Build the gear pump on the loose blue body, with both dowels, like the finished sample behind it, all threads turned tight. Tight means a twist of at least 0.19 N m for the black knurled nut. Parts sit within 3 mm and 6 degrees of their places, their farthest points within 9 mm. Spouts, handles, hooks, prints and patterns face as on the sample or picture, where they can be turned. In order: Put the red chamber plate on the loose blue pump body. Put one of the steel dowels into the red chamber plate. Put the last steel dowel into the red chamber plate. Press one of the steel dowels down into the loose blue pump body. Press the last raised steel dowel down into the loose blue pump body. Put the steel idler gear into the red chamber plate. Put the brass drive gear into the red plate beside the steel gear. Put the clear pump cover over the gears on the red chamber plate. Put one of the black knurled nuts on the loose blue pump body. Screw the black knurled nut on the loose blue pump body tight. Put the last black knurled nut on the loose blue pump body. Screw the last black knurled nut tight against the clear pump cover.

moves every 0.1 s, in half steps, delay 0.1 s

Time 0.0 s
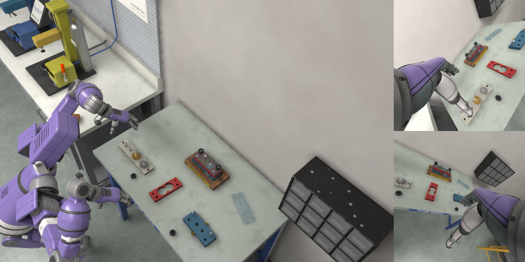C551 R422846432500600500596500528096t515488623i521606624m504606625r487607622e384847369 L421839526500600500404500472096t515512623i521394624m504394625r487393622e361825576

hold
R500496500 L500496500
R498486500e509496506 L498486500e513502498
R498474500e515488509 L498474500e519500496
R500464500e516480511 L500462500e520490494
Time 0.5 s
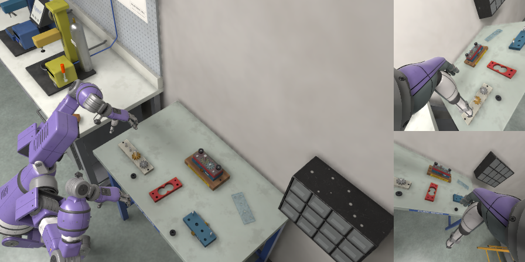C551 R422843432500600500596500528096t515488623i521606624m504606625r487607622e386845370 L421836526500600500404500472096t515512623i521394624m504394625r487393622e363824575

R500454500500500500500e518472514 L500454500500500498500e516480491
R500452500500500498500e514466513 L498452498e512474490
R498456500e509466508 L498456500e508472491
R498460500e505466505 L500458500e505470493
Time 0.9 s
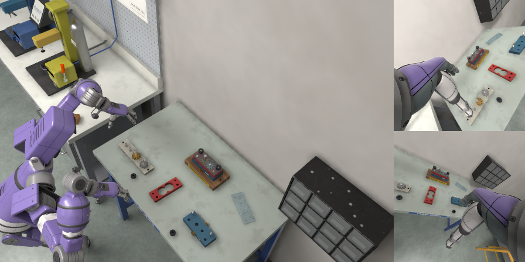C551 R421832431501600500596499528096t515488623i521606624m504606625r487607622e389838373 L421825526501600500404501472096t515512623i521394624m504394625r487393622e365819573

R500456500e505462507 L500456500e503466493
R500458500e501462504 L498458500e501466494
R498458500e501462504 L498458500e501466494
R498458500e499462504 L498458500e501466494
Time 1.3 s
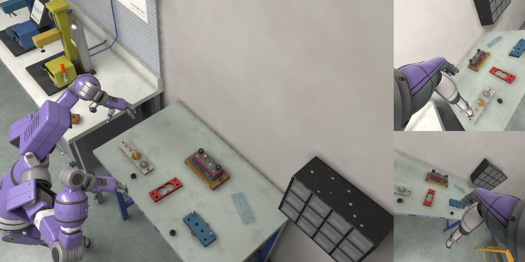C551 R421824431501600500596499528096t515488623i521606624m504606625r487607622e390832374 L420817526501600500404501472096t515512623i521394624m504394625r487393622e366813572

R500458500e498460502 L500458500e499464494
R500454500500500498500e497458504 L500454500500500498500e498462491
R498460500e496462501 L500460500e497466493
R498462500e494462501 L498462500e497466493
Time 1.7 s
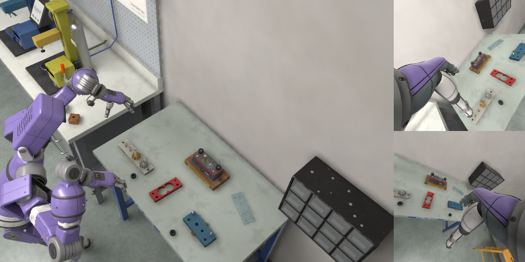C551 R421813431502600501596498528096t515488623i521606624m504606625r487607622e389821375 L420806526502600500404502472096t515512623i521394624m504394625r487393622e365804570

R500458500e492456500 L498456500e494460491
R500460500e491460502 L500462500e496466489
R502462500e491462502 L502464500e496472487
R504472501500500502500e486464499 L504472501500500502500e494474489
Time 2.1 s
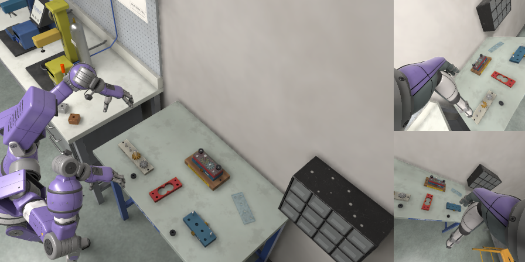C551 R421805431502600501596498528096t515488623i521606624m504606625r487607622e388814375 L420798526502600500404502472096t515512623i521394624m504394625r487393622e364798569

R506482501e486472497 L506484501e494484491
R506498501500500502500 L508502502500500502500e502502492
R504506503500500502500e504502503 L506508501e507510493
hold
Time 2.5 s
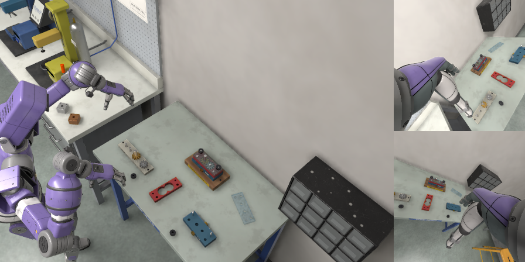C551 R422803432500600500596500528096t515488623i521606624m504606625r487607622e386809375 L421796526500600500404500472096t515512623i521394624m504394625r487393622e364796567

L498496500500500500500
hold
hold
hold
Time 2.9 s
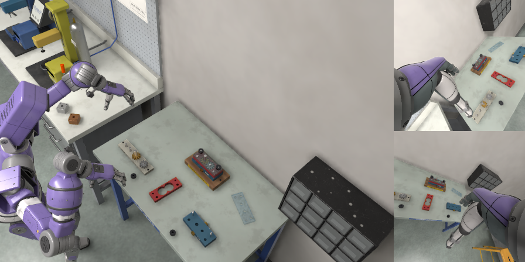C551 R422803432500600500596500528096t515488623i521606624m504606625r487607622e386809375 L421796526500600500404500472096t515512623i521394624m504394625r487393622e364796566

B501498501
B502495503
B503493504
B503491505
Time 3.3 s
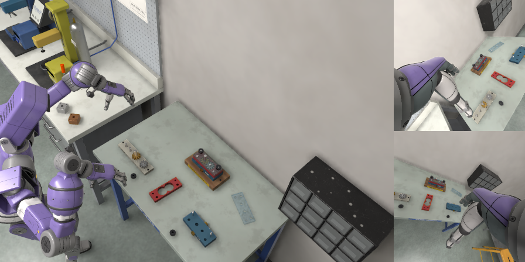C551 R423803432500600500596500529096t515488623i521606624m504606625r487607622e387809375 L422796526500600500404500471096t515512623i521394624m504394625r487393622e365796566

B504489507
B505487508
B506485509
B507482510
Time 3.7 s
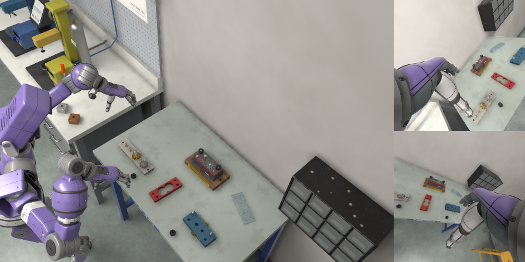C551 R428803429500600500595500531096t515488623i521606624m504606625r487607622e394809371 L424796523500600500405500469096t515512623i521394624m504394625r487393622e366796562

B508481511
B508479512
B509478513
B510476515
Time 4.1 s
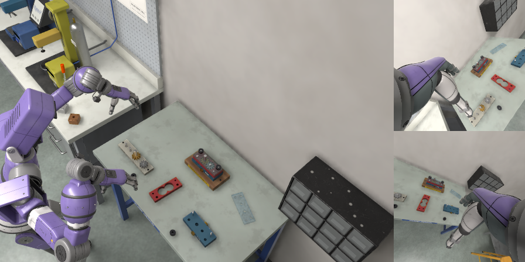C551 R436803426500600500594500534096t515488623i521606624m504606625r487607622e404809367 L429796520500600500406500466096t515512623i521394624m504394625r487393622e369796556

B510474516
R502500498 B511473516
B512471517
B512470518
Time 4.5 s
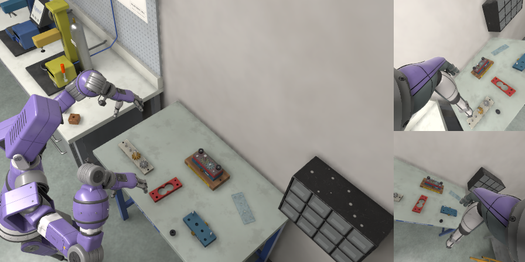C551 R446803422500600500592500539096t515488623i521606624m504606625r487607622e417809362 L434796515500600500408500461096t515512623i521394624m504394625r487393622e373796549

B513468519
B513467519
B514466520
B514465521
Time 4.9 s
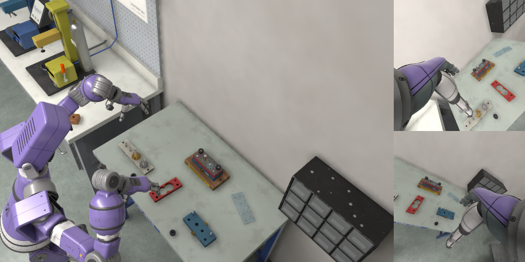C551 R459803418500600500590500545096t515488623i521606624m504606625r487607622e434809356 L441796510500600500410500455096t515512623i521394624m504394625r487393622e378796540

B514464522
B515463522
B516463522
B516462523
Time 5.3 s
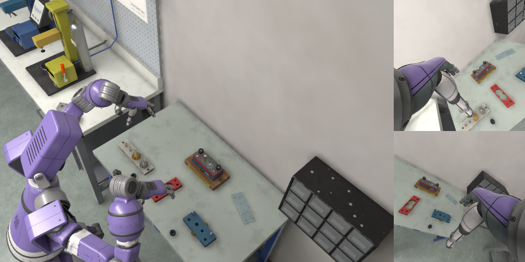C551 R471803415500600500587500550096t515488623i521606624m504606625r487607622e447809352 L448796506500600500413500450096t515512623i521394624m504394625r487393622e383796534

B516461523
B516461523
B516461523
B516461523
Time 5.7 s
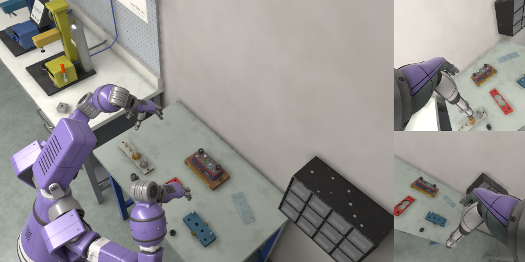C551 R489803412500600500582500557096t515488623i521606624m504606625r487607622e472809347 L459796501500600500417500444096t515512623i521394624m504394625r487393622e392796522

B516460524
B516461524
B516461523
B516461523
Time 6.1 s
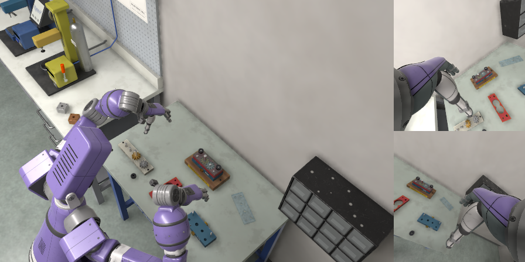C551 R505803411500600500578500562096t515488623i521606624m504606625r487607622e494809345 L468796497500600500422500438096t515512623i521394624m504394625r487393622e400796513

B515462523
B515462523
B516462523
B515463521
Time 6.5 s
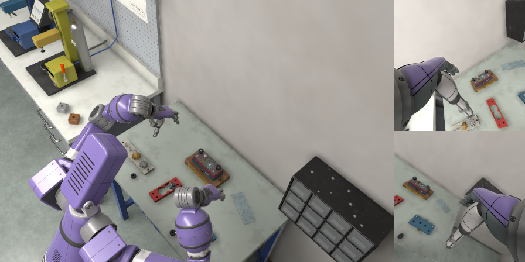C551 R520803410500600500573500568096t515488623i521606624m504606625r487607622e514809344 L478796494500600500427500432096t515512623i521394624m504394625r487393622e409796505

B515464521
B514465521
B514466521
B513467519
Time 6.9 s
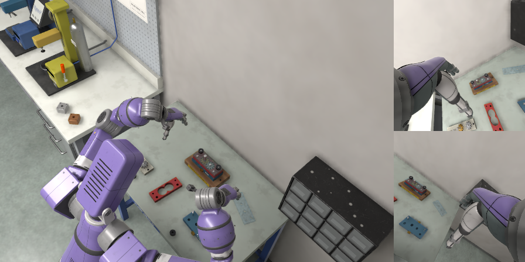C551 R535803411500600500569500572096t515488623i521606624m504606625r487607622e532809344 L487796492500600500431500428096t515512623i521394624m504394625r487393622e417796499

B513468518
B512469518
B512471518
B511473517
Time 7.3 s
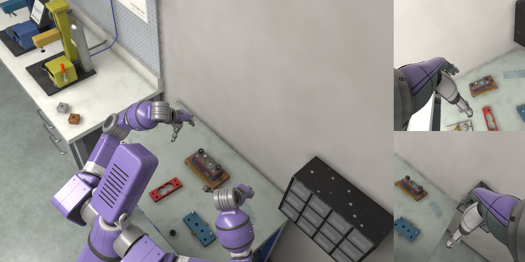C551 R547803412500600500565500576096t515488623i521606624m504606625r487607622e548809345 L495796490500600500435500424096t515512623i521394624m504394625r487393622e425796493

B510474516
B510476514
B509478513
B508480512
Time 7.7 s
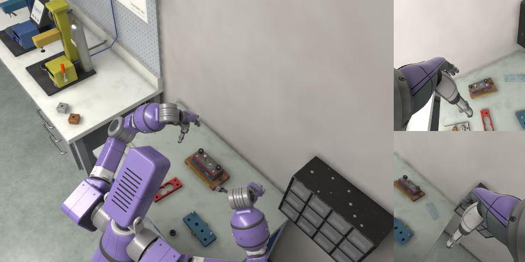C551 R557803414500600500561500579096t515488623i521606624m504606625r487607622e561809347 L501796490500600500439500421096t515512623i521394624m504394625r487393622e431796489

B507481511
B507483510
B506485509
B505487508
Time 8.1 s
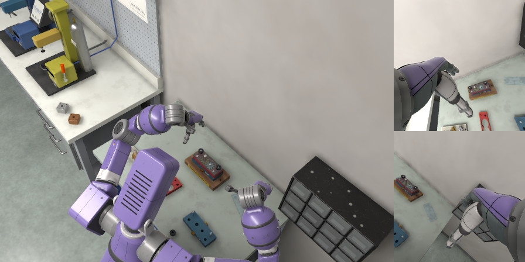C551 R564803415500600500559500581096t515488623i521606624m504606625r487607622e570809349 L506796489500600500441500419096t515512623i521394624m504394625r487393622e436796487

B504489506
B503491505
B503494504
B502496503
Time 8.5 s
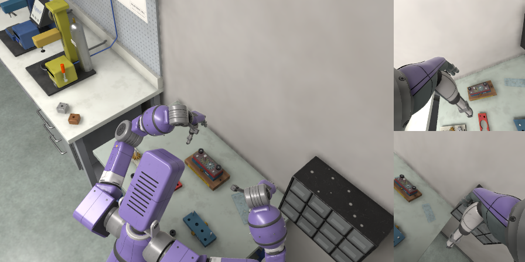C551 R568803416500600500557500582096t515488623i521606624m504606625r487607622e575809350 L508796489500600500443500418096t515512623i521394624m504394625r487393622e438796485

hold
hold
hold
R498500500
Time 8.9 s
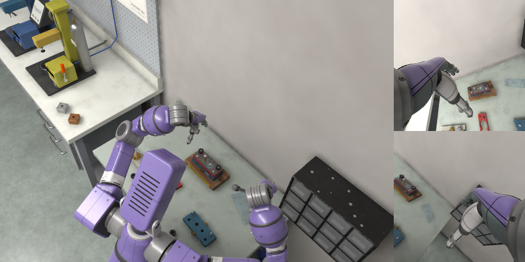C551 R568803416500600500557500582096t515488623i521606624m504606625r487607622e575809350 L508796489500600500443500418096t515512623i521394624m504394625r487393622e438796485

R495504505501500504500
R487508514500498510500
R475514522501496516500
R464518530502494523500e500500508
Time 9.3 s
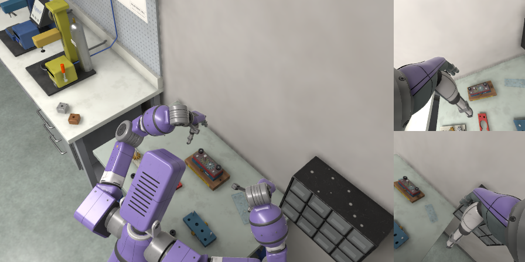C551 R565804418495600501556503583096t515488623i521606624m504606625r487607622e575810351 L508796489500600500443500418096t515512623i521394624m504394625r487393622e438796485

R450522535502494531500e500502508
R437524539502496541500e501506515
R427526541498498551500e502510519
R416524543494498560500e502510521
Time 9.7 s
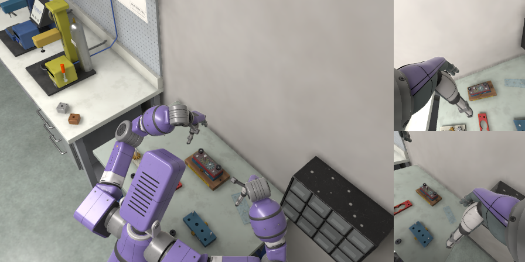C551 R550810427464593501550519585096t515488623i521606624m504606625r487607622e576811355 L508796489500600500443500418096t515512623i521394624m504394625r487393622e438796485

R406518541491500568500e501512525
R399510537483506576500e501516527
R393502536473510584500e500516531
R395490535464514593500e500518531
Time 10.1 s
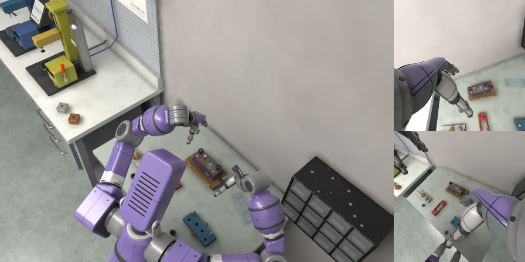C551 R526811436419559493532553578096t515488623i521606624m504606625r487607622e576814361 L508796489500600500443500418096t515512623i521394624m504394625r487393622e438795485

R405478537453520597500e500524531
R417466541440522598500e498524532
R431458550427524602500e495524534
R453460562415526604500e495528534
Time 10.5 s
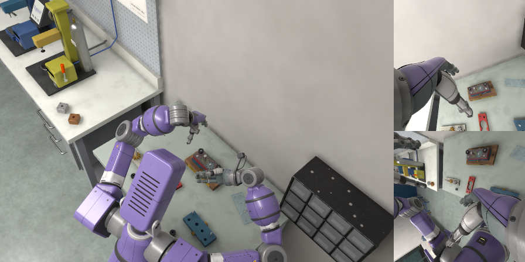C551 R507801445401486499487589544096t515488623i521606624m504606625r487607622e576819368 L508796489500600500443500418096t515512623i521394624m504394625r487393622e438795485

R472468580400526605500e495532534
R494486593393522601500e492532533
R508508605382518603500e490534533
R519540612374516602500e490536533
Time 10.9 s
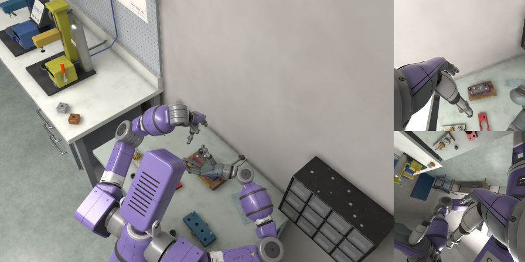C551 R506795467440438550423561484096t515488623i521606624m504606625r487607622e574825376 L508795489500600500443500418096t515512623i521394624m504394625r487393622e438795485

R522572616371514597500e488536532
R506564615388514584500e483520546
R482544615405518569500e478500563
R463544609412520556500e472488572
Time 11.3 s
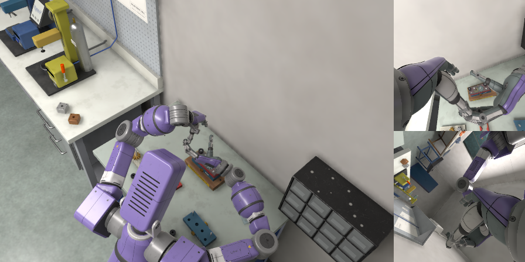C551 R509810494480477595405479475096t515488623i521606624m504606625r487607622e570830387 L508796489500600500443500418096t515512623i521394624m504394625r487393622e438796485

R452552591416518547500
R444568571415518541500
R439580551414518534500
R435584530417516529500e462476558
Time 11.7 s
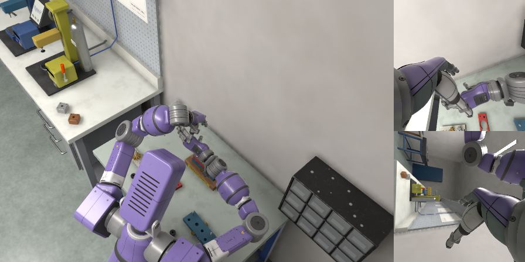C551 R498826511491536593417445513096t515488623i521606624m504606625r487607622e563826401 L508796489500600500443500418096t515512623i521394624m504394625r487393622e438796485

R431588511420516523500
R434586493423516518500
R439580478429516511500
R447570467436514506500
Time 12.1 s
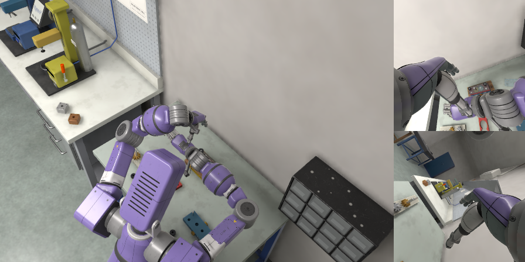C551 R484847509492580559429454553096t515488623i521606624m504606625r487607622e554822412 L508796489500600500443500418096t515512623i521394624m504394625r487393622e438796485

R453566460440514503500
R459556457445514500500e468478528
R468546457454512497500e471478525
R475536459462510495500
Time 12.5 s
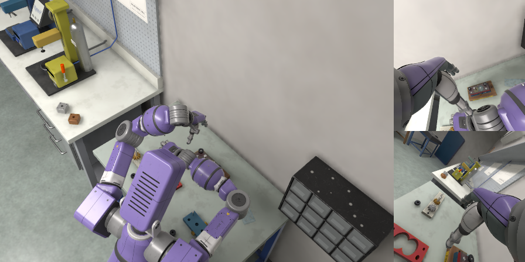C551 R475859500495596526436477573096t515488623i521606624m504606625r487607622e549819418 L508796489500600500443500418096t515512623i521394624m504394625r487393622e438796485

R481528464468508496500
R484522468474506495500
R488516477480504496500
R494508487488502498500
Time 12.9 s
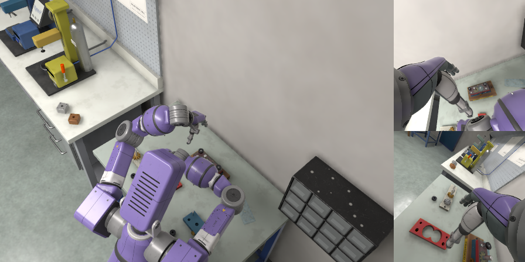C551 R471866491500600502440498580096t515488623i521606624m504606625r487607622e543817422 L508796489500600500443500418096t515512623i521394624m504394625r487393622e438796485

R497502493
hold
R500500500500500500500
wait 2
R500510500t500506501i500494501m500494500r500494500
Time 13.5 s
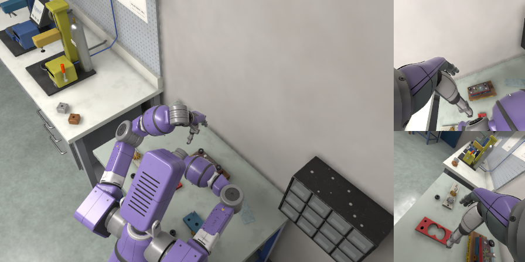C551 R471866490500600500441500580096t515488623i521606624m504606625r487607622e543816422 L508796489500600500443500418096t515512623i521394624m504394625r487393622e438796485

R500524500t500511501i500489501m500488500r500488500
R500550500t500508501i500493501m500489500r500489500
R500578500t500506500i500495500m500495500r500495500e496538501
R500600500500502500500t500505501r500498500e494548501
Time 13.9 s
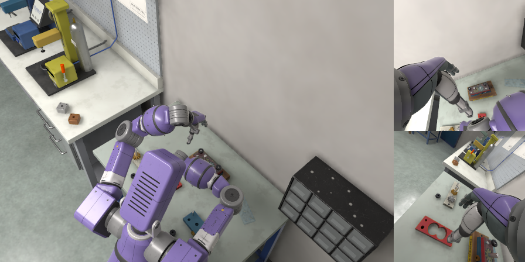C551 R471874490500600500441500580083t515497624i521596626m504595625r488595622e543822422 L508796489500600500443500418096t515512623i521394624m504394625r487393622e438796485

R500608500t500515501i500492501m500497500e492558500
R500608500t500502500i500499500m500499500e490564500
R500600500t500508500i500496500m500497500e486558497
R500582500t500493499i500503499m500501500
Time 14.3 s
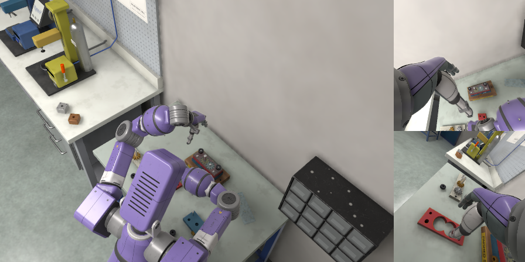C551 R471897490500600500441500581071t515506625i521591626m504593625r488594622e540835422 L508796489500600500443500418096t515512623i521394624m504394625r487393622e438796485

R500552500
R500530500m500501500
R500512500
hold
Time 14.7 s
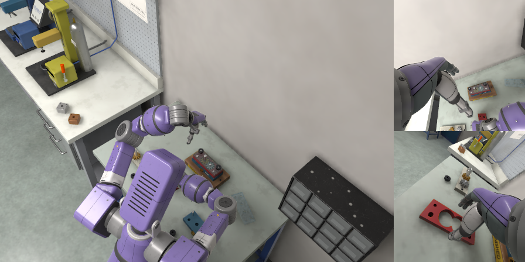C551 R471908490500600500441500581078t515501624i521593625m504594625r488594622e539840422 L508796489500600500443500418096t515512623i521394624m504394625r487393622e438796485

Rt500499500
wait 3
R502508500t500503500i500497500m500497500r500497500
R500516498t500508501i500495501m500498500
R500524498t500502500i500498500m500498500r500498500
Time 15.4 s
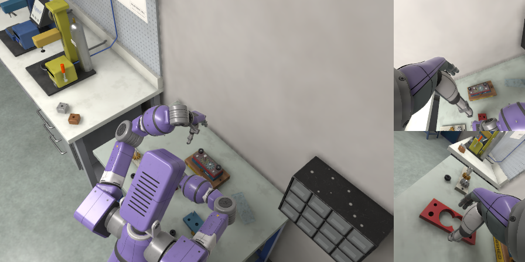C551 R471909490500600500441500581076t515501624i521592625m504592625r488593622e538841422 L508796489500600500443500418096t515512623i521394624m504394625r487393622e438796485

R500528498500498500500t500508500i500495500m500498500
R500526500t500498500i500501500m500499500
R500518500t500498500
R498510500
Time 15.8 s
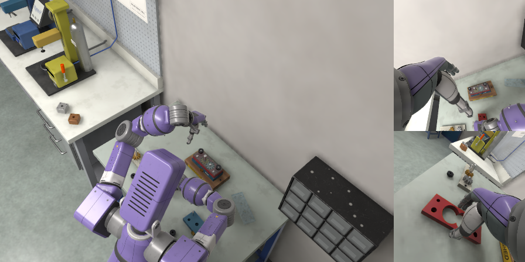C551 R471914489500600500441500580069t515506625i521589626m504591625r488592622e537844421 L508796489500600500443500418096t515512623i521394624m504394625r487393622e438796485

hold
hold
hold
Rt500503500i500497500m500495500r500495500
hold
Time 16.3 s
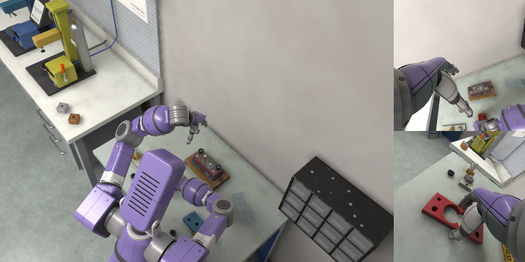C551 R471915489500600500441500580072t515504625i521591626m504591625r488592622e537844421 L508796489500600500443500418096t515512623i521394624m504394625r487393622e438796485

Rt500503500i500497500m500495500r500495500
Rt500503500i500496500m500495500r500495500
Rt500503500m500495500r500495500
Rt500503500i500496500m500495500r500495500
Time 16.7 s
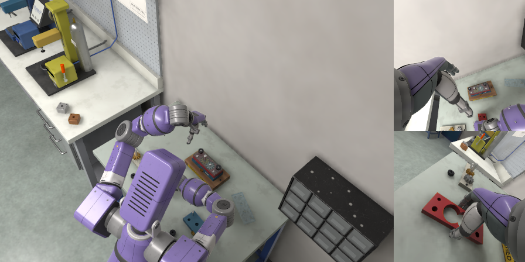C551 R471915489500600500441500580061t515508625i521585626m504583625r488584622e537844421 L508796489500600500443500418096t515512623i521394624m504394625r487393622e438796485

Rt500503500i500496500m500499500r500495500
Rt500503500i500496500r500495500
Rt500499500i500496500m500501500r499500500
Ri500495500r500501500
Rt500506500i500497500m500498500r500499500
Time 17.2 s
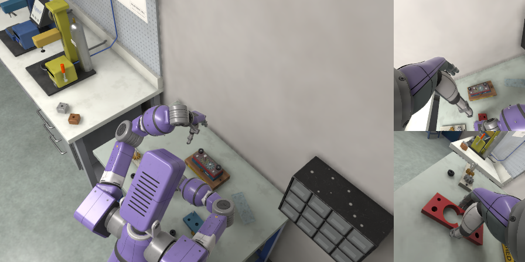C551 R471915489500600500441500580059t515508625i521581626m504582625r487581622e537844421 L508796489500600500443500418096t515512623i521394624m504394625r487393622e438796485

Rt501518498i500492499m500494499r500498500
Rt502529496i500487498m500492499r500496499
Rt502530494i500485497m500492498r500496499
R500492500t501531494i499482497m500490498
R500478500
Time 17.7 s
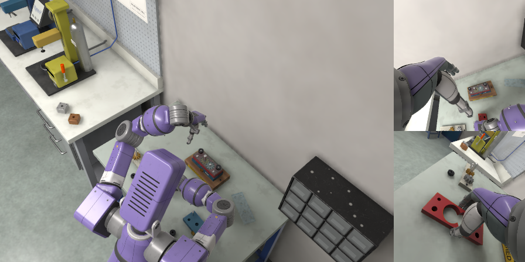C551 R471915489500600500441500580054t516511624i521580625m504580625r487580621e537844421 L508796489500600500443500418096t515512623i521394624m504394625r487393622e438796485

R505452495500506500500m500490498r501496500
R513426484500514500500i500482497e534456494
R526416468500526500500
R542424449500540500500
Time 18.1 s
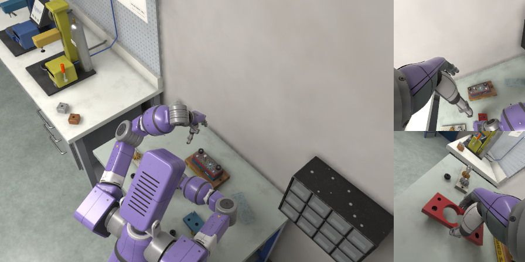C551 R473904487500600500447500585054t516511625i521580625m504580625r488580622e544837419 L508796489500600500443500418096t515512623i521394624m504394625r487393622e438796485

R553442439500550500500
R556466433500554500500
R556478431500558500500
R556484433498556500500e532506463
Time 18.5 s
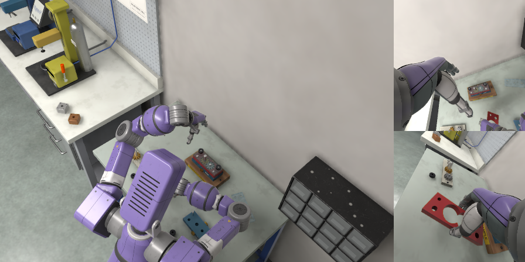C551 R484893473500600501482499598054t516511625i521580625m504580625r488580622e555836410 L508796489500600500443500418096t515512623i521394624m504394625r487393622e438796485

R558488432498556500500e527504465
R558490432498556500500e525506466
R556490431498556500500e520510469
R556490431498556500500e518512471
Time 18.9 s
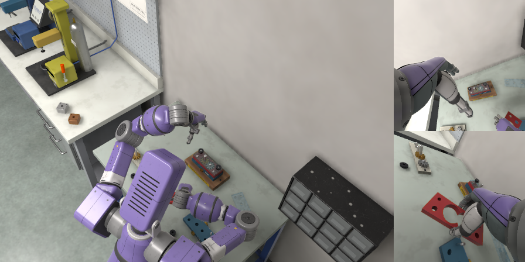C551 R496890459499600501524499597054t516511625i521580625m504580625r488580622e560838402 L508796489500600500443500418096t515512623i521394624m504394625r487393622e438796485

R558490432498558500500e516512470
R556494431498556500500e515510474
R553504435498552500500e514494480
R548516442498548500500e513482486
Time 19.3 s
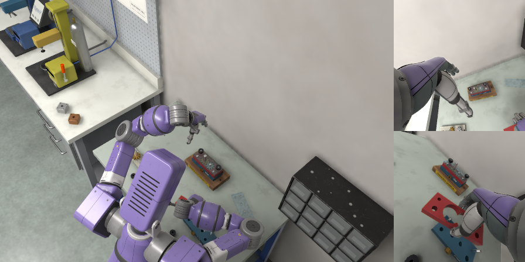C551 R508889443499600501562500578054t516511625i521580625m504580625r488580622e564839395 L508796489500600500443500418096t515512623i521394624m504394625r487393622e438796485

R534522460498534498500e507482493
R519526477496518497500e502492498
R508522489496508499500t499530494m501490498e500494502
Re499488506
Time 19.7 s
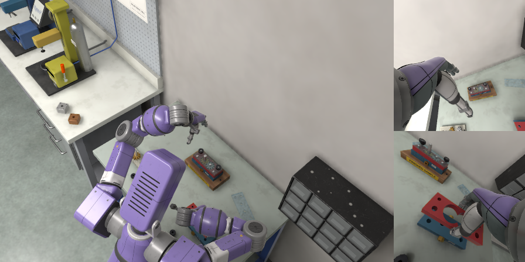C551 R515894436500600500578500563054t516511625i521580625m504580625r488580622e565837394 L508796489500600500443500418096t515512623i521394624m504394625r487393622e438796485

R502502500
R500500500500500500500
hold
R500498500
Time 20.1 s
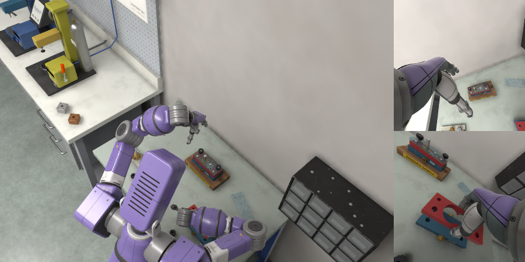C551 R515895436500600500578500563054t515511625i521580625m504580625r488580622e565836395 L508796489500600500443500418096t515512623i521394624m504394625r487393622e438796485

hold
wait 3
R500502500
R500506500
R500508500
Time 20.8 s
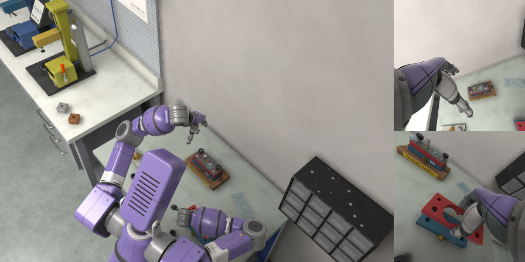C551 R515896436500600500578500563054t515511625i521580625m504580625r488580622e565837394 L508796489500600500443500418096t515512623i521394624m504394625r487393622e438796485

R500508498500498500500
R500508498
R500508500e500498502
R500508500
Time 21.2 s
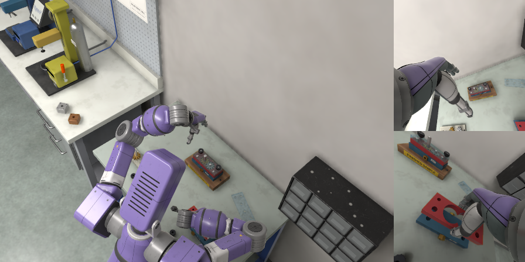C551 R515898436500600500577500563054t515511625i521580625m504580625r488580622e565837394 L508796489500600500443500418096t515512623i521394624m504394625r487393622e438796485

R500508500t501530494r500495499
R500508500
R500508500
R500508500
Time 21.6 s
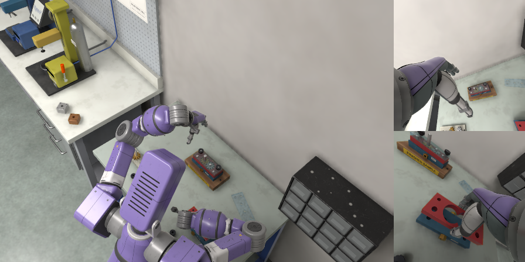C551 R515900436500600500577500563054t515511625i521580625m504580625r488580621e565838394 L508796489500600500443500418096t515512623i521394624m504394625r487393622e438796485

R498508500
R498508500
R500508500
R500508500
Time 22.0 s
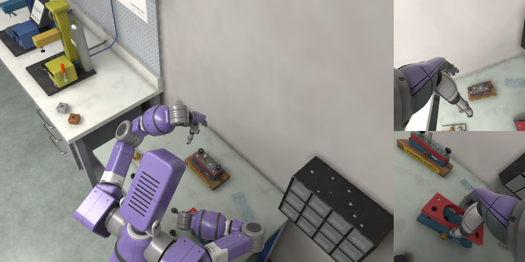C551 R515902436500600500577500563054t515511625i521580625m504580625r488580621e565840394 L508796489500600500443500418096t515512623i521394624m504394625r487393622e438796485

R500508500
R500508500
R500508500
R500508500
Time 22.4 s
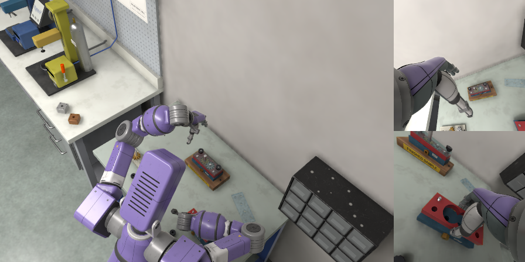C551 R515905436500600500577500563054t515511625i521580625m504580625r488580621e565841394 L508796489500600500443500418096t515512623i521394624m504394625r487393622e438796485

R500508500
R500508500
R500508500
R500508500
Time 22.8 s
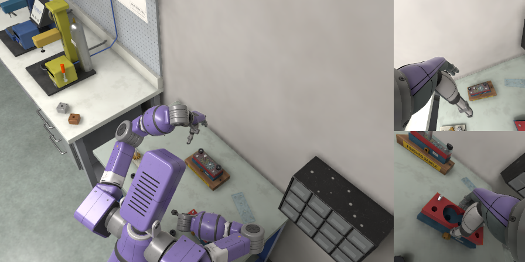C551 R515907436500600500577500563054t515511625i521580625m504580625r488580621e564842393 L508796489500600500443500418096t515512623i521394624m504394625r487393622e438796485

R500508500e497500506
R500506500e497498506
R500504500
hold
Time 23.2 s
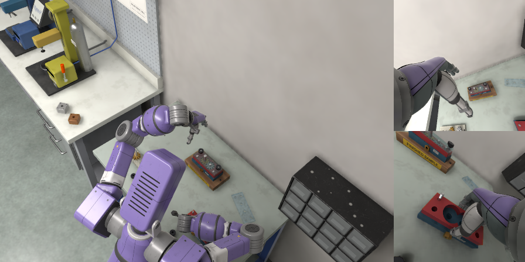C551 R515909436500600500577500563054t515511625i521580625m504580625r488580621e564843394 L508796489500600500443500418096t515512623i521394624m504394625r487393622e438796485

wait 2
Lm500501500
Li498500500m500515500r500508501
Li496500500m500547485r500538496
Li495500500m501555465r502563471
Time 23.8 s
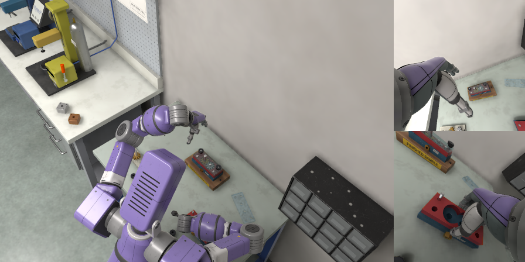C551 R515909436500600500577500563054t515511625i521580625m504580625r488580621e564843394 L508796489500600500443500418096t515512623i520394624m504404625r487399622e438796485

Lm502541453r502553450
Li498500500m502517465r503526454
Lr501504474
hold
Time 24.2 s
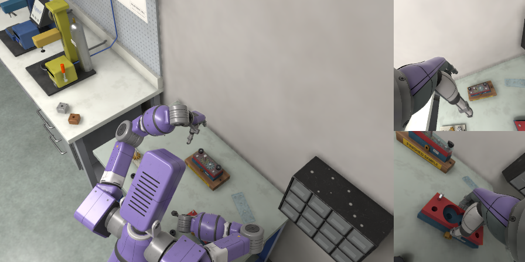C551 R515909436500600500577500563054t515511625i521580625m504580625r488580621e564843394 L508796489500600500443500418072t515512623i516395624m506456577r490460573e438796485

Rt502530494r500496500 Lr500499496
R500500500t501516498i500491499m500495499r500498500 L495504503t500495501i500505501m500500499r500500498
R500500500500498500500t499500500i500499500m500499500r500499500 L486510509t500489501i500511501e473498505
Rt500499500i500501500m500501500r500501500 L470522521500502500500t500488501i500512501e439498511
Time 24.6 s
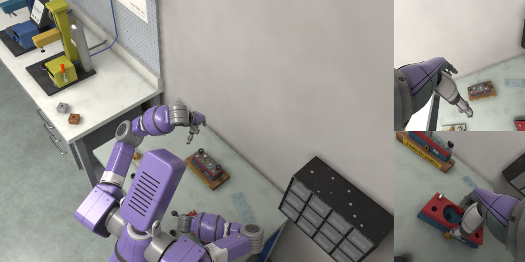C551 R515909436500600500577500563055t516510624i521580625m504580625r487580622e564842393 L508797490500600500443500418067t515509624i515398625m506457575r490460567e436796486

Rt499499500i500502500m500502500r500502500 L448536535500504500500t500487500i500513500e416504514
R498498500t500499500i500503500m500503500r500503500 L437550543500506500500t500488500i500513500e409528517
Rt500498500i500503500m500503500r500503500 L430552547500506498500t500487500i500513500e410540513
R500490500t500494500i500508500m500508500r500508500 L427554549500506498500t500487500i500513500
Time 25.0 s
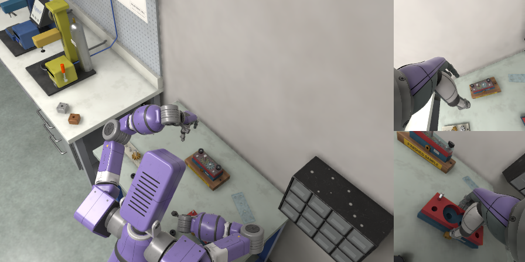C551 R515909436500600500577500564060t515508625i521583625m504583625r487582622e564842394 L496805498500600500440501420042t515493624i515416625m506457574r490460566e417801489

R500480500t500491500i500510500m500511500r500511500 L427554551500506500500t500489500i500512500
R504472503500498500500t500493500i500508500 L427556551500506500500t500490500i500511500
R515470509500496498500t500497500m500504500r500505500 L427554549502506498500t500491500i500504500
R531470518500490500500 L427556549502506500500t499500500
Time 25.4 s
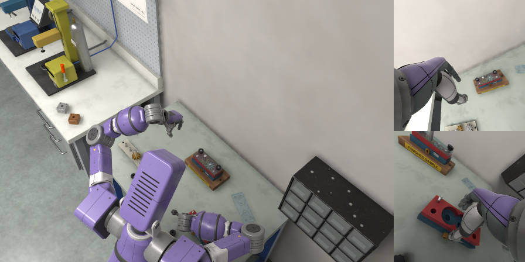C551 R516904436500600500576500565079t515499625i521593626m504593625r487593622e566839393 L480817509501600501436502423021t515479624i516430625m506457574r490460566e398811488

R553468533500482500500 L427556551500504500500t501492498i501511498m500500499r500500499
R571466542500476500500e535440444 L427554549500504500500t500499500i499502500m500499500r500500499
R582466551500472500500e533438437 L427556549502506500500t500492499i500506499m500500499
R587466554500470500500e527448436 L427556551502506498500t501481495i502516495m500500498r500499498
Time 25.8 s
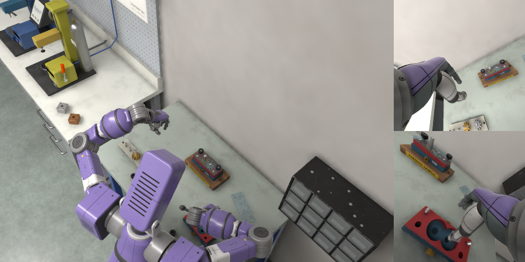C551 R526898442500600500568500573079t515500625i521593626m504594625r487594622e571830385 L466828519501600501434502425012t516474624i516436624m506456574r490460566e385817484

R587468554500468500500e517458444 L427554549500506498500t500499500i500501500m500500501r500500501
R589470554500468500500e513466456 L427556551500506500500t500507502i499492502
R591468556502468500500e506468469 L427556551
R589470554500468500500 L427558549500504500500
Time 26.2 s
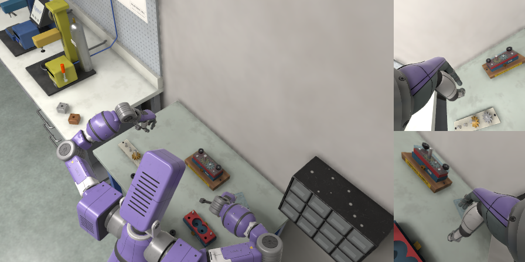C551 R548890456500600499546501589079t515500625i521593626m504594625r487594622e575819372 L448842531502600502430503429010t515471624i516436625m506456574r490460566e370821474

R587466554500470498500 L427552549502506498500
R582472551502472500500 L427558549502506498500
R573474545502474500500 L430558547500506498500
R558480536500478498500 L432562548500506500500
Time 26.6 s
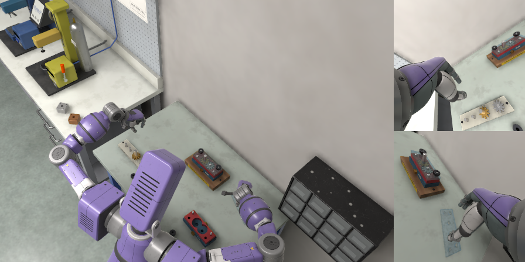C551 R567884467499600499525501597079t515500625i521593626m504594625r487594622e575815373 L432855542503600503427504432015t515475625i515433625m506456575r490460566e365821470

R538488524500486498500e497492516 L436568545502504500500
R518494512 L441574540502504500500
R507496503500498498500 L448580535502504500500
R502498500 L457588530502504500500
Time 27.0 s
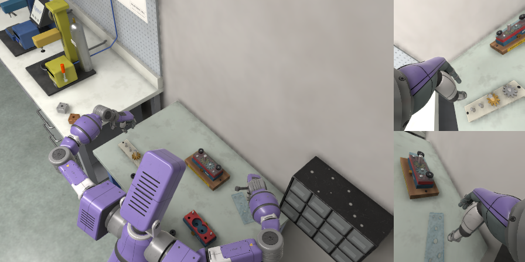C551 R574881471500600500517500599079t515500625i521593626m504594625r487594622e574814375 L419870552504600503425505435015t515475625i515433625m506456575r490460566e366824470

L465596524
L472596517500502500500e518522512
L484592511
L491576506
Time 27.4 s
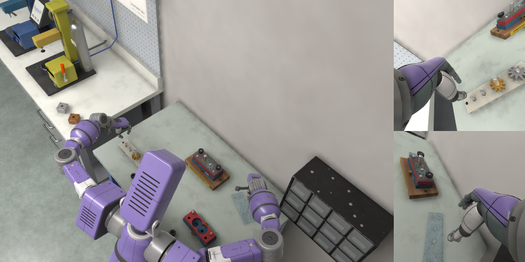C551 R574881472501600500516500599079t515500625i521593626m504594625r487594622e574814375 L411891557504600503423505436015t515475625i515433625m506456575r490460566e370830473

L496552501
L500524502
L502510500
hold
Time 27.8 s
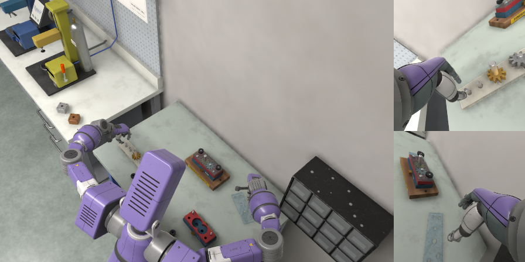C551 R574881471501600500516500599079t515500625i521593626m504594625r487594622e574814375 L411901557504600503423505436015t515475625i515433625m506456575r490460566e372833474

L500500500
hold
L500500500
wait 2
L500506500t500498500i500501500
L500514498
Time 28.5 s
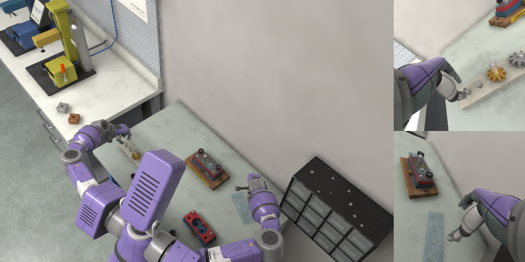C551 R574881471501600500517500599079t515500625i521593626m504594625r487594622e574814375 L411902557504600503423505436015t515474625i515433625m506456575r490460566e372834474

L502522498
L500528498
L500526500
L500518500
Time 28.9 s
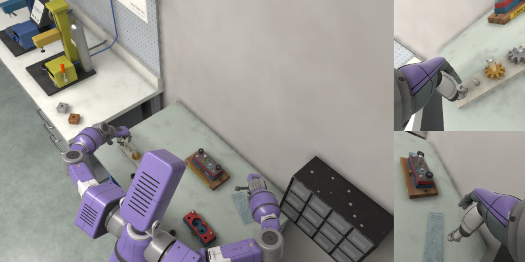C551 R574881471501600500517500599079t515500625i521593626m504594625r487594622e574814375 L411907557504600503423505436013t515473625i515434625m506456575r490460566e373836475

hold
L500502500
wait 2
Lt500494500i500505500
hold
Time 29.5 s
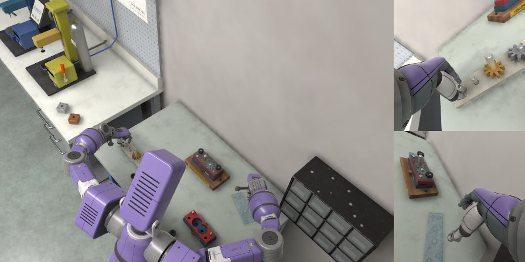C551 R574881471501600500517500599079t515500625i521593626m504594625r487594622e574814375 L411908557504600503423505436013t515473625i515434625m506456575r490460566e374837475

Lt499494500i500505500
Lt499494500i500505500
Lt500494500i501505500
Lt500494500i501506500
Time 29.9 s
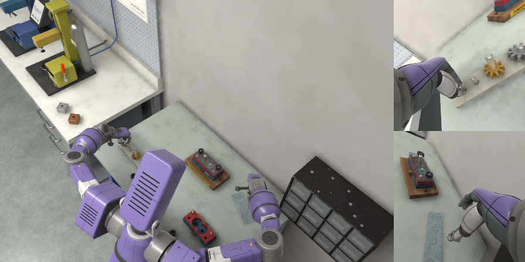C551 R574881471501600500517500599079t515500625i521593626m504594625r487594622e574814375 L411908557504600503423505436002t515465625i516440626m506456575r490460566e374837475

Lt501495498i501505498m500500499r500500499
Lt501489496i501511496m500500497r500500497
Lt502484493i503516493
Lt502483494m500500497r500500497
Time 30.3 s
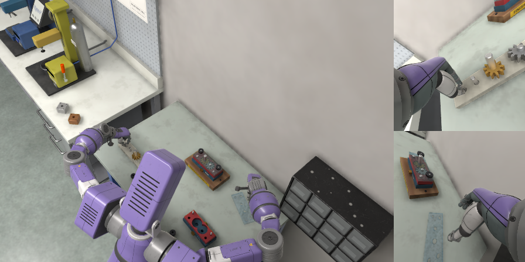C551 R574881471501600500517500599079t515500625i521593626m504594625r487594622e574814375 L411908557504600503423505436000t515464625i516442625m506456572r490460564e374837475

L500492500t502483494i503516494m500500497r500500497
L500480500m500500497r500500497
L500464500m500500497r500500497
L500448498
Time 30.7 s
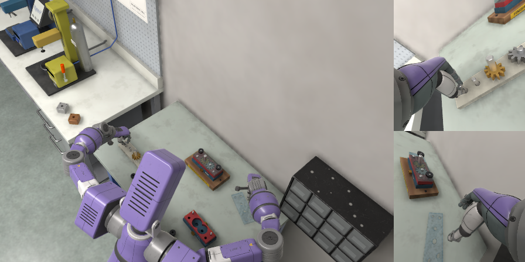C551 R574881471501600500516500599079t515500625i521593626m504594625r487594622e574814375 L411904557504600503423505436000t515463624i517442625m506456569r490460560e372835474

L506430491500504500500m500500497r500499497
L514414482500508500500
L529414467500514500500m500500497r500499498
L545426448500520500500
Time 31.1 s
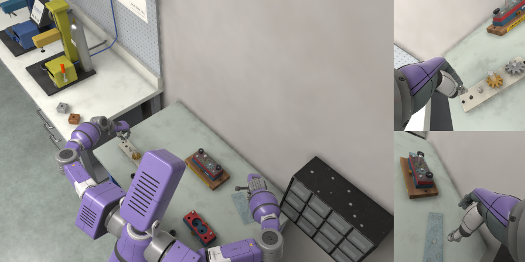C551 R574881471501600500517500599079t515500625i521593626m504594625r487594622e574814375 L414887553504600503420505441000t515463624i517442625m507456565r490459557e367828471

L556452431500526500500t503483494m500499497r500499499
L562476422500530498500
L564496421498532500500
L569504418498532500500
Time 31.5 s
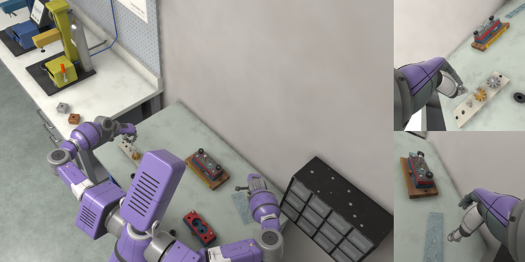C551 R574881471501600500517500599079t515500625i521593626m504594625r487594622e574814375 L427880536504600503409505459000t515463624i517442625m507455563r490458556e362823467

L569508420498532500500
L569510420498532500500
L569510418498534498500
L567510417500532498500
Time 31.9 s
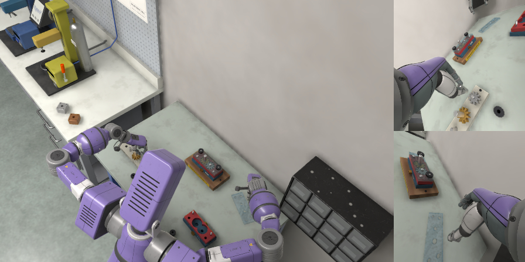C551 R574881471501600500517500599079t515500625i521593626m504594625r487594622e574814375 L442882519505600501402505483000t515463624i517442625m507455563r490458556e362824467

L569510418500532500500
L567508419498532500500e517508518
L567508419498532500500e526512523
L567508419500532500500
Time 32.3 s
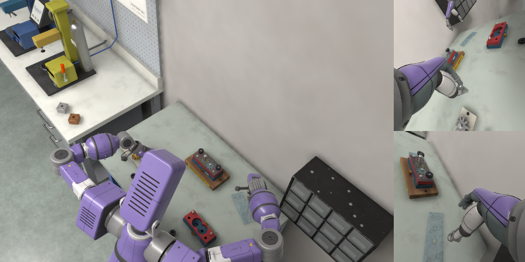C551 R574881471501600500517500599079t515500625i521593626m504594625r487594622e574814375 L457884500505600500400505507000t515463624i517442625m507455563r490458556e366826470

L567512417500532500500
L567510419500532500500t504483494r500499499
L567508419498532500500
L569508420498532500500
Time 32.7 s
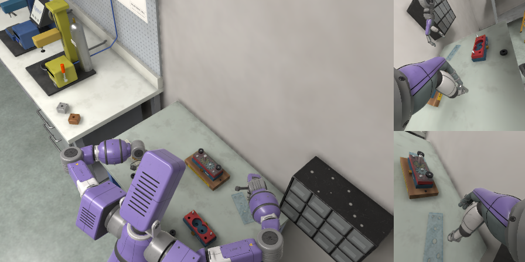C551 R574881471501600500517500599079t515500625i521593626m504594625r487594622e574814375 L471886482505600499405505531000t516463624i517442625m507455563r490457556e375833477

L569508418500532500500
L567508419500532500500e571528532
L567510417500532500500e580526530
L567508419500530500500e587528525
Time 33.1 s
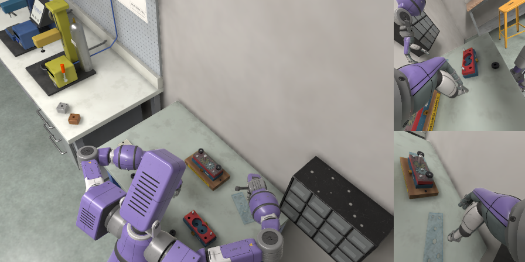C551 R574881471501600500517500599079t515500625i521593626m504594625r487594622e574814375 L486888464504600498416504553000t516463624i517442625m507455563r490457555e392840484

L567508419500530498500e594530520
L569510418500532498500e601530515
L569508418498532500500
L566506421500532500500
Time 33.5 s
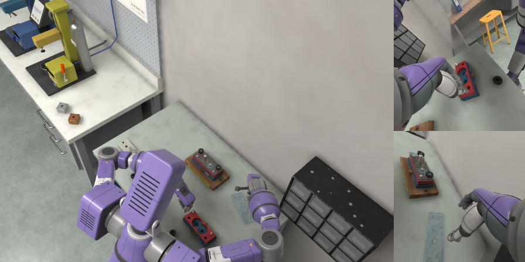C551 R574881471501600500517500599079t515500625i521593626m504594625r487594622e574814375 L501890445504600497431505572000t516463624i517442625m507455563r490457555e414846487

L564510421500532500500
L567512419500530500500
L562514422500528498500
L553514435500526498500
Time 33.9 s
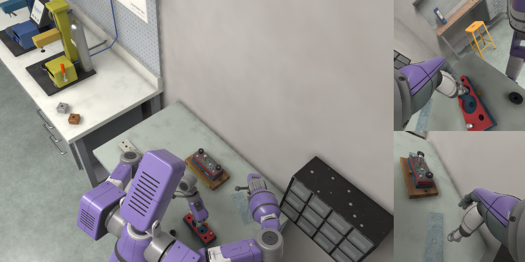C551 R574881471501600500517500599079t515500625i521593626m504594625r487594622e574814375 L513893430502600497447504585000t516463624i517442625m507455563r490457555e432850484

L540516453498518500500
L522516472498510500500e536504484
L509512487500506498500
L505506497
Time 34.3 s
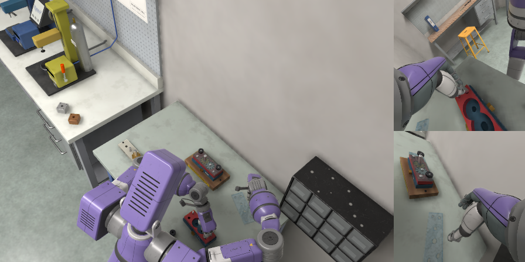C551 R574881471501600500517500599079t515500625i521593626m504594625r487594622e574814375 L521896421502600496458504591000t516463624i517442625m507455563r490457555e447852479

hold
hold
hold
L500500500
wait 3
L500502500498500498500
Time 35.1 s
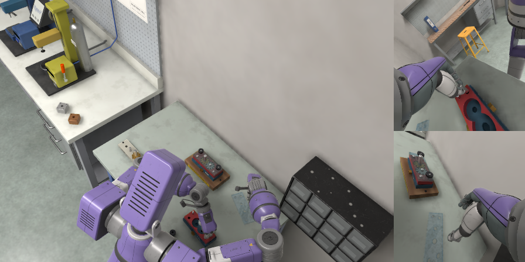C551 R574881471501600500517500599079t515500625i521593626m504594625r487594622e574814375 L521897421503600496459505591000t516463624i517442625m507455563r490457555e447852479

L500504502499500496500
L500506502499500496500
L502506502
L502508502
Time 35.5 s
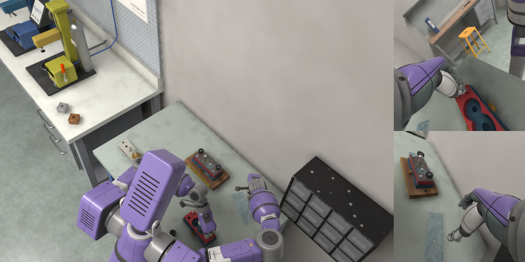C551 R574881471501600500517500599079t515500625i521593626m504594625r487594622e574814375 L521898421505600495459507591000t516463624i517442625m507455563r490457555e446854479

L500510500
L500512500
L500512500
L500512500
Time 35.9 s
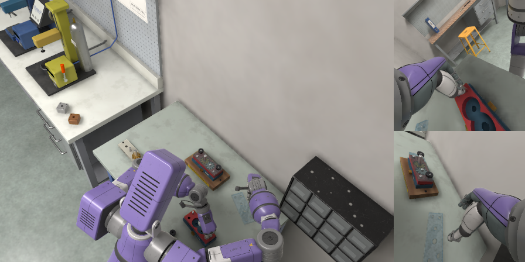C551 R574881471501600500517500599079t515500625i521593626m504594625r487594622e574814375 L522900421505600495459507591000t516463624i517442625m507455563r490457555e445855478

L500512500t504483494
L500514500
L498514500
L498512500
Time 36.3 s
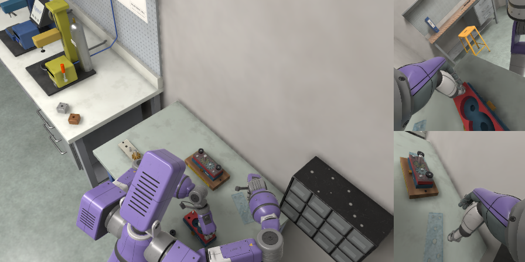C551 R574881471501600500517500599079t515500625i521593626m504594625r487594622e574814375 L522902421506600495459507591000t516463624i517442625m507455563r490457555e445856478

L500512500
L500512500
hold
L500500500
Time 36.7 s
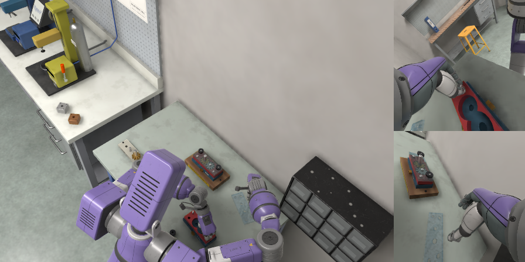C551 R574881471501600500517500599079t515500625i521593626m504594625r487594622e574814375 L522904421505600495459507591000t517463625i517442625m507455563r490457555e445857477

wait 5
Lt503484494i501515494
L498502500500498500500t501492498i500507498
Lt500501500i501500500
Li501499500
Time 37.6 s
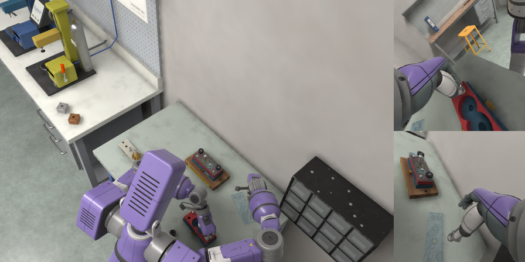C551 R574881471501600500517500599079t515500625i521593626m504594625r487594622e574814375 L521904421506600495458507590001t516464625i516441626m507455563r490457555e445857477

L500500500t501502500i501499500
Lt501502500i500498500
L500494500t500503500i500497500
L500484500t499508500i499492500m500501505r500502504
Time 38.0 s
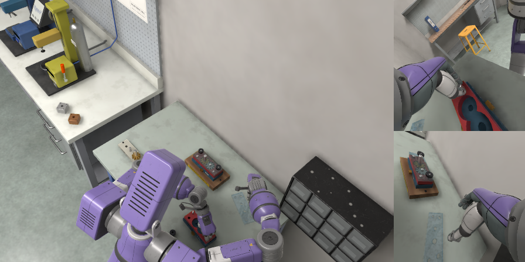C551 R574881471501600500517500599079t515500625i521593626m504594625r487594622e574814375 L521903421505600495458507590005t517467625i517439626m507455563r490457555e445857477

L500474502i499494500m500501506r500503506
L494474511500496500500t499505500i499496500m500500506r500503507
L483476523500492500500i499499500m500500506r500501506
L465482542500488500500m500500502r500500504
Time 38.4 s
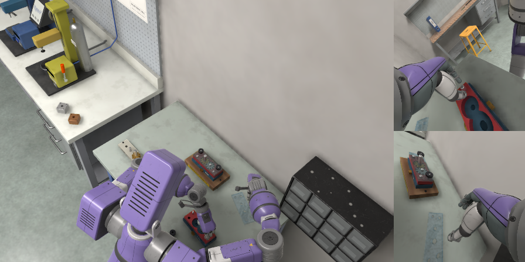C551 R574881471501600500517500599079t515500625i521593626m504594625r487594622e574814375 L520898423506600496455507589014t516473625i516432626m507456570r490460563e442854480

L447486561500482500500t499501500m500500502
L437488573500478500500m500500502r500500501
L433492581500478502500m500501503r500500501
L431494584498476502500m500500502e393476514
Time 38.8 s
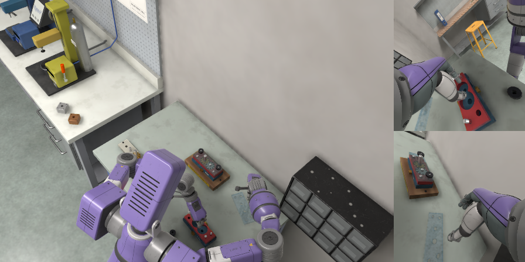C551 R574881471501600500516500599079t515500625i521593626m504594625r487594622e574814375 L509895437507600497444507582015t515474625i515432626m507456572r490460565e428852484

L431494584498474502500e395472506
L431494582500476502500e401472497
L429496584502476502500
L431496582500476500500
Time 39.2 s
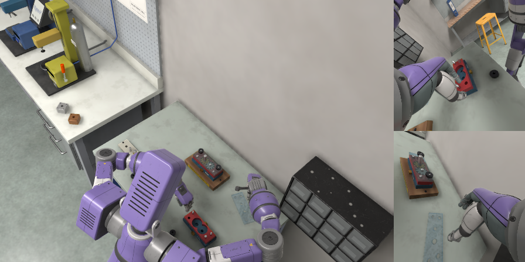C551 R574881471501600500516500599079t515500625i521593626m504594625r487594622e574814375 L491894458506600497428507569015t515474625i515432626m507456574r490460566e400845485

L433496585500476500500
L431496584500476502500
L431494584500476502500
L433494583500476502500
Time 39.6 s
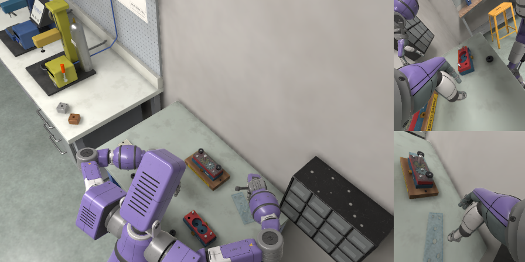C551 R574881471501600500516500599079t515500625i521593626m504594625r487594622e574814375 L476893476507600498416507554015t515474625i515432626m507456574r490460566e383839480

L433496583500476502500
L431496584500474502500
L429494584500474500500
L431494582500476500500
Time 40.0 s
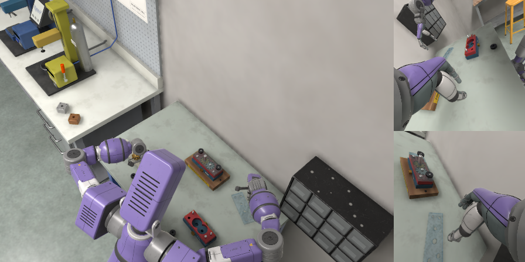C551 R574881471501600500517500599079t515500625i521593626m504594625r487594622e574814375 L461891495507600499407507537015t515474625i515432626m507456574r490460566e372833474

L431496582500476502500
L431496584500476502500e483480491
L433494585500476500500
L430494586500474500500
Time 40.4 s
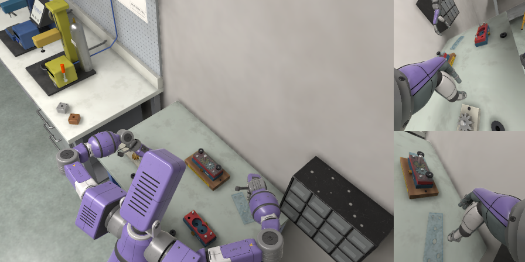C551 R574881471501600500516500599079t515500625i521593626m504594625r487594622e574814375 L448890511506600499403506521015t515474625i515432626m507456574r490460566e369830472

L429496584500474502500
L431496582500476502500
L431498584500476502500
L433506583502476502500
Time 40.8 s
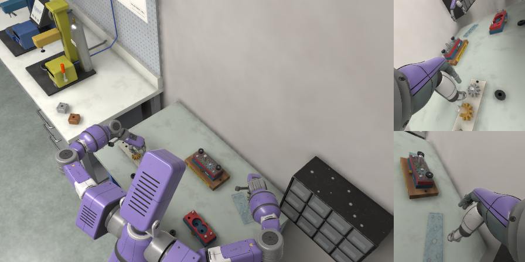C551 R574881471501600500517500599079t515500625i521593626m504594625r487594622e574814375 L431889533506600499400506500015t515474625i515432626m507456574r490460566e369830473

L436518579502476502500
L444536569500480500500
L457550555500484500500
L475550532502490502500
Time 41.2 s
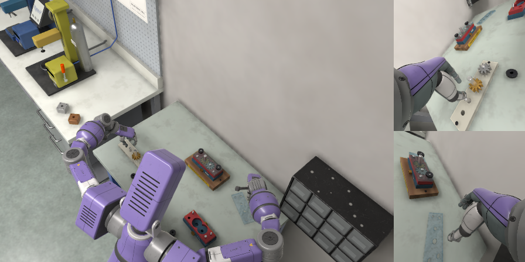C551 R574881471501600500517500599079t515500625i521593626m504594625r487594622e574814375 L418896548506600500401506485015t515474625i515432626m507456574r490460566e377836477

L491536513e517510507
L500520502e507500503
L500508500
L500504500
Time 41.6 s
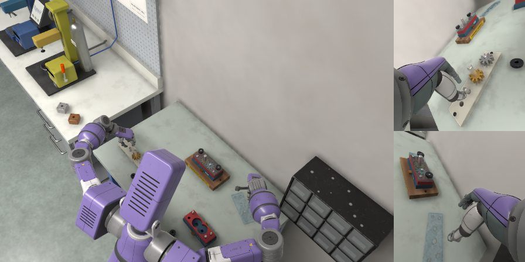C551 R574881471501600500517500599079t515500625i521593626m504594625r487594622e574814375 L417901549506600501402506483015t515474625i515432626m507456574r490460566e379837478

hold
hold
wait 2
L502506500t500498500i499502500
L504514499
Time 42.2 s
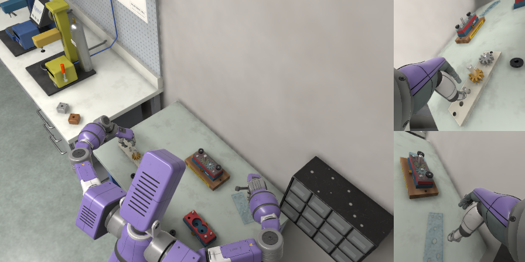C551 R574881471501600500516500599079t515500625i521593626m504594625r487594622e574814375 L417902549505600501402505483015t515474625i515432626m507456574r490460566e380837478

L504520499i500502500
L504524501
L502522500
L500516500
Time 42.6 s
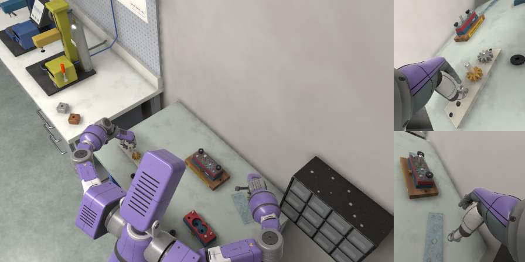C551 R574881471501600500517500599079t515500625i521593626m504594625r487594622e574814375 L418907549505600501402506483012t515472625i515434626m507456574r490460566e382840479

L500508500
hold
L500500500
hold
Lt500497500i500504500
Lt500494500i500506500
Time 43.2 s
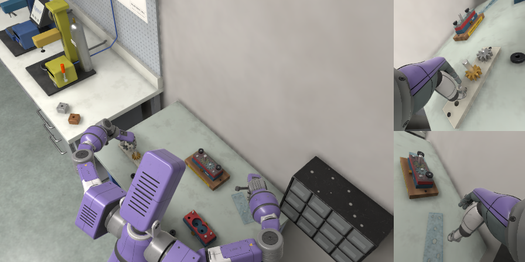C551 R574881471501600500517500599079t515500625i521593626m504594625r487594622e574814375 L418908549505600501402505483011t515472625i515435626m507456574r490460566e382840479

Li501507500
Lt500494500i501507500
Lt500495500i501507500
Lt500498499i500503499
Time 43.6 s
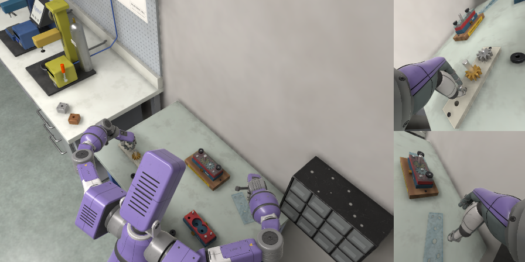C551 R574881471501600500517500599079t515500625i521593626m504594625r487594622e574814375 L418908549505600501402505483002t515466625i516442627m507456574r490460566e382840479

Lt500493497i501508497r500500499
Lt501487495i502513494m500500497r500500497
L500498500t502483494i503516493
L500488500i503515494m500500497r500500497
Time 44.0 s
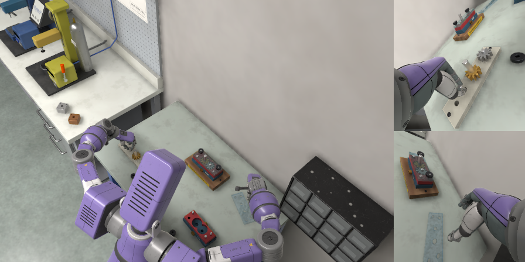C551 R574881471501600500517500599079t515500625i521593626m504594625r487594622e574814375 L418908549505600501402505483001t515465624i516444625m507456572r490460563e382840479

L500472500m500500497r500500497
L500454498m500500497
L503440494m500500497r500500497
L513424486500504500500
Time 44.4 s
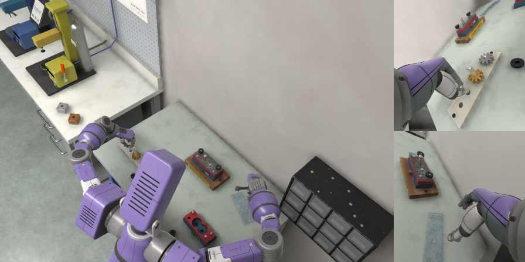C551 R574881471501600500516500599079t515500625i521593626m504594625r487594622e574814375 L418900549505600501402505483000t515465624i517444625m507456568r490460561e379838478

L526414470500506500500m500500497r500499497
L542424451498510500500
L554444433498514500500
L562472424500518500500m500500497r500499499
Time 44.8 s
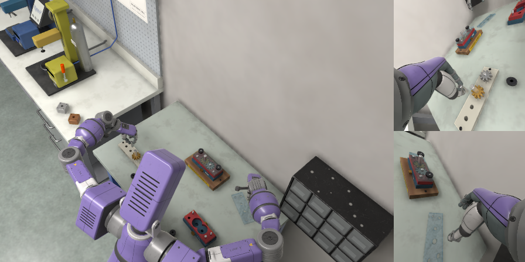C551 R574881471501600500517500599079t515500625i521593626m504594625r487594622e574814375 L426883539505600501401505490000t515465624i517444625m507456565r490459557e370829473

L569490420500520500500
L569506416498518498500
L569512418498518498500t503484495m500499499r500499499
L567516417498518500500
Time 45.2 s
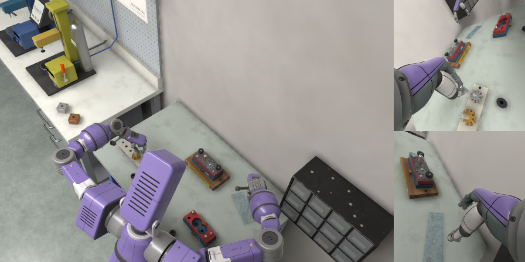C551 R574881471501600500516500599079t515500625i521593626m504594625r487594622e574814375 L441883521505600500400505504001t515465624i517444625m507456563r490458556e366827471

L567514419498518500500e505500505
L567514419498518498500
L569512420500518498500
L569516418500518500500
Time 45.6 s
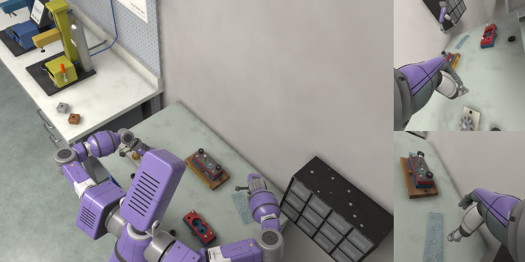C551 R574881471501600500517500599079t515500625i521593626m504594625r487594622e574814375 L456886503505600499402505518001t516465624i517443625m507455562r490457556e368829472

L569514418498518500500
L566514421498518500500
L567514419500518498500
L567514417500518498500e546524525
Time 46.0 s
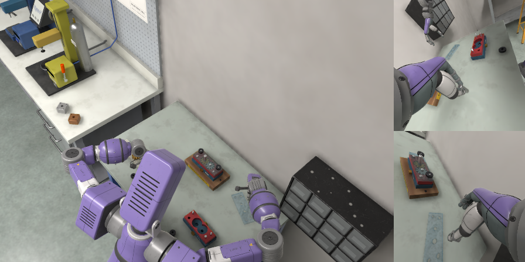C551 R574881471501600500517500599079t515500625i521593626m504594625r487594622e574814375 L471889484505600498405505531001t516465624i517443625m507455562r490457556e376834477

L567514419500518500500e554524529
L569514418498518500500
L567514417498518500500
L564512421500518500500
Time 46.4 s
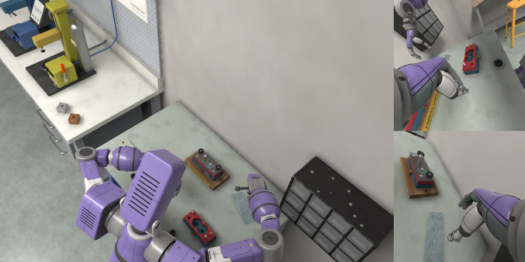C551 R574881471501600500517500599079t515500625i521593626m504594625r487594622e574814375 L485892466505600497410505544001t516465624i517443625m507455562r490457556e389841482

L564514421500518498500
L563512425500516498500
L556512431500514500500
L540508453500510500500e556514505
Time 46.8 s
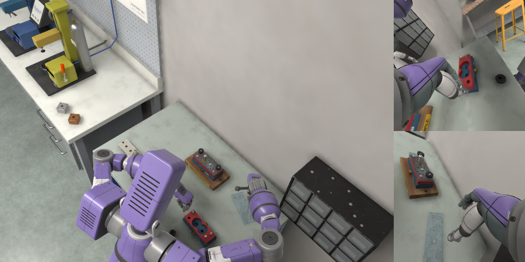C551 R574881471501600500517500599079t515500625i521593626m504594625r487594622e574814375 L499895450504600497417505555001t516465624i517443625m507455562r490457556e406849485

L521504474500506500500
L511500488498504498500
L503500494
hold
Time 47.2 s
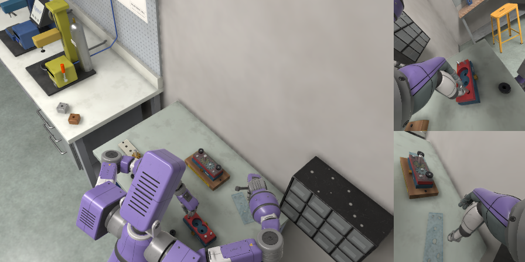C551 R574881471501600500517500599079t515500625i521593626m504594625r487594622e574814375 L502896446505600496418506557001t516465624i517443625m507455562r490457556e411850485

L500500500
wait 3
L500502500502500500500
L502504500504500499500
L502506500504500499500
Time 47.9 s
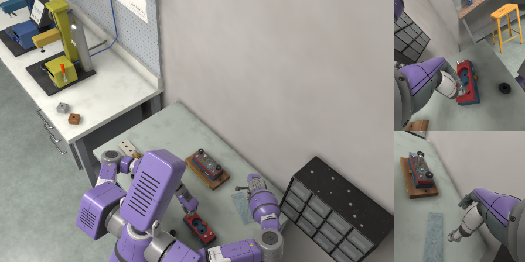C551 R574881471501600500516500599079t515500625i521593626m504594625r487594622e574814375 L502896446505600497418506557001t516465624i517443625m507455562r490457556e411850485

L500510500504500499500
L498510498
L500510500t504484494
L500510500
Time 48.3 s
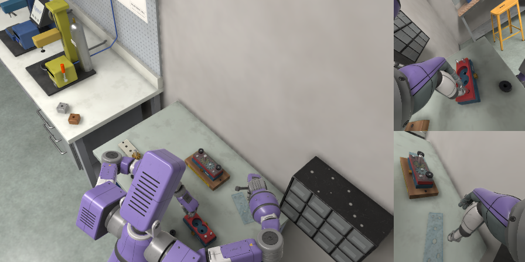C551 R574881471501600500517500599079t515500625i521593626m504594625r487594622e574814375 L502898446506600500418505558001t516465624i517443625m507455562r490457556e411850485

L500512500
L500512500
L500510500
L500510500t501485495
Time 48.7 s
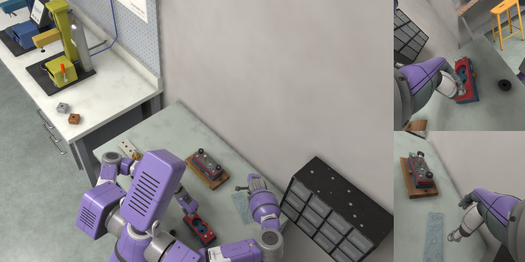C551 R574881471501600500517500599079t515500625i521593626m504594625r487594622e574814375 L502901446506600499418505558001t518465624i517443626m507455562r490457556e411852484

L500510500
L500510500
L500510500
L500510500
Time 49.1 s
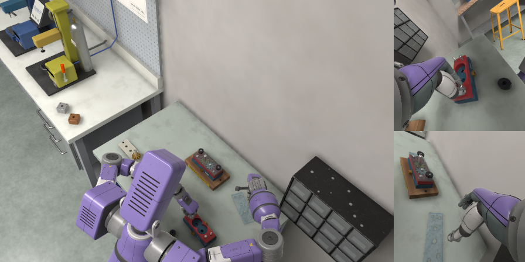C551 R574881471501600500517500599079t515500625i521593626m504594625r487594622e574814375 L502903446506600499418505558001t517465624i517443625m507455562r490457556e410853484

L500510500
L498508500
hold
L500500500
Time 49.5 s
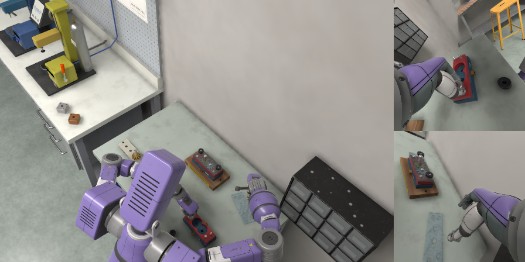C551 R574881471501600500517500599079t515500625i521593626m504594625r487594622e574814375 L502904446506600499418505558001t517465624i517443625m507455562r490457556e410853483

hold
hold
hold
hold
hold
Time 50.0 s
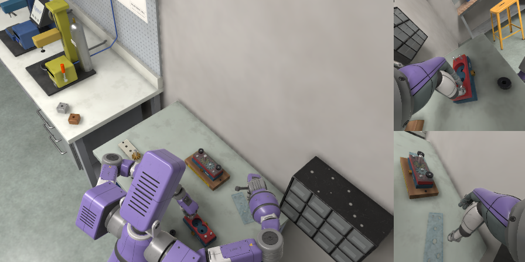C551 R574881471501600500516500599079t515500625i521593626m504594625r487594622e574814375 L502904446506600499418505558001t517465624i517443625m507455562r490457556e411853484

Rt501501500i500501500
Rt522514501i501510498m500506500r500502500
Rt549540492i502524492m500520500r499513498
Rt555565474i505541478m500544489r498527493
Rt529578457i505538475m500548479r496536486
Rt494567458m500535479r496535479
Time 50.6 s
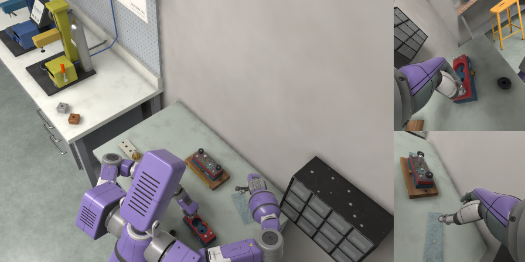C551 R574881471501600500517500599064t573549610i525627612m504628621r486615618e574814375 L502904446506600499418505558001t517465624i517443625m507455562r490457556e411853484

Ri501509491m500514489
Rt485515491i500501499m500503497r499506495
Rt494500502i495485514m500487510r500495505
Rt495485510i490454528m499447520r502464519
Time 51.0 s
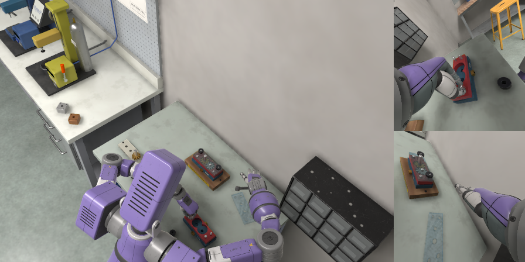C551 R574881471501600500517500599030t559601576i526642599m504650606r483641601e574814375 L502904446506600499418505558001t517465624i517443625m507455562r490457556e411853484

Rt488471512i492424526m501406497r505418506
Rt477460506i496426511m502413464r506411470
Rt470459495i499454500m502451451r505440450
Rt478472494i501477496r502480462
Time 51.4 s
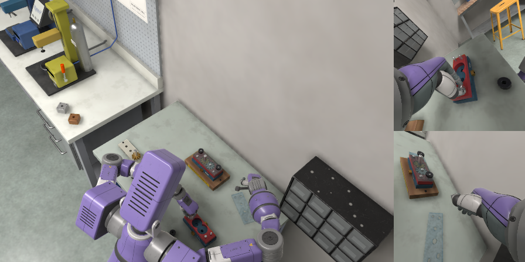C551 R574881471501600500517500599000t540568588i517561628m505549595r489548595e574814375 L502904446506600499418505558001t517465624i517443625m507455562r490457556e411853484

Rt488485497i500493498r501497485
Rt495496498i501495499m500500497r501500494
R498500498t498498499i500497499r500501496 Lt500490497i501510496
R493502493502496500500t498498499m500500499 Lt500498499i500502499
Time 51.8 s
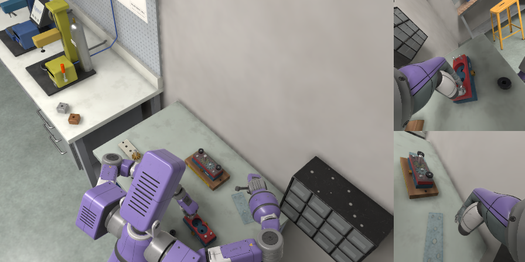C551 R574881471501600500517500599000t523546582i517549625m506544575r490540568e574814375 L502904446506600499418505558001t517465624i517443625m507455562r490457556e411853484

R483504482504488501500t498498499 L500500500500498500500t500501500i500499500
R470508468506480501500t498499499r500500499 Lt500501500i500499500
R457510457508474502500t499500499 Lt500502500i500499500
R449512447509468504500 L500498500t500502500i500498500
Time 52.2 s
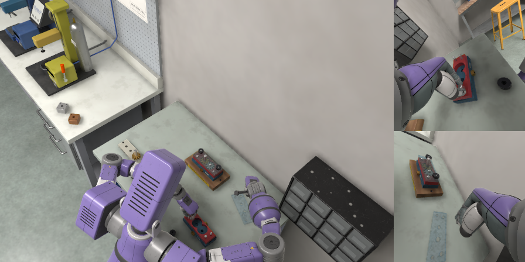C551 R569882466500600503505497600000t521544581i517548625m506544574r490540566e576816367 L502904446506600499418505557004t517467624i517441626m507455562r490457556e410853483

R446514443509464504500 L500494500t500507500i499492500m500500502r500501502
R444516442509464506500e503512444 L500484500t499507500i499492500m500503504r500501505
R444516442511464506500e500512447 L500476502t499505500i499494500m500501508r500501505
R444516442511464508500e498516449 L497474507500496500500m500502508r500501506
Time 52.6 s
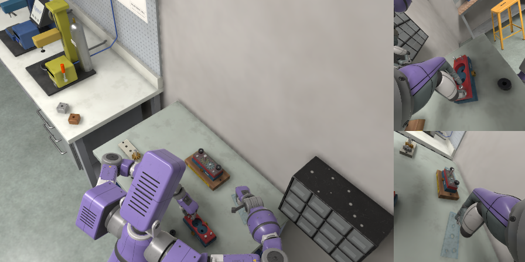C551 R557885454496599510479489597000t521544580i517548625m506544574r490540566e576819354 L502901446506600500418505557013t516473624i516434626m507457565r490458559e410852484

R442516440509462508500 L495474517500490500500t499500500i499499500m499500506r500501505
R444514442507462507500 L487474536500478500500m499500502r500501504
R446516443506464509500 L480474553500468502500m500499502
R444516442506464509500 L475474568499460504500
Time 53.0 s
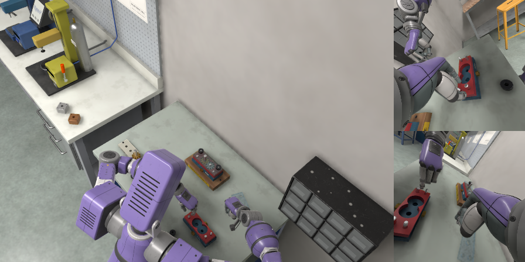C551 R546888443488598515457482588000t521544580i517548625m506544574r490540566e576822347 L501896450506600500413505549014t515474624i515432626m506457572r490460565e407849485

R444516444506462509500 L473474578499454504500
R446518445506462511500 L471474584500450502500m500500501
R447520447506464511500 L471476586500450502500
R453522450504468509500 L469478586500450502500
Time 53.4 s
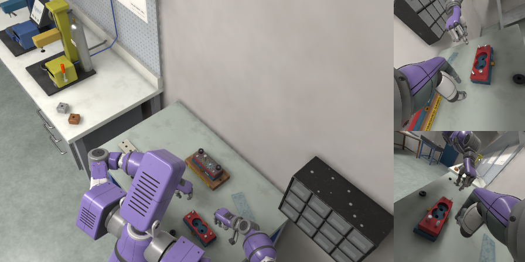C551 R531892429475596515434472570000t521544580i517548625m506544574r490540566e574828339 L494890469503600501401503513015t515474624i515432626m507457574r490460566e394843484

R459522457503474507500e498508500 L469476588500448502500
R474520475501482504500 L470476584497448504500
R486516487501490504500 L472476580497452504500
R495512495500496502500 L476482569500460502500
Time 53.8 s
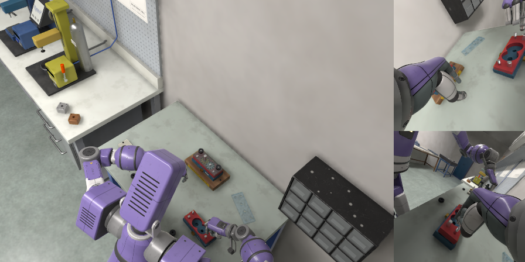C551 R523896421468594512424467557000t521544580i517548625m506544574r490540566e573830339 L487884488501600500404501473015t515474624i515432626m507457574r490460566e388839482

L481484553502468500500
L487490536500480500500
R500500500 L494494521500488500500
hold
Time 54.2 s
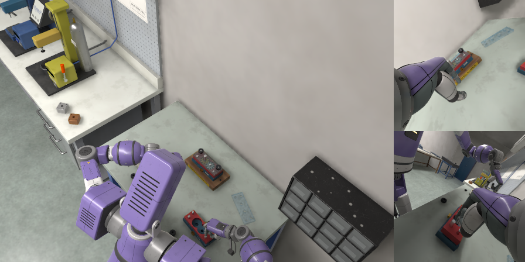C551 R523897421468594512424467556000t521544580i517548625m506544574r490540566e573830339 L483881499501600500411500454015t515474624i515432626m507457574r490460566e387838482

L500500502
hold
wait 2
R500502498
R502506498
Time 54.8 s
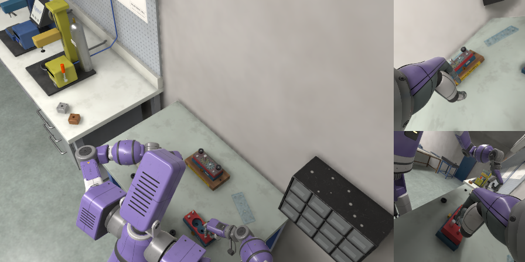C551 R523898421468594512424467556000t521544580i517548625m506544574r490540566e573830339 L483881499501600500412500453015t515474624i515432626m507457574r490460566e387838482

R502508498
R502508498
R502510498
R500510498
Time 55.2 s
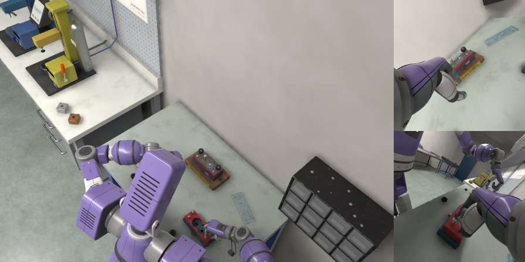C551 R523899420468594512424467556000t521544580i517548625m506544574r490540566e573831339 L483881499500600500412500453015t515474624i515432626m507457574r490460566e387838482

R500510500
R500510500i500499500
R500514498
R502516498
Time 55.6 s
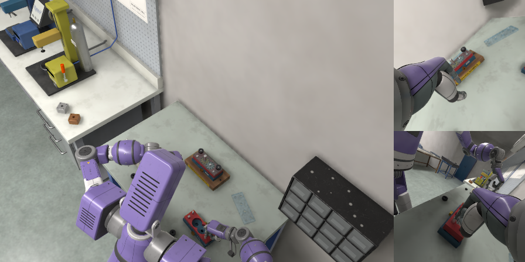C551 R523901420468594512424467556000t521544580i517548625m506544574r490540566e573832340 L483881499500600500412500453015t515474624i515432626m507457574r490460566e387838482

R502516500
R500520500500500500500
R502520498
R502522498
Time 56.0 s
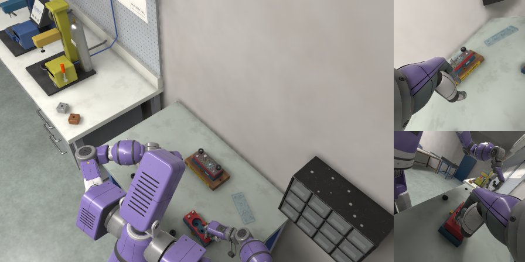C551 R523902421467594512424466556000t521544580i517548624m506544574r490540566e573833340 L483881499501600500412500453015t515474624i515432626m507457574r490460566e387838482

R502522498
R502524498
R502530498i500499500
R502534500i500500501
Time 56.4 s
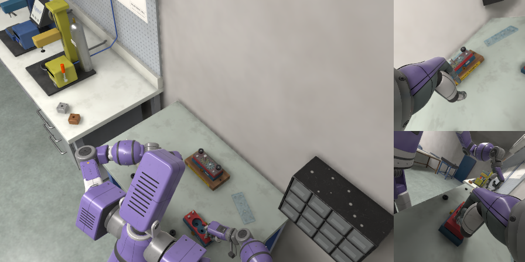C551 R524903421466593513425465556000t521544580i517548625m506544574r490540566e573833340 L483881499501600500412501453015t515474624i515432626m507457574r490460566e387838482

R502500500500500500500
R500500500498500498500
Ri500499500
hold
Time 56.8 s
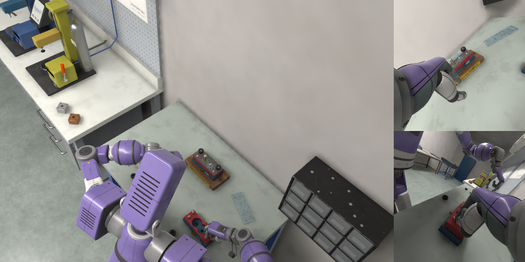C551 R524903421467594512424466556000t521544580i517547624m506544574r490540566e573833340 L483881499500600500412500453015t515474624i515432626m507457574r490460566e387838482

Ri500501500
L500502500
R500500500i500499500
R498488498500500498500i499500500
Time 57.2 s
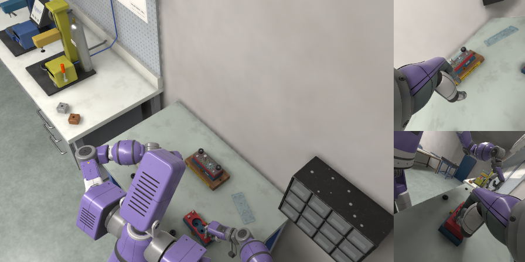C551 R524902421467594512424466556000t521544580i517548624m506544574r490540566e573833340 L483881499501600500412500453015t515474624i515432626m507457574r490460566e387838482

R498478500i500499500
R495476507500498500500i500501500
R486480520500494500500
R470484539500488498500
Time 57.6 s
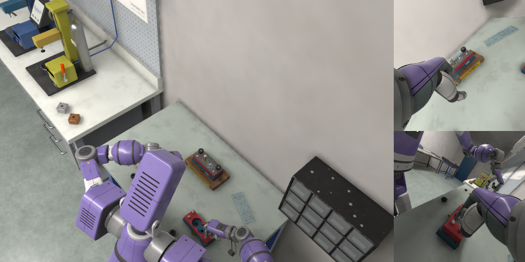C551 R523898422468594512423467555000t521544580i517547624m506544574r490540566e573832339 L483881499501600500412501453015t515474624i515432626m507457574r490460566e386838482

R457492555500484498500i500502501e511508580
R446496571500480498500i500502501e506512605
R443500574500478498500e498514614
R444500569500480498500
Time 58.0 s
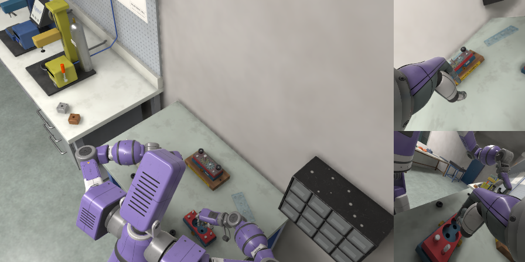C551 R511897436468594507415468542000t521544580i518547624m506544574r490540566e575834362 L483881499501600500412501453015t515474624i515432626m507457574r490460566e387837482

R455504554500484498500
R470500537502488500500
R484502519500494500500
R492500509
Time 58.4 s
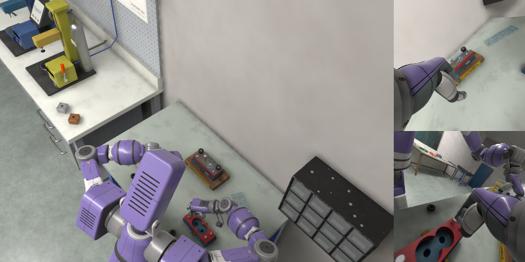C551 R504897445468595504411469534000t521544580i518548625m506544574r490540566e573837375 L483881499500600500412500453015t515474624i515432626m507457574r490460566e387838482

hold
R500500500
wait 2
R498504502500500502500
R495504503
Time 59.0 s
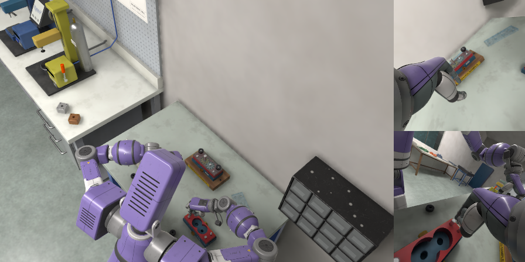C551 R504897446468595504411469534000t521544580i518548625m506544574r490540566e572837376 L483881499501600500412500453015t515474624i515432626m507457574r490460566e386838482

R495504503500498502500
R498502502500498502500
R498502502500500502500
hold
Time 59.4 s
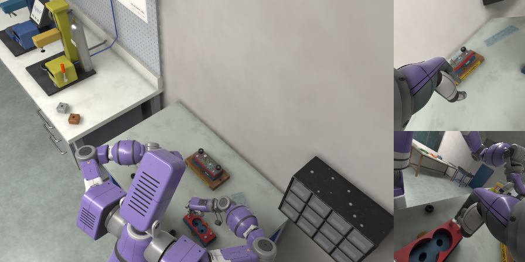C551 R503898446466594503412467534000t521544580i518548625m506544574r490540566e572838377 L483881499500600500412500453015t515474624i515432626m507457574r490460566e386838482

hold
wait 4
R500504498
R500506498
R502508498498500502500
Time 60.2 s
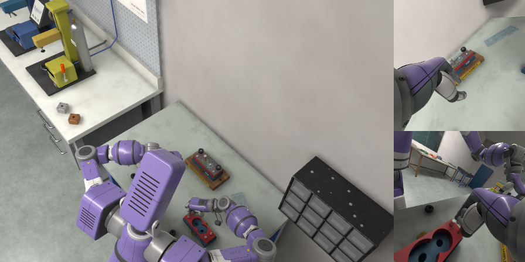C551 R503898446466594503412467534000t521544580i518548625m506544574r490540566e572839377 L483881499500600500412500453015t515474624i515432626m507457574r490460566e386838482

R502510498
R502510498
R502510500
R502510500
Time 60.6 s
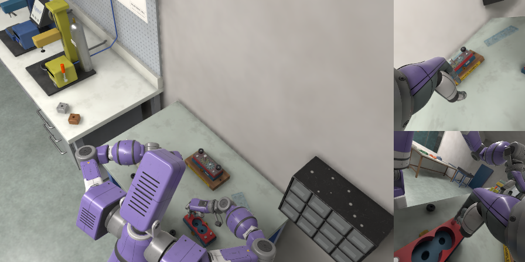C551 R503900446465594502412467534000t521544580i518548625m506544574r490540566e572840377 L483881499500600500412500453015t515474624i515432626m507457574r490460566e386838482

R502512500i499500500
R502518500
R500520500e497502506
R502522500
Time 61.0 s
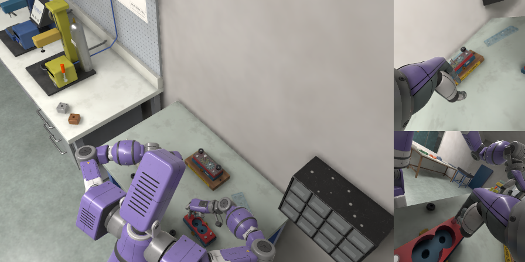C551 R503901446465594503412466534000t521544580i517549625m506544574r490540566e571840377 L483881499500600500412500453015t515474624i515432626m507457574r490460566e387838482

R502526498
R502528498i500498499
R502528500
R502530500i500497499
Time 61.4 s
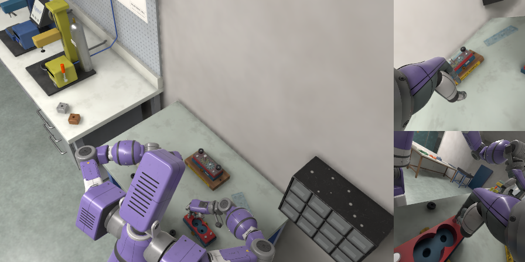C551 R503903446464593503412466534000t521544580i517550625m506544574r490540566e571841377 L483882499500600500412500453015t515474624i515432626m507457574r490460566e387838482

R504532501i500499500
R502500502500500500500i500498500 L502502502
R500500500498500498500i500496499
hold
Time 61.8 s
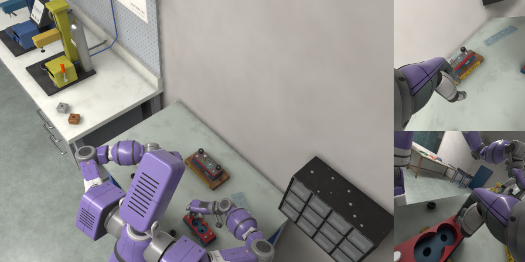C551 R503902446464593503413465534000t521544580i517548625m506544574r490540566e571841377 L483882499500600500412500453015t515474624i515432626m507457574r490460566e387838482

R500502500500500498500
Ri500499500
hold
Ri500501500
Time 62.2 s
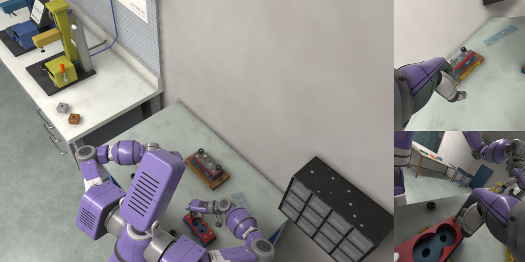C551 R503903446465594503412466534000t521544580i517547624m506544574r490540566e571841377 L483881499501600500412501453015t515474624i515432626m507457574r490460566e387838482

R500496498500500498500
R500490498i500499500
R500476500i500501500
R500462500i500499500
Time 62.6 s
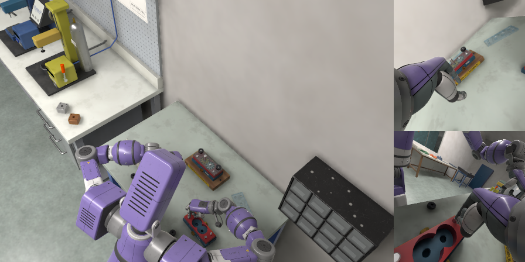C551 R503901446466594503412467534000t521544580i517547624m506544574r490540566e571840377 L483882499500600500412500453015t515474624i515432626m507457574r490460566e387838482

R500462500i500501500
R500472500
R500486500e502486500
R500494500
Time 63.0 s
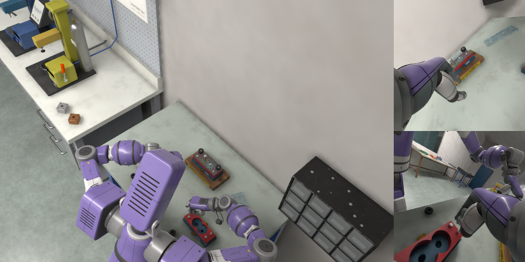C551 R503894446466594503412467534000t521544580i518546624m506544574r490540566e572836376 L483881499501600500412500453015t515474624i515432626m507457574r490460566e387837482

Ri500502501
hold
hold
R506500499500504500500 L495500503500502500500
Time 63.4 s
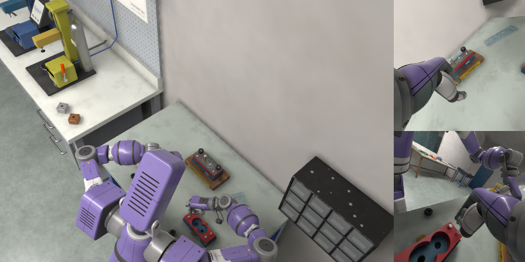C551 R503894446466594503412467534000t521544580i518547624m506544574r490540566e572835376 L483882499500600500412500453015t515474624i515432626m507457574r490460566e387837482

R515498497500508498500 L488504508500506500500
R532494492499518496500 L475510513500514500500
R549492487497530493500 L459516521500522500500
R567488482498540491500 L447522531500528500500
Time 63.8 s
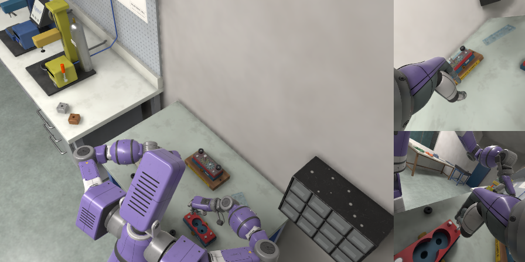C551 R509893445468595506415469543000t521544580i518547624m506544574r490540566e574833369 L479883502500600500409500460015t515474624i515432626m507457574r490460566e382836480

R583486480498548489500e514456417 L436528536500534500500
R590486479496552489500 L432528538500536500500
R587486480494552491500 L431528540500538500500
R587484480494552491500 L433526542500538498500
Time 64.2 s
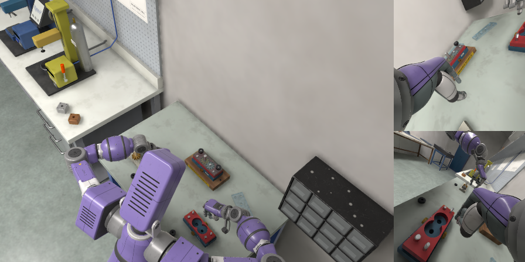C551 R527890440479597513435476572000t521544580i518547624m506544574r490540566e576824351 L465889509500600500401500484015t515474624i515432626m507457574r490460566e374834476

R589486481492552490500 L433530540500538500500
R593486481489554492500 L431528540500538500500
R591486481489554492500 L432528538500538500500
R591486481489554492500 L438526535500536498500
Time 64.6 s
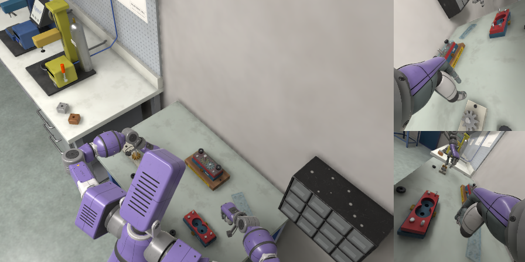C551 R545887437489599513462484591000t521544580i518547624m506544574r490540566e574820340 L452894517501600499400501509015t515474624i515432626m507457574r490460566e374835475

R589486483489554494500 L447524531500532498500
R591486483489552496500e492492476 L461516525502522500500
R593486483488554498500e495490485 L475510515502514502500
R585488484488550498500e498494491 L486506508502508502500
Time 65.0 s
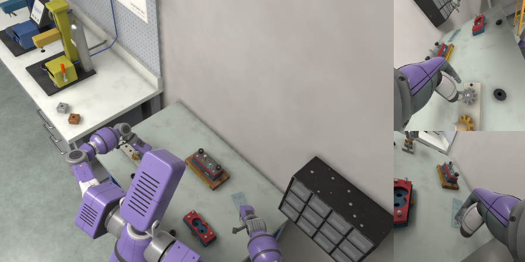C551 R568883432498600507506494600000t521544580i518547624m506544574r490540566e572818332 L440899525502600499405503532015t515474624i515432626m507457574r490460566e378838477

R572490485490542498500e500496500
R553490490494532499500 L498500502
R534494492496520499500 L500500502500500500500
R517498497496510499500
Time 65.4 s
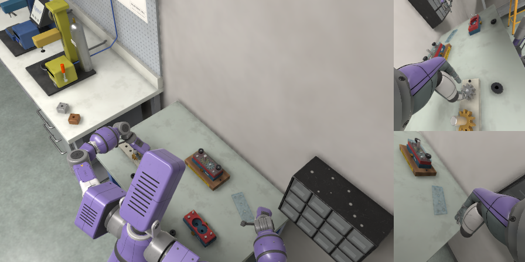C551 R581881429500600501533499594000t521544580i518547624m506544574r490540566e572818332 L439900525502600500406502534015t515474624i515432626m507457574r490460566e378838477

R506500499 L500500500
hold
hold
Li500502500
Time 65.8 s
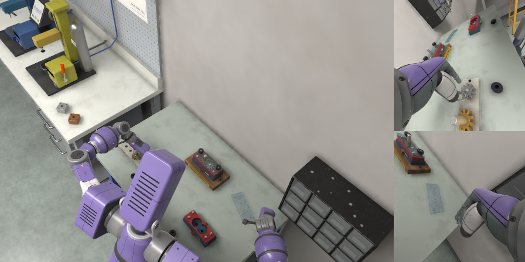C551 R583881428500600500537500593000t521544580i518547624m506544574r490540566e572818332 L439900525502600500406502534015t515474624i515432626m507457574r490460566e378838477

L502506500t500498499i500504499
L502514498t500492499i501509498m500500499r500500499
L502522498t500499500i500502500m499500500r500500501
L500526498t501495499i501505499m500500499r500500499
L500524498t500503501i499496501m500500501r500500501
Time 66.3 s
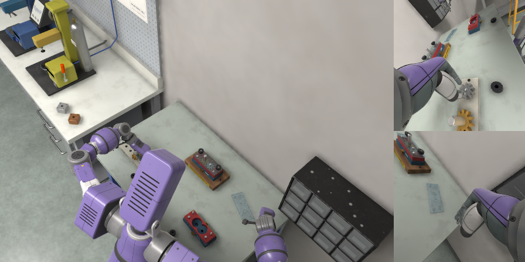C551 R583881428500600500537500593000t521544580i518547624m506544574r490540566e572818332 L439903525502600499406502534008t515470624i516438625m506457573r490460566e379840477

L500518500
hold
hold
hold
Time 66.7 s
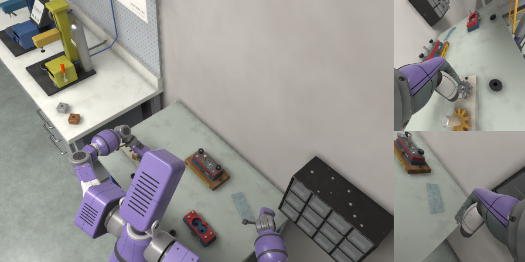C551 R583881428500600500537500593000t521544580i518547624m506544574r490540566e572818332 L439906525502600500406502534011t515471624i515435625m506457574r490460566e380841477

Lt500495500i501505500
hold
Lt500494500i501506500
Lt500495500i500505500
Lt500495500i500505500
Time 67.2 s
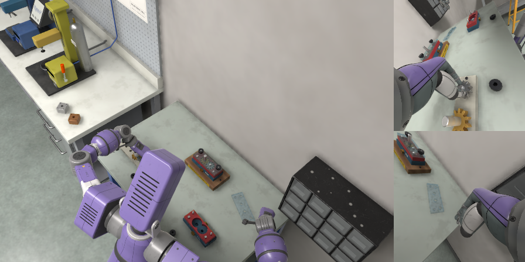C551 R583881428500600500537500593000t521544580i518547624m506544574r490540566e572818332 L439906525502600500406502534003t515467625i516440626m506457574r490460566e380841477

Lt500497500i500501500
Lt500494498i501507498m500500499r500500499
Lt501488495i502512495m500500497r500500497
Lt501484494i503517493
Li503516494m500500497r500500497
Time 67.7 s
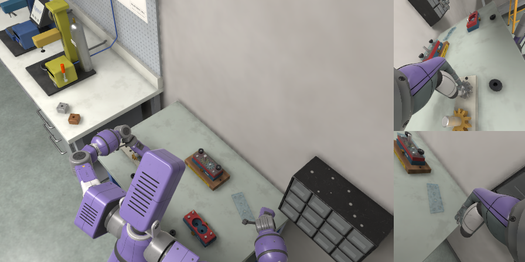C551 R583881428500600500537500593000t521544580i518547624m506544574r490540566e572818332 L439906525502600500406502534000t515465624i516442625m507457572r490460564e380841477

L500494500t501487496i502513496m500500497r500500497
L500482500t500491497i501508497m500500497
L502470498t501492498m500500497r500500497
L507468493t501490497i501509497m500500497e490480500
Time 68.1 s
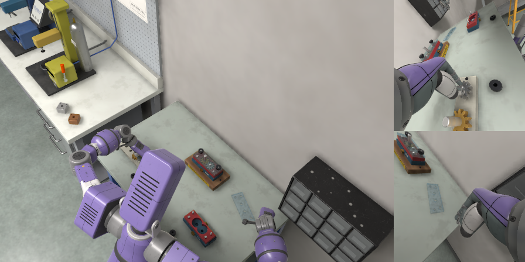C551 R583881428500600500537500593000t521544580i518547624m506544574r490540566e572818332 L439904525502600499406502534000t515465624i516442626m507457569r490460561e379839477

L521468478t501492498i501508498m500500497r500499497
L537472454500498500500t501490497i501509497m500500497
L553476437500496500500t501489496i502511496m500500497r500499498
L561482426498494500500t501487496i502513495m500499498r500499498
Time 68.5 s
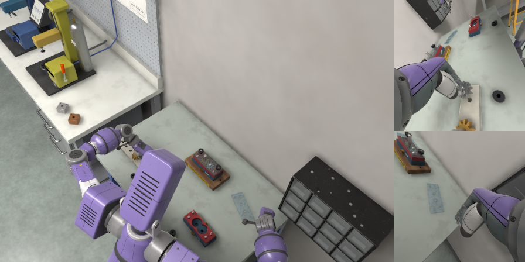C551 R583881428500600500537500593000t521544580i518547624m506544574r490540566e572818332 L444898520502600500406501534001t515465624i516442626m507456566r490459558e376836476

L566482421498494500500t502485495i503514495m500499498
L566484423500496500500t502484494i503515494r500499499
L569484420500496498500
L569484420498494498500t502484495
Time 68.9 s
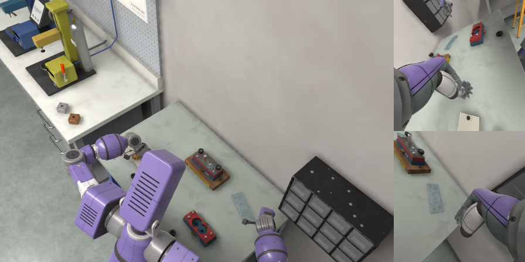C551 R583881428500600500537500593000t521544580i518547624m506544574r490540566e572818332 L459894501501600500405501530000t515464624i517443626m507455563r490458556e374835475

L568484422498494500500e518506512
L568486422500494500500e527508517
L568486422e535514519
L566486423498496500500e543518521
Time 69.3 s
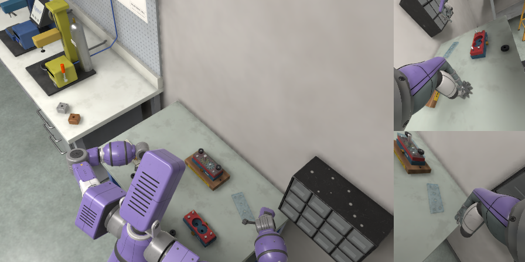C551 R583881428500600499537501593000t521544580i518547624m506544574r490540566e572818332 L474891483501600500403501526000t515464624i517443625m507455563r490457556e380838479

L566484421498494498500
L567486419498494500500
L566484421500494500500
L568484422500494500500
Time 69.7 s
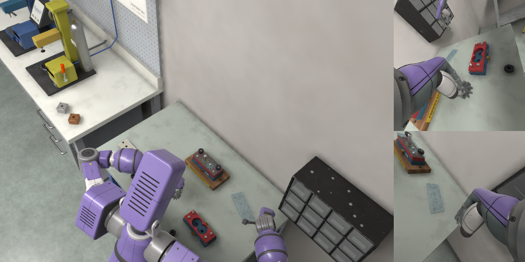C551 R583881428500600499537501593000t521544580i518547624m506544574r490540566e572818332 L489888465502600500402502522000t515464624i517443625m507455563r490457556e394844483

L566488421500494500500
L569490420498494500500t503484494
L568494422498494498500
L569502420500496498500
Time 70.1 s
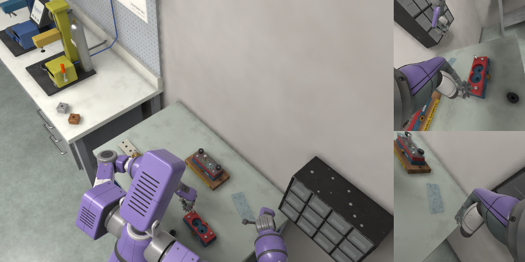C551 R583881428500600499537500593000t521544580i518547624m506544574r490540566e572818332 L504886448502600499402502518000t515464624i517443626m507455563r490457556e415852484

L561518426500496500500
L553536437500496500500
L535544456e545532476
L516536479500498498500e517520485
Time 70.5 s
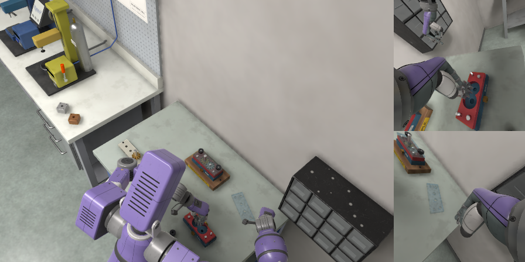C551 R583881428500600499537500593000t521544580i518547624m506544574r490540566e572818332 L516892433502600500401502515000t515464624i517443626m507455563r490457556e432860479

L505524493
L500510498
hold
L500500502t503485495
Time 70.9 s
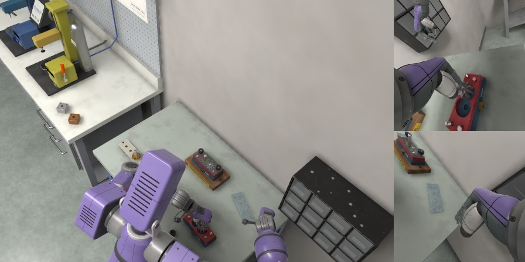C551 R583881428500600500537500593000t521544580i518547624m506544574r490540566e572818332 L518896431502600500401502514000t515464624i517443626m507455563r490457556e432861478

hold
hold
hold
hold
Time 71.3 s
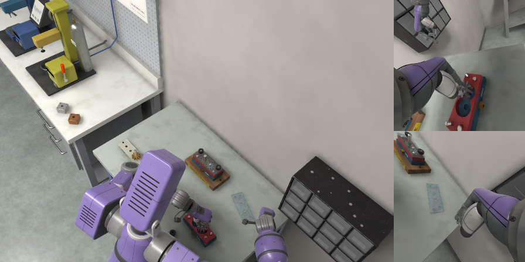C551 R583881428500600500537500593000t521544580i518547624m506544574r490540566e572818332 L518896431502600500401502514000t516464624i517443626m507455563r490457556e432861478

L500500500
L500502500500498500500
L500504500500494498500
L500506500500492498500
L500506500500494498500
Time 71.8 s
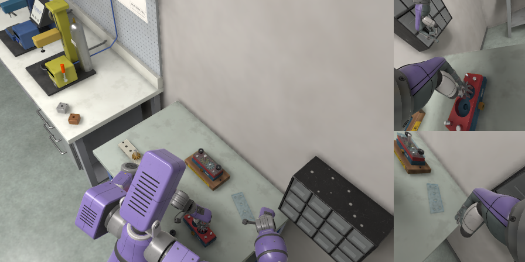C551 R583881428500600500537500593000t521544580i518547624m506544574r490540566e572818332 L518897431503600500401503510000t516464624i517443626m507455563r490457556e431863477

L500506500
L500508500
L500510500
L500510500
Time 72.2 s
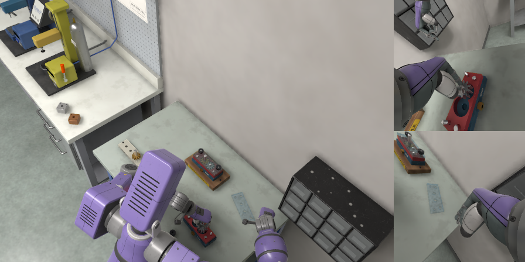C551 R583881428500600500537500593000t521544580i518547624m506544574r490540566e572818332 L518899431504600500400504509000t516464624i517443626m507455563r490457556e431864476

L500508500
L500508500
L500508500
L500508500
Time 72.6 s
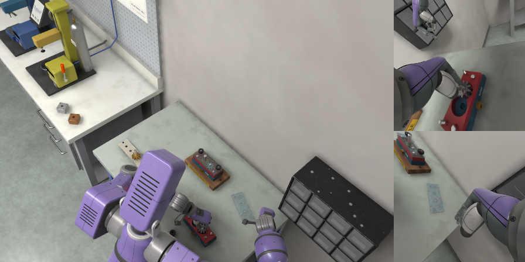C551 R583881428500600500537500593000t521544580i518547624m506544574r490540566e572818332 L518902431504600500400504509000t516464624i517443626m507455563r490457556e430865476

L500508500
L500508500
L500508500
L500508500t504484494
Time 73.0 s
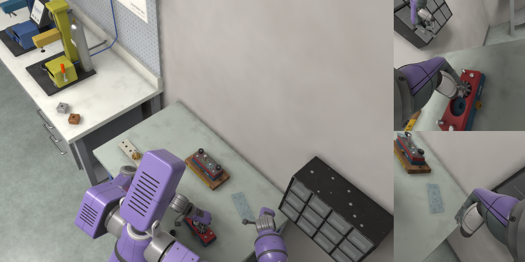C551 R583881428500600500537500593000t521544580i518547624m506544574r490540566e572818332 L518904431504600500401504509000t516464624i517443625m507455563r490457556e430866475

L498508500
hold
L500500500
Lt502485495
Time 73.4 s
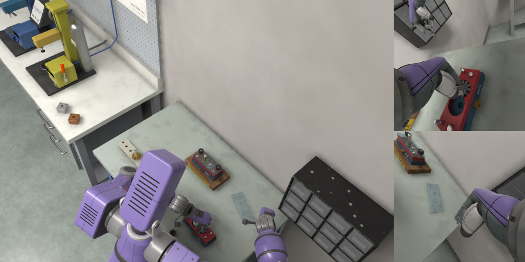C551 R583881428500600500537500593000t521544580i518547624m506544574r490540566e572818332 L518905432504600500400504509000t517464624i517442626m507455563r490457556e429866475

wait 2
L500502498500498500500t501492498i501508498
Lt500499500i500499500
L498502500500498500500t500501500
Lt501502500i500499500
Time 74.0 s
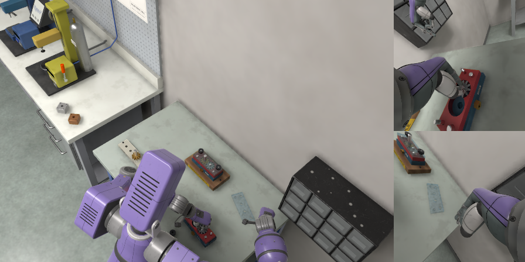C551 R583881428500600500537500593000t521544580i518547624m506544574r490540566e572818332 L518904431504600500400504508002t517465624i517441626m507455563r490457556e429867475

L500500500t501502500i500499500
L500496500t501503500i500498500
L500484500t499510500i499491499m500501504r500501504
L497470504t498509500m500502507r500501505
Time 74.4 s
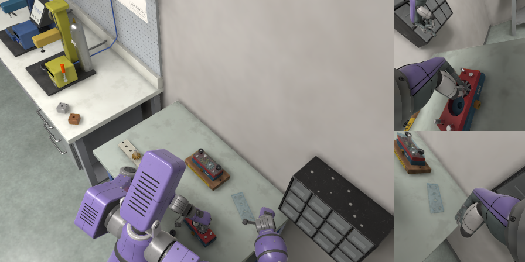C551 R583881428500600499537500593000t521544580i518547624m506544574r490540566e572818332 L518904431504600500400504508004t518467624i517439626m507455563r490457556e429867475

L484452521i498493500m500501508r500501505
L466442540m500500506r500501505
L448452559t499501500m499499504r500501505e434450536
L435468575
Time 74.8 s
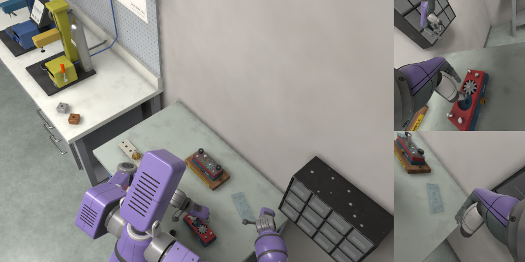C551 R583881428500600500537500593000t521544580i518547624m506544574r490540566e572818332 L513893437504600500400504508017t516475624i515430626m507457572r490459563e422858481

L429482582i500501500m500500502
L427490582r500500501
L427496582m500500501
L429498582
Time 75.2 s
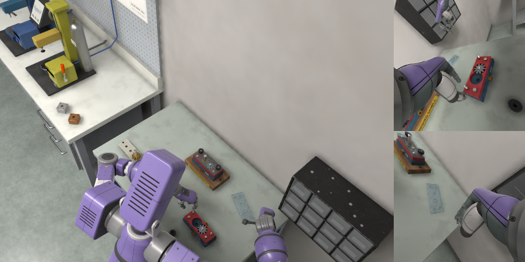C551 R583881428500600500537500593000t521544580i518547624m506544574r490540566e572818332 L497890455504600500400504508017t515476624i515430626m506457574r490460566e398848483

L429500584
L429500582
L429500582
L429500584
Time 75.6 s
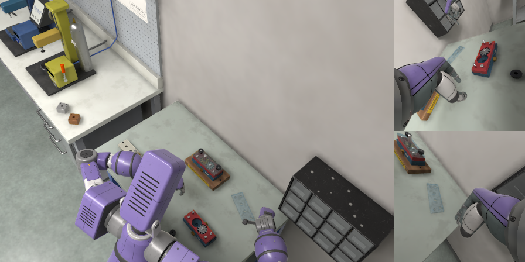C551 R583881428500600500537500593000t521544580i518547624m506544574r490540566e572818332 L482889474504600500400504508017t515476624i515431626m506457574r490460566e380838478

L429500582500502500500
L429500582
L429500584
L429500582
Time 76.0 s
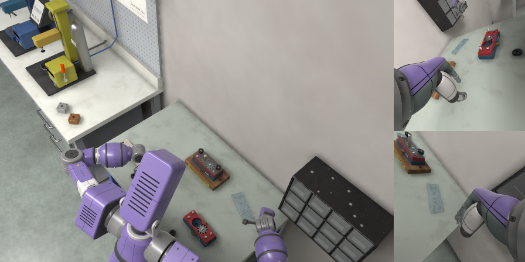C551 R583881428500600500537500593000t521544580i518547624m506544574r490540566e572818332 L468889490505600500400505508017t515476624i515431626m506457574r490460566e372833474

L427498584500500500500
L430500578
L427500582
L429500582e505496505
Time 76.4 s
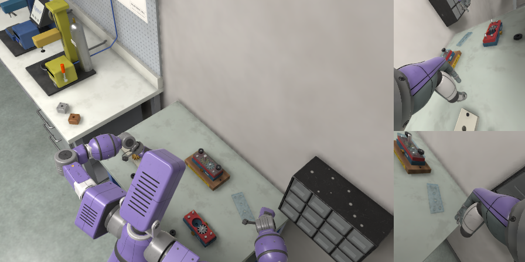C551 R583881428500600500537500593000t521544580i518547624m506544574r490540566e572818332 L450889510505600500400505508017t515476624i515431626m506457574r490460566e367830471

L429502584e512502511
L431502582e518508514
L432508576e525514519
L438510569500500500500e531516520
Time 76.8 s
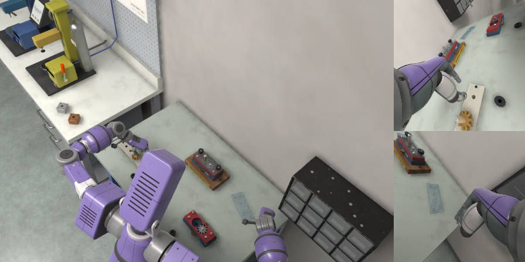C551 R583881428500600499537500593000t521544580i518547624m506544574r490540566e572818332 L435889528505600499400505508017t515476624i515431626m506457574r490460566e371831474

L456512550
L476514528
L489510514
L497504506
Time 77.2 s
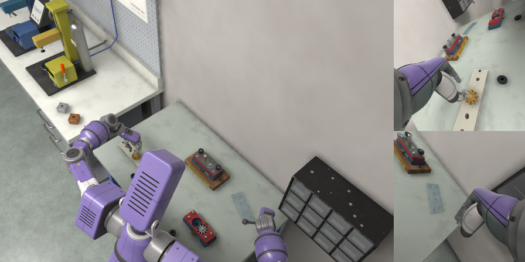C551 R583881428500600499537500593000t521544580i518547624m506544574r490540566e572818332 L427892538506600499401506509017t515476624i515431626m506457574r490460566e376834477

hold
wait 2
L498500500
hold
hold
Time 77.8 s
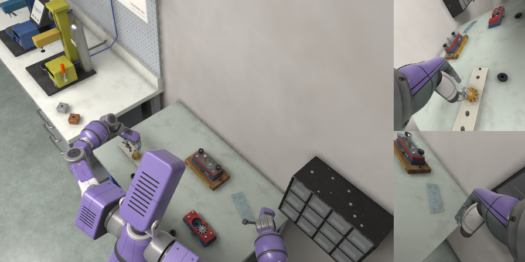C551 R583881428500600500537500593000t521544580i518547624m506544574r490540566e572818332 L426892538505600499400505508017t515476624i515431626m506457574r490460566e376834477

hold
L502508500t500498499i500504499
L504518503t500493499i501509498m500500499r500500499
L504524503t500498500i500503500m500499500r500501500
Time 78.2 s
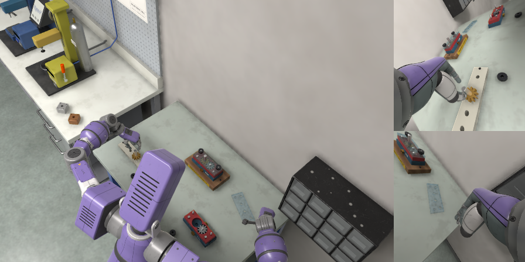C551 R583881428500600500537500593000t521544580i518547624m506544574r490540566e572818332 L427894538505600499400505509015t515475624i515433625m506457574r490460566e376834477

L504528501t500494499i500506499m500500499r500500499
L502526500t499502501i499496501m500500501r500500501
L500520500t500502501
L500510500
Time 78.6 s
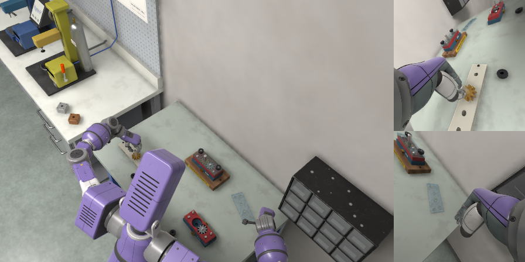C551 R583881428500600500537500593000t521544580i518547624m506544574r490540566e572818332 L427899539505600499400505508012t515472624i515434625m506457574r490460566e378837477

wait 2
Lt500496500i500504500
Lt500493500i501506500
Li501506500
Lt500494500i501506500
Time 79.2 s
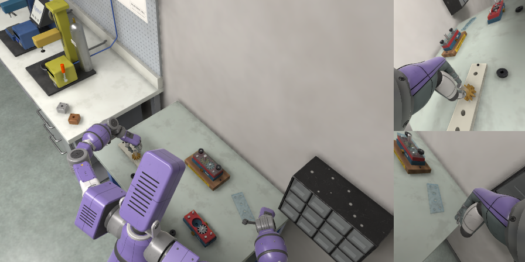C551 R583881428500600500537500593000t521544580i518547624m506544574r490540566e572818332 L427900539505600499400505508007t515469625i516437626m506457574r490460566e378837477

Lt500495500i500506500
Lt500497499i500504499
Lt500491496i501510496m500500498r500500498
Lt502484494i503515494m500500497r500500497
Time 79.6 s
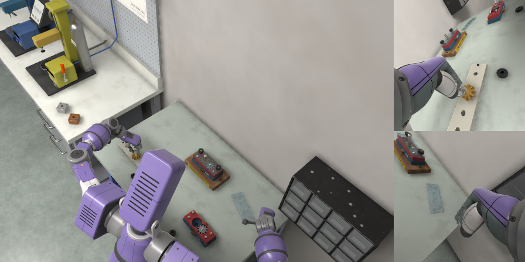C551 R583881428500600500537500593000t521544580i518547624m506544574r490540566e572818332 L427900539505600499400505509003t515467625i516440626m506456574r490460566e378837477

L500498500t502482493i503517493m500500497r500500497
L500486500t502482494m500500497r500500497
L500472498m500500497r500500497
L505466493i503516494m500500497r500500497
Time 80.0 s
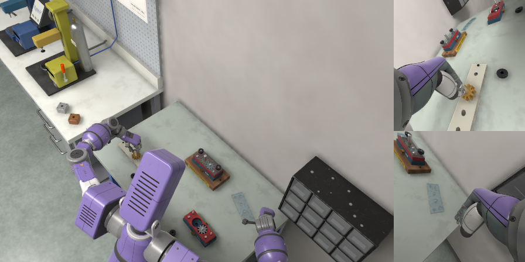C551 R583881428500600500537500593000t521544580i518547624m506544574r490540566e572818332 L427897539505600499400505509002t515466624i516441625m506456570r490460562e377836477

L514466482500502500500m500500497r500500497
L534470462500504500500
L553474439500506500500m500500497r500499497
L565480425500506500500
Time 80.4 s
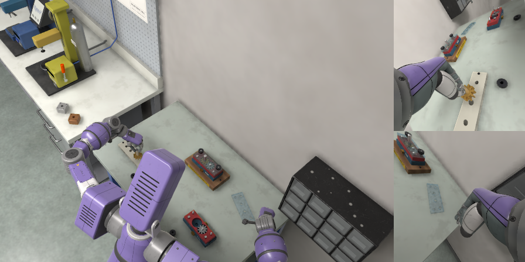C551 R583881428500600500537500593000t521544580i518547624m506544574r490540566e572818332 L432892533505600500401505511002t515466624i516441625m506456567r490460559e374833475

L571480420500506498500m500500497
L573482416500506498500m500500497r500499499
L571484416498508500500e493488497
L574486414498508500500
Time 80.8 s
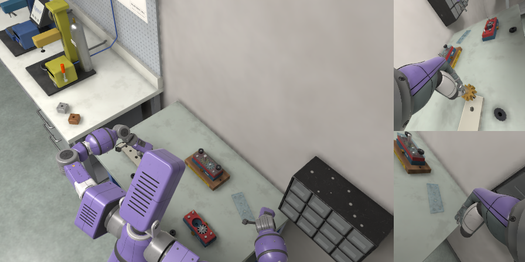C551 R583881428500600499537500593000t521544580i518547624m506544574r490540566e572818332 L449888512505600500401505516002t515466624i517441625m507456563r490458557e369830472

L571486418500506498500m500499499r500499499
L573484416500506498500
L573484416498508500500
L573486416498508500500
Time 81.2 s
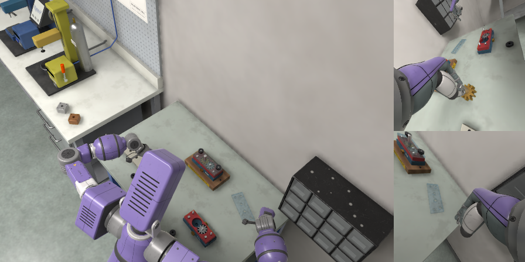C551 R583881428500600500537500593000t521544580i518547624m506544574r490540566e572818332 L465885494505600499402505521003t515466624i517441625m507455562r490457556e372831474

L571486418500506498500
L571484416500506498500e544518525
L571484416498508500500e555516531
L573486416498508500500
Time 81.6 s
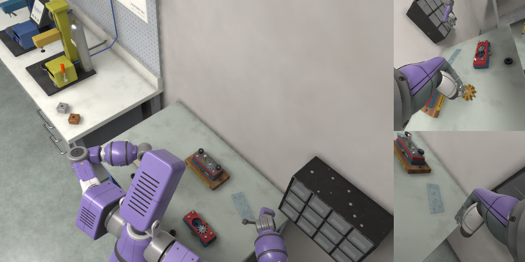C551 R583881428500600499537500593000t521544580i518547624m506544574r490540566e572818332 L481882476505600499404505526003t515466624i517441625m507455562r490457556e382835480

L571488418500506500500
L571486416500506498500
L571488418500506500500
L573496416500506500500
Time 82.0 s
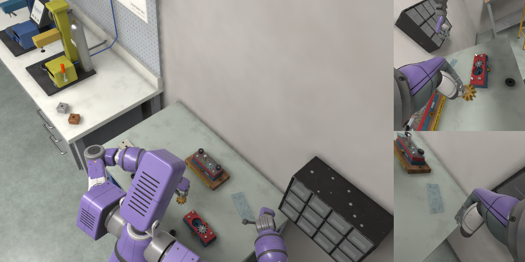C551 R583881428500600499537500593000t521544580i518547624m506544574r490540566e572818332 L496880457505600499405505531003t515466624i517441625m507455562r490457556e400841486

L571508418498508500500
L563526427498506498500e586532498
R500500500 L550542440500504498500
L529542465
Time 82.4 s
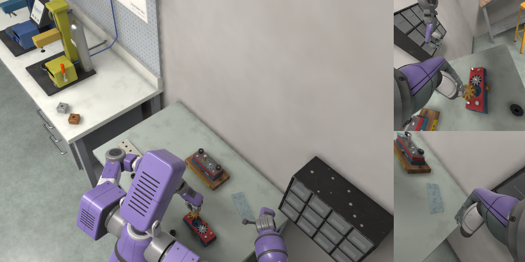C551 R584881428500600499537500593000t521544580i518547624m506544574r490540566e572818332 L510885441505600499407505535003t515466624i517441625m507455562r490457556e420849486

L511532486500502500500
L502518498
L498506500
hold
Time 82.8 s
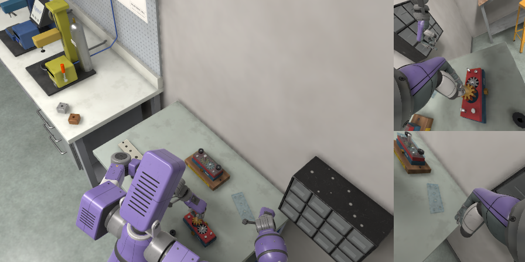C551 R583881428500600500537500593000t521544580i518547624m506544574r490540566e572818332 L511890439505600499407505536003t515466624i517441625m507455562r490457556e421852484

hold
hold
hold
hold
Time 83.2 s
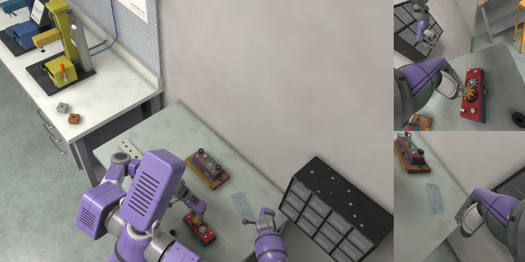C551 R583881428500600500537500593000t521544580i518547624m506544574r490540566e572818332 L511890439505600499407505536003t515466624i517441625m507455562r490457556e421852484

L500500502
L502504502500498498500t503483494
L502506500502496498500
L500506500502496498500
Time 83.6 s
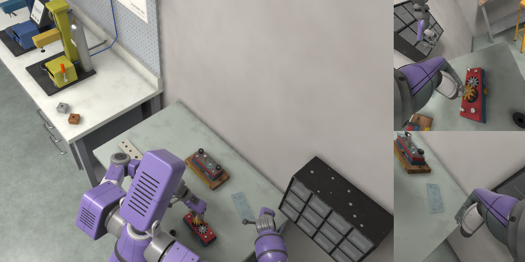C551 R583881428500600500537500593000t521544580i518547624m506544574r490540566e572818332 L512891440506600499406506535003t516466624i517441625m507455562r490457556e421852484

L500508500
L500508500
L500508500
L500508500
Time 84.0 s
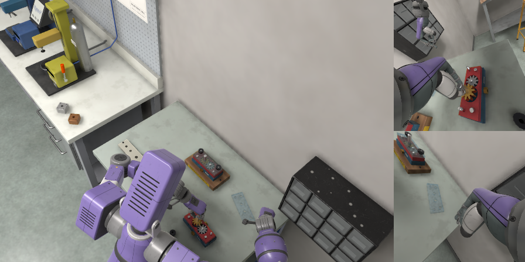C551 R583881428500600500537500593000t521544580i518547624m506544574r490540566e572818332 L512893440506600500406506534003t516466624i517441625m507455562r490457556e420854484

L500510500
L500510502
L500508500
L498508500
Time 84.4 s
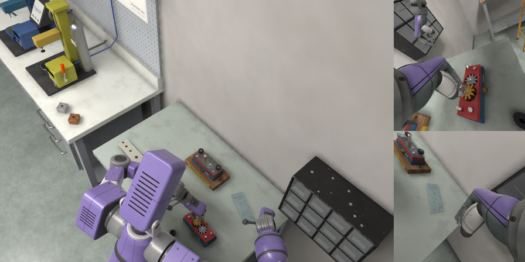C551 R583881428500600500537500593000t521544580i518547624m506544574r490540566e572818332 L512895440506600500406506534003t516466624i517441625m507455562r490457556e420855483

L500508500
L500510500
L500508498
L500506500
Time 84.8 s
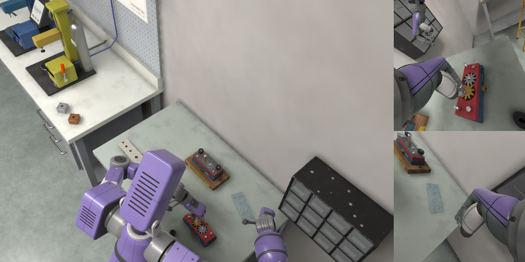C551 R583881428500600500537500593000t521544580i518547624m506544574r490540566e572818332 L512898440506600500406506534003t516466624i517441625m507455562r490457556e420856482

L500504500
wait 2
Rt500500502i499503501m500500501
Rt499498518i498518504m500501512r500499505
Rt497481538i500534504m499509532r499501525
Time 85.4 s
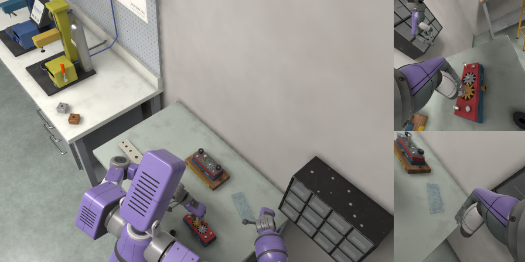C551 R583881428500600500537500593000t521544582i517550625m506544575r490540566e572818332 L512898440506600500406506534003t516466624i517441625m507455562r490457556e419856482

Rt495458540i503543501m498538546r498527550
Rt495448523i504539496m498559536r498554549
Rt498463506i504528495m499551517r499563527
Rm500525501r500536506
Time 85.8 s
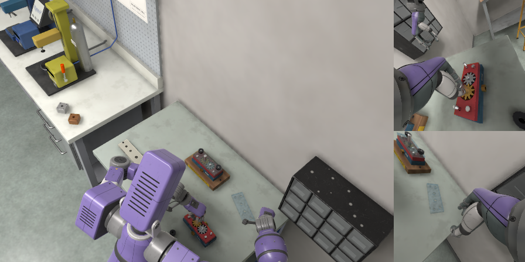C551 R583881428500600499537500593078t516499625i519596627m504589626r488577622e572818332 L512898440506600500406506534003t516466624i517441625m507455562r490457556e419856482

Rt500493499m500509499r500517498
Rr500507498
hold
hold
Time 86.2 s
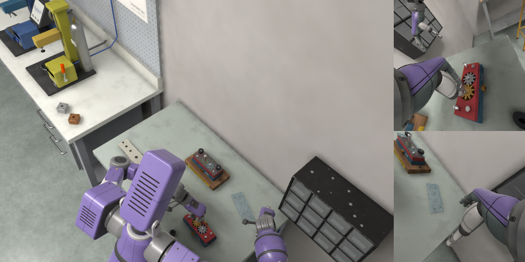C551 R583881428500600500537500593096t515488623i521606624m504606625r488605622e572818332 L512898440506600500406506534003t516466624i517441625m507455562r490457556e419856482

hold
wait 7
R499504506500504500500t500510501i500495501m500494500r500494500 L500502500500498500500t501490497i501509497
R495510515500510500500i500490501m500489500r500488500 Lt500499500i500501500
R491522527500518500500t499509501i500493501m500489500r500494500 L500500500500498500500t500501500i500499500
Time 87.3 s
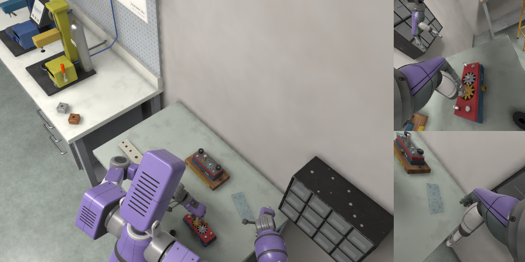C551 R583882429500600500539500592094t516493624i521602625m504602625r488603621e573818334 L512898440506600500406506533003t516466624i516441625m507455562r490457556e419856482

R486530540500526500500t499504500i500495500m500495500r500494500 Lt500502500i500499500
R482536550500532500500t500505500i500498500 Lt500502500i500498500
R481538553502534500500t500511501i500495501m500498500e513502582 L500496502t500502500i500498500
R481540555502536500500t500500501i500498500m500499500 L500484500t500507500i499493500m500500502r500501503
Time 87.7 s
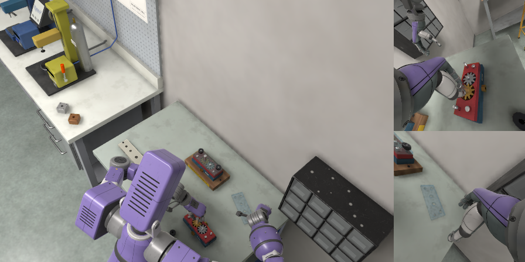C551 R581888437500600499555501584080t515500624i521595626m504595625r488595621e575818344 L512898440506600500406506532006t516468624i516439626m507455562r490457556e419857482

R481540557500538498500t500497500i500499500 L500472500t500507500i499493500m500501507r500502506
R479542557500538498500 L497470507500498500500m500500507r500502508
R479542555502536500500 L492472519500494500500m500500503
R479542555502536500500 L483476535500486500500m500502504r500501504
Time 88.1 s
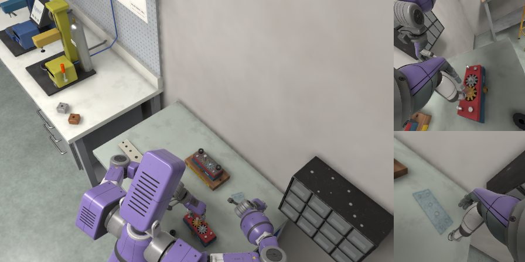C551 R576898451500600500578500563078t515500625i521593626m504594625r488594621e575823369 L511893441506600500405506531017t515475624i515431626m507456569r490459563e419853484

R481540553500536500500 L473478554500476502500m500501504
R482536551500534500500 L463480574500470502500m500501504r500500502
R483532544500528498500e472522572 L457482587500466502500
R488522530500520498500 L456486591499462504500m500499502
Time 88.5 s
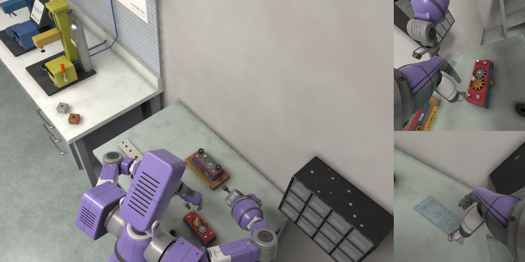C551 R572906461499600500591500542079t515500624i521593626m504594625r488594621e572828383 L506889452505600501401505516017t515476624i515431626m507457572r490460565e411850485

R495512517500512500500 L456486591499462504500e441466499
R498506508 L455486593500462502500
R500502502 L455484593500462502500
R500502500500500500500 L454488591499464504500
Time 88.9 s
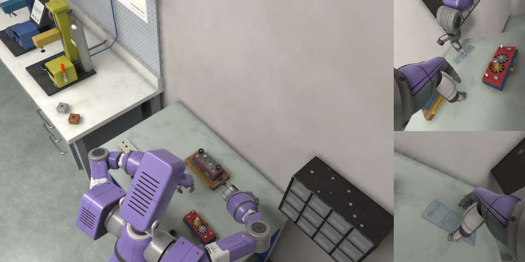C551 R571909466500600500594500533079t515500624i521593626m504594625r488594621e568831391 L495885475503600501401503484017t515476624i515431626m507456574r490460566e394842484

R500500500 L455486593499464504500
L462486582498466502500
L469490565500472502500
L477494546500482502500
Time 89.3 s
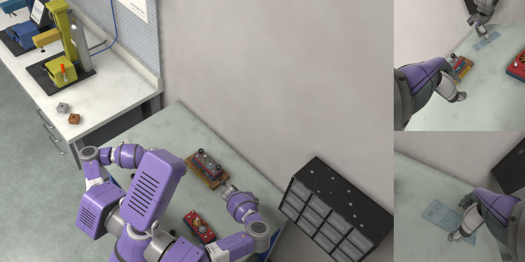C551 R571909466500600500595500533079t515500624i521593626m504594625r488594621e568831391 L487882492501600500408501461017t515476624i515431626m507456574r490460566e388839482

L487496526500490500500
L494498511
hold
L500500500
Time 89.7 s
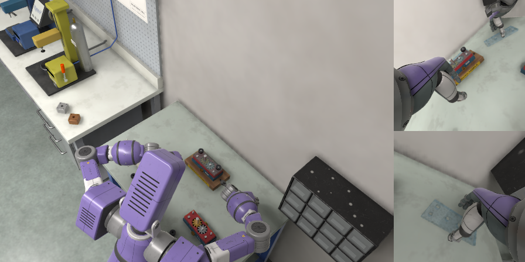C551 R571909466500600500594500533079t515500624i521593626m504594625r488594621e568831391 L483881499501600500412501453017t515476624i515431626m507456574r490460566e386838482

hold
R500502500t500503500i500499500m500497500r500497500
R500506498t500504500m500499500
R498512498t500513500i500494500m500496500
R499522496500502500500t500501500i500501500m500499500
R500526498i500499500
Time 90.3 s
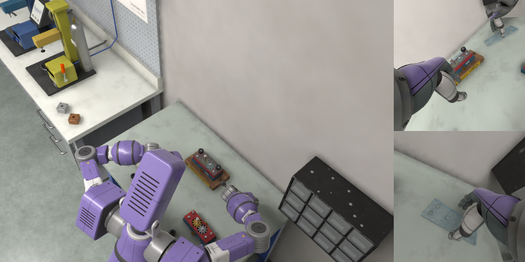C551 R571911465500600500595500533067t515508625i521590626m504591625r488592621e568832391 L483881499501600500412501453017t515476624i515431626m507456574r490460566e386838482

R500524498i500501500
R498516500
R500508500500500498500
hold
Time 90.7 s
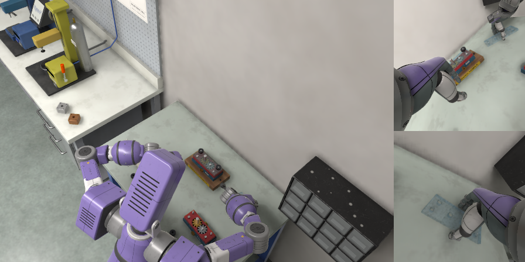C551 R571915465500600500595500532072t515504624i521591626m504591625r488592621e567835391 L483881499501600500412501453017t515476624i515431626m507456574r490460566e386838482

hold
hold
Rt500505500i500497500m500495500r499494500
hold
Rt500505500i500497500m500495500r500494500
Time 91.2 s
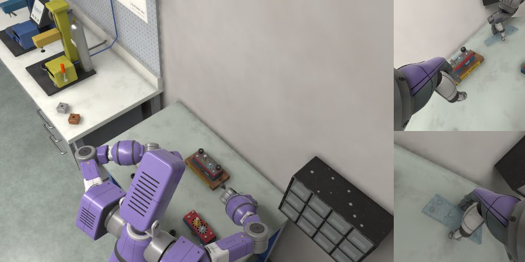C551 R571915465501600500595499532066t515507624i521589626m504587625r487587621e567835391 L483881499501600500412501453017t515476624i515431626m507456574r490460566e386838482

Rt500504500i500497500m500495500r500495500
Rt500504500i500497500m500495500r500495500
Rt500504500i500497500m500495500r500495500
Rt500499500i500496500m500500501r500500501
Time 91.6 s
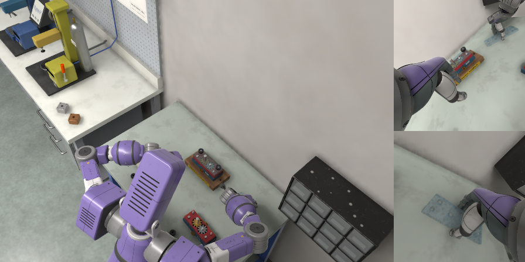C551 R571915465501600500595499532059t515510624i521585626m504582625r487582621e567835391 L483881499501600500412501453017t515476624i515431626m507456574r490460566e386838482

Rm500501500r500501500
Ri500496500
Ri500496500
Rt500501500i500500499
Rt501513499i500495499m500496499r500498500
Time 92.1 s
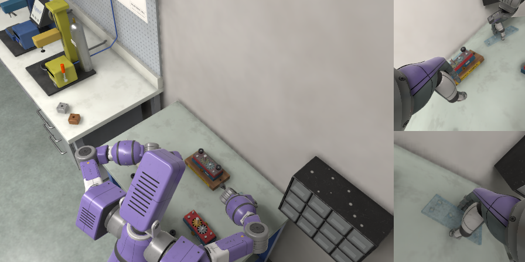C551 R571915465500600500595499532059t515509624i521582625m504583625r487583621e567835391 L483881499501600500412501453017t515476624i515431626m507456574r490460566e386838482

Rt501526497i500488499m500493499r500497500
Rt502533494i499482498m500490499r500495500
R500492500t502531494
R498480500500498500500t502532493i499480497m501488498r501495500
R494468497500488500500t501532493
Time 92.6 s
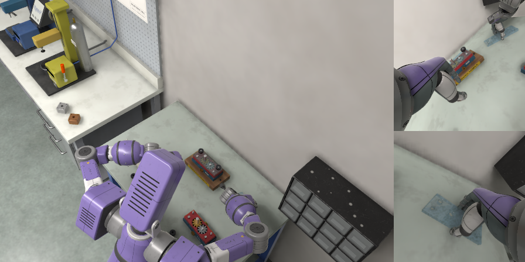C551 R571914465501600500595500532054t516512625i520581625m503581625r487581622e568834391 L483881499501600500412501453017t515476624i515431626m507456574r490460566e386838482

R485460493500472500500r501495499e517468473
R478458488500460500500e521464463 L500500500
R472466484500452500500e521470455
R470476484500446502500e519478453
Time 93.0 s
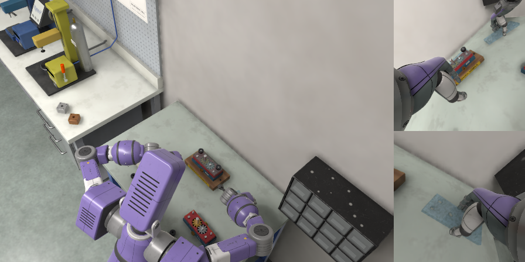C551 R567906463501600500585499553054t516512625i520581625m504581625r488581621e572827383 L483881499501600500412501453017t515476624i515431626m507456574r490460566e386838482

R470482484500446502500e517480454
R469484484500446502500e514482458
R470484484500446500500e512482460
R471486482500446500500e509480463
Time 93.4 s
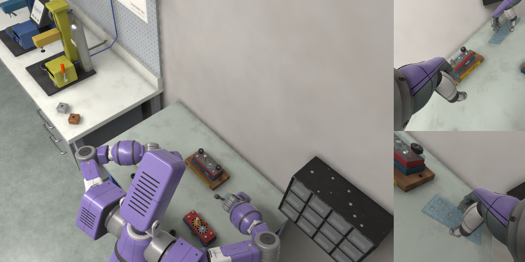C551 R560902460500600500556500583054t516512625i520581625m504581625r488581621e575823374 L483881499501600500412501453017t515476624i515431626m507456574r490460566e386838482

R470486484500446502500e506478467
R470486484500446502500e503476474
R470488484500446500500e501474482
R470486484500446500500t500533493i500481497m500490498r500496500e502470488
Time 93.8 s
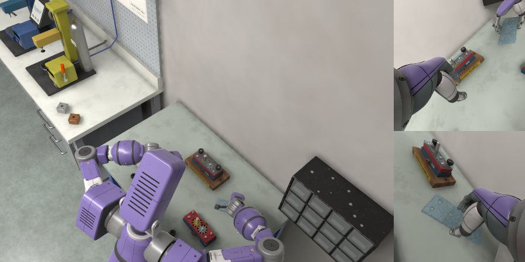C551 R554900456500600500518500598054t516512625i520581625m504581625r488581621e576818368 L483881499501600500412501453017t515476624i515431626m507456574r490460566e386838482

R470486484500446500500e502474492
R470486484500446500500e500484492
R470484484500446500500e500494492
R472486484500446500500e502508492
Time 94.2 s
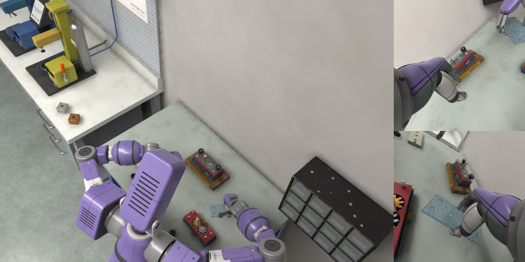C551 R547896452500600501477500597054t516512625i521581625m504581625r487581622e576814366 L483881499501600500412501453017t515476624i515431626m507456574r490460566e386838482

R471490482498446500500e501516494
R469486484500444500500e500514500
R469486484500444502500
R469488484500444502500
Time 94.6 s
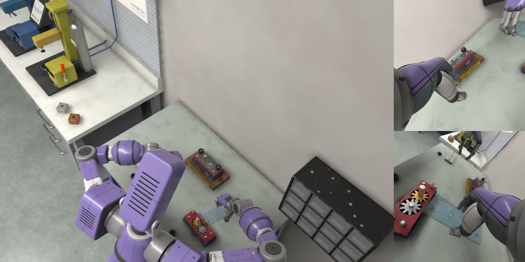C551 R541894449500600500440500580054t516512625i521581625m504581625r487581622e576818366 L483881499501600500412501453017t515476624i515431626m507456574r490460566e386838482

R470484486500444500500
R469486484500444500500t499533493
R470486484500446500500e497504526
R470486484500448500500e494498529
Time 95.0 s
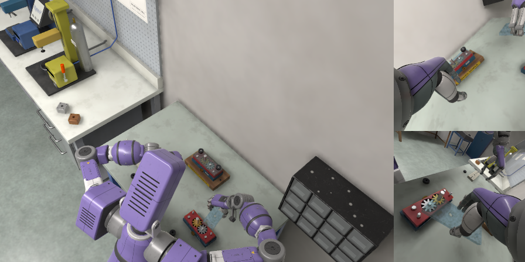C551 R534891445499600500412499548054t515512625i521580625m504581625r487581622e575820370 L483881499501600500412501453017t515476624i515431626m507456574r490460566e386838482

R470488484500448500500e494500533
R470486484500444500500e493500537
R471488482498446500500e490502539
R470484484500446500500e488496539
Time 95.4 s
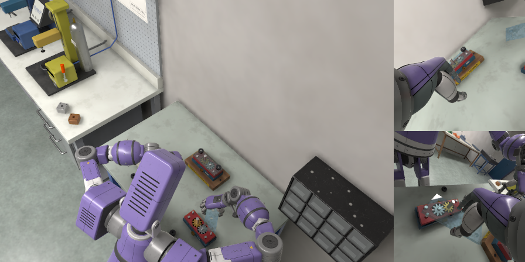C551 R527888442499600500400499509054t514512625i521580625m504581625r487581622e574820378 L483882499500600500412500453017t515476624i515431626m507456574r490460566e386838482

R470488484500446500500e488496540
R469492484500446500500e485498544
R468492486500448500500
R472500486500450500500
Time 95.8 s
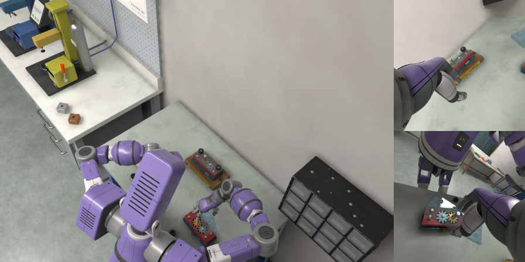C551 R520886438499600500405500468054t514512625i521580625m504581625r487581622e571820386 L483881499501600500412501453017t515476624i515431626m507456574r490460566e386838482

R474514485498452500500
R480518488500462500500t501533493
R487522493500478500500
R494518497e494502511
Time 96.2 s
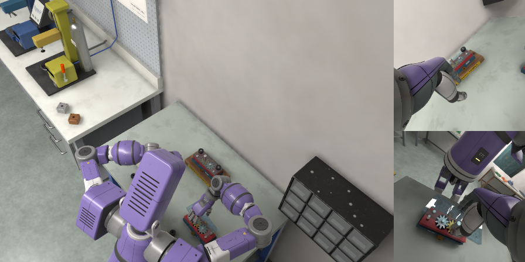C551 R515889436499600500420499440054t515512625i521580625m504581625r487581622e568823393 L483881499501600500412501453017t515476624i515431626m507456574r490460566e386838482

R500510500500498498500
R500502500
hold
R500500500
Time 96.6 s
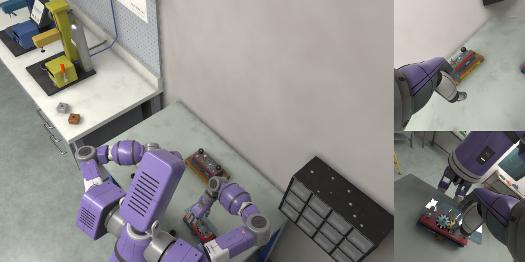C551 R515891435500600500422500438054t515512625i521580625m504581625r487581622e567822394 L483881499501600500412501453017t515476624i515431626m507456574r490460566e386838482

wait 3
R500500500
R498504500
R498508500t502533493
R498508500
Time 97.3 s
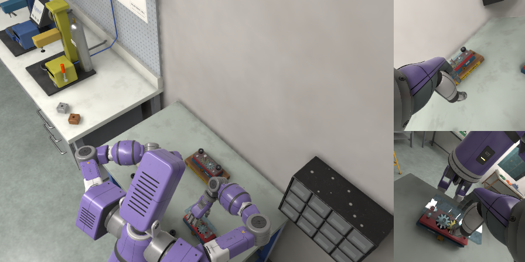C551 R515891435500600500421500438054t515512625i521580625m504581625r487581622e567823394 L483881499501600500412501453017t515476624i515431626m507456574r490460566e386838482

R498508500
R500510500
R500510500
R500510500
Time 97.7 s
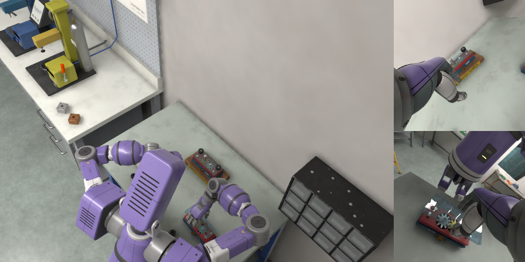C551 R515894435500600500421500438054t515512625i521580625m504581625r487581622e567824394 L483881499501600500412501453017t515476624i515431626m507456574r490460566e386838482

R500510500
R500508500
R500508500
R500510500
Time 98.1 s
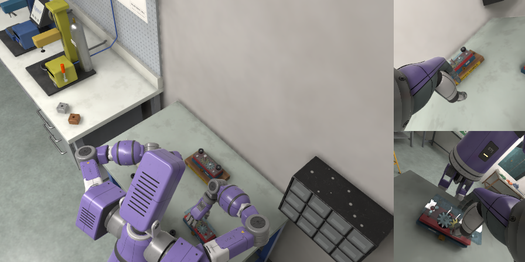C551 R515896435500600500421500438054t515512625i521580625m504581625r487581622e567826395 L483881499501600500412501453017t515476624i515431626m507456574r490460566e386838482

R500510500
R500510500
R500510500
R500508500
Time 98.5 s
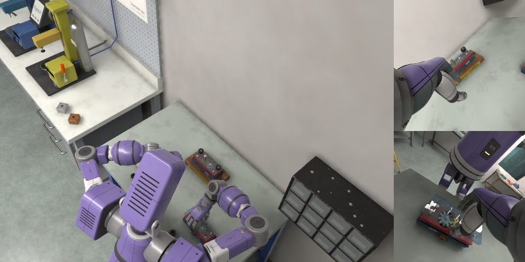C551 R515898435500600500421500438054t515512625i521580625m504581625r487581622e567827395 L483881499501600500412501453017t515476624i515431626m507456574r490460566e386838482

R500508500
R500510500
R500510500
R500510500
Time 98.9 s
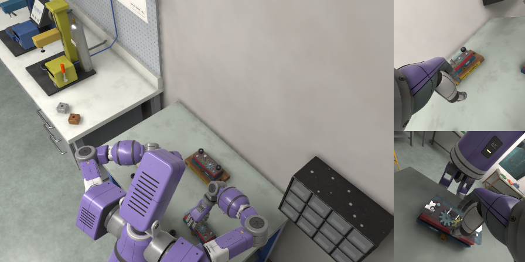C551 R515901435500600500421500438054t515512625i521580625m504581625r487581622e566828395 L483881499501600500412501453017t515476624i515431626m507456574r490460566e386838482

R500510500
R500508500
R500510498
R500512498
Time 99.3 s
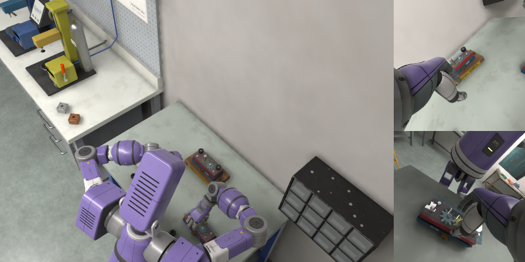C551 R515903436500600500421500438054t515512625i521580625m504581625r487581622e566829395 L483881499501600500412501453017t515476624i515431626m507456574r490460566e386838482

R500514498e499502504
R500514500e499500504
hold
R500492500500500500500
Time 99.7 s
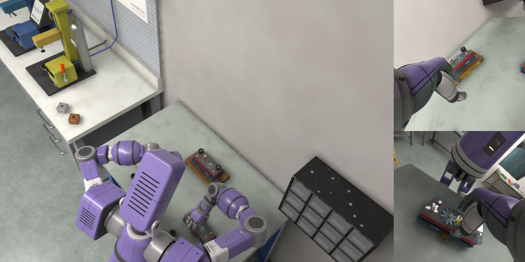C551 R514905435500600500421500438052t515513625i521580625m504580625r487581622e566830396 L483881499501600500412501453017t515476624i515431626m507456574r490460566e386838482

Rm500490498r500495499
L500500500
hold
hold
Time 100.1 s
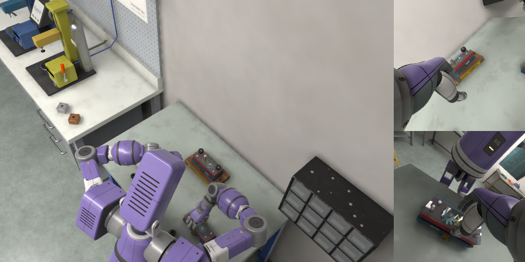C551 R514904435500600500422500438053t515512625i521580625m503580625r487581622e566829396 L483881499501600500412501453017t515476624i515431626m507456574r490460566e386838482

hold
R502496498
R502496498504500503500
R502496498506500503500
R500498498506500503500
R500500498
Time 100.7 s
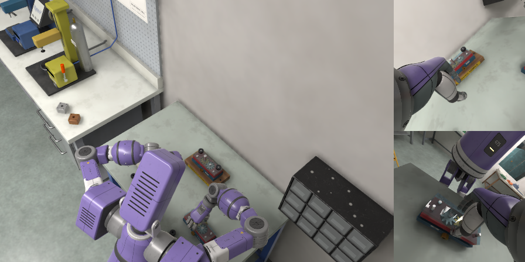C551 R515903435499600503422500438054t514512625i521580625m503581626r487580621e567829394 L483881499501600500412501453017t515476624i515431626m507456574r490460566e386838482

R500504498
R500508498
R500508498
R500506498
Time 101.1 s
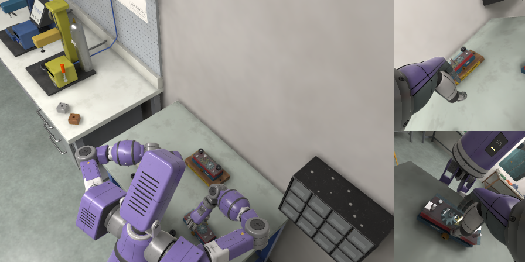C551 R515904435498600503422500438054t514511625i521580625m503580626r487580621e567830394 L483881499501600500412501453017t515476624i515431626m507456574r490460566e386838482

Rt503534492i500482497m501490497r500496500
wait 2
Lt500501500i500498500
Lt499509501i501489501m499499510
Lt499522502i503477502m498487534
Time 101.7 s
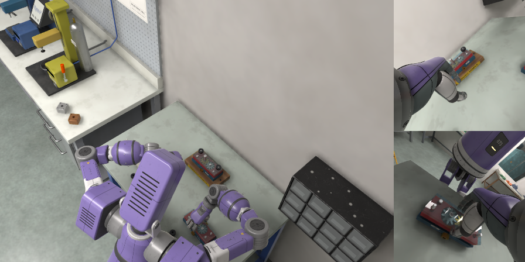C551 R515905435498600503422500438054t515511625i521580625m504580625r487580621e567830394 L483881499501600500412501453017t515476624i515430626m507456574r490460566e386838482

Lt500530500i505473500m497464547
Lt501527497i506478497m501445537
Li506486496m502452516
Lt500507498m502472502
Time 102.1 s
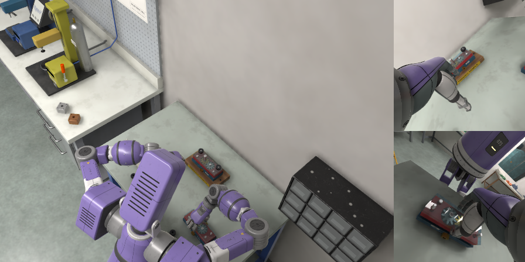C551 R515905435498600503422500438054t515511625i521580625m504580625r487580621e567830394 L483881499501600500412501453086t515508624i521401626m505412625r490460566e386838482

Li502494498m501489499
hold
Lm500498500
R500500500500500500500
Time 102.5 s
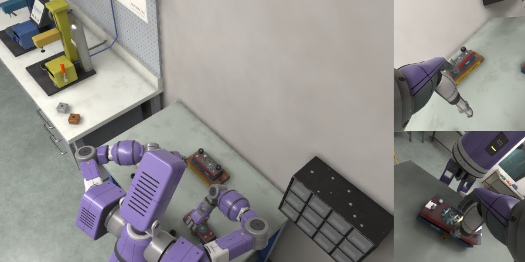C551 R515905435497600503422500438054t515511625i521580625m504580625r487580621e567830394 L483881499501600500412501453096t515512623i524397625m506393625r490460566e386838482

hold
hold
hold
R500500500
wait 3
R500502498t502524496i500487498m500493498r500497500 L492504500500504500500t500497501i500502500m500504500
R502504498500502500500t500507500i500496500m500498500r500499500 L481508502500510500500t500492501i500508500m500509500
Rt500499500i500501500m500501500r500501500 L464516505500520500500t500489501i500509500m500512500
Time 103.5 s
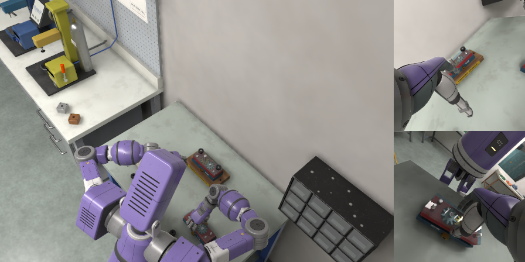C551 R515905435497600503422500438055t515511625i521580625m504581625r487581621e567830393 L481882499501600500410501456094t515509624i524401627m506398625r490460566e384837481

Rt500499500i500501500m500501500r500502500 L445526510500530500500t500488500i500507499m500512500
Rt501499500i500502500m500502500r500502500 L428534513498540500500t500489500i500508499m500512500
R500498500t501498500i500502500m500502500r500502500 L416540514498548502500t500488500i500510500m500512500
R500484500t501494500i500506500m500506500r500506500 L409542517500552500500t500486500i500511500m500512500
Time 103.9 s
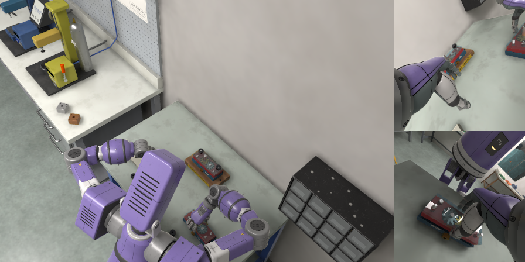C551 R515905435497600503421500438060t515508625i521583626m504583625r487583621e567831393 L466889502500600499401500483065t515494624i524413625m506414625r490460566e373833475

R502468500500502498500t500491500i500511500m500511500r500511500 L409542517500552500500t500498500i500501500m500501500
R510450500500512498500 L407542517500552500500t500494500i500502500m500502500r500500499
R521440498500524500500 L408542515500554500500t500499500i500502500m500503500r500501500
R533448496500536500500e524468448 L412540513502552500500t500496500i500505500m500505500r500501500
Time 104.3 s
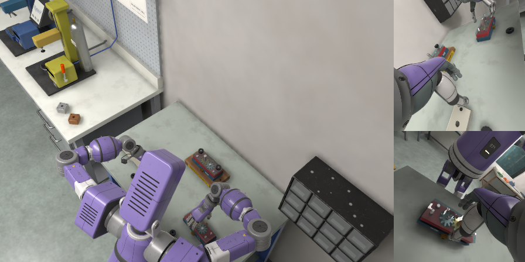C551 R517895435499600504416501446079t515500625i521593626m504594625r487593621e570826389 L446898506500600499402500522052t515486624i524418626m506419625r490460566e367831471

R544460494498548500500e524472437 L414540514502550500500t500497500i500505500m500504500r500500501
R550474495498554502500r501501500e524484431 L424536512500544500500t500495500i500502500r500499500
R550486495500554502500t500501500e520492430 L441528511500536502500t501488499i500505500m500505499r500500498
R550492495500554500500e515494432 L460520507500524502500t500499500i500502500m500501500r500500499
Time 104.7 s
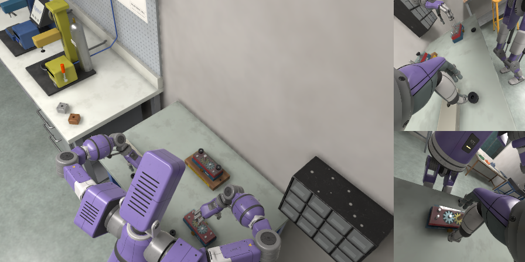C551 R526889434499600503403500477080t515499625i521594626m504594625r487594621e574822378 L431906508501600499413501549044t515482624i523422626m506423625r490460566e368833470

R550492495500554500500e511492435 L477510504502514502500t500503500i500501500
R550494495498554500500 L489506502500508502500i500499500r500500501
R550494495498554500500 L496502501
R550494495500554500500
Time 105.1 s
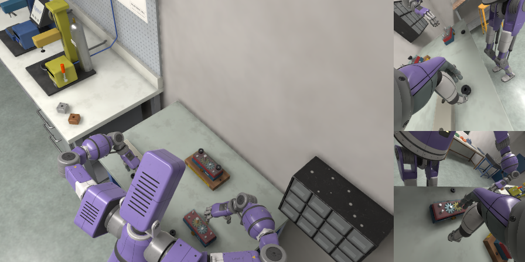C551 R538887433501600502403500523079t515500625i521594626m504594625r488594621e576820360 L426908509500600499418500558044t515483624i524424626m506424625r490460566e369834471

R550494495500552500500 L500500500502500500500
R550494495500554500500
R550494495500554500500
R550494495500554500500e495490454
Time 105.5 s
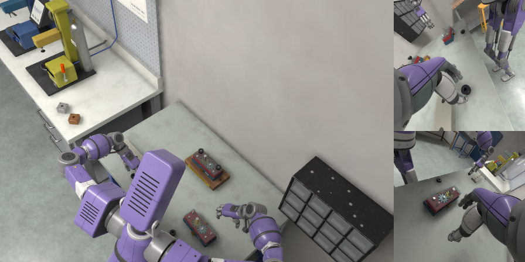C551 R549886432502600502420500560079t515500625i521594626m504594625r488594621e576820348 L426908509500600500418500558044t515483624i524424626m506424625r490460566e369834471

R549494497500554500500
R550494495500554502500
R550494495500554502500
R550496495500554500500
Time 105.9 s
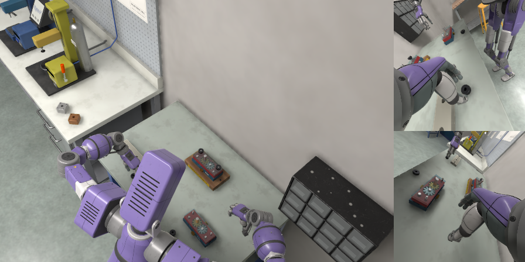C551 R560884431501600501452500587079t515500625i521594626m504594625r488594621e574819339 L426907509500600500418500558044t515483624i524424626m506424625r490460566e369834471

R548494495500552500500
R548494495500554500500
R549494497500554500500
R549494497500554500500
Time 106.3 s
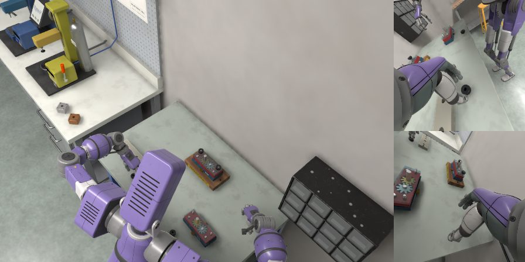C551 R571883430501600500490500600079t515500625i521594626m504594625r488594621e572819333 L426908509500600500418500558044t515483624i524424626m506424625r490460566e369834471

R548494495500554502500
R544494494500550502500e497494493
R540496495500544500500e500492502
R531496498500532500500
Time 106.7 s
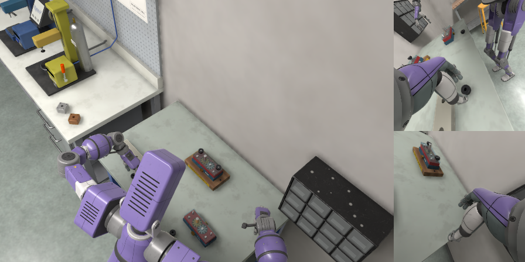C551 R581882428500600500528500596079t515500625i521594626m504594625r488594621e572818332 L426907509500600500418500558044t515483624i524424626m506424625r490460566e369834471

R516500499500520500500
R508498500
R502500500500502500500
hold
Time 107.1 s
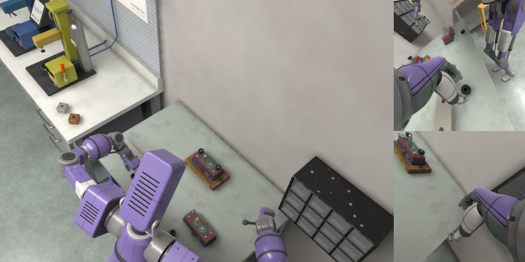C551 R584882428500600500536500593079t515500625i521594626m504594625r488594621e572818332 L426908509500600500418500558044t515483624i524424626m506424625r490460566e369834471

hold
L500508500t500498500i500502500m500502500
L500516500t500495500i500503500
L500522498t500498500i500502500
L500526498
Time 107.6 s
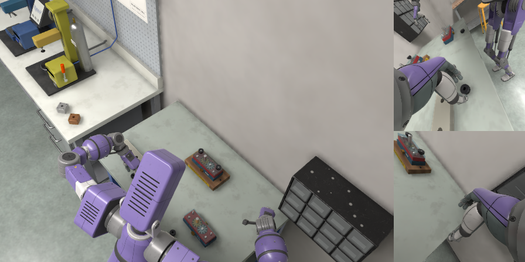C551 R584882428500600500537500593079t515500625i521594626m504594625r488594621e572818332 L426910509500600500418500558039t515480624i524426626m506426625r490460566e369835471

L500524500
L500518500
L500510500
hold
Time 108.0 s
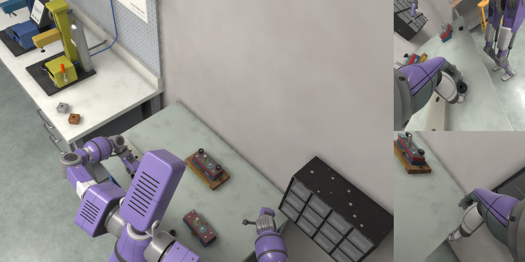C551 R584882428500600500536500593079t515500625i521594626m504594625r488594621e572818332 L426915509500600500418500558039t515480624i523426626m506426625r490460566e370837472

hold
Lt500498500i500503500m500503500
Lt500496500i500506500m500505500
Lt500496500m500505500
Lt500496500i500506500m500505500
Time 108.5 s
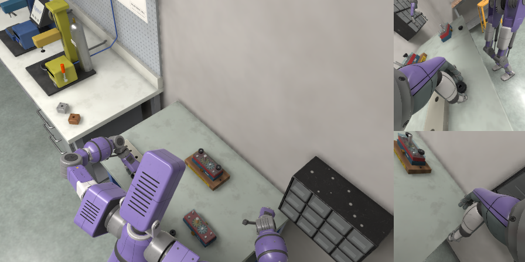C551 R584882428500600500536500593079t515500625i521594626m504594625r488594621e572818332 L426915509500600500418500558035t515479624i524429626m506428625r490460566e370837472

Lt500496500i500506500m500505500
Lt500496500i500506500m500505500
Lt500499500i500501500m500505500
Lt500501500m500505500
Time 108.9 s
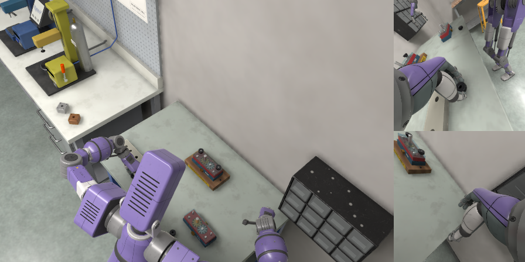C551 R584882428500600500536500593079t515500625i521594626m504594625r488594621e572818332 L426915509500600500418500558025t515475625i524436626m506435625r490460566e370837472

Lt500496499i500504499m500501499
Lt500489498i499507499m500502499r500500498
Lr500500497
L502492498t501489497i499506498m500504498r500500497
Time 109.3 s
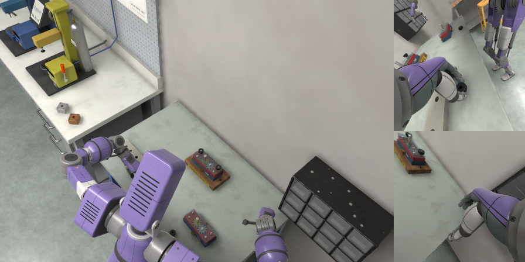C551 R584882428500600500536500593079t515500625i521594626m504594625r488594621e572818332 L426915509500600500418500558023t515475624i524437626m506436625r490460565e370837472

L507482495500498500500t502489498r500500497
L523476484500494500500i499507498r500500497
L542474472498488500500t501488497r500500497
L561474457500482500500t501487497i499507498r500500497
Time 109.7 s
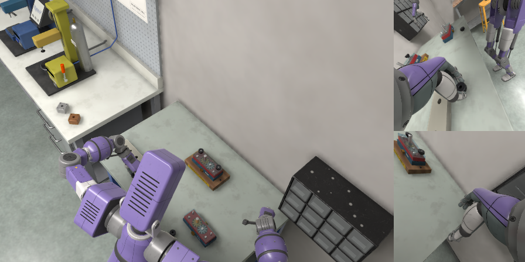C551 R583882428500600500536500593079t515500625i521594626m504594625r488594621e572818332 L430911507500600500417500555023t515474625i524437626m506436625r490460561e369835471

L576474445500478500500t501486496i499508497m500505498r500499497
L583476441500478498500t501485496i499509497m500506498
L585478441500476498500r500499498e503494505
L586480437498476500500r500499499
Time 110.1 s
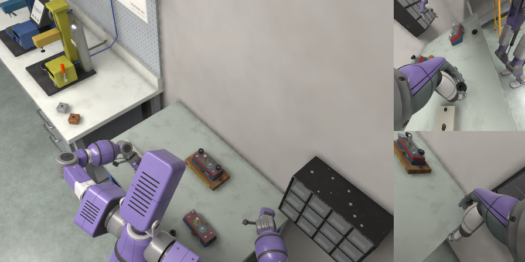C551 R584882428500600500537500593079t515500625i521594626m504594625r488594621e572818332 L446905495500600501409499541022t515474624i524437626m506436625r490459558e368833471

L583480439498476500500
L585480439500476498500r500499499
L587478438500476498500
L585478439498476500500
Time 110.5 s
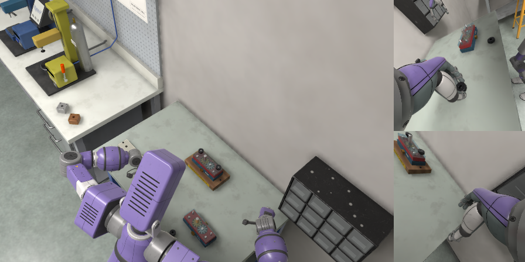C551 R583882428500600500536500593079t515500625i521594626m504594625r488594621e572818332 L465901481500600501403500524022t515474624i525437626m507436625r490458556e373837474

L583480441498474500500
L585480441500474500500t503486497r500499500
L587480439500476500500
L587480439500476498500e595548523
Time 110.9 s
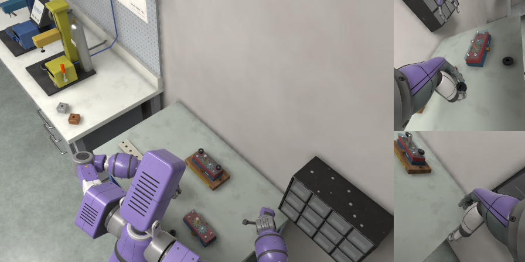C551 R583882428500600500536500593079t515500625i521594626m504594625r488594621e572818332 L483897468499600500400499506022t515474624i525437626m507436625r490457556e388847480

L585482439500474498500
L578488444500476500500
L568494452500480500500
L545502468500488500500
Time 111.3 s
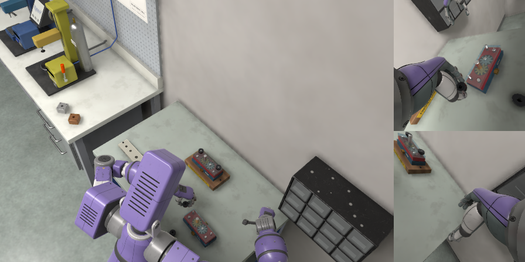C551 R584882428500600500537500593079t515500625i521594626m504594625r488594621e572818332 L501893455500600500401500488022t516474625i525437626m507437625r490457556e411857481

L524508480500494500500
L509506494500496498500
L502502498
hold
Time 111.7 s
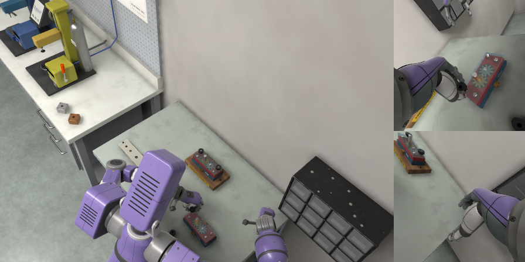C551 R584882428500600500536500593079t515500625i521594626m504594625r488594621e572818332 L506894451500600500401500483022t516474625i525437626m507437625r490457556e415860480

hold
L500500500
hold
Lt501485496
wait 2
L502502500498500502500
L504506501
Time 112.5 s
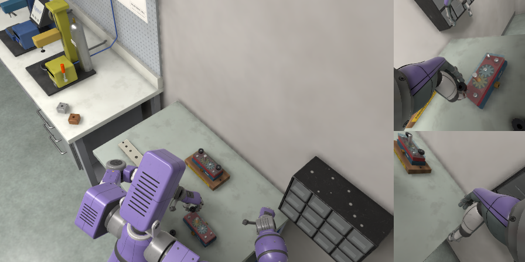C551 R584882428500600500536500593079t515500625i521594626m504594625r488594621e572818332 L506894451500600500401500483022t516474625i525437626m507437625r490457556e415860480

L504508503
L504508503498500500500
L502510500
L502510500
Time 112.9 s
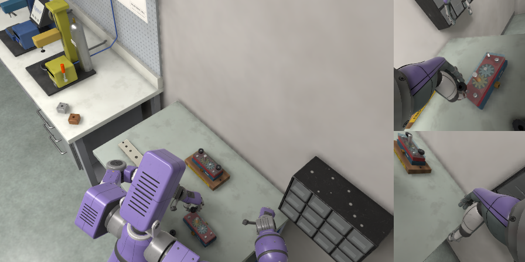C551 R584882428500600500536500593079t515500625i521594626m504594625r488594621e572818332 L507896451500600498401499483022t516474625i525437626m507437625r490457556e415861480

L500510500
L500510500
L500510500
L500508500
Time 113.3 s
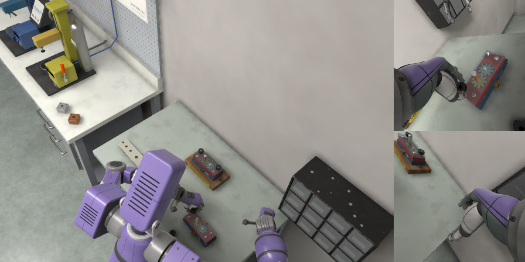C551 R584882428500600500536500593079t515500625i521594626m504594625r488594621e572818332 L507899451500600498401499483022t516474625i525437626m507437625r490457556e415862479

L500506500
L500500500
hold
hold
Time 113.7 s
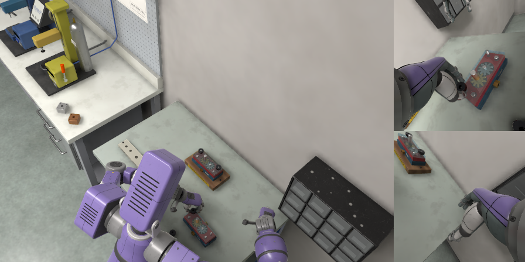C551 R583882428500600500536500593079t515500625i521594626m504594625r488594621e572818332 L507899451500600498401500483022t516474624i525437626m507437625r490457556e415862479

hold
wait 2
L498500500502500500500t501488497i498507498m500504499
L498500500504500501500t500495499i499503499m500501499
Lt500501500i500499500m500500499
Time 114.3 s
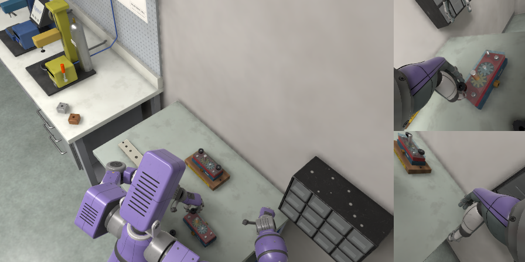C551 R584882428500600500536500593079t515500625i521594626m504594625r488594621e572818332 L507899451500600499401500483022t516474624i524437626m507436625r490457556e415862479

L497500504t500502500m500499500
L496500509t500502500i500499500m500499500
L493500517t500503500i500498500m500498500
L479500522t500505500i500495499m500495500r500501501
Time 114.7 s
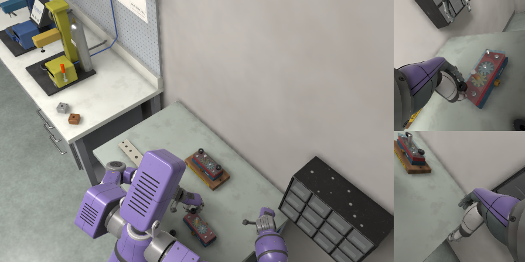C551 R584882428500600500536500593079t515500625i521594626m504594625r488594621e572818332 L507899452499600500401499483027t516476624i525433626m507435625r490457556e414861479

L470500521i499494499m500493500r500502505
L487502495t499502500i498497499r500501505
L511502463t499500500i498501499r500501505
L509500441r500501505
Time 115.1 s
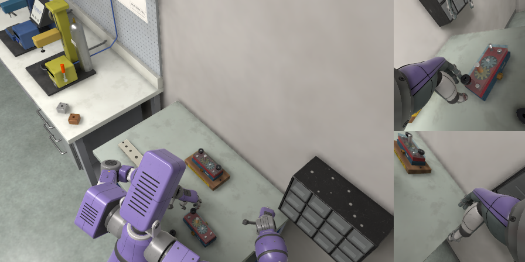C551 R583882429500600500536500593079t515500625i521594626m504594625r488594621e572818332 L503899454500600500401500483040t515480625i524423626m507428625r490458560e412862479

L500500439t500499500i499505499r500501504
L522500470i500503500r500501503
L548500507m500505500
L529500530m500501500
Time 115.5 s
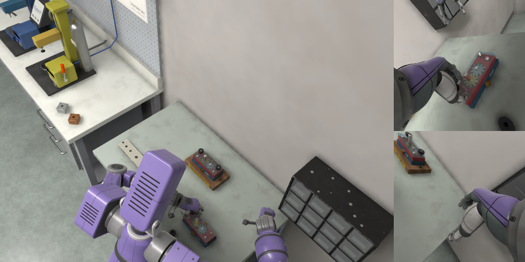C551 R583881428500600500536500593079t515500625i521594626m504594625r488594621e572818332 L507899446499600500401500483037t515479624i523427625m507427625r490460565e419865477

L497500538
L495500548
L502500551t495497499e485478513
L477500532t494495499
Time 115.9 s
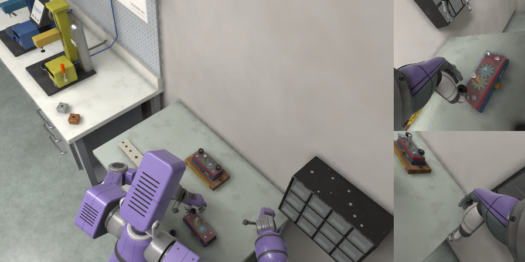C551 R583881428500600500536500593079t515500625i521594626m504594625r488594621e572818332 L509899454499600500401499483040t518483625i523428625m507428625r490460566e416861479

L448500506
L466500477t500499500
L504500456t501501500
L510502439t502501500
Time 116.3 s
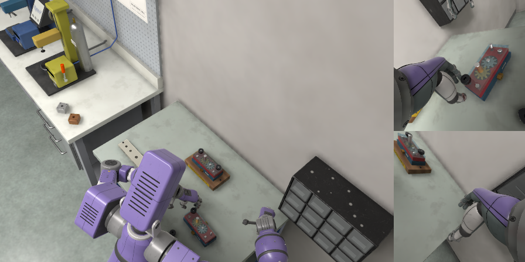C551 R583881428500600500536500593079t515500625i521594626m504594625r488594621e572818332 L503899454500600500401500483037t514478624i523424625m507427625r490460566e412862479

L502500439i501504500
L524500472
L547502509i500500501m500504499
L529500530i500499500m500501500
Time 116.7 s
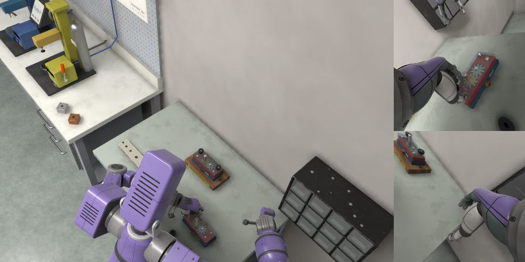C551 R583881428500600500536500593079t515500625i521594626m504594625r488594621e572818332 L508899446500600500401500483036t515479624i524428625m507427625r490460566e419865477

L495500538
L493500548
L502500551t495498500
L477500532t494496500
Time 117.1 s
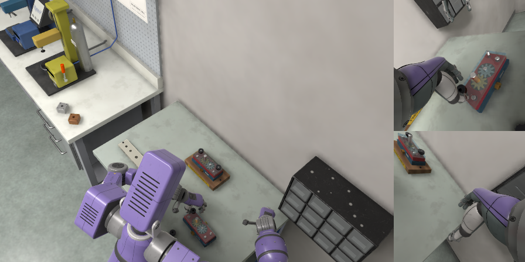C551 R583881428500600500536500593079t515500625i521594626m504594625r488594621e572818332 L509900454499600500401499483040t518483624i524427625m507428625r490460566e416862479

L448500504t496496500e444484503
L468500477t500499500
L504500456
L510502439i500504500
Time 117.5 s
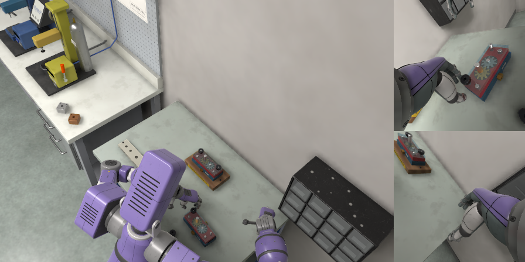C551 R583881428500600500536500593079t515500625i521594626m504594625r488594621e572818332 L503899454500600500401500483038t514478624i524424626m507428625r490460566e412862479

L499500443i500505500
L503500486i500501500
L514500531m500504499
L517500538m499503499
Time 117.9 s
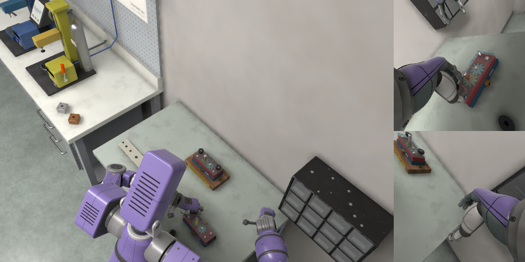C551 R583882428500600500536500593079t515500625i521594626m504594625r488594621e572818332 L505900447500600500401500483037t514479624i524428626m507425626r490460566e415863478

hold
L504500503
Lm500499500
hold
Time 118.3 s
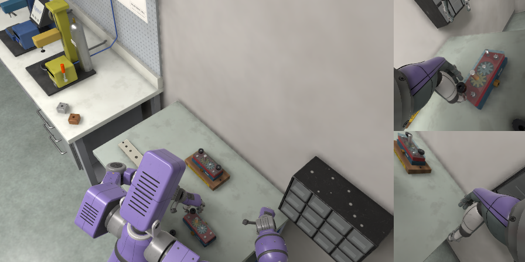C551 R584882428500600500536500593079t515500625i521594626m504594625r488594621e572818332 L507900451499600500401499483036t514478624i524428626m506428625r490460566e415863478

hold
L477498522
L459498535
L480498506
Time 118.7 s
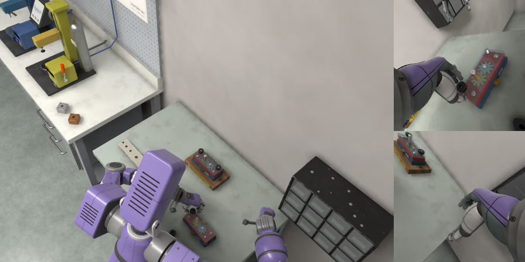C551 R584882428500600500536500593079t515500625i521594626m504594625r488594621e572818332 L505899453499600500401499483036t514478624i524428626m506427625r490460566e412862479

L510500467e523510498
L509502441i500505499e532518492
L502500437i500506499e525522488
L524500470e536514493
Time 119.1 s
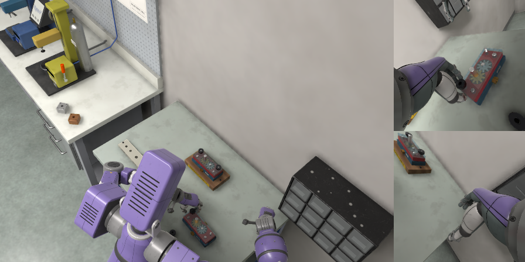C551 R584882428500600500537500593079t515500625i521594626m504594625r488594621e572818332 L504899448500600500401500483038t514479624i524427625m506423626r490460566e414864477

L551502510i500500501m501505499e547502501
L533500531i500499500m500502500e517492507
L497500536e478488510
L495500548500500498500e475486512
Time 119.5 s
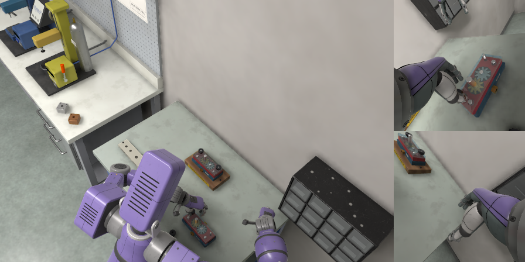C551 R584882428500600500536500593079t515500625i521594626m504594625r488594621e572818332 L510899449499600500401499483038t519481625i524428625m506428625r490460566e417863478

L502500551e484486509
L475500534t495496499e462486507
L444500503t497496499e439486500
L464502475t500499500
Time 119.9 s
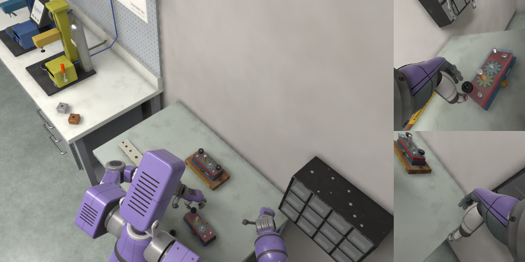C551 R584882429500600500536500593079t515500625i521594626m504594625r488594621e572818332 L506899457500600500401500483036t514479624i524428625m506428625r490460566e409860480

L501500455i500501500
L508502438i500504500
L501500441i500504500
L526500472i500502500
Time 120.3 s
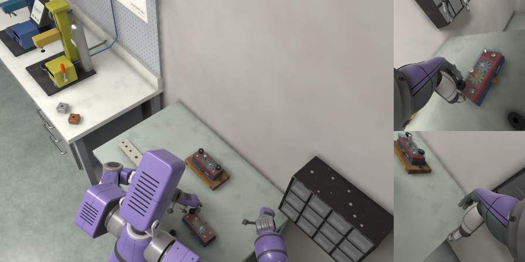C551 R584882428500600500537500593079t515500625i521594626m504594625r488594621e572818332 L504899448500600500401500483038t514478624i524427625m506424626r490460566e413864477

L551500510i501500500
L533500531i500499500
L497500538
L493500548
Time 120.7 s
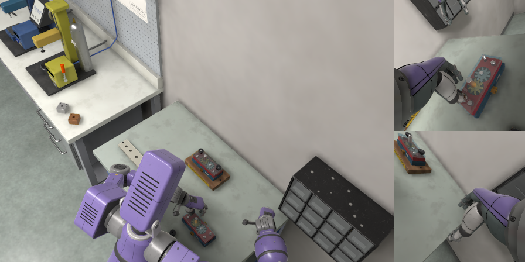C551 R584882428500600500536500593079t515500625i521594626m504594625r488594621e572818332 L510899449500600499401500484038t519480625i524428625m506428625r490460566e417864478

L502502553
L475502534t495497499
L444500503t499499500
L465500473
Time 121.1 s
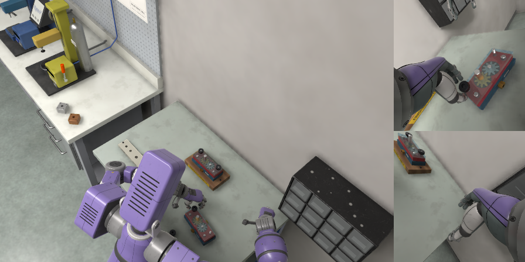C551 R584882429500600500536500593079t515500625i521594626m504594625r488594621e572818332 L506900457500600500401500483037t514478624i524425626m506428625r490460566e409861479

L501502453i500506499e519512496
L509500443
L498500449t501500500
L504500491
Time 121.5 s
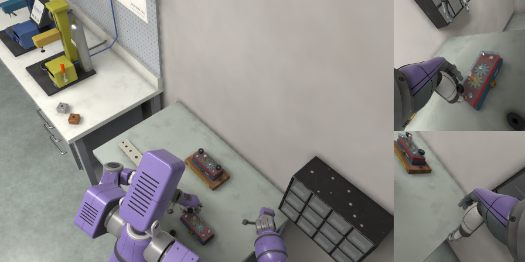C551 R584882428500600500537500593079t515500625i521594626m504594625r488594621e572818332 L503900447500600500401500483036t514479625i524428625m506428625r490460566e413864477

L520500534
L519500538
L509500516
hold
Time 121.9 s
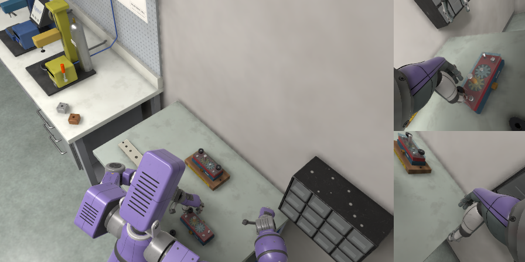C551 R584882428500600500536500593079t515500625i521594626m504594625r488594621e572818332 L506900451500600499401500484039t518481625i524428625m506428625r490460566e414863478

Lt496497499
Lt496496499
Lt495496499
Lt495495499
L499490504t495495499
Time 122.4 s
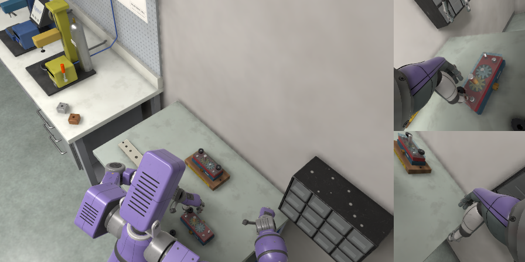C551 R583882428500600500536500593079t515500625i521594626m504594625r488594621e572818332 L506900451500600499401500483039t517482625i524428625m506428625r490460566e414863478

L499480504t495495499
L495478505t496495499
L490484508t497494499
L486498508502500500500t500499500
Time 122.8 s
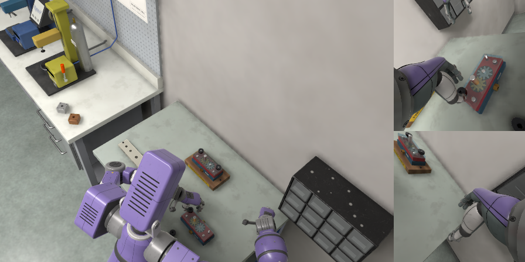C551 R584882428500600500536500593079t515500625i521594626m504594625r488594621e572818332 L505896452500600500401500483034t512477624i524428625m506428625r490460566e413861479

L485510505t503502501
L489518504t503503501
L498518502
L502512500
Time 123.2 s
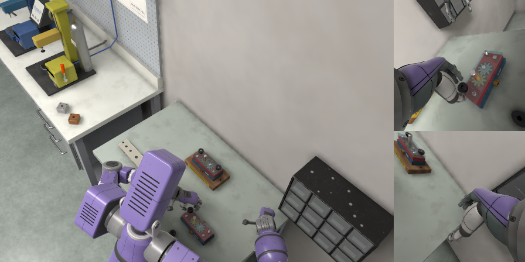C551 R583882428500600500536500593079t515500625i521594626m504594625r488594621e572818332 L503898453500600501401500483035t515478624i524428625m506428625r490460566e410862479

L500506500
L500502500
hold
hold
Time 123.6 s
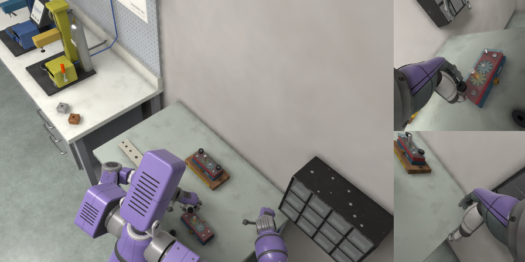C551 R584882428500600500536500593079t515500625i521594626m504594625r488594621e572818332 L503900453500600501401500483036t515478624i524428625m506428625r490460566e410862478

L482498519
L467498532498500500500
L484500507
L510502467i499504500
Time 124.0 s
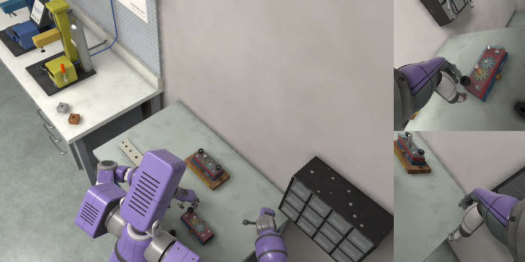C551 R583882428500600500536500593079t515500625i521594626m504594625r488594621e572818332 L500899456500600500401500483038t515478624i524424625m506428625r490460566e405860479

L509502443i499505500e530518494
L499500441i500505500e522516494
L522498472i500501500
L547500511
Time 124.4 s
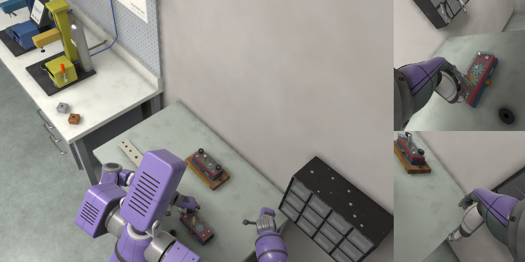C551 R583882428500600500536500593079t515500625i521594626m504594625r488594621e572818332 L503899447500600500401500483036t515479624i524429625m506427625r490460566e412864477

L528500532
L495500536i500499500
L495500548
L503500549t497498500
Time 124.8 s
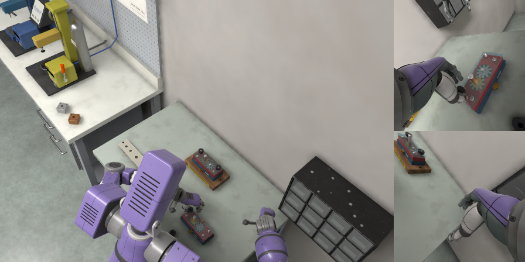C551 R583882428500600500536500593079t515500625i521594626m504594625r488594621e572818332 L506899454500600500401500483038t516481625i524428626m506428625r490460566e412862479

L478500530t498497499
L448500504t498496499
L466502475t500499500
L504500456
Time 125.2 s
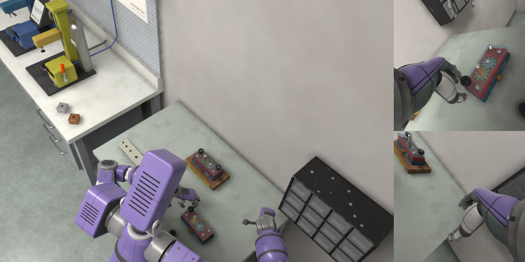C551 R583882428500600500536500593079t515500625i521594626m504594625r488594621e572818332 L500899457500600500401500483037t514478624i524424626m506428625r490460566e405860479

L509502441i500504499
L501500443
L523500476
L549500511e546498505
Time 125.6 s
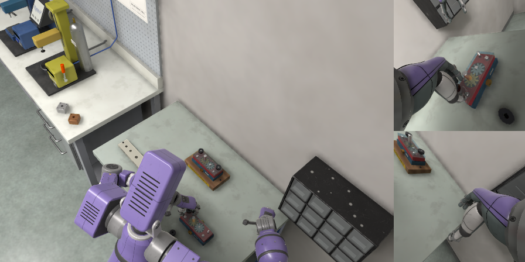C551 R583882428500600500536500593079t515500625i521594626m504594625r488594621e572818332 L503900447500600500401500483036t514479624i523428625m506428625r490460566e412865477

L528500532e514486511
L495500538
L493500548
L503500549
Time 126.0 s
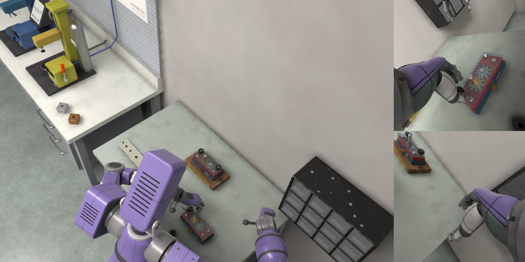C551 R583882428500600500536500593079t515500625i521594626m504594625r488594621e572818332 L506900454500600500401500483038t516481625i523428625m506428625r490460566e412862479

L478500530
L448500504t499497499
L468500475t500499499
L502502456i500503500
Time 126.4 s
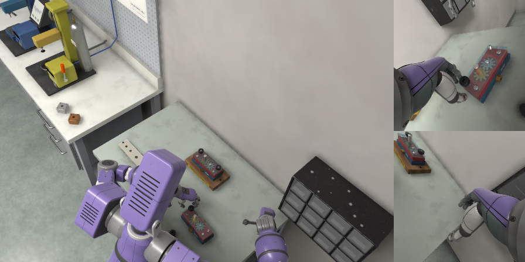C551 R583882428500600500536500593079t515500625i521594626m504594625r488594621e572818332 L500900457500600500401500483037t515478624i524425625m506428625r490460566e405860479

L507502442t500501500i500503500
L498500445i500501500
L504500489i500500501
L518500534i500499500
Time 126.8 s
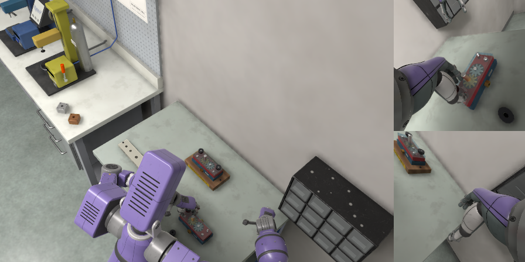C551 R584882428500600500536500593079t515500625i521594626m504594625r488594621e572818332 L501900448500600500401500483036t515479624i524428625m506428625r490460566e410864477

L517500538
L509500518
hold
Lt498497500
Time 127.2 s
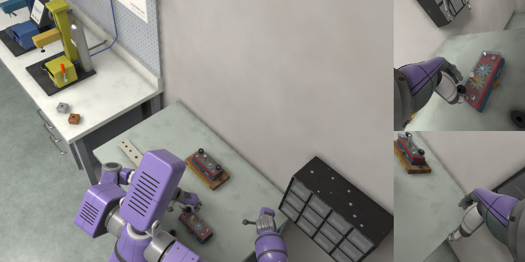C551 R583882428500600500536500593079t515500625i521594626m504594625r488594621e572818332 L503900453500600500401500483039t517482624i524427625m506428625r490460566e410863478

hold
Lt497496500
Lt497495500
L500494500
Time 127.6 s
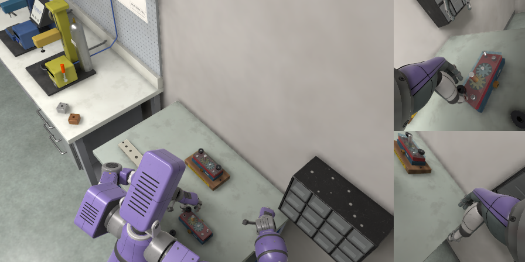C551 R583882428500600500536500593079t515500625i521594626m504594625r488594621e572818332 L503900453500600500401500483039t516481625i524427625m506428625r490460566e410863478

L500484502t497494499e502488509
L497472504t497494499
L493464505t497494499
L491472504t499497499
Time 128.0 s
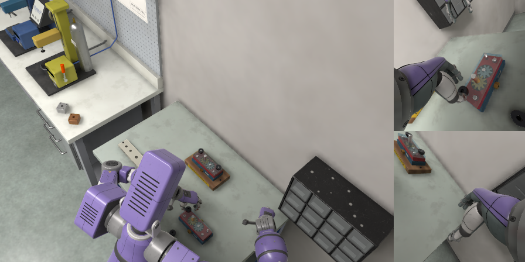C551 R584882428500600500536500593079t515500625i521594626m504594625r488594621e572818332 L502894453500600500401500483034t513476624i524427625m506428625r490460566e410860480

L489486502t501502500
L491494502t502503500
hold
hold
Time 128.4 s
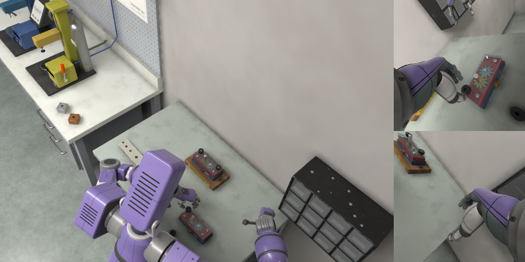C551 R584882428500600500536500593079t515500625i521594626m504594625r488594621e572818332 L501892454500600500401500483036t515478624i524427625m506428625r490460566e409858480

hold
Lt500502501i500499501
Lt500508502i499490502m500508496
Lt500520502i496479502m499525477
Lt500527499i495473498m499526462
Lt500524497i494479496m500517459
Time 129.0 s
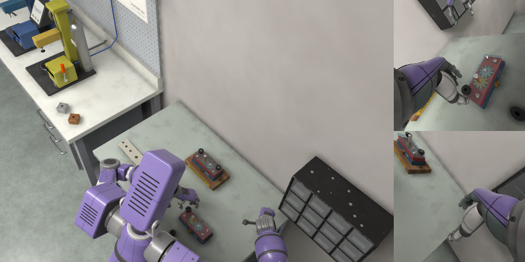C551 R584882428500600500536500593079t515500625i521594626m504594625r488594621e572818332 L501892454500600500401500483054t515497626i520405627m505452602r490460566e409858480

Lt500515497i495489497m501506476
Lm501500488
Lm501500495
hold
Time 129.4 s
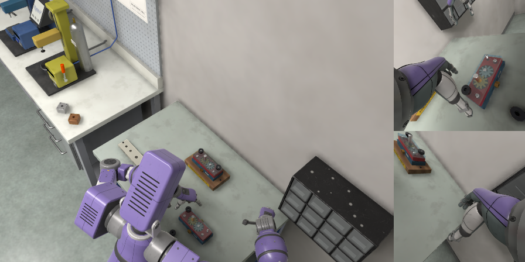C551 R584882428500600500536500593079t515500625i521594626m504594625r488594621e572818332 L501892454500600500401500483071t515512623i516395624m506456576r490460566e409858480

hold
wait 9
L500504498t500496501i499511502
L500508498t500491501i499516502
L500508498t500486501i500517501
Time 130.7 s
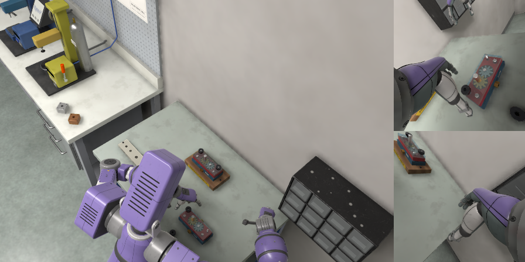C551 R584882428500600500536500593079t515500625i521594626m504594625r488594621e572818332 L501893453500600500401500483062t515508624i515404625m507457575r490460566e409859480

L500504500t500487500i500512500
L500502500t500488500i500512500
Lt500487500i500512500
Lt500487500i500505500
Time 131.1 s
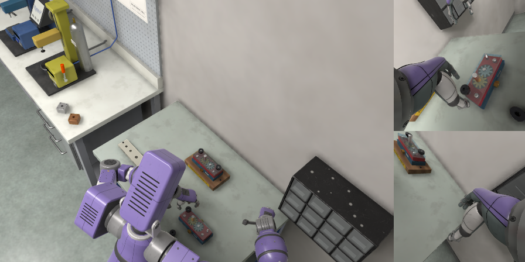C551 R584882428500600500536500593079t515500625i521594626m504594625r488594621e572818332 L501894453500600500401500483041t515493624i515419625m507457575r490460566e409859480

Lt500489500i500505500
Lt500498500i500505500m500500499
Li500502500m499500500
Lt500502500i500501500
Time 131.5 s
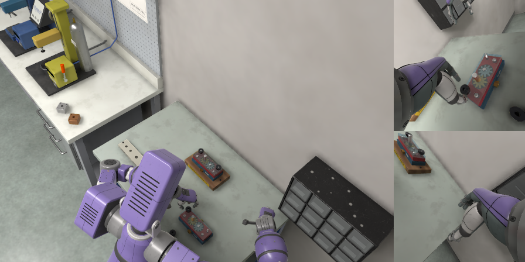C551 R584882428500600500536500593079t515500625i521594626m504594625r488594621e572818332 L501894453500600500401500483028t515484624i515426625m506457574r490460566e409859480

Lt501494499i501505499m500500499
L500502500t500497500i500502500m501500500
L500510500t500499500i500499500
L500520500502502500500t500496500i500503500
L500524500t500498500i499500500m499500500
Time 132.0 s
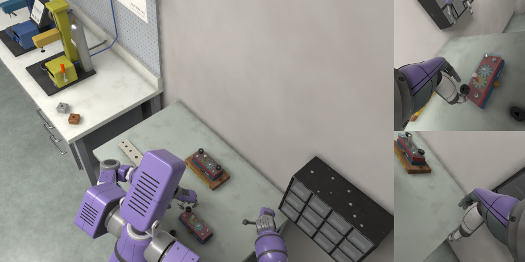C551 R584882428500600500536500593079t515500625i521594626m504594625r488594621e572818332 L501895453500600500401500483024t515481624i515428625m507457574r490460566e409860480

L500524500t500497500i500503500
L500514500t499500500i500498500
hold
hold
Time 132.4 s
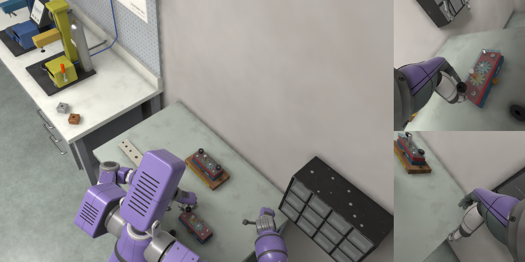C551 R584882428500600500536500593079t515500625i521594626m504594625r488594621e572818332 L501899453500600501401500484020t515478624i515430625m506457574r490460566e408861478

hold
Lt500498500i499502500
Lt500495500i499504500
Li500504500
Lt500496500i500505500
Lt500496500i500505500
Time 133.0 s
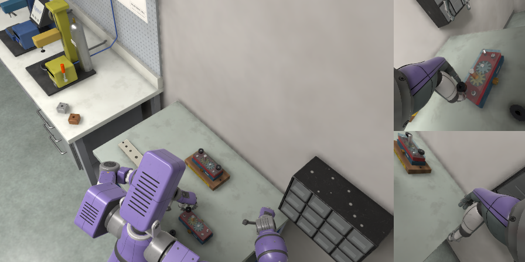C551 R584882428500600500536500593079t515500625i521594626m504594625r488594621e572818332 L501899453500600501401500484016t515475624i515430625m506457574r490460566e408861478

Lt500501500i500505500
Lt500498500i500502500
Lt501494498i501506498m500499499r500500499
Lt501491498i501508498m501500497r500500497
hold
Lt501491498i501508498m500500497r500500497
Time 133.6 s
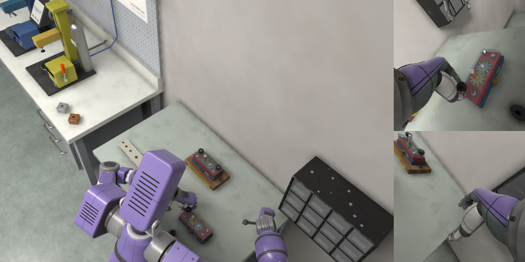C551 R584882428500600500536500593079t515500625i521594626m504594625r488594621e572818332 L501899453500600501401500484013t515473624i515434625m507457571r490460563e408861478

Lm500500497r500500497
Lm500500497
Li501508498m500500497r500500497
hold
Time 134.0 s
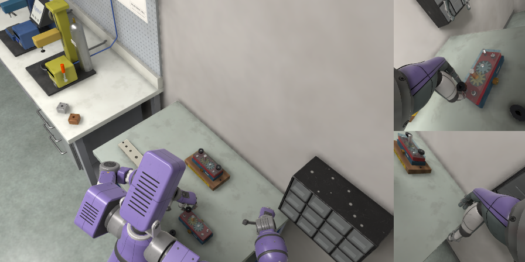C551 R584882428500600500536500593079t515500625i521594626m504594625r488594621e572818332 L501899453500600501401500484013t515473624i515434625m507457568r490460560e408861478

Lm500500497r500499497
hold
hold
Lm500499498r500499499
hold
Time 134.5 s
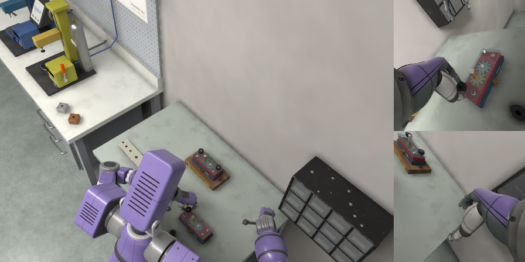C551 R584882428500600500536500593079t515500625i521594626m504594625r488594621e572818332 L501899453500600501401500484014t515473624i515434625m507456563r490458556e408861478

hold
Lm500499499r499499499
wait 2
Lt501496499i501504499m500501502r501501501
Lt500504500i500496500m500501503r501501503
Lt500505500i500495500
Li499496500m500500502r500500503
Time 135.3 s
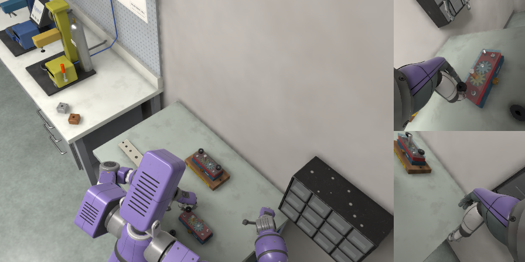C551 R584882428500600500536500593079t515500625i521594626m504594625r488594621e572818332 L501899453500600501401500484018t515476624i515431625m507456565r490458558e408861478

Lt501502500m500500502
Lt502500500m500500502r500501502
Lt502499500i500501500m500500502
Lt501495500i500505500
Lt500490499i501511499m500500501r500500501
Lt500487498i502513498m500500501
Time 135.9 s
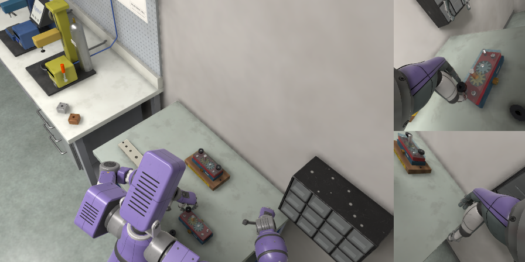C551 R584882428500600500536500593079t515500625i521594626m504594625r488594621e572818332 L501899453500600501401500484016t517475624i515432625m507456568r490459561e408861478

Lt498489498i502511498
Lt497490498m500500501r500500501
Lt496489497i503511497
Lt495489498i505511497
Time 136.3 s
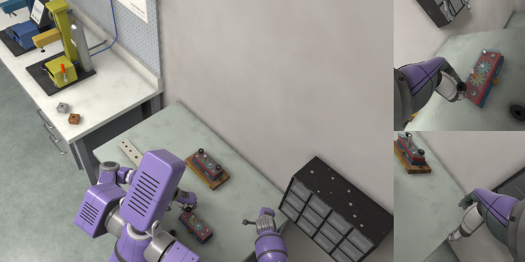C551 R584882428500600500536500593079t515500625i521594626m504594625r488594621e572818332 L501899453500600501401500484013t515473624i516434626m507456569r490459562e408861478

Lt494488498i505512497
Lt495486498i505513497m500500501
Lt496485498i504513497
Lt498485498i503514497
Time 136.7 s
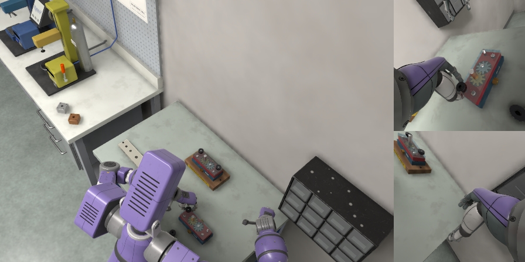C551 R584882428500600500536500593079t515500625i521594626m504594625r488594621e572818332 L501899453500600501401500484011t508472624i523435626m507456569r490459562e408861478

Lt500485498i500513497
Lt496497500i503502500
Lt495500500i504499500
Lt496502500i504498500
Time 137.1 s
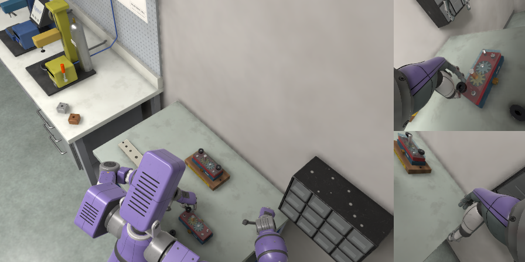C551 R584882428500600500536500593079t515500625i521594626m504594625r488594621e572818332 L501899453500600501401500484005t499467624i530439626m507456570r490459562e408861478

L500502500t501505500i499495500
Lt509508500i491492500
Lt516509500i484492500
Lt517506499i485495499
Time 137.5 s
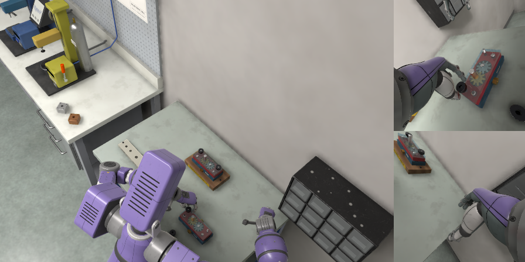C551 R584882428500600500536500593079t515500625i521594626m504594625r488594621e572818332 L501899453500600501401500484014t503473625i527433626m507456570r490459562e408861478

Lt511500499i491501499
Lt504493499i497508499
Lt501488498i501512498
Lt498489498i502512498
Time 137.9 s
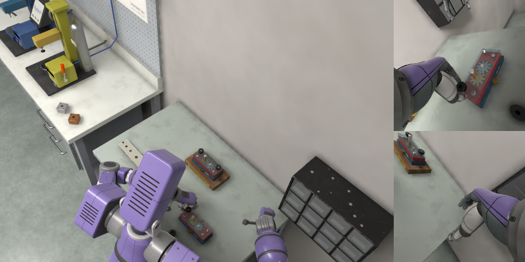C551 R584882428500600500536500593079t515500625i521594626m504594625r488594621e572818332 L501899453500600501401500484014t516474624i515433625m507456570r490459562e408861478

hold
Lt497490498i503511498
Lt496489498i504511497
Lt495488498i505511497
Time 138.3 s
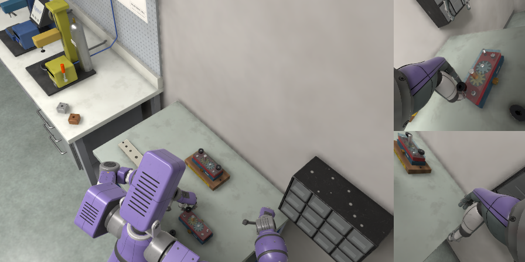C551 R584882428500600500536500593079t515500625i521594626m504594625r488594621e572818332 L501899453500600501401500484013t515473624i516434626m507456570r490459562e408861478

Lt495487498i505512497
Lt495486498i504513497
Lt497485498i503513497
Lt499485498i501513497
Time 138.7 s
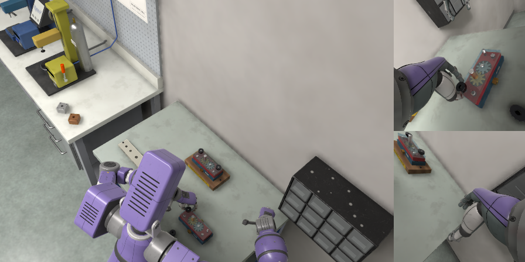C551 R584882428500600500536500593079t515500625i521594626m504594625r488594621e572818332 L501899453500600501401500484009t505470624i525437626m507456570r490459562e408861478

Lt496496500i504503500
Lt496499500i504500500
Lt495501500i504498500
Lt499504500i501496500
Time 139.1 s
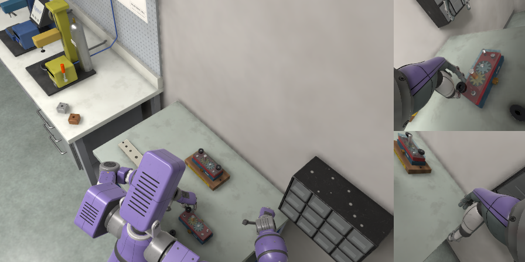C551 R584882428500600500536500593079t515500625i521594626m504594625r488594621e572818332 L501899453500600501401500484005t499467624i531439626m507456570r490459562e408861478

Lt505507500i494493500
Lt514509500i487492500
Lt517507500i483494500
Lt513503499i488499499
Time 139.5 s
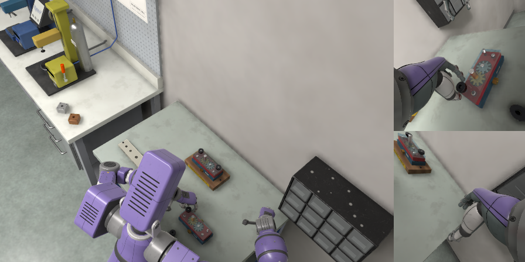C551 R584882428500600500536500593079t515500625i521594626m504594625r488594621e572818332 L501899453500600501401500484016t507475625i523431626m507456570r490459562e408861478

Lt507496499i495505499
Lt502490498i500511498
Lt501488498i502512498
Lt498490498i502511498
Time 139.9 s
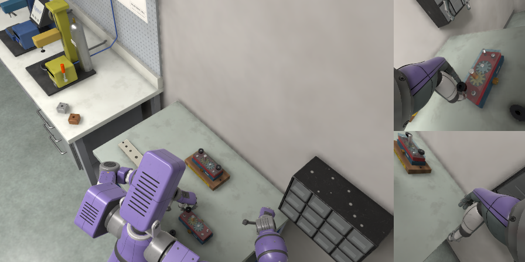C551 R584882428500600500536500593079t515500625i521594626m504594625r488594621e572818332 L501899453500600501401500484014t516474624i515433625m507456570r490459562e408861478

Lt497490498
Lt496489498i504511498
Lt495488498i505511497
Lt495487498i506512497
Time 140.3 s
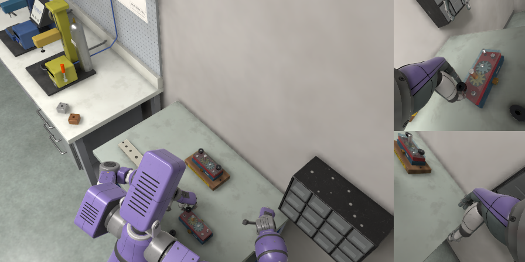C551 R584882428500600500536500593079t515500625i521594626m504594625r488594621e572818332 L501899453500600501401500484013t513473624i518434626m507456570r490459562e408861478

Lt496486498i505513497
Lt497485498i504513497
Lt498485498i501513497
Li499513497
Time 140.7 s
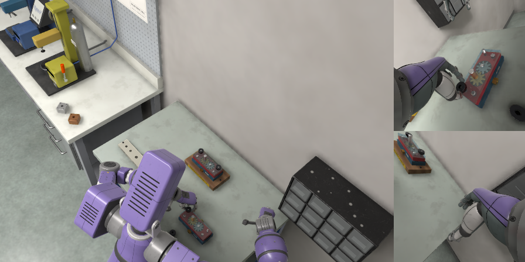C551 R584882428500600500536500593079t515500625i521594626m504594625r488594621e572818332 L501899453500600501401500484007t503469624i527438625m507456570r490459562e408861478

Lt496498500i503501500
Lt495502500i504498500
Lt497503500i503497500
Lt503506500i498494500
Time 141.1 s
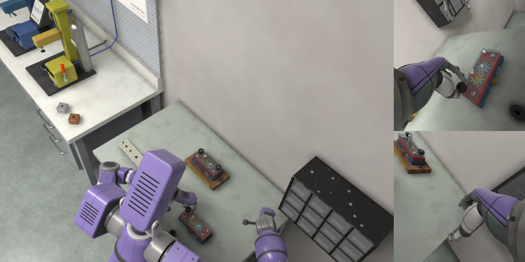C551 R584882428500600500536500593079t515500625i521594626m504594625r488594621e572818332 L501899453500600501401500484005t497468624i532439626m507456570r490459562e408861478

Lt511509500i490492500
Lt517508500i484492500
Lt515504500i486496500
Lt509498499i492502499
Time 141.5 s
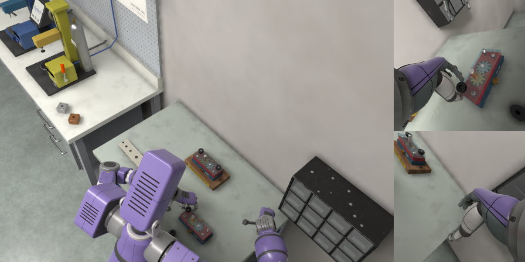C551 R584882428500600500536500593079t515500625i521594626m504594625r488594621e572818332 L501899453500600501401500484018t511476624i520430626m507456570r490459562e408861478

Lt503492498i498509498
Lt501488498i501513498
Lt498489498i502511498
Li502511498
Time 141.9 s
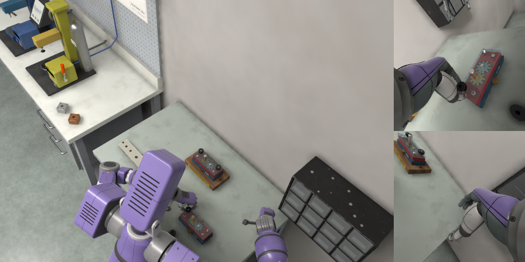C551 R584882428500600500536500593079t515500625i521594626m504594625r488594621e572818332 L501899453500600501401500484014t516473624i515434625m507456570r490459562e408861478

Lt496489498i503511498
Lt496489498i504511497
Lt495488498i505512497
Lt495486498i505512497
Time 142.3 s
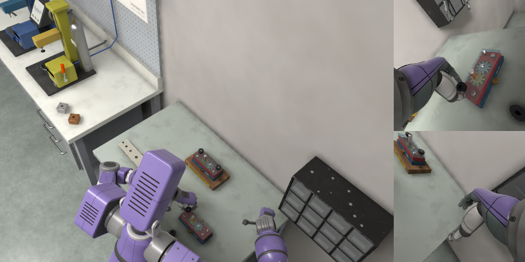C551 R584882428500600500536500593079t515500625i521594626m504594625r488594621e572818332 L501899453500600501401500484013t511473624i518434626m507456570r490459562e408861478

Lt496485498i505513497
Lt497485498i503514497
Lt500486498i501513497
Lt496497500i503503500
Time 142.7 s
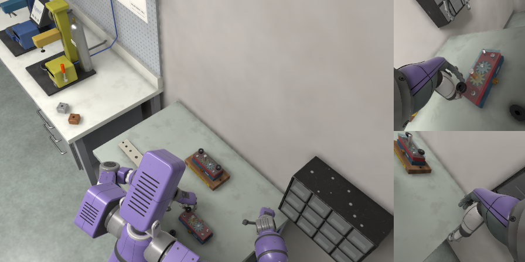C551 R583882428500600500536500593079t515500625i521594626m504594625r488594621e572818332 L501899453500600501401500484007t503469624i527438626m507456570r490459562e408861478

Lt495500500i504499500
Lt495502500i504498500
Lt500505500i500495500
Lt508508500i493492500
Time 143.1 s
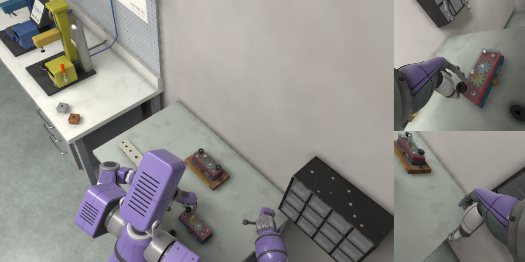C551 R584882428500600500536500593079t515500625i521594626m504594625r488594621e572818332 L501899454500600501401500484005t497468624i532439626m507456570r490459562e408861478

Lt516509500i486492500
Lt517507500i484494500
Lt512501499i490500499
Lt505494499i496507499
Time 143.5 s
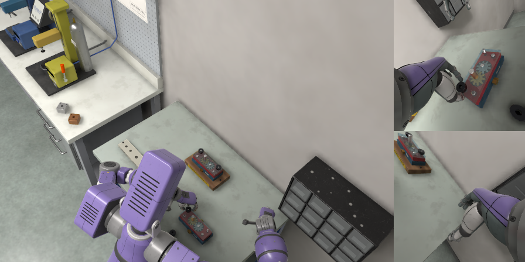C551 R584882428500600500536500593079t515500625i521594626m504594625r488594621e572818332 L501899453500600501401500484020t514477625i517429626m507456570r490459562e408861478

Lt501488498i500512498
Lt500488498i501512498
Lt498490498
Lt497490498i503511498
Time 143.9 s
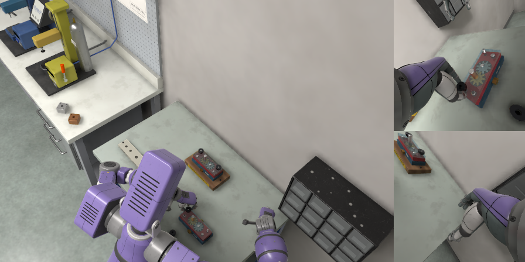C551 R584882428500600500536500593079t515500625i521594626m504594625r488594621e572818332 L501899453500600501401500484014t516473624i515433625m507456570r490459562e408861478

Lt495489497i504511497
Lt495488498i506512497
Lt495487498i506512497
Lt496486498i505513497
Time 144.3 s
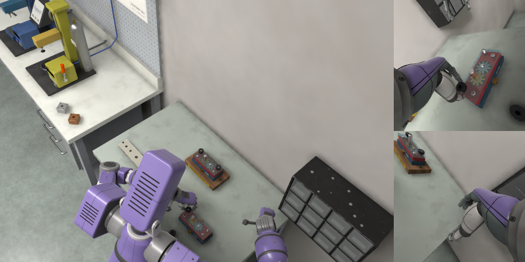C551 R584882428500600500536500593079t515500625i521594626m504594625r488594621e572818332 L501899453500600501401500484012t508472624i522435626m507456570r490459562e408861478

Lt497485498i503513497
Lt499485498i501513497
Li499512497
Lt496499500i503501500
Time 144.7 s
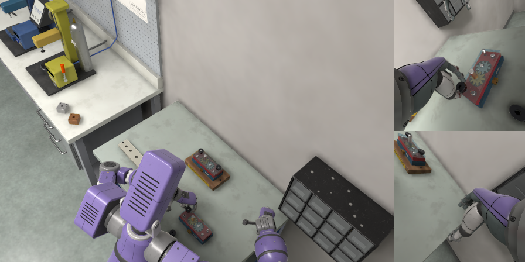C551 R583882428500600500536500593079t515500625i521594626m504594625r488594621e572818332 L501899453500600501401500484004t501467624i529440625m507456570r490459562e408861478

Lt495502500i504498500
Lt497504500i502496500
L500502500t504507500i496493500
Lt512509500i488491500
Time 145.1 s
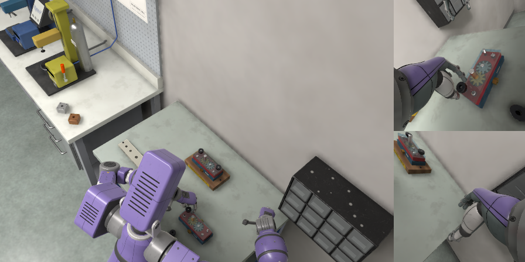C551 R584882428500600500536500593079t515500625i521594626m504594625r488594621e572818332 L501899454500600501401500484008t497469624i532437625m507456570r490459562e408861478

Lt517508500i483493500
Lt514503500i487497500
Lt508497499i494504499
Lt503490498i500510498
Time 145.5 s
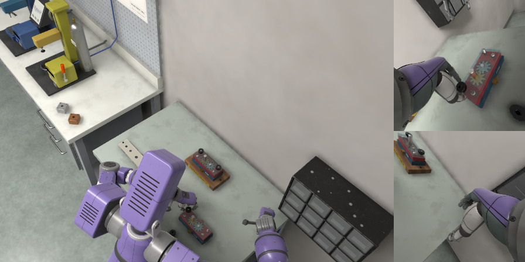C551 R584882428500600500536500593079t515500625i521594626m504594625r488594621e572818332 L501900453500600501401500484018t516476624i515430625m507456570r490459562e408861478

Lt501487498i501513498
Lt498489498i502511498
Lt497490498i502511498
Lt496489497i503511497
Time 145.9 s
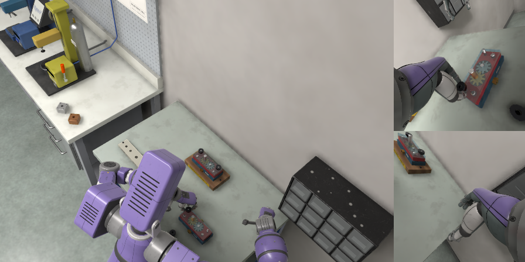C551 R584882428500600500536500593079t515500625i521594626m504594625r488594621e572818332 L501900453500600501401500484013t515473624i515433625m507456570r490459562e408861478

Lt496489498i505512497
Lt495487498i506512497
Lt495486498i505513497
Lt497485498i504513497
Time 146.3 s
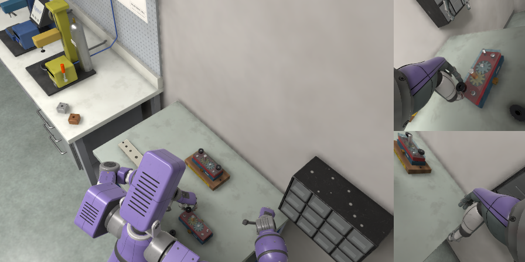C551 R584882428500600500536500593079t515500625i521594626m504594625r488594621e572818332 L501900453500600501401500484010t507471624i523435625m507456570r490459562e408862478

Lt498486498i502514497
Lt500486498
Lt496498500i503502500
Lt495501500i504499500
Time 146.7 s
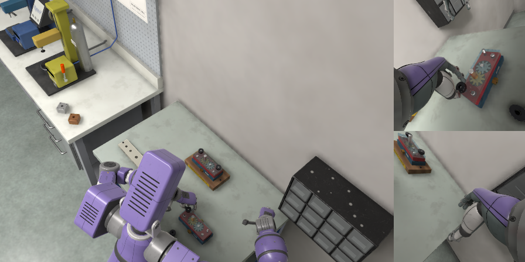C551 R584882428500600500536500593079t515500625i521594626m504594625r488594621e572818332 L501900453500600501401500484004t500467624i529440626m507456570r490459562e408862478

Lt496502500i504498500
Lt501505500i499495500
Lt509508500i491492500
Lt516509500i484492500
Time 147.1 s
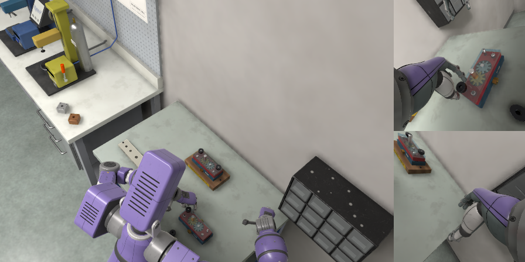C551 R584882428500600500536500593079t515500625i521594626m504594625r488594621e572818332 L501900453500600501401500484011t500472624i529435626m507456570r490459562e408861478

Lt517506500i485494500
Lt511500499i491501499
Lt505493499i498508499
Lt501488498i501513498
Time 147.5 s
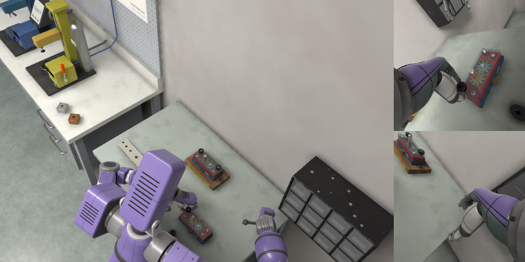C551 R584882428500600500536500593079t515500625i521594626m504594625r488594621e572818332 L501900453500600501401500484016t516475624i515432625m507456570r490459562e408861478

Lt498489498i502512498
hold
Lt497489498i503511497
Lt496489498i504511497
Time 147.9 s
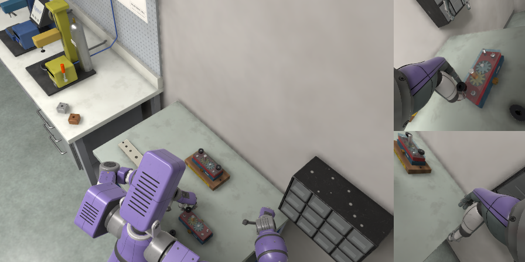C551 R584882428500600500536500593079t515500625i521594626m504594625r488594621e572818332 L501900453500600501401500484014t514473624i516434626m507456570r490459562e408861478

Lt495488498i505512497
Lt495487498i505512497
Lt496486498i505513497
Lt497485498i503514497
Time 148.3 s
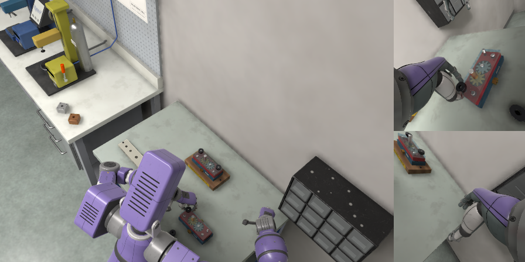C551 R584882428500600500536500593079t515500625i521594626m504594625r488594621e572818332 L501900453500600501401500484010t506471624i524436626m507456570r490459562e408862478

Lt499486498i501513497
Lt496497500i503503500
Lt496500500i504500500
Lt495501500i504498500
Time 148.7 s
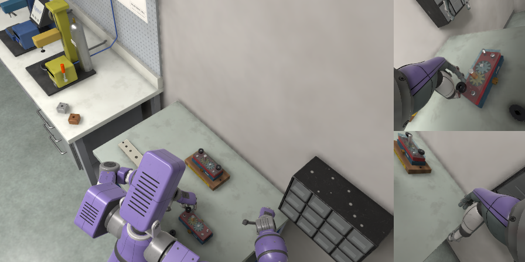C551 R584882428500600500536500593079t515500625i521594626m504594625r488594621e572818332 L501900453500600501401500484005t500467624i530439626m507456570r490459562e408862478

Lt499503500i501496500
Lt506507500i494493500
Lt514509500i487492500
Lt517508500i484494500
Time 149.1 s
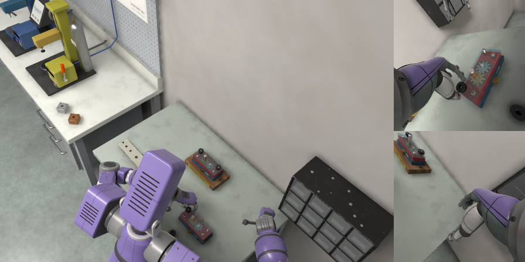C551 R584882428500600500536500593079t515500625i521594626m504594625r488594621e572818332 L501900453500600501401500484012t501472624i528434626m507456570r490459562e408861478

Lt513503499i489498499
Lt507496499i495505499
Lt502489498i500511498
Lt501487498i501513498
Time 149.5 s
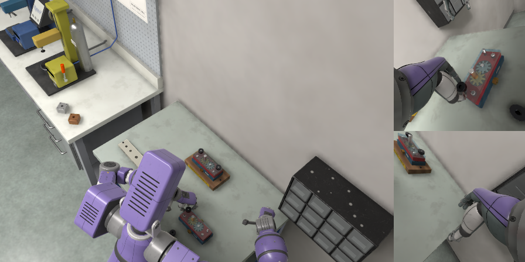C551 R584882428500600500536500593079t515500625i521594626m504594625r488594621e572818332 L501900453500600501401500484015t516474624i515433625m507456570r490459562e408861478

Lt498489498
Lt497490498i502511498
Lt496489498i504511497
Lt495488498i505512497
Lt495487498i506513497
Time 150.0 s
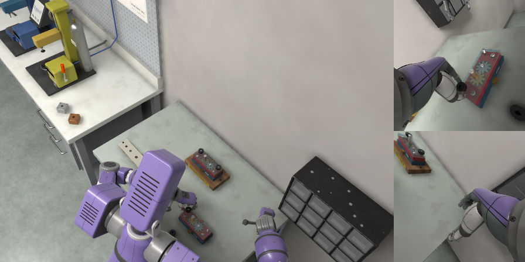C551 R584882428500600500536500593079t515500625i521594626m504594625r488594621e572818332 L501900453500600501401500484013t512473624i518434626m507456570r490459562e408861478

Lt495486498i505513497
Lt497485498i504514497
Lt499485498i502514497
Lt501486498
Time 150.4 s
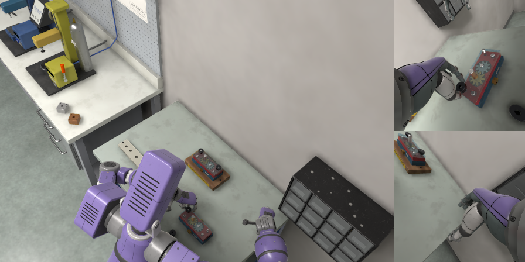C551 R584882428500600500536500593079t515500625i521594626m504594625r488594621e572818332 L501900453500600501401500484007t503469624i527438626m507456570r490459562e408861478

Lt496498500i503501500
Lt495501500i504498500
Lt496503500i503497500
Lt502506500i497494500
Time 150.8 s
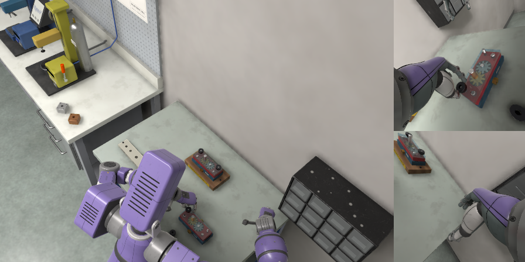C551 R584882428500600500536500593079t515500625i521594626m504594625r488594621e572818332 L501900453500600501401500484006t497468624i533438626m507456570r490459562e408861478

Lt511509500i490492500
Lt517508500i484492500
Lt515504500i486496500
Lt509498499i492502499
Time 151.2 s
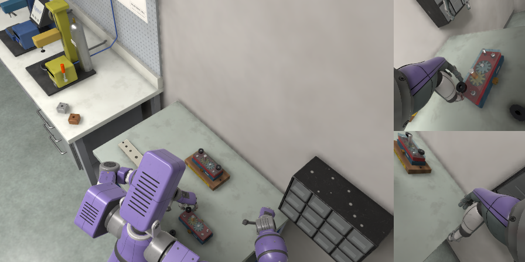C551 R584882428500600500536500593079t515500625i521594626m504594625r488594621e572818332 L501900453500600501401500484019t513477624i517429626m507456570r490459562e408861478

Lt504492498i498509498
Lt501488498i501513498
Lt499489498i502512498
Lt498490498
Lt497489498i503511497
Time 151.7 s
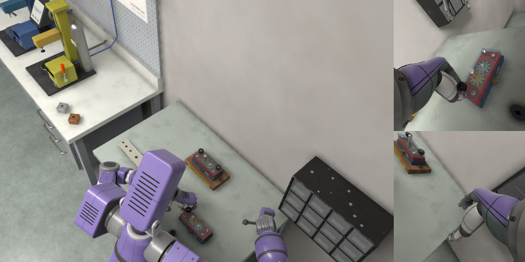C551 R584882428500600500536500593079t515500625i521594626m504594625r488594621e572818332 L501900453500600501401500484014t515474624i515433625m507456570r490459562e408861478

Lt496488498i505512497
Lt495487498i506512497
Lt495486498i505513497
Lt497486498i504513497
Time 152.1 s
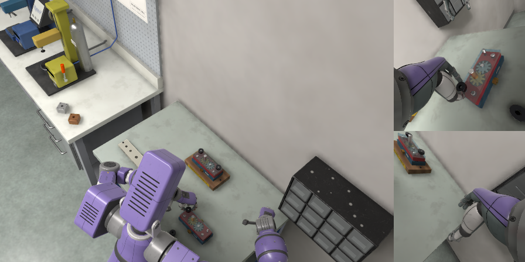C551 R584882428500600500536500593079t515500625i521594626m504594625r488594621e572818332 L501900453500600501401500484012t508472624i522435626m507456570r490459562e408861478

Lt498485498i502514497
Li501513497
Lt496497500i503503500
Lt496500500i504500500
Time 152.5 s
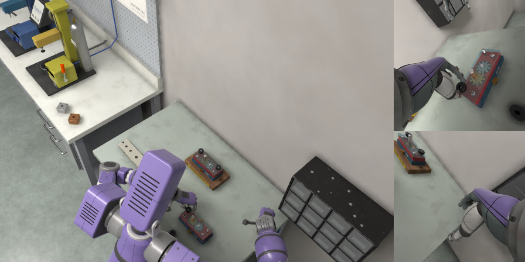C551 R584882428500600500536500593079t515500625i521594626m504594625r488594621e572818332 L501900453500600501401500484004t501467624i529440626m507456570r490459562e408861478

Lt496502500i504498500
Lt500504500i500495500
Lt507508500i492492500
Lt515509500i486492500
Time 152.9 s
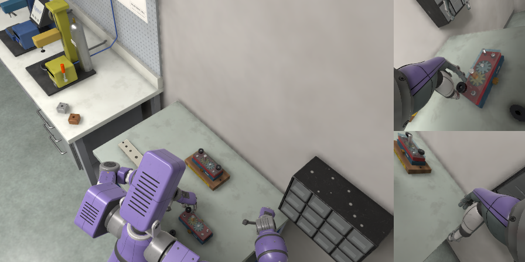C551 R584882428500600500536500593079t515500625i521594626m504594625r488594621e572818332 L501900453500600501401500484009t498470624i532436626m507456570r490459562e408861478

Lt517507500i484494500
Lt512501499i490500499
Lt505494499i496506499
Lt502489498i501512498
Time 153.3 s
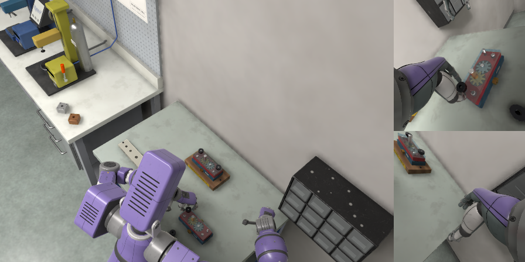C551 R584882428500600500536500593079t515500625i521594626m504594625r488594621e572818332 L501900453500600501401500484018t516476624i515431625m507456570r490459562e408861478

Lt501488498i502512498
Lt498490498
Lt496489498i502511497
Lt495489498i503511497
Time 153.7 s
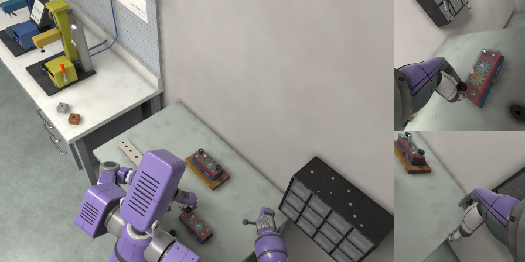C551 R584882428500600500536500593079t515500625i521594626m504594625r488594621e572818332 L501900453500600501401500484014t515473624i516433625m507456570r490459562e408861478

Lt495488498i505512497
Lt495487498i506513497
Lt496486498i505513497
Lt497485498i503514497
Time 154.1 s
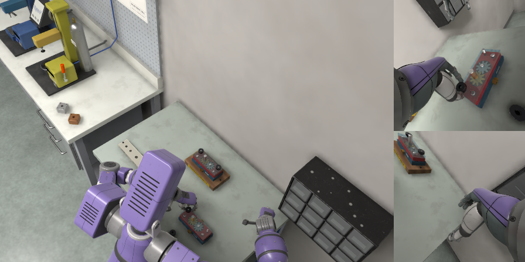C551 R584882428500600500536500593079t515500625i521594626m504594625r488594621e572818332 L501900453500600501401500484010t506471624i524436625m507456570r490459562e408862478

Lt499485498i501513497
Li499513497
Lt496499500i504501500
Lt495502500i505498500
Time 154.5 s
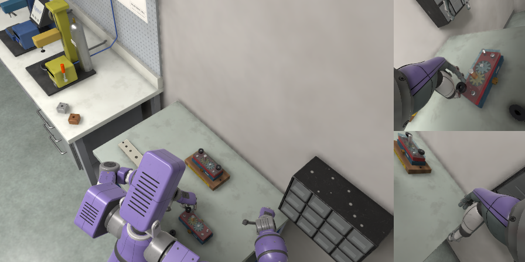C551 R583882428500600500536500593079t515500625i521594626m504594625r488594621e572818332 L501900453500600501401500484004t500467624i530440626m507456570r490459562e408861478

L502502502t497503500i502496500
Lt504507500i496493500
Lt512509500i488492500
Lt517508500i484493500
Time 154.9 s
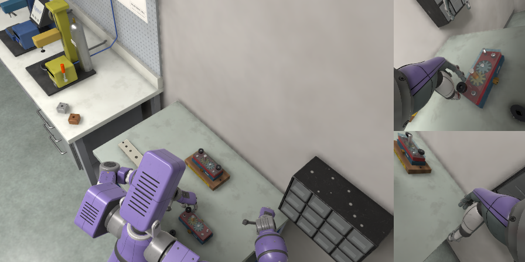C551 R584882428500600500536500593079t515500625i521594626m504594625r488594621e572818332 L501900454500600501401500484011t500471624i529434626m507456570r490459562e408862478

Lt514503500i487497500
Lt508497499i494504499
Lt503490498i499510498
Lt501487498i501513498
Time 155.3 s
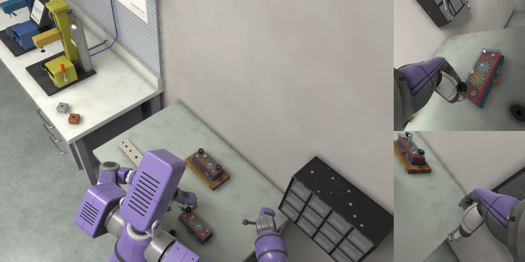C551 R584882428500600500536500593079t515500625i521594626m504594625r488594621e572818332 L501900454500600501401500484015t516475624i515433625m507456570r490459562e408862478

Lt498489498
Li502511498
Lt497489497i504511497
Lt496488498i505511497
Lt495487498i506512497
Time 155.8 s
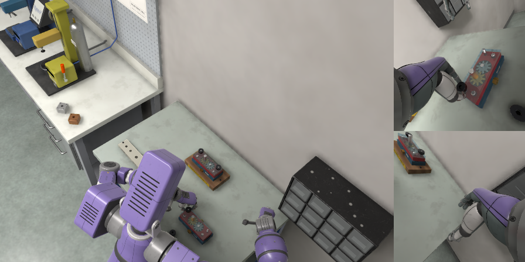C551 R584882428500600500536500593079t515500625i521594626m504594625r488594621e572818332 L501900454500600501401500484014t514474624i516434626m507456570r490459562e408862478

Lt495486498i505512497
Lt497485498i504513497
Lt498485498i502513497
Lt500486498i500513497
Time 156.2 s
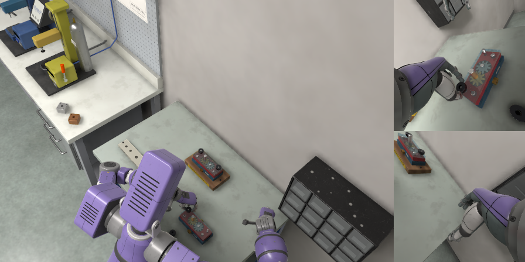C551 R584882428500600500536500593079t515500625i521594626m504594625r488594621e572818332 L501900453500600501401500484009t504470624i525437625m507456570r490459562e408862478

Lt496497500i503502500
Lt495501500i504499500
Lt496502500i504497500
Lt501505500i499495500
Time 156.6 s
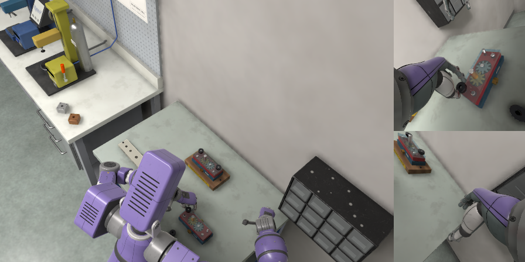C551 R584882428500600500536500593079t515500625i521594626m504594625r488594621e572818332 L501900453500600501401500484005t498468624i531440626m507456570r490459562e408862478

Lt509508500i491492500
Lt516509500i484492500
Lt517506500i485494500
Lt511500499i491501499
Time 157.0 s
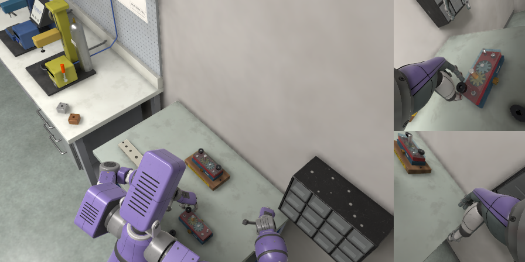C551 R584882428500600500536500593079t515500625i521594626m504594625r488594621e572818332 L501900454500600501401500484018t509476624i520430626m507456570r490459562e408862478

Lt505493499i498508499
Lt501488498i501513498
Lt498488498i502512498
hold
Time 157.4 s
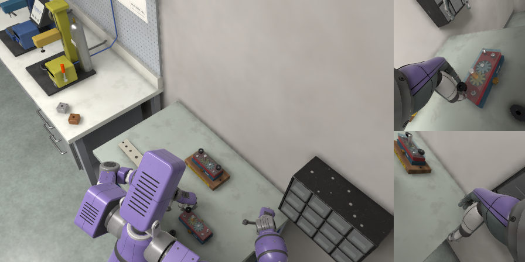C551 R584882428500600500536500593079t515500625i521594626m504594625r488594621e572818332 L501900454500600501401500484014t516474624i515434625m507456570r490459562e408862478

Lt497489497i503511497
Lt496488497i504511497
Lt495487498i505512497
Lt495486498i505512497
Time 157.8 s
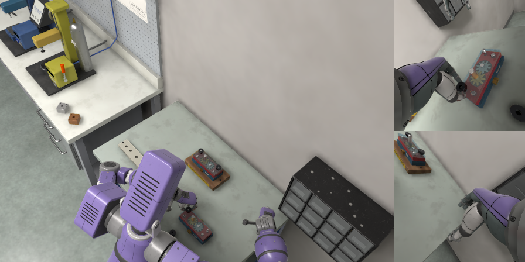C551 R584882428500600500536500593079t515500625i521594626m504594625r488594621e572818332 L501900453500600501401500484013t512473624i518434625m507456570r490459562e408862478

Lt496485498i505513497
Lt497485498i503513497
Lt499485498i501513497
Lt496496500i503503500
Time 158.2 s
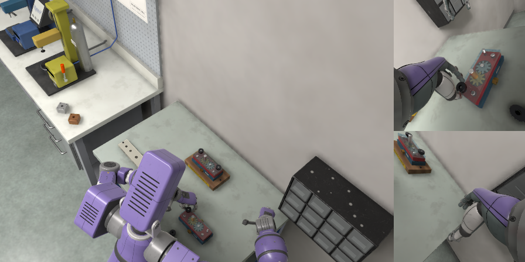C551 R584882428500600500536500593079t515500625i521594626m504594625r488594621e572818332 L501900453500600501401500484006t502469624i527439625m507456570r490459562e408862478

Lt496499500i504500500
Lt496502500i505498500
Lt499504500i501496500
Lt506507500i494493500
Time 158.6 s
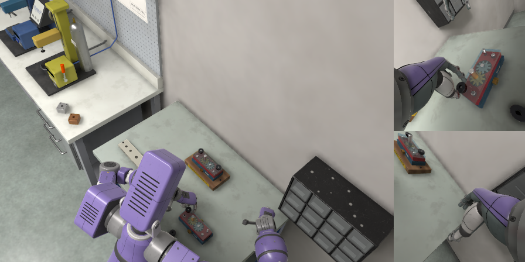C551 R584882428500600500536500593079t515500625i521594626m504594625r488594621e572818332 L501900454500600501401500484006t497468624i533439625m507456570r490459562e408862478

Lt514509500i487492500
Lt517507500i483494500
Lt513502499i489498499
Lt507495499i495505499
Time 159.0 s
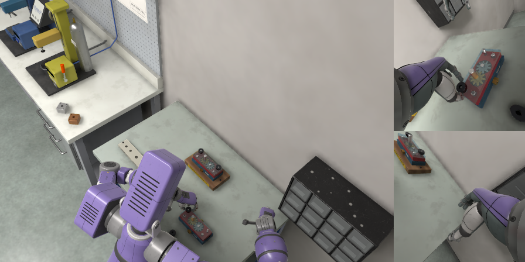C551 R584882428500600500536500593079t515500625i521594626m504594625r488594621e572818332 L501900454500600501401500484019t513477624i517430626m507456570r490459562e408862478

Lt502490498i500511498
Lt501488498i501512498
Lt498489498i502511498
Lt497489498
Lt496489498i503511498
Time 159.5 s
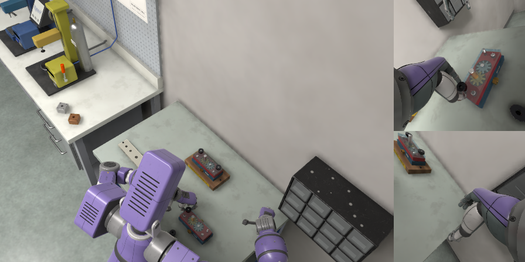C551 R584882428500600500536500593079t515500625i521594626m504594625r488594621e572818332 L501900454500600501401500484014t515474624i515434625m507456570r490459562e408862478

Lt496488497i505511497
L500502500t495487498i506512497
Lt495485498i505513497
Lt497485498i504513497
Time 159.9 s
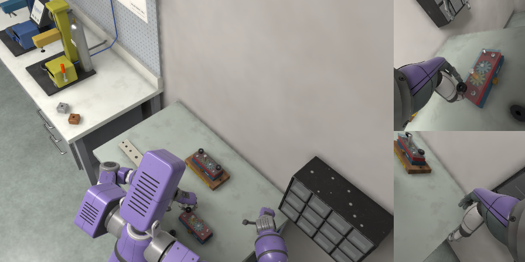C551 R584882428500600500536500593079t515500625i521594626m504594625r488594621e572818332 L501900453500600501401500484012t508472624i522435625m507456570r490459562e408862478

Lt499485498i502513497
Lt501486498i500513497
Lt496498500i503501500
Lt495501500i504498500
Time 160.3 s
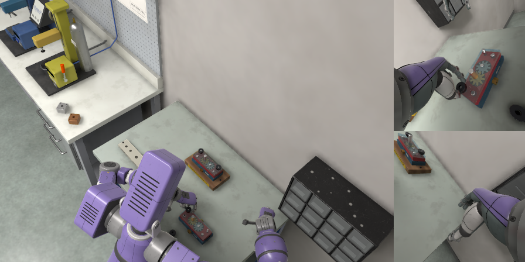C551 R583882428500600500536500593079t515500625i521594626m504594625r488594621e572818332 L501900453500600501401500484004t500467624i530441625m507456570r490459562e408862478

Lt497503500i503496500
Lt503506500i498494500
Lt511509500i490492500
Lt517508500i484492500
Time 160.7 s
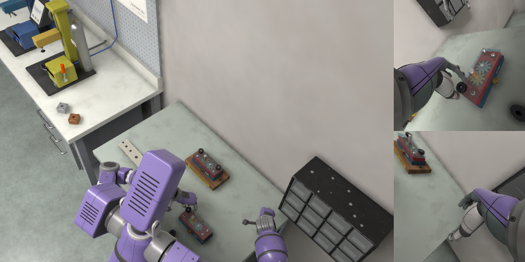C551 R584882428500600500536500593079t515500625i521594626m504594625r488594621e572818332 L501900454500600501401500484010t499471624i531435625m507456570r490459562e408862478

Lt515504500i486496500
Lt509498499i492502499
Lt503492499i498509499
Lt501488498i501513498
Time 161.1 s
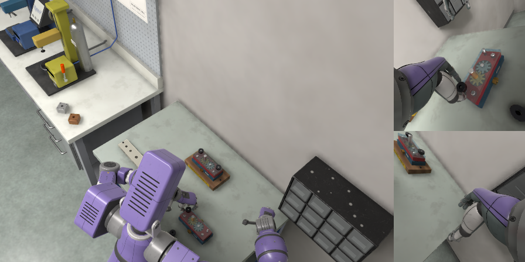C551 R584882428500600500536500593079t515500625i521594626m504594625r488594621e572818332 L501900453500600501401500484017t516475624i515431625m507456570r490459562e408862478

Lt499489498i502512498
Lt498489498
Lt497489497i503511497
Lt495488498i504511497
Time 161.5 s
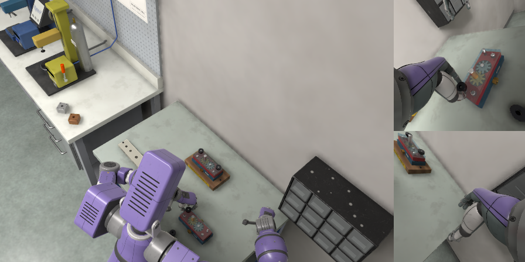C551 R584882428500600500536500593079t515500625i521594626m504594625r488594621e572818332 L501900453500600501401500484014t514474624i516434625m507456570r490459562e408862478

Lt495487498i506512497
Lt495486498i506513497
Lt496485498i504513497
Lt498485498i502513497
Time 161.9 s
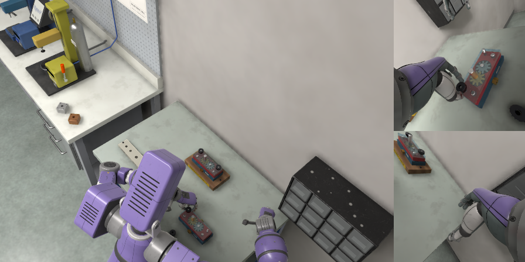C551 R584882428500600500536500593079t515500625i521594626m504594625r488594621e572818332 L501900453500600501401500484010t506471624i524436625m507456570r490459562e408862478

Lt500486498i500513497
Lt496497500i503503500
Lt496500500i504499500
Lt496502500i504498500
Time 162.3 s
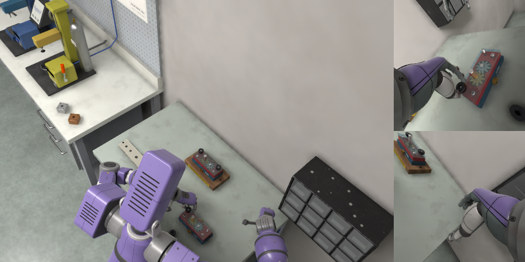C551 R584882428500600500536500593079t515500625i521594626m504594625r488594621e572818332 L501900453500600501401500484005t498468624i531440626m507456570r490459562e408862478

Lt500504500i500495500
Lt508508500i493492500
Lt515509500i486491500
Lt517507500i484494500
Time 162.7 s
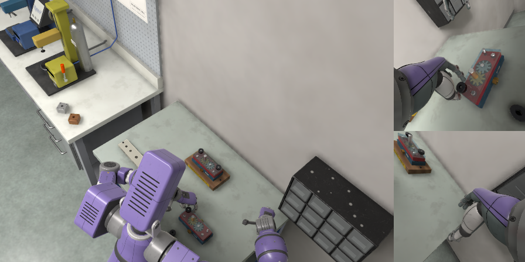C551 R584882428500600500536500593079t515500625i521594626m504594625r488594621e572818332 L501900453500600501401500484016t505474624i525431626m507456570r490459562e408862478

Lt512501499i490500499
Lt505494499i496507499
Lt502488498i501512498
Lt500488498i501512498
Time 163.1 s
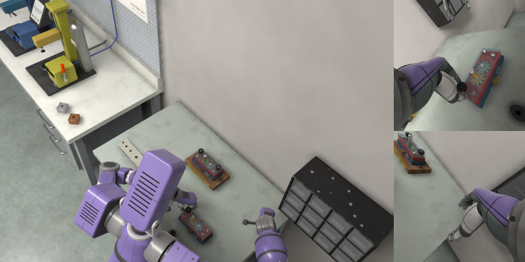C551 R584882428500600500536500593079t515500625i521594626m504594625r488594621e572818332 L501900453500600501401500484015t516474624i515433625m507456570r490459562e408862478

Lt498489498
Lt496489498i502511498
Lt496489497i504511497
Lt495488497i506512497
Lt495486498i506512497
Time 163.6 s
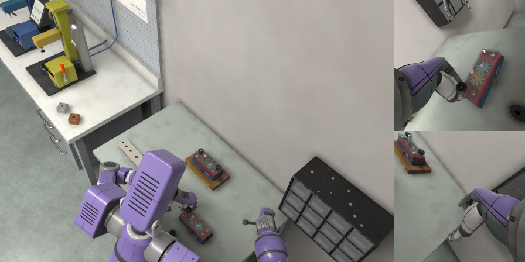C551 R584882428500600500536500593079t515500625i521594626m504594625r488594621e572818332 L501900453500600501401500484013t512473624i519434625m507456570r490459562e408862478

Lt495485498i505513497
Lt497485498i503513497
Lt499485498i501513497
Li499512497
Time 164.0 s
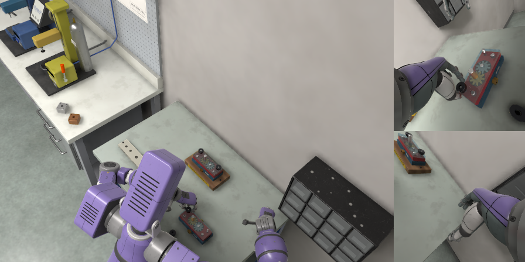C551 R583882428500600500536500593079t515500625i521594626m504594625r488594621e572818332 L501900453500600501401500484007t503469624i527438625m507456570r490459562e408862478

Lt496499500i504501500
Lt495501500i505498500
Lt497503500i503496500
Lt504506500i496493500
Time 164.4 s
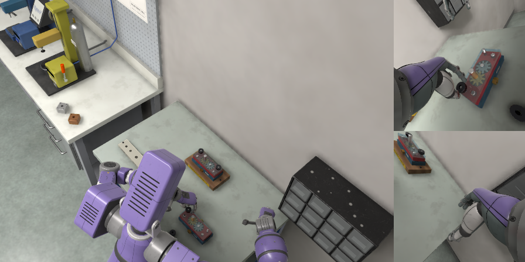C551 R584882428500600500536500593079t515500625i521594626m504594625r488594621e572818332 L501900454500600501401500484007t497469624i533438625m507456570r490459562e408862478

Lt512509500i488492500
Lt517508500i483493500
Lt514504500i487497500
Lt508497499i494504499
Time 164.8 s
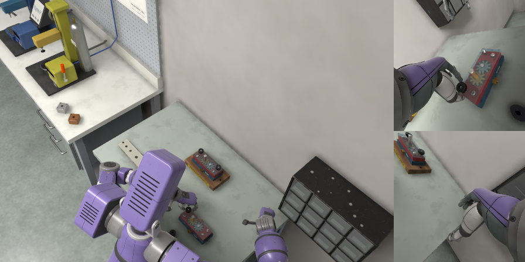C551 R584882428500600500536500593079t515500625i521594626m504594625r488594621e572818332 L501900453500600501401500484019t514477624i516429625m507456570r490459562e408862478

Lt503490498i500510498
Lt501487498i501513498
Lt498489498i501511498
Lt497489498i502511498
Lt497489497i504511497
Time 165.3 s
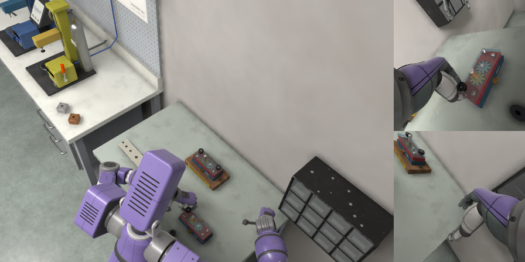C551 R584882428500600500536500593079t515500625i521594626m504594625r488594621e572818332 L501900453500600501401500484014t515474624i515434625m507456570r490459562e408862478

Lt496488497i505511497
Lt495487498i505512497
Lt495486498i505513497
Lt496485498i504513497
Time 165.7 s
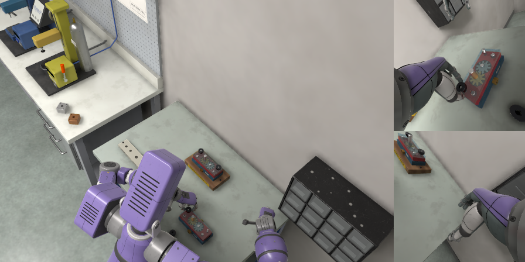C551 R584882428500600500536500593079t515500625i521594626m504594625r488594621e572818332 L501900453500600501401500484011t507472624i523436625m507456570r490459562e408862478

Lt498485498i502513497
Lt500485498i500513497
Lt496497500i503502500
Lt495500500i505499500
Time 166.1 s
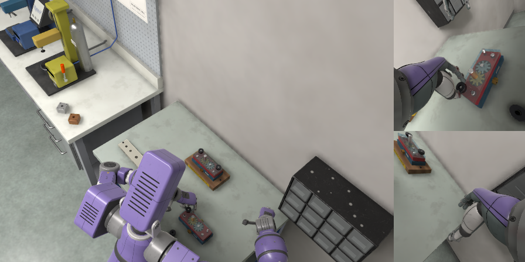C551 R583882428500600500536500593079t515500625i521594626m504594625r488594621e572818332 L501900453500600501401500484004t500467624i530440625m507456570r490459562e408862478

Lt496502500i504497500
Lt501505500i499495500
Lt509508500i491492500
Lt516509500i484492500
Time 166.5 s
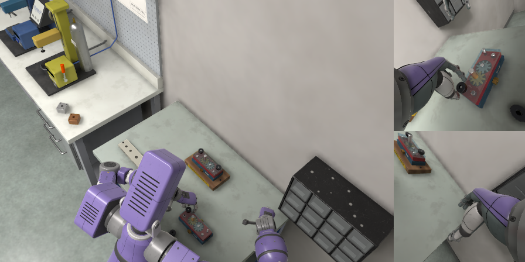C551 R584882428500600500536500593079t515500625i521594626m504594625r488594621e572818332 L501900454500600501401500484012t500472624i529434626m507456570r490459562e408862478

Lt517506500i485495500
Lt511500499i491501499
Lt505493499i498508499
Lt501488498i501512498
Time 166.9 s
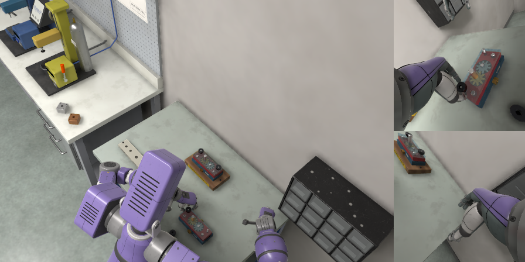C551 R584882428500600500536500593079t515500625i521594626m504594625r488594621e572818332 L501900453500600501401500484016t516475624i515432625m507456570r490459562e408862478

Lt498488498i502512498
Lt497489498
Lt497489498i503511498
Lt496489497i504511497
Lt495487498i505512497
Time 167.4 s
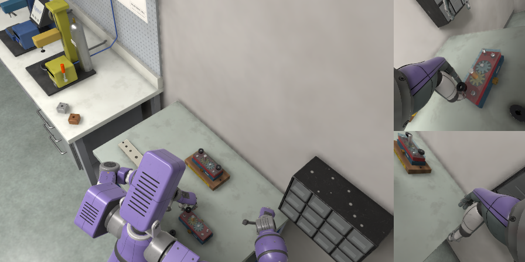C551 R584882428500600500536500593079t515500625i521594626m504594625r488594621e572818332 L501900453500600501401500484014t514474624i516434626m507456570r490459562e408862478

L500502500t495486498i505512497
Lt495485498i504513497
Lt498485498i503513497
Lt500485498i501513497
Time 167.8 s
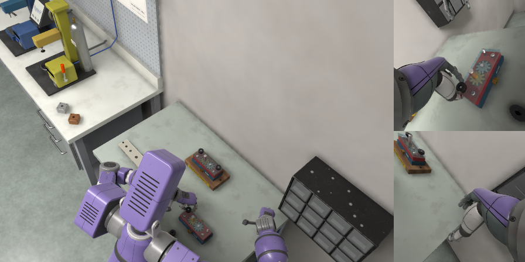C551 R584882428500600500536500593079t515500625i521594626m504594625r488594621e572818332 L501900453500600501401500484010t505471624i524436626m507456570r490459562e408862478

Lt496496500i503503500
Lt496499500i504500500
Lt495501500i504498500
Lt499504500i501496500
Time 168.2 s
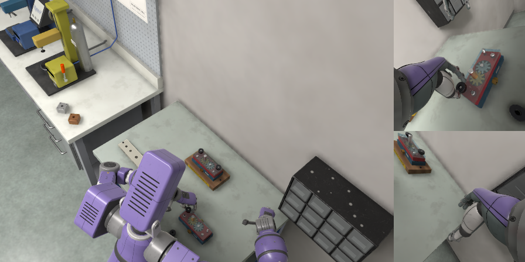C551 R584882428500600500536500593079t515500625i521594626m504594625r488594621e572818332 L501900453500600501401500484005t498468624i531439626m507456570r490459562e408862478

Lt506507500i494493500
Lt514509500i487492500
Lt518507500i484493500
Lt513503499i489498499
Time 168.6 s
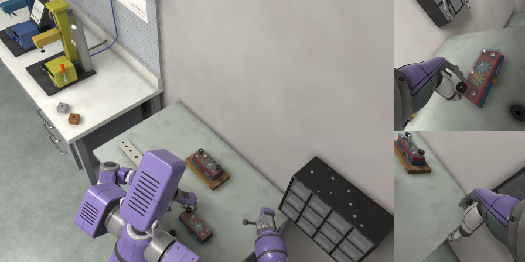C551 R584882428500600500536500593079t515500625i521594626m504594625r488594621e572818332 L501900453500600501401500484016t507475625i523431626m507456570r490459562e408862478

Lt507496499i495505499
Lt502490498i500511498
Lt500487498i501513498
Lt498489498
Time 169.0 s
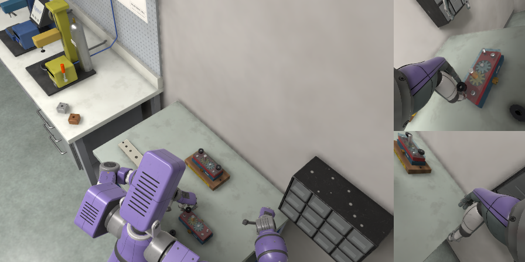C551 R584882428500600500536500593079t515500625i521594626m504594625r488594621e572818332 L501900453500600501401500484014t516474624i515433625m507456570r490459562e408862478

Lt497489498i502511498
Lt496489497i504511497
Lt495488497i505511497
Lt495487498i506512497
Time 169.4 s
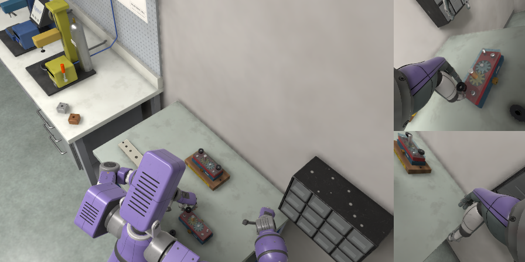C551 R584882428500600500536500593079t515500625i521594626m504594625r488594621e572818332 L501900453500600501401500484013t512473624i518434625m507456570r490459562e408862478

Lt495486498i505513497
Lt496485498i504514497
Lt498485498
Lt500486498i499513497
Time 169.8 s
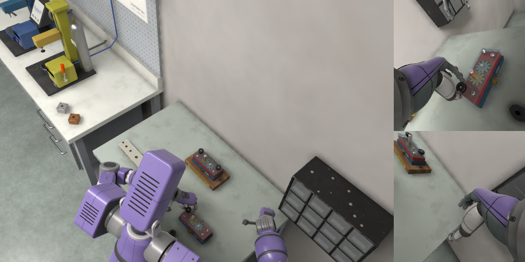C551 R584882428500600500536500593079t515500625i521594626m504594625r488594621e572818332 L501900453500600501401500484006t502469624i528439625m507456570r490459562e408862478

Lt496498500i503501500
Lt495501500i505498500
Lt497502500
Lt503506500i498494500
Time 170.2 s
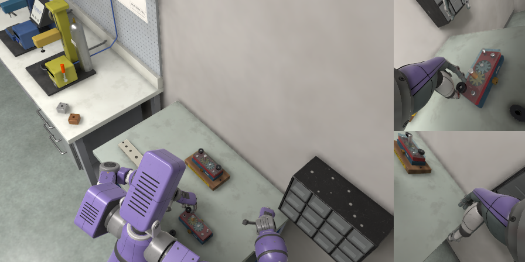C551 R584882428500600500536500593079t515500625i521594626m504594625r488594621e572818332 L501900453500600501401500484006t497468624i533438625m507456570r490459562e408862478

Lt511508500i489492500
Lt516508500i483492500
Lt515504500i486496500
Lt509499499i493502499
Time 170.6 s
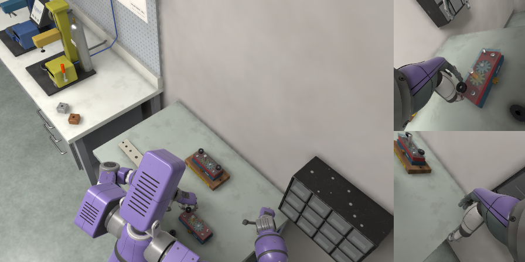C551 R584882428500600500536500593079t515500625i521594626m504594625r488594621e572818332 L501900453500600501401500484019t513477624i517430626m507456570r490459562e408862478

Lt504492499i499509499
Lt501488498i501513498
Lt498489498i501511498
hold
Lt497489497i503511497
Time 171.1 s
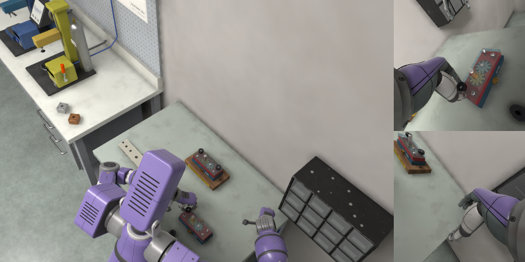C551 R584882428500600500536500593079t515500625i521594626m504594625r488594621e572818332 L501900453500600501401500484014t515474624i515434625m507456570r490459562e408862478

Lt496488498i504511497
Lt495487498i506512497
Lt495486498i506513497
Lt496485498i505513497
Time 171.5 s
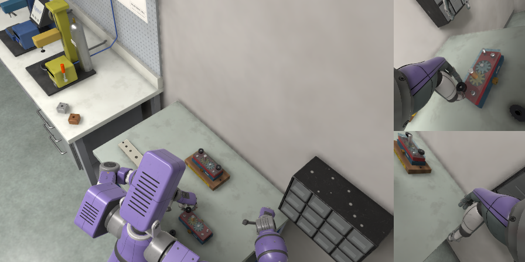C551 R584882428500600500536500593079t515500625i521594626m504594625r488594621e572818332 L501900453500600501401500484013t511473624i519434625m507456570r490459562e408862478

Lt497485498i502514497
Lt500485498i500513497
Lt496497500i503503500
Lt495500500i504499500
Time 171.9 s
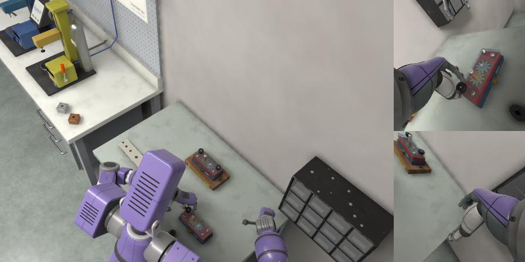C551 R584882428500600500536500593079t515500625i521594626m504594625r488594621e572818332 L501900453500600501401500484005t501468624i528439626m507456570r490459562e408862478

Lt496501500i504498500
Lt500504500i500495500
Lt508508500i493492500
Lt515509500i485492500
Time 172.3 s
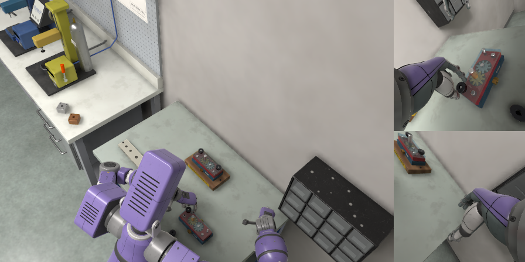C551 R584882428500600500536500593079t515500625i521594626m504594625r488594621e572818332 L501900453500600501401500484007t497469624i532438626m507456570r490459562e408862478

Lt517507500i484494500
Lt512501499i490500499
Lt506494499i497507499
Lt502488498i501512498
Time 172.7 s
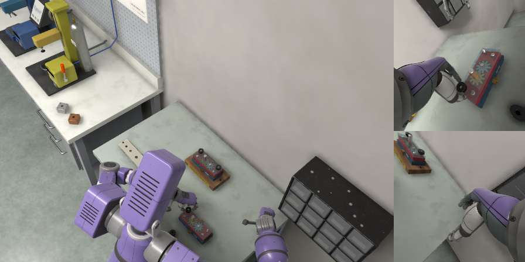C551 R584882428500600500536500593079t515500625i521594626m504594625r488594621e572818332 L501900453500600501401500484018t516476624i515430625m507456570r490459562e408862478

Lt500488498i501512498
Lt497489498i501511498
Li502511498
Lt496489497i504511497
Lt495488498i505512497
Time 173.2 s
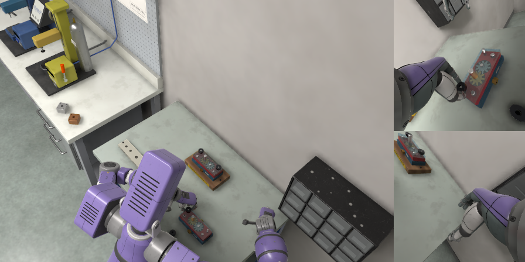C551 R584882428500600500536500593079t515500625i521594626m504594625r488594621e572818332 L501900453500600501401500484014t514473624i516434626m507456570r490459562e408862478

Lt494487498i506512497
Lt495485498i505513497
Lt497484498i504514497
L500502502t498485498
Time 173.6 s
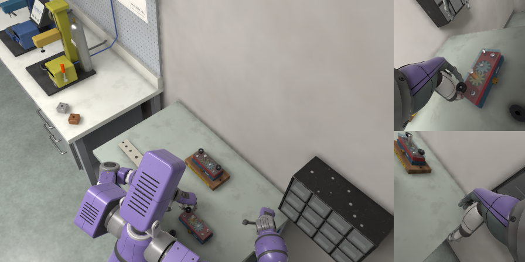C551 R584882428500600500536500593079t515500625i521594626m504594625r488594621e572818332 L501900453500600501401500484010t505471624i525437626m507456570r490459562e408862478

Lt501486498i499513497
Lt496499500i503501500
Lt495501500i505498500
Lt497503500i502496500
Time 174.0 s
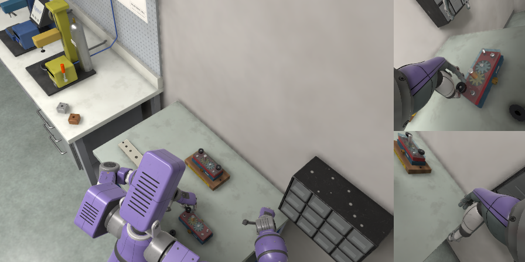C551 R584882428500600500536500593079t515500625i521594626m504594625r488594621e572818332 L501900453500600501401500484004t499467624i531440626m507456570r490459562e408862478

Lt504507500i496493500
Lt513509500i488491500
Lt517508500i483493500
Lt514503499i487497499
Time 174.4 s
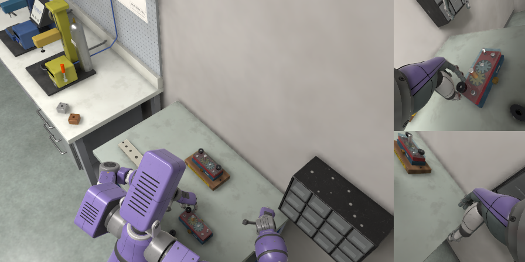C551 R584882428500600500536500593079t515500625i521594626m504594625r488594621e572818332 L501900454500600501401500484016t506475625i524431626m507456570r490459562e407862478

Lt508497499i494504499
Lt503491498i500510498
Lt501488498i502513498
Lt498489498
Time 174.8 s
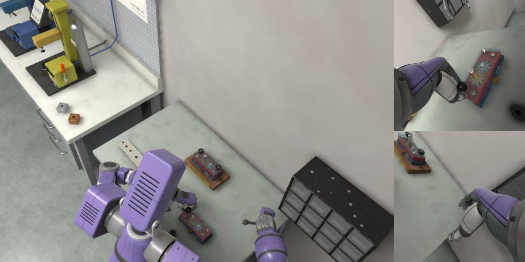C551 R584882428500600500536500593079t515500625i521594626m504594625r488594621e572818332 L501900453500600501401500484015t516474624i515432625m507456570r490459562e407862478

Lt497490498i502511498
Lt496489498i503511498
Lt495488498i504512497
Lt495487498i505512497
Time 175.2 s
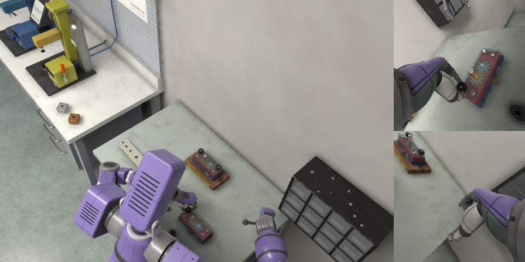C551 R584882428500600500536500593079t515500625i521594626m504594625r488594621e572818332 L501900453500600501401500484013t513473624i517434626m507456570r490459562e407862478

Lt495486498i505513497
Lt496485498i504514497
Lt498485498i502514497
Lt500486498i500513497
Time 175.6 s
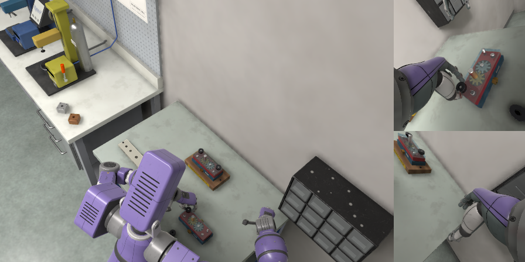C551 R584882428500600500536500593079t515500625i521594626m504594625r488594621e572818332 L501900453500600501401500484007t503469624i527438626m507456570r490459562e408862478

Lt496497499i504503499
Lt495500500i505499500
Lt496502500
Lt501505500i499495500
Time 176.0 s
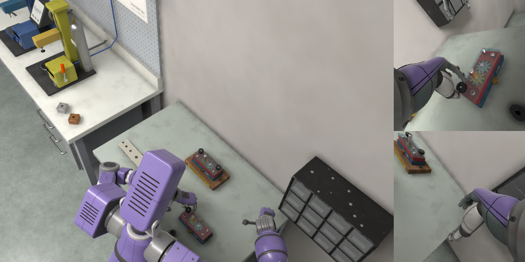C551 R584882428500600500536500593079t515500625i521594626m504594625r488594621e572818332 L501900454500600501401500484006t497468624i533439626m507456570r490459562e408862478

Lt509508500i491492500
Lt516509500i485492500
Lt517506500i485494500
Lt511500499i491501499
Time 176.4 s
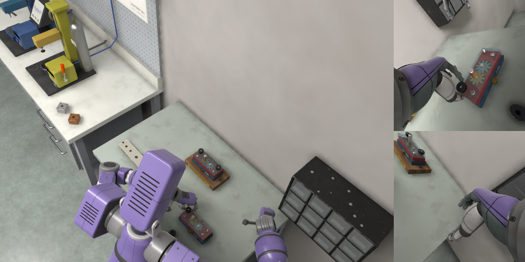C551 R584882428500600500536500593079t515500625i521594626m504594625r488594621e572818332 L501900453500600501401500484019t512477624i518430626m507456570r490459562e407862478

Lt504493499i497508499
Lt501488498i501513498
Lt498489498i502512498
Lt497490498
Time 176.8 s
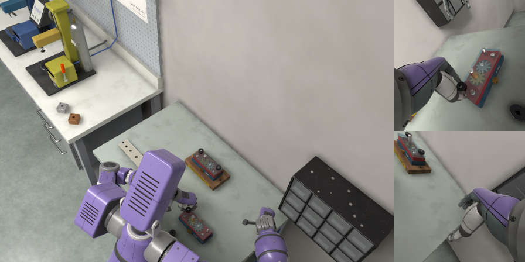C551 R584882428500600500536500593079t515500625i521594626m504594625r488594621e572818332 L501900453500600501401500484014t516473624i515433626m507456570r490459562e407862478

Li502511497
Lt496489498i504511497
Lt495488498i505512497
Lt494486498i506512497
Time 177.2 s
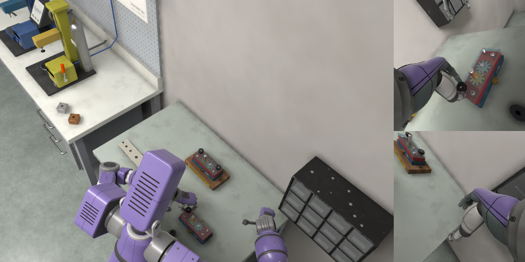C551 R584882428500600500536500593079t515500625i521594626m504594625r488594621e572818332 L501900453500600501401500484013t512473624i519434626m507456570r490459562e408862478

Lt495485498i505513497
Lt496485498i503514497
Lt498487498i501512497
Lt495497500i503503500
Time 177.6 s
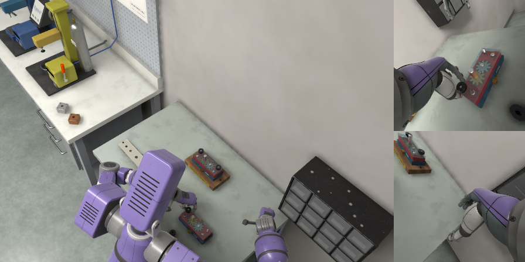C551 R584882428500600500536500593079t515500625i521594626m504594625r488594621e572818332 L501900453500600501401500484005t503468624i528439626m507456570r490459562e408862478

Lt495500500i504500500
Lt495501500i504499500
Lt498503499i501497499
Lt505507500i494493500
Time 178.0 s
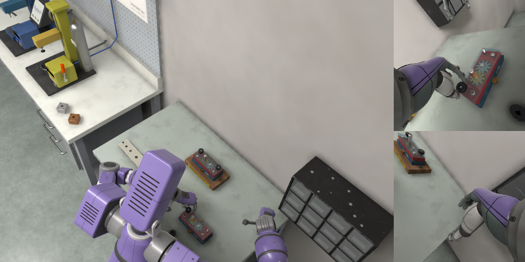C551 R584882428500600500536500593079t515500625i521594626m504594625r488594621e572818332 L501900453500600501401500484006t497469624i533438625m507456570r490459562e408862478

Lt514509500i487491500
Lt518508500i484493500
Lt513503499i488498500
Lt507496498i495505499
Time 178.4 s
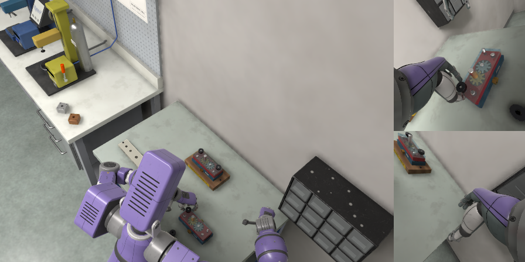C551 R584882428500600500536500593079t515500625i521594626m504594625r488594621e572818332 L501900453500600501401500484019t515477624i516429625m507456570r490459562e407862478

Lt502489498i500511498
Lt501488498i502513498
Lt498489499
Lt497490498
Lt495489498i503511497
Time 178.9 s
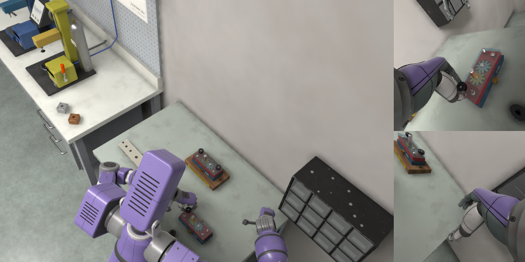C551 R584882428500600500536500593079t515500625i521594626m504594625r488594621e572818332 L501900453500600501401500484014t516473624i515433626m507456570r490459562e407862478

Lt495488498i505512497
Lt494487498i506513497
L500502500t495486498i506513497
Lt495485498i504514497
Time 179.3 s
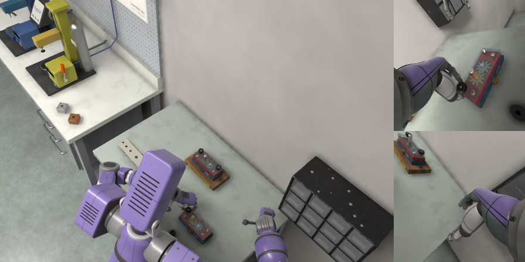C551 R584882428500600500536500593079t515500625i521594626m504594625r488594621e572818332 L501900453500600501401500484012t509472625i522435626m507456570r490459562e408862478

Lt497485498i502514497
Lt499485498i500513497
Lt494497499i503502499
Lt493500499i505499499
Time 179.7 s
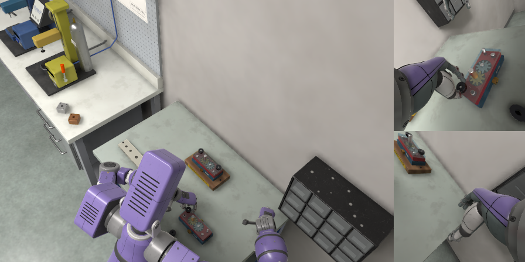C551 R584882428500600500536500593079t515500625i521594626m504594625r488594621e572818332 L501900453500600501401500484006t503469625i529439626m507456570r490459562e408862478

Lt495501499i503498500
Lt502505500i498494500
Lt510508500i489492500
Lt516508500i483492500
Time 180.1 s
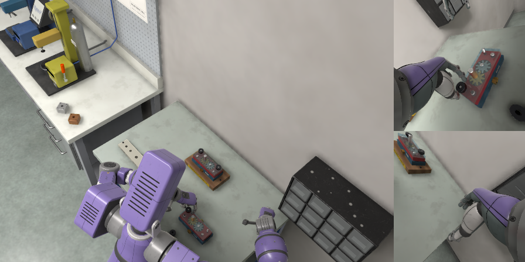C551 R584882428500600500536500593079t515500625i521594626m504594625r488594621e572818332 L501900453500600501401500484008t498470624i532437625m507456570r490459562e408862478

Lt515504499i486497500
Lt510499499i493502499
Lt504492499i499509499
Lt501488498i501512498
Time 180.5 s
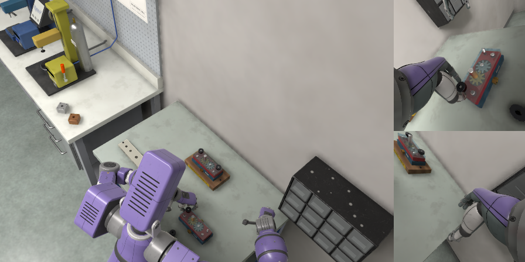C551 R584882428500600500536500593079t515500625i521594626m504594625r488594621e572818332 L501900453500600501401500484016t516475624i515431625m507456570r490459562e407862478

Lt498489498i501511498
Lt497490498
Lt497490498i503511498
Lt496489498i505511498
Lt494488498i506512497
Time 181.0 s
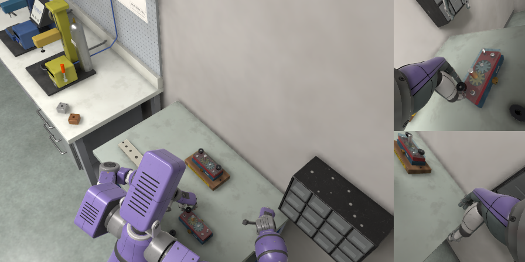C551 R584882428500600500536500593079t515500625i521594626m504594625r488594621e572818332 L501900453500600501401500484013t515473624i516434626m507456570r490459562e408862478

Lt493487498i506513497
Lt493485498i504514497
L500500500500500500500t494484498i502514497
Li500513497
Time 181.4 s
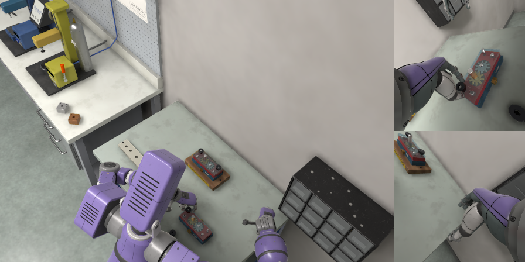C551 R583882428500600500536500593079t515500625i521594626m504594625r488594621e572818332 L501900453500600500401500484009t509471625i526437626m507456570r490459562e408862478

L501502504t492497499i503502500
Lt493503500i506496501
Lt493507500i507492501
Lt499507500i502493500
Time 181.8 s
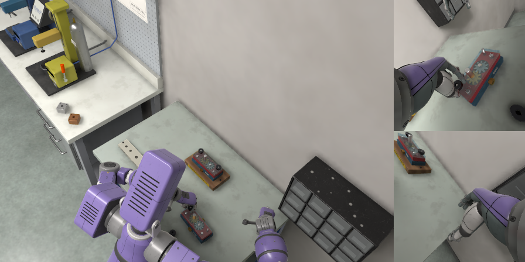C551 R584882428500600500536500593079t515500625i521594626m504594625r488594621e572818332 L501900454500600501401500484004t498467624i532440625m507456570r490459562e408862478

L500498500t507509500i493491500
Lt515509500i486491500
Lt517507500i484494500
Lt512501499i490500499
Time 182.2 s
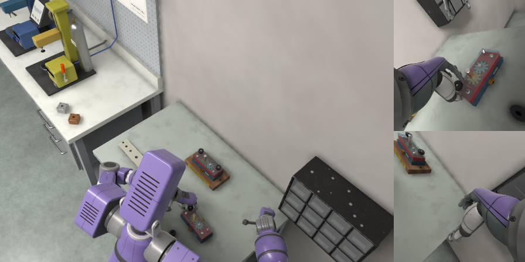C551 R584882428500600500536500593079t515500625i521594626m504594625r488594621e572818332 L501900453500600500401500484018t508476624i522430626m507456570r490459562e408862478

Lt506494499i496508499
Lt502488498i500514498
Lt500488498i500516498
Lt497492498i501513497
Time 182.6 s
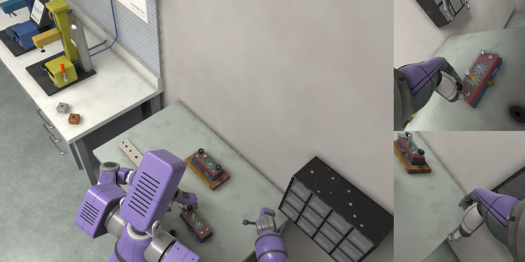C551 R584882428500600500536500593079t515500625i521594626m504594625r488594621e572818332 L501900453500600500401500484006t517467623i516435625m507456570r490459562e408862478

Lt496496499
Lt495496499i504507498
Lt494495499i505507498
Lt493494499i506507498
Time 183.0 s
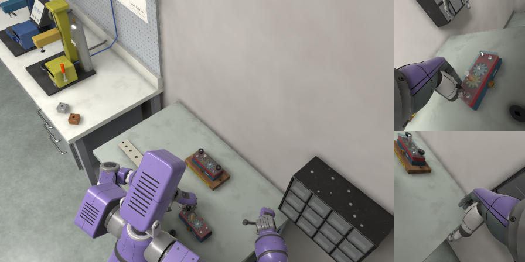C551 R584882428500600500536500593079t515500625i521594626m504594625r488594621e572818332 L501900453500600500401500484002t515466623i519442624m507456570r490459562e408862478

Lt492493499i505505499
Lt492493500i504504500
Lt495494500i503504500
Lt496495500
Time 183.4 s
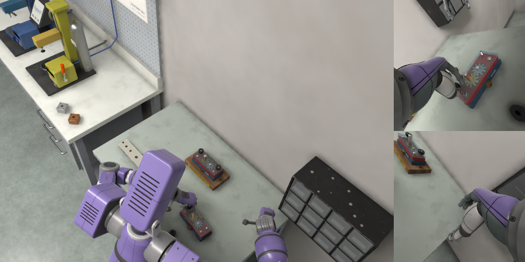C551 R584882428500600500536500593079t515500625i521594626m504594625r488594621e572818332 L501900453500600500401500484000t508461623i525448623m507456570r490459562e408862478

Lt490506500i506492502
Lt488508500i508489502
L502502502t492509500i506489502
Lt502509500i498490501
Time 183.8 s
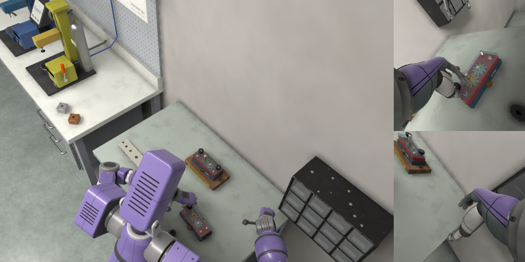C551 R584882429500600500536500593079t515500625i521594626m504594625r488594621e572818332 L501900454500600501401500484005t497468624i532440625m507456570r490459562e407862478

Lt512510500i489490501
Lt517508500i484492500
Lt514503500i487497500
Lt508497499i494504499
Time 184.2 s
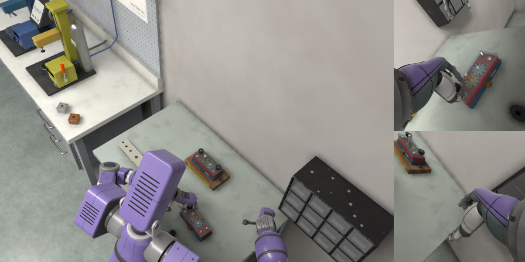C551 R584882428500600500536500593079t515500625i521594626m504594625r488594621e572818332 L501900453500600501401500484019t514477624i517430625m507456570r490459562e408862478

Lt503490499i499510499
Lt500487498i501513498
Lt497490498i501510498
hold
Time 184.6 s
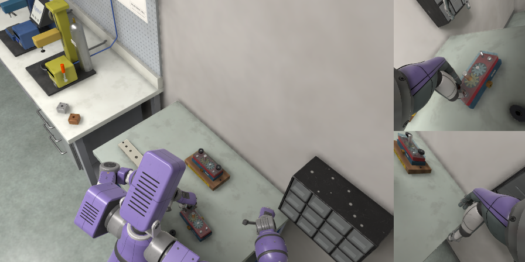C551 R584882428500600500536500593079t515500625i521594626m504594625r488594621e572818332 L501900453500600501401500484002t516465622i516440624m507456570r490459562e408862478

Lt497498500i502504499
Lt497499500i503503499
Lt496498500i504503499
Lt496498499i504502499
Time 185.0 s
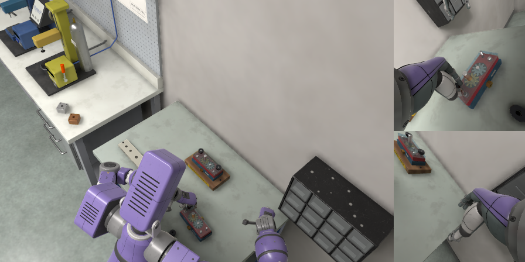C551 R584882428500600500536500593079t515500625i521594626m504594625r488594621e572818332 L501900453500600501401500484000t511463622i519444623m507456570r490459562e408862478

Lt496497500i504502500
Li503502500
Lt497497500i502502500
Lt498500501i502499501
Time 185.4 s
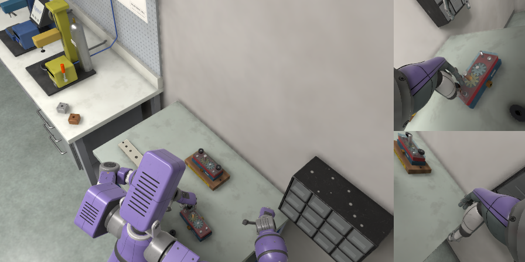C551 R584882428500600500536500593079t515500625i521594626m504594625r488594621e572818332 L501900453500600501401500484000t509461622i523446623m507456570r490459562e408862478

Lt495506501i504494502
Lt492510501i506489502
Lt493510501i504490502
Lt500509501i499491501
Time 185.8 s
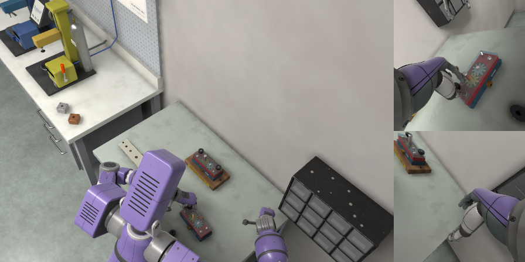C551 R584882428500600500536500593079t515500625i521594626m504594625r488594621e572818332 L501900454500600501401500484009t501470624i529436625m507456570r490459562e408862478

Lt507507500i492493500
Lt512506500i489495500
Lt501500500i499500500
Lt500499500i500500501m500500501
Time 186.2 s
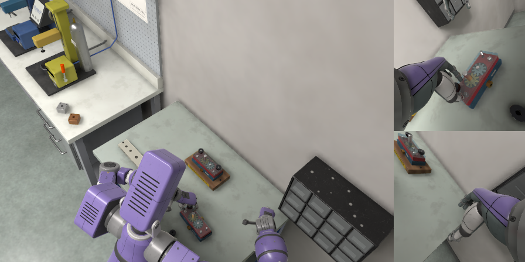C551 R584882428500600500536500593079t515500625i521594626m504594625r488594621e572818332 L501900453500600501401500484019t510477624i520430626m507456570r490459562e408862478

Lt505501500i496499500m500500504r500501503
Lr500501504
Lt506503500i496498500
L500500500500498500500t502506500i498494500
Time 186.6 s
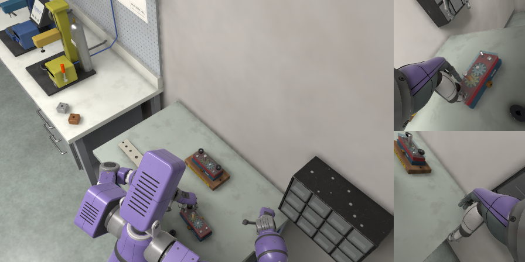C551 R584882428500600500536500593079t515500625i521594626m504594625r488594621e572818332 L501900453500600501401500484020t514478624i517429626m507456574r490460566e408862478

hold
hold
hold
L500498500
L500496500
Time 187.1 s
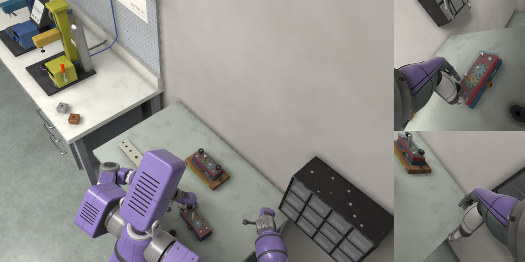C551 R584882428500600500536500593079t515500625i521594626m504594625r488594621e572818332 L501900453500600501401500483028t515483624i516423626m507456574r490460566e408862478

L500486500
L500478500500498500500
L500478502500494500500
L501482504500488500500
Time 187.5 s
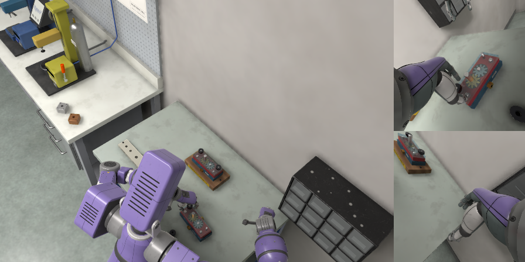C551 R584882428500600500536500593079t515500625i521594626m504594625r488594621e572818332 L501897453500600501402500482028t515483624i516423626m507456574r490460566e409861479

L502486509500480500500
L504488511500472500500
L504492513500468500500
L504494513500468500500e521508498
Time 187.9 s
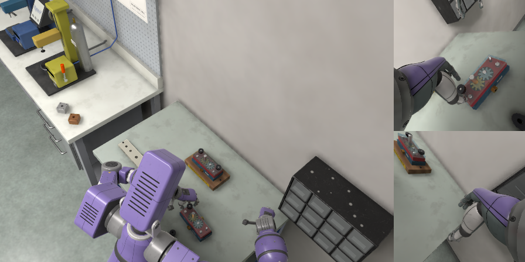C551 R584882428500600500536500593079t515500625i521594626m504594625r488594621e572818332 L502894455500600500406500465028t515483625i516423626m507456574r490460566e412863478

L504496513500468500500e521506498
L504498511500472500500
L503500507500480500500
L501500504500488500500
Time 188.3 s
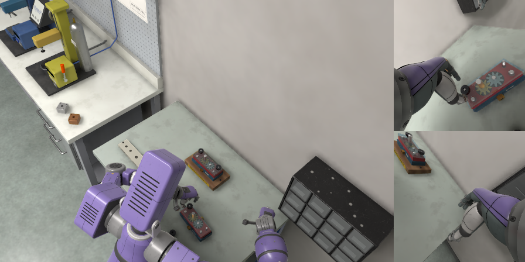C551 R584882428500600500537500593079t515500625i521594626m504594625r488594621e572818332 L502893458500600500416500445028t515483624i516423626m507456574r490460566e416864477

hold
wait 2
Lt500501500i500498500m499500501
Lt500508501i501490501m499499514
Lt500518501i504480501m498489535
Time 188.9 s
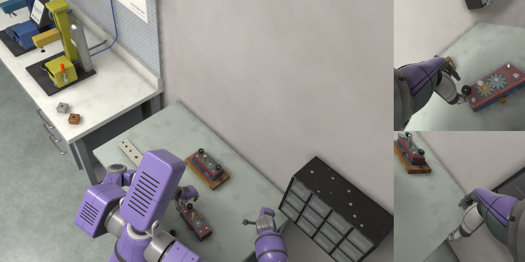C551 R584882428500600500536500593079t515500625i521594626m504594625r488594621e572818332 L502893458500600500418500442029t515483625i516422626m506456575r490460566e416865477

Lt500525499i506479499m499458546
Lt500521497i506482497m501445534
Li505490498m502452515
Lm502474502
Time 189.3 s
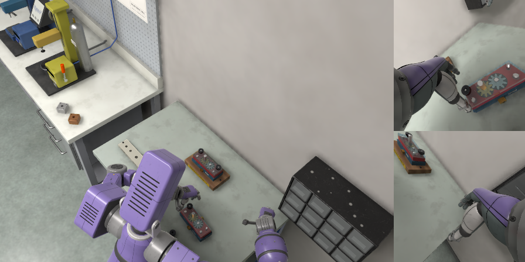C551 R584882428500600500536500593079t515500625i521594626m504594625r488594621e572818332 L502893458500600500418500443090t515509624i522396625m505411625r490460566e416864477

hold
hold
hold
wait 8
L500504500t500491502i500507501m500504500
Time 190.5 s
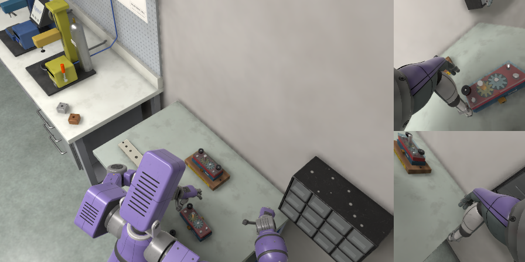C551 R584882428500600500536500593079t515500625i521594626m504594625r488594621e572818332 L502893458500600500418500443096t515512623i524394624m507394625r490460566e416864477

L500508498t500485502i500513501m500509500
Lt500483501i500515501m500512500
L500502500t500488500i500512500m500512500
L500502500t500489500i500512500m500512500
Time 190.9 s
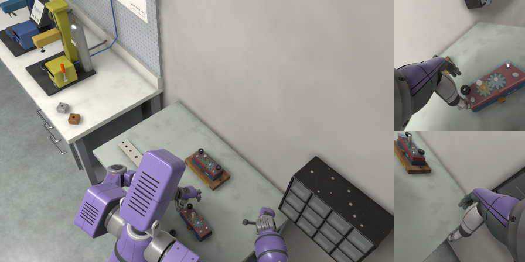C551 R584882428500600500536500593079t515500625i521594626m504594625r488594621e572818332 L502894458500600500418500443071t515494624i524411625m507407625r490460566e416865477

Lt500491500i500512500m500512500
Lt500492500i500512500m500512500
Li500505500m500512500
Lt500497500i500504500m500505500
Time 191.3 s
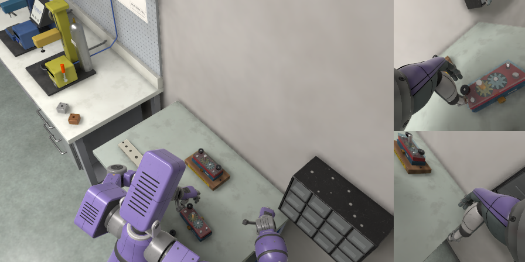C551 R584882428500600500536500593079t515500625i521594626m504594625r488594621e572818332 L502894458500600500418500443047t515485624i524424625m507422625r490460566e416865477

Lt500497500m500504500
Lt500497500
Li500502500m500502500
L500502500m500502500
L500508500t500498500
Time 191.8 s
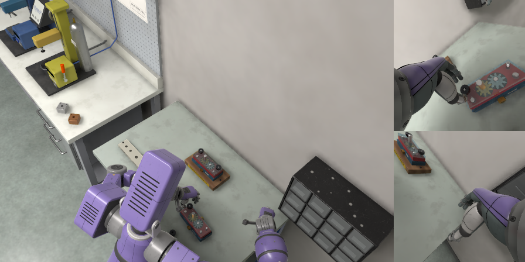C551 R584882428500600500536500593079t515500625i521594626m504594625r488594621e572818332 L502895458500600500418500443040t515481624i524427625m506426625r490460566e416865477

L500514502t501493499i499504499m500504499r500500499
L500518502t500498500i500501500m500501500r500499500
L500522500i500499500m500499500
L500520500r500500501
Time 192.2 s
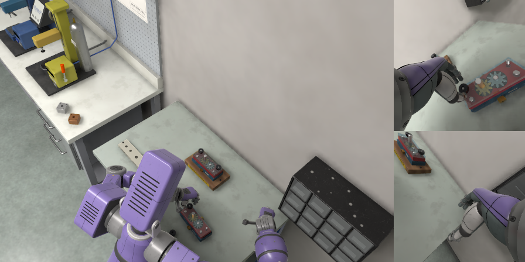C551 R584882428500600500536500593079t515500625i521594626m504594625r488594621e572818332 L502898458500600500418500443035t515478624i524429625m506428625r490459566e415866476

L500516500m500499500
hold
hold
hold
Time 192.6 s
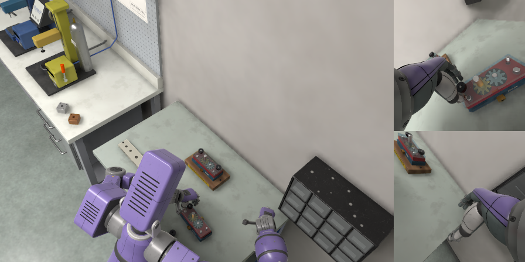C551 R584882428500600500536500593079t515500625i521594626m504594625r488594621e572818332 L502900458500600500418500443037t515479624i524427625m507427625r490460566e414867475

Lt500495500i500505500m500505500
Li500510500m500510500
Lt500495500i500505500m500505500
Lt500496500i500505500m500505500
Lt500495499m500502499r500500499
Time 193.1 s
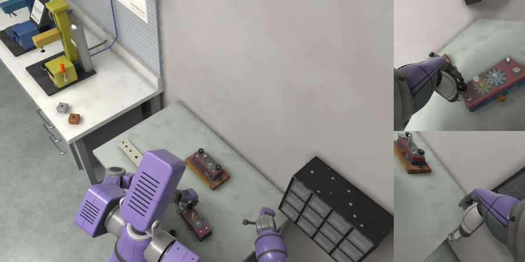C551 R584882428500600500536500593079t515500625i521594626m504594625r488594621e572818332 L502900458500600500418500443024t515474625i524435626m507435625r490460566e414867475

Lt501484495i499509497m499508497r500500497
Lt503473490i498514495m499512494
Lt503471489i497515495m499514494r500500497
L500500500500506500500t503471489i497515495m500514494r500500497
L500500502500518500500r500500497
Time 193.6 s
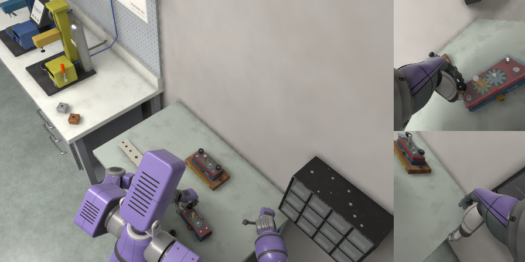C551 R584882428500600500536500593079t515500625i521594626m504594625r488594621e572818332 L502901458500600500417500444021t515472624i524436625m506436624r490460562e414867475

L500500502500530500500i498516495r500500497
L500500500500540500500m499513495r500500497
L500500500498546500500t500473490i498515495m499512495
L500500498498548500500t498474491m500511496r500499497
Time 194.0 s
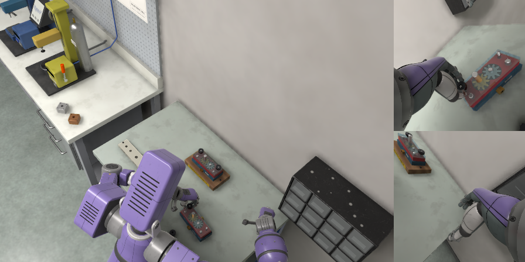C551 R583882428500600500536500593079t515500625i521594626m504594625r488594621e572818332 L502901459500600500405500470020t519472624i524435625m505437624r490460559e409862478

L500500498500548500500t497476491i498514495m500510496e486466520
L500500498500548500500t496477492m500509496
L500500498500548500500t496478493i498513496m500509497r499499499
L500500498500548500500t495479493m501508497
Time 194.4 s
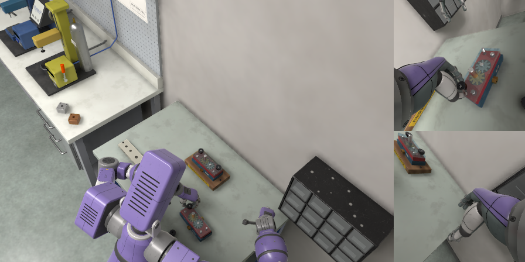C551 R584882428500600500536500593079t515500625i521594626m504594625r488594621e572818332 L502901459500600500400500504020t519472624i524435625m505437624r490459556e407856482

L500500498500550500500r500498499
L500500498500550500500
L498500498498542500500t492479493
L498500498498530500500
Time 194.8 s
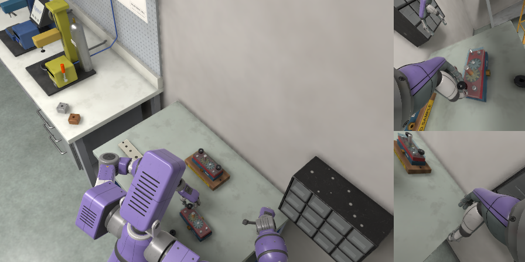C551 R584882429500600500536500593079t515500625i521594626m504594625r488594621e572818332 L503901459500600500406500535021t521472624i524435626m506438625r490457555e408852483

L499498496500522500500t490478492
L498500498500494500500
L500500500
hold
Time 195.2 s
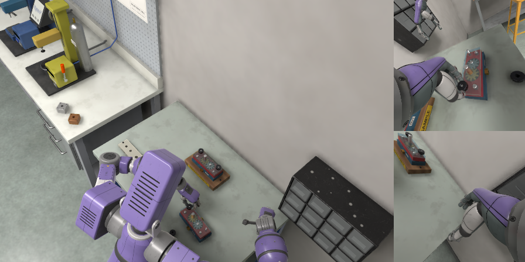C551 R583882428500600500536500593079t515500625i521594626m504594625r488594621e572818332 L503901459501600499408501538020t513471624i524434626m506439624r490457555e408852484

Lt499479493i498515495m500506497
hold
L500500502502504500500t500472489i497519493m500509496
L500498502500512500500t501470488i497520493m499510495
L500498500500516500500
L500498500500518500500t501470488
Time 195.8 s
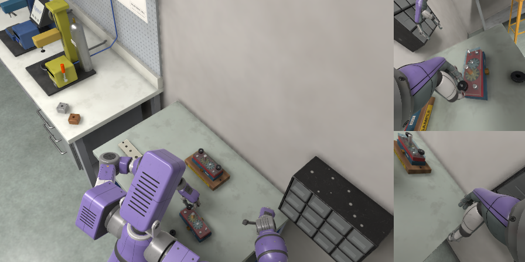C551 R584882428500600500537500593079t515500625i521594626m504594625r488594621e572818332 L503901459501600499410501543018t513470623i525434626m506440624r490457555e409851484

L498500498500520500500t507473490i495523492m500507498
L498500498500520500500t510477491i496519494m500508497
L498500500500520500500t508490497i498511497m500506499
L498500500500520500500t503515506i502490504m501495503r500503511
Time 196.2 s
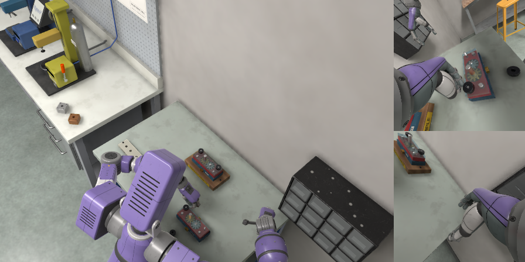C551 R584882428500600500537500593079t515500625i521594626m504594625r488594621e572818332 L503900459501600500417501555000t512452618i522449622m506444622r490457555e411851484

L500500500500518500500
L500500500500510502500r500502508
Lt501507502
L500500500500502500500
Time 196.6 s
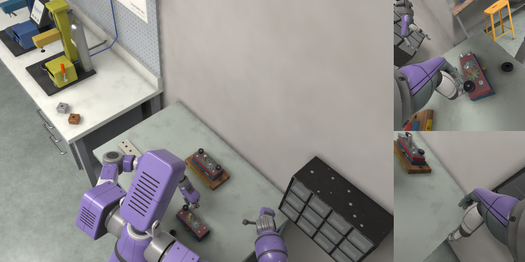C551 R584882428500600500536500593079t515500625i521594626m504594625r488594621e572818332 L503900459500600499423501564011t515465624i524440625m507440625r490460566e412851485

Lt500501500
hold
Lt500502500i500497500m500497500
L500498500t500508500i500491500m500491500
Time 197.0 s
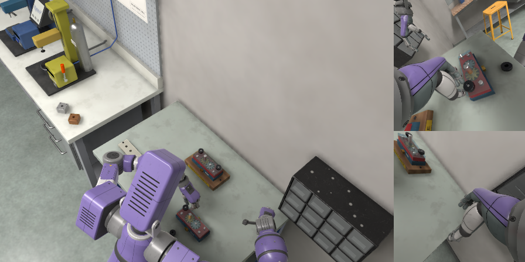C551 R584882428500600500536500593079t515500625i521594626m504594625r488594621e572818332 L503900459500600499423501564015t515468624i524439626m507439625r490460566e413851485

L500494500t500511500i500489500m500489500
L500490500500494500500
L500486500500488500500
L500480500500480500500
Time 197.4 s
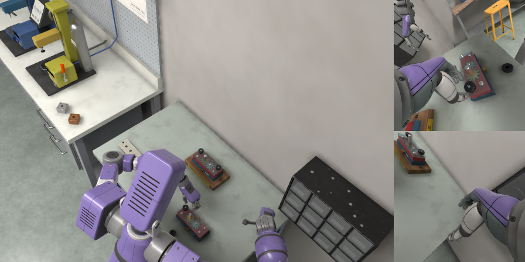C551 R584882428500600500536500593079t515500625i521594626m504594625r488594621e572818332 L503898459500600499421501561036t515479624i524428626m507428626r490460566e412850485

L498478500500472500500
L493486497500466500500
L489496494500460500500
L487502493500454500500
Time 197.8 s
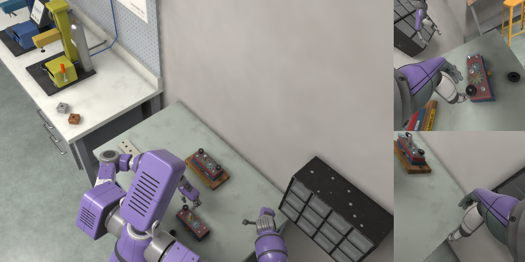C551 R584882428500600500536500593079t515500625i521594626m504594625r488594621e572818332 L501895458500600500408501539036t515479624i524428626m507428626r490460566e407849485

L487502491500452500500
L487502491500450500500
L489500492500454500500
L491500494500464500500
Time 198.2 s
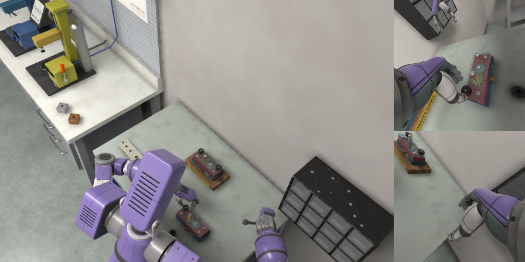C551 R584882428500600500536500593079t515500625i521594626m504594625r488594621e572818332 L499896457501600500400501504037t515479624i524428626m507428626r490460566e403853482

L494504497500474500500
L496514499500486502500
L498520498
L500520498
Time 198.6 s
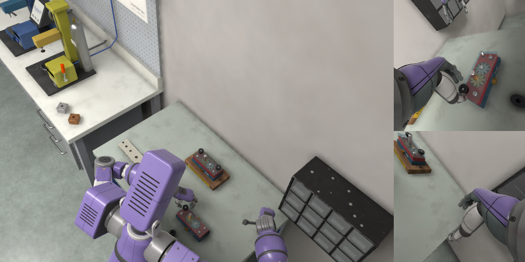C551 R584882428500600500536500593079t515500625i521594626m504594625r488594621e572818332 L498898456500600500400500491037t515479624i524428626m507428626r490460566e403856481

L500518500
L500510502
hold
L500502500
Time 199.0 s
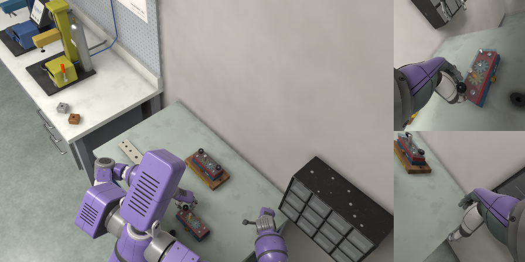C551 R584882428500600500536500593079t515500625i521594626m504594625r488594621e572818332 L498901456500600500400500492037t515479624i524428626m507428626r490460566e403857480

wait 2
Li500501500m500501500
Lt500494500i500507500m500507500
Lt500489500i500511500m500511500
Lt501494499i500503499m499503499
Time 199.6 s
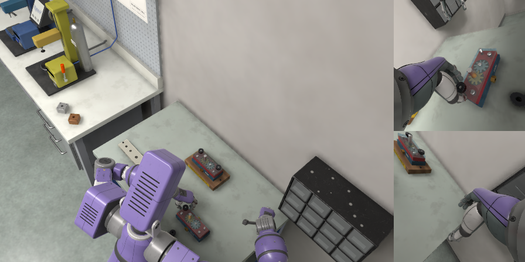C551 R584882428500600500536500593079t515500625i521594626m504594625r488594621e572818332 L498901456500600500400500492033t515478624i524430626m507430626r490460566e403857480

Lt502485496i499506498m499506497r500500498
Lt503473490i498510496m499511494r500500497
Lt503473490i498512496m500512495r500500497
Lt503471489i498513496m500512495r500500497
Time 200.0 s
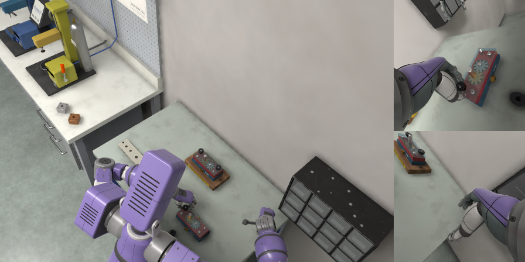C551 R583882428500600500536500593079t515500625i521594626m504594625r488594621e572818332 L497901456500600500400500492022t515472624i523435625m506435624r490460564e402857480

Lt503471488i498514495m500513494r500500497
Lr500500497
Lr500500497
L502498500500504498500m499513495r500499497
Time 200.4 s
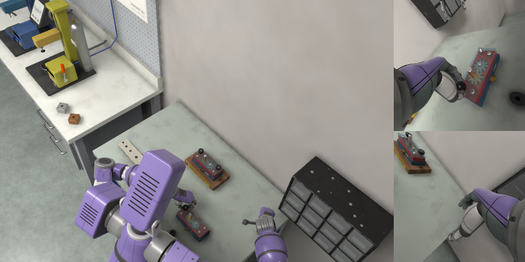C551 R583882428500600500536500593079t515500625i521594626m504594625r488594621e572818332 L497901456500600500400500492021t515471623i523436625m506435624r490460560e402857480

L502498500500508498500
L504498501500512500500
L504498501500516500500t502471489r500499499
L502498500500516500500
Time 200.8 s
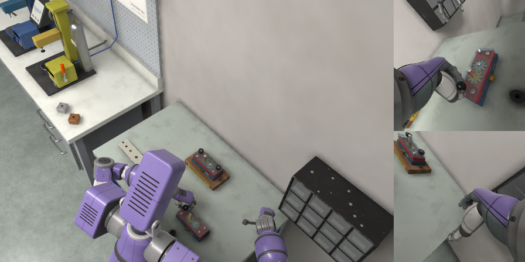C551 R583882428500600500536500593079t515500625i521594626m504594625r488594621e572818332 L497901456500600500400500498021t516472623i523436624m506436624r490459557e402855481

L502498498500516500500
L502498498500518500500t500470488m500511495r500499499e502484509
L502498498500518498500
L502498498500514498500
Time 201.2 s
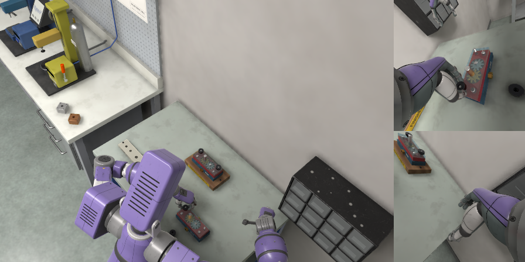C551 R583882428500600500536500593079t515500625i521594626m504594625r488594621e572818332 L497901456500600500401500511021t518472624i523436625m505437624r490457556e402853482

L502498498500510500500t497470488
L502498498500508500500
L502498498500508500500
L500498498500506500500t495471488m501510496
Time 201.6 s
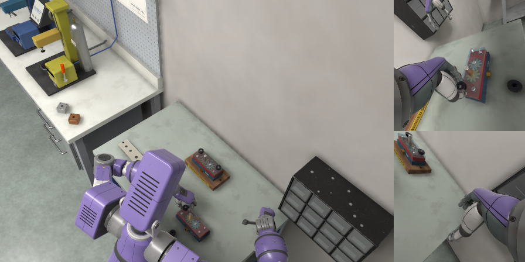C551 R584882428500600500536500593079t515500625i521594626m504594625r488594621e572818332 L498901457500600500401500517021t519472624i523435625m505437624r490457556e402852482

L501498496500506500500
L501498496500508500500t494471488
L500500500500500500500
Lt493471488
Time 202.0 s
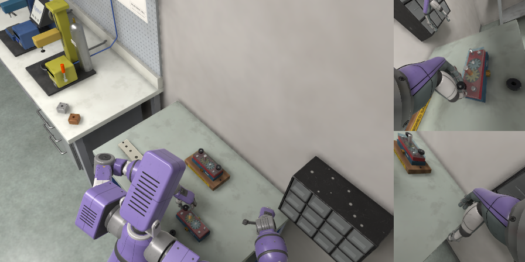C551 R584882428500600500536500593079t515500625i521594626m504594625r488594621e572818332 L498901456500600500402500520021t519472624i523435625m506436624r490457556e403852483

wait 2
Lt492471488i499514495
Lt496477492i499512497m500509497
Lt497491498i500504499m500503499
L500500500500504500500t500501500i499500500m500499500
Li500499500
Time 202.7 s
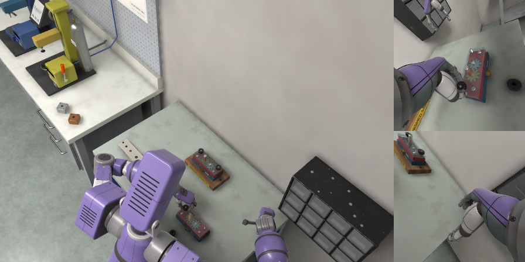C551 R584882428500600500536500593079t515500625i521594626m504594625r488594621e572818332 L498901456500600500402500519023t519473624i523434625m506435625r490457556e402852482

L500500500t499501500i500498500m500498500
Lt499502500i500498500m500498500
L500496500t499506500i500495500m500495500r500500501
L500486500t497510500i500491500m500491500r500502505
L500474500t497508500i501493500r500503506
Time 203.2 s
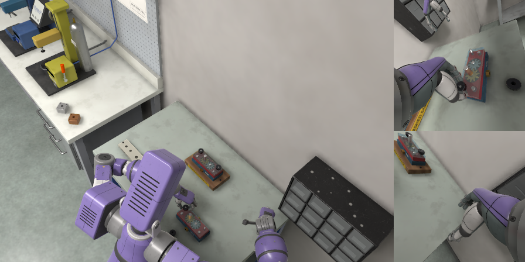C551 R584882428500600500536500593079t515500625i521594626m504594625r488594621e572818332 L498900456500600500402500520032t519477624i523430625m506430625r490457556e403851483

L497458493500506500500t497504500r500502507
L492448486500514500500m500498500r500501505
L485456473500528500500
L477472459500542500500r500500502
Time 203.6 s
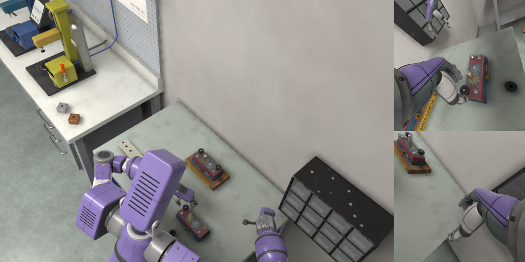C551 R584882428500600500536500593079t515500625i521594626m504594625r488594621e572818332 L496891454500600501404500528044t515483624i524424625m506424625r490460564e403847485

L472490454500548500500
L471504452498552502500
L473514450498552502500
L473520450500552500500
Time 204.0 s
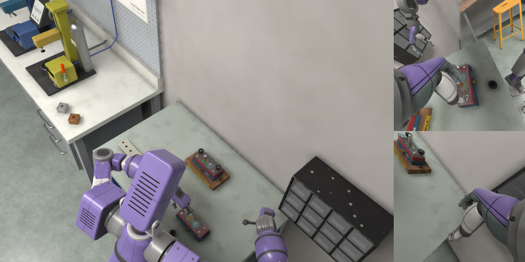C551 R583882428500600500536500593079t515500625i521594626m504594625r488594621e572818332 L490889444500600500420500561045t515483624i524424625m506424625r490460566e403846485

L471532450500552500500
L473542452500550500500
L477556461500542502500
L485562473500530502500e516524493
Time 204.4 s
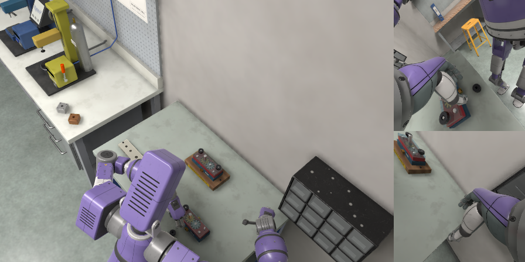C551 R584882428500600500536500593079t515500625i521594626m504594625r488594621e572818332 L484897433500600500449500586045t515483624i524424625m506424625r490460566e407851484

L491552484500518500500
L497534493
L498518498
L500508500
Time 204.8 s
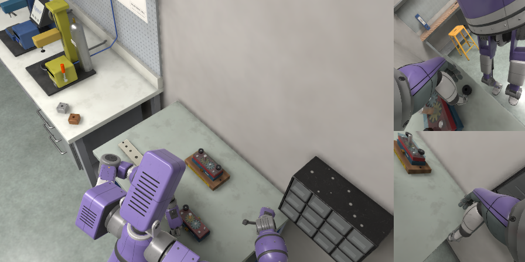C551 R584882428500600500536500593079t515500625i521594626m504594625r488594621e572818332 L482907430500600500459500591045t515483624i524424625m506424625r490460566e408854482

hold
L500500500
hold
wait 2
L500508500t500499500
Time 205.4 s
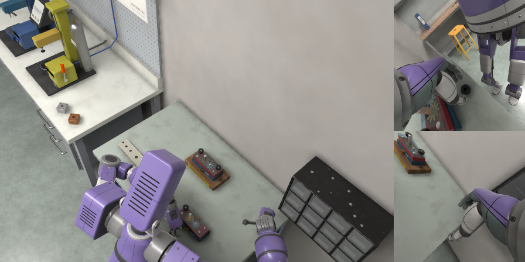C551 R584882428500600500536500593079t515500625i521594626m504594625r488594621e572818332 L482908430500600500458500591045t515483624i524424625m506424625r490460566e408854482

L500516498t500491500i500504500m500504500r500500499
L500522498498500500500t500498500i500502500m500502500r500500501
L500526498t500492499i500504500m500504499r500500499
L500524498t500502500i500499500m500500501r500500501
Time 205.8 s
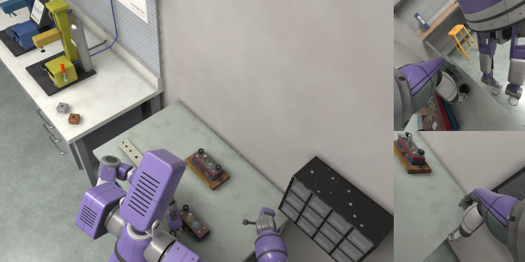C551 R584882428500600500536500593079t515500625i521594626m504594625r488594621e572818332 L482911430500600500458500591037t515479624i524427625m506426625r490460566e408856481

L502516500
L500510500m500499501
hold
L500500500
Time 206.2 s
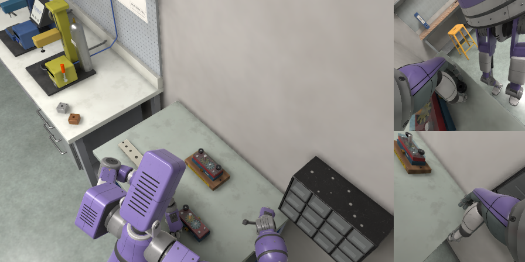C551 R584882428500600500536500593079t515500625i521594626m504594625r488594621e572818332 L483915430500600500458500591039t515480624i524426625m506426626r490460566e408858481

hold
Lt500498500i500502500m500504499
Lt500496500i500504500m500506499
Lt500496500i500504500
Lt500496500i500504500m500504500
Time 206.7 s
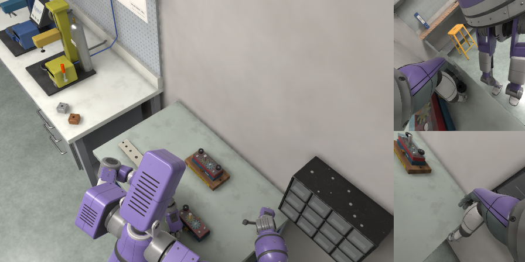C551 R584882428500600500536500593079t515500625i521594626m504594625r488594621e572818332 L483915430500600500458500591032t515477624i524429625m506431625r490460566e408857481

Lt500497500i500504500m500504500
Lt500497500i500504500m500504500
Lt499497500i500504500m500504500
Lt499501500i500504500m500499500
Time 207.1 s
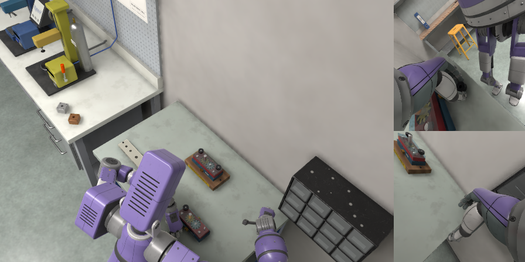C551 R584882428500600500536500593079t515500625i521594626m504594625r488594621e572818332 L483915430500600500458500591026t515475624i524433625m506435625r490460566e408857481

Li500502500
Lt501494499m500503499r500500499
Lt501488497i499502499m500506498r500500497
Lt501490498m500504499
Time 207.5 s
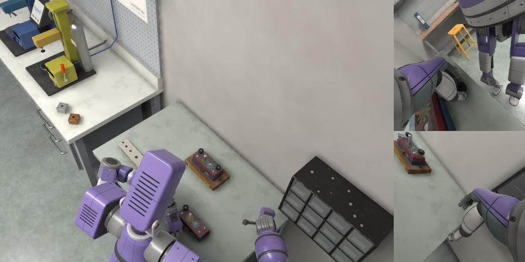C551 R584882428500600500536500593079t515500625i521594626m504594625r488594621e572818332 L483915430500600500458500591024t515474624i524434625m506435625r490460565e408857481

L500498500t501491498i499504499m500504499r500500497
L500486500r500500497
L502470500500498500500t501491498m500505498r500500497
L510452500500486500500i500505499r500500497
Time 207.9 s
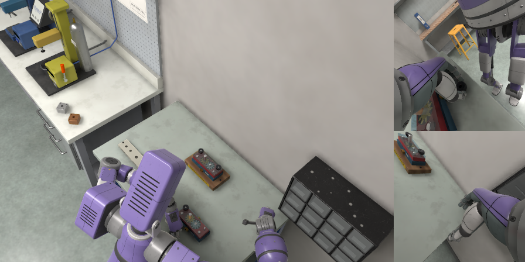C551 R584882428500600500536500593079t515500625i521594626m504594625r488594621e572818332 L483912430500600500458501591024t516473624i523434625m506435625r490460561e408856481

L520440500500472500500r500500497
L531448500500460500500t500489497i499506498m500506498
L538462501500450500500t500487497r500499498
L540472502500446500500i499506498r500499498
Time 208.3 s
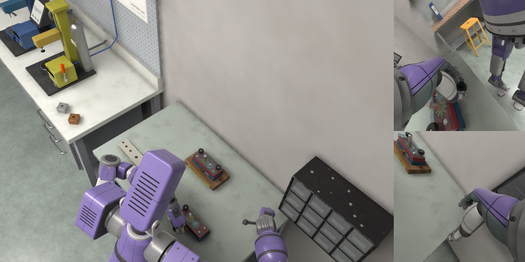C551 R584882428500600500536500593079t515500625i521594626m504594625r488594621e572818332 L488901430500600500438500578023t516473624i524435625m507436625r490460558e408854482

L538482501500448500500t501487497m499506498
L538488501500448500500r500499499
L541490500500446500500
L541488500500444500500
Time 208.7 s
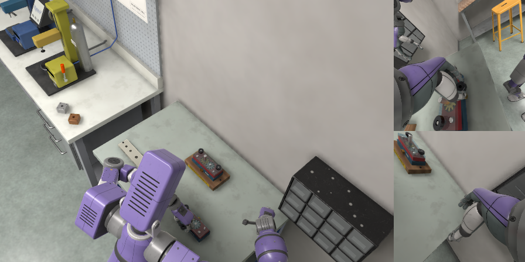C551 R584882428500600500536500593079t515500625i521594626m504594625r488594621e572818332 L497898430500600500412500547023t515473624i524434625m506436625r490458557e412858481

L539490499500446500500r500498499
L538490501500448498500e546528482
L538490501500446498500e555526480
L539490499500446500500e562528473
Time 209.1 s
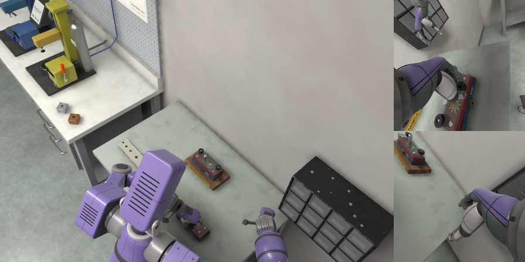C551 R583882428500600500536500593079t515500625i521594626m504594625r488594621e572818332 L507895430500600500400500503023t516473624i524434625m506436625r490456556e424866476

L541490500500446500500
L541492500502446500500
L539494499502446500500
L537498499502450500500
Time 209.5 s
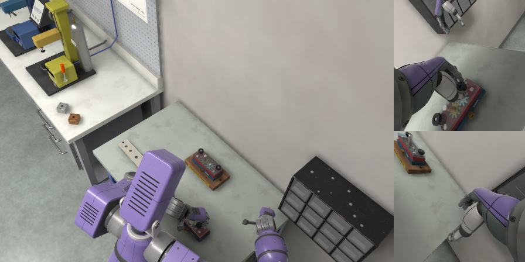C551 R584882428500600500537500593079t515500625i521594626m504594625r488594621e572818332 L514893430500600500406500467023t516473624i524434625m506436625r490456556e435870471

L533502500500456500500
L522506500500470500500
L512510500502484500500
L504508501502492500500
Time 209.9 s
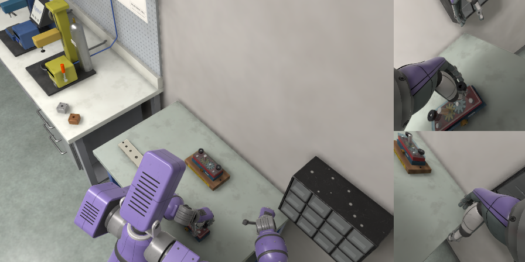C551 R584882428500600500536500593079t515500625i521594626m504594625r488594621e572818332 L521894430500600501419500441023t516473624i524434625m506436625r490456556e447874462

L502504500t500492498i499504499m500504498
hold
hold
hold
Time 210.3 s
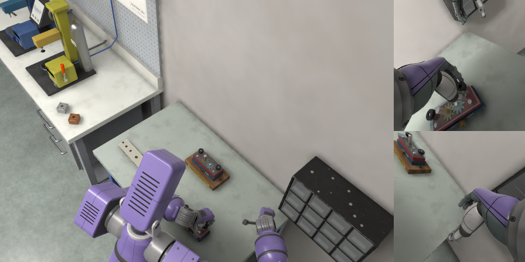C551 R584882428500600500536500593079t515500625i521594626m504594625r488594621e572818332 L521895431500600501420500440023t515473624i523434625m506436624r490456556e447875461

hold
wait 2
L498504502498500498500
L498508502
L498508500498500500500
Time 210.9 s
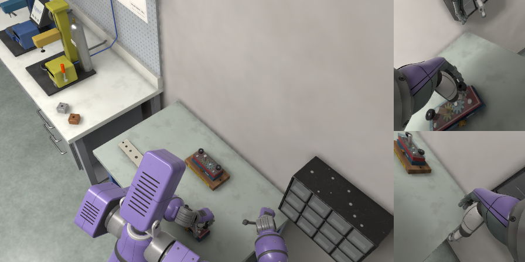C551 R584882428500600500536500593079t515500625i521594626m504594625r488594621e572818332 L521896431501600500420501440023t515473624i523434625m506436624r490456556e446875462

L500508500e497498504
L500510500e497498504
L500510500
L500508500
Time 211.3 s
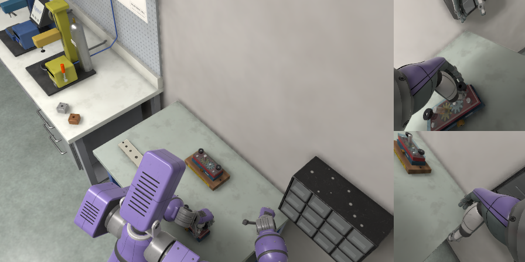C551 R584882428500600500536500593079t515500625i521594626m504594625r488594621e572818332 L520898431501600500420500440023t515473624i523434625m506436624r490456556e445875462

L500508500
L500508500
L500506500
hold
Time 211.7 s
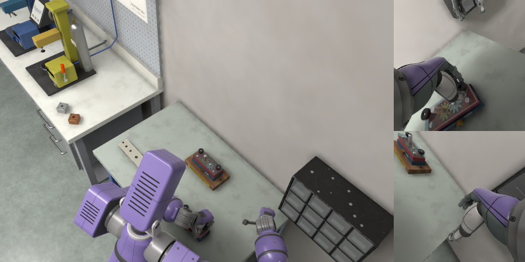C551 R583882428500600500536500593079t515500625i521594626m504594625r488594621e572818332 L521899431501600500420500440023t515473624i523434625m506436624r490456556e445875462

hold
L500502500500510500500t500489498i500505499m500505499
L500502500500522500500t500488497i500506499m500506499
L500502500500540500500t500487497
L500502500500558500500m500506498
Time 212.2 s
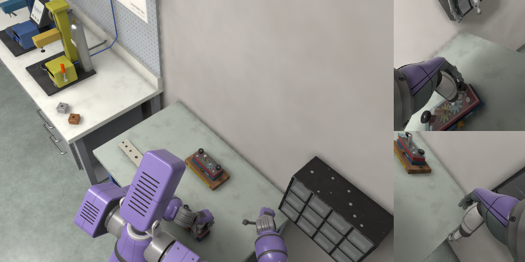C551 R583882428500600500536500593079t515500625i521594626m504594625r488594621e572818332 L521899431501600500413501450023t515473624i524435625m506436625r490456556e442874465

L500502500500576500500i499506498e460458551
L500502500500588500500
L498502500500590500500
L498502500500594500500
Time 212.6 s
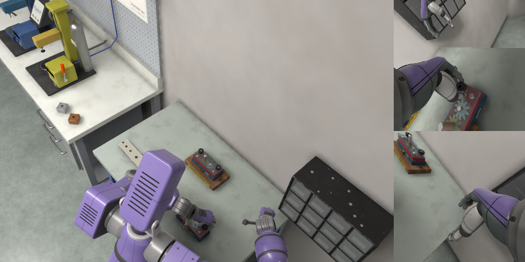C551 R584882428500600500537500593079t515500625i521594626m504594625r488594621e572818332 L521899431500600501400500506022t515473624i524435625m506436625r490456556e435864476

L500502500498594500500
L500502500498594500500
L500502500498592500500
L500502500500592500500
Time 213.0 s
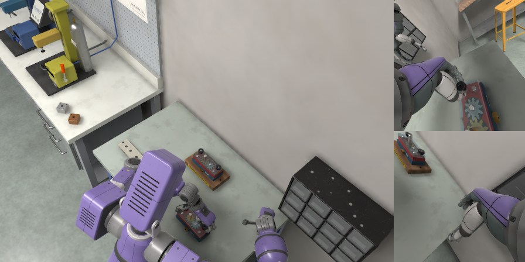C551 R584882428500600500537500593079t515500625i521594626m504594625r488594621e572818332 L520899431501600500422500562022t515472624i524435625m506436625r490456556e437855480

L500502500500594500500
L500502500500592500500
L500500500500592500500
L498500500500594500500
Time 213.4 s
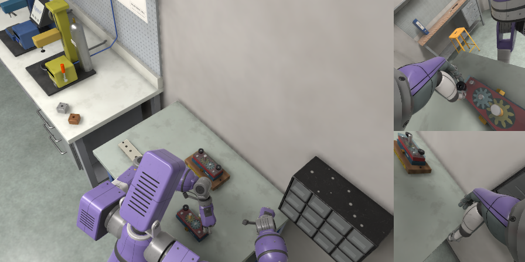C551 R584882428500600500537500593079t515500625i521594626m504594625r488594621e572818332 L521899431501600500488500599022t515472624i524435625m506436625r490456556e453851476

L500502500502594500500
L500502500502592500500
L500500500502594500500t499489497i499505499e575458460
L500500500502590500500t499488497i499506499e569454460
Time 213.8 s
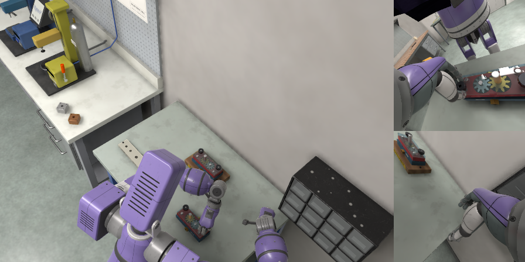C551 R584882428500600500537500593079t515500625i521594626m504594625r488594621e572818332 L521899431501600499555500583022t515473624i524435625m506436625r490456556e470845467

L500500500502574500500t499490497i499505499m501505498
L500500500500558500500t499492498i499504499m501504499
L500502500500542500500
L500500500502526500500
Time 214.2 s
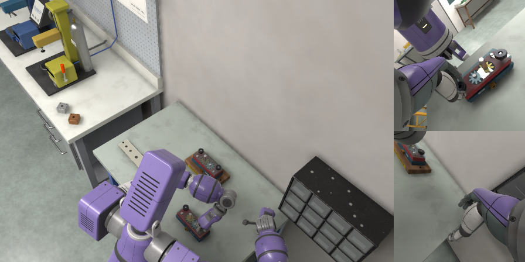C551 R584882428500600500536500593079t515500625i521594626m504594625r488594621e572818332 L521899431501600499590500545023t515473624i524435625m506435625r490456556e477841461

L500500502502512500500
hold
hold
L500502500500492500500t500493499i499503499
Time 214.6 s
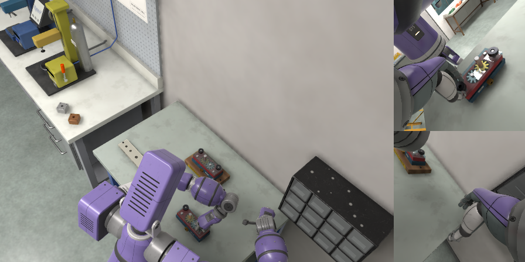C551 R584882428500600500536500593079t515500625i521594626m504594625r488594621e572818332 L520899431500600500593500537023t514473624i524435625m506435625r490456556e478841460

L500502500500480500500t500498500i500501500m500501500
L500502500500458500500t500501500i500499500m500499500e479504522
L500502500500434500500i500499500m500499500
L500500500500414500500t501501500i500498500m500498500
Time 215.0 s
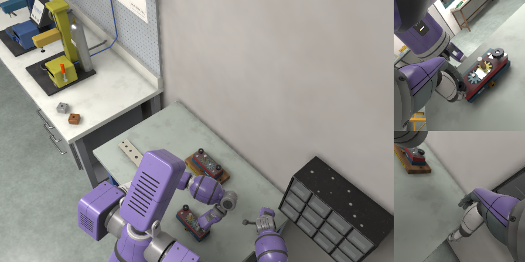C551 R584882428500600500536500593079t515500625i521594626m504594625r488594621e572818332 L520900431500600500582499558026t514475624i524434625m507434626r490456556e474842465

L500500500498402500500t501502500i500497500m500498500e431518554
L500500502498394498500t501504500i500496500m500497500
L500500500498392500500t500503500m500496500r500501502
L498500500498392500500t500501500
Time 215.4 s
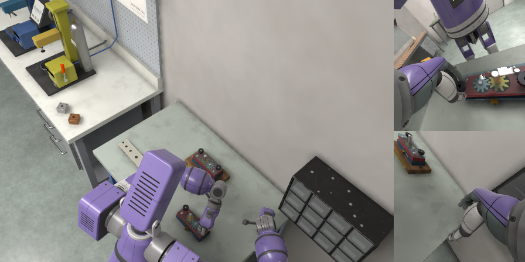C551 R584882428500600500536500593079t515500625i521594626m504594625r488594621e572818332 L521900431501600501531499595030t515477624i524431625m507431626r490456556e462845473

L500500500498394500500i500499500r500501505e415504541
L500498500498396500500r500501505
L498498498498400498500r500501505e433508520
L498500498500404498500r500501505
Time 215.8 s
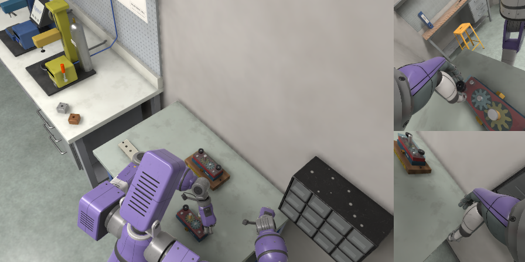C551 R584882428500600500536500593079t515500625i521594626m504594625r488594621e572818332 L521900431499600501453499588034t515478624i524429625m507429626r490458560e445847482

L500500498500404500500r500501504e464532497
L500500498498402500500
L500500500498400500500r500501501
L502500500500396498500
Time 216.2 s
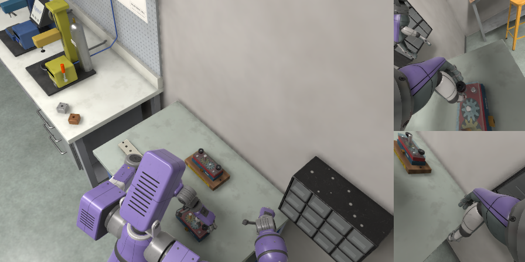C551 R584882428500600500536500593079t515500625i521594626m504594625r488594621e572818332 L520900431500600500403500526034t515478624i524429625m507428626r490459566e436857480

L502500500500390498500
L502498500500406500500
L500500498502430500500e545532456
L500502500502454502500
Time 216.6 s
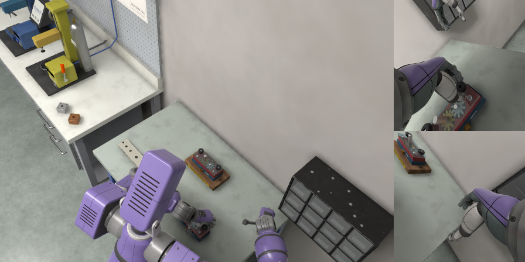C551 R584882428500600500537500593079t515500625i521594626m504594625r488594621e572818332 L521899431501600499411500455034t515478624i524429625m507428626r490460566e444868469

L500502500502474502500
L500502500502488502500
hold
L500500500500500500500
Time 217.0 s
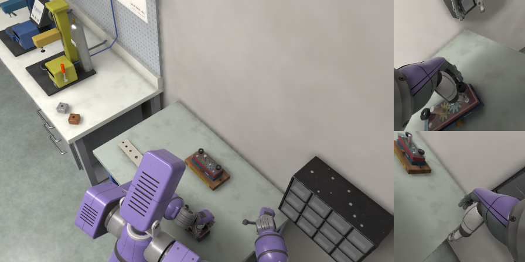C551 R584882428500600500537500593079t515500625i521594626m504594625r488594621e572818332 L521900431500600500420500440034t515478624i524429625m507428626r490460566e447869467

hold
Lm500501500
L498500500500502500500t500495500i500505500m500506500
L500500500500506500500
L500500500500524500500t500495500i500505500m500506500
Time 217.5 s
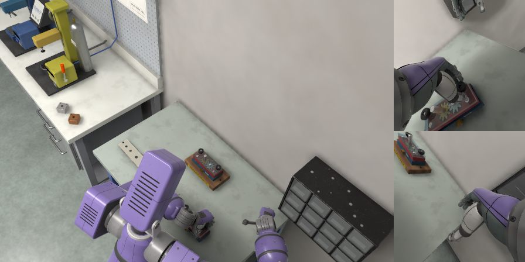C551 R584882428500600500536500593079t515500625i521594626m504594625r488594621e572818332 L520900431500600500419500441027t515475624i524433625m507433626r490460566e446869467

L500500500500546500500t500501500i500505500m500504500
L500500500500570500500t501494498i499502499m500503498
L500500500500594500500t501487496i499505498m499505497r500500497e454444556
L498500500500606500500t501482495i499506498m499507497
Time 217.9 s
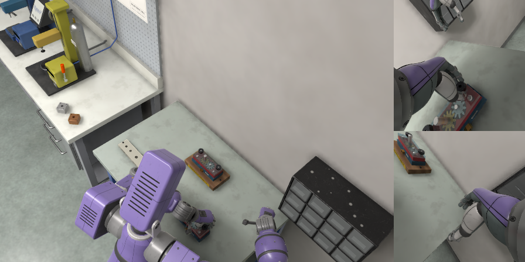C551 R584882428500600500536500593079t515500625i521594626m504594625r488594621e572818332 L521900431500600501401500489023t515473624i524434625m506435625r490460565e439862476

L498500500498606500500t501484496i499507498r500500497
L500498500498604500500i499508498r500500497e503426535
L500498500498596500500t500486496m500508497r500500497
L500498500498592500500r500500497
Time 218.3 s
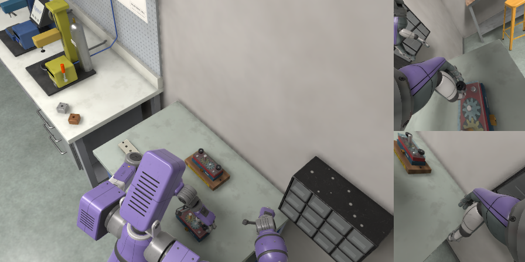C551 R584882428500600500537500593079t515500625i521594626m504594625r488594621e572818332 L520900431500600501421500562022t516471624i524434625m505435625r490460561e438847484

L500498500500594500500
L500498500500598500500r500499497
L500498498500604500500
L500498498500608500500
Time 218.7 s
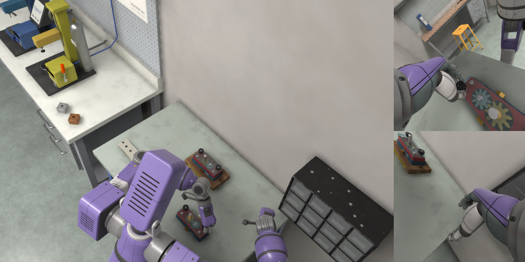C551 R584882428500600500537500593079t515500625i521594626m504594625r488594621e572818332 L520900431500600500473500596022t515471624i524434625m505435625r490459558e447845482

L500498498500608500500t499486496r500499499e590486454
L498498498500608500500
L498498500502608500500
L500498500502604500500r499499499e574476443
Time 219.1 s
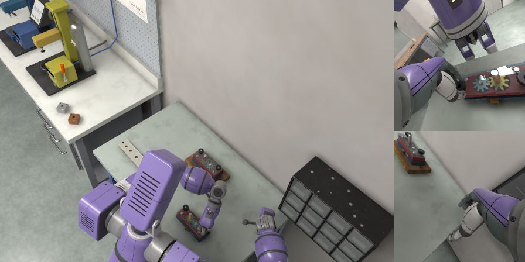C551 R584882428500600500536500593079t515500625i521594626m504594625r488594621e572818332 L521900431501600499551500586022t515472624i524435625m505435625r490458557e465843472

L500498500502584500500
L498498500502560500500
L498498500502540498500
L500498500502524498500
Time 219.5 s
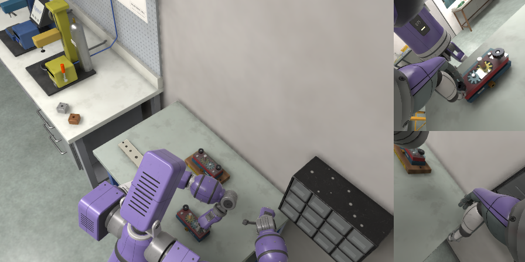C551 R584882428500600500536500593079t515500625i521594626m504594625r488594621e572818332 L521900431500600499591500542022t514472624i524435625m505435625r489457556e478840461

L500498500502510500500
hold
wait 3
L498496500
hold
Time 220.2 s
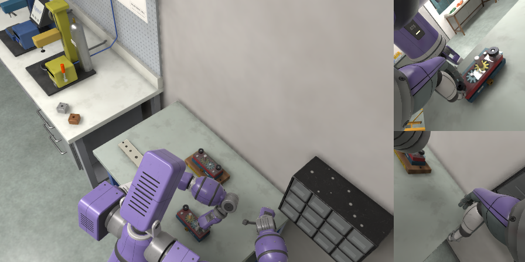C551 R584882428500600500536500593079t515500625i521594626m504594625r488594621e572818332 L521900431500600500592500538022t514472624i524435625m505435625r489457556e479839460

hold
L498496500500494500500t500489497i499505498m501505498
L500496500500482500500t500497500i500501500m500501500
L500496500498458500500t500501500i500499500m500499500e480502521
L500496500498434500500i500498500m499499500
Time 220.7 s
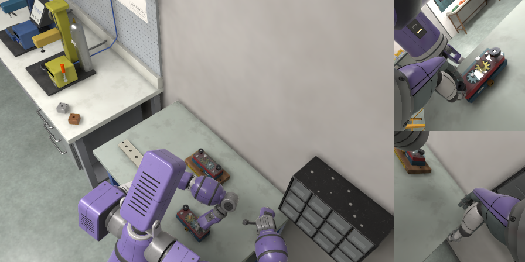C551 R584882428500600500536500593079t515500625i521594626m504594625r488594621e572818332 L521900431500600500588500548024t514473624i524435625m506434626r489457556e476840463

L498498500500416500500t501502500i500498500m500498500
L498502500500402500500t501502500i500498500m500498500e432518556
L500500500500394500500t501504500i500495500m500495500r500501502
L500498500498392500500m500495500r500501505
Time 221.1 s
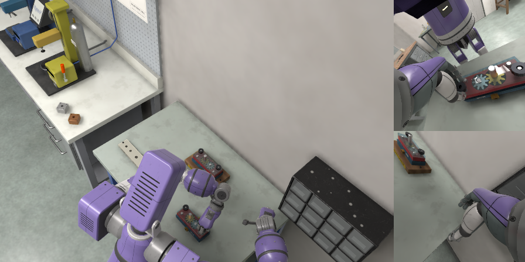C551 R584882428500600500537500593079t515500625i521594626m504594625r488594621e572818332 L520899431500600501540499592029t514476624i524432625m506432626r489457556e463843474

L498500500498394500500r501503506e411508548
L498500500498398500500i500498500r501502506
L500498500500412498500r500501505
L500500500498428498500
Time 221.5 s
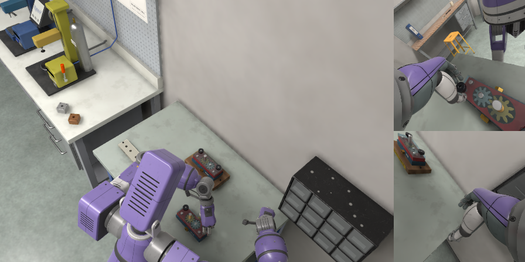C551 R583882428500600500536500593079t515500625i521594626m504594625r488594621e572818332 L520899431500600500464500593036t514479624i524428625m506428626r490460563e446844482

L500498500498452498500r500500502
L500500498498476500500
L500500500500488500500
hold
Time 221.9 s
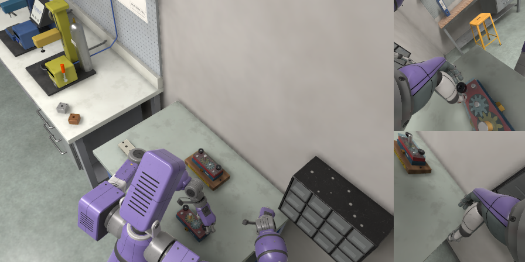C551 R584882428500600500536500593079t515500625i521594626m504594625r488594621e572818332 L520899430501600499437501577037t514479624i524427625m506427626r490460566e441844484

L500500500
hold
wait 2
L500502500
L500504500
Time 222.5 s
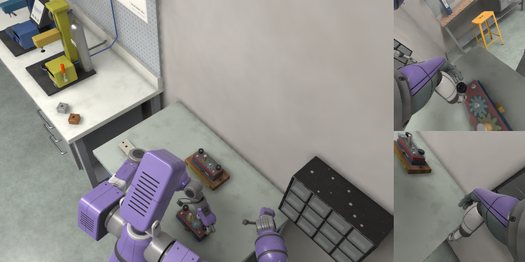C551 R584882428500600500536500593079t515500625i521594626m504594625r488594621e572818332 L520899430501600500436501577037t514479624i524427625m506427626r490460566e441844484

hold
hold
hold
L508500530500500502500
L513500549e499488504
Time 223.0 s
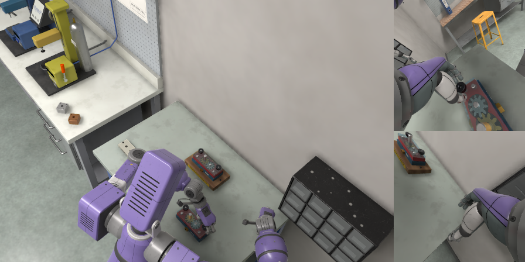C551 R584882428500600500536500593079t515500625i521594626m504594625r488594621e572818332 L521899431500600500436501577037t515479624i524427625m506427626r490460566e441844484

L501498518
L478500475502500500500i499505500m501500500
L454502465i499506500
L447500469i499507500
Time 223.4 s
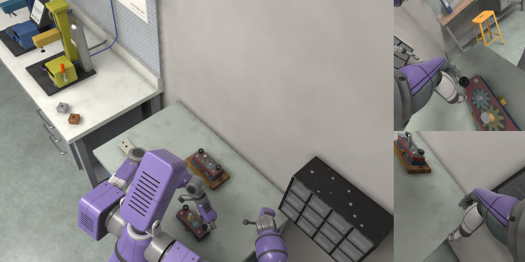C551 R584882428500600500537500593079t515500625i521594626m504594625r488594621e572818332 L519899432500600500436500577038t515479624i524425626m506427626r490460566e439843485

L486500467
L531502465i501500500m500505499
L540502492i501498500m500502499
L530500522
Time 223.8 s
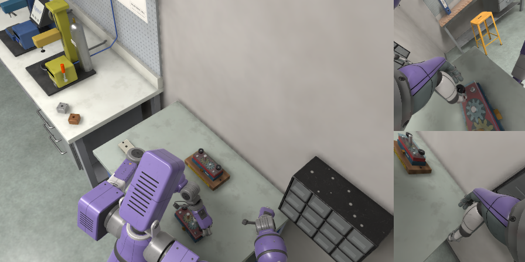C551 R583882428500600500536500593079t515500625i521594626m504594625r488594621e572818332 L518899426499600500436499577042t516485625i524429626m506428625r490460566e443844484

L538500526t498493500m500499500
L543500519t499495500
L514500533t500499500
L476500548e464490517
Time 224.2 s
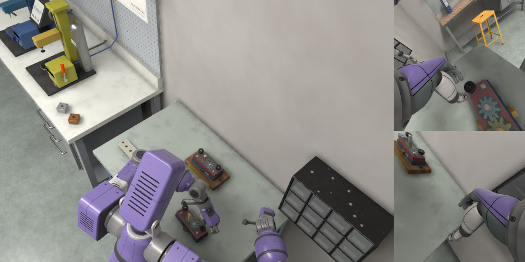C551 R584882428500600500537500593079t515500625i521594626m504594625r488594621e572818332 L526899431499600500436500577035t515478625i524428626m506427625r490460566e445844483

L462500517
L465500473
L458500463
L451502470
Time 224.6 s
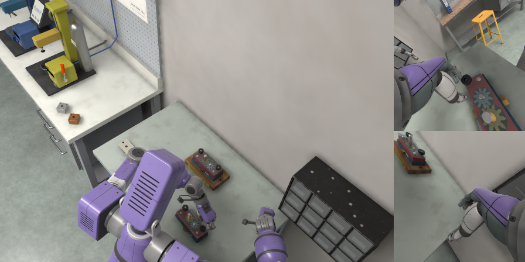C551 R583882429500600500536500593079t515500625i521594626m504594625r488594621e572818332 L519899432500600500436500577037t515479624i524426626m506427625r490460566e439843485

L486500467
L531500465i500503499
L542500494i500501500
L530500522
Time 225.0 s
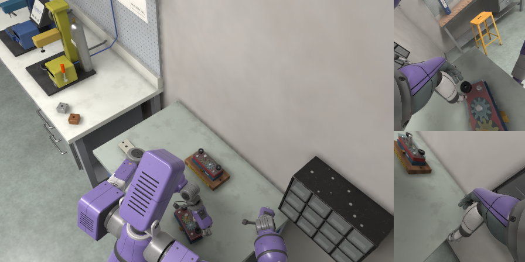C551 R583881428500600500536500593079t515500625i521594626m504594625r488594621e572818332 L517899426500600500436500577037t514479625i524428625m506427625r490460566e441844484

L533500527
L540500516
L507500505
L469500502e471492513
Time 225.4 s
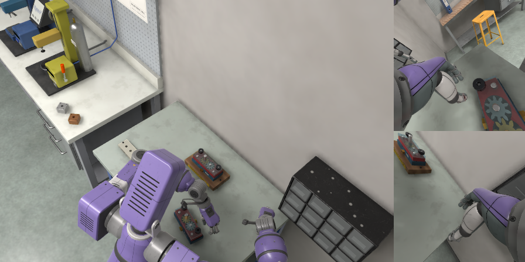C551 R583882428500600500536500593079t515500625i521594626m504594625r488594621e572818332 L525899430500600500436500577037t515479624i524428626m506427625r490460566e446844482

L465500501
L483500503
hold
hold
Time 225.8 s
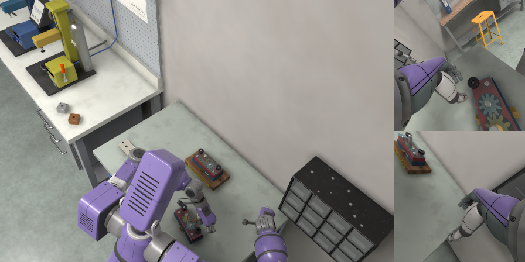C551 R583882428500600500536500593079t515500625i521594626m504594625r488594621e572818332 L520900431500600500436500577037t515479624i524428626m506427625r490460566e442843484

hold
hold
L500496500500492500500
L500490498500482500500
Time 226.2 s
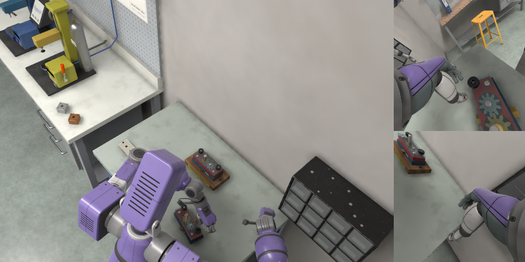C551 R583882428500600500536500593079t515500625i521594626m504594625r488594621e572818332 L521899431500600500435500576037t515479624i524428626m506427625r490460566e442843484

L500482500500468500500
L498476500500456500500
L494480497500450500500
L491488494500450500500
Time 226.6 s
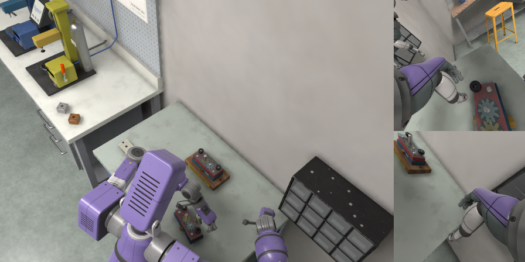C551 R584882428500600500536500593079t515500625i521594626m504594625r488594621e572818332 L520895431500600500418500557037t515479624i524428626m506427625r490460566e439842486

L487494493500446500500
L485498491500444500500
L485500491500444500500
L486500489500442500500
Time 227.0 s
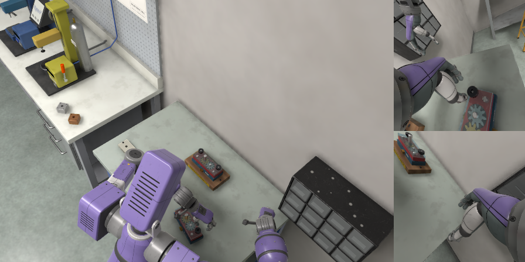C551 R584882428500600500536500593079t515500625i521594626m504594625r488594621e572818332 L517894429500600500402500519037t515479624i524428626m506427625r490460566e437849484

L486502489500442500500
L485500491500446500500e525530478
L485500491500448500500e529526475
L487504491502450500500e532530472
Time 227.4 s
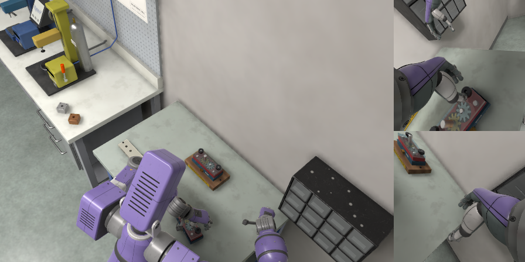C551 R584882428500600500536500593079t515500625i521594626m504594625r488594621e572818332 L514894427500600499403500477036t515479624i524428626m506427625r490460566e442856479

L493516495502456500500e528532471
L496526497500462500500
L500524500500474500500
L500518500500482500500
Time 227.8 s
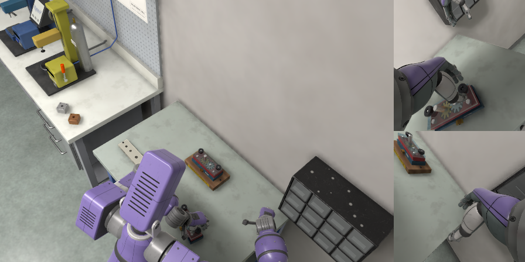C551 R584882428500600500536500593079t515500625i521594626m504594625r488594621e572818332 L513898426500600499415500448036t515479624i524428626m506427625r490460566e446863473

L500510500502490500500
hold
L500500500500500502500
hold
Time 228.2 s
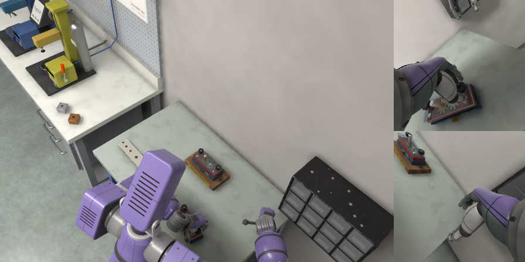C551 R584882428500600500536500593079t515500625i521594626m504594625r488594621e572818332 L513900426500600500418500442036t515479624i524428626m506427625r490460566e447864471

hold
L498500500t500497500i500504500m500503500
L498500500500500498500t500495500i500506500m500508500
L498500500500502498500t500495500i500506500m500507500
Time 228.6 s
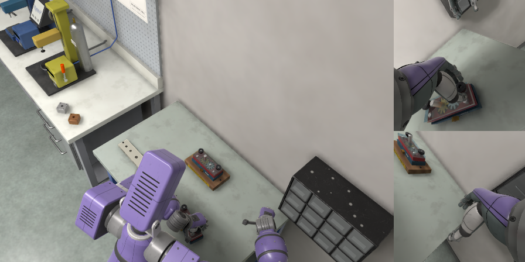C551 R584882428500600500536500593079t515500625i521594626m504594625r488594621e572818332 L512900426500600500418500442031t515477624i524431626m506430625r490460566e446864472

L500500500500504500500t500495500i500506500m500505500
L502500500500510500500t500495500i500502500m500500499
L506500501500518500500t500496499i499503499m500502499
L512500502500526500500t501488497i499506498m500506498r500499498
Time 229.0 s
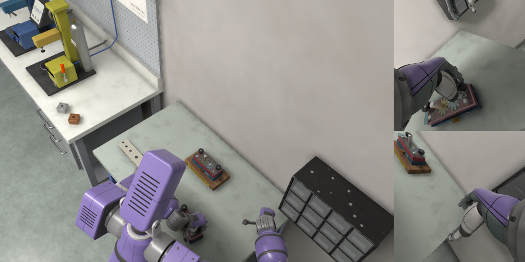C551 R584882428500600500536500593079t515500625i521594626m504594625r488594621e572818332 L513900426500600500414500449025t515474625i524435626m506434625r490460566e445863473

L520500504500534500500t502480494i499509497m499510497r500500497e490472522
L526500505500544500500t503476492i499509497r500500497e486466528
L526500503500552500500t502477493m500510497r500500497e484464528
L526500503498562500500i498509498r500500497e482458529
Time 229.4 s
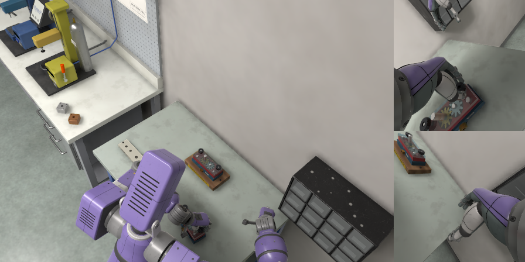C551 R583882428500600500536500593079t515500625i521594626m504594625r488594621e572818332 L517900427500600501402500479021t516473624i524438625m505436625r490460562e443856478

L524500503498572500500r500500497e484450530
L518500501500582500500r500499497e492442529
L510502500500590500500e505430525
L508502502498588500500e519424520
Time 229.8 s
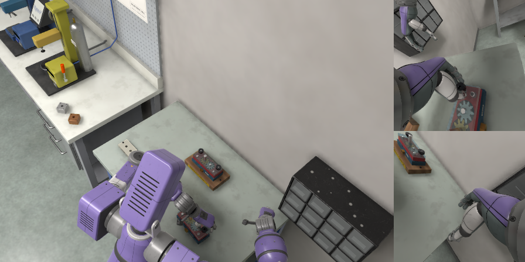C551 R583882428500600500536500593079t515500625i521594626m504594625r488594621e572818332 L520900427499600501405499531021t516474625i523438625m506437625r490459559e441847483

L506500501498580500500t499477493i499508497m500508497r500499498
L506500501500580500500
L504500501500582500500
L504500501498586500500t498478493r500499499
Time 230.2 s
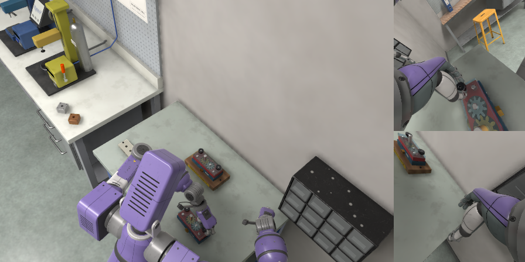C551 R583882428500600500536500593079t515500625i521594626m504594625r488594621e572818332 L521900428500600501447499585021t517474625i524438625m506437625r490458557e448836484

L502500498498594502500
L503500496500602500500
L503500496500608500500e584504447
L503500496500606500500t497477492
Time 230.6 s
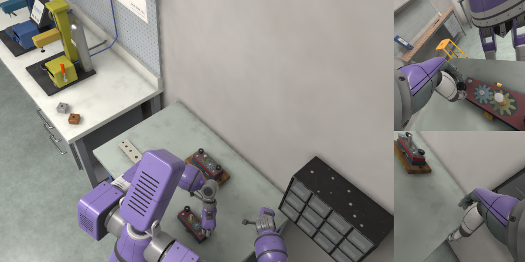C551 R583881429500600500536500593079t515500625i521594626m504594625r488594621e572818332 L521900428501600500518500598021t517473624i524438625m506436625r490457556e462839476

L501500496500602502500e578510436
L501500496502598502500
L501500494502578500500
L499500494502560500500t498479493m500510496
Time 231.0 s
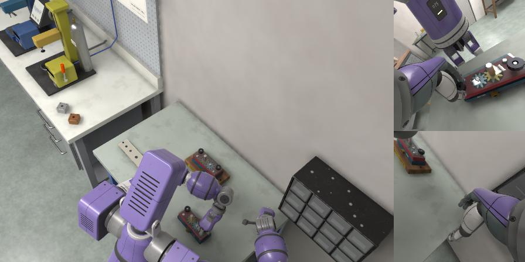C551 R584882428500600500536500593079t515500625i521594626m504594625r488594621e572818332 L522900428501600499577500564021t516473624i524437625m506436625r490457556e475840464

L499500496502540502500
L499500496502528502500
L499498496502514500500
L499498496500506500500
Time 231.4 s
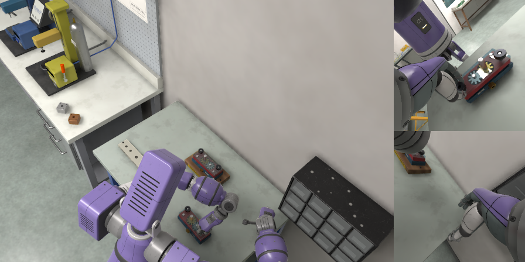C551 R584882428500600500536500593079t515500625i521594626m504594625r488594621e572818332 L522900428500600500588500547021t516473624i524437625m507436625r490457556e479839460

hold
hold
L499500496502494500500t499487497i499505499m499506498
L499500496502482500500t500498500i500501500m500501500
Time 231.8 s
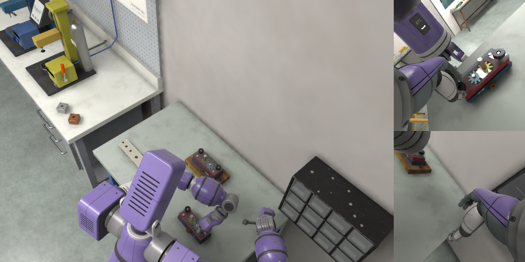C551 R584882428500600500536500593079t515500625i521594626m504594625r488594621e572818332 L522900428501600500588499548022t515473624i524437625m507436625r490457556e479839460

L499500496500458500500t500501500i500499500m500499500
L499500496500434500500t500501500i500498500m500499500
L498500498500414500500t500501500i500498500m500498500
L500500500500402500500t500501500i500498500m500497500e430516556
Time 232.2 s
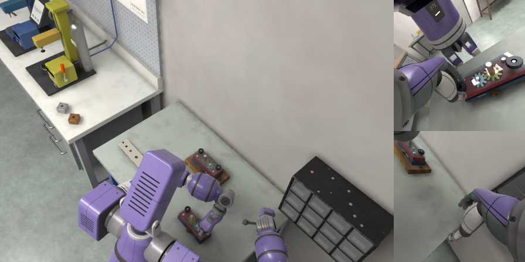C551 R584882428500600500537500593079t515500625i521594626m504594625r488594621e572818332 L522900427501600501565499576026t515476625i524435625m507434625r490457556e474841465

L498500500500394500500t500504499i500494500m500494500r500501503
L498500500500394500500t500503500r500502506
L498500500498396500500t500501500i499496500r500503507e418504547
L500500500498398500500r500501506
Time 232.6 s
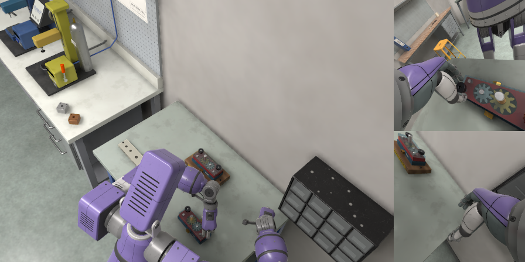C551 R583882428500600500536500593079t515500625i521594626m504594625r488594621e572818332 L522900427500600502482498598035t515479624i524429625m507428625r490459561e454844479

L500500500498400500500r500500504
L498500498498410500500e450504519
L498500500500414500500
L498502498500412500500r500500501e472534497
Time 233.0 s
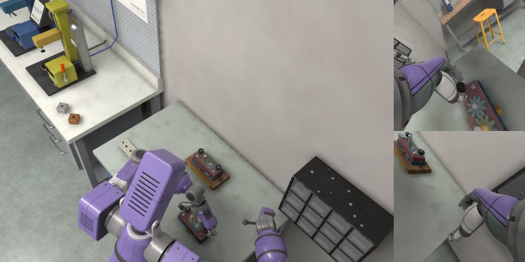C551 R583882428500600500536500593079t515500625i521594626m504594625r488594621e572818332 L522900427499600501423499563035t515478625i524429625m507428625r490459565e443845484

L500502498500408500500
L502500500500402498500
L502498500502396498500
L502500500502394500500
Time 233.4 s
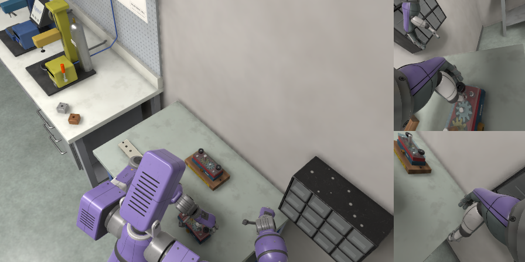C551 R583882428500600500536500593079t515500625i521594626m504594625r488594621e572818332 L522900427499600500400499506035t515478625i524429625m507428625r490459566e441854480

L502500500500400500500
L500500500502420500500e549536448
L500500500504444501500
L500502500502466500500
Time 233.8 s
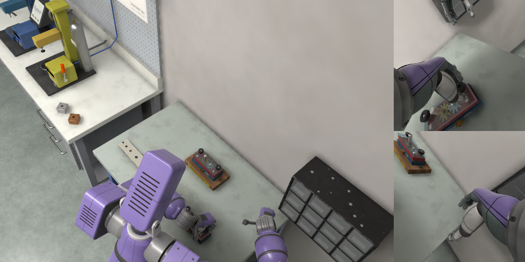C551 R584881428500600500537500593079t515500625i521594626m504594625r488594621e572818332 L522899427500600500420500440035t515478625i524429625m507428625r490459566e452866467

L498502500502482500500
L500500500
hold
L500502500500500502500
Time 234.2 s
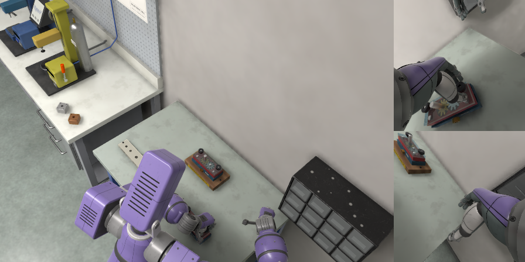C551 R584882428500600500536500593079t515500625i521594626m504594625r488594621e572818332 L522900427500600501425501433035t515478625i524429625m507428625r490459566e453867465

hold
hold
L500500502500502500500t500496500i500504500m500504500
L497500506498508500500t500494500i500505500m500505500
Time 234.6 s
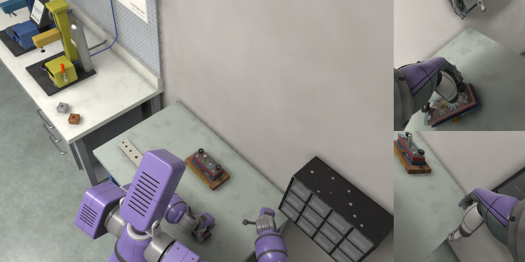C551 R584882428500600500536500593079t515500625i521594626m504594625r488594621e572818332 L522900427500600500425500434033t515478625i524430625m507429625r490459566e453867465

L497500506498530500500i500505500m500505500
L500500502500556498500t500495500m500506500
L500500500500582500500t500499500i500501500m500501500e452456558
L500500500500600500500t500493498i500504499m500502499r500500499
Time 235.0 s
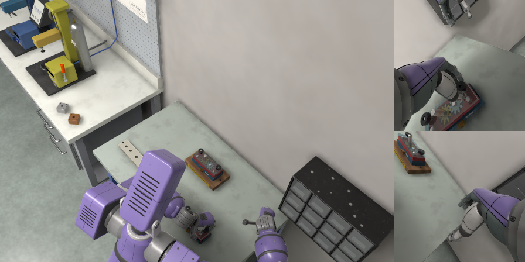C551 R584882428500600500536500593079t515500625i521594626m504594625r488594621e572818332 L522900428500600501405500467025t515473625i524433626m506434626r490459566e446862473

L498502500498610500500t501487496i499507498m500505497r500500497
L498500500498608502500t501483495i499509498m499508497e477426544
L498500498498600500500t501485496r500500497e503416535
L500500498498588500500t501486496m500508497r500500497
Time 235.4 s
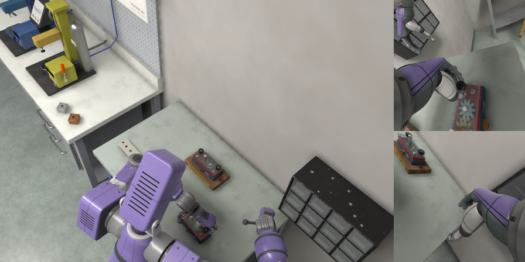C551 R584882428500600500537500593079t515500625i521594626m504594625r488594621e572818332 L522900428500600501411499545022t515471624i524434625m506434625r490459563e441846484

L500500500498582502500
L500500500498584500500r500500497
L500498500498588500500
L498498498500598500500r500499497
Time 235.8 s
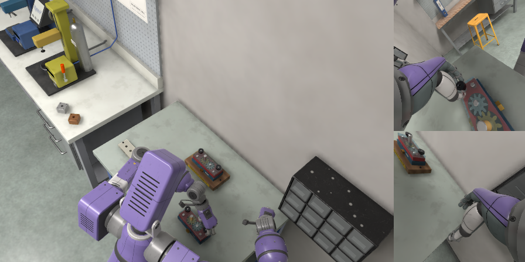C551 R584882428500600500537500593079t515500625i521594626m504594625r488594621e572818332 L522900428500600500455500589022t515471624i524434626m506434625r490459559e448841483

L498500498500606500500
L498500498500610500500
L498498498500610500500r500499498e588488446
L498498498500612500500
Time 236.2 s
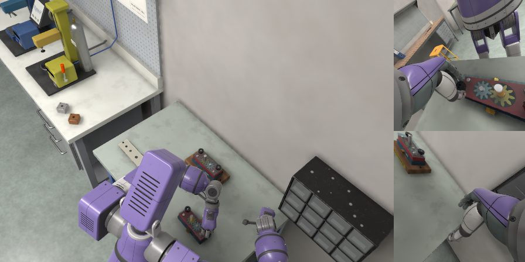C551 R584882428500600500537500593079t515500625i521594626m504594625r488594621e572818332 L522900428500600500534500594022t515471624i524435626m506434625r490458557e465842472

L498498500502608500500
L498498500502592500500e559480446
L498498500502570500500
L498498502502546498500
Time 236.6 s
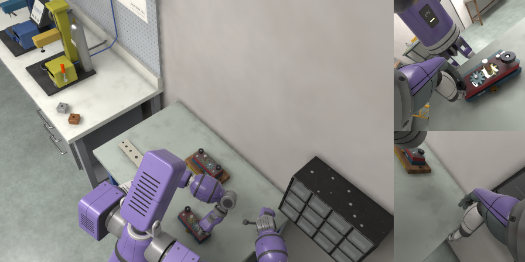C551 R584882428500600500536500593079t515500625i521594626m504594625r488594621e572818332 L522900427500600499586501552022t515472624i524435626m506435625r490458556e479839461

L498498502502526498500
L498498502502512500500
hold
hold
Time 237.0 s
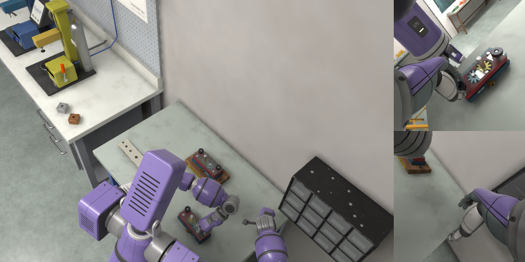C551 R584882428500600500536500593079t515500625i521594626m504594625r488594621e572818332 L522900427499600499591501540022t515472624i524435626m506435625r490458556e480838459

L500498502502494498500t501487496i499505498m500505498r500499500
L500500502502484498500t500495499i500502499m500502499r500499500
L498500502500460498500t500501500i500499500m500499500r500501500
L498498502500436500500t501501500m500499500r500501500e464506538
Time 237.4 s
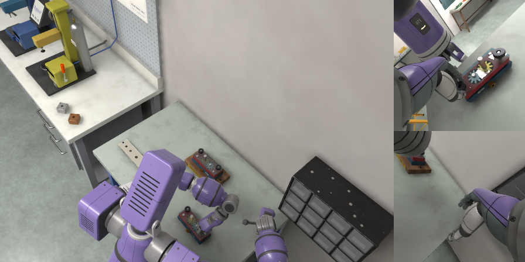C551 R584882428500600500536500593079t515500625i521594626m504594625r488594621e572818332 L522900427500600500585500553024t514473624i524434625m506434625r490457556e478839461

L500500502500412500500t501502500i500498500m500498500
L500500500500400500500t501502500i500497500m500498500
L500502500500390500500t501504500i500496500m500496500e416514563
L500500502500390500500t500503500i500496500m500497500r500500502
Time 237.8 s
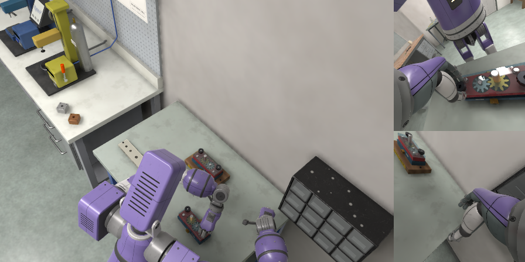C551 R584882428500600500536500593079t515500625i521594626m504594625r488594621e572818332 L522900428500600501528499596030t515476624i524431625m506431625r490458556e464842473

L500500502498390498500r500501505
L500500500498394498500r500502506e420494546
L500500500500400500500r500502506
L500500500500408500500r500501505
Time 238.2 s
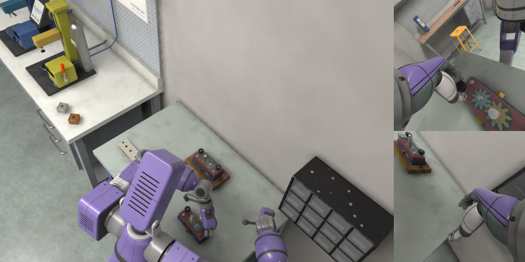C551 R583882428500600500536500593079t515500625i521594626m504594625r488594621e572818332 L522900428499600501450499587034t515478624i524428625m506429625r490460562e448840483

L498500498498416498500e459506512
L498500498498418498500
L500500498498416500500r500500501
L500500498500406500500
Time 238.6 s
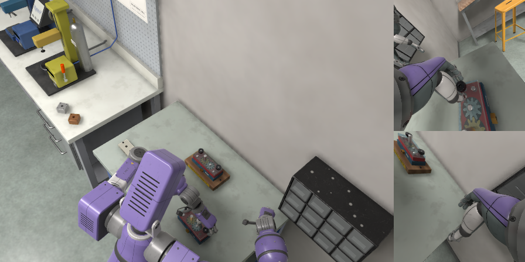C551 R583882428500600500536500593079t515500625i521594626m504594625r488594621e572818332 L521900428499600500409499540034t515478624i524428625m506429625r490460565e441844484

L502500500502396498500
L504498501500388498500
L502498500500390500500
L500500500502408500500
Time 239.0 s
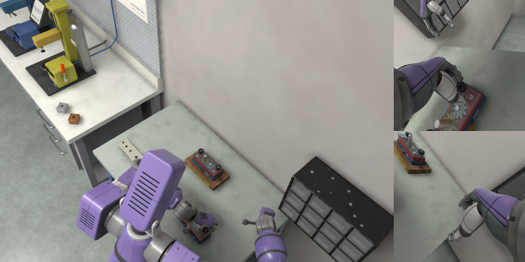C551 R583882428500600500536500593079t515500625i521594626m504594625r488594621e572818332 L522900428500600499404500473034t515478624i524428625m506429625r490460566e444856478

L500500500502434500500e545530456
L500502500502462500500
L500502500502480502500
L500502500502490502500
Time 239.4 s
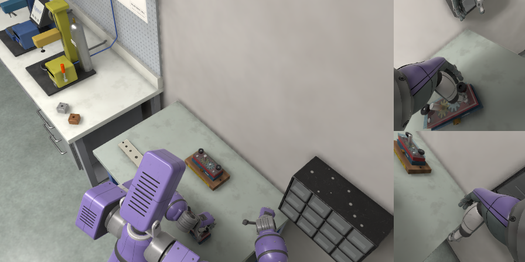C551 R584882428500600500536500593079t515500625i521594626m504594625r488594621e572818332 L522900428500600499425500434034t515478624i524428625m506429625r490460566e453864468

hold
hold
L498500500500502500500t500496500i499505500m500504500
L496500499500508500500t500495500m500505500
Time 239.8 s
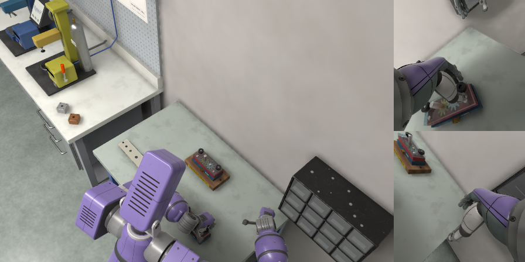C551 R584882428500600500536500593079t515500625i521594626m504594625r488594621e572818332 L522900428500600500426500433033t515477624i524429625m506430625r490460566e454864467

L498500500500530500500i500505500m500505500
L500500500500556500500t500496500i500505500m500505500
L498500500500582500500t500499500i500501500m500501500e451454556
L498502500500602502500t500493498i499503499m500502499r500499499
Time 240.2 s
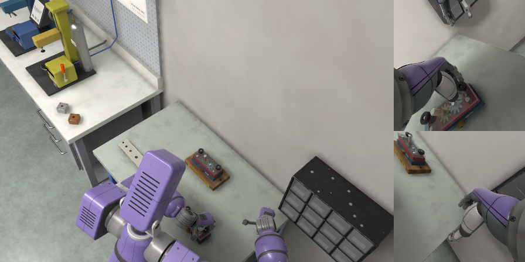C551 R584882428500600500536500593079t515500625i521594626m504594625r488594621e572818332 L521900427500600500409500458024t515474625i524434626m506434626r490460566e450862472

L498502500498610502500t501487496i499506498m500505497r500500497
L498500500498606502500t501484495i499509497m500508497e474424542
L498500500498596500500t501486496r500500497e500414531
L500500500498588500500r500500497
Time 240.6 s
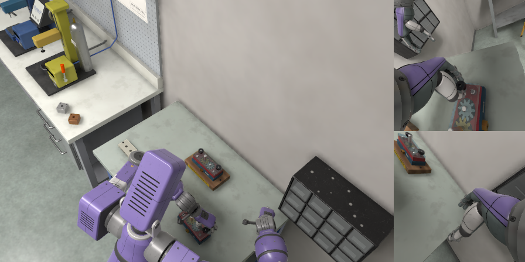C551 R584881428500600500537500593079t515500625i521594626m504594625r488594621e572818332 L521900428499600501410499544022t516471624i524434625m506434625r490460563e442842484

L500500500498580500500
L500498502498580500500r500500497
L500498500500580500500e534516484
L500500500500588502500r500499497
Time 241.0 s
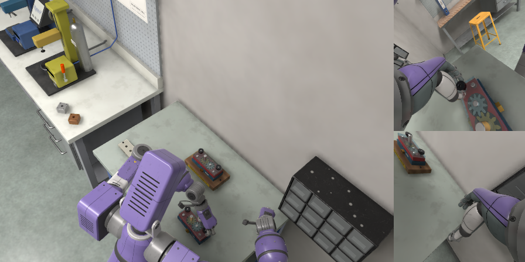C551 R584882428500600500537500593079t515500625i521594626m504594625r488594621e572818332 L521900428500600501451499587022t516471624i524434625m506434625r490460559e448838484

L498500500500602502500
L498498500500610500500
L498498500500608500500r500499499
L498498500500610500500
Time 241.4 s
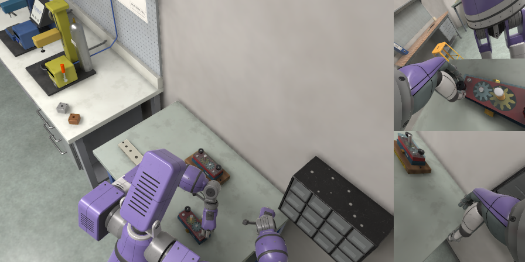C551 R584882428500600500537500593079t515500625i521594626m504594625r488594621e572818332 L522900428500600500528500596022t515471624i524434625m506434625r490459557e464841474

L498498500500608500500
L498498502502600500500r500499499
L498498502502578500500
L498498502502554500500
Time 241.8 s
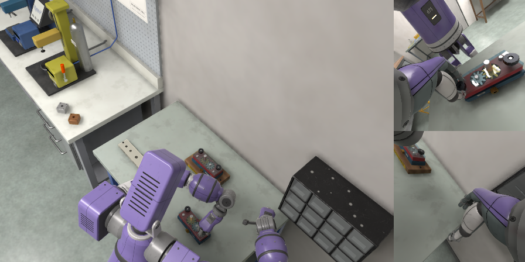C551 R584882428500600500537500593079t515500625i521594626m504594625r488594621e572818332 L522900427500600499580500560022t515472624i524434625m506435625r490458556e475840464

L498498502502532500500
L498498502502516500500
L498498502502506500500
hold
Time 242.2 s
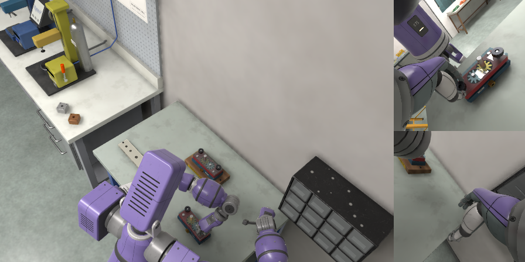C551 R584882428500600500536500593079t515500625i521594626m504594625r488594621e572818332 L521900427500600500591501541022t515472624i524435625m506435625r490457556e480839459

hold
L497500504500494500500t501489497i499505499m500505498
L497500504500484500500t500497500i500501500m500501500
L498498502502460498500t500501500i500499500m500499500
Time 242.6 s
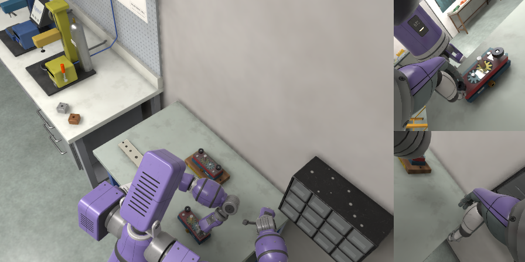C551 R584882428500600500536500593079t515500625i521594626m504594625r488594621e572818332 L521900427499600499590501543023t514473624i524435625m506435625r490457556e480839459

L500500502502434498500t501501500i500498500m500499500
L500500502500410500500t501501500i500498500m500498500e445516552
L500500502500396500500t501502500i500497500m500498500
L500500502500392498500t501503500m500497500e414516563
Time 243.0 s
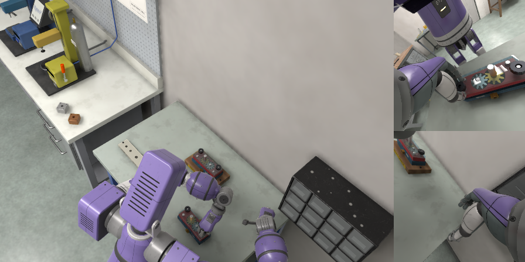C551 R584882428500600500536500593079t515500625i521594626m504594625r488594621e572818332 L521900427500600501555500584027t515475624i524433625m506432626r490457556e472842466

L500500500498392498500t500502500
L500500500498388498500e408506553
L498502500498392500500i500499500r500501503
L498498500498398500500t500501500m500499500r500502506
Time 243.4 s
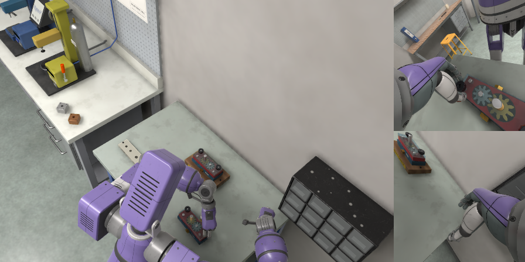C551 R583882428500600500536500593079t515500625i521594626m504594625r488594621e572818332 L521900428499600501466499594032t515477624i524430625m506430626r490458556e450844481

L500498500498408498500i500499500r500503507e445502520
L500500500500412498500i500499500r500501506
L498502498500412500500r500500504
L498500498498414500500
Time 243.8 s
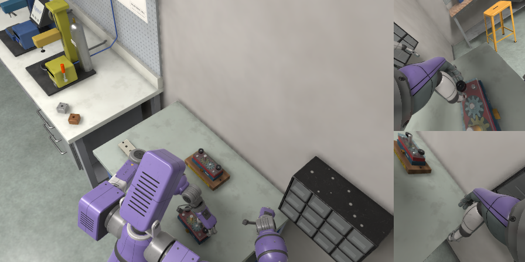C551 R584882428500600500536500593079t515500625i521594626m504594625r488594621e572818332 L521900428499600501419499559033t515477624i524429625m506429626r490460564e442845484

L500498498500404498500r500500502
L502498500500392498500
L504498501500388498500
L502500500502392500500
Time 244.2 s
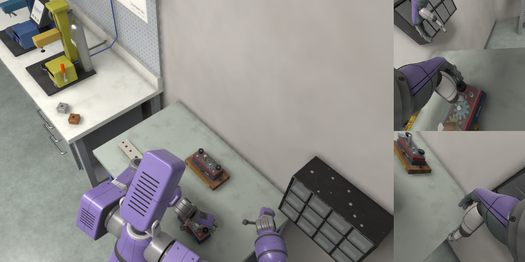C551 R583882428500600500536500593079t515500625i521594626m504594625r488594621e572818332 L521900428500600499401500489034t515478624i524429625m506429626r490460566e441856479

L502500500502414500500
L500500500502440500500
L498500500502464500500
L500500500502482500500e516502489
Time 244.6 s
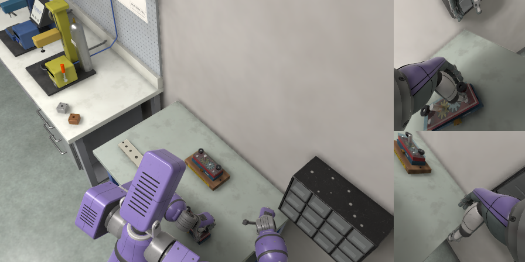C551 R584882428500600500536500593079t515500625i521594626m504594625r488594621e572818332 L521900427501600500424500435034t515478624i524429625m506429626r490460566e451868466

hold
L500502500500498502500
hold
hold
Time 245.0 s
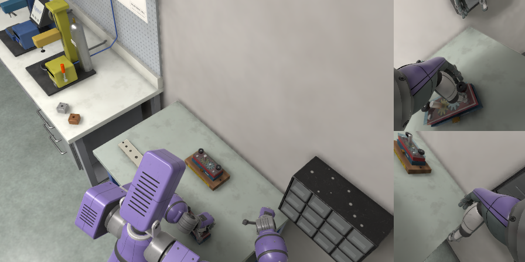C551 R584882428500600500536500593079t515500625i521594626m504594625r488594621e572818332 L521900428500600500426500433034t515478624i524429625m506429626r490460566e452868465

L498498498500502500500t500498500i500502500m500503500
L498498498502508500500t500495500i500504500m500506500
L500500498502530500500
L500500500500556500500t500496500i500504500m500506500
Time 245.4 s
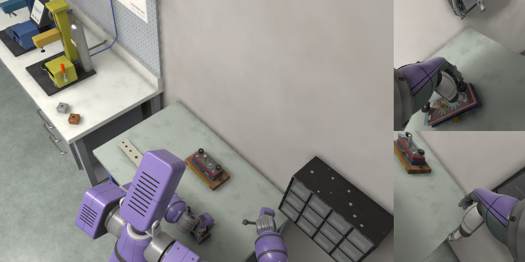C551 R584882428500600500536500593079t515500625i521594626m504594625r488594621e572818332 L521900427500600501420500440026t515474624i524432625m506433626r490460566e451866467

L498500500498582500500t500496500i500504500m500500499e448456559
L498500500498602500500t500501500i500502500m500502499
L498502500500608502500t500494498i499502499m500505498r500500499
L498502500500606502500t501488496i499505498m500509497r500500497
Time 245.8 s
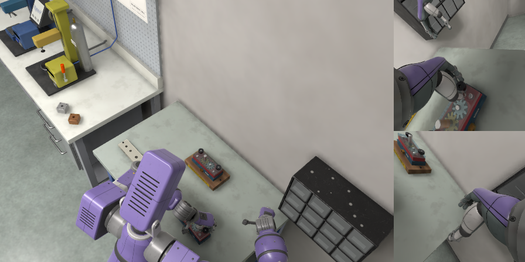C551 R583882428500600500536500593079t515500625i521594626m504594625r488594621e572818332 L521900427499600501400499508024t515473624i524433625m506434625r490460566e441855480

L498500498498598502500t501484496i498508498m500510497e499424535
L498500500496590499500t501485496r500500497
L500500500498584500500i499507498r500500497
L500500500500582502500r500500497
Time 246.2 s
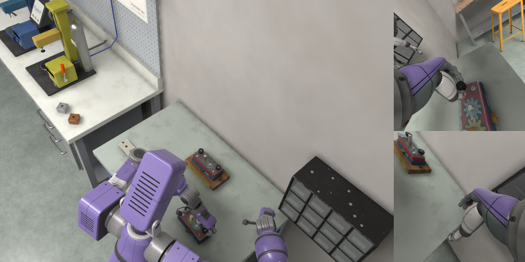C551 R584882428500600500537500593079t515500625i521594626m504594625r488594621e572818332 L521900427500600501428499570022t515471624i523434625m506435625r490460562e443841484

L500500500500584502500r500500497
L500500500498594500500
L498498500498604500500r500499497
L498498498500610500500e584498453
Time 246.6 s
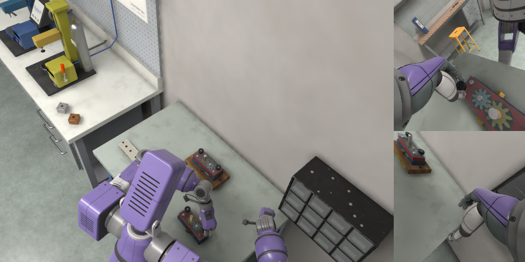C551 R584882428500600500537500593079t515500625i521594626m504594625r488594621e572818332 L521900427500600500490500600022t515471624i524434625m506434626r490459559e455843479

L498500498500610500500
L498500500500612500500r500499498
L498500500502610500500e582480436
L498498500502592500500
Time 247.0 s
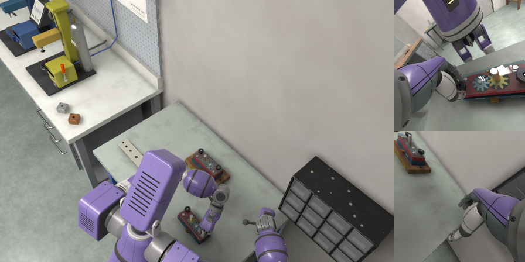C551 R584882428500600500537500593079t515500625i521594626m504594625r488594621e572818332 L521900427501600499566500575022t515472624i524435625m506435626r490458556e473840466

L498498500502572500500
L498500500502548500500
L498500502502530500500
L498498502502514500500
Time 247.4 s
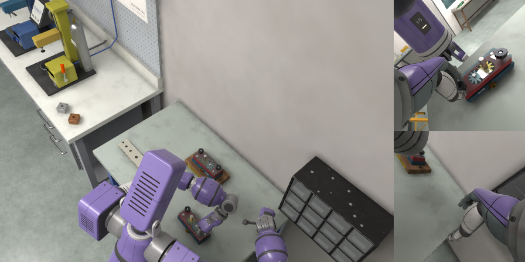C551 R584882428500600500536500593079t515500625i521594626m504594625r488594621e572818332 L521900427500600499590501543022t516472624i524435625m506436625r490458556e480838459

hold
hold
L498500502502494498500t500490498i500503500m500505498r500499500
L498500502502484498500t500498500i500501500m500501500r500499500
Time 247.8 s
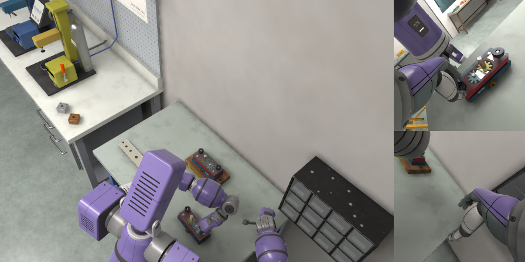C551 R584882428500600500536500593079t515500625i521594626m504594625r488594621e572818332 L521900427500600500590501543022t515473624i524435625m506436626r490458556e480838459

L500500502502462498500t500501500i500499500m500499500r500501500e481500523
L500500502500436500500t501501500i500498500m500498500r500501500
L500500502500412500500t501501500i500497500m500498500
L500500502500400500500t501502500i500497500m500498500e429514562
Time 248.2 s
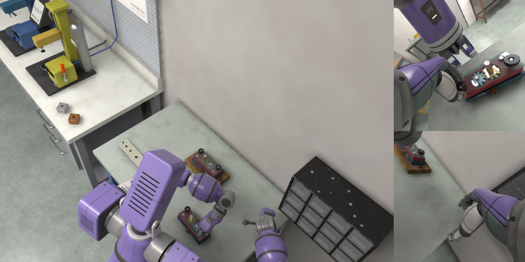C551 R584882428500600500536500593079t515500625i521594626m504594625r488594621e572818332 L521900427500600501563500578027t515475625i524433625m506433626r490458556e472840467

L500500500500394498500t500503500i500497500m500497500
L500500500500390498500i500499500e411506560
L500500500498392498500i500499500m500497500r500501504
L500500502498392498500m500498499r500501507
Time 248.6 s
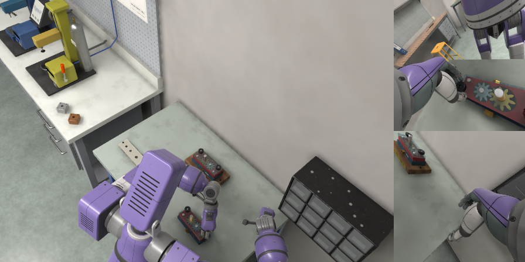C551 R584881428500600500536500593079t515500625i521594626m504594625r488594621e572818332 L521900427500600501497499600032t515477625i524430625m507430626r490458556e459842477

L498502500500400500500i500499500r500501508e436482535
L498500500500410500500r500501506e453486523
L500500498498414498500
L498500498498416498500e467526502
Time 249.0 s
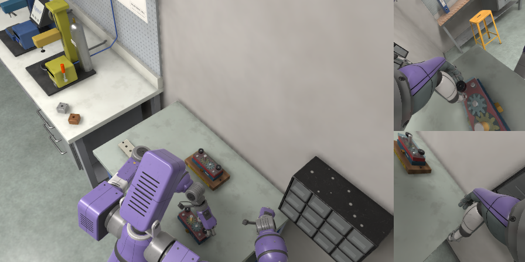C551 R584882428500600500536500593079t515500625i521594626m504594625r488594621e572818332 L521900427499600501431498573034t515478625i524429625m507428625r490460565e446839484

L498498498498416500500r500500501
L502500500500406500500
L504500501502396498500
L504498499502390498500
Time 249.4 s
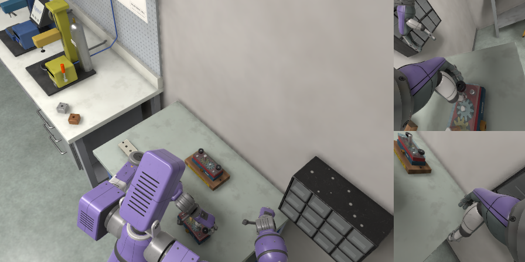C551 R583882428500600500537500593079t515500625i521594626m504594625r488594621e572818332 L521901427499600500401499513034t515478625i524429625m507428625r490460566e441848483

L502500500500392498500i500499500e553564445
L500500500500410498500
L500500500502436500500
L500500500502460502500
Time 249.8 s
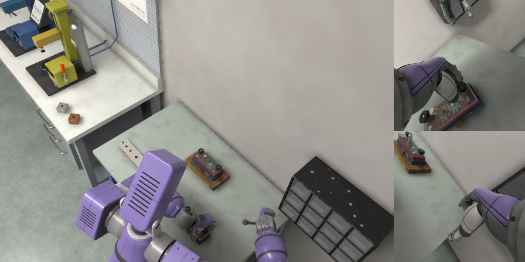C551 R584882428500600500536500593079t515500625i521594626m504594625r488594621e572818332 L521900427501600499419500441034t515478625i524429625m507428625r490460566e451863470

L500502500502478502500
L500500500502490500500
L500500500
hold
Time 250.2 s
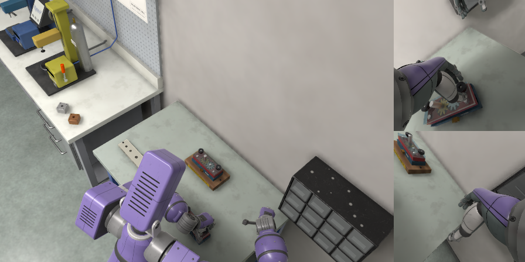C551 R584882428500600500536500593079t515500625i521594626m504594625r488594621e572818332 L521900427500600500426500433034t515478625i524428625m507428625r490460566e454865467

hold
L500500500500504502500t500498500i500501500m500501500
L500502500500510502500t500494500i500504500m500504500
L500502500500530500500
L500500500500554500500t500495500i500504500m500504500e465468542
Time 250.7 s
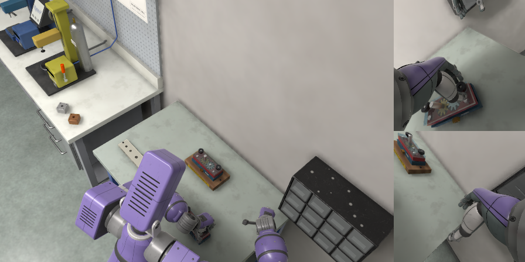C551 R584882428500600500536500593079t515500625i521594626m504594625r488594621e572818332 L521900427500600500422500438029t515474625i524431625m507431625r490460566e452864469

L500500502500582500500t500500499i500504500m500504500
L500500502498602500500i500504500m500505500
L498500502498610502500t499496499i499500500m500501500e455430554
L498500500498606502500t500489498i499503499m500502499r500500498
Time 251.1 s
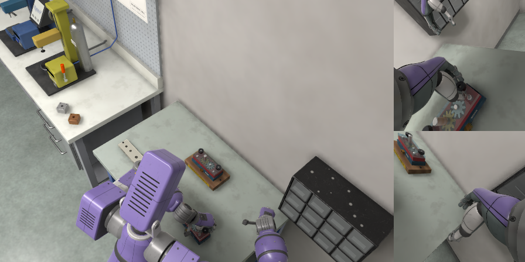C551 R584882428500600500536500593079t515500625i521594626m504594625r488594621e572818332 L521901427499600501400499497025t516474624i524434625m506435625r490460566e442852481

L498500498498600500500t501484496i499506498m500505497r500500497e500414533
L500498500496588499500t501483496i499509498m500508497r500500497
L500498500498582500500r500500497
L500498500498580500500t502485496r500500497
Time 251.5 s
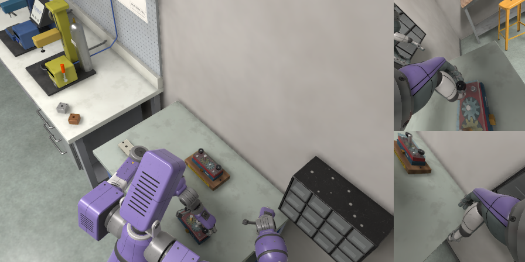C551 R584882428500600500537500593079t515500625i521594626m504594625r488594621e572818332 L521901427499600501423499563022t515471624i524434625m506434625r490460563e445837485

L500498500498580500500r500500497e534516484
L500500498498588500500r500500497
L498500498500602500500
L498498498500608500500r500499498
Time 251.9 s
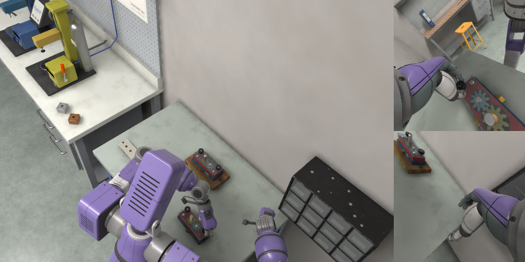C551 R584882428500600500536500593079t515500625i521594626m504594625r488594621e572818332 L521901427500600501476499597022t515470624i524433626m506434625r490460559e455840480

L498500498500612502500
L498498498500612502500
L498498500500608500500r500499498
L498498500500596500500
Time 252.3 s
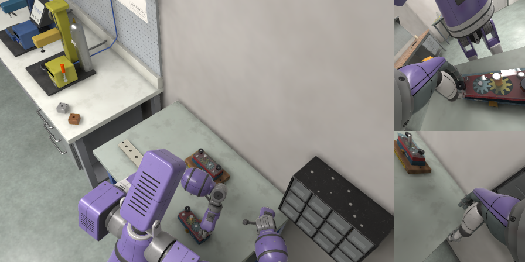C551 R584882428500600500537500593079t515500625i521594626m504594625r488594621e572818332 L521901427500600499556501583022t515471624i524434625m506434625r490459558e473841466

L498498500502576500500
L498500502502552500500t502484495r500498499
L498498502502532500500
L498498502502518498500
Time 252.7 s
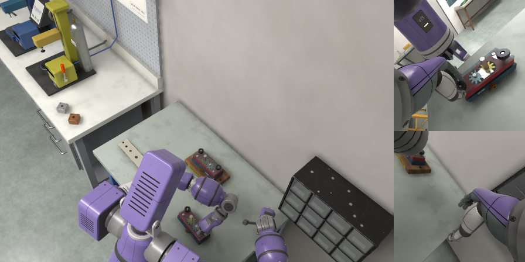C551 R584882428500600500536500593079t515500625i521594626m504594625r488594621e572818332 L521901427499600499589501545022t516471624i524434625m506435625r490457555e480839459

hold
hold
L499500504502494500500t501488497i499505498m500505498
L499500504502484500500t500497499i500501499m500501499
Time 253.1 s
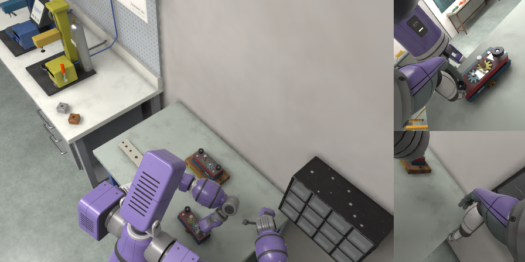C551 R584882428500600500536500593079t515500625i521594626m504594625r488594621e572818332 L521901427499600499591501541022t516471624i524434625m506435625r490456555e480839459

L498498502502460498500t500501500i500499500m500499500
L498498502502436498500t501502500i500499500m500499500
L500500502500414500500t501502500i500498500m500498500e447514551
L500502502500396500500t501502500i500497500m500498500
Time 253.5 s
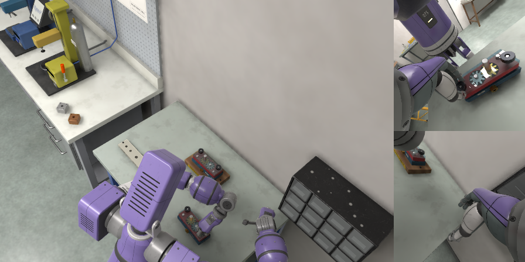C551 R584882428500600500536500593079t515500625i521594626m504594625r488594621e572818332 L521900427500600500571500571026t515474624i524433625m507433625r490456555e472842466

L500502502500390500500t500504500i500496500m500496500r500501502
L500500502500392500500t500503500m500497500r500501505e412510556
L500500500500392498500r500501505
L500500500500392498500r500501505
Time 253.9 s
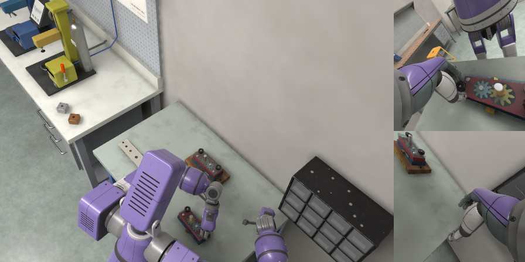C551 R584881428500600500536500593079t515500625i521594626m504594625r488594621e572818332 L521900427499600501497499600033t515477624i524429625m507429625r490457559e454844478

L500502500500398498500r500501505
L500500500500408498500r500501504
L498500498498412498500r500501503e457512512
L498500498498414500500r500501502
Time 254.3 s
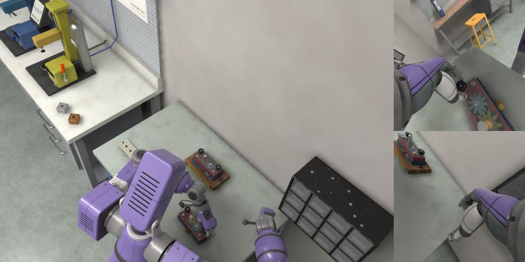C551 R584882428500600500536500593079t515500625i521594626m504594625r488594621e572818332 L521901427499600501430498572034t515477624i524428625m507429625r490459564e442845484

L500500498500412500500
L502498500502404498500i499500500
L502498500500394498500
L502500500500390498500
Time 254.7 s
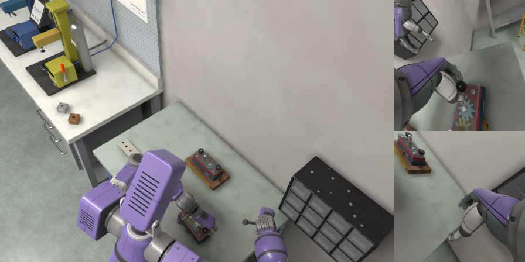C551 R583882428500600500536500593079t515500625i521594626m504594625r488594621e572818332 L521901427499600500400499509034t515477624i524428625m507429625r490460566e441856479

L502500500502394500500
L500500500502416500500
L500500498502442500500e539524459
L500502500502464500500
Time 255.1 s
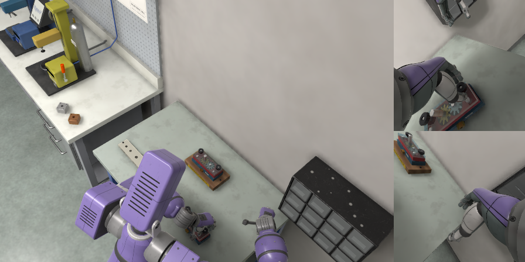C551 R584882428500600500537500593079t515500625i521594626m504594625r488594621e572818332 L521900427500600499418500443034t515477624i523428625m507429625r490460566e450867467

L500502500502482502500
L498502500502492502500
hold
hold
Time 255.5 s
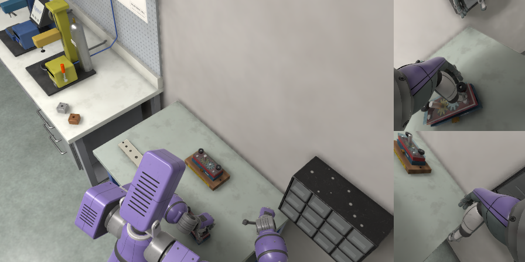C551 R584882428500600500537500593079t515500625i521594626m504594625r488594621e572818332 L521900427500600500426500433034t515477624i523428625m507429625r490460566e452868465

hold
L498500500500502500500t500495500i500504500m500505500
L498500500498508500500
L498500500498530500500i500504500m500505500
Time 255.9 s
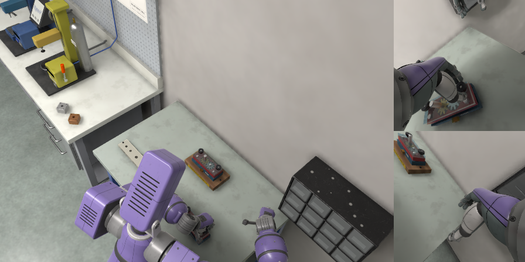C551 R584882428500600500536500593079t515500625i521594626m504594625r488594621e572818332 L521900427500600500424500435028t515474624i523431625m507432625r490460566e452868466

L500500500500556500500t500501500i500504500m500505500
L500502500500582500500i500504500e452456558
L500502500498600500500t500499500i501500500m500501500
L498500500498608500500t500492498i500502499m500503498r500500499
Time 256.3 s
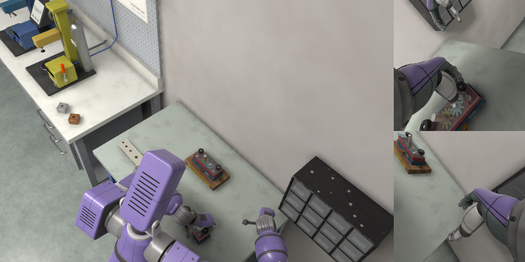C551 R584882428500600500536500593079t515500625i521594626m504594625r488594621e572818332 L521901427499600501403499477026t516475624i524434626m506435626r490460566e445862473

L496500497498608500500t501485496i499505498m500506497r500500497e477424546
L498500498498600500500t501483495i499508497m499509496e501414537
L500498500498592500500t501485496i499508498r500500497
L502498502498584500500r500500497
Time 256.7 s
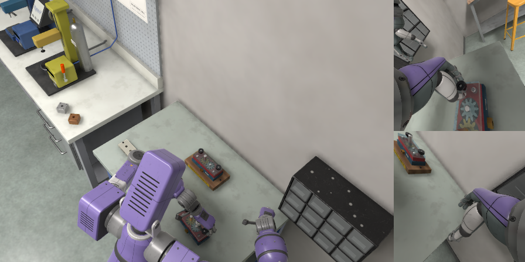C551 R584881428500600500537500593079t515500625i521594626m504594625r488594621e572818332 L520901427500600501419499558022t516471624i524433625m506435625r490460563e442843484

L502498502498582500500t500486496i499509498
L502498500498584500500r500500497
L500498500500594500500
L500498500500602502500r500499497
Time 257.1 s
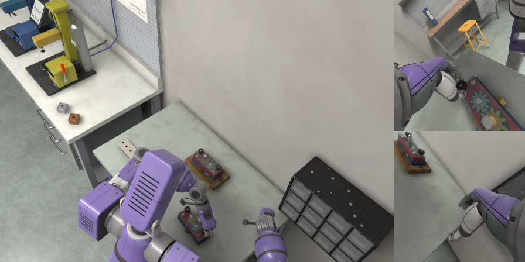C551 R584882428500600500537500593079t515500625i521594626m504594625r488594621e572818332 L521901427501600500471500596022t516471624i524433625m505436625r490460559e451841481

L500498500500608502500
L498498502500610500500e588492446
L498498502500608500500i498510497m501508497r500499498
L498498502502608500500
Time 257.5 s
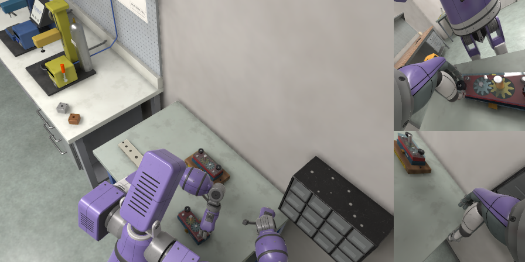C551 R584882428500600500537500593079t515500625i521594626m504594625r488594621e572818332 L521901427500600499550501586022t515471624i524433625m505435625r490458557e469841470

L500498500502592500500
L500498502502570500500
L500498502500550500500
L500498502500530500500
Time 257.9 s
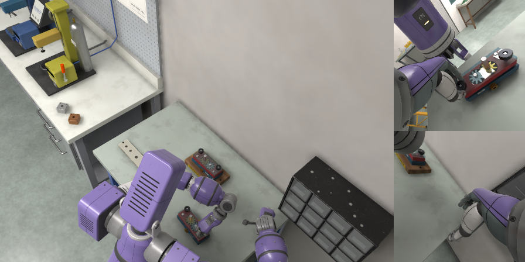C551 R584882428500600500536500593079t515500625i521594626m504594625r488594621e572818332 L521901426500600499589500546022t515471624i524433625m506435625r490458556e479839460

L500498502500514500500
hold
hold
L500498502502492500500t500492498i499506499m500505499r500499500
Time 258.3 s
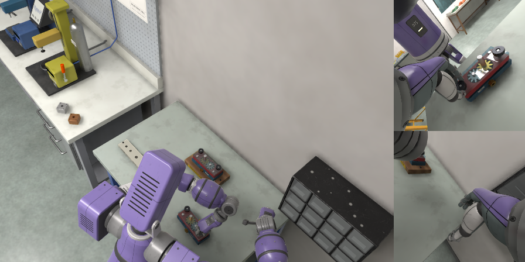C551 R584882428500600500536500593079t515500625i521594626m504594625r488594621e572818332 L521901426500600499592501540022t515471624i524433625m506435625r490458556e479839459

L500498502502482500500t500499500i500501500m500501500r500499500
L500498502500460498500t500501500i500499500m500499500r500501500
L500498502500434498500t501501500i500498500r500501500e464508540
L500500502500412500500t501502500i500498500m500499499
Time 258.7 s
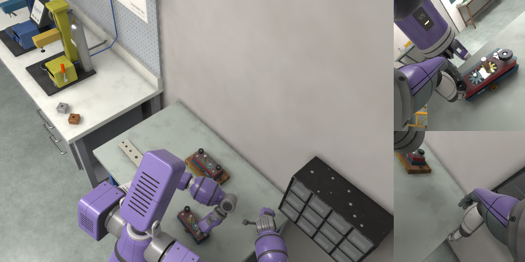C551 R584882428500600500536500593079t515500625i521594626m504594625r488594621e572818332 L521901427500600500576500565026t514473624i524432625m506433626r490458556e475840464

L500500500500398500500t501502500i500497500m500498500e429516562
L500500500498390500500t500503500m500498500
L500500500498388500500i500499500m500498500r500500501e409512558
L500500500498388500500t500502500m500497500r500501505
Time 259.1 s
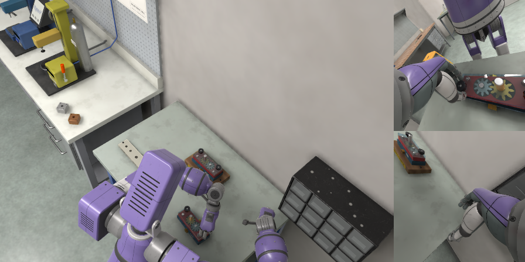C551 R584882428500600500536500593079t515500625i521594626m504594625r488594621e572818332 L521901427500600501518499598030t515475624i524429625m506431625r490458556e463843473

L498500498498388500500t500502500r500501505
L498500498498400500500r500501506e432488536
L498498498498408498500r500501506e446494524
L498498498498410498500
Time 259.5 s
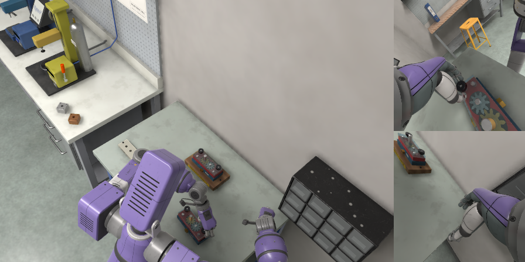C551 R584882428500600500536500593079t515500625i521594626m504594625r488594621e572818332 L521901427499600501436498577033t515477624i524429625m506429625r490460563e444842484

L499500496498412500500i499500500
L500500498498410500500e480550486
L502500500500402498500
L502498500500392498500
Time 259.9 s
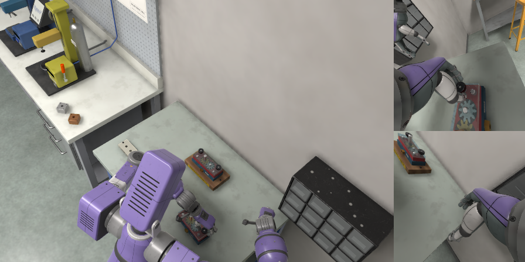C551 R584882428500600500536500593079t515500625i521594626m504594625r488594621e572818332 L520901427499600500402499519034t515477624i523429625m506429625r490460566e440852481

L502498500500390498500
L502500500502394500500e557560440
L500500500502416500500
L500500500502440500500
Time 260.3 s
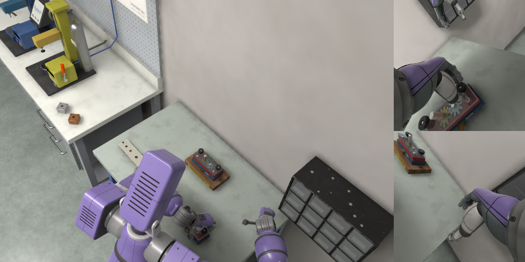C551 R584882428500600500536500593079t515500625i521594626m504594625r488594621e572818332 L521901427501600499415500447034t515477624i523429625m506429625r490460566e449865470

L500500500502464502500
L498502500502482502500
L500502500
L500502500500498500500
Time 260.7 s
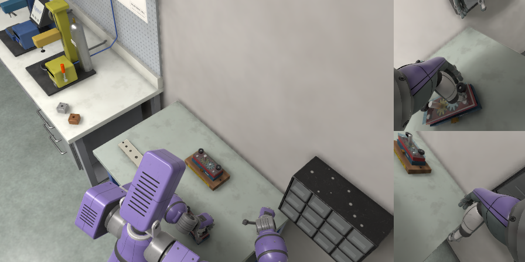C551 R584882428500600500536500593079t515500625i521594626m504594625r488594621e572818332 L521901427500600500426500433034t515477624i523429625m506429625r490460566e452868465

hold
hold
L498500498t500496501i500505500m500505500
L496498497500502502500
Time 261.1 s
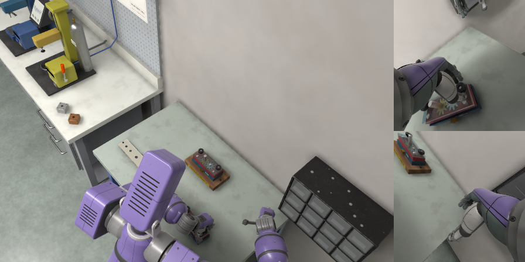C551 R584882428500600500536500593079t515500625i521594626m504594625r488594621e572818332 L521901427500600500426500433034t515477624i523429625m506429625r490460566e452868465

L498498500500506502500t500496500i500505500m500505500
L500500502500514500500t500494500i500505500m500505500
L500500500500536500500t500494499i500502500m500502499e480478531
L500500500500560500500t501486496i499505498m500505497r500499498
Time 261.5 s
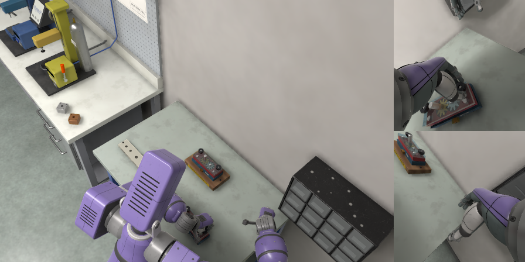C551 R584882428500600500536500593079t515500625i521594626m504594625r488594621e572818332 L520900427499600500417499444024t515473625i524435626m506434626r490460566e450866469

L500502500500582500500t502478493i499509497m500509496r500500497
L500500502498596500500t502477492i499510497m500510496e448442557
L500500502498600500500i499510497m500511496r500500497
L500500500498602500500t501478493r500500497
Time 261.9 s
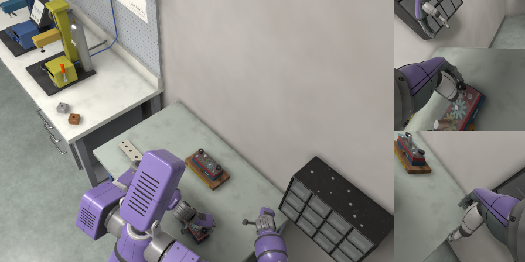C551 R583881428500600500536500593079t515500625i521594626m504594625r488594621e572818332 L520901427499600500400499499021t516471624i524435625m506434625r490460563e442858477

L500500500498594500500i498511497
L502500500498588500500r500500497e520426522
L502500500498584500500
L502498500498582500500
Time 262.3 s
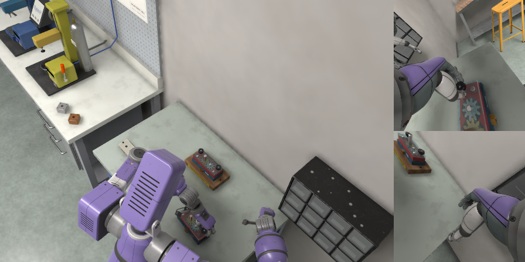C551 R583882428500600500536500593079t515500625i521594626m504594625r488594621e572818332 L520901427499600501428499569021t516472624i524436625m506435625r490460559e443840485

L502498500498576500500r500499498
L502498500498572500500
L502500498500562500500
L502500498500552500500r500499499
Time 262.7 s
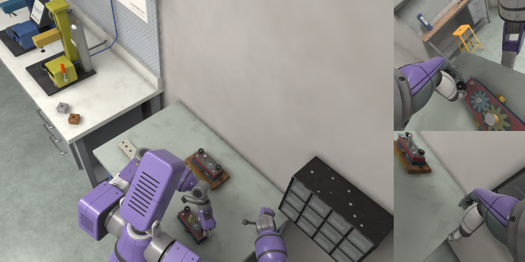C551 R583882428500600500536500593079t515500625i521594626m504594625r488594621e572818332 L520901427500600500473500596021t517472624i524435625m506435625r490459557e451841481

L500498498500550500500
L500498498500548500500
L500500498500548500500
L500500498500548500500t499478492r499499500e541494475
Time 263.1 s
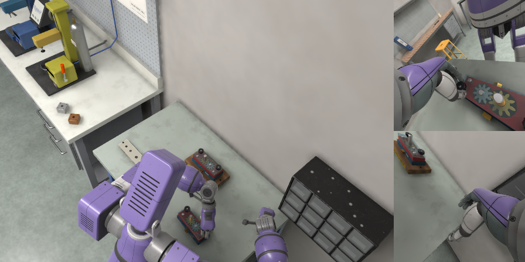C551 R584882428500600500536500593079t515500625i521594626m504594625r488594621e572818332 L520901427500600499508501600021t517472624i524435625m507435625r490458556e458842477

L500498498502546502500
L500498498502546502500
L500500498500548500500
L500498498500548500500
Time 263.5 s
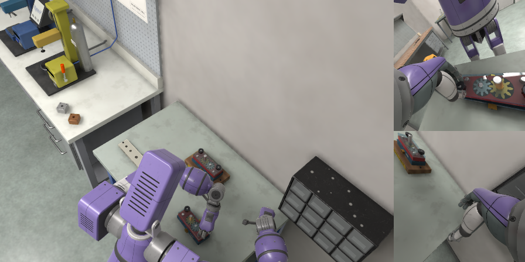C551 R584882428500600500537500593079t515500625i521594626m504594625r488594621e572818332 L520901427500600499541501591021t516471624i524435625m507435625r489457556e466841472

L500498498502548500500
L500500498502546500500
L500498498502546500500
L500498498502546500500
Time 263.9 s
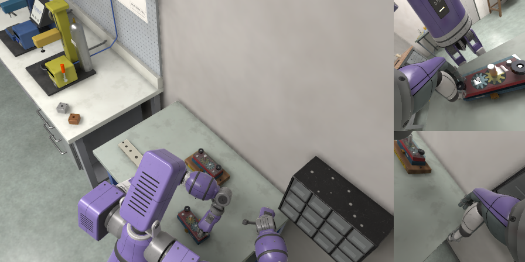C551 R584882428500600500536500593079t515500625i521594626m504594625r488594621e572818332 L520901427500600499567500574021t516471624i524435625m507435625r489457556e472840467

L500498498500544500500
L500498498500542500500
L500498498502536500500
L500498498502526500500t498478493m499510496
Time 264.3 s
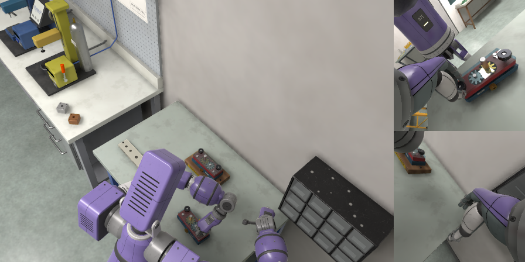C551 R584882428500600500536500593079t515500625i521594626m504594625r488594621e572818332 L520901427500600499588500547021t516471624i524435625m507435625r489457556e478839461

L500498498502514500500
L500498498502506500500
hold
hold
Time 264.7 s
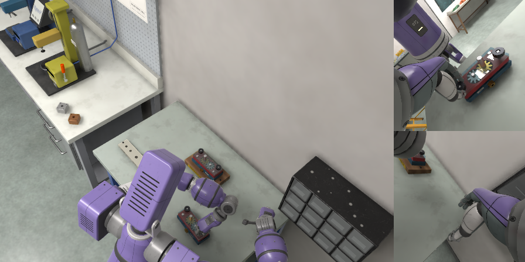C551 R583882429500600500536500593079t515500625i521594626m504594625r488594621e572818332 L520901427500600500591500541021t515471624i524435625m506435625r489457556e479839460

hold
hold
L500498498500494500500t500485496i499508498m500507498
L500498498500484500500t500496499i500502499m500502499
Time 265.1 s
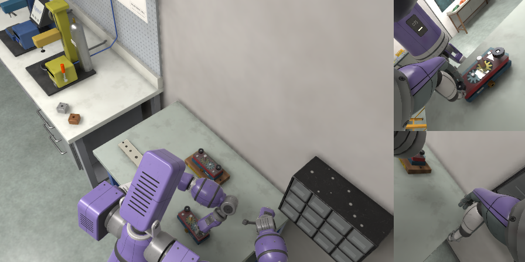C551 R584882428500600500536500593079t515500625i521594626m504594625r488594621e572818332 L520901427500600499590500543021t515471624i524435626m506434625r489457556e479839460

L501500496502462502500t500501500i500499500m500499500e484504517
L501500496502438502500t500501500i500499500
L498500500500420500500t500502500i499498500m500498500
L498500502500410500500t500502500i499498500m500497500e436514555
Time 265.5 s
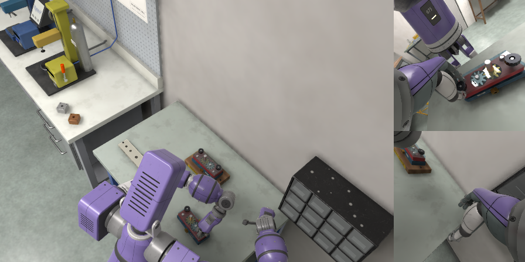C551 R584882428500600500536500593079t515500625i521594626m504594625r488594621e572818332 L520901427500600500564500577026t514474624i524433626m506433625r489457556e472841467

L498500502500408500500t501504500i500496500m500495500r500501502
L498500500500406500500m500497500r500501505
L498500500500408500500r500501505e426508545
L500500502500410500500r501501505
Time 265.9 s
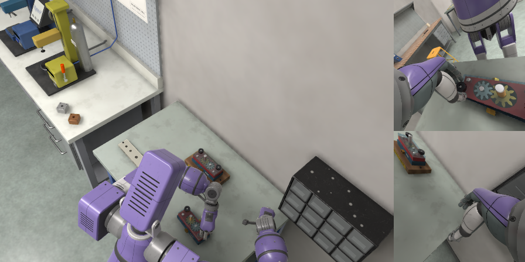C551 R584882428500600500536500593079t515500625i521594626m504594625r488594621e572818332 L520901427499600500500500600034t515478624i524429626m506429625r489458560e457843478

L500500502500426500500r501501505
L498500500498448500500r500501504
L500500498498466500500e477492512
L500500500500482500500
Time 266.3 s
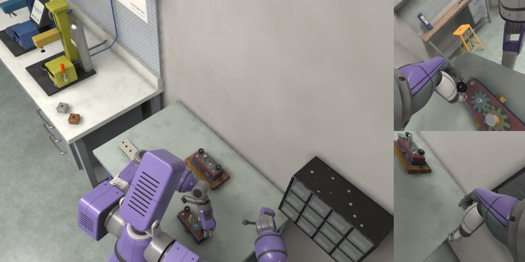C551 R583882428500600500536500593079t515500625i521594626m504594625r488594621e572818332 L520901427499600499458500591034t515478624i524429626m506429625r490459565e448843482

Lm501500500
L500502500
hold
hold
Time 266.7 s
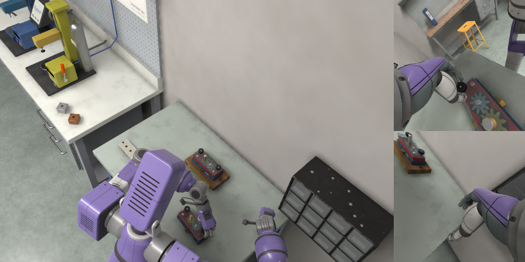C551 R584882428500600500537500593079t515500625i521594626m504594625r488594621e572818332 L520901427499600500455500589034t515478624i524429626m507429625r490459566e447842483

L498500500t500497500i500504500m500503500
L498500500500500498500t500495500i500506500m500505500
L498500500t500495500i500506500m500505500
Lt500495500i500506500m500505500
L500500500500502500500t500500499m500503500
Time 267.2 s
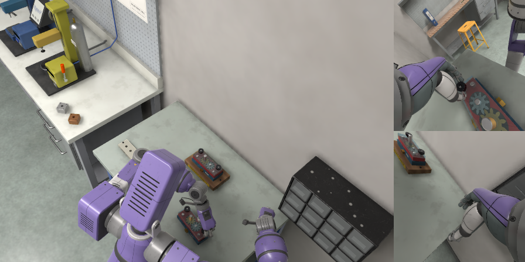C551 R584882428500600500536500593079t515500625i521594626m504594625r488594621e572818332 L520901427500600500455500589025t515474625i524435626m507433626r490459565e447842483

L500500500500506500500t501488497i499506498m499506498r500500499
L500500500502510500500t502475492i498512496m499511495r500500497
L500500502500516500500t504466487i497516494m499515493
L500498500500520500500i497516494r500500497
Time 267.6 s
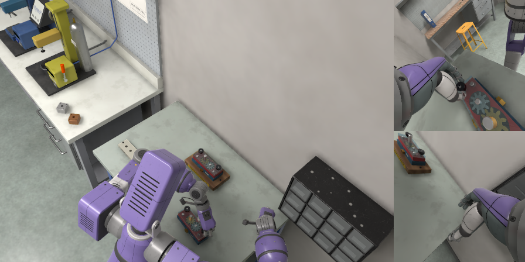C551 R584882428500600500536500593079t515500625i521594626m504594625r488594621e572818332 L520901427500600500460500592021t515472624i524437626m506435625r490459564e448842482

L500498500500522500500t503467487i497518494m500516493r500500497
L500498500500522500500
L500498500500522500500r500499497
L500500500500524500500t503469488i497516494m499515494r500499497
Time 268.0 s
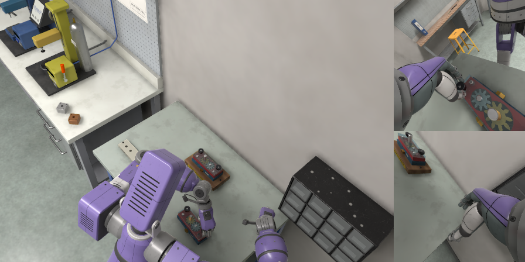C551 R584882428500600500536500593079t515500625i521594626m504594625r488594621e572818332 L520901427500600500476500597021t515472624i524437626m507435625r490459560e451843481

L500500500500524500500t503471489i497515494m499514494
L500500500500522500500t503472490i497514495m499513495r500499498
L500500500500522500500t502473490r500499498
L500498500502522500500
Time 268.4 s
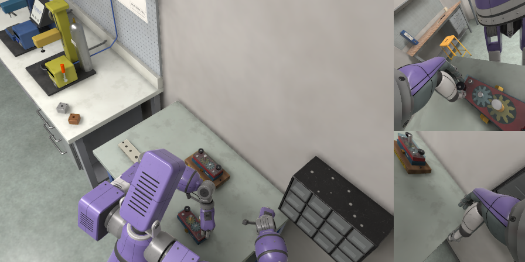C551 R584882428500600500536500593079t515500625i521594626m504594625r488594621e572818332 L520901427500600500493500600021t515472624i524437626m506435625r490458557e455844478

L500500500502524500500t502474491r500499499
L500500500500524500500
L500500500500524500500e522492492
L500500500500522500500
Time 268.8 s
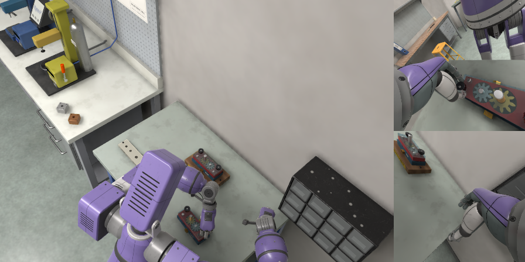C551 R584882428500600500536500593079t515500625i521594626m504594625r488594621e572818332 L520901427501600500511500599021t515472624i524437626m506436625r490457556e459843476

L500498500500522500500
L500498500500522500500
L500500500500522500500
L500500500502524500500
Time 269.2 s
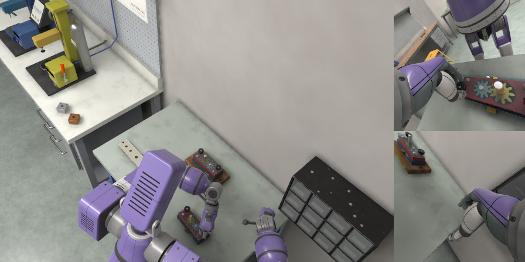C551 R584882428500600500536500593079t515500625i521594626m504594625r488594621e572818332 L520901427501600500527500596021t516472624i524436626m506436625r490457556e463843474

L500500500502524500500
L500500500500524500500
L500498500500524500500t499474490i498514495m500511495
L500498500500522500500
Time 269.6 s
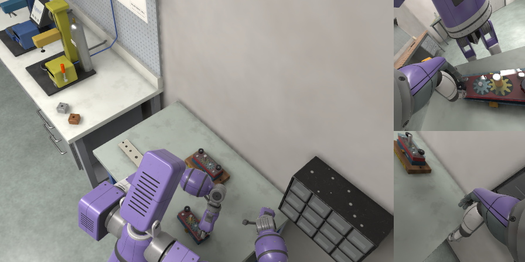C551 R584882428500600500537500593079t515500625i521594626m504594625r488594621e572818332 L520901427501600500544500590021t517472624i524436626m506436625r490457556e467842471

L500500500500522500500
L498500500500524500500t499473490i498515495m500512495
L498498500500524500500e519488485
L500498500502524500500t499471490
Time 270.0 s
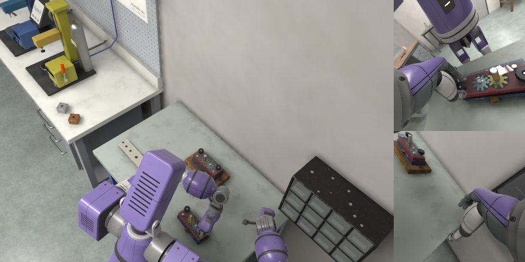C551 R584882428500600500536500593079t515500625i521594626m504594625r488594621e572818332 L520901427501600500559500581021t517472624i524436626m506436625r490457556e470841468

L500500500502524500500
L498500500500522500500
L500498500500524500500t497472490
L500500500500524502500
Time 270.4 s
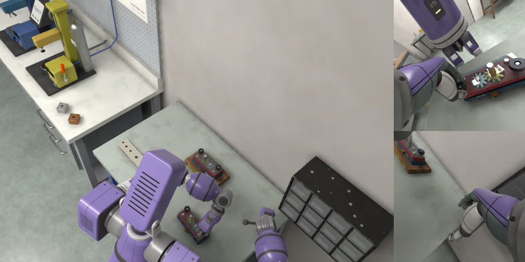C551 R584882428500600500537500593079t515500625i521594626m504594625r488594621e572818332 L520901427501600500570500571021t518472625i524436626m506436625r490457556e473840466

L500500500500524500500t496473490i497514495
L500500498500524500500t495474490
L500500498500522500500
L500500498500514500500
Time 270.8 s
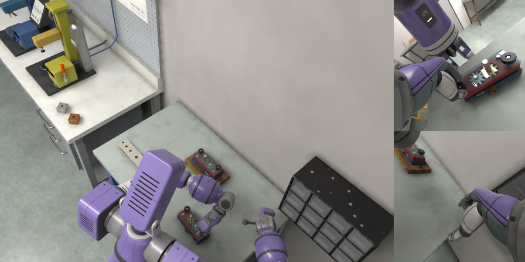C551 R583882428500600500536500593079t515500625i521594626m504594625r488594621e572818332 L520901427500600500583500556020t519472624i524437625m506436625r490457556e476840462

hold
Lt493473489
hold
L500498498500502500500
L501498496500508500500t492472489i498514495m500513494
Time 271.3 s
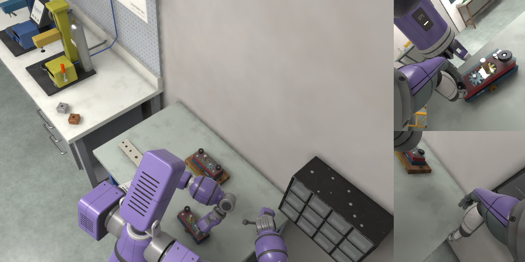C551 R584882428500600500536500593079t515500625i521594626m504594625r488594621e572818332 L520901427500600500585500553020t519472624i524437625m506436625r490457556e477840462

L501500496500512500500
L500500498500514500500
L500498498500516500500t491472489
L500498498500516500500
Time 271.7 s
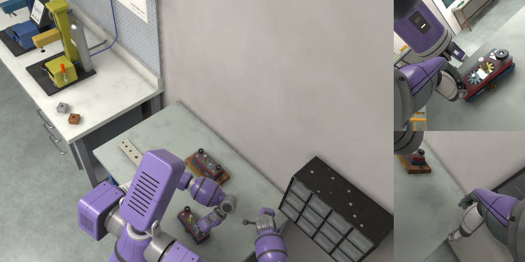C551 R584882428500600500537500593079t515500625i521594626m504594625r488594621e572818332 L520901427500600500589500545020t519472624i524437625m506436625r490457556e478839460

L500500498500516500500
L500500498500514500500t489472488
L500500498500510498500
hold
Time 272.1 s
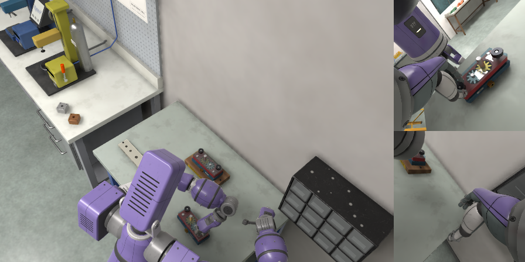C551 R584882428500600500536500593079t515500625i521594626m504594625r488594621e572818332 L520901427500600500593500537020t518471624i524437625m506435625r490457556e479839459

L500498498500504500500
Lt490471488m500514494e504492499
L500500500500500500500m500515494
hold
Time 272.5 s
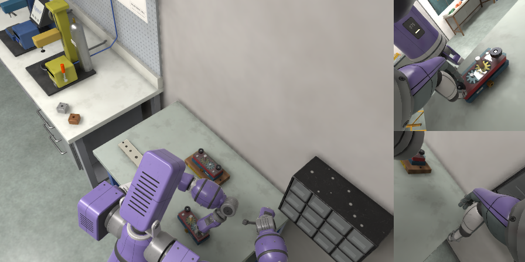C551 R584882428500600500536500593079t515500625i521594626m504594625r488594621e572818332 L520901427500600500593500536020t517471624i524438625m506435625r490457556e479838459

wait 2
Lt490471488
Lt491475490i499511496m500513494
Lt495489497i499505499m500506498
L500500498500500500500t500501500i500499500m500500501
Lt500501500m500499500
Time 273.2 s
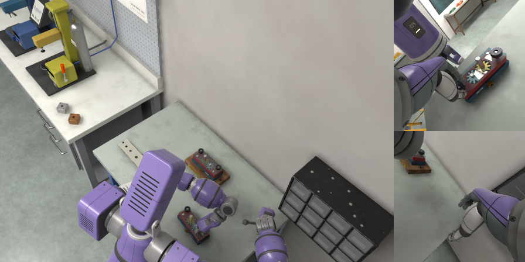C551 R584882428500600500536500593079t515500625i521594626m504594625r488594621e572818332 L520901427500600500593500538022t517472624i524437625m506434626r490457556e479838460

Lt499501500i500498500m500498500
L500498500t499502500i500498500
L500496500t499504500i499495500m500496500
L500488500t498510500i500489500m500491500r500502504
L500478500t498513500i500485500m500486500r500501505
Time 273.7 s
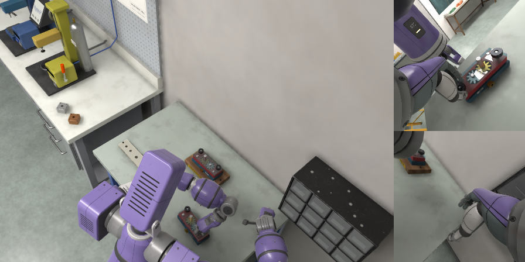C551 R584882428500600500536500593079t515500625i521594626m504594625r488594621e572818332 L520900427500600500593500537030t517476624i524433625m506430626r490457556e479838460

L498470498500496500500t498513500i500485500m500487500r500501505
L495466493500492500500i500491500r500501505
L489458486500484500500r500501505
L484450477500474500500t500501500r500501504
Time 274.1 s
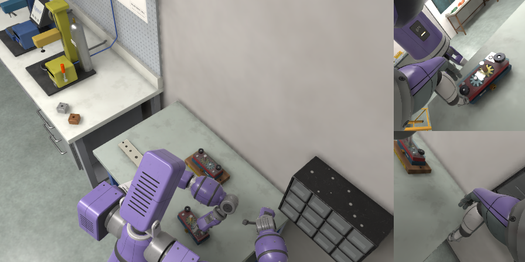C551 R584882428500600500536500593079t515500625i521594626m504594625r488594621e572818332 L519893426501600500591499541059t515490625i524416625m506416626r490459563e478835462

L479444471500468500500
L477444469500466502500
L479446471500468502500
L481454474498472500500e481474523
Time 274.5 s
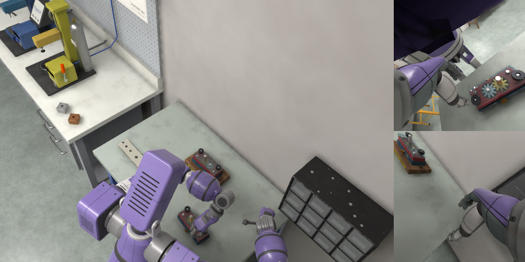C551 R584882428500600500536500593079t515500625i521594626m504594625r488594621e572818332 L514881420500600501579499562060t515491625i524416625m506416626r490459566e473832468

L485468481498478500500e486470518
L492480488500486502500e492474511
L497490495e497486506
Le500496502
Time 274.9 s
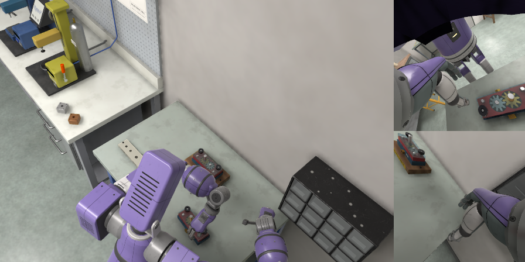C551 R583882428500600500537500593079t515500625i521594626m504594625r488594621e572818332 L512875416500600501569500572060t515491625i524416625m506416626r490459566e471826471

L500500500
hold
hold
hold
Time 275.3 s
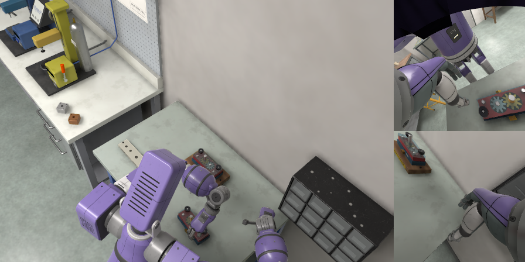C551 R583882428500600500536500593079t515500625i521594626m504594625r488594621e572818332 L512874416500600500569500572060t515491625i524416625m506416626r490459566e472826471

hold
hold
hold
hold
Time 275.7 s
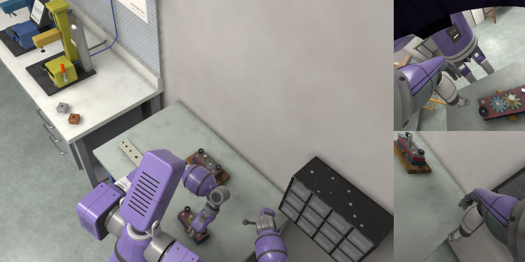C551 R584882428500600500536500593079t515500625i521594626m504594625r488594621e572818332 L512874416500600500569500572060t515491625i524416625m506416626r490459566e472826471

done
